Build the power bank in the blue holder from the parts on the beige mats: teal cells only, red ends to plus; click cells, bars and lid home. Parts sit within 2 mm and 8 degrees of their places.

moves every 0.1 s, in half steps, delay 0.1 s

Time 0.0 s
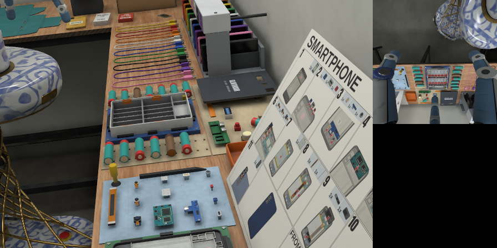C527 R416563497499600501542500591142t500418647i571541647m429541647e360480552

hold
B501497504
B505488514
B511477528
B516466542
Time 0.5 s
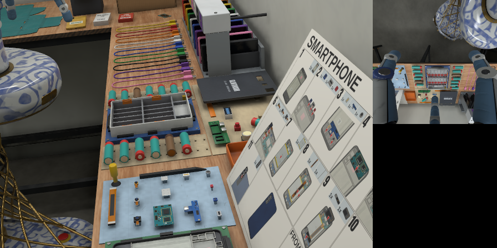C527 R418563494499600500538500592142t500418647i571541647m429541647e360480547

B520458553
B524451562
B527447568
B529444571
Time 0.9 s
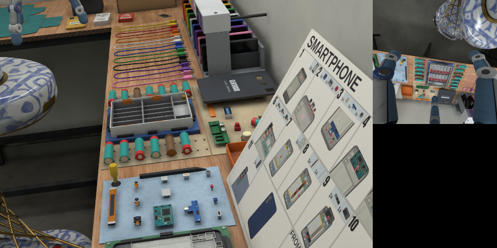C527 R430563485499600500521500598142t500418647i571541647m429541647e363480526

B529444571
B527446569
B524451563
B521457554
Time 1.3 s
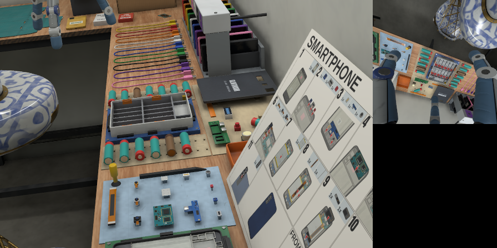C527 R445563477499600500500500600142t500418647i571541647m429541647e371480504

B517466543
B511476530
B505487516
hold
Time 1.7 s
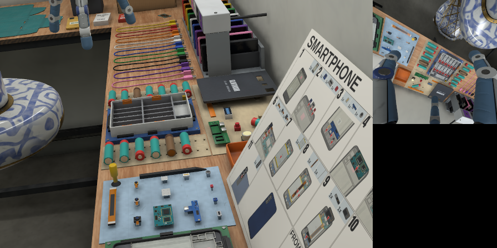C527 R453563474499600500490500600142t500418647i571541647m429541647e377480494

hold
hold
hold
hold
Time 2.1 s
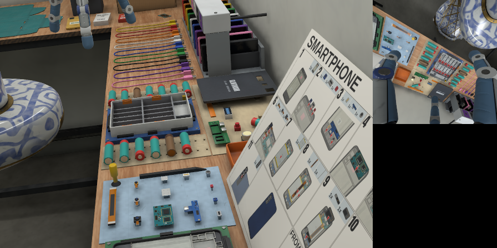C527 R452563474499600500490500600142t500418647i571541647m429541647e377480494

hold
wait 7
R513512502500490500500t500503500i498499500m502499500
R530528504500476500500t500508500i493496500m507496500
R554548506500456500500t500512500i490494500m510494500
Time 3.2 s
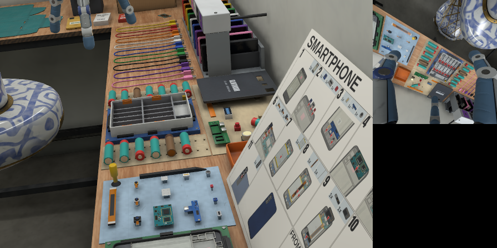C527 R454565474499600500485500599142t500420647i569540647m431540647e381480493

R573566506500438500500t500510500i491495500m509495500
R586580508499428498500t500508500i491495500m509495500
R591584510501424497500t500506500i491495500m509495500
R589586511501424497500t500505500i491495500m509495500
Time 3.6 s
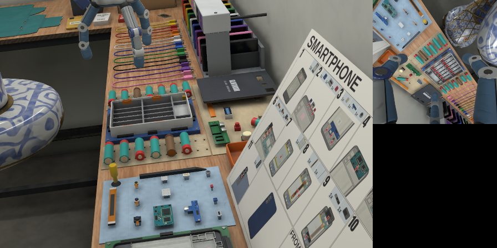C527 R468578475498600500448499585119t500432647i558534647m442534647e396482491

R591586510499424498500t500506500i491495500m509495500
R593586509499422498500t500507500i491495500m509495500
R591586510501422497500t500508500i491494500m509494500e597558464
R584586509501428497500t500508500i490494499m510494499e586568434
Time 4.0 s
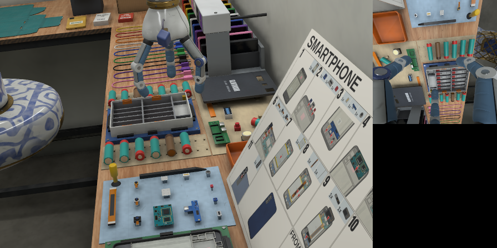C527 R490599478497600500407498536094t500442647i546527647m454527647e426494486

R576584507501436497500t500508500i490494495m510494495e574578408
R556572505501454497500t500508499i489494490m511494490e555570420
R534558503501472497500t500508499i490494487m510494487e536554447
R515540503t500510494i496498494m504498494e520534470
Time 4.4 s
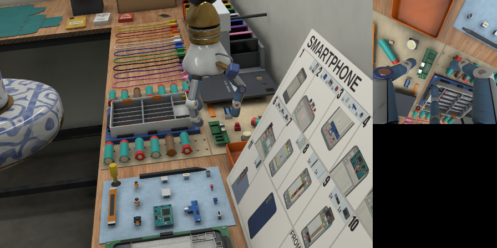C527 R504616479497600500400497495065t500452646i532518640m468518640e439509470

R504526500t500511490i497499495m503499495e507518484
R500510500501500497500t500511488
R500502500t500513495i491495495m509495495
Rt500499501i500500499m500500499
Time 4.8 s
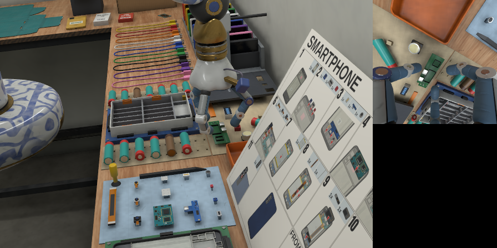C527 R505621480498600500400498492050t500465637i528516633m472516633e440512468

Rt500499499
Rt500499496
R499506498500498500500i502501501m498501501
R500514496e505512485
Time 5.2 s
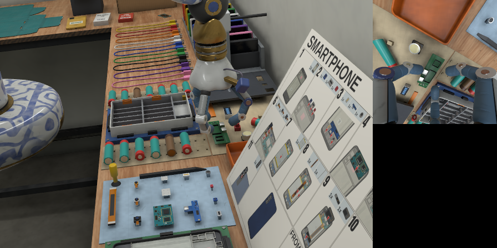C527 R506621479499600500400499492047t500468633i527516632m473516632e440512468

R500522493500498500500e508520477
R500526493500498500500e507522475
R500524496500498500500e507520480
R501518497e504514484
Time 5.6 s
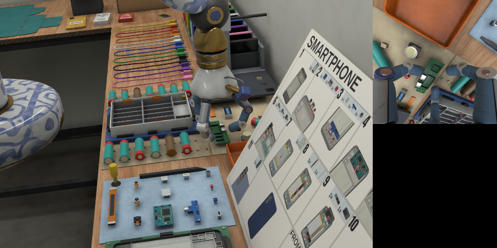C527 R506626478499600500401499490048t500468632i528516633m472516633e442516463

R500512500e502512487
R500506500e499508491
hold
hold
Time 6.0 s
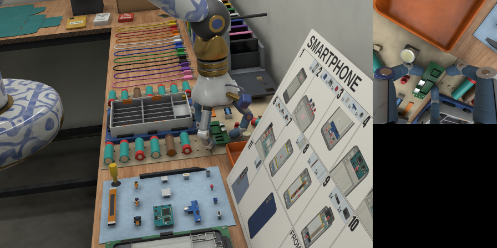C527 R506628478499600500401499490048t500468632i528516633m472516633e442518461

Rt500502500i498498500m502498500
Rt500504500i496497500m504497500
hold
Rt500499501i496498500m504498500
Rt500499500i498499499m502499499
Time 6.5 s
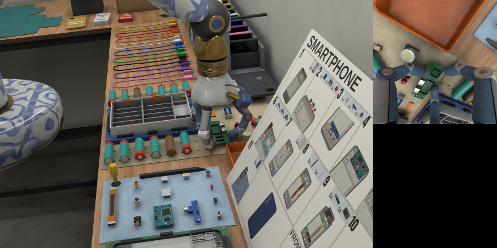C527 R506628478499600500401499490041t500471633i525514633m475514633e442518461

R500502500t500501499i496498497m504497497
Ri497498498
R500498500t500504499i496497499m505497499
R500492500t500504499
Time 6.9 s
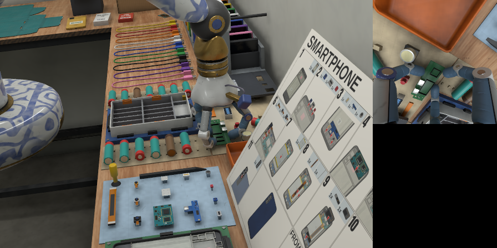C527 R506628478499600500401499490038t500470632i521513631m478513631e442518461

R500484500t500504499
R500474500t500504499i497498499m503497499
R500462500t500505499i496497499m503497499
R498452501t500505498e482482492
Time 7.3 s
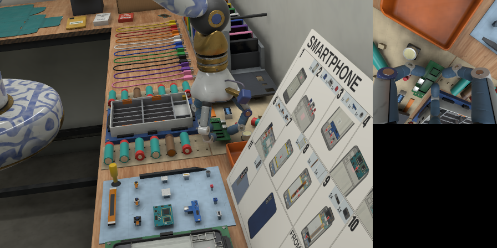C527 R506625478499600500401499490034t500471633i520512631m481512631e441517461

R491450512e479480491
R482456524496500500500e479472508
R463470552491500501500t500504498i499498499m501499499
R446482575488500500500t500503499i499498500m500499500
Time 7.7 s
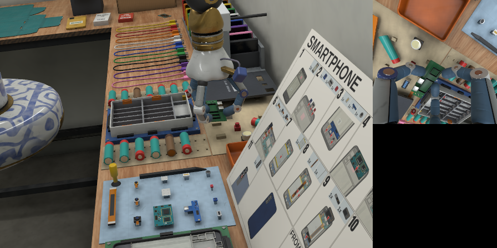C527 R503614482499600498401499490032t500472633i519512632m481512632e435509463

R436492588486500499500i500499500
R434500589486500499500
R446510575488500500500t500502499m500499500
R461518553491500501500i501499500m499499500
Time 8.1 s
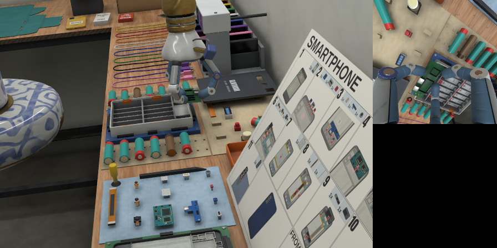C527 R489613500501599487401499490033t500472633i519512632m481512632e433501477

R479520528
R493518511
hold
hold
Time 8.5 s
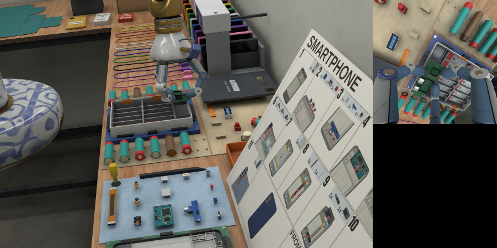C527 R485617506500599484401499490033t500472633i519512632m481512632e434502480

hold
R499500498496496493500
R497500499492494486500m499499500
R497502502494496490500
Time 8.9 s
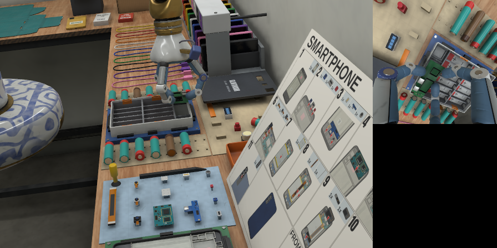C527 R485617505502599483401500489033t500472633i519512632m481512632e434501481

R500506500
R502506499
R500504500
R501502502
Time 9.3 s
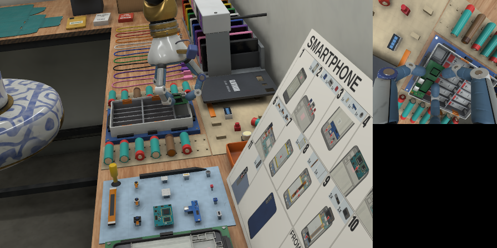C527 R485618505507598480401505487033t500472633i519512632m480512632e433500483

R504502502
hold
R500502500
R500504500
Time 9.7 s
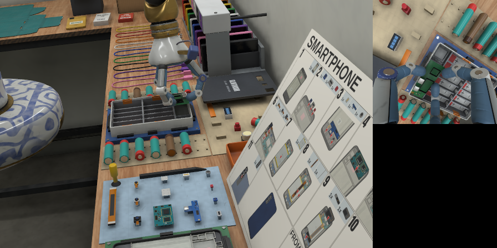C527 R486619506507598481401505487033t500472633i519512632m480512632e434501483

R500506500
R499506498
R500506500
R499506503
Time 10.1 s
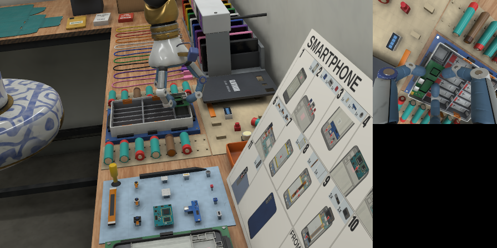C527 R485620506507598480401505487034t500472633i519512632m480512632e435502483

R499502505
hold
R501500502
hold
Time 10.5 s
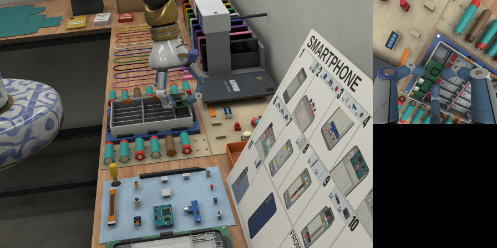C527 R485621506507598480401505487034t500472633i519512632m480512632e435502483

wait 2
Rt500501499i502500500m498500500
Rt500498499i505502500m495502500
Rt500496500i508503501m493503501
Ri507503500m493503500
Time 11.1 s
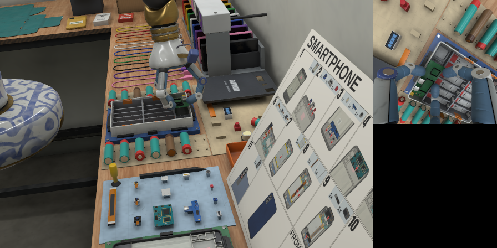C527 R486621506507598481401505487040t500470633i524514632m476514632e435502483

Rt500498500i504502500m496502500
Rm498501500
R498490501
R498476501
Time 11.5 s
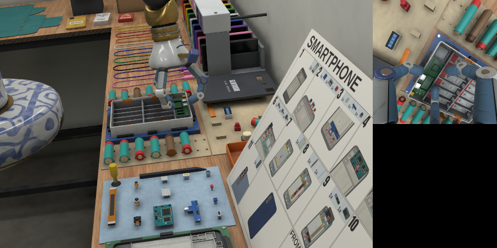C527 R485620507507598481401505487047t500468633i527516632m473516632e435501483

R500470500
R501470497
R500480500
R500492500
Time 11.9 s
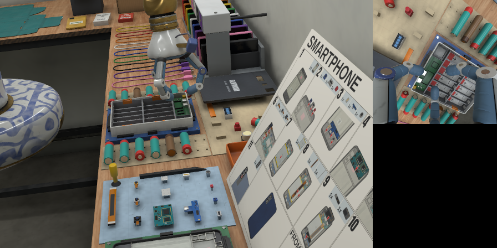C527 R485614506507598481401505487047t500468633i527516632m472516632e431499483

hold
hold
R504496500500510500500t500501500i499499500m501499500
R515492498503524501500t500507500i494497500m506496500
R532492495505550501500t500511500i490494500m510494500
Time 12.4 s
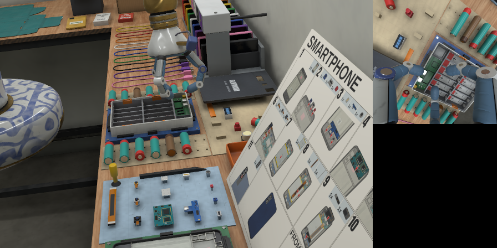C527 R486613506506598480400505492046t500469633i527515632m473515632e432499483

R546494492510576501500t500507500
R556498493512594497500t500504500i496498500m504498500
R561498490513604495500t500499500
R562500492513606495500t500505497i493496495m508496495
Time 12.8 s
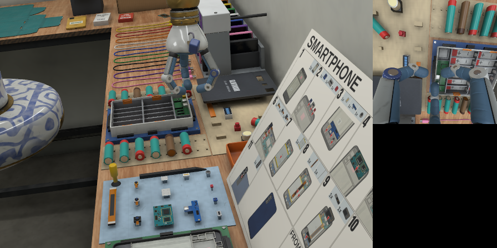C527 R496612505496599487414503550027t500478633i518511632m482511632e439506483

R562500492511604491500t500501500i499499500m501499500
R558504492510598490500t500503499i496498498m504498498
R549510492507586489500t500509495i489494493m511494493
R534524494504560491500t500500501i502501502m498501502
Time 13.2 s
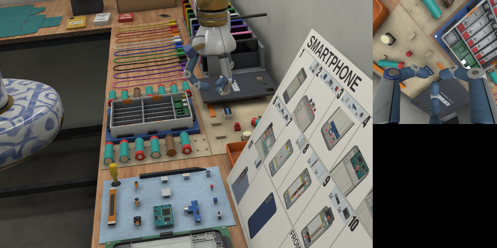C527 R509613504497600499473500596019t500481631i514508630m486508630e444511484

R520536498501532495500
R508534498501514497500
R502524499
hold
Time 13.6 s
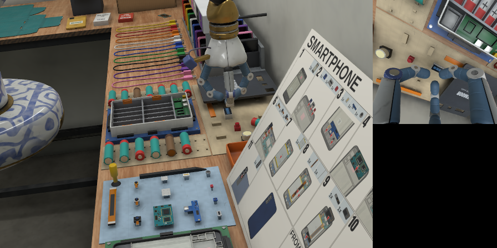C527 R513620503499600500496500600022t500480633i516509632m484509633e447515485

hold
R500500500
hold
R500502500
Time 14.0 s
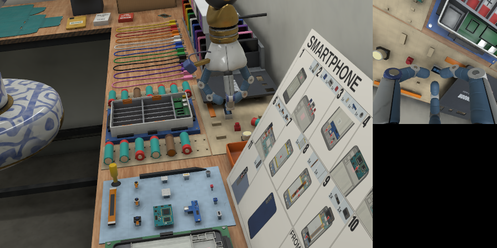C527 R513621503500600500496500600023t500480633i517510633m483510633e447515485

R498508501
R498516501
R498522501
R500522500
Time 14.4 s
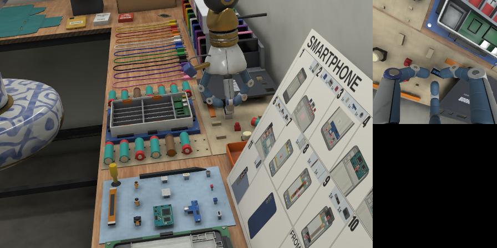C527 R513624503500600500495500600023t500480633i517510633m483510633e448516485

R499518498
R499512498
hold
hold
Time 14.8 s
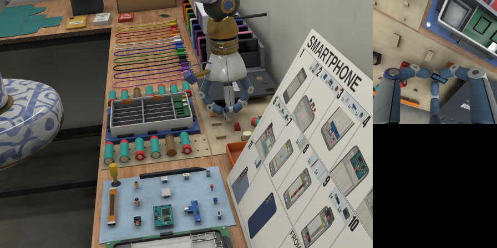C527 R513627503500600500496500600023t500480633i517510633m483510633e449517485

hold
Rt500505500i496498500m505497500
hold
Rt500505500i495497500m505497500
Rt500500499i498499498m502499498
Rt500501498i495498496m505498496
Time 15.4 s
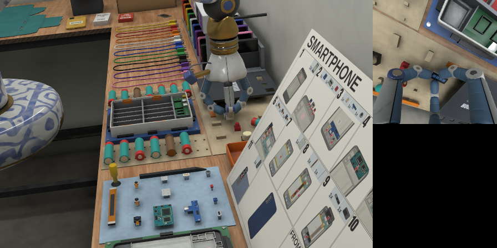C527 R513627503500600500496500600016t500485633i515508634m486507634e449517485

Rt500503497i492497494m508497494
R500498500t500504497i491496494m509497494
R500494500
R500486500t500502499
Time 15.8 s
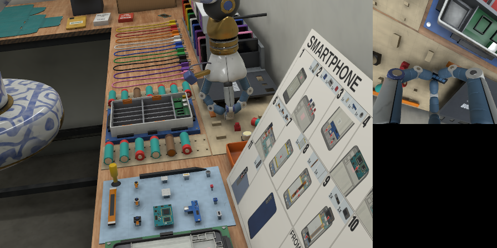C527 R513627503500600500496500600014t500487630i515506632m486506632e449517485

R500476500i491498495
R498466501
R495454503
R478452506503498498500i490499494
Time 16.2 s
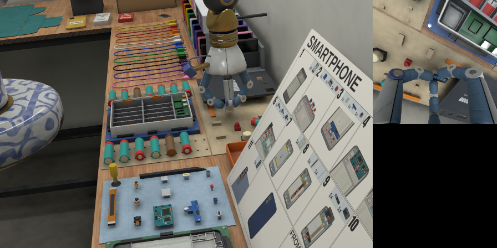C527 R513621503500600500496500600013t500488630i515505632m486506632e446513485

R451460512508496493500m510498494
R424474521510494490500
R400490530514492485500
R400506528514492485500t500500501i490500495
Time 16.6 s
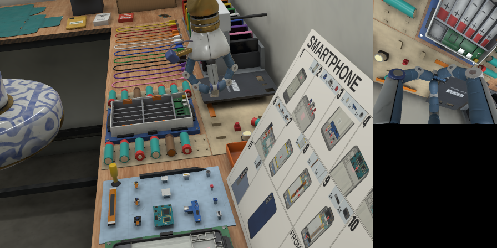C527 R501613507506600506492495600013t500488630i515506632m486506632e432500483

R421518520510494490500
R454526513507496496500
R480526505504498500500
R496516500m511499494
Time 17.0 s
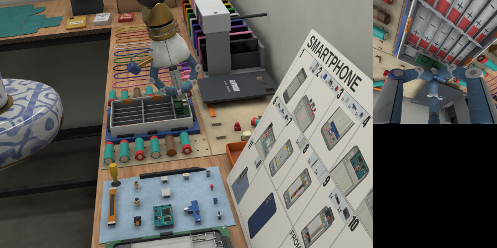C527 R486617511514598513487489599013t500488631i515506632m485505632e427496482

R500506500
Rt500501499i492497495m509498495
R500500500
hold
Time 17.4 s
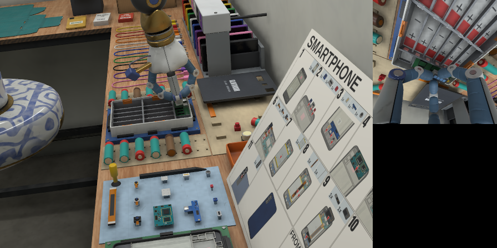C527 R486619511513598514487488598013t500488631i515506632m486505632e428496482

R500502500504494500500i491498495
R499508498513486499500
R499510498514484501500
R499508498
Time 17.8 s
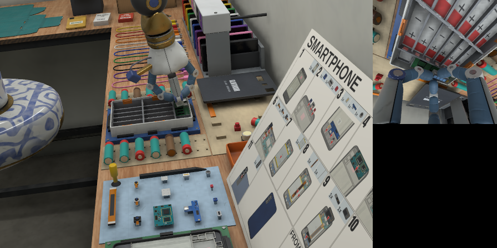C527 R486620511512597520481482597013t500487631i515506632m486505632e429499475

R500506500
R500506500
R500504500i491499495
R500502500
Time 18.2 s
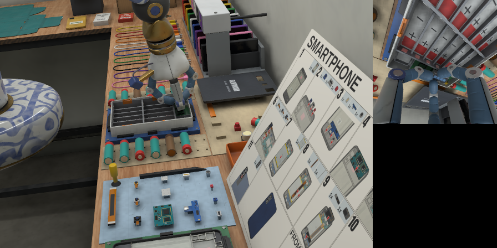C527 R486621511511597522479481596013t500487630i515506632m486505632e430500474

R499502498
R498500497
R497500495
R496500493
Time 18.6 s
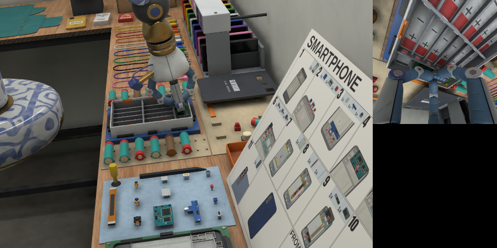C527 R486622511511597522479481596013t500488630i515506632m486505632e430500474

R497500495
R498500497t500501499i492497495
hold
R500502500
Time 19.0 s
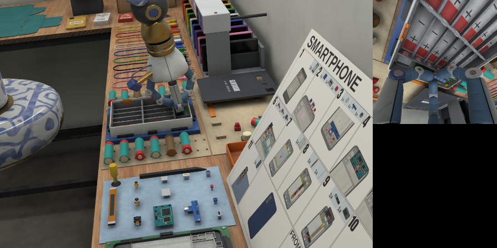C527 R485622510511597522479481596013t500488630i514506632m485505632e429500474

hold
hold
R500500500
Ri493498496m508499495
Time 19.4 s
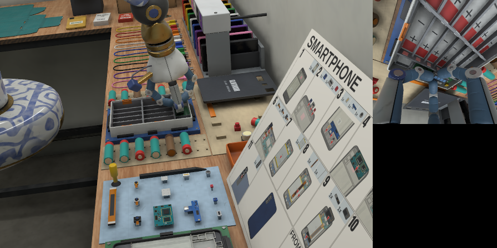C527 R485622510511597522479481596012t500488629i515506632m485505632e430500474

Rt500499501i493499497m507500496
Rt500498501i495500497m506500497
Rt500496502i497501499m503502499
Rt500494502i501503500m499504500
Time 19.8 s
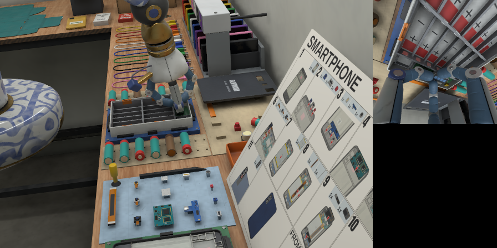C527 R485622510511597522479481596013t500487630i515506632m485505632e430500474

Rt500494502i503504500m497505500
Rm497505500
Ri502502501m498502501
R500494500m499501500
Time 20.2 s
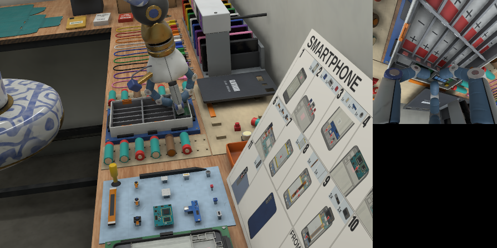C527 R485622510511597522479481596023t500481632i517510632m483510632e430500474

R500482500
R500472500
R500470500
R500476500
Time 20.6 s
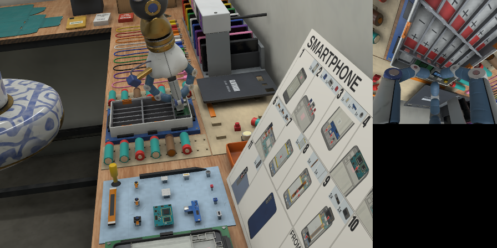C527 R485618510512597522479481596024t500480633i517510633m482510632e427497474

R500488500
hold
hold
R502494496500496500500t500497500i502501500m498501500
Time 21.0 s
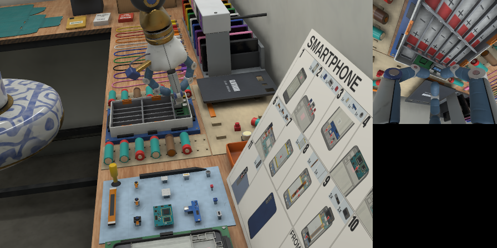C527 R485615510511597522479481596024t500480633i517510633m482510632e426497474

R508486491500492500500
R526484473497480502500
R547486454490466503500t500499500
R566492434486452504500
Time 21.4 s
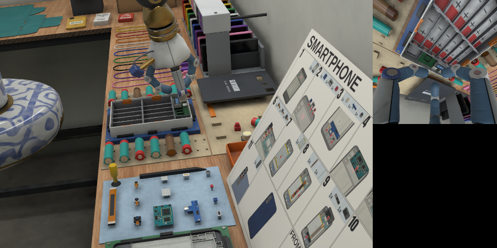C527 R489613506508597521468482593029t500477633i519511633m481511632e428499470

R578498423483442503500
R584500417483438503500
R585502416481438499500
R580504419482440497500
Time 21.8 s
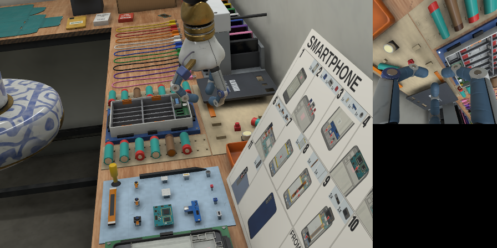C527 R506612489498599512432490572029t500477633i519511633m481511632e439513464

R570508429484446496500
R553520448488460495500
R533528469491474496500
R517526485
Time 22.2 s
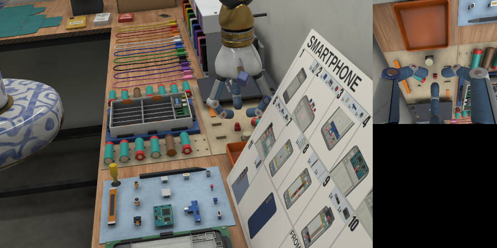C527 R519615475498600502411498545029t500477633i519511633m481511632e446523462

R505518497
R500510500499500498500
hold
hold
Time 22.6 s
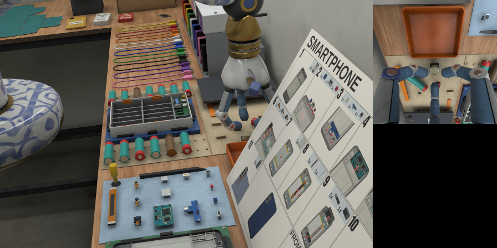C527 R521619474499600500409499542029t500477633i519511633m481511632e447525462

hold
R499508503
R500518504
R502522503
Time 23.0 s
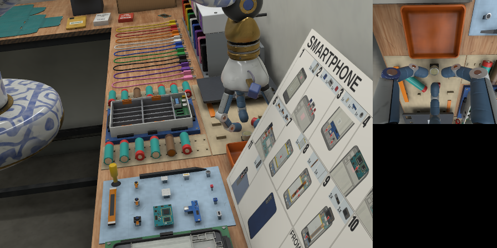C527 R521621474499600500409499542029t500477633i519511633m481511632e447526462

R501522502502498499500
R500516500
R500510500500500500500
hold
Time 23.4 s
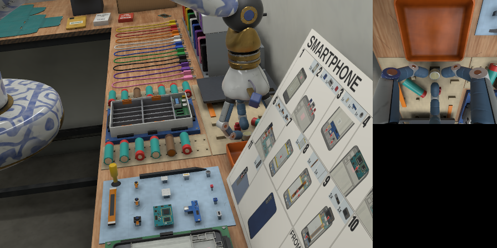C527 R521625474499600501409499541029t500477633i519511633m481511632e448527462

hold
R500500500
hold
Rt500503500i497498500m502499500
Rt500505500i495497500m504498500
Rt500505500m504498500
Rt500504500i495497499m504497500
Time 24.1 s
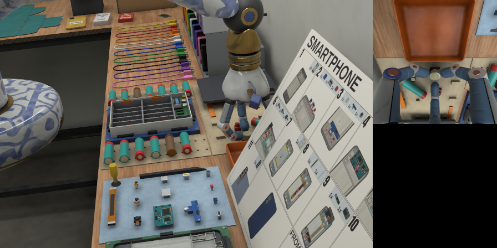C527 R521625474499600500409499541022t500481633i516509633m483510632e449528462

Rt500504500m504497500
Rt500499500i499499500m500499500
Rt500501498i496498497m504498497
hold
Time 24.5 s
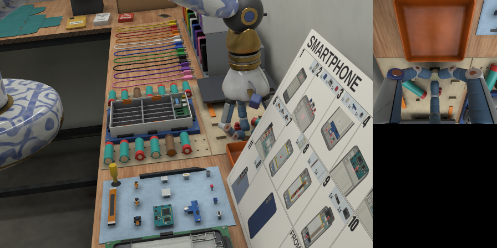C527 R521625474499600500409499541017t500483633i514508633m485508633e448527462

Rt500503498i495497497
R500496500t500503499m504498498
R500492500t500504499
R500484500t500504498i495497497m505497497
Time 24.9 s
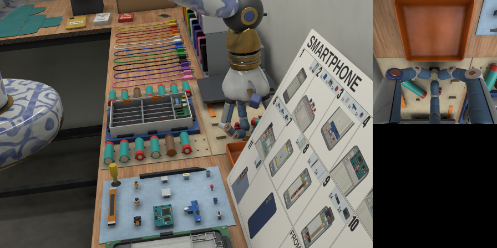C527 R521624474499600500409499541015t500483632i512507632m486508632e448527462

R500476500t500505497m506496496
R498474501i494496496m507496496
R500480500t500506496i493495495m508495495
R500490500
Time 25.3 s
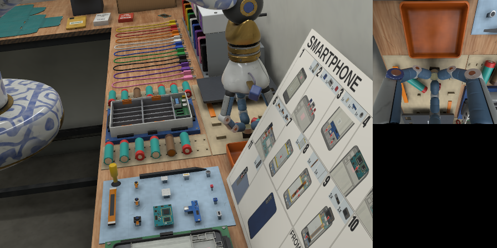C527 R521620475499600500409499541015t500484632i512507632m486508632e447525463

R500496500
hold
hold
R498492501
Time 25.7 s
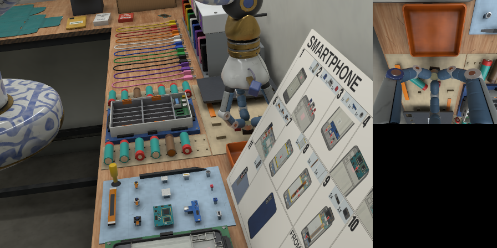C527 R521619474499600500409499541015t500484632i512507632m486508632e447525463

R495484503
R478476513499498498500
R457474525495498496500
R432482542493496492500e452432509
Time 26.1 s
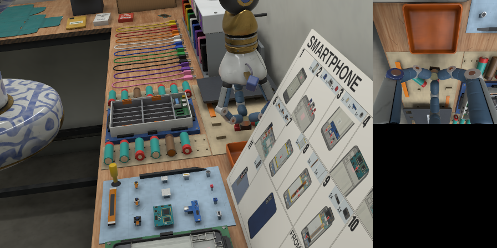C527 R517615476501600499409501541015t500484632i512507632m486508632e443518463

R413492557492494491500e444424519
R403496563491492489500t500507496i493494495m509495494
R404500562491494489500t500508495i491493494m510494493
R421510551493496492500t500509494i490493493m511493492
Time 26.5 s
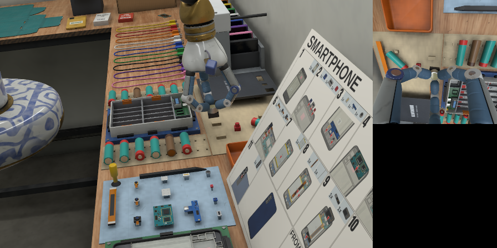C527 R499613489509599493407511536015t500484632i512507632m486508632e430501471

R444518535497496495500
R471520517t500508495i492493494m510494493
R488518507t500507496i493494495m509495494
Ri494494495m508495494
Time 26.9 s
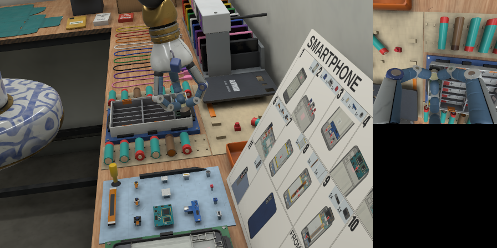C527 R488617495513599491407516534015t500483632i512507632m486508632e428498475

hold
R500500500
hold
hold
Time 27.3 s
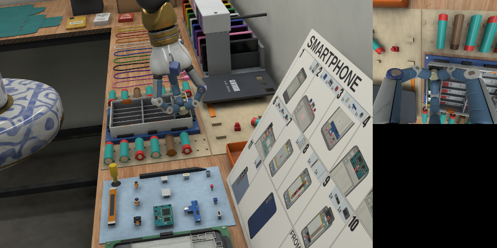C527 R488618495513599491407515534015t500483633i512507632m486508632e429498475

R500504500498498501500
R498508501
R498508501
R500506500
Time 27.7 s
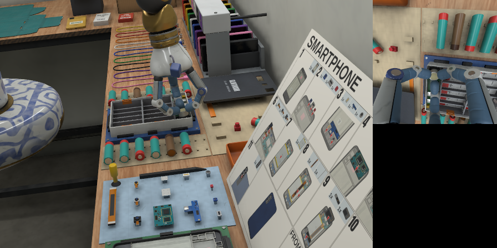C527 R488619495512599490407515533015t500483633i512507632m486508632e430499475

R500506500
R500504500
hold
hold
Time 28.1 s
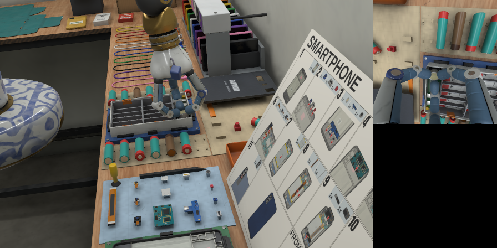C527 R488620495513599490407515533015t500483633i512507632m486508632e430499475

R498500501
R497500502
R495500503
hold
R498500501
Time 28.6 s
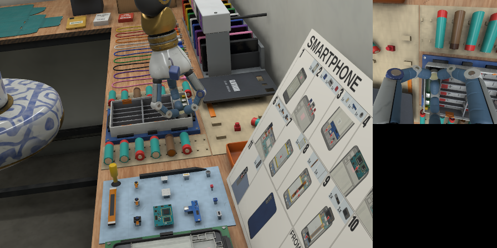C527 R487620495513599490407515533015t500483633i512507632m486508632e430499476

R498502501
hold
R500502500t500508494i493493494m508494494
Rt500509493i491493493m510493493
Rt500510493i490492492m511493492
hold
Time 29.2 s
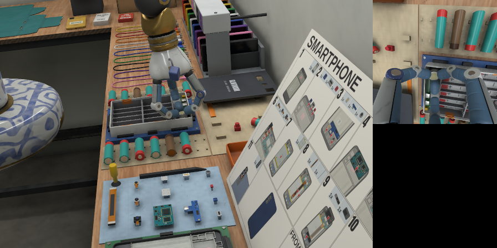C527 R487621495513599490407515533015t500483632i512507632m486507632e430499476

Rt500507495i494494495m507495495
Rt500505496i495495496m505496496
Rt500502499i498498499m502499499
R500500500t500499500i501500500m499500500
Ri501501500m499501500
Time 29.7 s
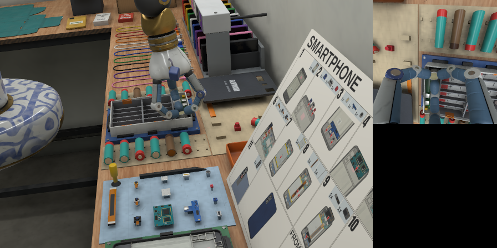C527 R487621495513599490407515533015t500483632i513506633m486507632e430499476

Rt500498500i502502500m498501500
Rt500494500i507504500m495503500
Rt500495500i507504500m495503500
Ri505503500
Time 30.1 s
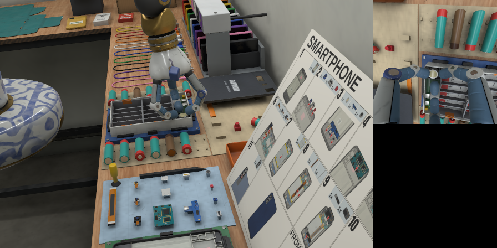C527 R487621495513599490407515533026t500478632i518510632m482510632e430499476

hold
hold
R500498500
R500488500
R500476500
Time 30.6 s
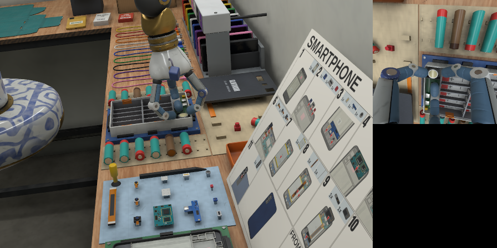C527 R487620496513599490407515533030t500477632i520511633m480511632e430499476

R500470500
R500472500
R500482500
hold
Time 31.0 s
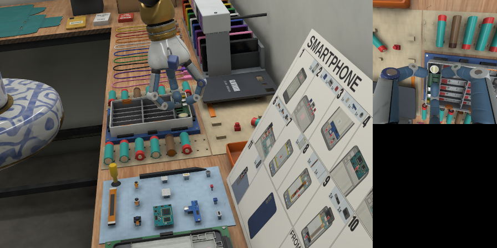C527 R487614496513599490407515533030t500477632i520511633m480511632e426496476

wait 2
Rt500498502i502502502m498502502
Rt500486511i513508511m487508511
Rt500466516i531518516m469519517
Rt500453511i543525511m457525511
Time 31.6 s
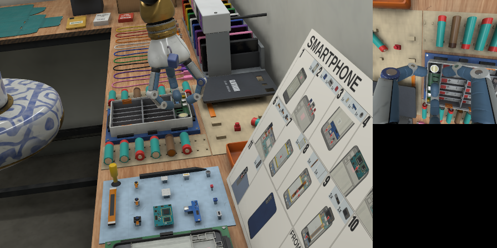C527 R487614496513599490407515533048t500468640i528516640m473516640e426497476

Rt500458503i537521503m463522503
Rt500475498
Ri509505498m491505498
hold
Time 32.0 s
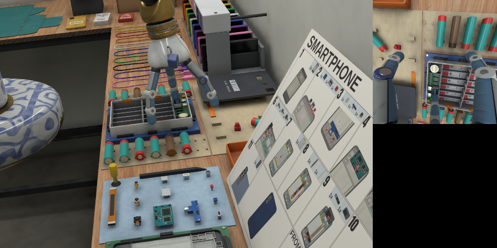C527 R487614496513599490407515533142t500420647i569540648m431540647e426497476

hold
Rt500501500i501501499m500500499
Rt500514505i490494504m510494504
Rt500514505
Rt500515504i490494503m510494503
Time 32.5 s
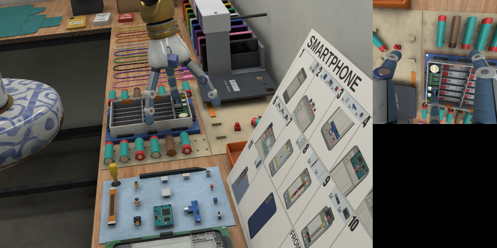C527 R487614496513599490407515533135t500426650i567538649m434538649e426497476

Rt500515503i490494503m510494503
Rt500514502i490494502m510494502
Rt500512502i490494502m510494502
Rt500509500i490494501m510494501
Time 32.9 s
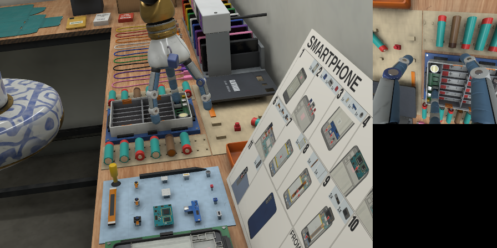C527 R487614496513599490407515533104t500445654i554531652m446531652e426496476

Rt500506500i490494501m510494501
Rt500504500i490494501m511494501
Rt500505499i491495500m511495500
Rt500505499i493496500m510495500
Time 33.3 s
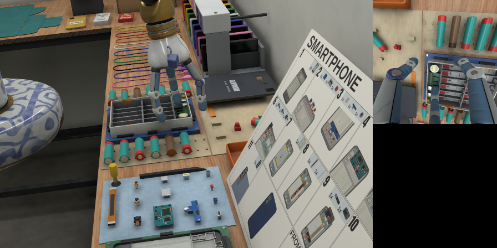C527 R487614495513599490407515533084t500452654i544525653m456525653e426497476

R502498499500502500500t500530493i516510496m486508497
R508494498500508500500i522513493m478512493
R522492494501520502500i514508494m485508494
R550492487506546506500i503502496m496502496
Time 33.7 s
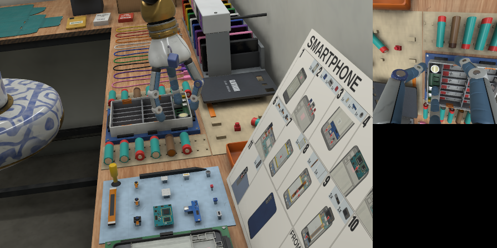C527 R489613495512599490408515537079t500481648i554531649m448530649e427497476

R576494479509572508500i495497498m506497498
R593498474514588508500i492495499m508495499
R598502473515592505500i491495500m510494500
R583512475513578502500i490494500m511494500
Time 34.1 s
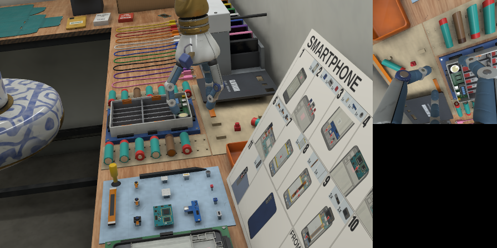C527 R505613491501600494442505581070t500483647i550529647m452528646e440509474

R560522484509554499500i490494500m511494500
R530522492503530498500i490494500m510494500
R511518496i490494500m510494500
R502510499i490494500m510494500
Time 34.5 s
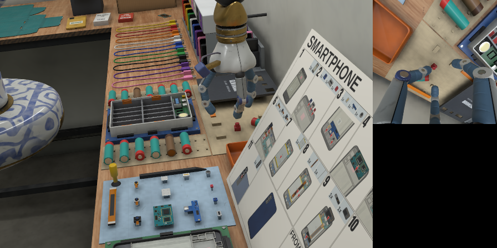C527 R516617488498600500474500597051t500483647i538522647m465520647e446517474

Ri489494500m511494500
Ri489494500m511494500
Ri489494500m511494500
Ri489494500m510494500
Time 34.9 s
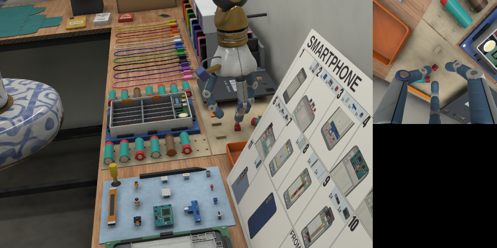C527 R516618488499600499474500597032t500483647i525515647m477513647e446517474

Ri493496500m505497500
Ri495497500m504498500
Rt500502499i497498498m503498498
Rt500500499i497498500m501499500
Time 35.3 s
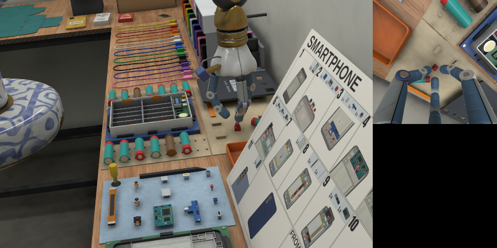C527 R516618488499600499474500596019t500483647i516510647m485509647e446517474

Rt500499500
Rt500499501
R500500500
R501508502
R502516503502498499500
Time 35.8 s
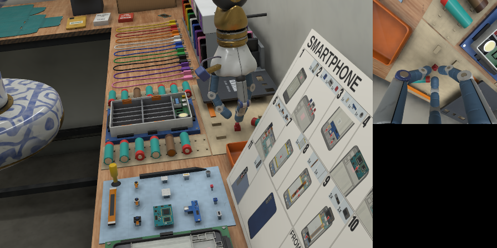C527 R516619488499600500474500596017t500483647i514508647m485508647e447517474

R502520503
R501522502
R500518500
R500510500
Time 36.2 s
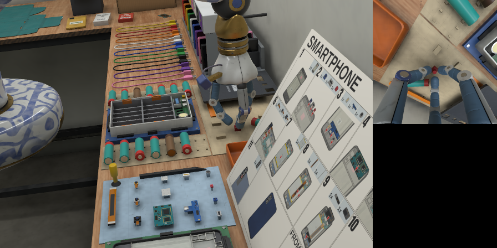C527 R517623488499600500473500596017t500483647i514508647m485508647e448519474

R500504500
hold
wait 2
Rt500506500i495497500m505497500
hold
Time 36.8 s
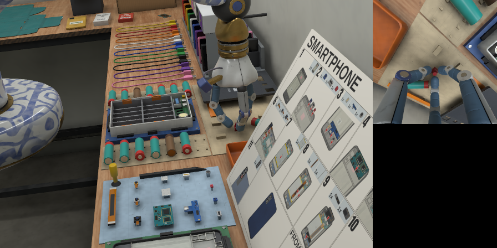C527 R517624488500600500473500596017t500484647i514508647m485508647e448520474

Rt500506500i495497500m505497500
Rt500506499i494497499m505497499
Rt500503499i496498498m504498498
Rt500506496i492495494m508496495
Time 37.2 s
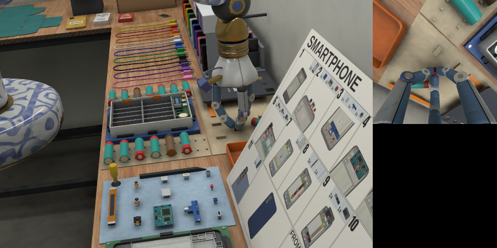C527 R517623488500600500473500596006t500490647i509506648m490506647e448520474

R500500500t500507496i489493493m510495494
R500496500t500508495i489493493m510494494
R500490500t500506497i491495495m508496496
R500480500
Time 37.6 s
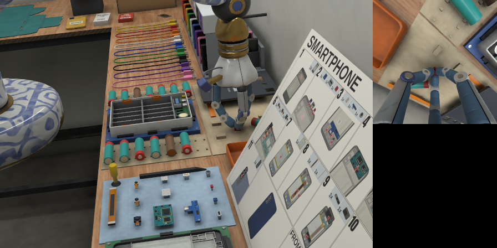C527 R517623488499600500473500596004t500490646i509505647m491505646e448519474

R498472501m508496495
R490464503499498498500i491494495
R475462512497498495500
R451468526496496489500
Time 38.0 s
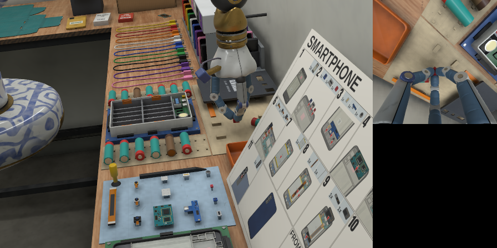C527 R515616489501600500472501596004t500490646i509505647m491505646e444513475

R424480540493494483500
R404492549492494479500
R400500551492492479500t500507496i490494494m509495495
R409506546493492481500t500508496i489493493m510494494
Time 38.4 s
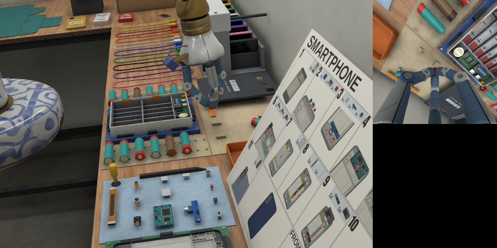C527 R501613496513599495469509595004t500490646i509505647m491505646e432500480

R430510534496496486500t500509495i488492492m512494493
R458510520499498494500
R482510508499498498500
hold
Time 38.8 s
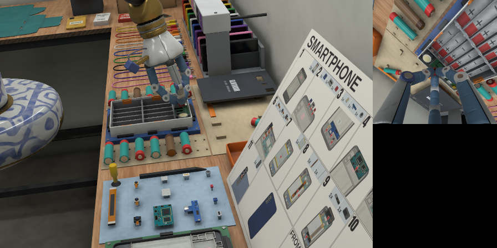C527 R486615504525597492467516593004t500491646i509505646m491505646e422491491

hold
hold
R500506500498502501500
R498510501
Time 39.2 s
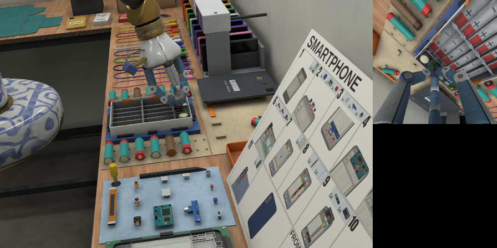C527 R486615504525597492467516593004t500491646i509505646m491505646e423492491

R499510503
R500508500
hold
R500504500
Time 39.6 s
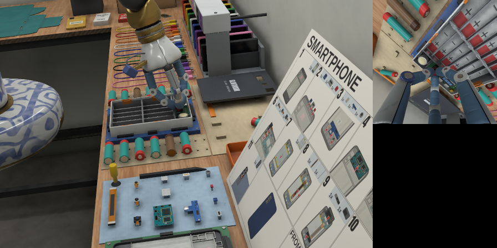C527 R486618504524597491468517593004t500491646i509505646m491505646e424493492

hold
hold
R498500501
R497500502
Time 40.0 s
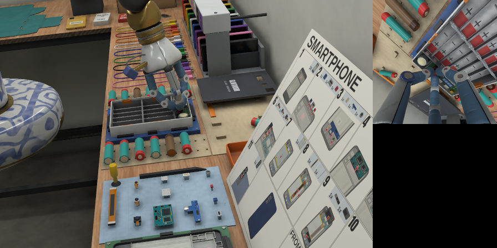C527 R485618504524597491468517593004t500491646i509505646m491505646e424493492

R497500502
R497500502
R498500501t500507497i490493494m510495495
Rt500506497i492495495m508496495
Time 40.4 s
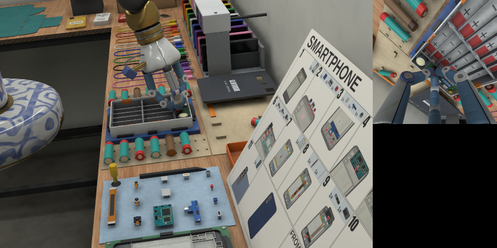C527 R485618505525597491468517593004t500490646i508505646m491505646e424492492

R500502500t500507497i491494495m510495495
Rt500506497i492495495m508496496
R500502500t500507497i491494495m509496496
Ri492495495m508496496
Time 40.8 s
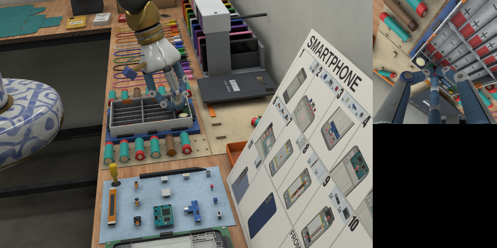C527 R485618505525597491468517593004t500490646i509505646m491505646e424493492

Ri491494495m509496495
Rt500508496i490494494m510495494
R500500500t500507497i492495496m508496496
Rt500502499i497498499m503499499
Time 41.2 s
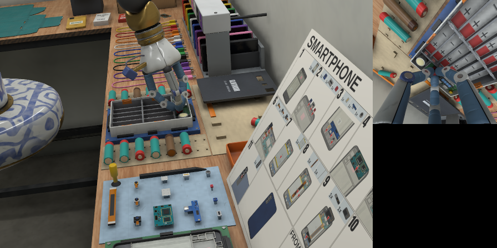C527 R485619505525597491468517593004t500490647i509505646m491505646e424493492

Rt500499500i501500500m499500500
Rt500499500i501501500m499501500
Rt500498500i502501500m498501500
Rt500498500i503502500m498502500
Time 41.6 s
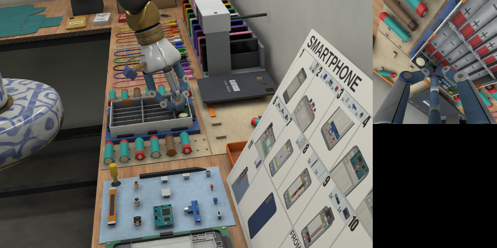C527 R485619505524597491468517593008t500488647i509505646m489506647e424493492

Rt500496499i505503500m497502499
Ri506504501m498502500
Ri506504501
Rt500499500i506504501m499501500
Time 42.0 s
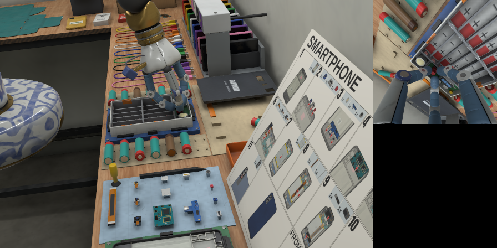C527 R485618505524597491468517593014t500484646i512507645m487508647e424493492

R500498500i506504502
R500488500
R500476500
R500470500i500500501
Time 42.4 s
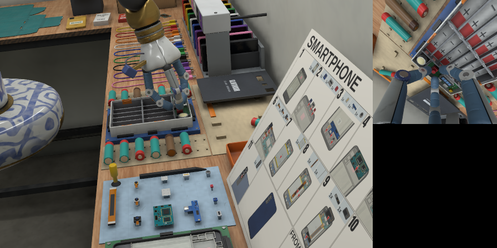C527 R485617505524597491468517593019t500484646i517510647m486508646e423492492

R500472500i498499500
R500484500i497498499
R500494500
hold
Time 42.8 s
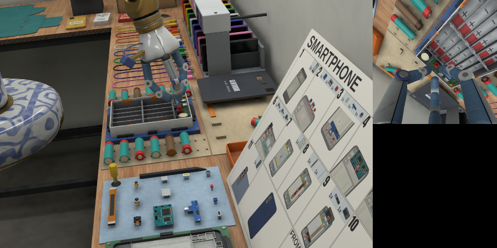C527 R485612505524597491468517593017t500484646i515509646m486508646e420490491

hold
R517500493501512502500t500496500i503502500m497502500
R538500485501526506500t500495500i504502500m496503500
R569502476502544511500
R594502466504560511500
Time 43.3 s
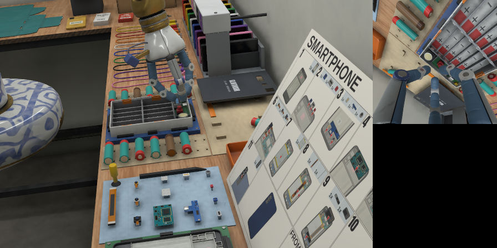C527 R491612502520597489480515597024t500480646i517510646m483510646e427494490

R610502459507570512500e587572482
R617502458507574512500e591586482
R618502457509576511500
R613504460509572508500
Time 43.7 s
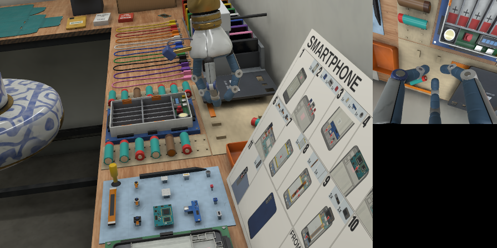C527 R514613494502599488531511594027t500479646i519510646m482511646e446513486

R589512467509558504500
R565520476507540500500
R536520486503522498500
R513518495
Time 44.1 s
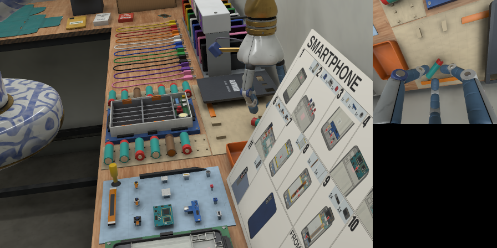C527 R531616488494600495565508576027t500479646i519510646m482511646e457532486

hold
hold
R502500499500500500500
hold
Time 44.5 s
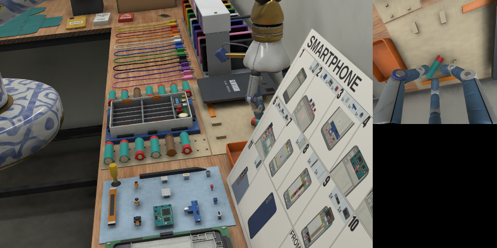C527 R532618487494600495566508575027t500479646i519510646m482511646e457533486

hold
R501506502
R503516501500502500500
R503522501
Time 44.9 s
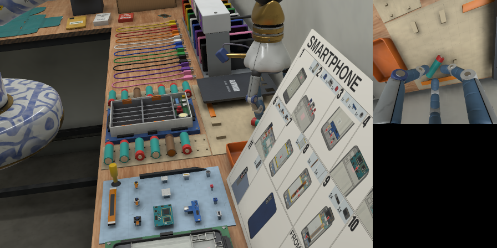C527 R532618487494600495566508575027t500479646i519510646m482511646e458533486

R501522502
R501518502
R500512500
hold
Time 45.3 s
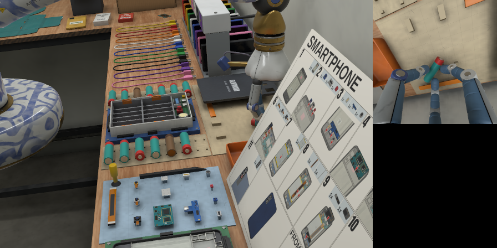C527 R533624488494600495567508574027t500479646i519510646m482511646e459536486

hold
R500500500
hold
Rt500502500i498499500m502498500
Rt500504500i496498500m504497500
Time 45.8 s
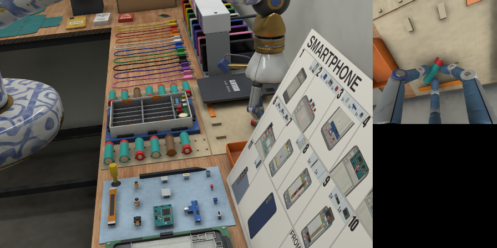C527 R532624488494600495566508574026t500479646i518510646m482511646e459536486

Rt500504500
Rt500499500i496498500m504497500
Ri496497500m505497500
Ri495497500m505496500
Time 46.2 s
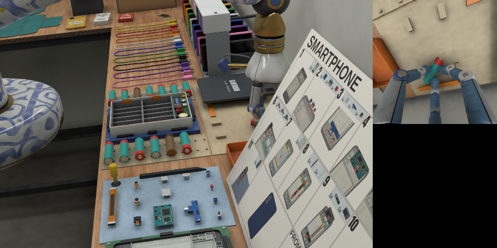C527 R532624488494600495566508574021t500479647i515509647m485509647e459536486

Ri495497500m506496500
Ri495496499m506496499
Ri494496499m507495499
Ri494496499m507495498
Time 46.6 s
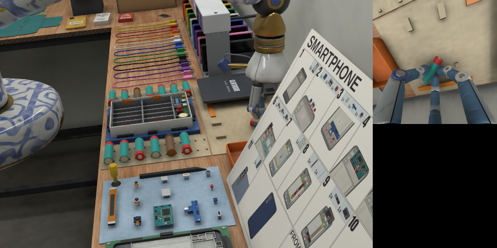C527 R533624488494600495566508574015t500478647i510507647m490507648e459536486

Rm507495498
Rm504496498
Rt500505498i494496496m507494495
Rt500509496i490493493m511492492
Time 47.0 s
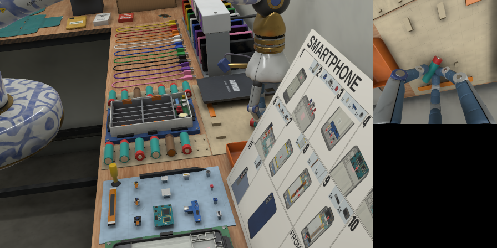C527 R533624488494600495566508574011t500477647i507505647m493506648e459536486

Rt500512495i487492491m514490490
R500496500
R500488500m512491492
R500474500
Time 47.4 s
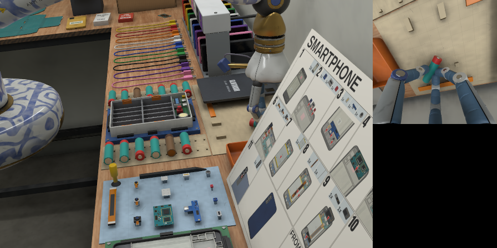C527 R533623488494600495566508574009t500478646i506505646m495505647e459536486

R497462499500502500500
R493452500502508499500
R484450500502518499500
R462462501505544497500
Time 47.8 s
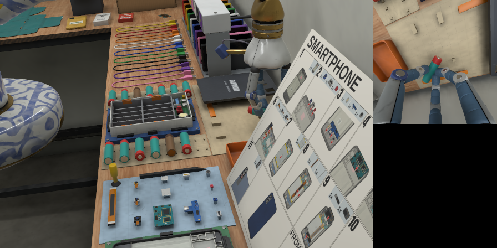C527 R531613488495600496571507570009t500478646i506505646m495505647e456529485

R439478503508570493500
R421488504508590491500
R411494503508602491500
R407498503507606489500
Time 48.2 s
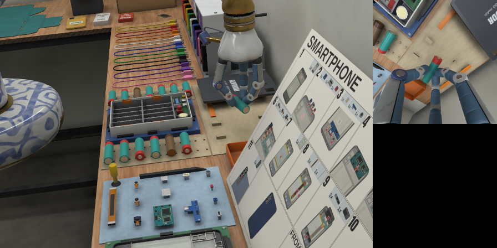C527 R515611489501600503599498513009t500478646i506505646m495505647e443509485

R406498506505606488500
R406498509502608487500
R406498509499608487500
R406500509496606489500
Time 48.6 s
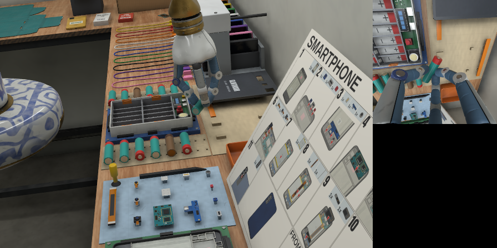C527 R495610490514599498577488437009t500478646i506505646m495505647e426494494

R410500508495604491500
R422506508493592492500
R437512507493576495500
R461514504495548499500
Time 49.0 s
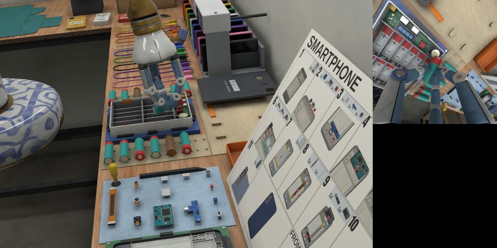C527 R478611491514598483518481404009t500478646i506505646m495505647e416489507

R480514502497524502500
R493510500
hold
hold
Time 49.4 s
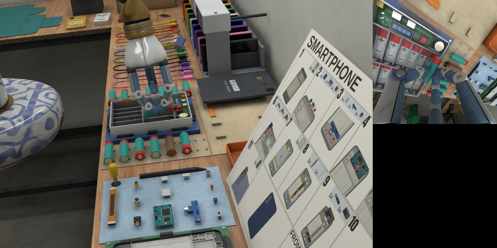C527 R475613491511597480508479403009t500478646i506505646m495505647e416490509

hold
R500506500500506500500
R500512500502510499500
R500512500502508499500
R497510499
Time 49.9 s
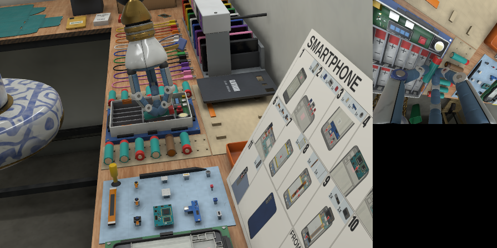C527 R475615491511597480504480402009t500478646i506505646m495505647e418491510

R497506499
R500504500
R497504499
R496504500499500503500
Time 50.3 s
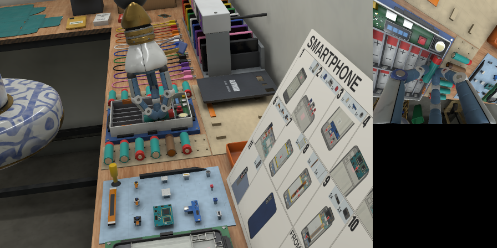C527 R475617491510598480503480402009t500478646i506505646m495505647e419491510

R498502501500500507500
R503502501499500510500
R504502500500500512500
R504502500500500512500
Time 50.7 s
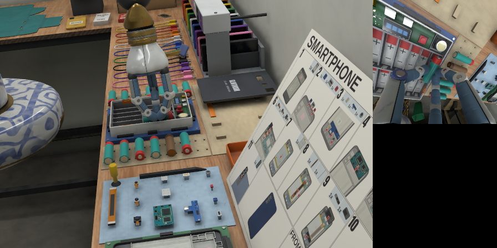C527 R475617491505598480504480402009t500478646i506505646m495505647e421493511

R502502499500500507500
R500500500
hold
hold
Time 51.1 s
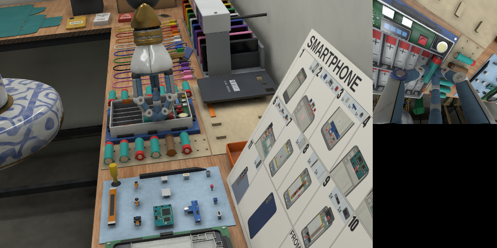C527 R475618491501598480505480402009t500478646i506505646m495505647e423494511

Rt500505498i494496496m506495496
Rt500499500i499500500m501500500
Ri501500500m499500500
Rt500499500i501501500m498501500
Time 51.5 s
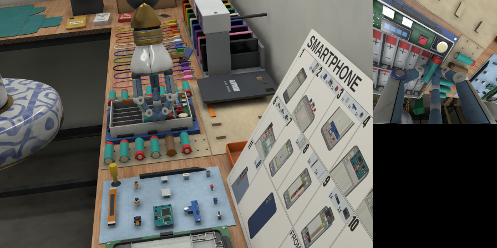C527 R475618491501598480505480402010t500478646i508505647m494505647e423494511

Rt500494500i509505500m491505500
Rt500496500i510506500m488506500
Rt500499500i509505500
Rt500502500m494502500
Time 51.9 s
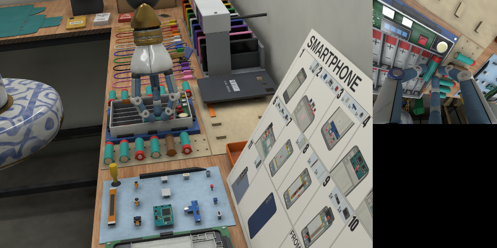C527 R475618491501598480505480402027t500473647i516510646m484510647e423494511

R500498500503500501500t500504500
R501492502507498500500t500504500
R500488504523496503500
R498486508545494506500
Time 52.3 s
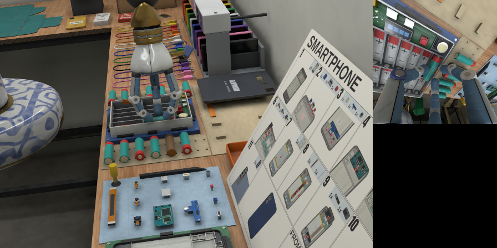C527 R475616492500599487507487401027t500478647i518511647m482511647e422492506

R499492510551494505500
R502500508540496502500
R501512506524498502500
R499518503
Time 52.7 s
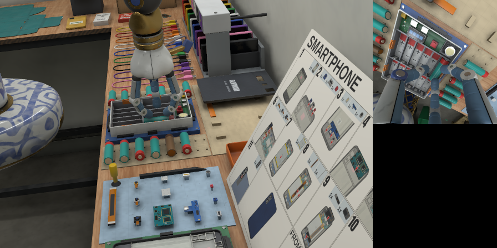C527 R475616495497599516510516402027t500478647i518511646m481511646e424493493

R500518500
R499520503
R499516503
Ri501501501
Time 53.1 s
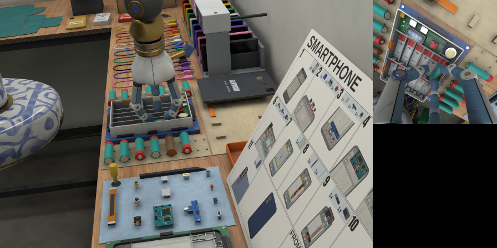C527 R475618495498599517510517402026t500478647i518510646m481510646e426493493

hold
Ri501502502m500501502
Rm501502502
R499506503
R499498503
R502486499502490499500i501502502
R508472491502474499500m500501501
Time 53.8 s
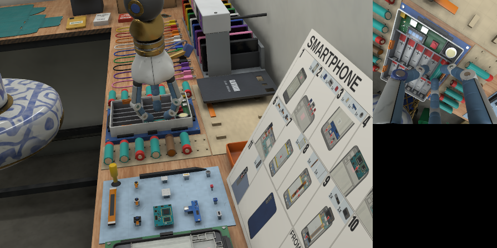C527 R475617495497599517511517402027t500478647i519511647m482511647e425493493

R516472477500450500500i500500499m500499499
R527484463497424499500i499499499
R534494455497404499500
R537498453497394499500
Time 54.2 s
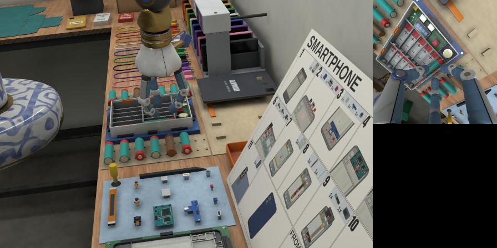C527 R479613490492599515545517412027t500478647i519511647m482511647e426494490

R537502453497392499500
R536502454499394498500
R530508457499406498500
R522518466499428498500
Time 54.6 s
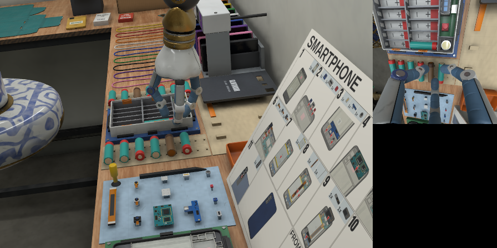C527 R487613478485599504597516480027t500478647i519511647m482511646e434501483

R514524480499454498500
R507522492499480498500
R502516499
R500506500500500500500
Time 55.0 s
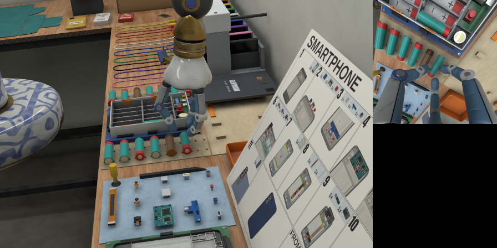C527 R490618474485599499599515508027t500478647i519511647m482511646e437504482

hold
hold
R500500500
R500504500500500496500
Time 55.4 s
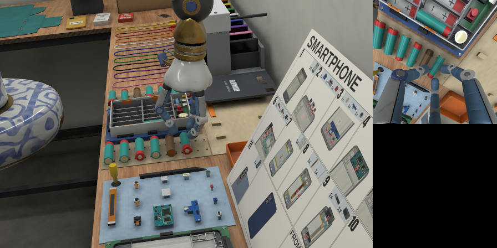C527 R490618474485599499599515508027t500478647i519511647m482511646e437504482

R502512499499498491500
R503518498501496490500
R502522499500498493500
R502520499500500496500
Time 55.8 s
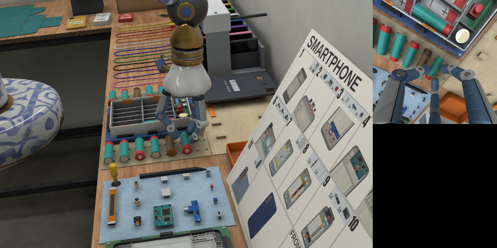C527 R491622474491600499599509510027t500478647i519511647m482511646e437504481

R500514500
R500508500
R500504500
hold
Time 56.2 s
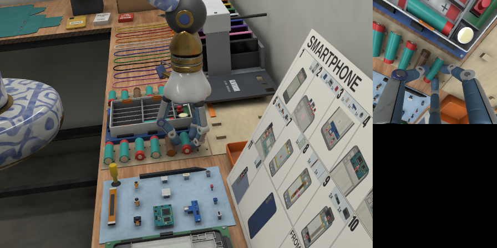C527 R491624474492600499599508510027t500479646i519511647m482511646e438505481

hold
Rt500502500i497498499m502499500
Rt500505500i495497499m504498500
Ri495497500
Rt500499500i496497500m504497500
Ri495497500m504496500
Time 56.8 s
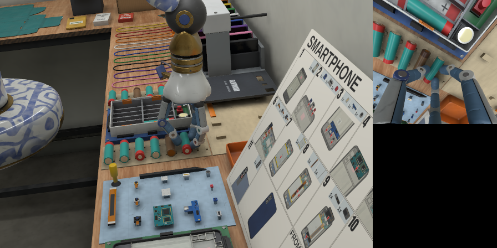C527 R491624474492600499599508510022t500481647i516510647m484510647e438504481

Ri494496499m505496499
Ri494496499m506496499
Ri494495499m506496499
Ri494495499
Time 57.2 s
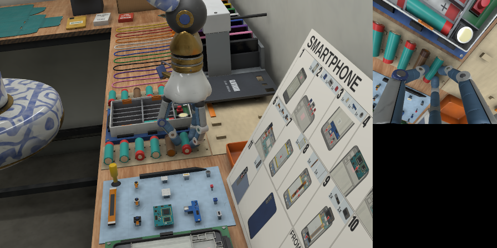C527 R491624474492600499599508510018t500478647i512508648m488508648e438504481

Ri494495499m506495499
Ri493494499m506495499
Ri493494498m507495499
Rt500504499i493494496m505495497
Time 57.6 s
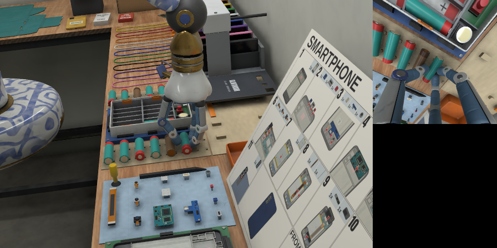C527 R491624474492600499599508510014t500478647i509507649m490507649e438504481

Rt500508497i489492492m509493493
Rt500511495i486489489m513490490
Rt500511495i487490490
hold
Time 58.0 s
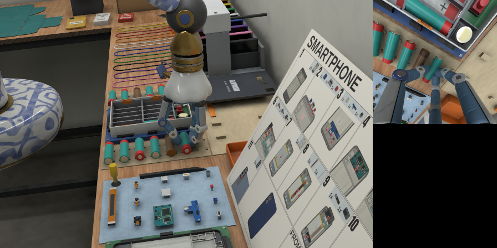C527 R491624474492600499599508510009t500479647i505506647m493506647e438504481

R497498499t500511496m512491492
R497492499i488490492
R497480499
R498468501
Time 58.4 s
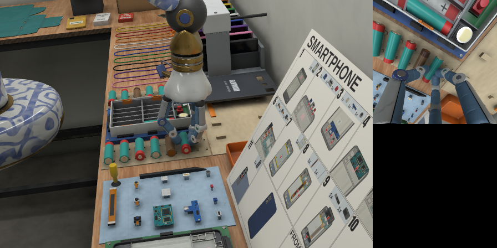C527 R491623474492600499599508510009t500479647i505506647m493506647e437503481

R499458503500496500500
R496454505500490500500
R490460515499474498500
R482470529498452497500
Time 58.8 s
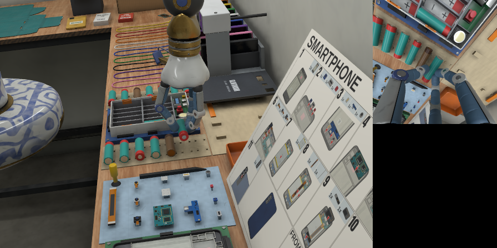C527 R490614475492600498598508516009t500479647i505506647m493506647e431499482

R474484543497430495500e466474506
R468494553497414495500e464476505
R465498555497406495500
R463498556499402494500
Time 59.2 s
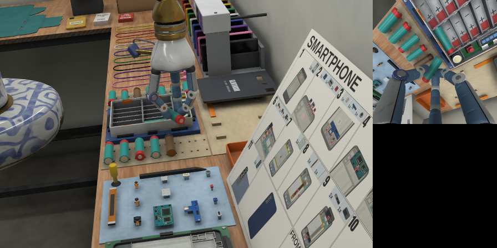C527 R484611485499600494575505566009t500479647i505506647m493506647e423493484

R463498556501404495500
R467500554503408494500
R472508544504420495500
R478512534502438496500
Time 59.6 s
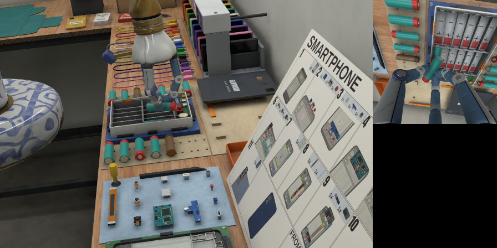C527 R477611496508600498514501599009t500479647i505506647m493506647e417490484

R486514520502462499500
R494512510502484499500
R499508503
hold
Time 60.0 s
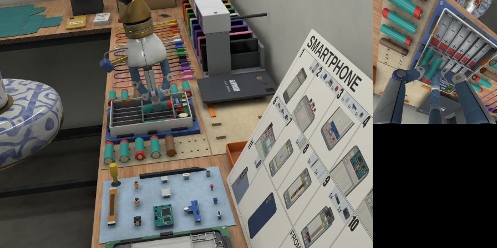C527 R475614500510600501490500599009t500479647i505506647m493506647e418490483

hold
hold
R500504500499498503500
R502508499
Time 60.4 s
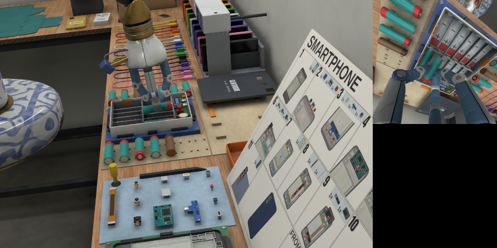C527 R475614500509600501489500599009t500479647i505506647m493506647e418490483

R502510499
R500508500
R500508500
R498506501
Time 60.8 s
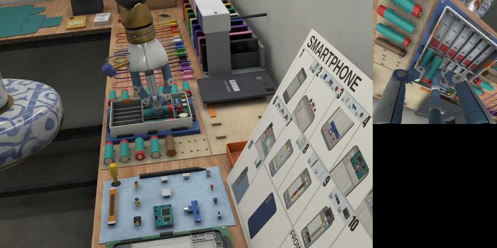C527 R475616500508600501489500599009t500479647i505506647m493506647e420491483

R497504499
R495502499499500503500
R497504499498500508500
R500504500498500513500
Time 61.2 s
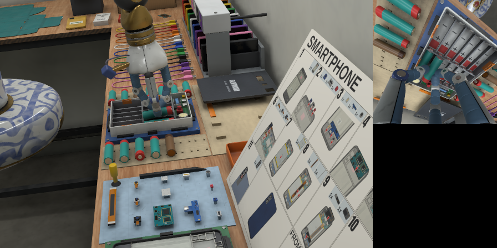C527 R474617500506600500489500599009t500479647i504505647m493505647e421492483

R502504499499500514500
R502504499500500512500
hold
R500500500499500503500
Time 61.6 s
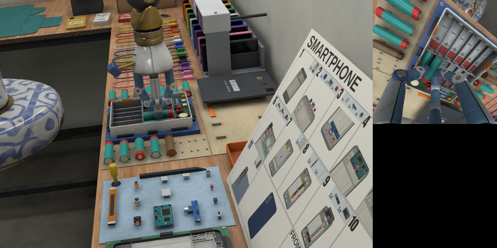C527 R475618500498600500489500599009t500479647i504506647m493505647e425494482

hold
hold
hold
Rt500509497i495494495m507495495
Rt500504498i506500498m496501498
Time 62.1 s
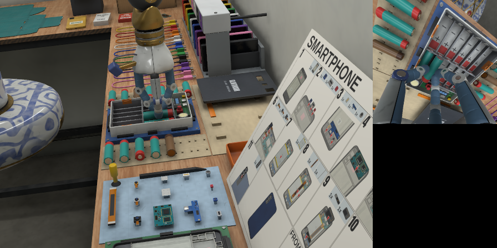C527 R475618500498600500489500599009t500479647i505506647m493505647e425495482

Rt500500499i513505500m489505500
Ri513505501
Ri512504501m490504501
Ri505502500m496502500
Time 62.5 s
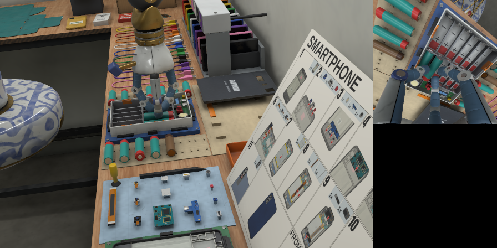C527 R475618500498600500489500599023t500479646i516510646m484510646e425495482

Ri501500500
hold
R499494498497500499500
R500490496493500500500
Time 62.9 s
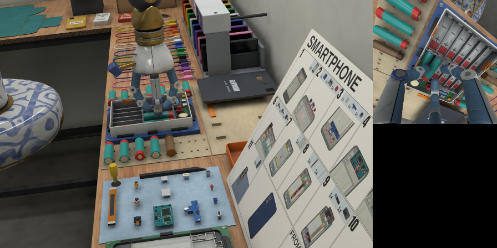C527 R475617500498600499489501599027t500479646i519511646m481511646e425494482

R502486487483500498500
R503484482475502496500
R501494486479502496500
R500508493489500497500
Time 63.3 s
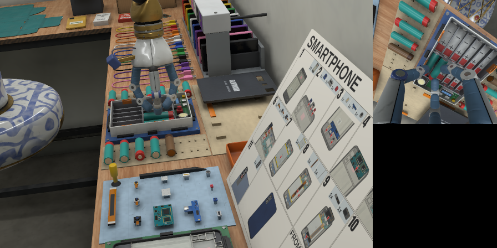C527 R475615497500599485490515598027t500479646i519511646m481511646e424493488

R502516496495500499500
R499518498
R499516498
R501514497m500500501
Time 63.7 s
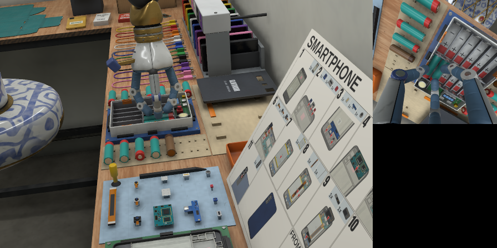C527 R475618496500598483490517598027t500479646i519511646m481511646e425494489

Ri500500501
R501510497
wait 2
R501502497m499501502
R500494496
R500482493500510500500i499500501
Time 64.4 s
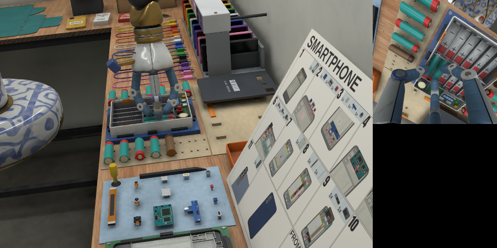C527 R475617496500598483490517598027t500479646i519511647m482511647e425494488

R499470487502524499500
R499474475502548499500m500499499
R500484463504570500500i500500499
R502494455506584499500
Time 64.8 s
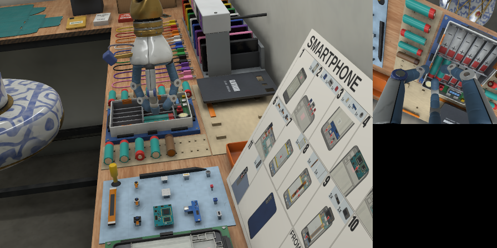C527 R475613492497599484516516597027t500479646i518511647m481511647e422492487

R500498449505592497500
R500498449504596495500
R499500450504596495500
R499502450503590494500
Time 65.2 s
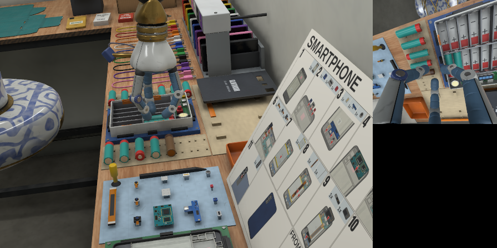C527 R475612482491599493576512564027t500479646i518511646m481511647e423493484

R499506454501582495500
R498516469502562496500
R500524479501540497500
R498524489499520498500
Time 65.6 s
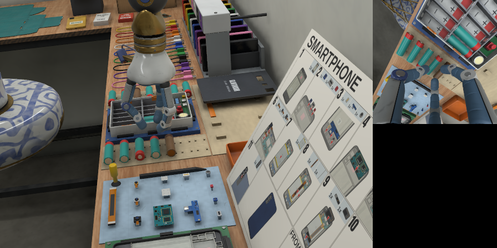C527 R475615474492600500598508515027t500479646i518511646m481511647e424494482

R500518496
R500508500
R500502500
R500500500500500500500
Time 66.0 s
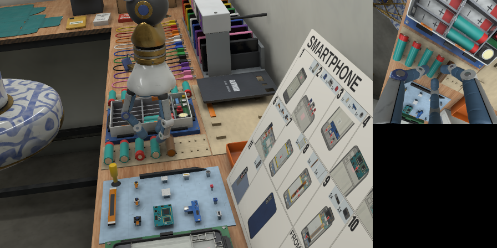C527 R475618473492600499599508510027t500479646i518511646m481511647e425495481

R500500500
hold
R501508502500500496500
R503516501500500493500
R502520499500498493500
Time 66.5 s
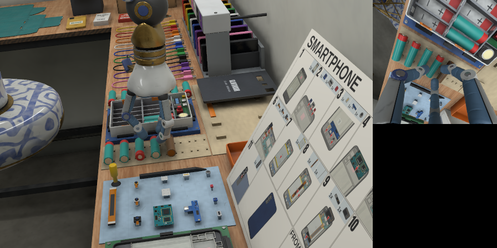C527 R475619473494600499599506509027t500479646i518511646m481511647e426495481

R500522500501498495500
R500518500
R500512500
hold
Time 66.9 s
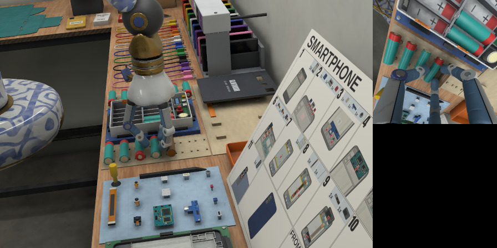C527 R475623473497600500599503510027t500479646i518511646m481511647e427496480

Rt500499501
hold
hold
Rt500504500i496498500m505498500
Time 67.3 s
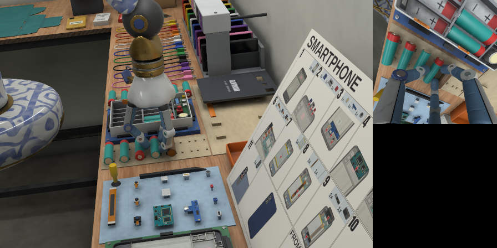C527 R475624473497600500599503510026t500479646i518511646m481511647e427496480

hold
Rt500502500
Rt500499500i496497500m505496500
Ri496497500
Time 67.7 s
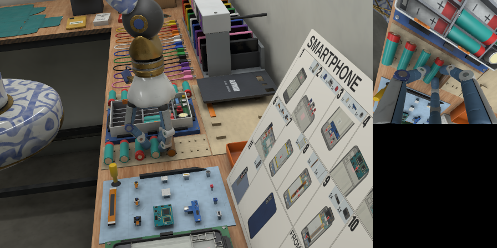C527 R475623473497600500599503510022t500481647i516510647m484510647e427496480

Ri495496499m506496499
Ri495496500m507495499
Ri495496499
Ri494496499m507495499
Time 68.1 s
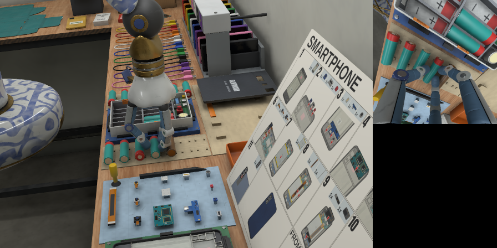C527 R475623473498600500599502510017t500479647i513508648m489508649e427496480

Ri493495498m508494498
hold
Ri493494499
Rt500503499i496496497m506494496
Rt500507497i491493494m510491493
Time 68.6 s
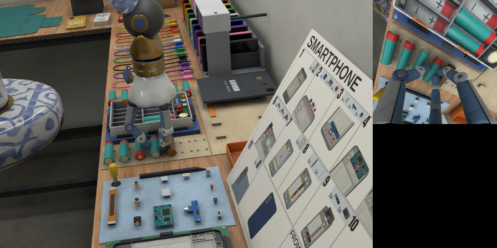C527 R476623473498600500599502510013t500479647i509507649m492507649e427496480

Rt500511495i487491491m515489490
Rt500512495i487490491m515489490
R497500499
R497496499
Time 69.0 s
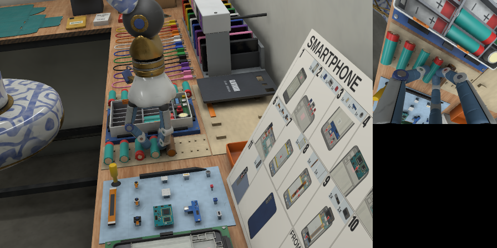C527 R475623473498600500599502510009t500480646i507507647m495507647e427496480

R497486499
R498474501
R499464503500502500500
R500454504500504500500i488491492
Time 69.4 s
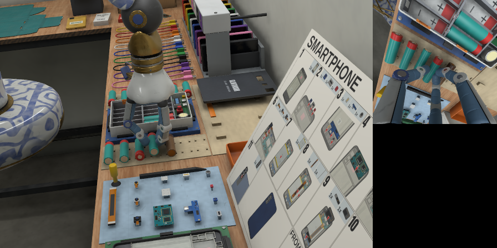C527 R475619473497600500599503510009t500480647i507506647m495506647e424494481

R500456512502518499500
R500466523504538500500
R500478537504560500500
R500488551503580498500
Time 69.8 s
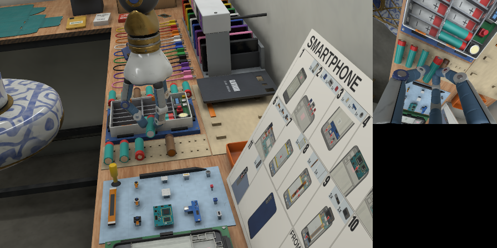C527 R475611477498600502599502489009t500480647i507506647m495506647e419491485

R498496561505592497500
R497500562507596496500
R498500561506596494500
R497500562503596494500
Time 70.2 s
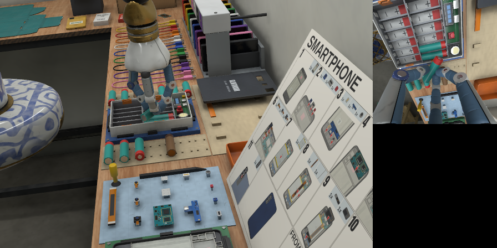C527 R475611489503600505570501428009t500480647i507506647m495506647e417489493

R498502557503588494500
R498510545502572496500
R499514531501548497500
R500514516501524497500
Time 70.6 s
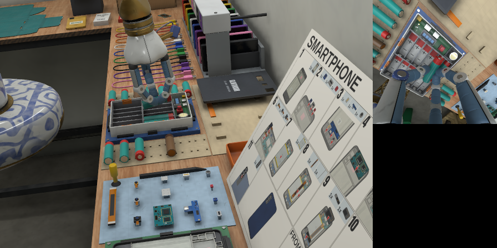C527 R475612500509600502517501402009t500480647i507506647m495506647e415488501

R499510505502510499500
hold
R500500500500500500500
hold
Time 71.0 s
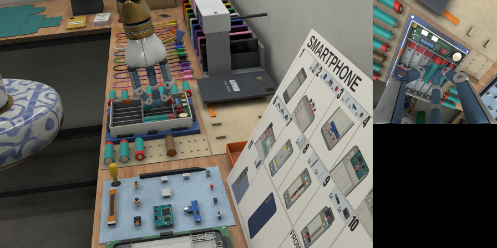C527 R474614502510600502510501401009t500480647i507506647m495506647e416489501

hold
R500504500499502503500
R498510501499504503500
R498512501499504503500
R500510500
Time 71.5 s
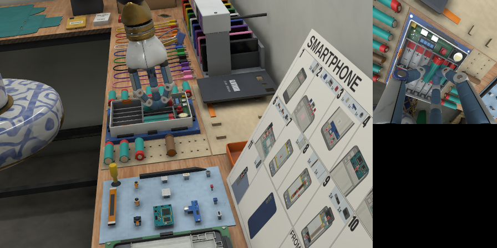C527 R474616502508600501508500400009t500480647i507506647m495506647e418490502

R500506500
R498504501
R496504500
R497504499501500502500
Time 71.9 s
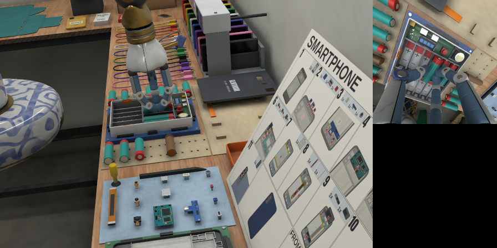C527 R474617502508600501508500400009t500480647i507506647m495506647e419490502

R499504498500500507500
R502504499497500511500
R503504501498500513500
R503502501500500512500
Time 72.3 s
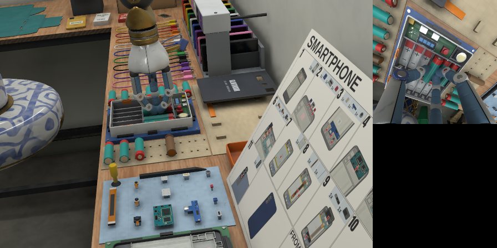C527 R474618502501600500508500400009t500480647i507506647m495506647e422492503

hold
hold
R500500500
Re503500494
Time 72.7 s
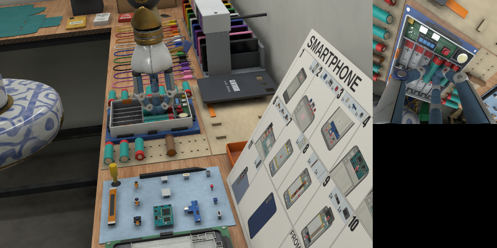C527 R474618502498600500508500400009t500480647i507506647m495506647e423493503

hold
hold
Rt500508497i491493494m509492494
Rt500503499i497498498m503497498
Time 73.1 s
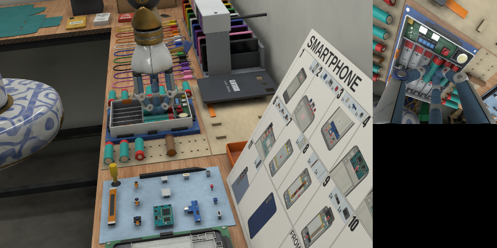C527 R474618502498600500508500400009t500480647i507506647m495506647e423493503

Rt500499500i501500500m499500500
Ri501501500m499501500
Rt500499500i502501500m498501500
Rt500494500i510505500m490505500
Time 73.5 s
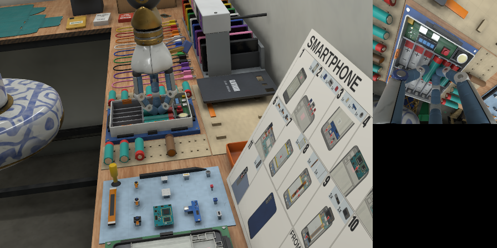C527 R474618502498600500508500400012t500478647i509507647m493507647e423493503

Rt500495500m488505500
Rt500498500m489504500
Rt500502500i505502500m492503500
Rt500504499i504501500m494501499
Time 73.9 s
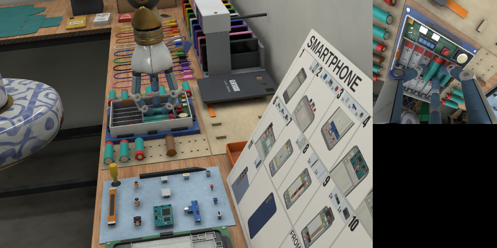C527 R474618502498600500508500400028t500475647i517510646m482511647e423493503

Ri504501500
R501496502503500501500t500502500m499500500
R500490504507500500500t500501500m502500500
R500486512516498500500i499500500
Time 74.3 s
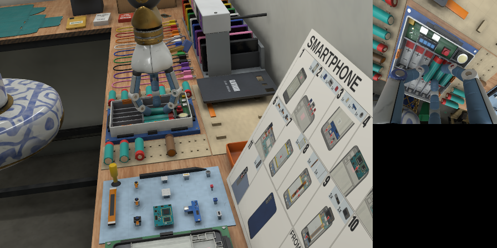C527 R474617502498600503508503400030t500478647i521511646m480511646e423492501

R498484517525496499500m502499500
R499494514521496500500
R500508507512498500500
R499516503
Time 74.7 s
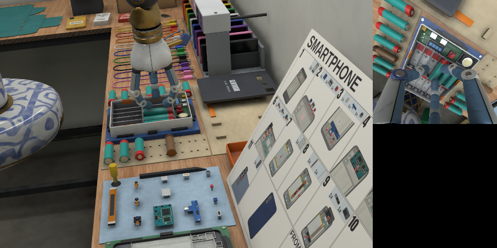C527 R474616506498599516510516402028t500478646i519511646m481510646e423492496

R500518500503500501500
R499518503m500501501
R501516502i499500501
hold
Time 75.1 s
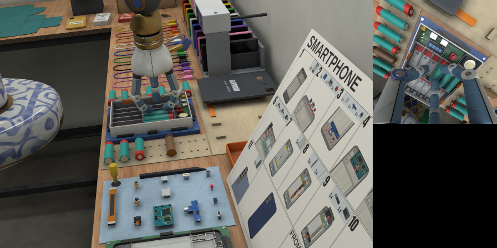C527 R474618506498599517510517402027t500478646i519510646m481510646e424493496

hold
hold
R499502503m501502502
R499492505500498500500i499502502m501503502
R505478516500484500500
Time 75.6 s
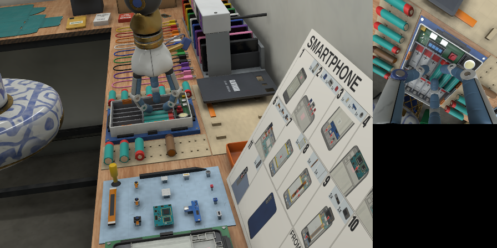C527 R474617506498599517511517402028t500478646i519511647m481511647e424492496

R514468531497464499500i499500500m501500500
R527476554495436499500i500499499m500499499
R533490573492414498500
R538498585492400493500
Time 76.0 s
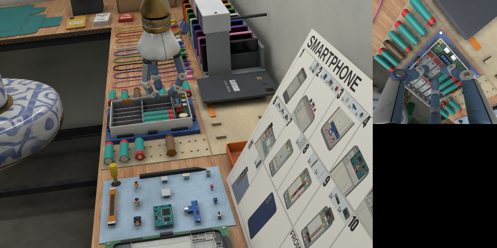C527 R479612517492599511552513416027t500478646i518511647m482511647e426494501

R541500590493394492500
R539500591495394491500
R538502585497398490500
R531510570499416491500
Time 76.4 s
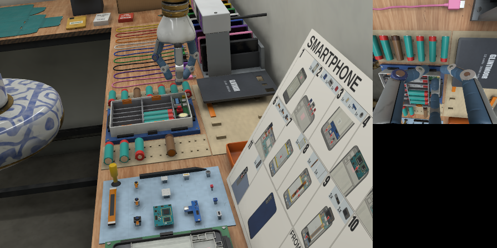C527 R488613535494600501598506479027t500478646i518511647m482511647e433500508

R523520551500438493500
R513522530500464496500
R504518511501486497500
hold
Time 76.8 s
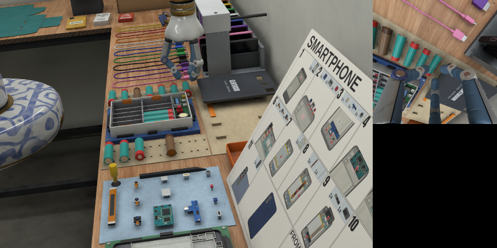C527 R491617543497600500599503510027t500478646i518511647m482511647e437505511

R499504498
hold
hold
R501508497500500500500
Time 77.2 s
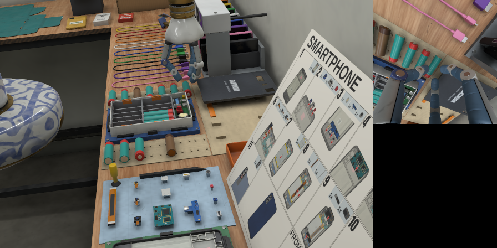C527 R491617543497600500600503510027t500478646i518511647m482511647e437505511

R500516496
R500522496
R500522496
R501518497
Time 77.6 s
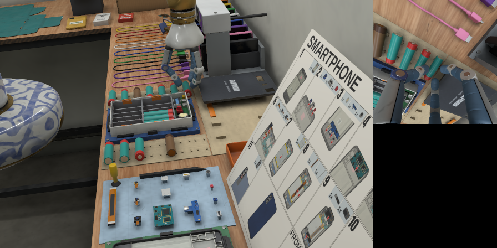C527 R491622542497600500599503510027t500478646i518511647m482511647e439506511

R500512500
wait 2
R500500500
hold
Rt500502501i497498500m502498500
Rt500504501i495497500m504497500
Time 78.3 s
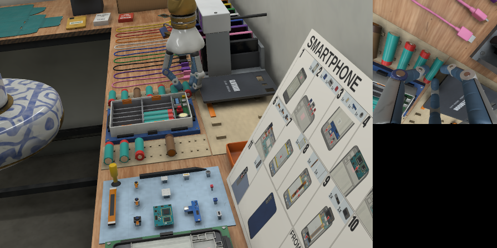C527 R491623542497600500599503510026t500479646i518511647m482511647e439507512

Rt500505500m504497500
Rt500501500i495497500m505497500
Rt500500499i494496499m505497499
Ri494496499m506496499
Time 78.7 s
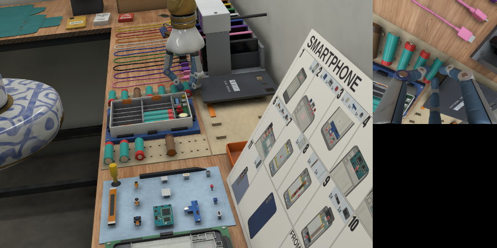C527 R491623542497600500599503510020t500480648i514509648m485509647e439507512

Ri494496499m506496499
Ri494495499
Ri494495499m506496499
Ri493494498m506495499
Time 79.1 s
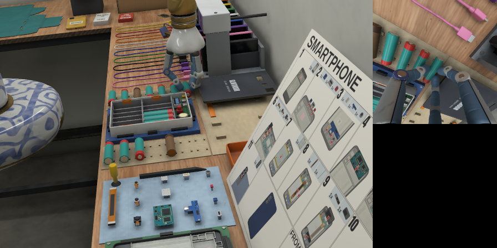C527 R491623542498600500600502510016t500479647i511508648m489508648e439507512

Rm506495499
Ri496496497m503496498
Rt500506498i491493495m507494495
Rt500510496i487491492m511492492
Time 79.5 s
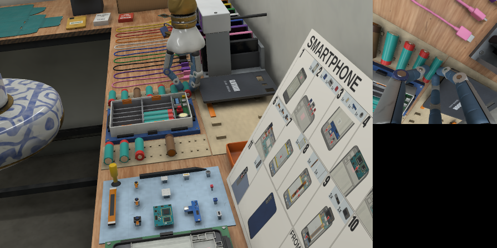C527 R491623542498600500600502510013t500479647i508507648m491507648e439507512

Rt500512495i485489490m513490491
R497498499t500509496i489491492m510492493
R497492499t500506498i493493495m507493496
R497480499
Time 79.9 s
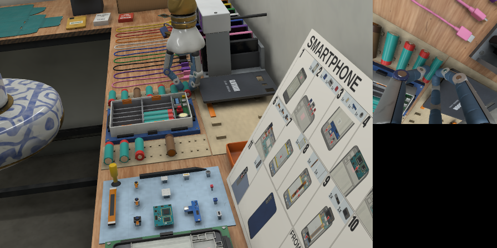C527 R491623542498600500599502510009t500480647i506506647m493507647e439507511

R500468500500498500500
R499458498500496500500t500507497
R495452496499492498500
R489460488498474497500
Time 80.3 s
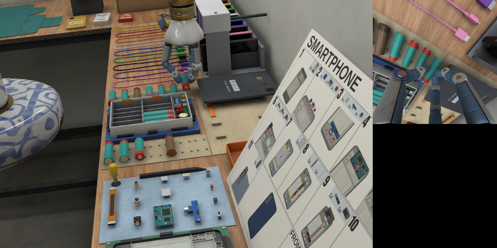C527 R491616542498600500599502512009t500479647i506506647m493506647e435502510

R481472479499452494500
R470484469500430488500
R463492459501414486500
R461498456502406487500e463470440
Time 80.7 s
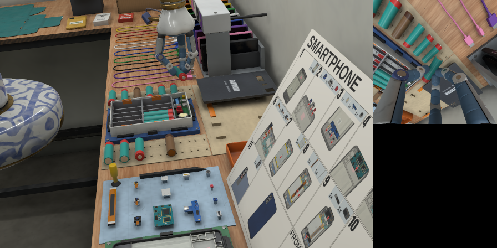C527 R486610536505600500586495551009t500479647i506506647m493506647e427495503

R461500453505404488500e467476431
R461500453507404489500
R461500456510406490500
R468506461510420494500
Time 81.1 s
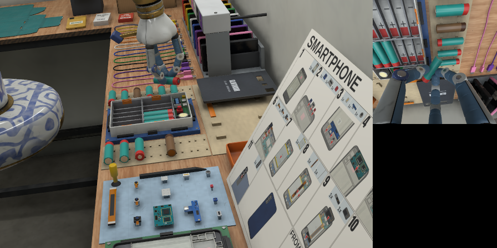C527 R477610527511599512529485594009t500479647i506506647m493506647e420491487

R477512469508436498500
R484514481506460499500
R492512491503482498500
R496508498500494500500
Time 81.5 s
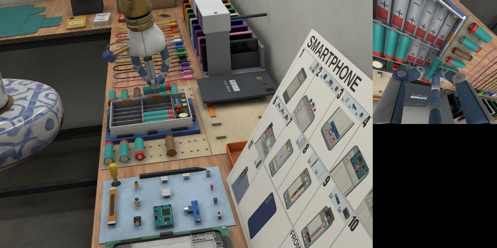C527 R473612522508597522490479597009t500479647i506506647m493506647e421493477

R500502500
hold
hold
R500504500500498500500
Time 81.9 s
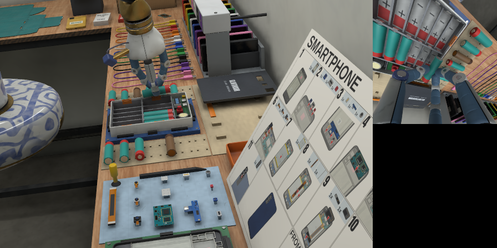C527 R472613522507597522488479597009t500479647i506506647m493506647e421493477

R499510498
R499512498
R499510498
R499506498
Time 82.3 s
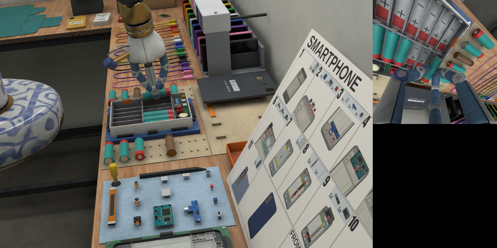C527 R472615521507597522487479597009t500479647i506506647m493506647e423494477

R497504499
R496504500
R496504500501500502500
R500502500500500507500
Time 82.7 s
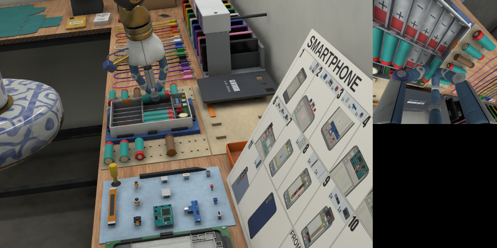C527 R472616521506597522487479597009t500479647i506506647m493506647e423494477

R502502499498500513500
R503504501498500513500
R503502501499500510500
hold
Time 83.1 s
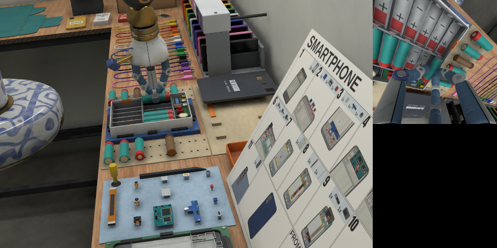C527 R472617521499598521489479597009t500479647i506506647m493506647e426496476

R500500500499500503500
hold
hold
hold
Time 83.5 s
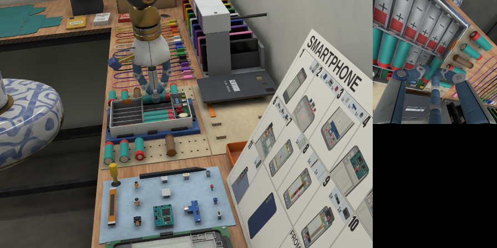C527 R472617521497598521489479597009t500479647i506506647m493506647e427497476

R500500500t500506498i498496497m502497497
Rt500502499i506501499m494502499
Rt500500499i512505500m489505500
Ri513505500m488505500
hold
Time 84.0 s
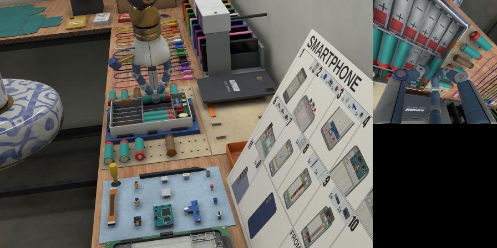C527 R472617521497598521489479597019t500478647i513508646m486508646e427497476

Ri504502500m497501500
hold
hold
R501494497495500499500
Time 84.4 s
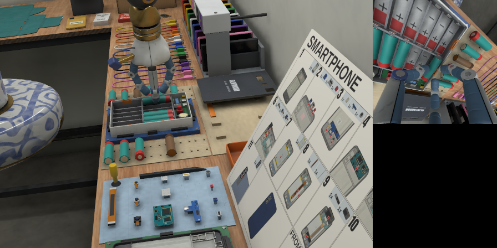C527 R472617521497598521489479597027t500479646i519511646m481511646e427497476

R501490497486500499500
R501488495466500497500
R504488491449500495500
R503494494453500495500
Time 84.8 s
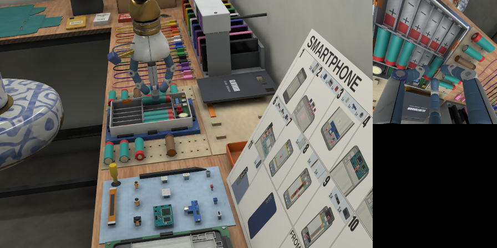C527 R472615520498600503489497599027t500479646i519511646m482510646e426494489

R503506494467500496500
R501516495
R500518500495500499500
R499518498
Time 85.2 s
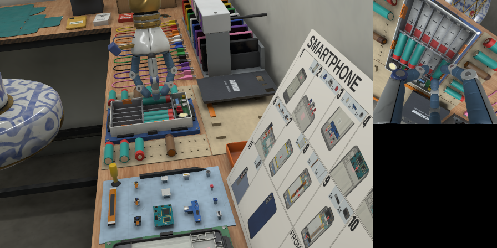C527 R473617518501599483489517598027t500479646i519511646m482510646e428495496

R499516498m499501501
R499512498i500500501
hold
Ri499501502m499502502
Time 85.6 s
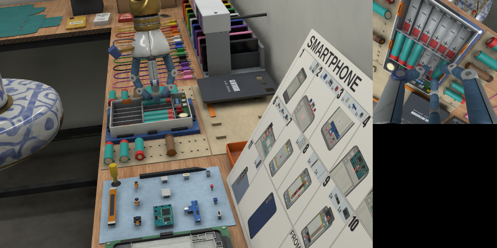C527 R473618518501599483489517598026t500479646i519509646m482509646e429496496

Rm499503502
R500508496i500502502
R501502497i500502502m499504502
R502492499498504501500i500502502
R505478509500518500500
R509468520503536501500m499500500
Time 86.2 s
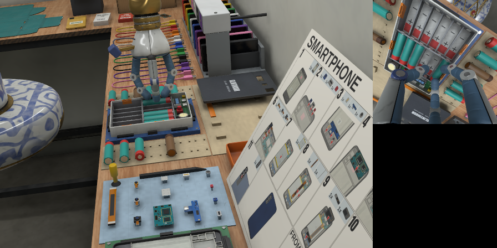C527 R473616518500598482492518598028t500479646i519512648m481512647e428495496

R515476533504566500500i500499499m500498499
R523490547506590499500
R525498555507602496500
R525500555506606494500
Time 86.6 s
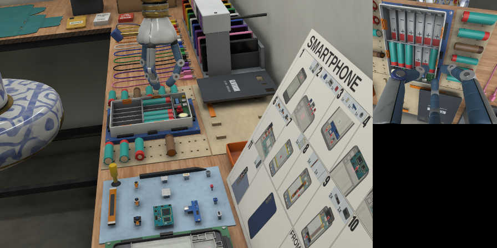C527 R477612527493599488545514588027t500479646i518511647m481511647e431498501

R523500556506608494500e517516525
R524502553504604495500
R521512544503586494500
R515520533501562495500
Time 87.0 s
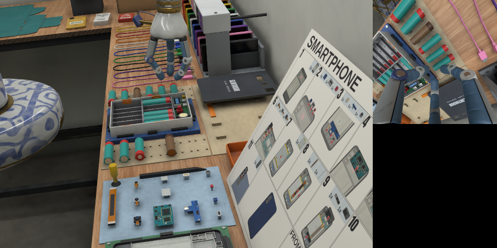C527 R482613539490599497595510531027t500479646i518511647m481511647e434501507

R507522517501534497500
R503520505502512499500
R500512500502502499500
hold
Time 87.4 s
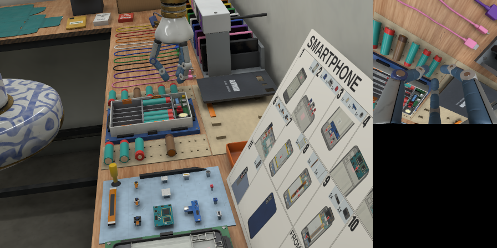C527 R483617542491600499599509509027t500479646i518511647m481511647e436503509

hold
hold
R499508498
R500516496
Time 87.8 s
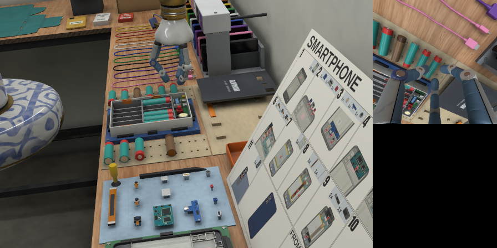C527 R483618542492600499599508509027t500479646i518511647m481511647e436503509

R501522495499498498500
R500522496
R498518497
R499512498
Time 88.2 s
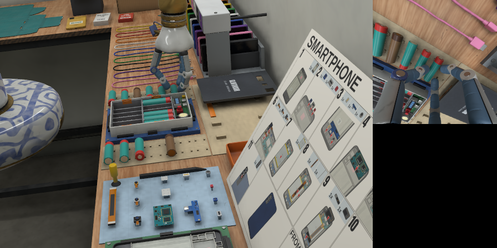C527 R483623541492600499599508510027t500479646i518511647m481511647e437505510

R500506500
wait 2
Rt500502500i497498500m503499500
Rt500504500i495497500m504498500
Rt500504500m504498500
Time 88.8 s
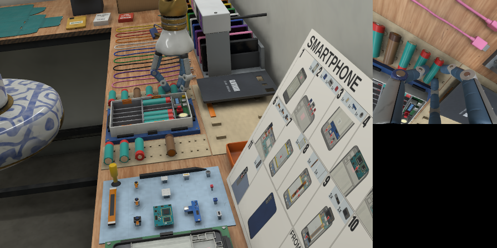C527 R483624541492600499599508510025t500480646i517510647m482510647e438505510

Rt500499500i494496499m505497500
Rt500499500i494496499m505497500
Ri494496499m505496499
Ri494496499m506496499
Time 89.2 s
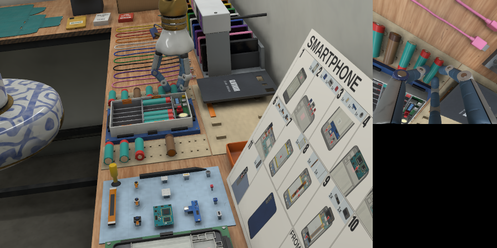C527 R484623541493600499599508510020t500479647i514509648m486509648e438505510

Ri494495499m506496499
Ri494495499m506496499
Ri493494499m506495499
Ri493494498m507495499
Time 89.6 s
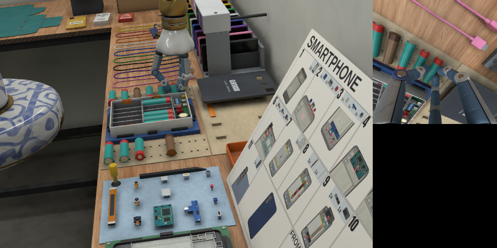C527 R484623541493600499599507510015t500479647i510508649m490508648e438505510

Rt500502499i495495497m504496498
Rt500506498i491493494m508494495
Rt500510496i487490491m512491491
Rt500507497i491492494m507493494
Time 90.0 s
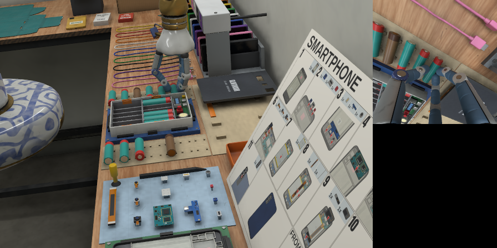C527 R484623541493600499599507510011t500480647i507507648m493507648e438505510

R497498499
R497492499
R497480499
R499468498
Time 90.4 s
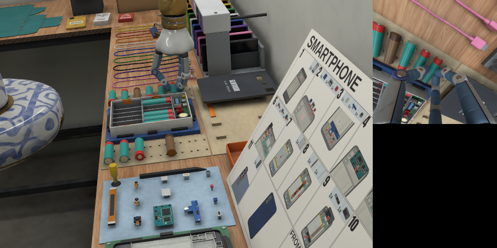C527 R483622541492600499599508510009t500479647i506506647m493506647e437504509

R499458498500504500500
R497454495501510502500
R494460482502528499500
R490470467503548498500
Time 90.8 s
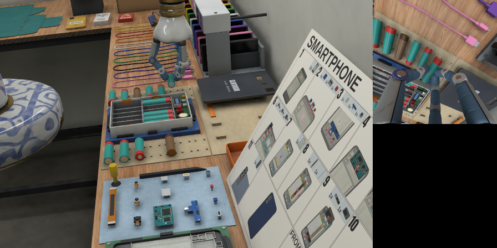C527 R483613540492600500600508504009t500479647i506506647m493505646e432499507

R484484452504572495500
R479494443506588494500
R477498440505596493500
R478498439502598492500t500509496i492493494m508494495
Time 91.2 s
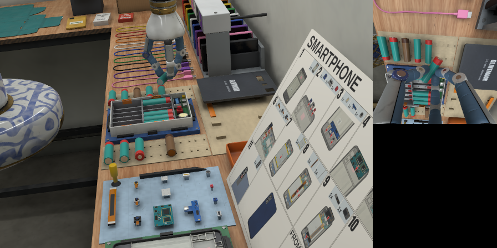C527 R479610529498600506586505449009t500479647i506506647m493505646e422492504

R478498439500596493500t500510496i490492493m510493494
R478500441499592494500
R482508453499578494500
R487514466498558497500t500511496i489491493m511492493
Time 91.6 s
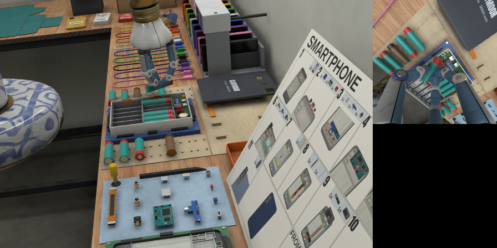C527 R475611517508600504532501405009t500479647i506506647m493505647e415488504

R493516481497534499500t500512495i488491492m512492492
R497514490497514499500
R498508497
R500502500500500500500
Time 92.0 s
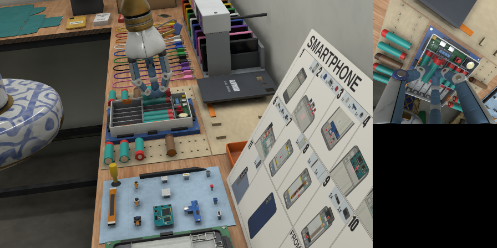C527 R473614513510600501510500401009t500480647i505506647m493506646e415489505

hold
hold
R500504500501498497500
R499510498501496497500
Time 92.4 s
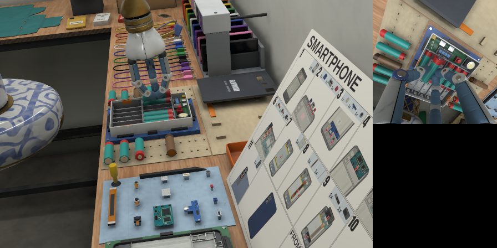C527 R473614513510600501511500401009t500480647i505506647m493506646e416489505

R499510498
R500510500
R500508500
R497504499
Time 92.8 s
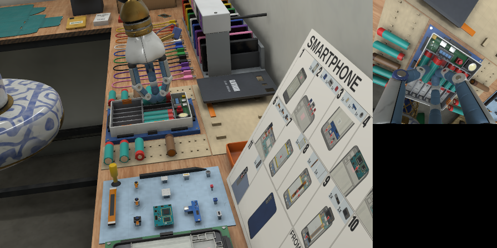C527 R473617513511599501512500401009t500480647i505506647m493506646e417490505

R497502499
R496502500499500503500
R498504501500500507500
R502504499500500512500
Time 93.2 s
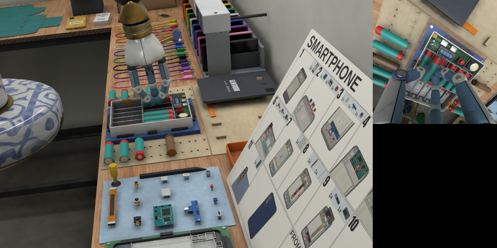C527 R473617513509600501512500401009t500480647i505506647m493506646e418490505

R502504499498500513500
R503502501498500513500
hold
hold
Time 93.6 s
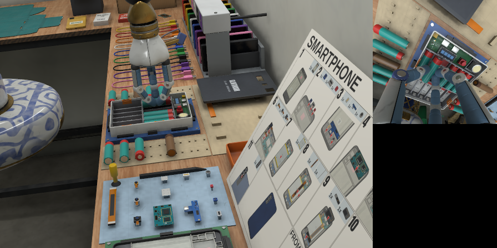C527 R473618513500600500512500401009t500480647i505506647m493506646e422492506

R500500500
hold
Rt500508497i491493494m509493495
Rt500503499i497497498m503498498
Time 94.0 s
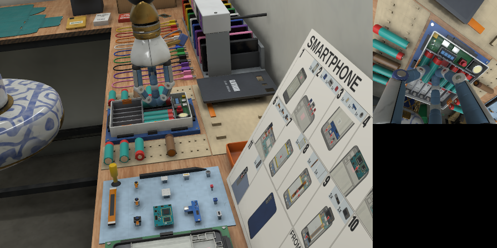C527 R473618513500600500512500401009t500480647i505506647m493506647e422492506

Rt500499500i501500500m499500500
Rt500499500i501501500m499501500
Rt500498500i502501500m498501500
Rt500497500i502502500m498502500
Rt500494500i509505500m490505500
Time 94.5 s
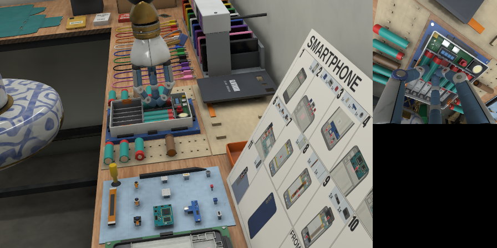C527 R473618513500600500512500401013t500478647i507506647m491506647e422492506

Rt500497500i511505500
Rt500499500
Ri505501500
Rt500501500m498500500
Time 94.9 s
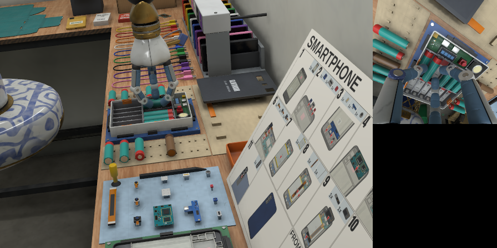C527 R473618513500600500512500401028t500475647i517511647m483511647e422492506

R499496503503500501500
R500490504507500500500
R500484512517502502500t500501500
R498484520525502504500t500502500
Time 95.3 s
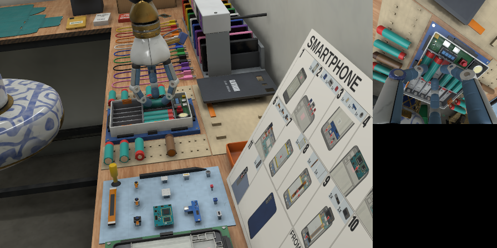C527 R473617514500600504512504401029t500475647i518511647m481511647e421491503

R497496515521502504500t500503500
R501508509513502502500
R500516504
R498518501
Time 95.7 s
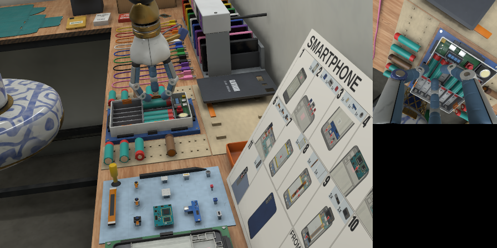C527 R473616517498599517510517402027t500478647i518511647m481511647e422492500

R498518501501500502500i501500500m501500500
R498516501
hold
hold
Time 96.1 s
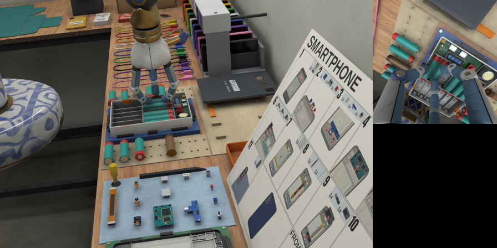C527 R473618516498599517510517402026t500478647i519510646m482510645e424493499

Ri500501501
Rm500502502
R500510504
R500502504i500502502
R500492504500496500500
R502480511500482500500m499501502
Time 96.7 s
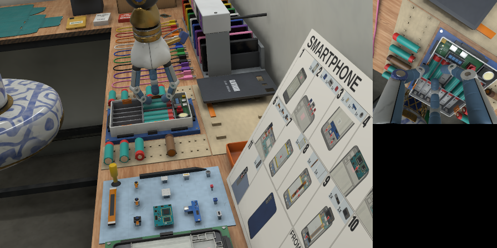C527 R473617517498599517511517402028t500478647i519512647m482511647e423492500

R502470520499464498500i500499500m499500500
R504476535497436499500i499499499m500499499
R506488550495412499500
R508498558494400497500e524516514
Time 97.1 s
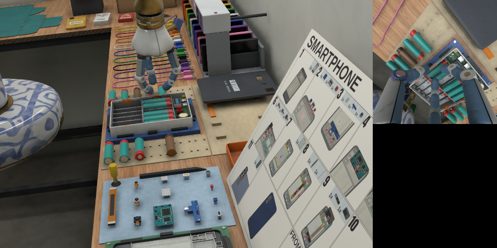C527 R474612524492599512553515417027t500479647i518511647m481511647e423493502

R507500560494394494500
R506500559497394495500
R505502557497398495500
R504512546499416494500
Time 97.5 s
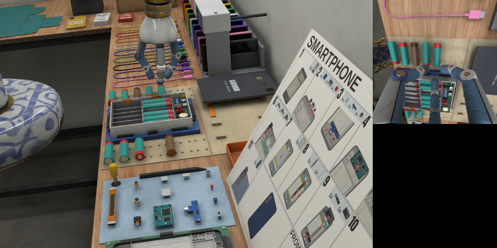C527 R475613537490599502597510480027t500479647i518511647m481511647e428496506

R501520534500440496500
R501522518501466497500
R501520506500488500500
R501510502500498500500
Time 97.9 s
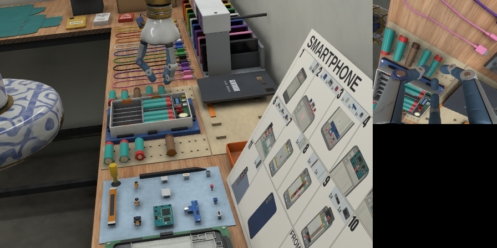C527 R475617541492600499599508510027t500479647i518511647m481511647e431499508

hold
hold
R500508496
R501518495
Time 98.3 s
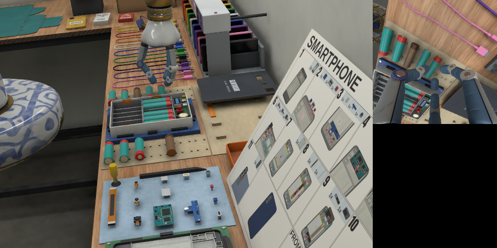C527 R476618541492600499599508510027t500479647i518511647m481511647e432500508

R501522495
R500522496
R499518498
R500512500
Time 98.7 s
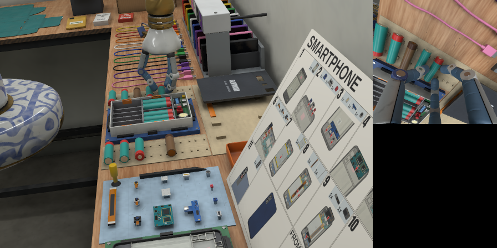C527 R476623540492600499599508509027t500479647i518511647m481511647e434502509

R500506500502498499500
hold
R500500500500500500500
hold
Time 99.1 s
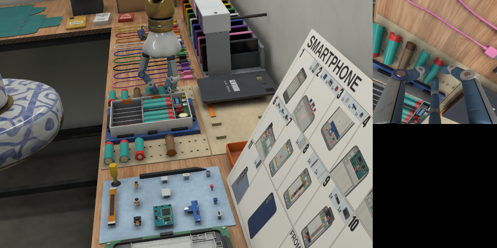C527 R476624540492600500599508510027t500479647i518511647m481511647e434502509

Rt500502500i498499500m502499500
Rt500505500i496497500m504497500
Ri496497500m504497500
Rt500499500i495497500m505497500
Rt500499499i495496499m506497499
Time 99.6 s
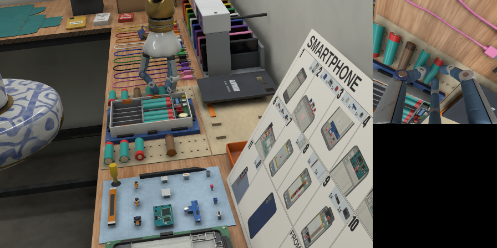C527 R476624540492600499599508510022t500481647i516510647m483510647e434502509

Ri494496499m506496499
R497500499i494496499m506496499
Ri494496499m505496499
Ri494495499m506495499
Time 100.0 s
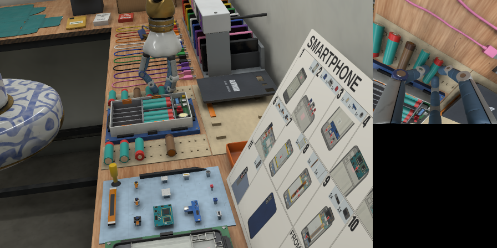C527 R476623540492600500599508510018t500479647i512508648m488508648e434502509

Ri493495499m506495499
Ri493494498m507495498
Ri496496498m504496498
Rt500505499i492493495m508493495
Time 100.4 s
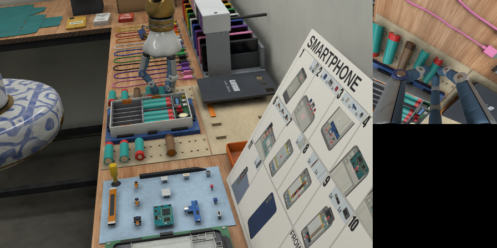C527 R476623540492600500599508510014t500479647i509508649m491508649e434502509

Rt500508497i488491492m512491492
Rt500509496i486490491m513490491
R497498499t500505498i493493495m507493495
R497492499
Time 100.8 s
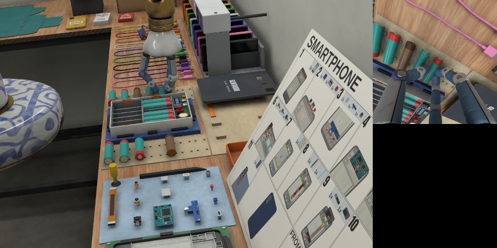C527 R476623540492600500599508510010t500480646i506507647m493507647e434502509

R497482499
R500470500
R499460498500502500500
R499452494500508500500
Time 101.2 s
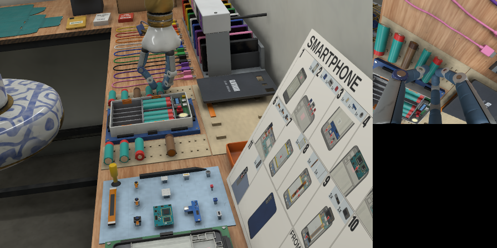C527 R476618540492600499599508510009t500479647i506506647m493506646e431499507

R500458479502526499500
R500470463503548498500
R497484446504570495500
R495494436504588495500
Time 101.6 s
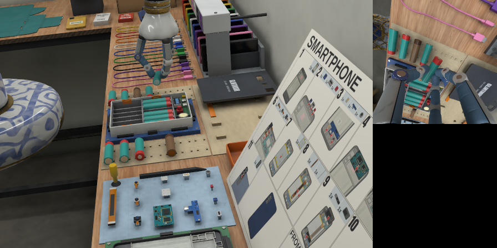C527 R475611535494600503598506484009t500479647i506506647m493506646e424493504

R496498429503596494500
R495498427502598492500
R493498428500596493500
R495500431500594493500
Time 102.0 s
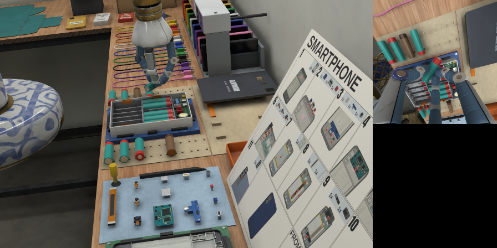C527 R474610519503600506563503422009t500479647i506505647m493506646e417489501

R496508442499580494500
R496514458497560495500
R499516475496536498500
R500514488497514499500
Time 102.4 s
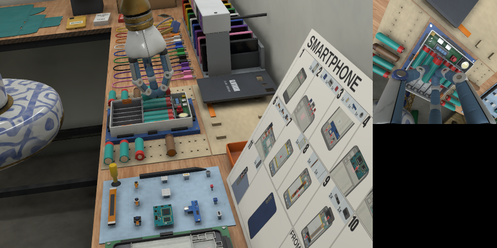C527 R474612508510600502514500401009t500479647i506505647m493506646e415488502

R498508497500504500500
R500502500
hold
hold
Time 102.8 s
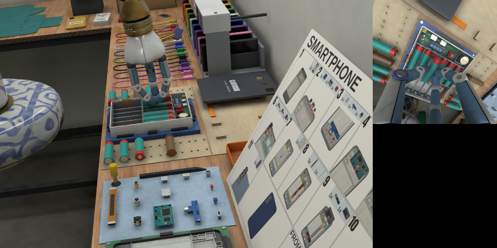C527 R474614507510600501510500400009t500479647i506505647m493506646e416489502

R500504500
R500510500
R500512500
R500510500
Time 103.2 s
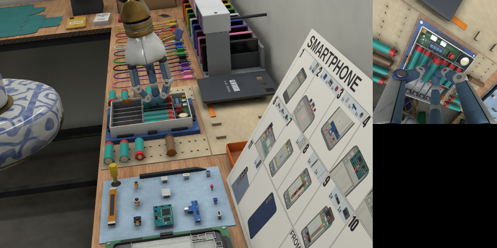C527 R474616507510600501510500400009t500479647i506505647m493506646e417489502

R499508498
R499506498501500502500
R497502499
R496502500499500503500
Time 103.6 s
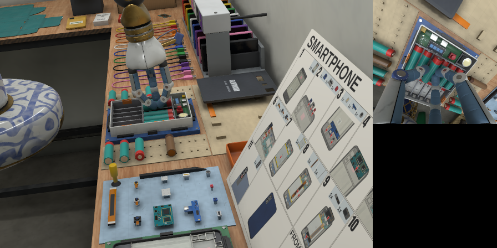C527 R474617507509600501510501400009t500479647i506505647m493506646e418490502

R498502501500500507500
R500504500498500513500m506495496
R502504499498500513500
R503502501499500510500
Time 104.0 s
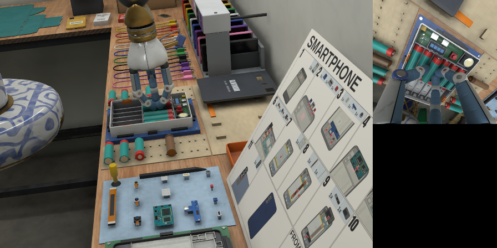C527 R473618507504600501510500400009t500479647i506505647m494505646e420491503

R502502499500500507500
R500500500
hold
hold
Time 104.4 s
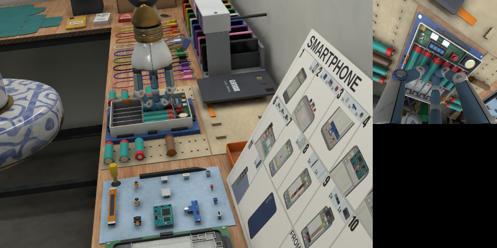C527 R474618507498600500510500400009t500479647i506505647m494506646e423493503

Rt500505498i494496497m505496497
Rt500502499i498498499m502499499
Rt500499500i501500500m499500500
Rt500499500i501501500m499501500
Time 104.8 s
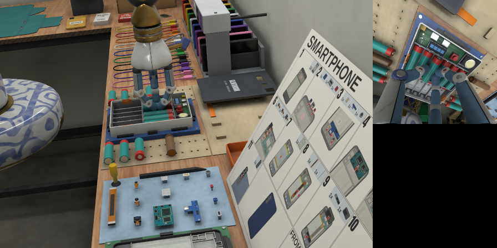C527 R474618507498600500510500400010t500478647i507505647m493506646e423493503

R500500500t500498500i502502500m497501500
Rt500494500i509505500m491505500
Rt500496500i512506500m490505500
Rt500499500i512506500
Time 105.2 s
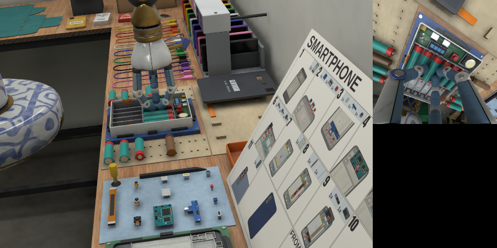C527 R474618507498600500510500400022t500475647i513509646m486509646e423493503

Ri510504500
R499496503502500499500t500501500i507503500m497501500
R499490505507500500500i505502500
R498486513517500502500t500501500i499499501
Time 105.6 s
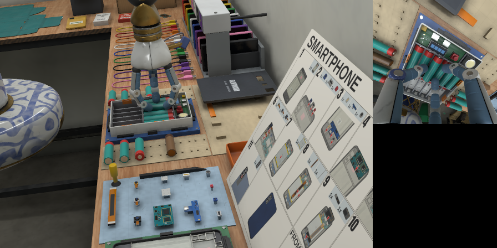C527 R473617508498600502510503401032t500475647i523513646m482511646e422492502

R499484519524498502500t500503500i496498501
R498494517521498500500t500503500i496498500
R499508510512500500500
R500516504
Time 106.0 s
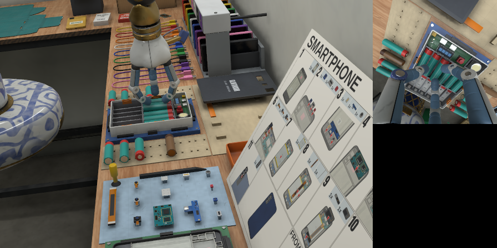C527 R473616512498599516510516402028t500478647i519511647m481511646e422492497

R500518500503500501500m500500501
R500518500
R500516500
Ri500501501
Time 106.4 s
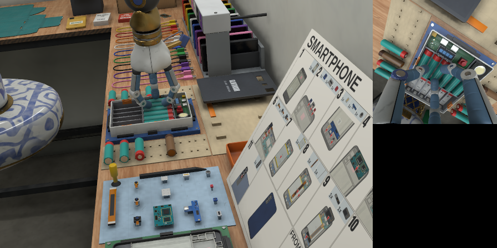C527 R473618511498599517510517402026t500478647i519509646m482510645e424493497

hold
Ri500502502
Ri500503502m500502502
R499510503m500503502
R499502503
R499492505500498500500i500504502m500503502
R498480513500484500500m499503502
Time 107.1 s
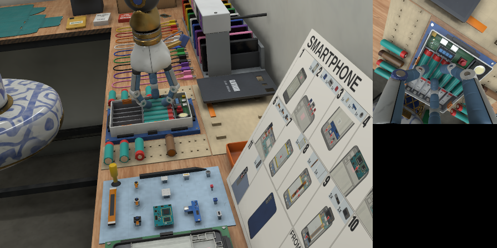C527 R473617511498599517510517402027t500478647i518511647m482511647e423492497

R495470524499464498500i500501500m499500500
R493476543497436499500i500498499m500499499e496496505
R490488559495412499500
R490496566494398497500m500499499
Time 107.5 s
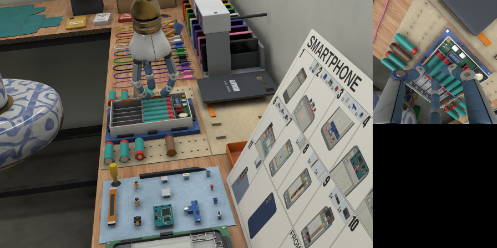C527 R472613519493599513545515412028t500478647i518512647m481512647e422491499

R487500570495394496500
R487502570497394495500
R488502567497398495500
R490510554498416497500
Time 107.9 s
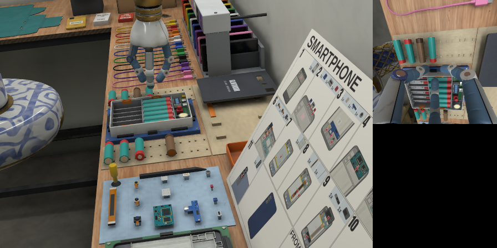C527 R469613533490599503595510471027t500478647i518511647m481511646e424493505

R494520541501438497500
R496522521502466499500
R498518508502488499500
R498512501
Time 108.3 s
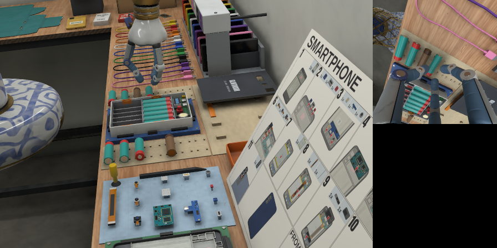C527 R468616540491600499599509510027t500478647i519511647m481511646e427496507

hold
hold
hold
R501508497
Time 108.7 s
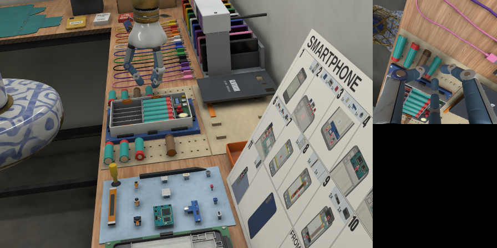C527 R468617540492600500599508510027t500478647i519511647m481511646e428496507

R501516495
R500522493
R500524496499500498500
R499518498
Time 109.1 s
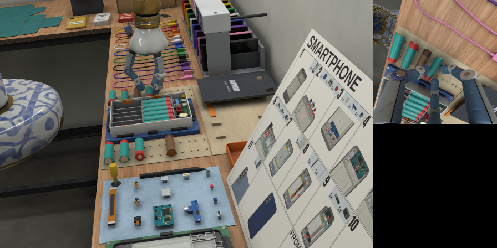C527 R468622539492600499599508510027t500478647i519511647m481511646e430498508

R500512500
hold
hold
hold
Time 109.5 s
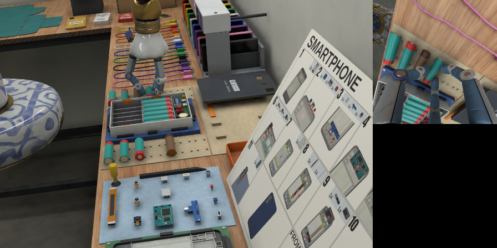C527 R468624539492600499599508510027t500479646i519511647m481511646e431499508

Rt500505500i495497500m504498500
hold
Rt500505500i495497500m504498500
Rt500499500i494496499m504497500
Rt500499499i494495499m505497500
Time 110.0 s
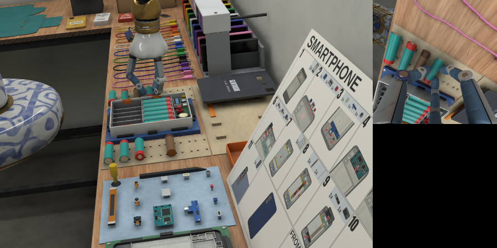C527 R468623539492600499599508510021t500481648i515510648m484510647e431499508

Ri493495498m505496499
Ri493495498m506496499
Ri493495499m506496499
Ri494495499m506496499
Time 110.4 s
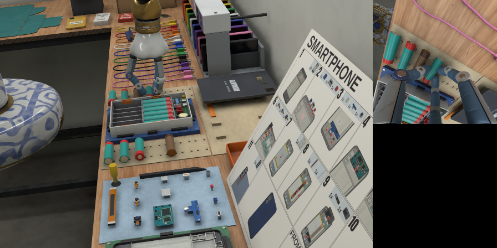C527 R468623539493600499599508510017t500479647i511508648m488508648e431499508

Ri493494499m506495499
Ri493494498m506495499
Rm507494499
Rt500504499i492493495m507494496
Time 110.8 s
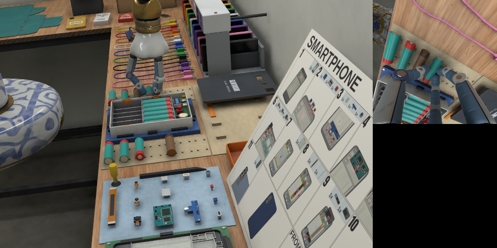C527 R468623539493600499599507510013t500479647i508508649m491508649e431499508

Rt500508497i488490492m510492492
Rt500511495i485488489m514490489
Rm512490491
R497500499t500511495i486489490
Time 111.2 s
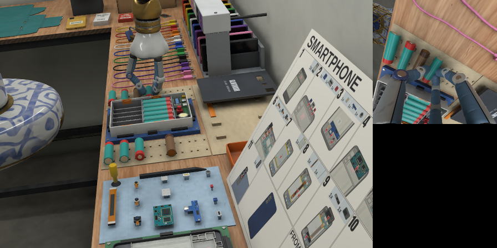C527 R468623539493600499599507510009t500480646i506506647m494507647e431499508

R497496499t500506498i492492495m506493496
R496486500
R497474499
R499462498500498500500
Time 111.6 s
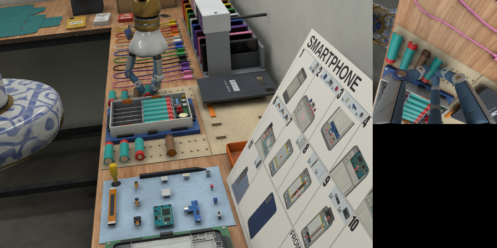C527 R468620539492600499599508510009t500479647i505506647m493506647e429497508

R499454498500496500500
R494456494501484497500
R489464485499462494500
R482478473498440489500
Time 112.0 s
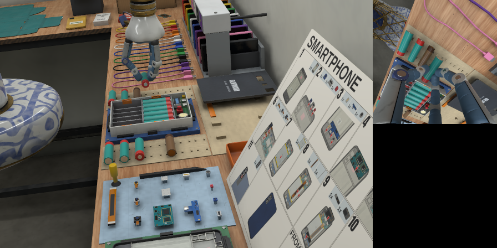C527 R467612537495600498597505525009t500479647i505506647m493505647e422492505

R477490465501420486500
R471496459504408484500
R470498457507404484500
R472500456510404485500
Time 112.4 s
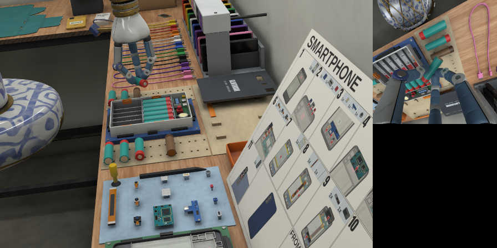C527 R461610529508600503561493579009t500479647i505506647m493505647e412487497

R474500455511404487500e467488438
R476502458513412490500
R482508464511428496500
R488514475508448498500
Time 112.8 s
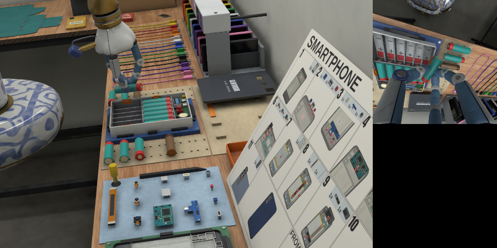C527 R456611521509598518501482598009t500479647i505506647m493505647e407486484

R492514486506472499500
R497510495502488499500
hold
R500500500500500500500
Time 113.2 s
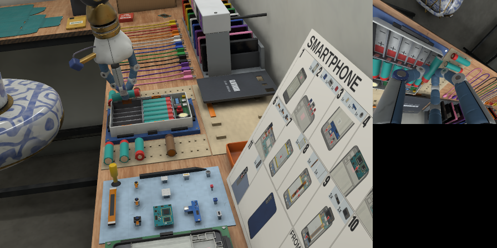C527 R455613520507597522487479597009t500479647i505506647m493505647e410487479

hold
hold
R500506500500496500500
R500512500498494501500
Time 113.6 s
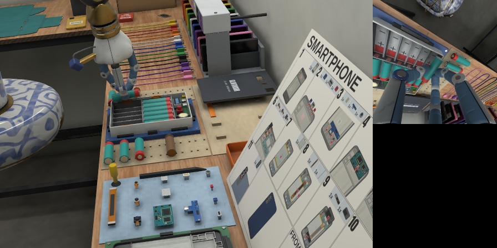C527 R455614520507597522487479597009t500479647i505506647m493505647e410487479

R502512499
R501510502
R500508500
R498504501
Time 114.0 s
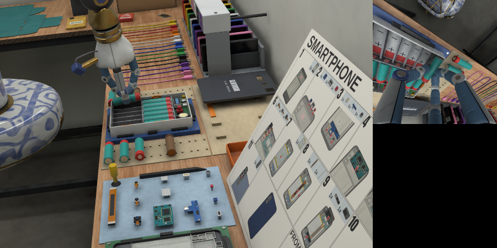C527 R455616520506598521485480597009t500479647i505506647m493505647e413488479

R497502499
R496502498499500503500
R497502499500500507500
R501502502500500512500
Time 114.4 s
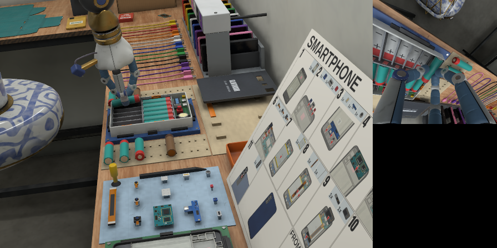C527 R454617520504598521486480597009t500479647i505505647m493505647e414489479

R503502501498500513500
R504502500500500512500
R502502499500500507500
hold
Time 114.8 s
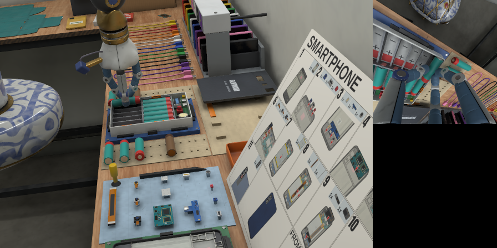C527 R455617519496598521487479597009t500478647i505505647m493505647e418491477

hold
Rt500506498i494495497m506496497
Rt500502499i498498499m502499499
Rt500499500i501500500m499500500
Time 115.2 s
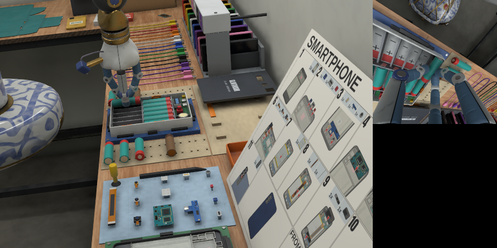C527 R455617519495598521487479597009t500478647i505505647m493505647e418491477

Ri502501500m499501500
Rt500497500i504502500m497502500
Rt500496500i504503500m496503500
Rt500494500i509505500m491506500
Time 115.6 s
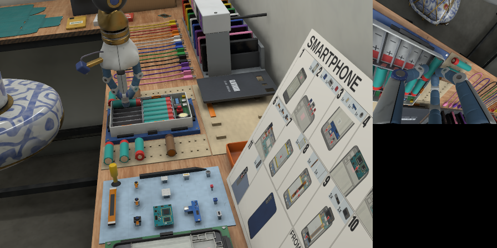C527 R455617519496598521487479597014t500476647i508506647m490506647e418491477

Rt500497500i514507500m488507500
Rt500501500i511505500m489506500
Rt500504499i505502500m494502500
Rt500505499i501499500m500499500
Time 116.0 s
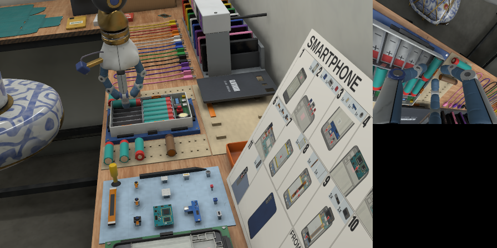C527 R455617519496598520487479597033t500475647i519512647m479513646e418491477

R500494500495500499500i499499500
R501490497485500497500m502499500
R501488495465502495500t500501500
R501488490449504492500
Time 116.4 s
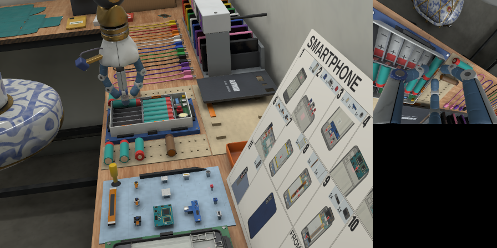C527 R455616518497600507488492599028t500478646i519511647m481511646e416489486

R503494494455504494500
R505504493469502495500
R503514494485500497500
R500518500493500500500
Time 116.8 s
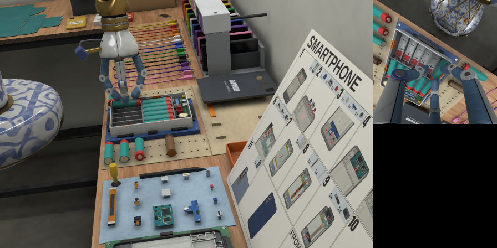C527 R456616516501599483489517598028t500478646i519511647m481511646e417489496

R500518500
R500516500500500500500
Rm501501501
R501512497m501502501
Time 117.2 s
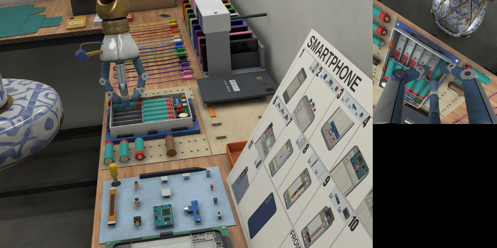C527 R456618516501598483489517598027t500478646i519509646m481509646e419490497

hold
Rm501503502
R500510496i499503502m501504502
R500502496
R499492498500504500500i499503502m501504502
R498480508500518500500m501503501
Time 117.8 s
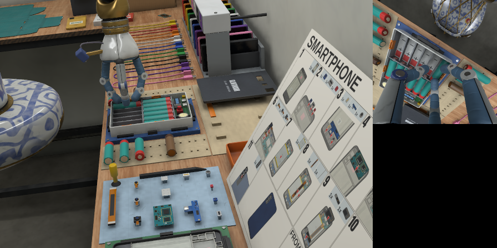C527 R456617516501599483491517598028t500478646i519512647m482512647e418489496

R497470518503536501500m501500500
R496476533504564500500i500499499m500498499
R496488544506590499500
R494498550508602498500m499499499
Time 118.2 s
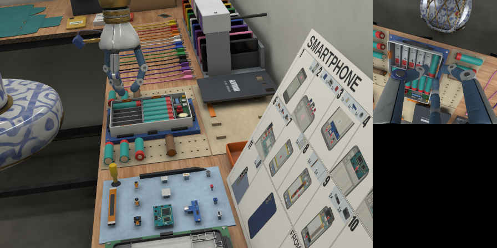C527 R455612523495599486536515592027t500478646i518511647m482511647e416489499

R492500551507606496500
R493500552506608494500
R494504550504604495500
R494512541504584495500
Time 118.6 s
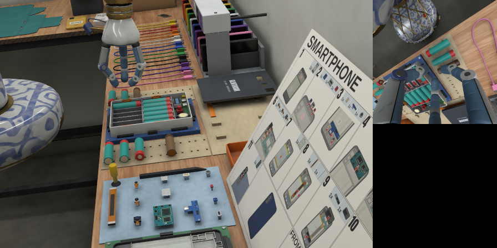C527 R453613534491600496592510539027t500478646i518511647m481511646e416489504

R496520530502560496500
R497522515501534497500
R499518505502514499500
R498510501
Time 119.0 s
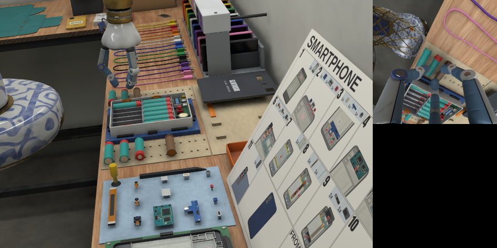C527 R452617539492600499599508510027t500478646i518511647m481511646e418491507

hold
hold
hold
R501508497
R501518495
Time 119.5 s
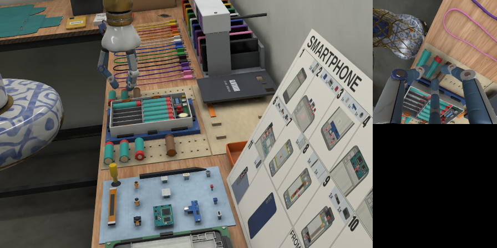C527 R452618538492600499599508510027t500478646i518511647m481511646e419491507

R502522496
R501522497
R499518498
R500512500
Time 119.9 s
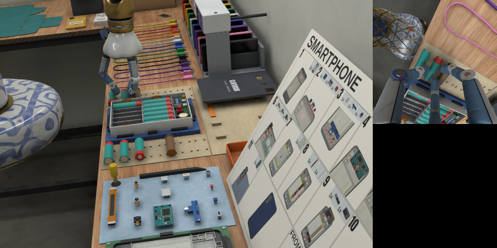C527 R453622538492600499599508510027t500478646i518511647m481511646e422493508

hold
hold
hold
Rt500504500i496498500m504498500
hold
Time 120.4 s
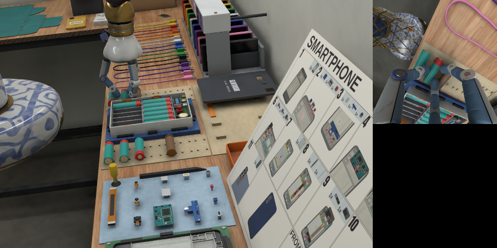C527 R453623538492600499599508510026t500479646i518510646m481510646e423493508

Rt500504500i496498500
Rt500499500i495497500m504498500
hold
Ri495497500m504497500
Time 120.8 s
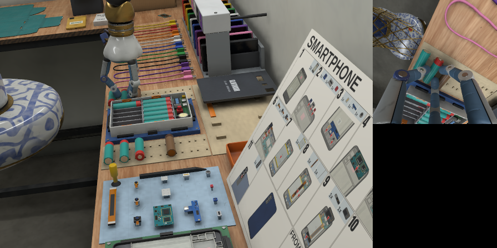C527 R453623538492600499599508510020t500480647i514509647m485509647e423493508

Ri494496499m504497500
Ri494496499m505497500
Ri494495499m506496500
Ri494495499m506496499
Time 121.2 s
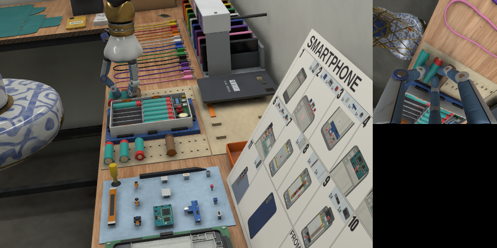C527 R453623538492600499599508510016t500479647i511508648m488508648e423493508

Ri493495499m507495499
Rt500502499i495496497m505496497
Rt500506498i491493494m508493495
Rt500507497i491493493m508493494
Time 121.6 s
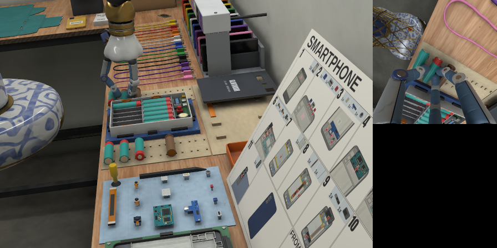C527 R453623538493600499599508510012t500479647i507507648m492507648e423493508

R496500498m508494495
R497496499
R497486499
R497474499
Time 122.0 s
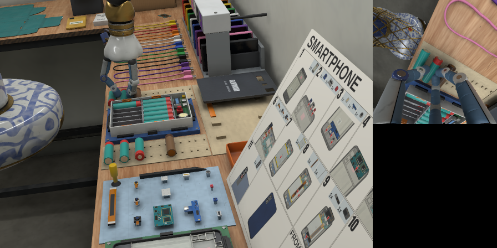C527 R453622538492600499599508510009t500480646i506506647m493506647e422493508

R499464498
R501454497500504500500
R501456490500518500500
R503466477502538499500
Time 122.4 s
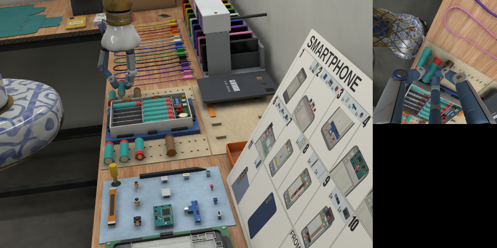C527 R453615537492600499599508509009t500480646i506506647m493506647e417490506

R504478463503560498500
R506488450504582495500
R505496441505594493500
R507500440502596492500
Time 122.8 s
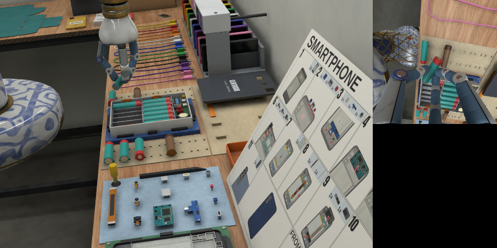C527 R454610528497600505590505458009t500480646i506506647m493506647e407485501

R505500441500596493500
R506500443500596493500
R505504449500586493500
R504510459499570494500
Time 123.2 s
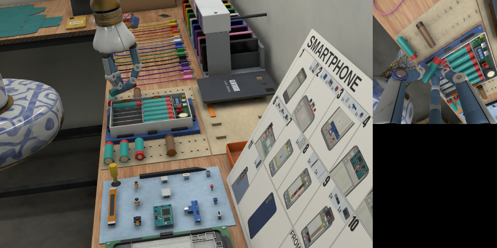C527 R455610516506600505540502408009t500480646i506506647m493506647e403484500

R503514473498548497500
R502516487497524499500
R501512495497508499500
hold
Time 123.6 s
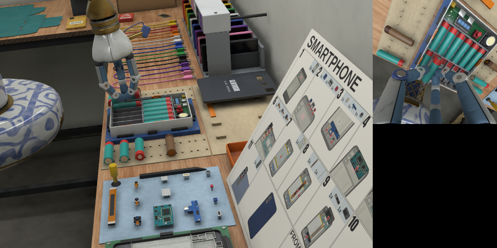C527 R456613511509600501511500401009t500479646i506506647m493506647e404484500

hold
hold
R500504500
R500508500
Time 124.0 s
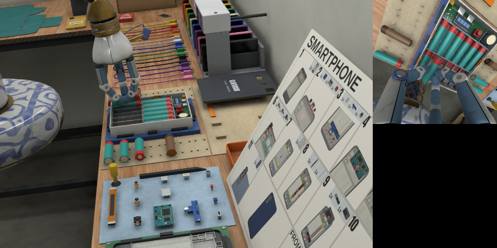C527 R456614511510600501510500401009t500479646i506506647m493506647e405484501

R500510500
R500510500
R499508498
R499506498501500502500
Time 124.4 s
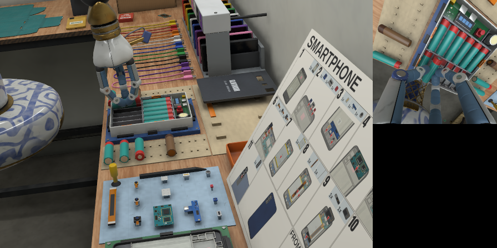C527 R456616511510600501510500401009t500479646i506506647m493506647e407485502

R497504499
R496502500499500503500
R498502501500500507500
R501504502500500512500
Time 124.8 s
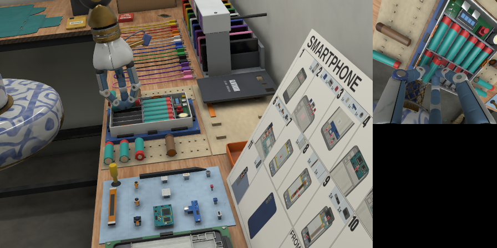C527 R455617511508600501510500401009t500480646i506506647m494506647e409486502

R503506501498500513500
R502504499499500510500t500507498i492493495m507494495
R502502499500500507500i493494496
hold
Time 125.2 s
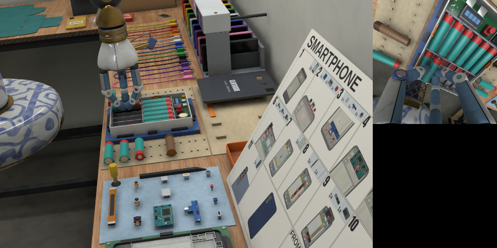C527 R456618511499600500510500401009t500479647i506505647m494506647e413487502

hold
hold
Rt500506497i495495496m505495496
Rt500504498i502499498m498499498
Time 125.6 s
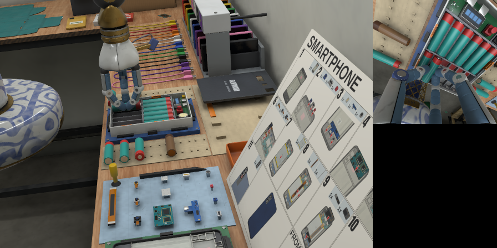C527 R456618511499600500510500401009t500479647i506505647m493506647e413487502

Rt500500499i510504500m491504500
Rt500499500i512505500m488505500
Ri511505501
Ri506503500
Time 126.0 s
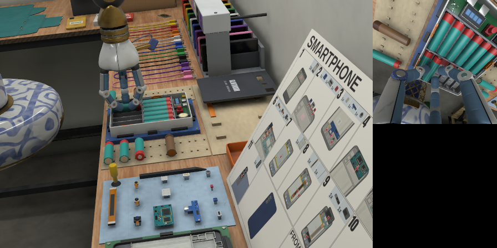C527 R456618511499600500510500401024t500479646i517510646m483510646e413487502

Ri502501500
hold
R501496502502500499500
R499492503504500500500
R498488508510500501500
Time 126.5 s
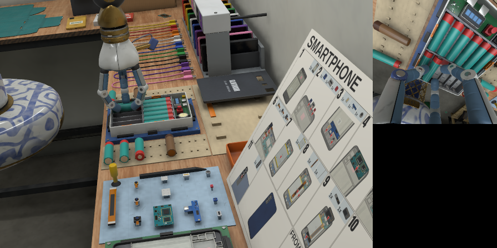C527 R456618511499600501510501401027t500478647i519511646m481511646e412487501

R498484517522500501500
R499488519524500502500
R500500512517500502500e510502473
R501512506510500501500
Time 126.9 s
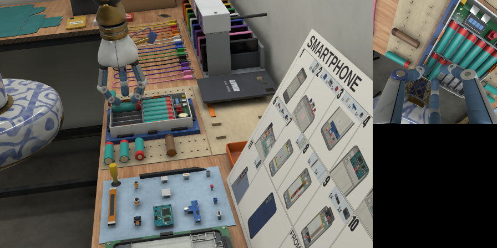C527 R456615514498599514510515402027t500478647i519511646m481511646e412486496

R501518502
R498518501
R498518501
R498512501i500501501m501501501
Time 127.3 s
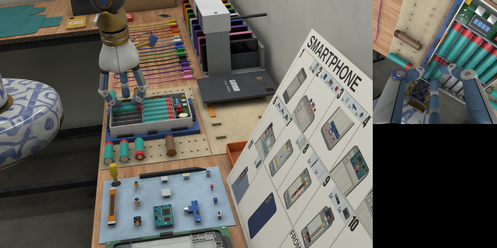C527 R456618515498598517510517402027t500478647i518510646m481510645e414487495

Rm501502502
R499512503i500503502
hold
Rm500503503
R499506503i500504502m500504503
R499498503
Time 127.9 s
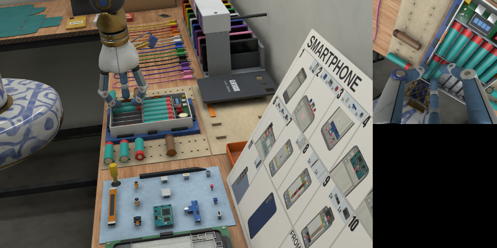C527 R456618515498599517510517402026t500478647i519509646m482509646e414487495

R499486505500490500500i500504502
R494472513499476498500i500502501m499503501
R487470526497452499500i500499499m499500499
R482482541495422499500i499498499m500498499
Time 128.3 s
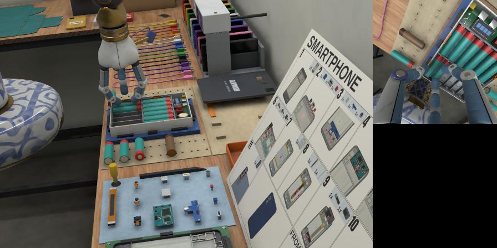C527 R454614517496599516523516404029t500478647i519513648m482513648e410486496

R479494551494404497500m500498499
R475498556495396496500
R473500557495392496500
R475500556497392495500
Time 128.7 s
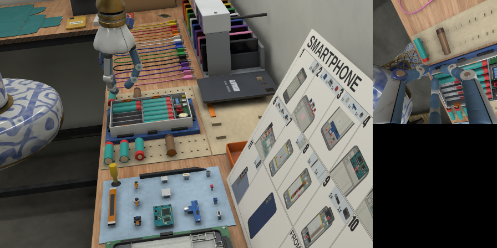C527 R449612528490599506582512444027t500478647i518511647m482511647e411486501

R478506550499406494500
R483516538500428496500
R488524523499454498500
R494522510500480500500
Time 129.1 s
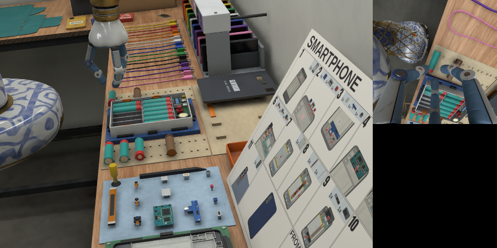C527 R445614537492600499600508504027t500478647i518511647m482511647e413488505

R498516504
R500506500502500499500
hold
R500500500500500500500
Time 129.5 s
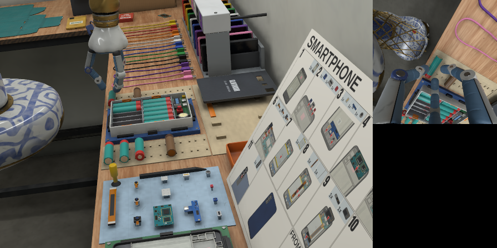C527 R445617538492600499599508510027t500478647i518511647m482511647e415489505

R500500500
hold
R499504498
R500512496
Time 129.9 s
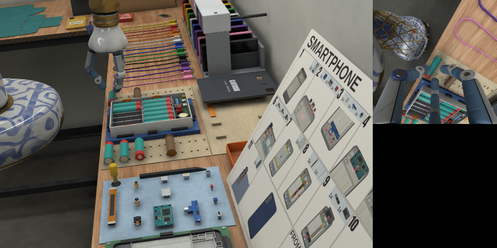C527 R445617538492600499599508510027t500478647i518511647m482511647e415489505

R501520495500498500500
R501524495
R501520497
R499514498
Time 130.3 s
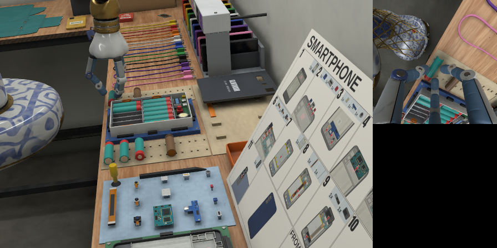C527 R445622537492600499599508511027t500478647i518511647m482511647e419491507

R500508500
hold
hold
hold
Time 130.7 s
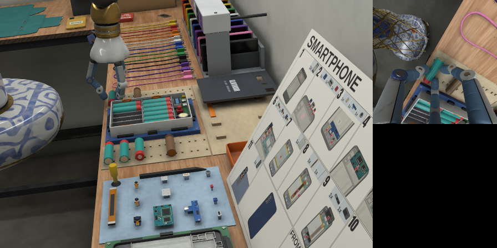C527 R445623537492600499599508511027t500478647i518511647m482511647e420491507

Rt500505500i495496500m505497500
hold
Rt500505500i495496500m505497500
Rt500500499i494496499m506496499
Rt500500499i493495499m506496499
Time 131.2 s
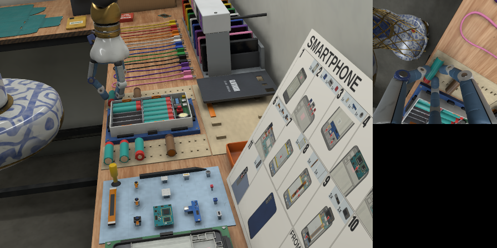C527 R445623537492600499599508511020t500481647i515509648m486509648e420491507

Ri493495499m506495499
Ri493495499m506495499
Ri492494498m507495499
Ri492494498
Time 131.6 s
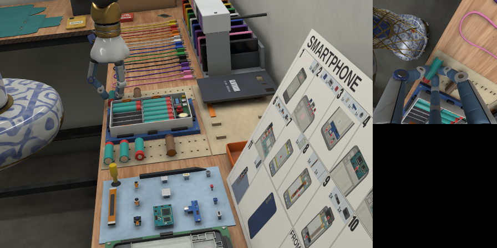C527 R445623537493600499599507510015t500480647i510508649m489508649e420491507

R497502499i495495497m504496497
Rt500506498i491493494m508493494
Rt500507497i490492493m509493494
R497500499
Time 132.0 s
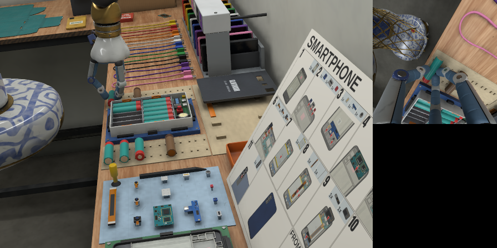C527 R445623537493600499599507511011t500480647i507507647m492507647e420491507

R497496499
R497486499
R497474499
R500462500500498500500
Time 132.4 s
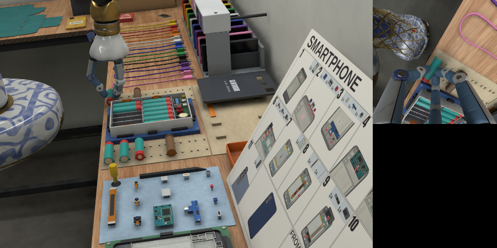C527 R445621537492600499599508511009t500480647i506506647m493506647e419491507

R501454497500496500500
R505456488500484500500
R509466476497462499500
R516478463495440496500
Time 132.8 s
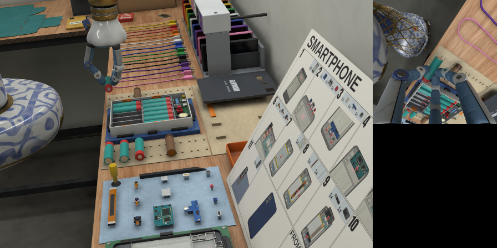C527 R445612535493600498598507520009t500480647i506506647m493506647e411487503

R520490451496420493500
R522496443496408493500
R524498442498402492500
R523500440498402492500
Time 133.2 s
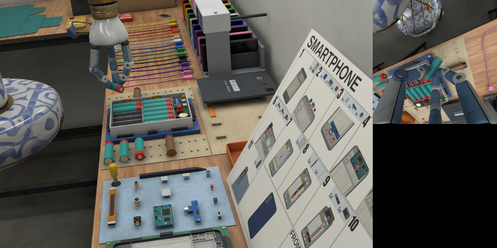C527 R451610522502600495561503579009t500480647i506506647m493506647e406484498

R522500439499402491500
R522504446500412493500
R516510456500430496500
R511514471501452497500e512506472
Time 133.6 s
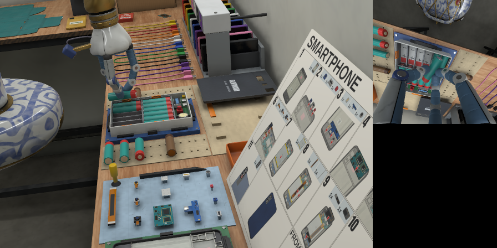C527 R456611511509600499501500600009t500480647i506506647m493506647e405484492

R505514485499474498500
R501510495
R500504500500498500500
R500500500
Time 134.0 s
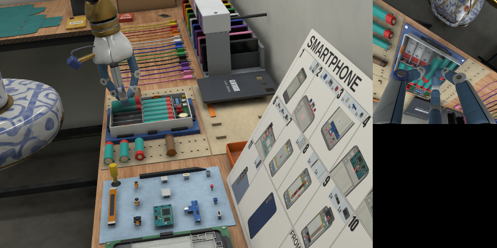C527 R456614509510600501489500599009t500480647i506506647m493506647e407485489

hold
hold
R500504500
R499510498
R501512497502500499500
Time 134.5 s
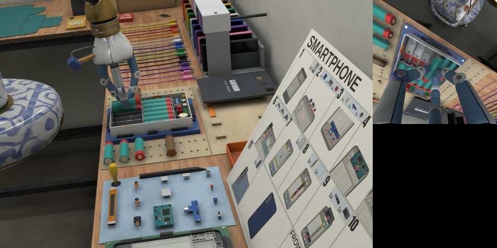C527 R456614509510600501490500599009t500480647i506506647m493506647e408485489

R500510500
R497508499
hold
R497502499
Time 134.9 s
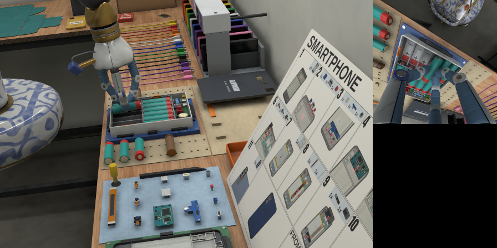C527 R456616509510599502490499599009t500480647i506506647m493506647e410486489

R497504499499500503500
R498504501498500508500
R500504500497500511500
R503504501498500513500
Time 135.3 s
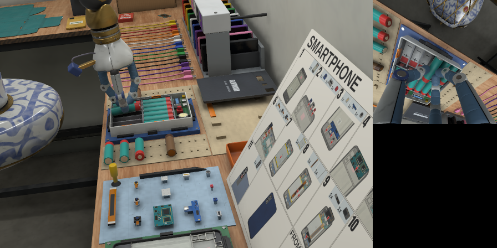C527 R456617509506600501490500599009t500480647i506506647m493506647e412487488

R503504501500500512500
hold
hold
R500498500500500500500
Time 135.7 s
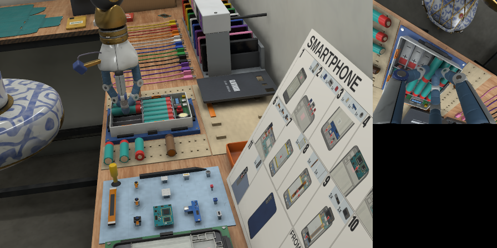C527 R456618509500600500489500599009t500480647i506506647m493506647e415488487

hold
hold
Rt500505498i498496497m502497497
Rt500501499i506501499m495501499
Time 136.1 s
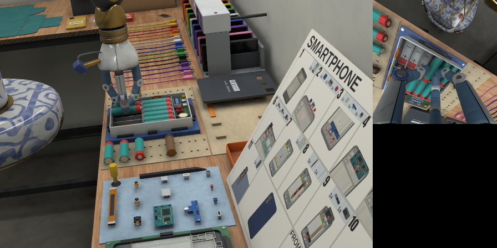C527 R456618509500600500489500599009t500480647i506506647m493506647e415488487

Rt500499500i512504500m489504500
Ri513505500m488505501
Ri508504501m492504501
Rm497502500
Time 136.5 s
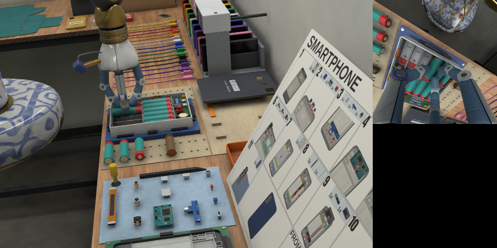C527 R456618509500600500489500599024t500479646i517510646m483510647e415488487

hold
hold
R501496497497500499500
R501490495493500500500
R502486487482500501500
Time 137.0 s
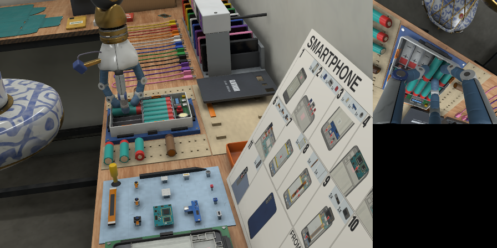C527 R456617509500600499490501599026t500479647i518511647m482511646e414488488

R503484482474500499500
R504494486478500499500
R502506492488500500500
R502516496
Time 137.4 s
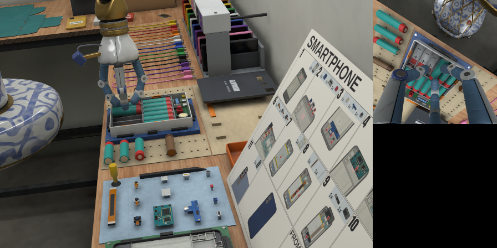C527 R457615505500599484489516598026t500479647i518511647m482511646e415488492

R500518500
R499516498
R499514498
Rm499501501
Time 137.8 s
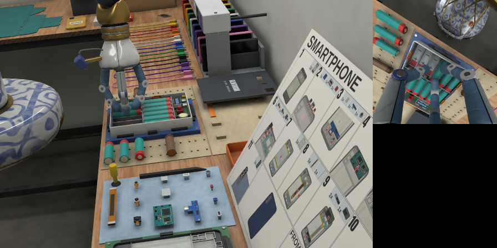C527 R457618505500599484489516598026t500479647i518510646m482510646e417489492

hold
Ri501502501m499502502
hold
Ri502502502
R499502498
R500494496498502501500i501503502m498503503
R501482490500512500500
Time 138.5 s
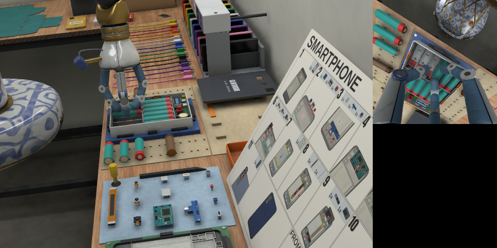C527 R457617505500599484490516598026t500479647i518511647m482511646e416489492

R506472483502524499500i501501500
R510474466502546499500i500499499m501499499
R517484449504568500500
R521494437506584499500
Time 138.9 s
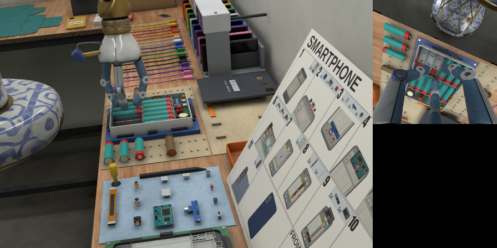C527 R458613499497599485516515598028t500479647i519512647m481512648e413487489

R522498430505592497500m500499499
R521500428502594496500
R521500428502594496500
R521502432501590495500
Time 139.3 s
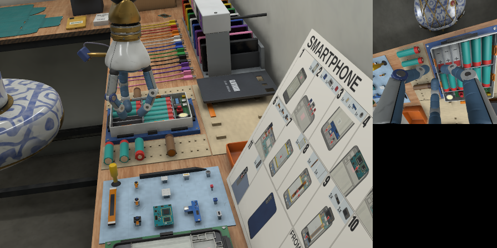C527 R463612485491599493575511565027t500479647i519511646m481511647e416489484

R519506438501584495500
R512516454501564495500
R509522467501540497500
R504522484499520498500
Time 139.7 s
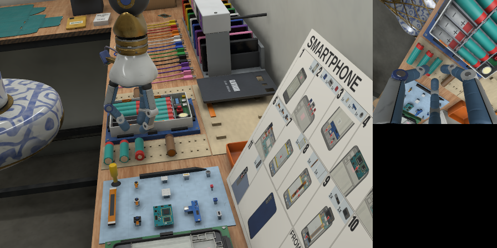C527 R466615473492600499598508515027t500479647i519511646m481511647e419491480

R502516496
R498508501
hold
R500500500
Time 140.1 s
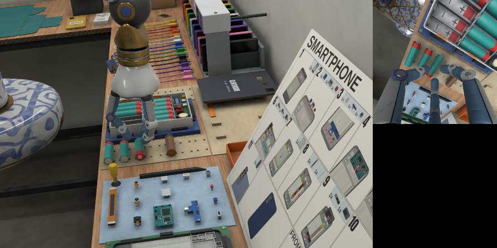C527 R467618472492600499599508510027t500479647i519511646m481511647e420492480

hold
R500502500
R502508499
R503516501
R504522500
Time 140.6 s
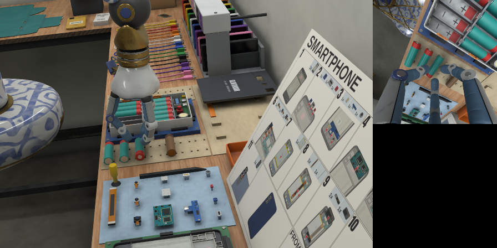C527 R467619472492600499599508510027t500479647i519511646m481511647e422493480

R503522501
R500518500
R500512500
hold
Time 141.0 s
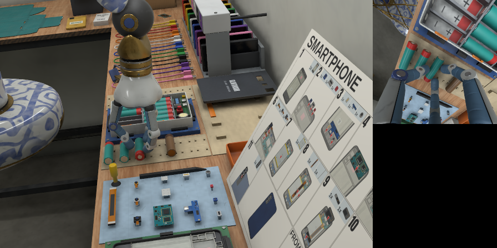C527 R467623472492600499599508510027t500479647i519511646m481511647e425495479

hold
hold
Rt500505500i496497500m504498500
hold
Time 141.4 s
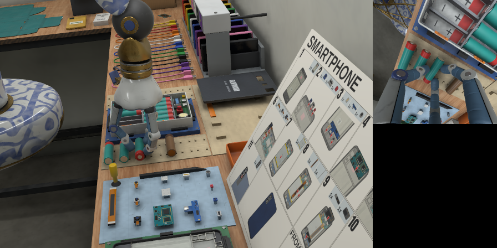C527 R468624472492600499599508510027t500479647i519511646m481511647e425495479

Rt500503500i496497500m504498500
Rt500499500i495497500m505497500
Rt500499499i495497499m505496499
Ri494496499m505496499
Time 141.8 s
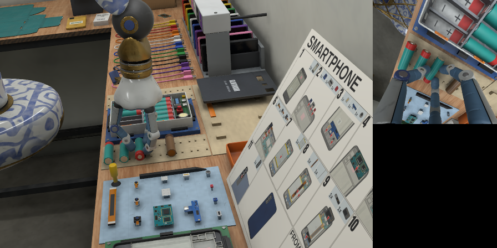C527 R468623472492600499599508510021t500480647i515509648m485509647e425495479

Ri494496499m506496499
hold
Ri494496499m506496499
Ri494495499m506495499
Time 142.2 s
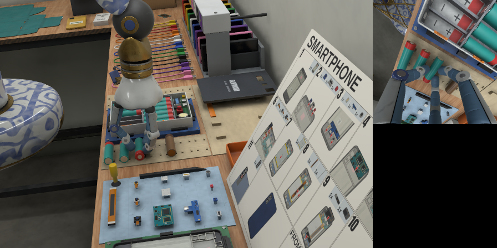C527 R468623472493600499599507510017t500479647i512508648m488508648e425495479

Ri494495499m506495499
Ri493494498m507494498
Rt500504499i493494496m507494496
Rt500508497i489492492m511492492
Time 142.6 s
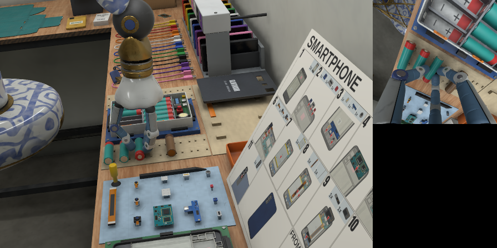C527 R468623472493600499599507510013t500479647i509507649m491507649e425495479

Rt500511496i486490490m514490490
Rt500511495
R497500499t500506497i494493495m506493495
R497496499t500505498i494494496m506494496
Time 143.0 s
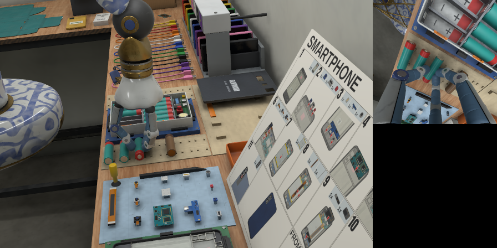C527 R468623472493600499599507510009t500480646i506507647m494507647e425495479

R497486499
R498474501
R499462503500498500500
R499454503500496500500
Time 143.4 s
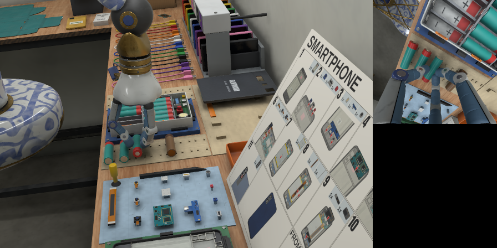C527 R468619472493600499599508510010t500479647i506506647m494506647e421492480

R495456507499482503500
R492466518498462504500
R489478532495438503500
R482490541491418505500
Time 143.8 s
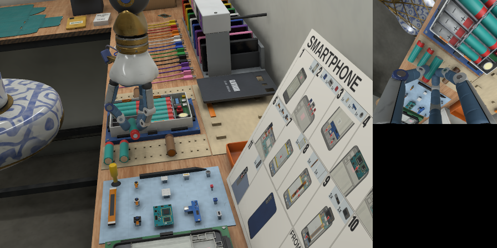C527 R466611475492600496595509531010t500479647i506506647m494506647e415489483

R479498547489406504500
R480500549489402502500
R478500550489402502500
R477500548490406499500
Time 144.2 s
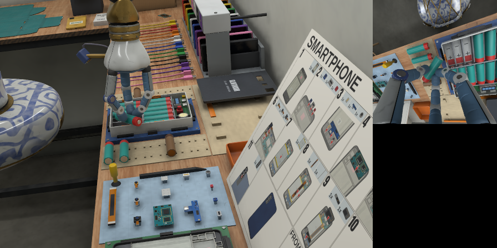C527 R462610484497599484552515584010t500479647i506506647m494506647e411486489

R480504542492416498500
R484512532494434497500
R490516522496456498500
R494516510499478498500e507502496
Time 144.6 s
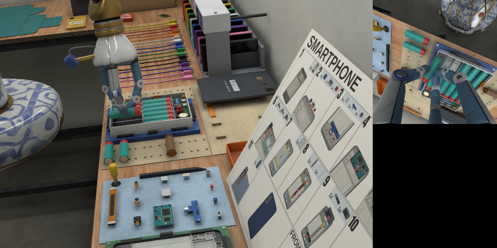C527 R458612493510597480498520598010t500479647i506506647m494506647e407485492

R498512504
R500506500
hold
hold
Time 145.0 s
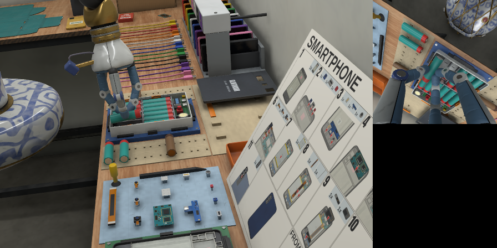C527 R458614493512597480492521598010t500479647i506506647m494506647e408485491

R502504499
R503508501
R503510501
R500510500
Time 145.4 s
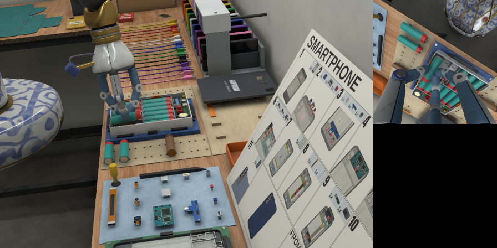C527 R458616493511597481492520598010t500479647i506506647m494506647e410486491

R499508498
R499504498
R497502499
R496502500499500503500
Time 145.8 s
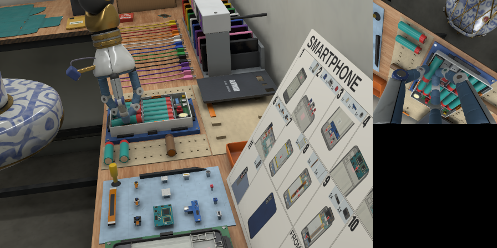C527 R458617493511597481492520598010t500479647i506506647m494506647e411486491

R497502499498500508500
R502504499498500513500
R503504501500500512500
R503502501499500510500
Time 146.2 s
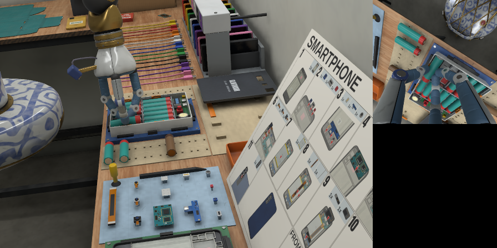C527 R458618493505598480491521597010t500479647i506506647m494506647e415488490

R503500501500500507500
R502500499
hold
hold
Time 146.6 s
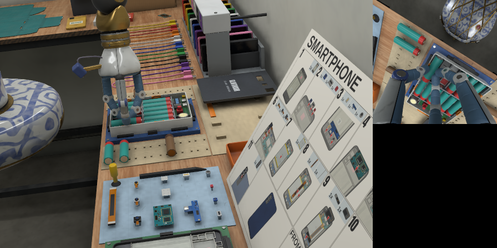C527 R458618493501598480490520597010t500479647i506506647m494506647e416489489

R500500500
Rt500505498i499497497m502497497
Rt500502499i506501499m494501499
Rt500500499i511504500m489504500
Ri512505501m488505501
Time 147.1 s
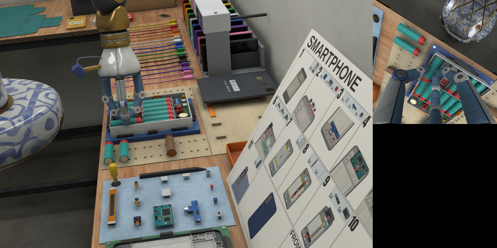C527 R458618493501598479490521597013t500479647i509507645m491507646e416489489

Rt500499500i508504501m492504501
hold
R501494497
R500488493
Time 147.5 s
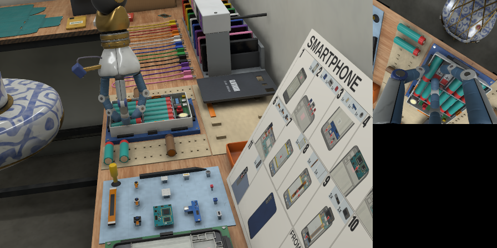C527 R458618493501598479490521597027t500479646i519511647m481511647e416488489

R502484483503500501500
R501484474505498501500
R501494478
R502506487503500501500
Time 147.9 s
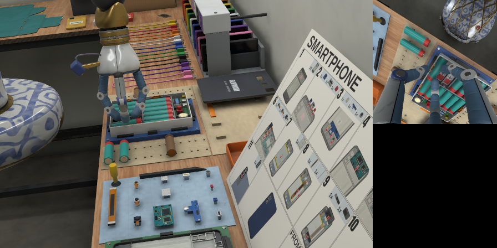C527 R458615489501598482489518598027t500479646i519511647m481511647e413487487

R501516495
R499518498
R497518499
R499516498
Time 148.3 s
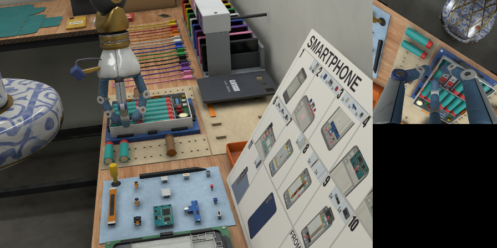C527 R459618489501599483489517598026t500479646i518510646m481510646e415488486

hold
hold
R499500498i500502502m500502502
R500490496498504501500
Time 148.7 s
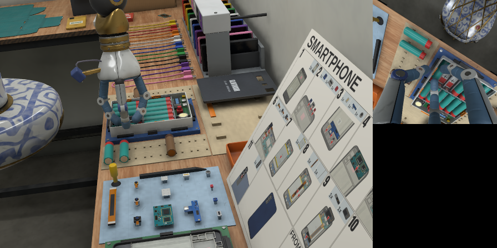C527 R459618489501599483489517598026t500479646i519509645m481509645e415488486

R499478491500518500500
R501468486500536500500
R504476475500564500500i500499499m500499499
R504490463502590499500
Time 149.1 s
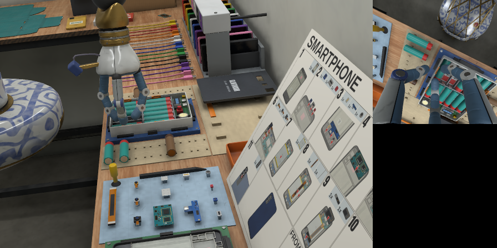C527 R459613486497599483510517598028t500479646i519511647m481511647e412487486

R504498459502604499500
R503498457502608499500
R503500457501608497500
R503504457501602497500
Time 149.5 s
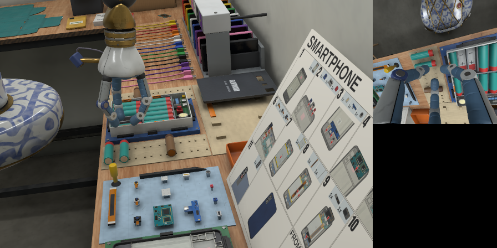C527 R459612479488599489569516570027t500479646i519510646m481510646e414488484

R503512466499584498500
R502520476500560500500
R502524487500532500500
R500520496499512498500
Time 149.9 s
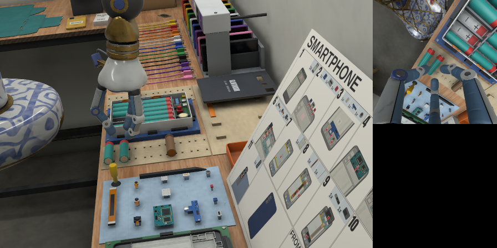C527 R460615471485599499598515512027t500479646i519510646m481510646e418491480

R500510500
R498504501
hold
hold
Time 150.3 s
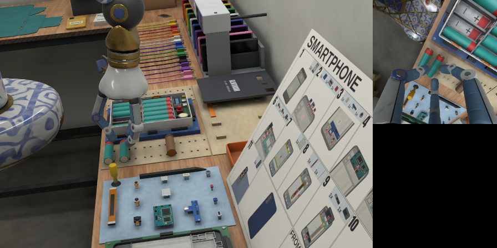C527 R459618471485599499599515509027t500479646i519510646m481510646e419491480

R500506500501498495500
R500516500502498492500
R501520502501498490500
R499522503500500493500
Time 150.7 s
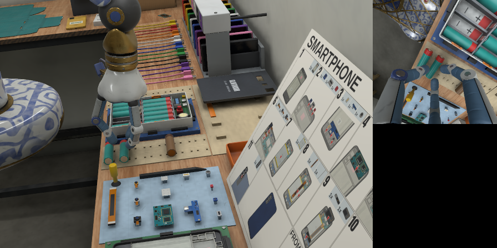C527 R460619471489599499599511510027t500479646i519510646m481510646e419491479

R498518501
R499512498
hold
hold
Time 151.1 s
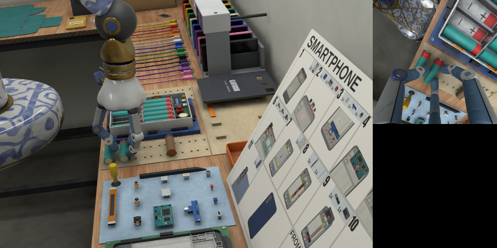C527 R460623471492600499599508510027t500479646i519511646m481511646e421492479

R500500500
Rm500500501
Rt500502500i498499500m502499500
Rt500504500i496498500m504498500
Rm505497500
Rt500504500i496498500
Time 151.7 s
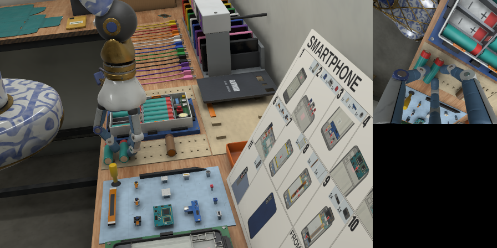C527 R460623471492600499599508510022t500481646i517510647m483510647e421492479

Rt500499500i496497500m505497500
Ri495497500m506496499
Ri495496499m506495499
Ri494496499m506495499
Ri494495499m507495499
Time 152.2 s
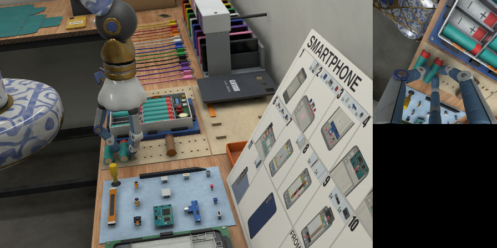C527 R460623471492600499599508510018t500480647i513509648m487509648e421492479

Ri494495499m507495498
Ri493495499m508494498
Ri493494498m507494498
Ri496496497m504495497
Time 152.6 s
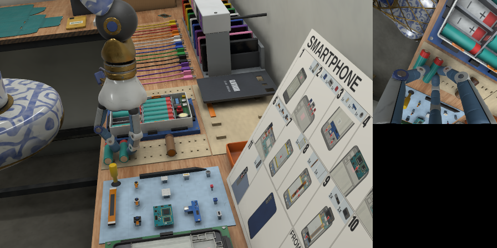C527 R460623471492600499599508510014t500480647i510508649m491508649e421492479

Rt500505498i492493494m508493494
Rt500507498i491493494m509492494
R496498500
R496492500
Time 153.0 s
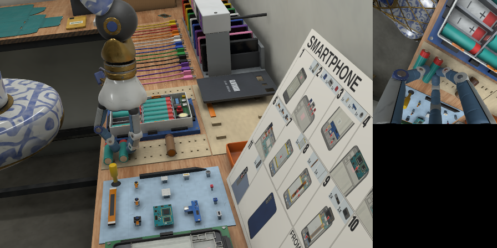C527 R460623471492600499599508510011t500480647i507507647m493507647e421492479

R497482499
R500470500t500506497
R499458503502502499500
R499452505502508499500
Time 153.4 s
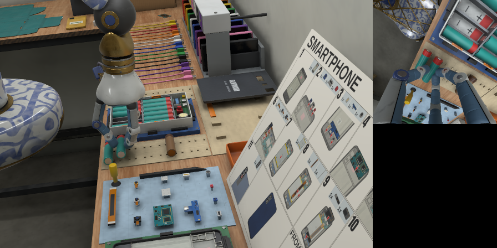C527 R460618471492600499599508510010t500479647i507506647m494506647e416489480

R499460514502528499500
R500472523503550498500
R497484534504570495500
R495494542505588493500
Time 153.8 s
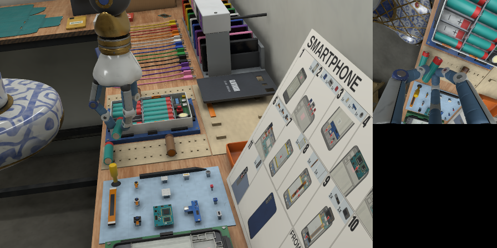C527 R459610475494600503598506482009t500479647i507506647m494506647e410486484

R496498549505596493500
R496498549503598494500
R494500550502598492500
R493502548500594493500
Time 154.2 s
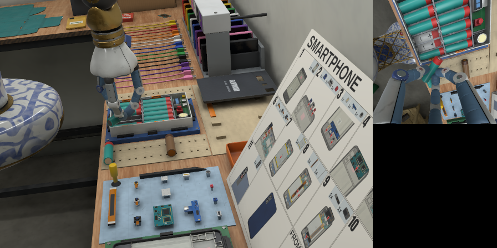C527 R458610486503600506562503422009t500479647i507506647m494506647e405484490

R495506540500578493500
R496512530500560496500
R498516517501536497500
R500514507500514500500
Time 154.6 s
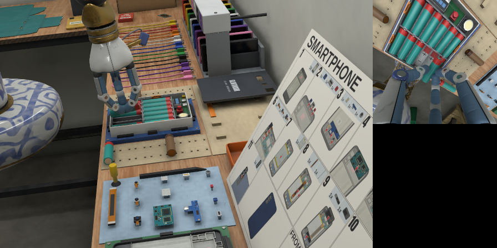C527 R458612494509600501514500401009t500479647i507506647m494506647e405484494

R499508503500504500500
hold
hold
hold
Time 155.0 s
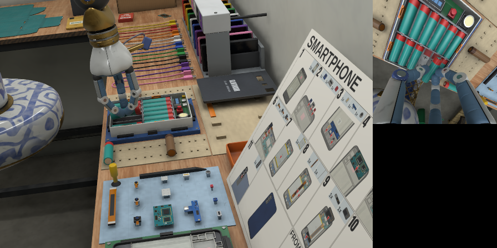C527 R458614494510600501511500401009t500479647i507506647m494506647e406484494

R503504501
R503508501
R501510502
R500508500
R498506501
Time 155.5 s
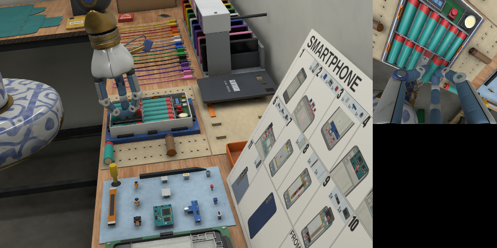C527 R458616494510600501511500401009t500479647i507506647m494506647e408485495

R498506501499500503500
R497504499
R497504499499500503500
R497504499500500507500
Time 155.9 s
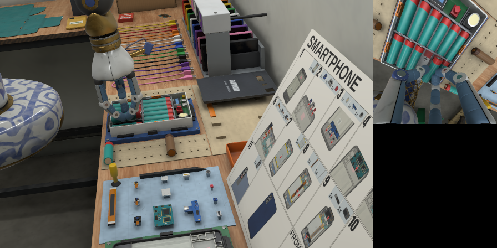C527 R457617494508600501511500401009t500479647i507506647m494506647e409485495

R502504499499500510500e518508494
R503504501498500513500
R503504501500500512500
R503502501500500507500
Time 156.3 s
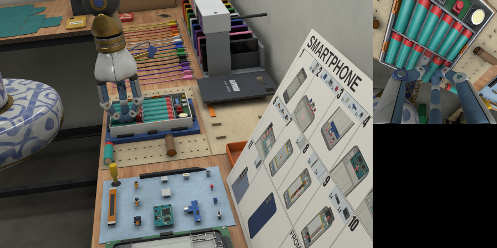C527 R458618494500600500511500401009t500479647i507506647m494506647e413487494

hold
hold
Rt500506498i495496497m505495496
Rt500502499i498499499m502498499
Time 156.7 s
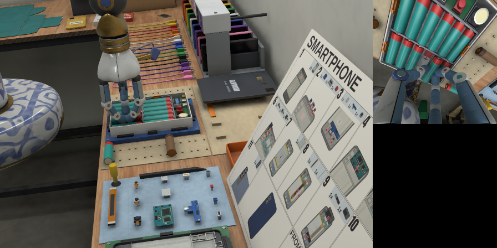C527 R458618494498600500511500401009t500479647i507506647m494505647e414487494

Rt500499500i501500500m499500500
Rt500499500i501501500m499501500
Rt500497500i502501500m498501500
Rt500497500i502502500m498502500
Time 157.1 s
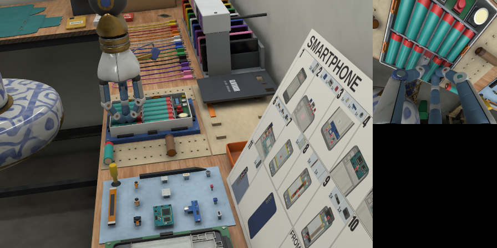C527 R458618494498600500511500401012t500478647i508506647m493506647e414487494

Rt500495500i510505500m490505500
Rt500498500m490505500
Rt500501500i508503500m490504500
Rt500503500m493503500
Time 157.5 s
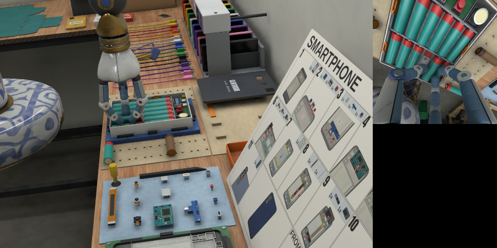C527 R458618494498600500511500401026t500474647i516510646m485510647e414487494

Rt500504500m495502500
R499496503503500501500
R499490505507500500500i502500500m499500500
R498486513517500502500i501500500m501499500
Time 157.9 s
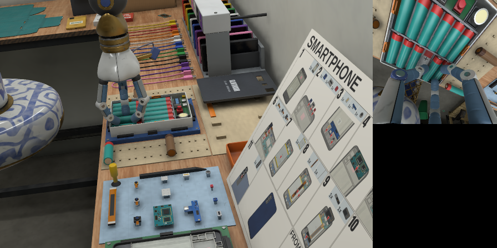C527 R458617495498600501510501401029t500478647i518511646m479512647e413487494

R498484517526500501500m502499500
R501494513521500500500
R501508509513500499500
R500516504
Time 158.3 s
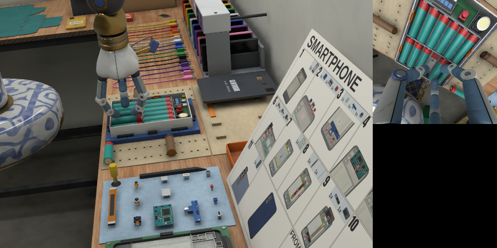C527 R457615498498599515510515402028t500478647i519511646m481511647e413487489

R498518501
R498518501
R498514501
R499512503i499501501
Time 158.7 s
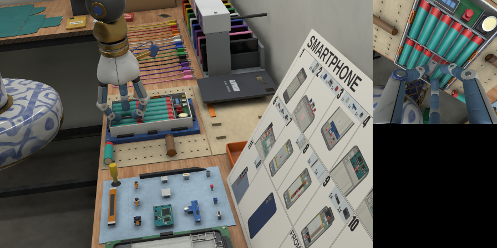C527 R457618498498599517510517402027t500478647i519510646m481510646e414488488

R499512503
R499512503501500502500m500501502
Ri499502502
R499510503
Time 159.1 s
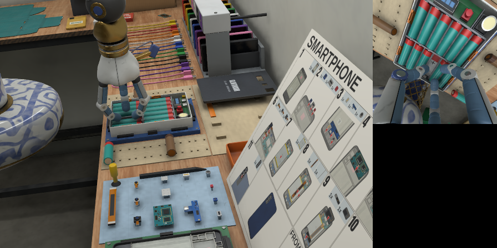C527 R458618498498599517510517402027t500478647i519509646m481510646e414488489

R499502503i499503502
R498492501501498502500
R497478490500484500500m500501501
R496468477497464499500i500500499
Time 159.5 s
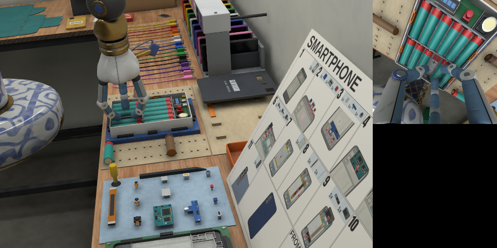C527 R457615498497599517515517403028t500478647i518512648m481511647e412487489

R493476460495436499500i500499499m500500499
R491490445495412499500
R488498435495398499500
R487500434495392496500
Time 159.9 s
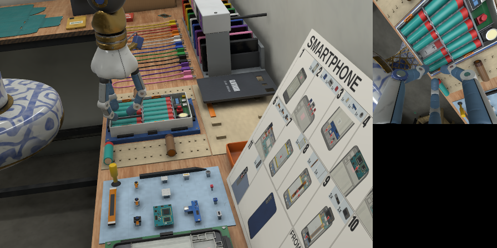C527 R455612487491599510569514429027t500478647i518511647m481511647e410486486

R486500432494392494500
R486502436494396494500
R489512449497416495500
R492520463498438497500
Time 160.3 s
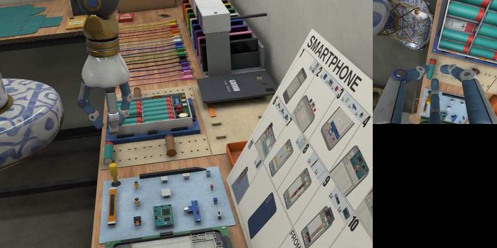C527 R452613473492600501599508494027t500478647i518511647m481511647e409486482

R496522477499466498500
R498520492498488501500
hold
R500502500500500500500
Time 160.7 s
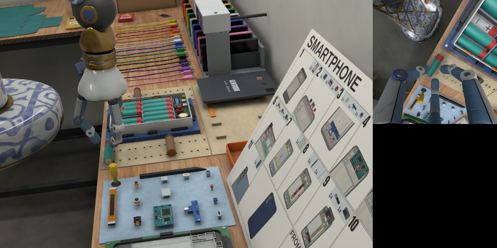C527 R452617470492600499599508510027t500478647i518511647m481511646e411488479

R500500500
hold
hold
hold
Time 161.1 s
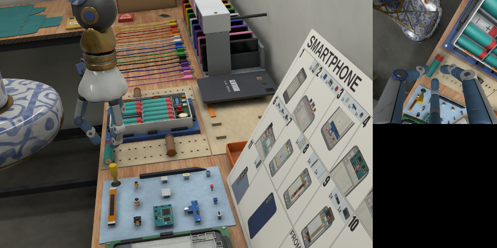C527 R452617470492600500599508510027t500478647i518511647m481511646e411488479

R500508500
R501518502500498500500
R501522502
R501522502
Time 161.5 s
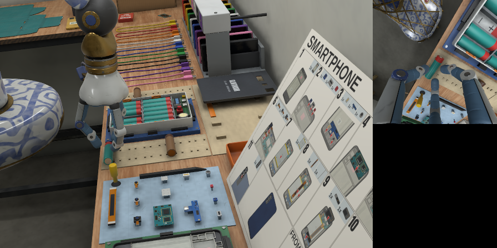C527 R452620470492600500599508511027t500478647i518511647m481511646e413489479

R500518500
R500512500
hold
hold
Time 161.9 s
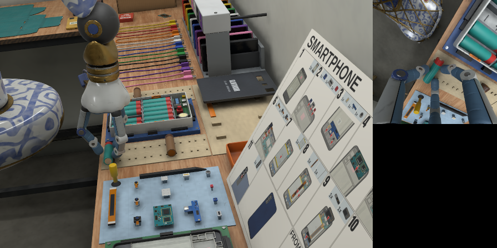C527 R452623471492600500599508511027t500478647i518511647m481511646e416490477

hold
Rt500506500i495497500m504497500
hold
Rt500506500i495496500m504497500
Rt500501499i494496499m505497500
Rt500500499i494495499
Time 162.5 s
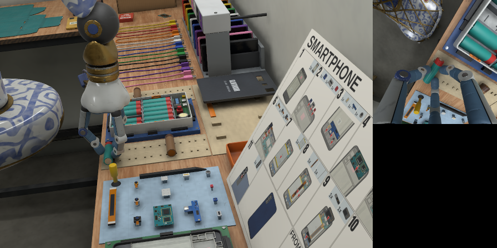C527 R452623471492600500599508511021t500482648i515510648m484510647e416490478

R500502500i493495499m506496499
Ri494495499m506496499
Ri493494498m506496499
Ri493494498m506495499
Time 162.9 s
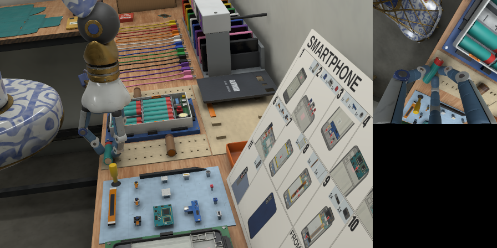C527 R452623471492600500599508511016t500480647i511508649m488508648e416490478

Ri492494498m506495499
Ri493494498m507494498
R497502499t500504498i494494496m505495497
Rt500508497i490492493m509493494
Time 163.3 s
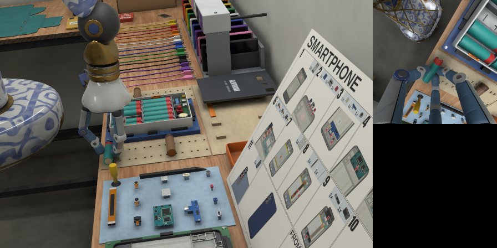C527 R452623471492600500599508511013t500480648i508507649m491507649e416490478

Rt500512495i486489490m513491491
R497500499t500513495i487489491m513490491
R497494499t500509496i491491494m509492494
R497486499t500507497i493492495m507493495
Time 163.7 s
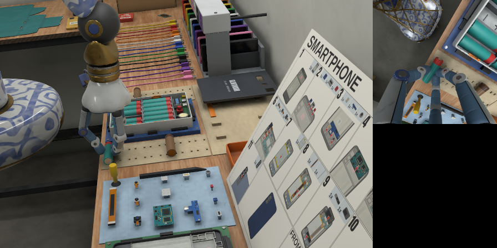C527 R452623471492600500599508511009t500481647i506507647m493507647e416490478

R498474501
R501464502499502498500
R500454504500504500500
R502456511502518499500
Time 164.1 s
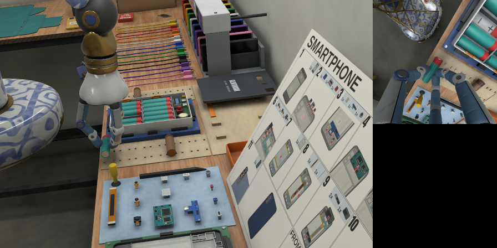C527 R452617471493600499599507510010t500480647i506506647m493507647e410487480

R504466523503538498500
R506478538505560497500
R510490552504580495500
R509496559505592493500
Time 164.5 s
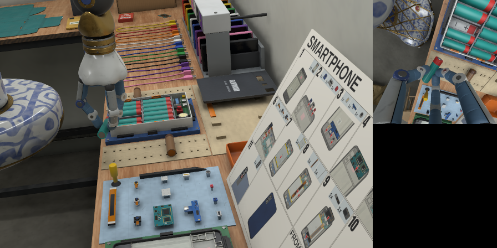C527 R453610477495600504597506475010t500480647i506506647m493506647e405485485

R511498563505596493500
R509500564504598491500
R511500563502598492500
R508504558502588492500
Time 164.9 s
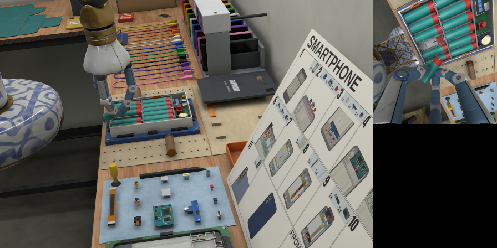C527 R456610491505600505556502417010t500480647i506506647m493506647e402483491

R507510547501570495500
R505514532500548496500
R502514515499526498500
R500510504500510500500
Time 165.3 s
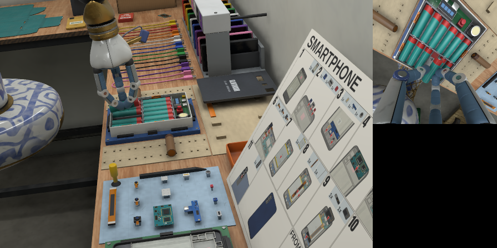C527 R457613500510599501513500401010t500480647i506506647m493506647e404484495

R501504502502502499500
hold
hold
hold
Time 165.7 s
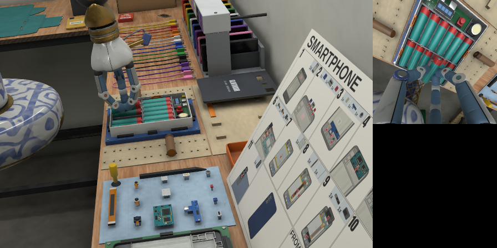C527 R457614500510599501511500401010t500480647i506506647m493506647e405484495

R500506500
R500510500
R500512500
R498510501
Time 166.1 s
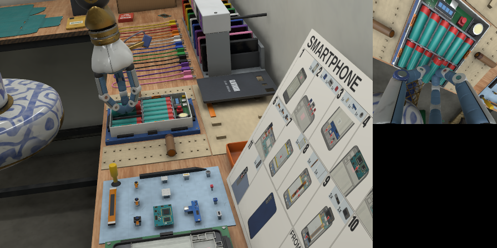C527 R457615500510599501511500401010t500480647i506506647m493506647e407485495

R497508499500498500500
R497506499
R497504499498500501500
R497502499499500503500
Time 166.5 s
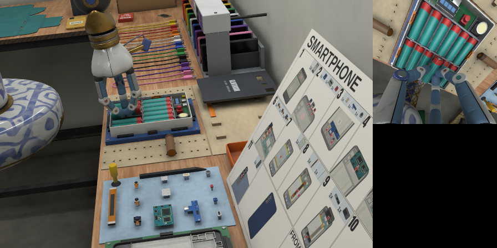C527 R457617500510600501511500401010t500480647i506506647m493506647e408485495

R498502501500500507500e512504493
R500504500498500513500e519508493
R502504499498500513500
R502504499500500512500
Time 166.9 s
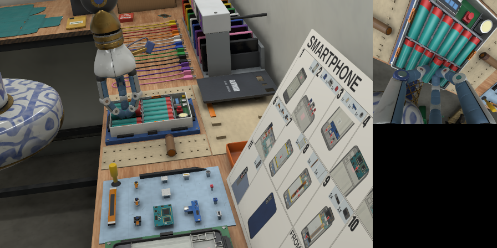C527 R457618500503600500512500401010t500480647i506506647m493506647e411486495

hold
R500500500
hold
hold
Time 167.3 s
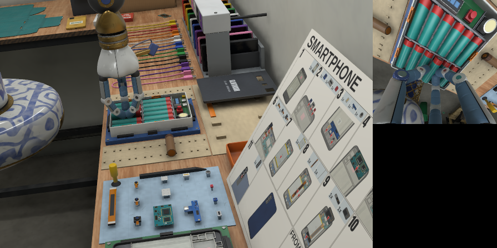C527 R457618500500600500512500401010t500480647i506506647m493506647e413487494

Ri493493495m506494496
Rt500506497i498496496m502496497
Rt500502499i506501499m494501499
Rt500499499i512504500m489504500
Ri513504500m488504500
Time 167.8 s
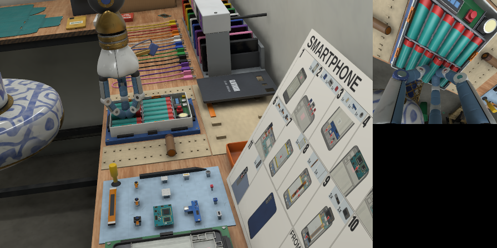C527 R457618500500600500512500401013t500480647i508507646m491507646e413487494

R500500500m492504501
Ri504502500m497502500
hold
hold
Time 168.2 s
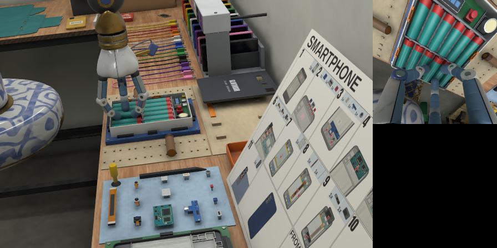C527 R457618500500600500512500401027t500479646i519511646m482510646e413487494

R501496502503500501500
R500490504505502501500
R498486513515502503500
R499484519525500504500
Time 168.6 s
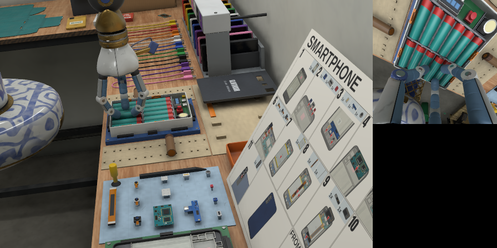C527 R457616502499600506511506401027t500479646i519511646m482511646e412486493

R499494514523500503500
R500508507513502502500
R500516504
R501518502502500499500
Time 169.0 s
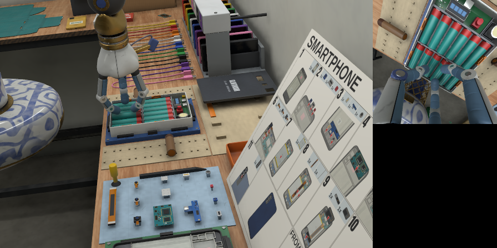C527 R457617504497599517510517402027t500479646i519510646m481510646e413487489

R500518500i500501501m500500501
R500514500
hold
Ri500502502m500502502
R499512503
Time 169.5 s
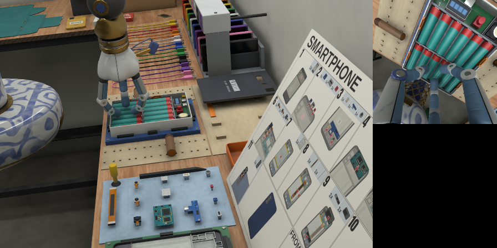C527 R457618504498599517510517402026t500479646i518509646m481509646e414488489

Ri500503502
R499510503m501503502
R499504503i500504502
R501494502501498502500m501503502
R515480498500490500500m500503502
R538470494497480499500i501500500m500501500
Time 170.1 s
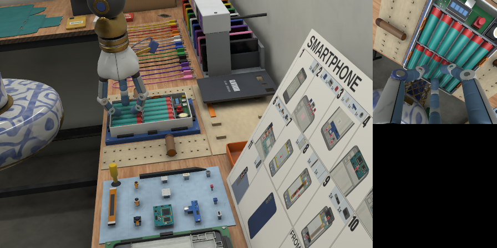C527 R457617504497599517512517402028t500479646i518512648m482512648e413487489

R570476489495464499500i500498499m500499499
R599488487495450499500m500498499
R615496484494442497500
R620500484493438495500
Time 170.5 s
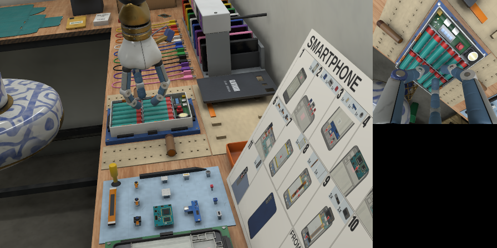C527 R474612502494599512541514410027t500479646i518511647m482511647e424493488

R622502483492436493500
R623502482493434492500
R624500483493434492500
R623500482494436490500
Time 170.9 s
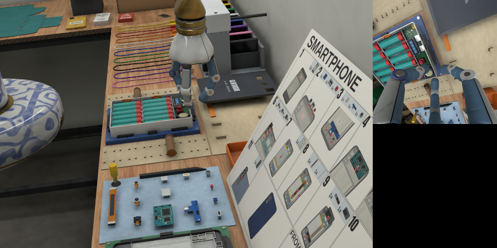C527 R498612498493600505575509434027t500479646i518511647m481511647e436502486

R622502483496436489500
R622502483497436490500
R618504485498438489500
R605510485498444489500
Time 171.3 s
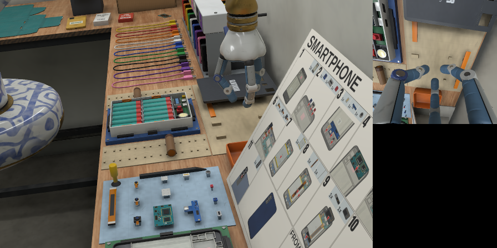C527 R528613493498600500598502483027t500479646i518511647m481511647e454526485

R575520489499460491500
R546530496499476494500
R524528498500488496500
R509520499
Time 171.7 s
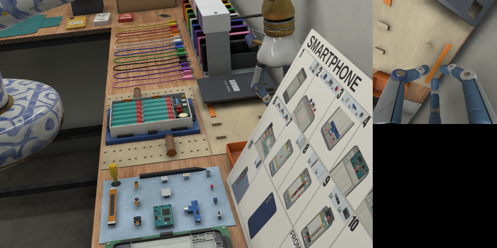C527 R542618491502600500600498509027t500479646i518511647m481511647e461542486

R502510499
hold
hold
hold
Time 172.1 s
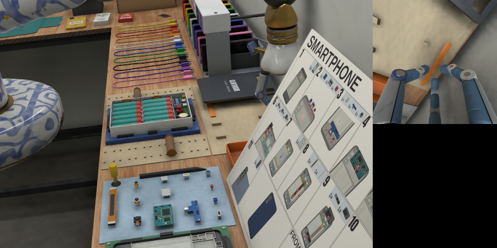C527 R543620491503600501599497510027t500479646i518511647m481511647e461542486

R500508500
R500518500500498500500
R501522502
R500522500
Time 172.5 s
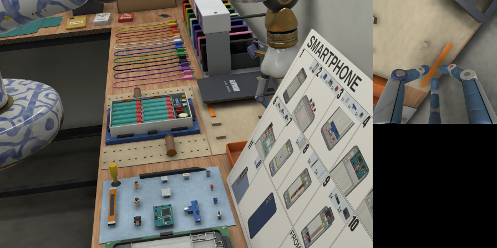C527 R543623491503600501599497510027t500479646i518511647m481511647e461544486

R502516499
R502510499
hold
R498502501
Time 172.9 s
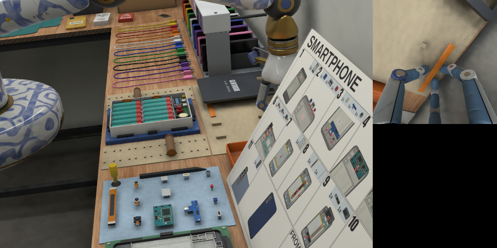C527 R543625491503600501599497510027t500479646i518511647m481511647e462545486

hold
R500502500
Rt500501501i497498500m503498500
Rt500504501i496497500m505497500
hold
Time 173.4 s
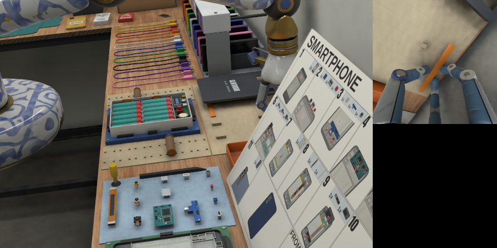C527 R543625491503600501599497510023t500480647i516509647m484510647e461545486

Rt500502499i497498498m503498498
Rt500506498i494497497m506496497
R503500501
R503494501
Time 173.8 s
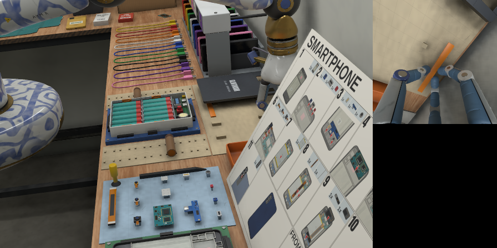C527 R543625491503600501599497510014t500482647i512508645m488507646e462545486

R500482500i497497499
R497470499
R489460502i498497499
R477456504
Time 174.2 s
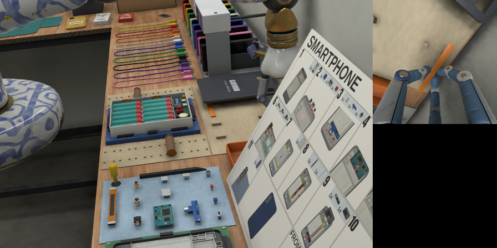C527 R542620491503600501599497510014t500482647i511507645m489507646e460541486

R448464510499500498500e461406476
R414478515501500497500e442382471
R388488521502500496500e426378480
R372496523501500495500e421390491
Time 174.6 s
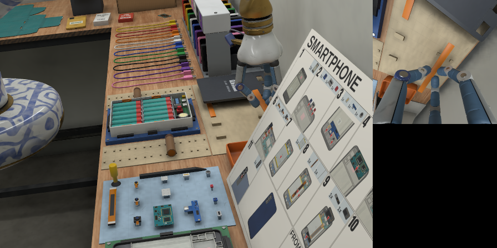C527 R525614494506600501599494510014t500482647i511507645m489507646e449517482

R368498523
R368498523501500497500
R369498525501500497500
R371500524501500497500
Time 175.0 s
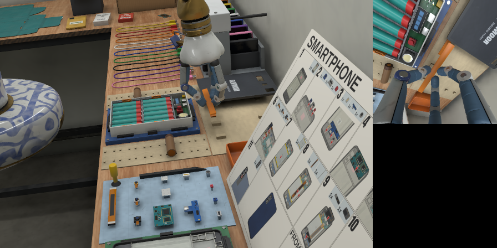C527 R497614500511599500599489511014t500482647i511507645m489507646e430498484

R386504522501500497500
R404510519502500499500
R438514513
R471512505501500502500
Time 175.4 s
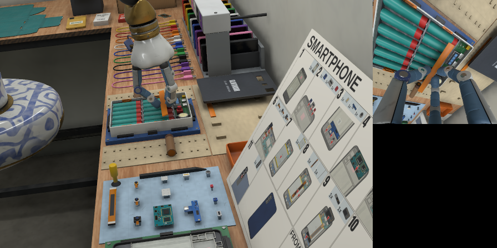C527 R476615503514599501599486510014t500482647i511507645m489507646e419490488

R492508502
hold
R500500500
hold
R498500501
R500502507
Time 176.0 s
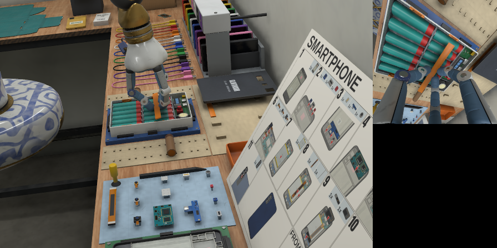C527 R475616504513599501599487510014t500482647i511507645m489507646e419490488

R501504513499500503500
R501506513
R501506509
R500504504
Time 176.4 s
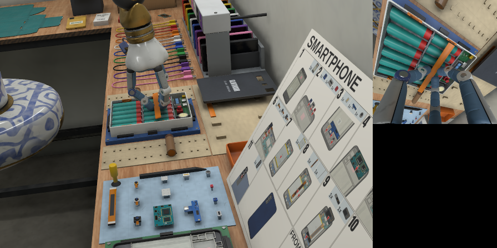C527 R475618506512599501599488510014t500482647i511507645m489507646e421491489

R501504502
hold
hold
Rt500503499i498498499m502498499
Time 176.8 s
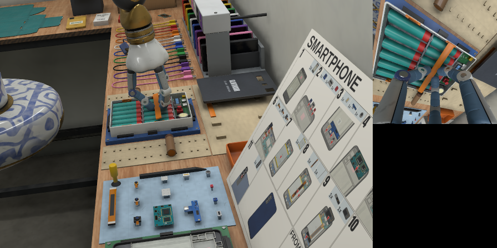C527 R475618506512599501599488510014t500483647i511507645m489507646e421491489

Rt500501500i499499500m501499500
Rt500499500i501500500m499500500
Rt500498500i501501500m499500500
Rt500498500i502501500m498501500
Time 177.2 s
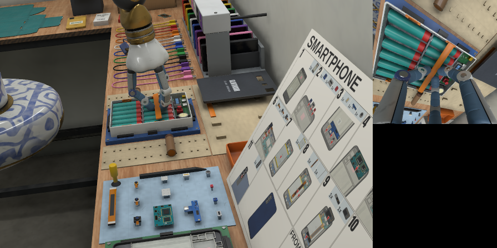C527 R475618507512599501599488510015t500482647i512508646m488508646e421491489

Rt500497500i502501500m498501500
Rt500493500i506503500m494503500
Rt500490500i508503500m492504500
Rt500490501i507503501
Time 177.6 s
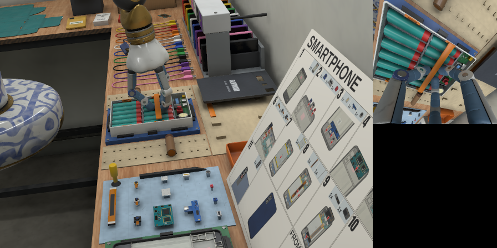C527 R475618507512599501599488510023t500479646i516510646m484510646e421491489

Rt500491502
Rm498501501
R497496499501500502500
R495492499500500507500t500494502
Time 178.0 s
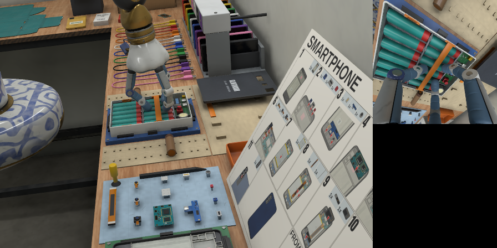C527 R475618507511599501599489510034t500474646i521512647m479513647e421491489

R492488498497500523500
R488484500496500537500t500503500
R488486500497500539500t500505499
R488490500499500531500
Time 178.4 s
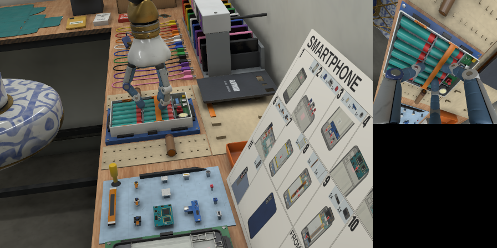C527 R472615506492600499599508510037t500471647i521512647m478513647e425494487

R493494500498500517500
Rt500501500
hold
hold
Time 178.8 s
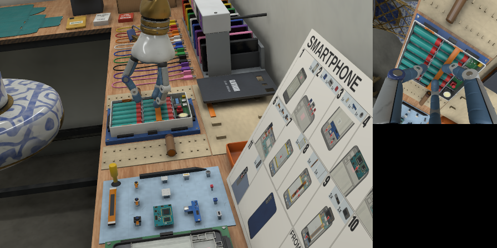C527 R471614506482598498598519510035t500474647i521512647m478513647e428496487

R502508499
R502514499
R502518499
R500518500e512510493
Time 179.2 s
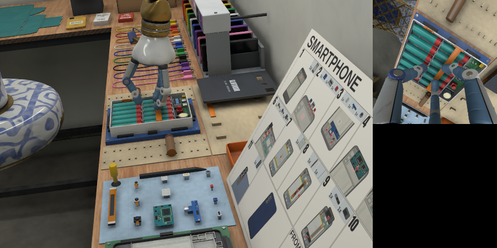C527 R471616506481598498598519510034t500474647i521512647m478513647e429497487

R498520501m499500500
R498526501i501502501
R496530500m500502501
R495530499i502505502m500504502
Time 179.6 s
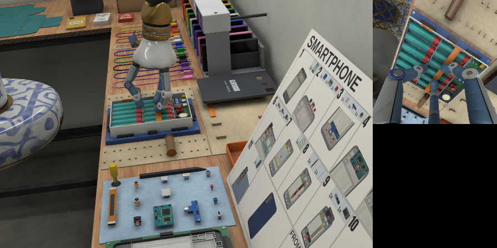C527 R472617506483599498598517510033t500474647i521509644m477510644e430497486

R495530499i502506503m501505503
Ri502507504m501506504
Ri502508505m501507505
Ri502509506
R493528500i502510506m500508506
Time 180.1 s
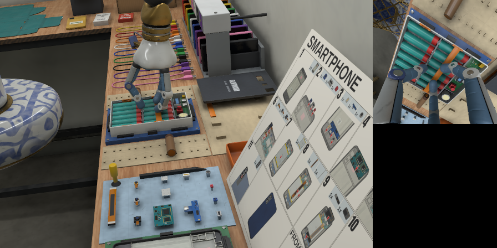C527 R472617506484599498598516510033t500474647i521508644m478509644e430497486

R493522500i503511506m500509506
R493514500500500504500i503512505m500510505
R496502500501500497500
R496492500501500490500i504511504m499509503
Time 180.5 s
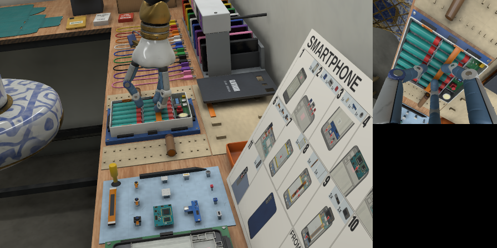C527 R471616506485599498598515510034t500474647i521513648m479513648e428496486

R496490500503500482500
R493490500505500476500i502501500m499500499
R495494499503500485500i499494497m500494498
R498498501501500495500i498492497m500494498
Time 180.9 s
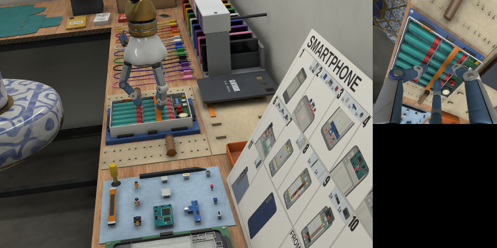C527 R470615506499600500599501510040t500474647i524518649m478517648e421491487

Rm500496498
Ri499497499
hold
R502494499
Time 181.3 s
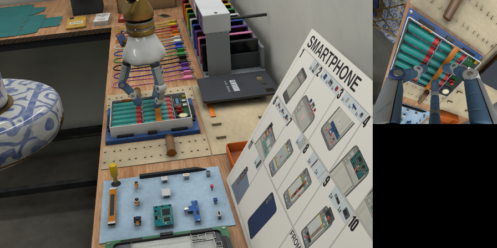C527 R471615506499600500599501510035t500474647i522513647m478513647e420491487

R502490499
R500488500
R500488500
R500492500
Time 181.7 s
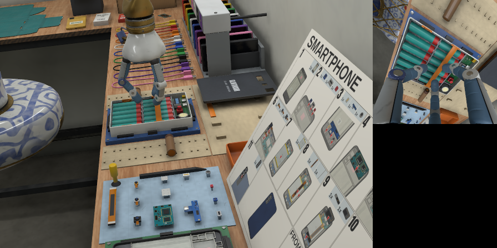C527 R471612506499600500599501511035t500474647i522513647m478513647e419490487

hold
hold
Rt500489500i510506500m489506500
Rt500472501i519511502m481511502
Rt500469502i523514503m477513503
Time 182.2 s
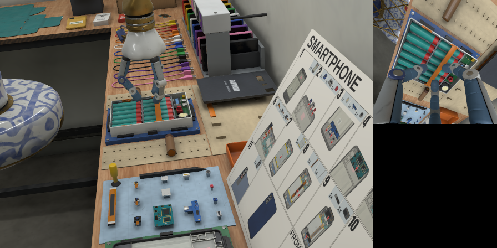C527 R471612506499600500599501510047t500468647i527515647m473516647e419490487

Rt500469499i523514501m477513501
Rt500477498i524514498m476514498
Rt500482497i524513495m476514495
Rt500487498i521512494m480512494
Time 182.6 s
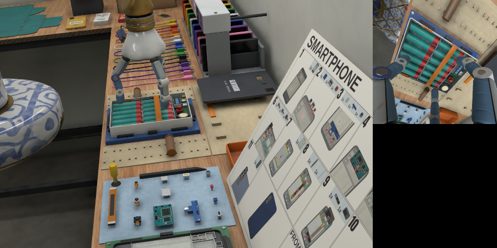C527 R471612506499600500599501510118t500430647i557533649m443533648e419490487

Rt500489498i516509494m485509495
Rt500491498i512507495m489506496
Rt500491497i509505496m492505497
Rt500491497i507504497m492504497
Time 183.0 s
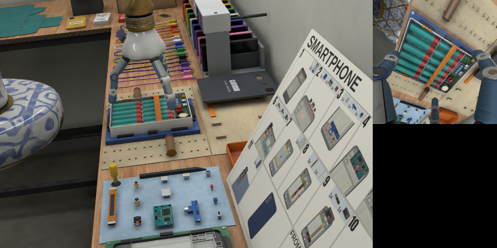C527 R471612506499600500599501510142t500416644i577544642m424544642e419490487

Rt500491496i506503497m493504497
R503500501
R513500506i502501499
R528500516
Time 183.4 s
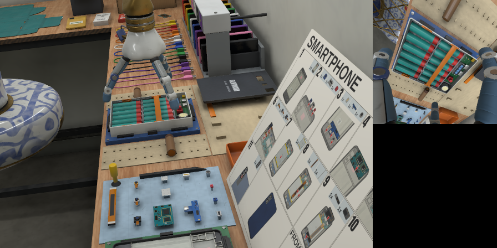C527 R471612506499600500599501510142t500406640i583548639m416548639e419490487

R551500533499500498500
R574500547
R589502554
R596502558
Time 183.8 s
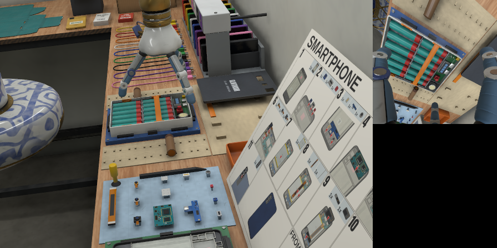C527 R484612514499600500599501510142t500405640i584548639m416548639e430497491

R600502560
R598502561501498497500
R594504559
R586506552
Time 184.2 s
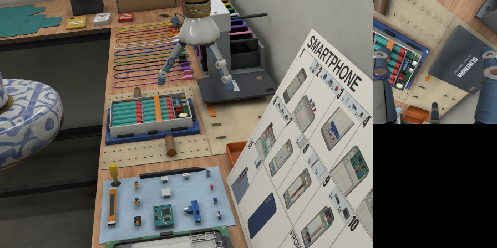C527 R505613527499600500599501511142t500405640i584548639m416548639e444511498

R567516540
R543522526
R521520513
R507516505
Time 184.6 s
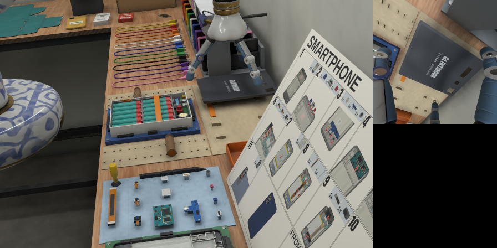C527 R518616535499600500599501511142t500405640i584548639m416548639e451521503

R502510499501500497500e502502492
hold
hold
hold
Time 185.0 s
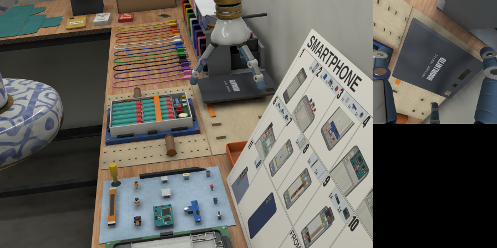C527 R519618535500600500599500511142t500405640i584548639m416548639e452521502

R500508500
R499518498
R499522498500502500500
R499520498
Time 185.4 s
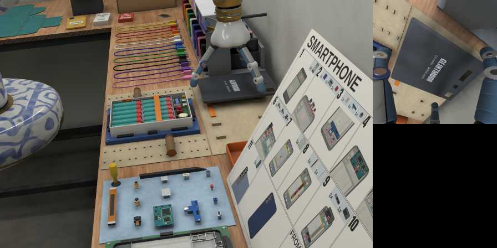C527 R518621535500600500599500511142t500405640i584548639m416548639e453523502

R500516500
R500510500
R500504500
hold
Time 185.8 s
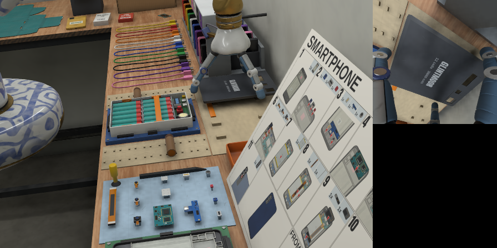C527 R518624535500600500599500510142t500405640i584548639m416548639e453524502

hold
Rt500501501i488493508m511494507
Rt500511506i486492508m513493507
hold
R500500500i490495504m509495504
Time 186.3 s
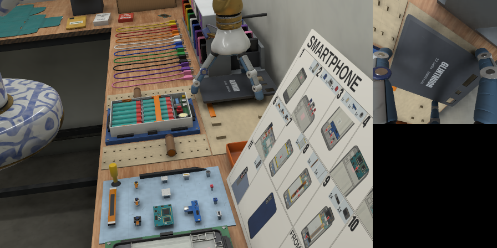C527 R518624535500600500599500510142t500410643i577544643m423544643e453524502

Rt500504502i487495505m513493505
Rt500504502i486495505m514493505
Ri487495505
Rt500505502m513495505
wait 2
R500498500
R500494500
R500484500
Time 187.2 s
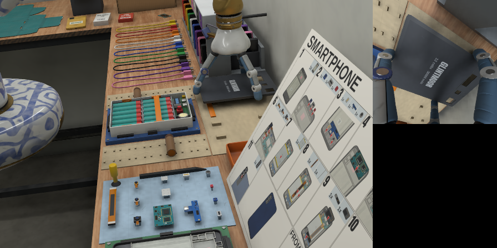C527 R518623535500600500599500510142t500411643i576543644m424543643e453524502

R500478500
R500480500
R500484500
R500490500
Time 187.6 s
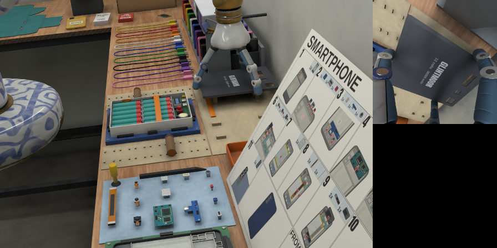C527 R519620535500600500599500510142t500411643i576543644m424543643e452522502

hold
hold
R500494493
R502490480
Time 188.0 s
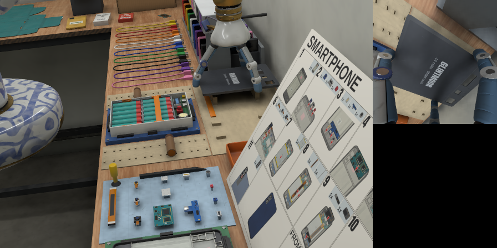C527 R519618534500600500599500510142t500411643i576543644m424543643e452521502

R503490454
R506492427
R511494403
R514496388
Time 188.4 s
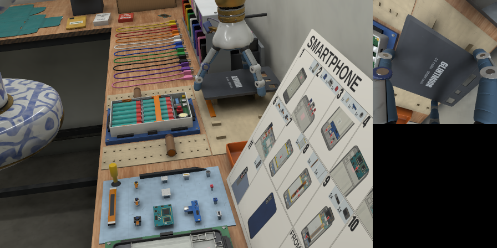C527 R520617520501600500599499510142t500411643i576543644m424543643e451519494

R512500385
R510504390
R509510412498500501500
R507516436e505518465
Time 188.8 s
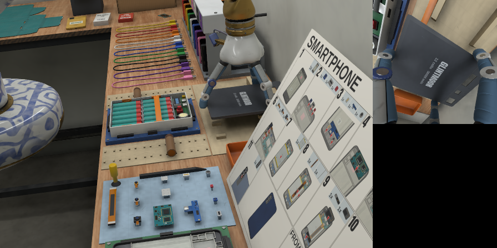C527 R522618497500600501599500510142t500411643i576543644m424543643e450520483

R505518465e505516476
R502516487e505510493
hold
hold
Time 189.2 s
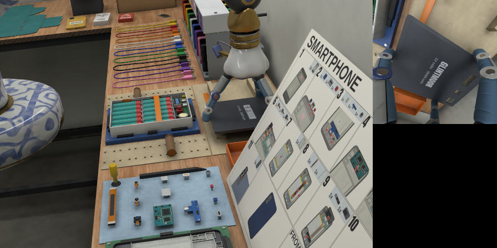C527 R523621492500600500599500510142t500411643i576543644m424543643e451522480

hold
R500508500
R500516500
R502522499
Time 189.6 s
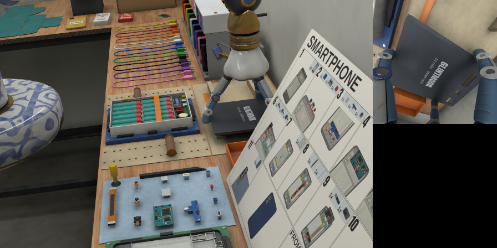C527 R523623492500600500599500510142t500411643i576543644m424543643e452523480

R502522499
R500516500499500503500
R500508500
hold
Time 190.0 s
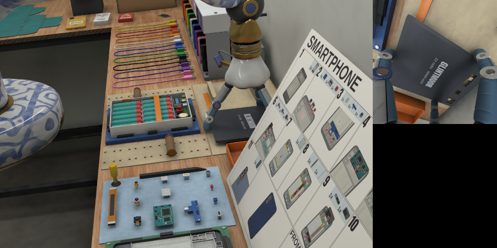C527 R523626492499600500599501510142t500411643i576543644m424543643e453525480

hold
Rt500493496i506503496m494503496
Rt500489493i514508490m487508491
Rt500486490i516510488m484510488
Rt500496497i509506493m491506493
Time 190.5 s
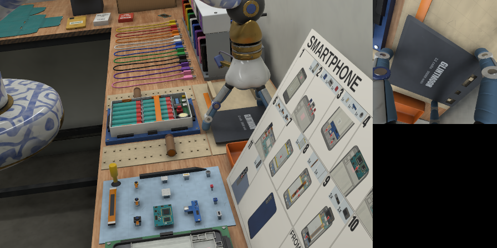C527 R523626492499600500599501510142t500403638i585548638m415548638e453525480

Rt500504503i499500501m501500501
Rt500507505i494497505m506497505
hold
hold
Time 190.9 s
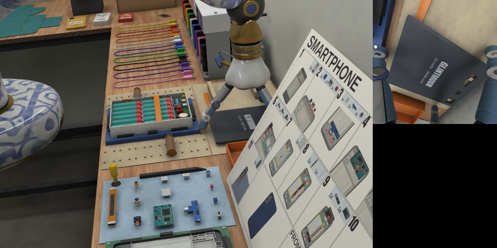C527 R523626492499600500599501510142t500404639i587549637m413549637e453526480

hold
R500486500i499500501m501500501
R500470500i499500501
R498452501
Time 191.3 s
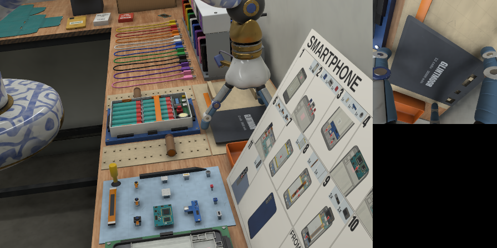C527 R524625492499600500599501510142t500405640i585549638m415549638e452524480

R498442501
R499448498
R499462498
R500480500
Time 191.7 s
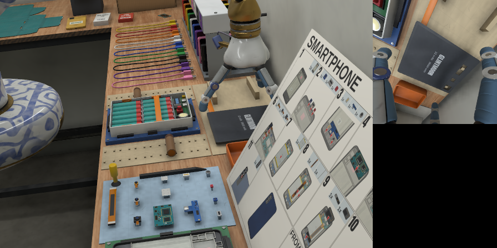C527 R523614492499600500599501510142t500405640i584549639m416549639e449519481

hold
hold
hold
hold
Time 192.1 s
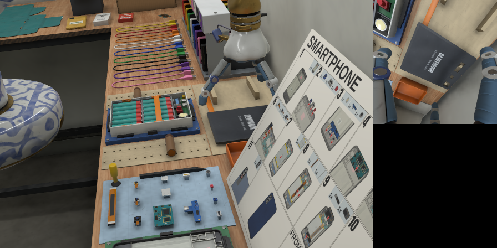C527 R523612492499600500599501510142t500405640i584549639m416549639e449519481

Rt500502501i498499501m502499501
Rt500506503i494496504m506496504
Rt500510505i490494506m510494506
Rt500510505i489494506m511494506
hold
Rt500503502
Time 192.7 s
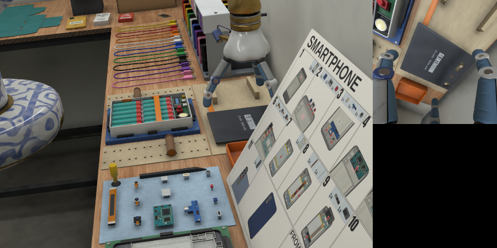C527 R523612492499600500599501510142t500417646i573542646m427542645e449519481

Rm502499501
hold
Rt500498499i497498500m504498500
Rt500499498i490494503m511494503
Rt500514504i482489505m518489505
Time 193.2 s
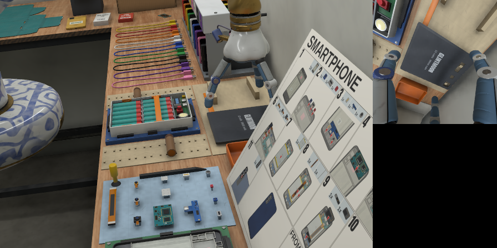C527 R523612492499600500599501510142t500417646i569540647m432540646e449519481

Rt500527507i482489504m518489504
Rt500527507i482489503m518489503
Rt500526503i481490501m518489501
Rt500518501i481490500m518490500
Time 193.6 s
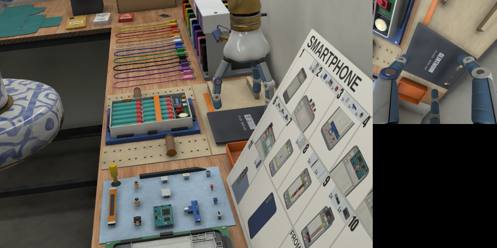C527 R523612492499600500599501510094t500444653i548527651m453527651e449519481

Rt500513499i483491498m517491498
Rt500510497i488493497m513493497
Rt500510497i491495497m509495497
Rt500511496i493496497m506496497
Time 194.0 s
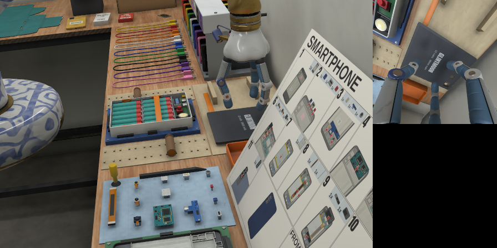C527 R523612492499600500599501510052t500463651i528517649m472516649e449519481

Rt500509496
hold
R500500500500496500500t500490497i511506497m489507497
R498500504500484500500t500490492i508504490m493504490
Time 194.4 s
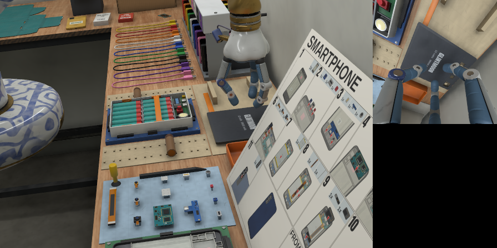C527 R523612492499600500599501510038t500473647i523514647m476513647e449519481

R492500507500468500500t500497488i503501486m498501486
R486498515500442500500t500504488i497498489m503498489
R480500521500418500500t500507493i493496495m507496495
R477500525500404500500t500505497i491495499m508495499
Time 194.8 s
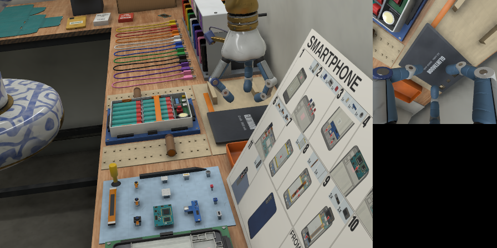C527 R521612494499600500590501543046t500469634i527515633m474515633e448517479

R477500525500400500500t500504499i495497500m505497500
R476500526500398500500t500505500i495497500m505497500e492496479
R476500526499396503500t500505500e493500476
R477500525499396503500t500506500
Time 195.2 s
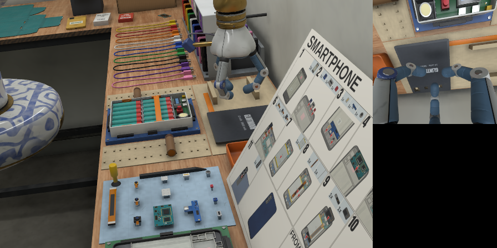C527 R516612500500600499535501594030t500475633i519511633m481511633e446516475

R477500525500396500500t500506497i493496495m507496495
R476500526500396500500t500501500i499500500m501500500
R476500526501396502500t500502499i495497498m505498498
R476502526501398502500t500500501i502502502m498502502
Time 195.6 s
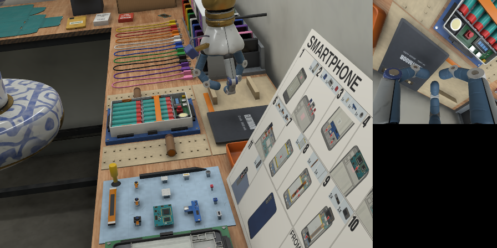C527 R511612506500600499458501591021t500480632i515509631m485509631e445516472

R476502523501398502500t500500501e500512477
R477500525500396500500i503502501e503514477
R477502525500398500500e503514482
R480510521501412502500m499500500
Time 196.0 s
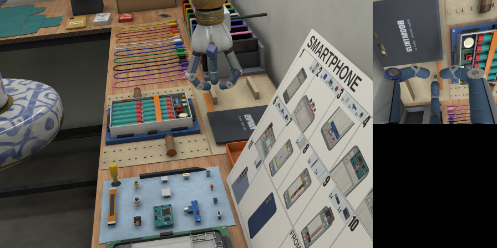C527 R507612510500600500410500543023t500480633i516510632m484510632e445518468

R484520516499432503500
R490532510500458500500
R496540505500482500500
R498534501500494500500
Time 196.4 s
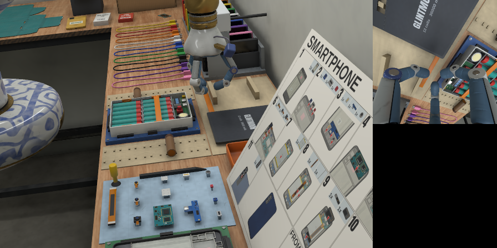C527 R503618514500600500400500491024t500480633i517510632m483510632e447522466

R501524502
R500512500
hold
hold
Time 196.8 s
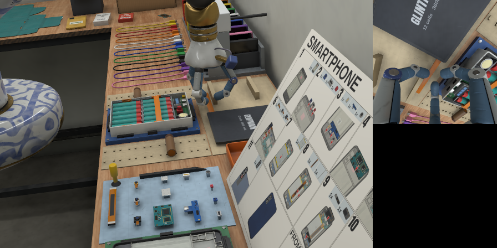C527 R503622514499600500401499490024t500480633i517510632m483510632e448524466

hold
R498504501t500499500i502501500m499501500
R497510502
R495516503500498500500
R497520502t500499500m499500500
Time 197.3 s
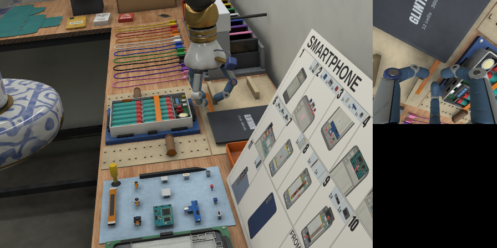C527 R502624514499600500401499490026t500479633i518511632m482511632e449525466

R498518501
R498516501
R498512501
R500506500
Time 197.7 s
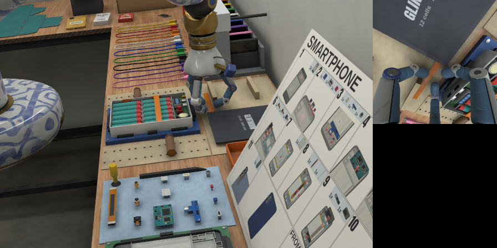C527 R502628515499600500401499489027t500479633i519511632m481511632e450526467

hold
hold
R500500500t500503500i498498500m502499500
Rt500505500i496497500m504498500
Rt500505500m504498500
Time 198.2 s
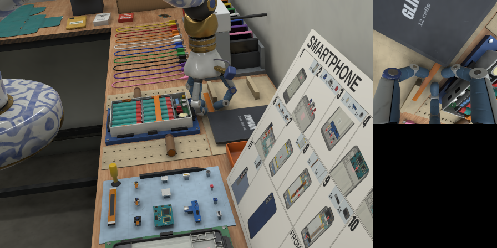C527 R502628515499600500401499489025t500480633i518510632m482510632e450526467

Rt500504500i496498500m504498500
Rt500504500i496498500m504497500
Rt500499500i499500500m501500500
Rt500501498i498498498m502498498
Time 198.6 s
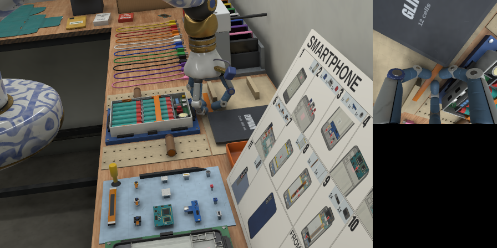C527 R502628515499600500401500489016t500484633i514509633m487508633e450526467

hold
Rt500503498i497498498m503498498
R499500503t500503499
R500500507i498498499m502498499
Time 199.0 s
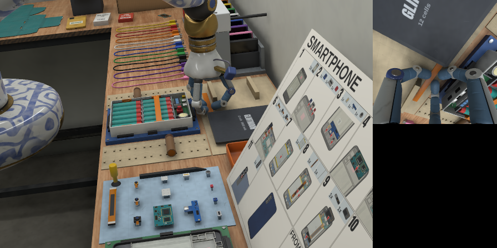C527 R502628515499600500401499489014t500484632i512508631m488508632e450526467

R499498510
R498498513
R498500513
R499500510
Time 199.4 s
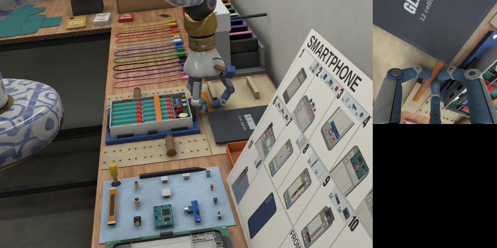C527 R502628517499600500401499489013t500484633i511508631m489508631e450526468

R500496504
R500490500
R500482500
R500476500
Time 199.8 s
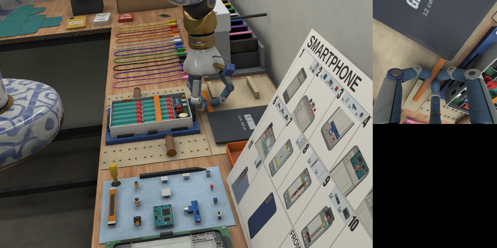C527 R502627518499600500401499489013t500484633i511508631m489508632e450525469

R500476500
R500480500
hold
R500496500
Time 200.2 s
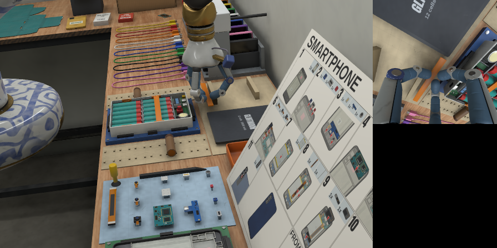C527 R502622518500600500401500489013t500484633i511508631m489508631e449523469

hold
hold
R500490500e499502494
R499480498
R496468498500506500500
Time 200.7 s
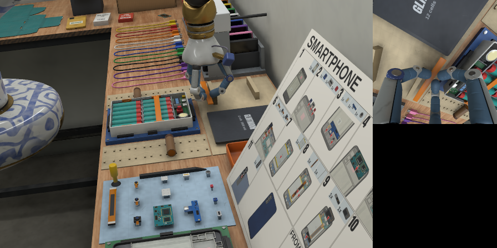C527 R502621518499600500401499489013t500484633i511508631m489508631e448523468

R493460500500516500500
R482468497501536502500
R474482494501556502500
R468492493501568502500
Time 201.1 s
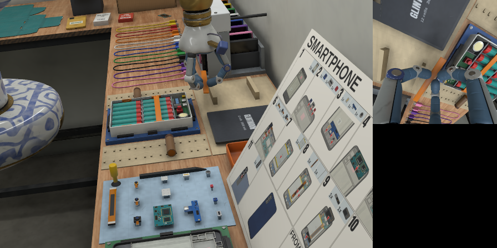C527 R499614517499600500400499509013t500484633i511508631m489508631e444516468

R463496492500574504500
R462498490502578503500
R463500492502578503500
R463500492502578503500
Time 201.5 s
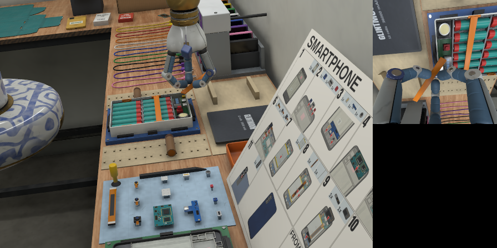C527 R491613516498600502421497561013t500484633i511508631m489508631e438508470

R463498492504578502500e469468506
R463498492504578502500e467468507
R462498490504578502500e467466515
R463498492503578501500e464466518
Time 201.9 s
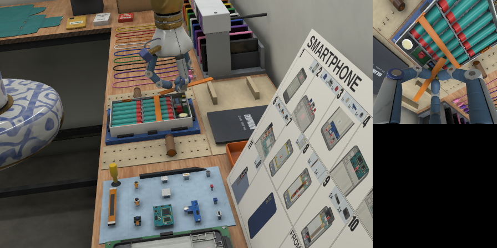C527 R483613514499600505469495595013t500484633i511508631m489508631e430500473

R463500492503578501500
R463500492503578501500
R463498492503578501500
R461498493504578500500
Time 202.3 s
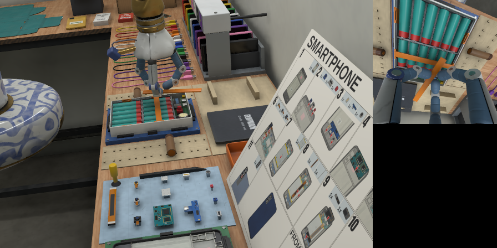C527 R474613512502600507528493596013t500484633i511508631m489508631e422493478

R461500493504578500500
R463500492503578498500
R463498492502576499500
R461498493502576499500
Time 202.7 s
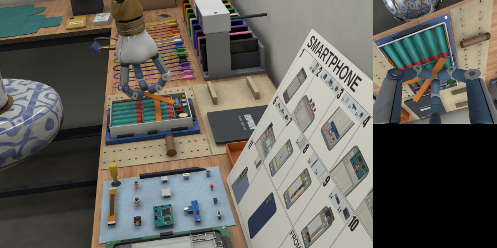C527 R466613510508600506577490563013t500484633i511508631m489508631e413488486

R464502493502574499500
R471510494502562499500
R479516496502546499500
R487520498500526500500
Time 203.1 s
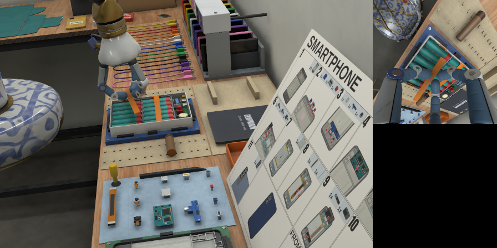C527 R459615509511599503598489518013t500484633i511508631m489508631e409485491

R495518499
R500510500
R500502500500500500500
hold
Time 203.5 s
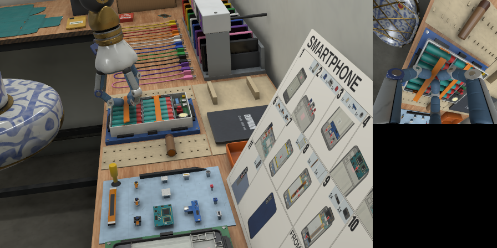C527 R458618508511599502599489511013t500484633i511508631m489508631e411486492

R500500500
hold
R499502505
R498504513
R498506513
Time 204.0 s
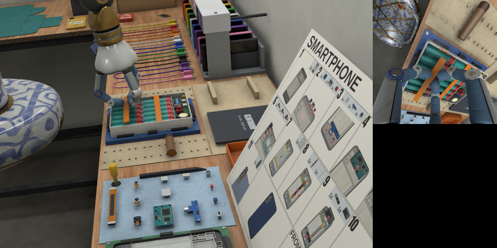C527 R458618510511599502599489510013t500484633i511508631m489508631e412486493

R499506510
R499506505
hold
R500502500
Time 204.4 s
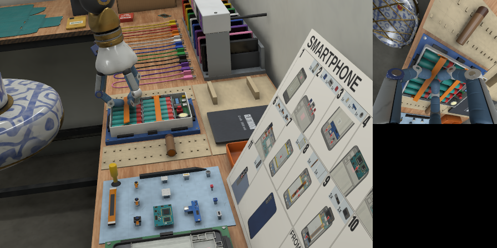C527 R457620511511599501599489511013t500484633i511508631m489508631e413487494

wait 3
Rt500502499i499499499m501499499
Rt500501500i499500500m501500500
Rt500499500i501501500m499501500
Rt500498500i502501500m498501500
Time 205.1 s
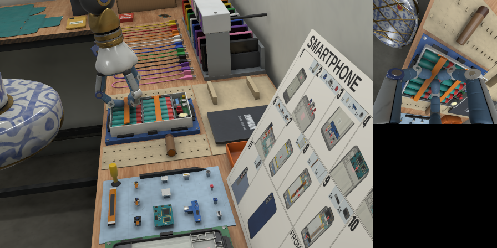C527 R457620511511599502599489511013t500484633i511508631m489508631e413487494

Rt500496500i505502501m495502501
Rm495502501
Ri504501501
hold
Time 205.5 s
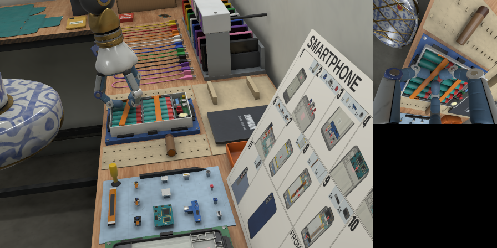C527 R457620511511599502599489511020t500481633i515510632m485510632e413487494

R499496498499502503500m499500500
R501492497m499500500
R503488489500500504500
R504486475500500512500
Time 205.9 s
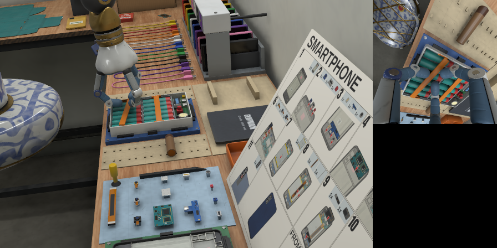C527 R458619511510600501599490510024t500480633i517510632m483510632e412487492

R504486470497500515500
R503490473498500513500
R502494483501500509500
hold
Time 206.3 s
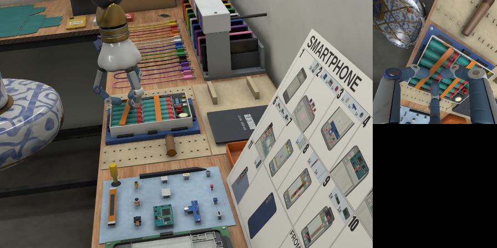C527 R458616505500600501600500510024t500480633i517510632m483510633e413487489

R502498499498500501500
hold
hold
R499508498500512500500
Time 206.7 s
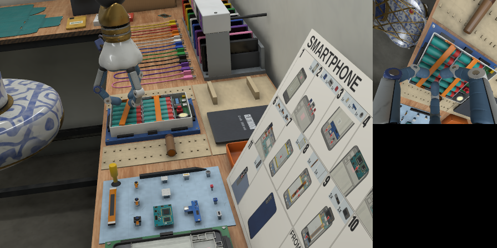C527 R458616505499600500599501510024t500480633i517510632m483510633e413487489

R500516500500522500500
R500518500500520500500
R500518500500512500500
R500514500500506500500
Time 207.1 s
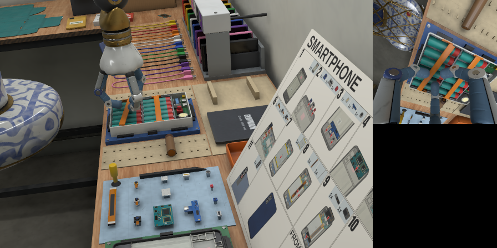C527 R458619504499600500600501497024t500480633i517510632m483510633e416489489

R500508500
hold
R500500500
hold
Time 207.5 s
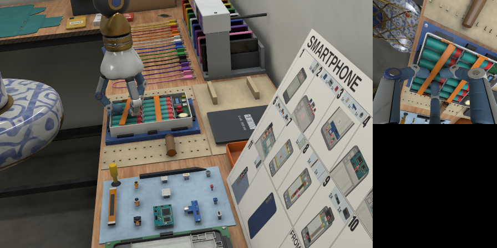C527 R458621504499600500600501496024t500480633i517510632m483510633e417489490

R500500500
Rt500503500i498499500m502498500
Rt500506500i496498500m504497500
hold
Rt500505500i496497500m504498500
Rt500501499i499499499m502499499
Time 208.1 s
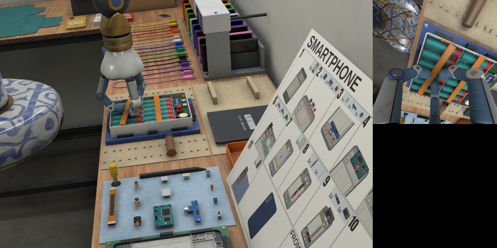C527 R458621504499600500600501496016t500484633i514508633m486508633e417489490

Rt500501498i499499498
Rm500498498
R500498500t500503498i498498499m501498499
R500496500m502498499
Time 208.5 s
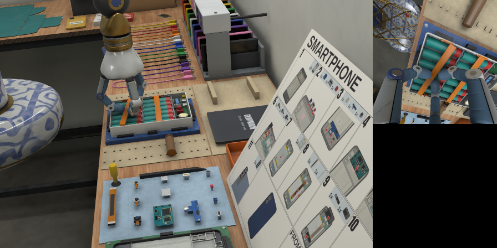C527 R458621504499600500600501496015t500484633i513508632m487508632e417489490

R501494497498496497500
R500492496498492492500
R500490493500486488500
R501490490501482486500
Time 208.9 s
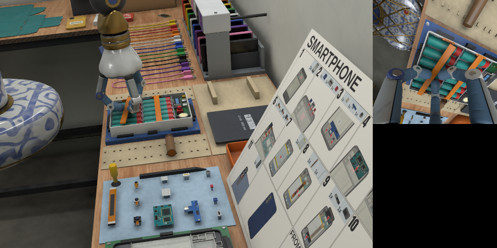C527 R458619504504600500600496502014t500484633i512508632m488508632e414488490

R499492491500486488500
R500494493501490490500
hold
hold
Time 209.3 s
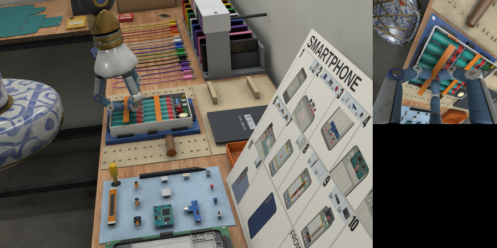C527 R459618502511599501599489510014t500484633i512508632m488508632e410486489

hold
R498502508499500498500
R496504514500500496500
R498506513
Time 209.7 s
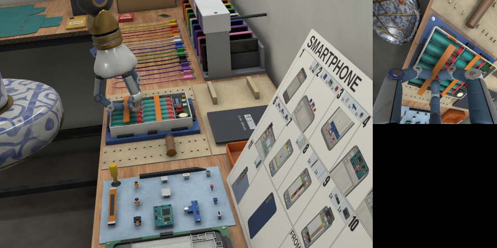C527 R458618504513599501599487510014t500484633i512508632m488508632e410486491

R498506508
R500506504
R499504503
hold
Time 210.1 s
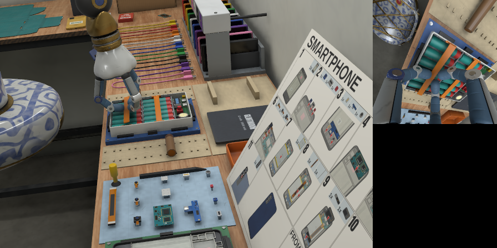C527 R458620505513599501599487510014t500484633i512508632m488508632e412487492

R500500500
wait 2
Rt500501499i499499499m501499499
Rt500501500i499500500m501500500
Rt500499500i501501500m499501500
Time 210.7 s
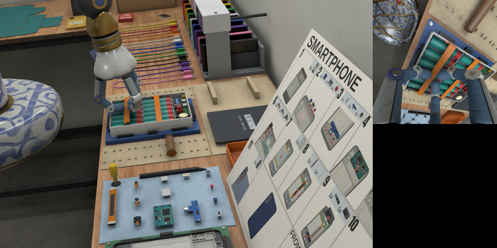C527 R458620505513599501599487510014t500484633i512508632m488508632e412487492

Rt500498500i502501500m498501500
Rt500497500i503501500m496501500
Rt500496500i504501500m496501500
hold
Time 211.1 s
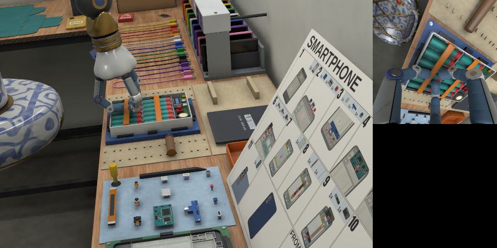C527 R458620505513599501599487510018t500482633i514509632m486509632e412487492

Rt500499500i503501501m498501501
R500496500
R500490500499500505500
R502484499499500514500m499500500
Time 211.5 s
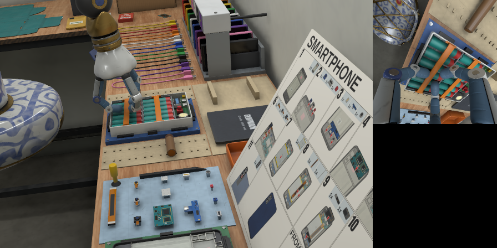C527 R458619505513599501599487510023t500480633i517510633m483510633e411486491

R502482499499500522500e512506477
R502484499499500522500
hold
hold
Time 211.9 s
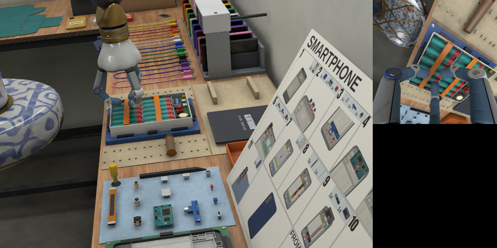C527 R458616505500600500600500510024t500480633i517510633m483510633e413487488

hold
hold
R501508502500502500500
R501516502
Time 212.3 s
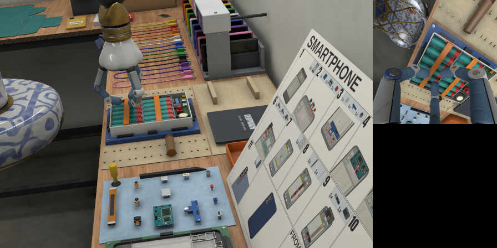C527 R458616505499600500600501510024t500480633i517510633m483510633e413487488

R500520500500502500500
R499518498
R500514500
R500510500
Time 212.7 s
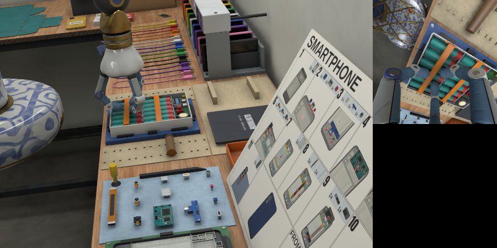C527 R458620505499600500600501509024t500480633i517510633m483510633e418489488

hold
hold
hold
Rt500505500i496497500m504497500
hold
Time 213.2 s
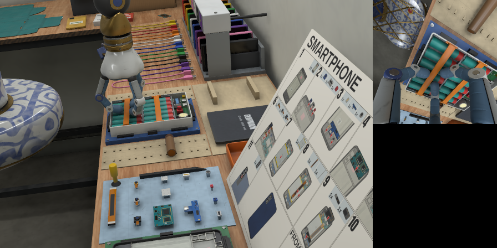C527 R458621505499600500600501508022t500481633i517510633m483510633e418490488

Rt500505500i495497500m505497500
Rt500500499i499499499m501500499
Rt500501498i499499498m501499498
Rt500503498i498498498m502498498
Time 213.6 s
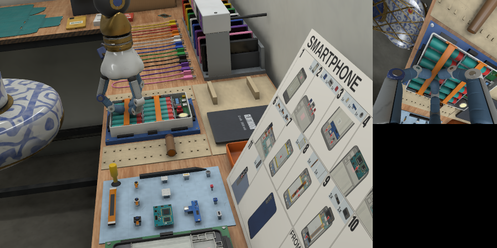C527 R458621505499600500600501509015t500484633i513508632m487508632e418490488

Rt500503499
R500498500
R499494498501500497500i499498500
R500492496501500495500i500498500
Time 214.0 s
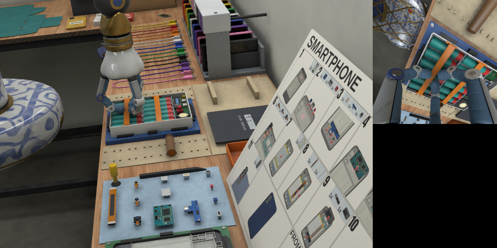C527 R458620505500600500600500509014t500484633i512508632m488508632e417489488

R500490493500500493500
R501490490500498488500
R500490488501498486500
R499494491502498487500
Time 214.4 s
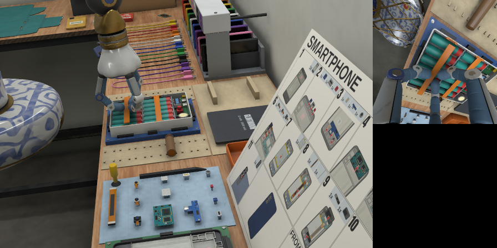C527 R458618503508600501599492509014t500484633i512508632m488508632e412487489

R500496496
hold
hold
hold
R500502507498502497500
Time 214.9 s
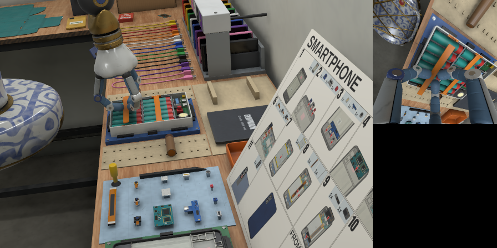C527 R458618502511599501599489510014t500484633i512508632m488508632e411486489

R499504514497502495500
R499506514
R498506508
R499504503
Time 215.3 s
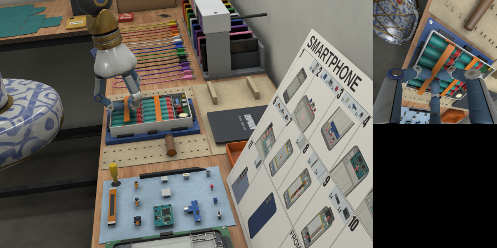C527 R458619505513599500599487509014t500484633i512508632m488508632e412486491

R499504503
hold
hold
hold
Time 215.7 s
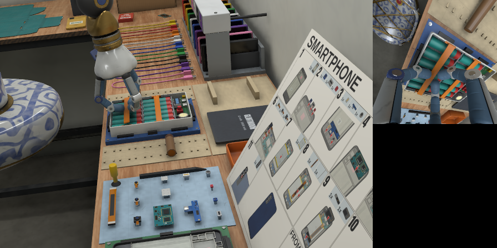C527 R458620505513599500599487509014t500484633i512508632m488508632e412487492

Rt500502499i500499500m500499500
Rt500501500i499500500m501500500
Rt500499500i501501500m499501500
Rt500498500i502501500m498501500
Rt500497500i503501500m497501500
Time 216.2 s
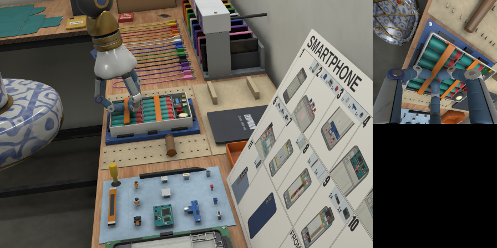C527 R458620505513599500599487509015t500484633i512508632m488508632e412487492

Rt500496499i504502500m496502500
Rt500498499
Rm498501501
R502496499501500502500i502500500
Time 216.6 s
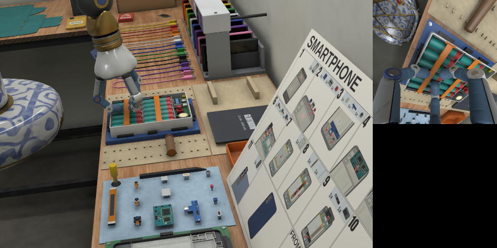C527 R458620505513599500599487509023t500480632i516510632m484510632e412487492

R502490499501500506500
R500484500498500513500m499500500
R502480499499498522500
R500484500500498521500
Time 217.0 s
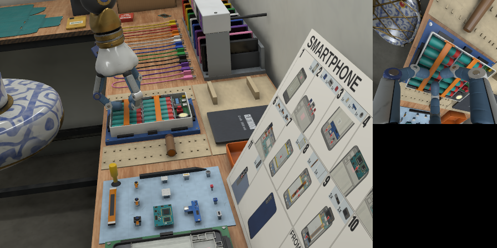C527 R458618505508600499599492509024t500480632i517510632m483510633e412487490

hold
hold
hold
hold
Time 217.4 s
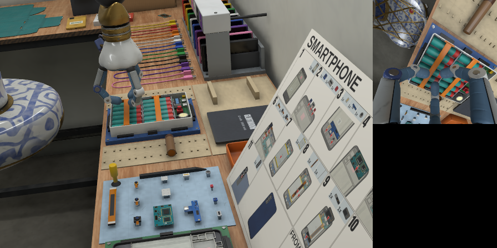C527 R458616505499600500599501510024t500480632i517510632m483510633e413487488

R487496498499500510500
R475490496499500519500
R469490495500500523500
R472490495499500522500
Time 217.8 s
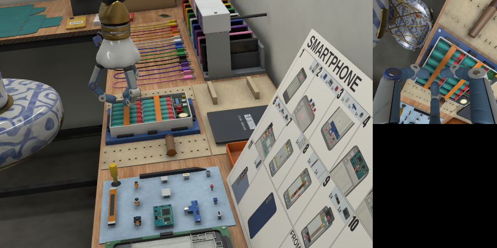C527 R453614504488599499599512510024t500480632i517510632m483510633e414488487

R485494497499500514500
hold
hold
R500500500
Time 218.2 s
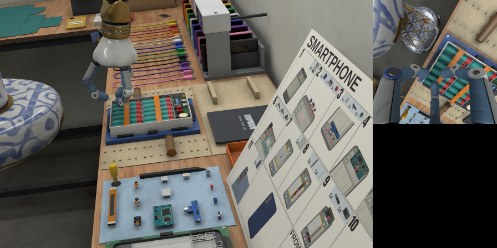C527 R451613504482598499598518510024t500480632i517510632m483510633e415488487

Rt500489506i490495502m507495503
Rt500481508i510506507m489506507
Ri518510507m483510507
Ri520512507m480512507
Rt500496501i515509505m486508505
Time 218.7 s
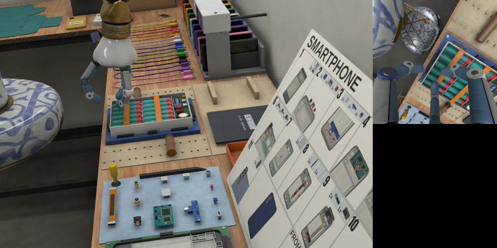C527 R451613504482598499598518510051t500463640i527515639m472516640e415488487

Ri510506504m490506504
Rt500498501i508505504m492505504
Rt500497502i507504503m494503502
Rt500494504i504502502
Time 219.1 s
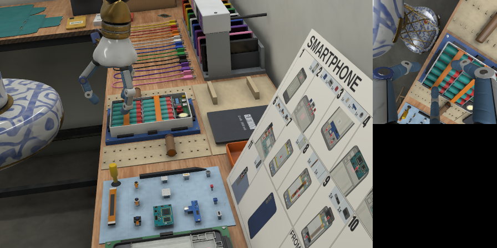C527 R451613504482598499598518510072t500460641i540523645m460523645e415488487

Rt500492505
Rt500493503
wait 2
R500506500
R500514500
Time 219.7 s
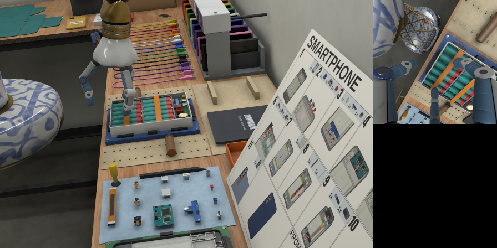C527 R451613504482598499598518510084t500450646i544525647m457525646e415488487

R500518500
R500520500
R499522498m500501501
R497526499i500502501m500503502
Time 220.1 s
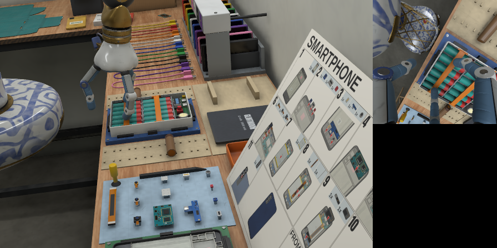C527 R451616504483598499598517510084t500450646i544524646m456524645e417489487

R496530500i499504502m500505503
R496532500i499506503m502506504
R503502501500500500500i497508504m505507504
Ri494509504m507508504
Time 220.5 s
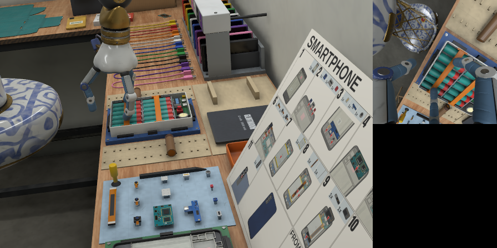C527 R451616504486599499598514510083t500450646i544523646m457523646e415488487

hold
Ri501495497m496497497
Ri505493496m494495496
R500506500i508492495m491494495
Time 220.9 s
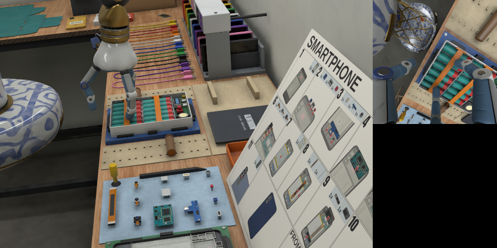C527 R452616504486599499599514510084t500450646i543527647m458526647e416489487

R497500499i506493496m492495496
R500496500501500497500i502497499m496498499
R504490500500500493500i497503502m503503502
R504488500502500487500i495505504m505504504
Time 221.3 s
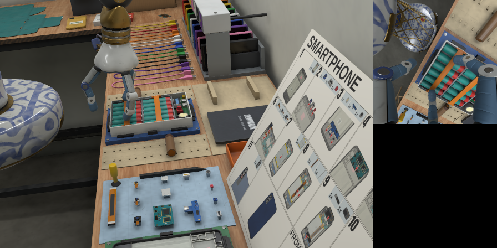C527 R452616504487599499599513510089t500450646i549519643m450521643e415488487

R504490500502500480500i496505503m505503503
R503494501501500486500
hold
R502500499i499500500m501500500
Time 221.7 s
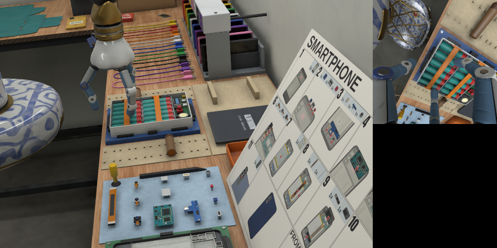C527 R453614504497600500599503510086t500450646i545525647m455525646e410486489

hold
Rt500492500i506504500m494504500
Rt500490502i511507501m489507501
Rt500483500i518511498m483511498
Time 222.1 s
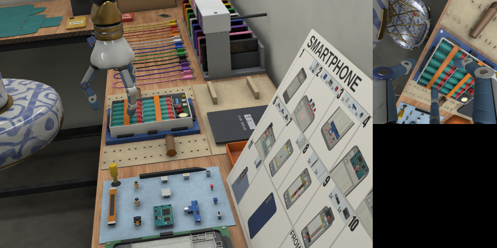C527 R453614504497600500599503510093t500446646i547527647m453527647e410486489

Rt500485499i518510497m483510497
Rt500485499i516509497m485509497
Rt500489499i511507498m489506498
Rt500490498i509506497m491505498
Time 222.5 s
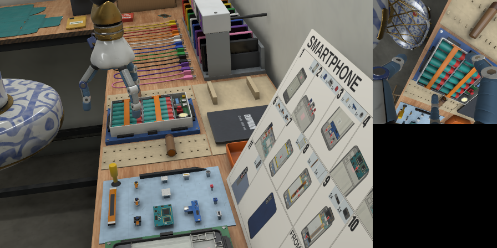C527 R453614504497600500599503510138t500426646i568539645m433539644e410486489

Rt500490497i509505497m492505498
Rt500491497i509505497m492504498
Rt500490496i507504497m493504497
Rt500490496i506503497m493504496
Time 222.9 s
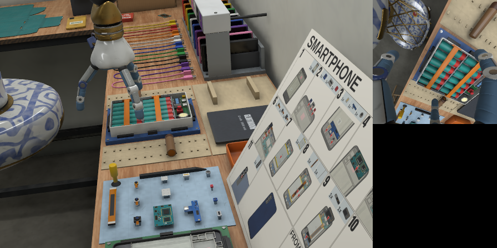C527 R453614504497600500599503510142t500414643i580546641m422545642e410486489

Rm495503497
Rt500497499
hold
R509496499
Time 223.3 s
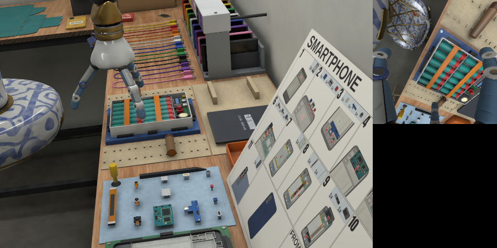C527 R453614504497600500599503510142t500405640i584548639m417548639e410486489

R521492497
R548492491
R579494484499500498500
R606498480
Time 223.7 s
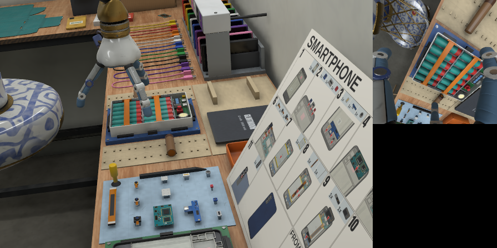C527 R461613503497600500599503510142t500405640i584548639m417548639e415488487

R620502479
R625504476501500497500
R627504475
R628502477
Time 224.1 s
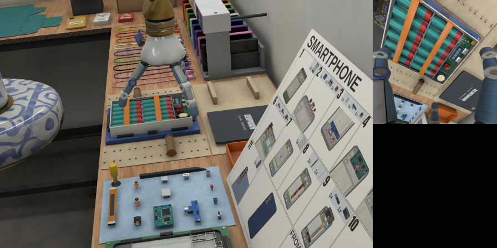C527 R484613499497600500599503510142t500405640i584548639m417548639e427496483

R626502478
R617508478e567570489
R606512480e562574492
R578524487500500496500
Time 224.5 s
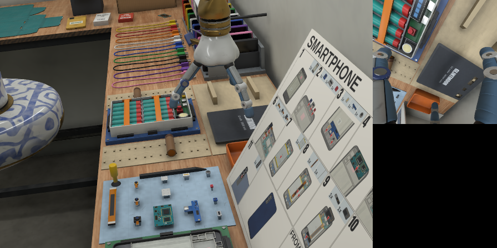C527 R514615493497600501599503510142t500405640i584548639m417548639e447515480

R545536494
R520532498
R506524499
R500514500
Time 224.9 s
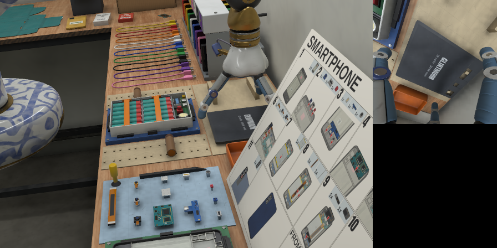C527 R523621492498600501599502510142t500405640i584548639m417548639e452522480

R500506500499500498500
hold
hold
R500504500
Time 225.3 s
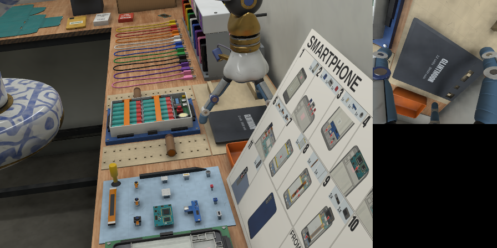C527 R523623492499600500599501510142t500405640i584548639m417548639e452522481

R501510502499500498500
R502516503
R501516502501500497500
R500514500
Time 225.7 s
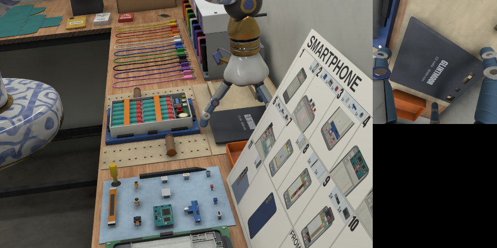C527 R523626492500600500599500510142t500405640i584548639m417548639e452523481

R500508500
hold
hold
hold
R500500500t500501501i488493508m511494508
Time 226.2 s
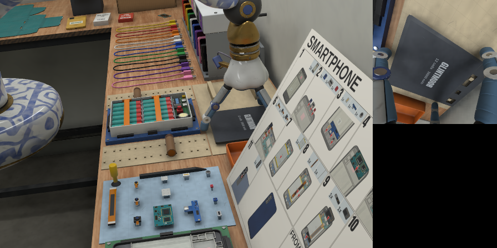C527 R523627492501600500599499510142t500405640i584548639m417548639e453524481

Rt500510506i486492508m515491508
Rm512493506
Rt500509505i491495504m509495504
Rt500505502i489496504m514495504
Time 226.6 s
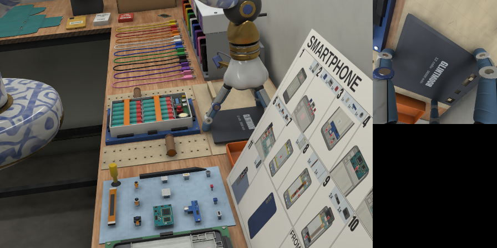C527 R523627492500600500599500510142t500410643i577543644m424542644e453524481

Rm517495506
hold
Ri488497505m515496506
Rt500505503m514496505
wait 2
R500498500
R500494500
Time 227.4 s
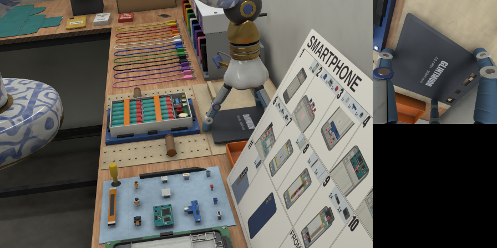C527 R523626492500600500599500510142t500410643i578542643m425542644e453524481

R502486499
R502478499
R500480500
R500484500
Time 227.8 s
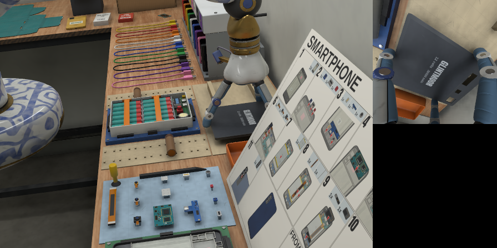C527 R523623492501600500599499510142t500410644i578543643m425542644e452522481

R500490500
hold
hold
R500492500
R497482499
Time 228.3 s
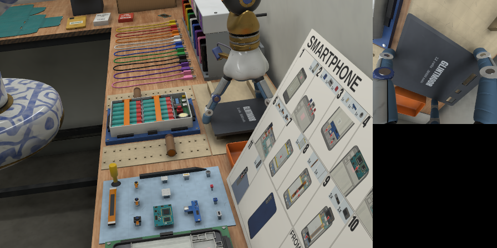C527 R523622492501600500599499510142t500410644i578543643m425542644e451521481

R485474502
R465472504
R435476508
R408484509
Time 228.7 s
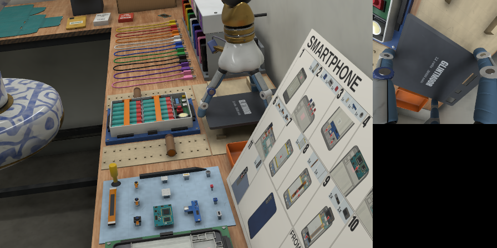C527 R518616493501600500599499510142t500410644i578543643m425543644e445512481

R393492511500500500500
R386498511
R381498511e432442502
R382498513e434450506
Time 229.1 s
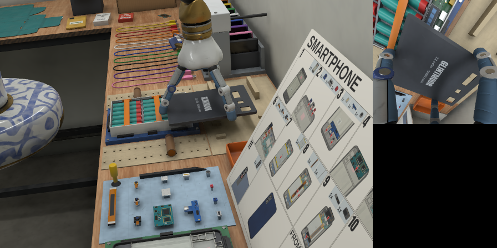C527 R494615495502600500599498510142t500410644i578543643m425543644e430498482

R391500512e440458512
R408504512e450468513
R437504507e467480507
R465504504500500500500e483490503
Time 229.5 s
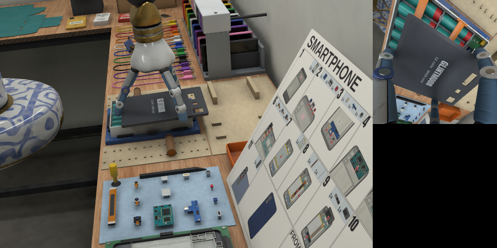C527 R472615497502600500599498510142t500410644i578543643m425542644e419490484

R485502502
hold
R500500500499500503500
hold
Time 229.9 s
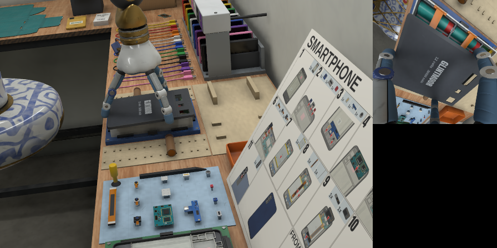C527 R469616498502600500599498510142t500410644i578543643m425543644e418490484

hold
R496502514502500499500
R494504529504500500500
R492504535504500500500
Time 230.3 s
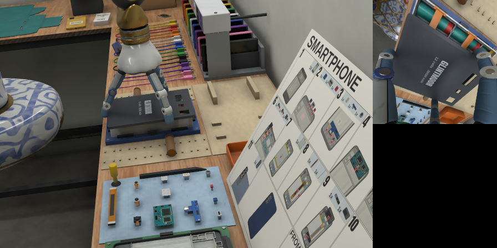C527 R469616500502600500599498510142t500410644i578543643m425543644e419490485

R491504533
R493504520502500499500
R497506506
R500508500
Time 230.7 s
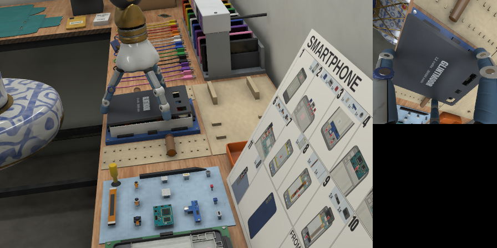C527 R467617505502600502599497510142t500410644i578543643m425543644e419490487

R502508499
R502504499
R500502500
R502502503
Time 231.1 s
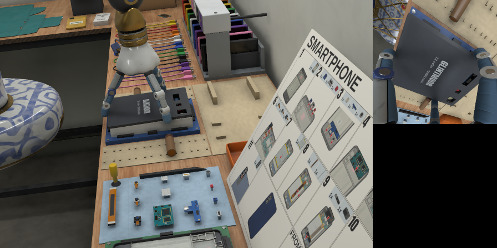C527 R468619505502600502599497510142t500410644i578543643m425543644e421491487

R506500506
R506500506
R502500503498500501500
R499502503
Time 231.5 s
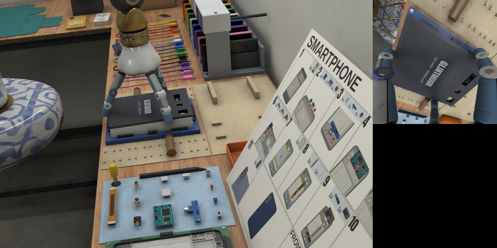C527 R468619506502600502599498510142t500410643i577542644m424542644e421491487

R499502503498500504500
R501502502498500504500
R501502502497500502500
hold
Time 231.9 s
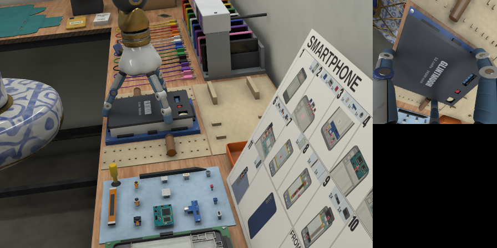C527 R468620506500600500599500511142t500410643i577542644m424542644e423492488

hold
Rt500493495i506503496m494503496
Rt500488492i514508490m485509490
Rt500486490i516510488m484510488
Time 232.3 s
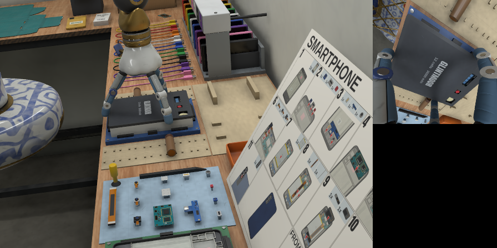C527 R468620506500600499599500511142t500404639i582545640m419545640e423492488

Rt500495497i508506494m489507492
R499500498t500503502i498500501m501500500
Rt500507505i494498505m506497505
R500500500t500506503i494498504
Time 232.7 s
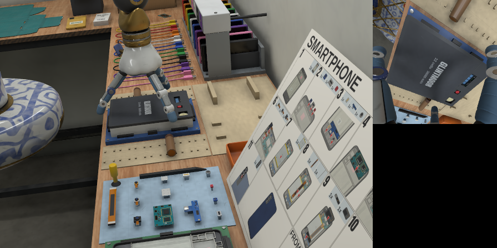C527 R468620506500600499599500511142t500401638i588550636m412550636e423492488

Rt500504502m504498503
hold
Rm501500501
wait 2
R500488500
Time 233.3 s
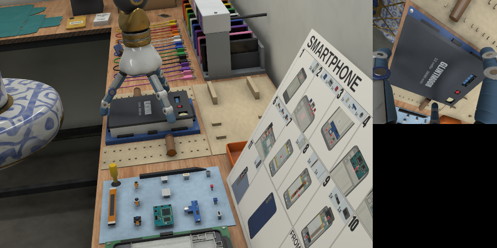C527 R468620506500600499599500510142t500405640i584549639m415549639e423492488

R503478501501500502500
R505472501
R510474501503500501500
R507484500
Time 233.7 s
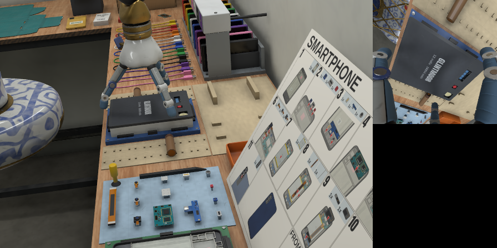C527 R469615506499600500599501510142t500405640i584549639m416549639e420490488

hold
hold
Rt500495496i495497503m505497503
Rt500508504i486492507m512493506
Ri486492507m512493506
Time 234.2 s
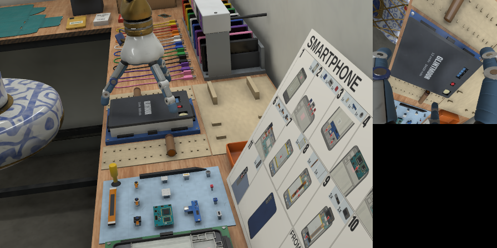C527 R470614506499600501599501510142t500403638i581547640m418547640e419490487

Rt500510505i488493504m511494504
Rt500505502i491494502m509495502
Rt500504501i493496501m509495501
Rt500505502m506497501
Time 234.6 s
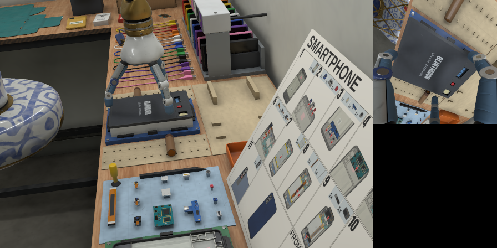C527 R470614506499600501599501510142t500415644i567539646m431540646e420490487

Rt500508502
Rt500510501
Rt500507501
hold
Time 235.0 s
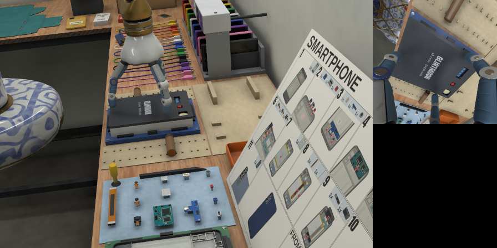C527 R470614506499600501599501510131t500425646i563537646m437537647e420490487

hold
R500504500
R499510498
R501516497
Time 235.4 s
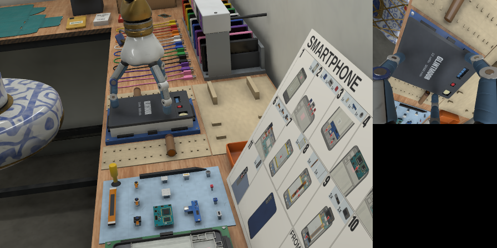C527 R470615506499600501599501510130t500427647i563537646m437537647e420491487

R501518497
R500520500
R500522500t500501500
R500526500t500502500
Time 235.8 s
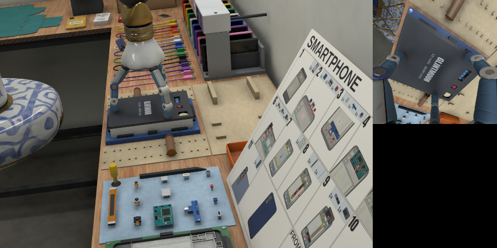C527 R470617506499600500599501511130t500426646i563537646m437536646e422492488

R499526498t500503500i499499501
R499528498t500504501i499499502m501500501
Rt500505502m501500502
Rt500506503i498498503
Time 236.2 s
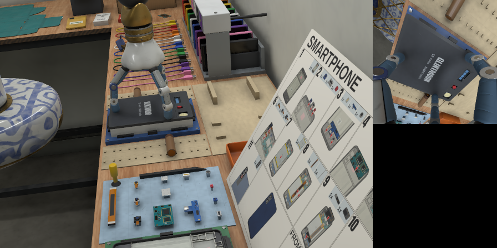C527 R470617506500600500599500510130t500427646i563537647m437537646e422492487

R500528500
R500528500
R500522500
R500516500
R501504502
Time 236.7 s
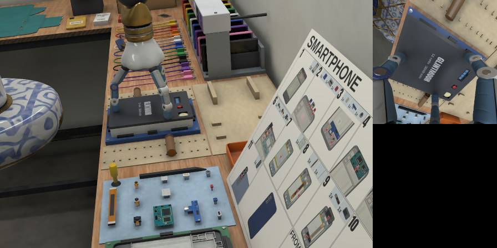C527 R470617506500600501599500510130t500427647i563537648m437537647e422491487

R501492502t500500499i500499498m500499499
R501484502t500498498i503501496m500499498
R498482501i501501497
Rt500499500i501501500m499500500
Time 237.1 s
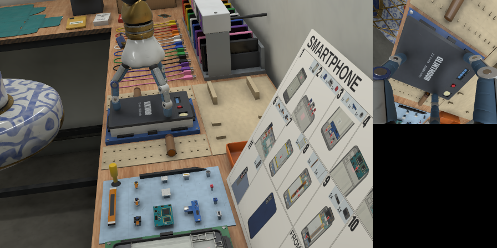C527 R470615506499600501599501510129t500428646i563536646m438536646e420490488

hold
R500500500
hold
Rt500495500i505503500m495503500
Rt500487497i513508496m487508496
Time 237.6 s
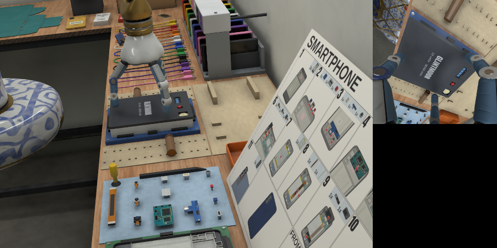C527 R470614506499600501599501510131t500427647i564537647m437536647e419490488

Rt500487496i514508495m487508495
Rt500488496i513507494m487508494
Rt500490496i509505495m490506495
Rt500493497
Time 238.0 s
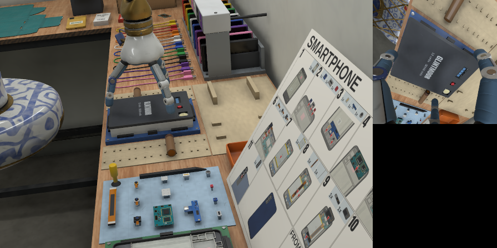C527 R470614506499600501599501510142t500411642i580546641m421546641e419490488

hold
hold
hold
hold
R497490499
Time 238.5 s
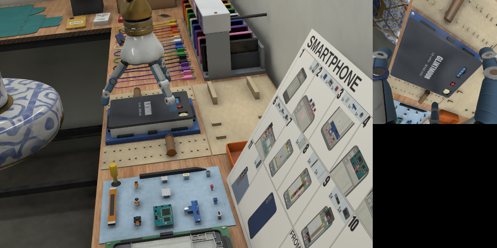C527 R470614506499600501599501510142t500406640i583548639m417548639e419490488

R495476499
R489456497
R486440496
R485432497
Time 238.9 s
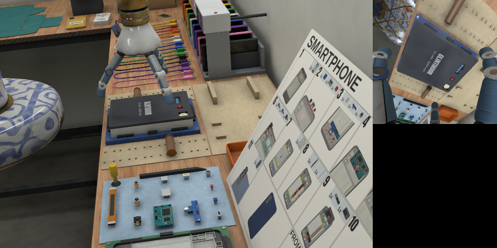C527 R468605506499600501599500510142t500406640i583548639m417548639e411486488

R485436497
R487452498
R492470498
R497486499
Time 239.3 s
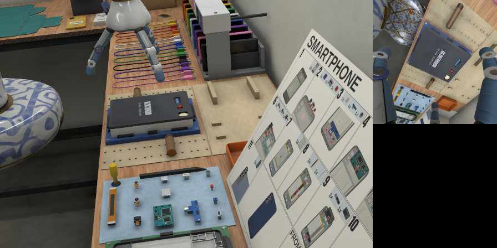C527 R465595505500600501599500510142t500406640i583548639m417548639e403483490

R500496500
hold
R500500500
hold
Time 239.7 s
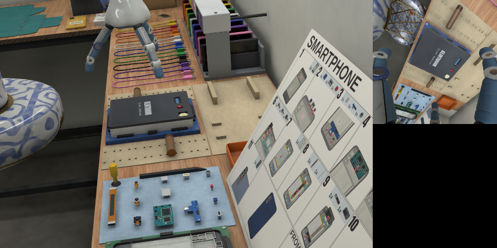C527 R465594505499600501599501510142t500406640i583548639m417548639e401483491

hold
hold
hold
hold
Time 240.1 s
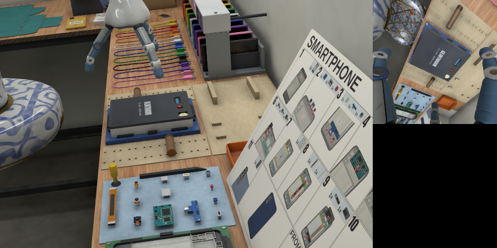C527 R465594505499600501599501510142t500406640i583548639m417548639e401483491

hold
hold
hold
hold
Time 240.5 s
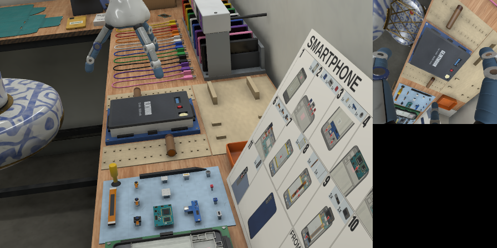C527 R465594505499600501599501510142t500406640i583548639m417548639e401483491

done
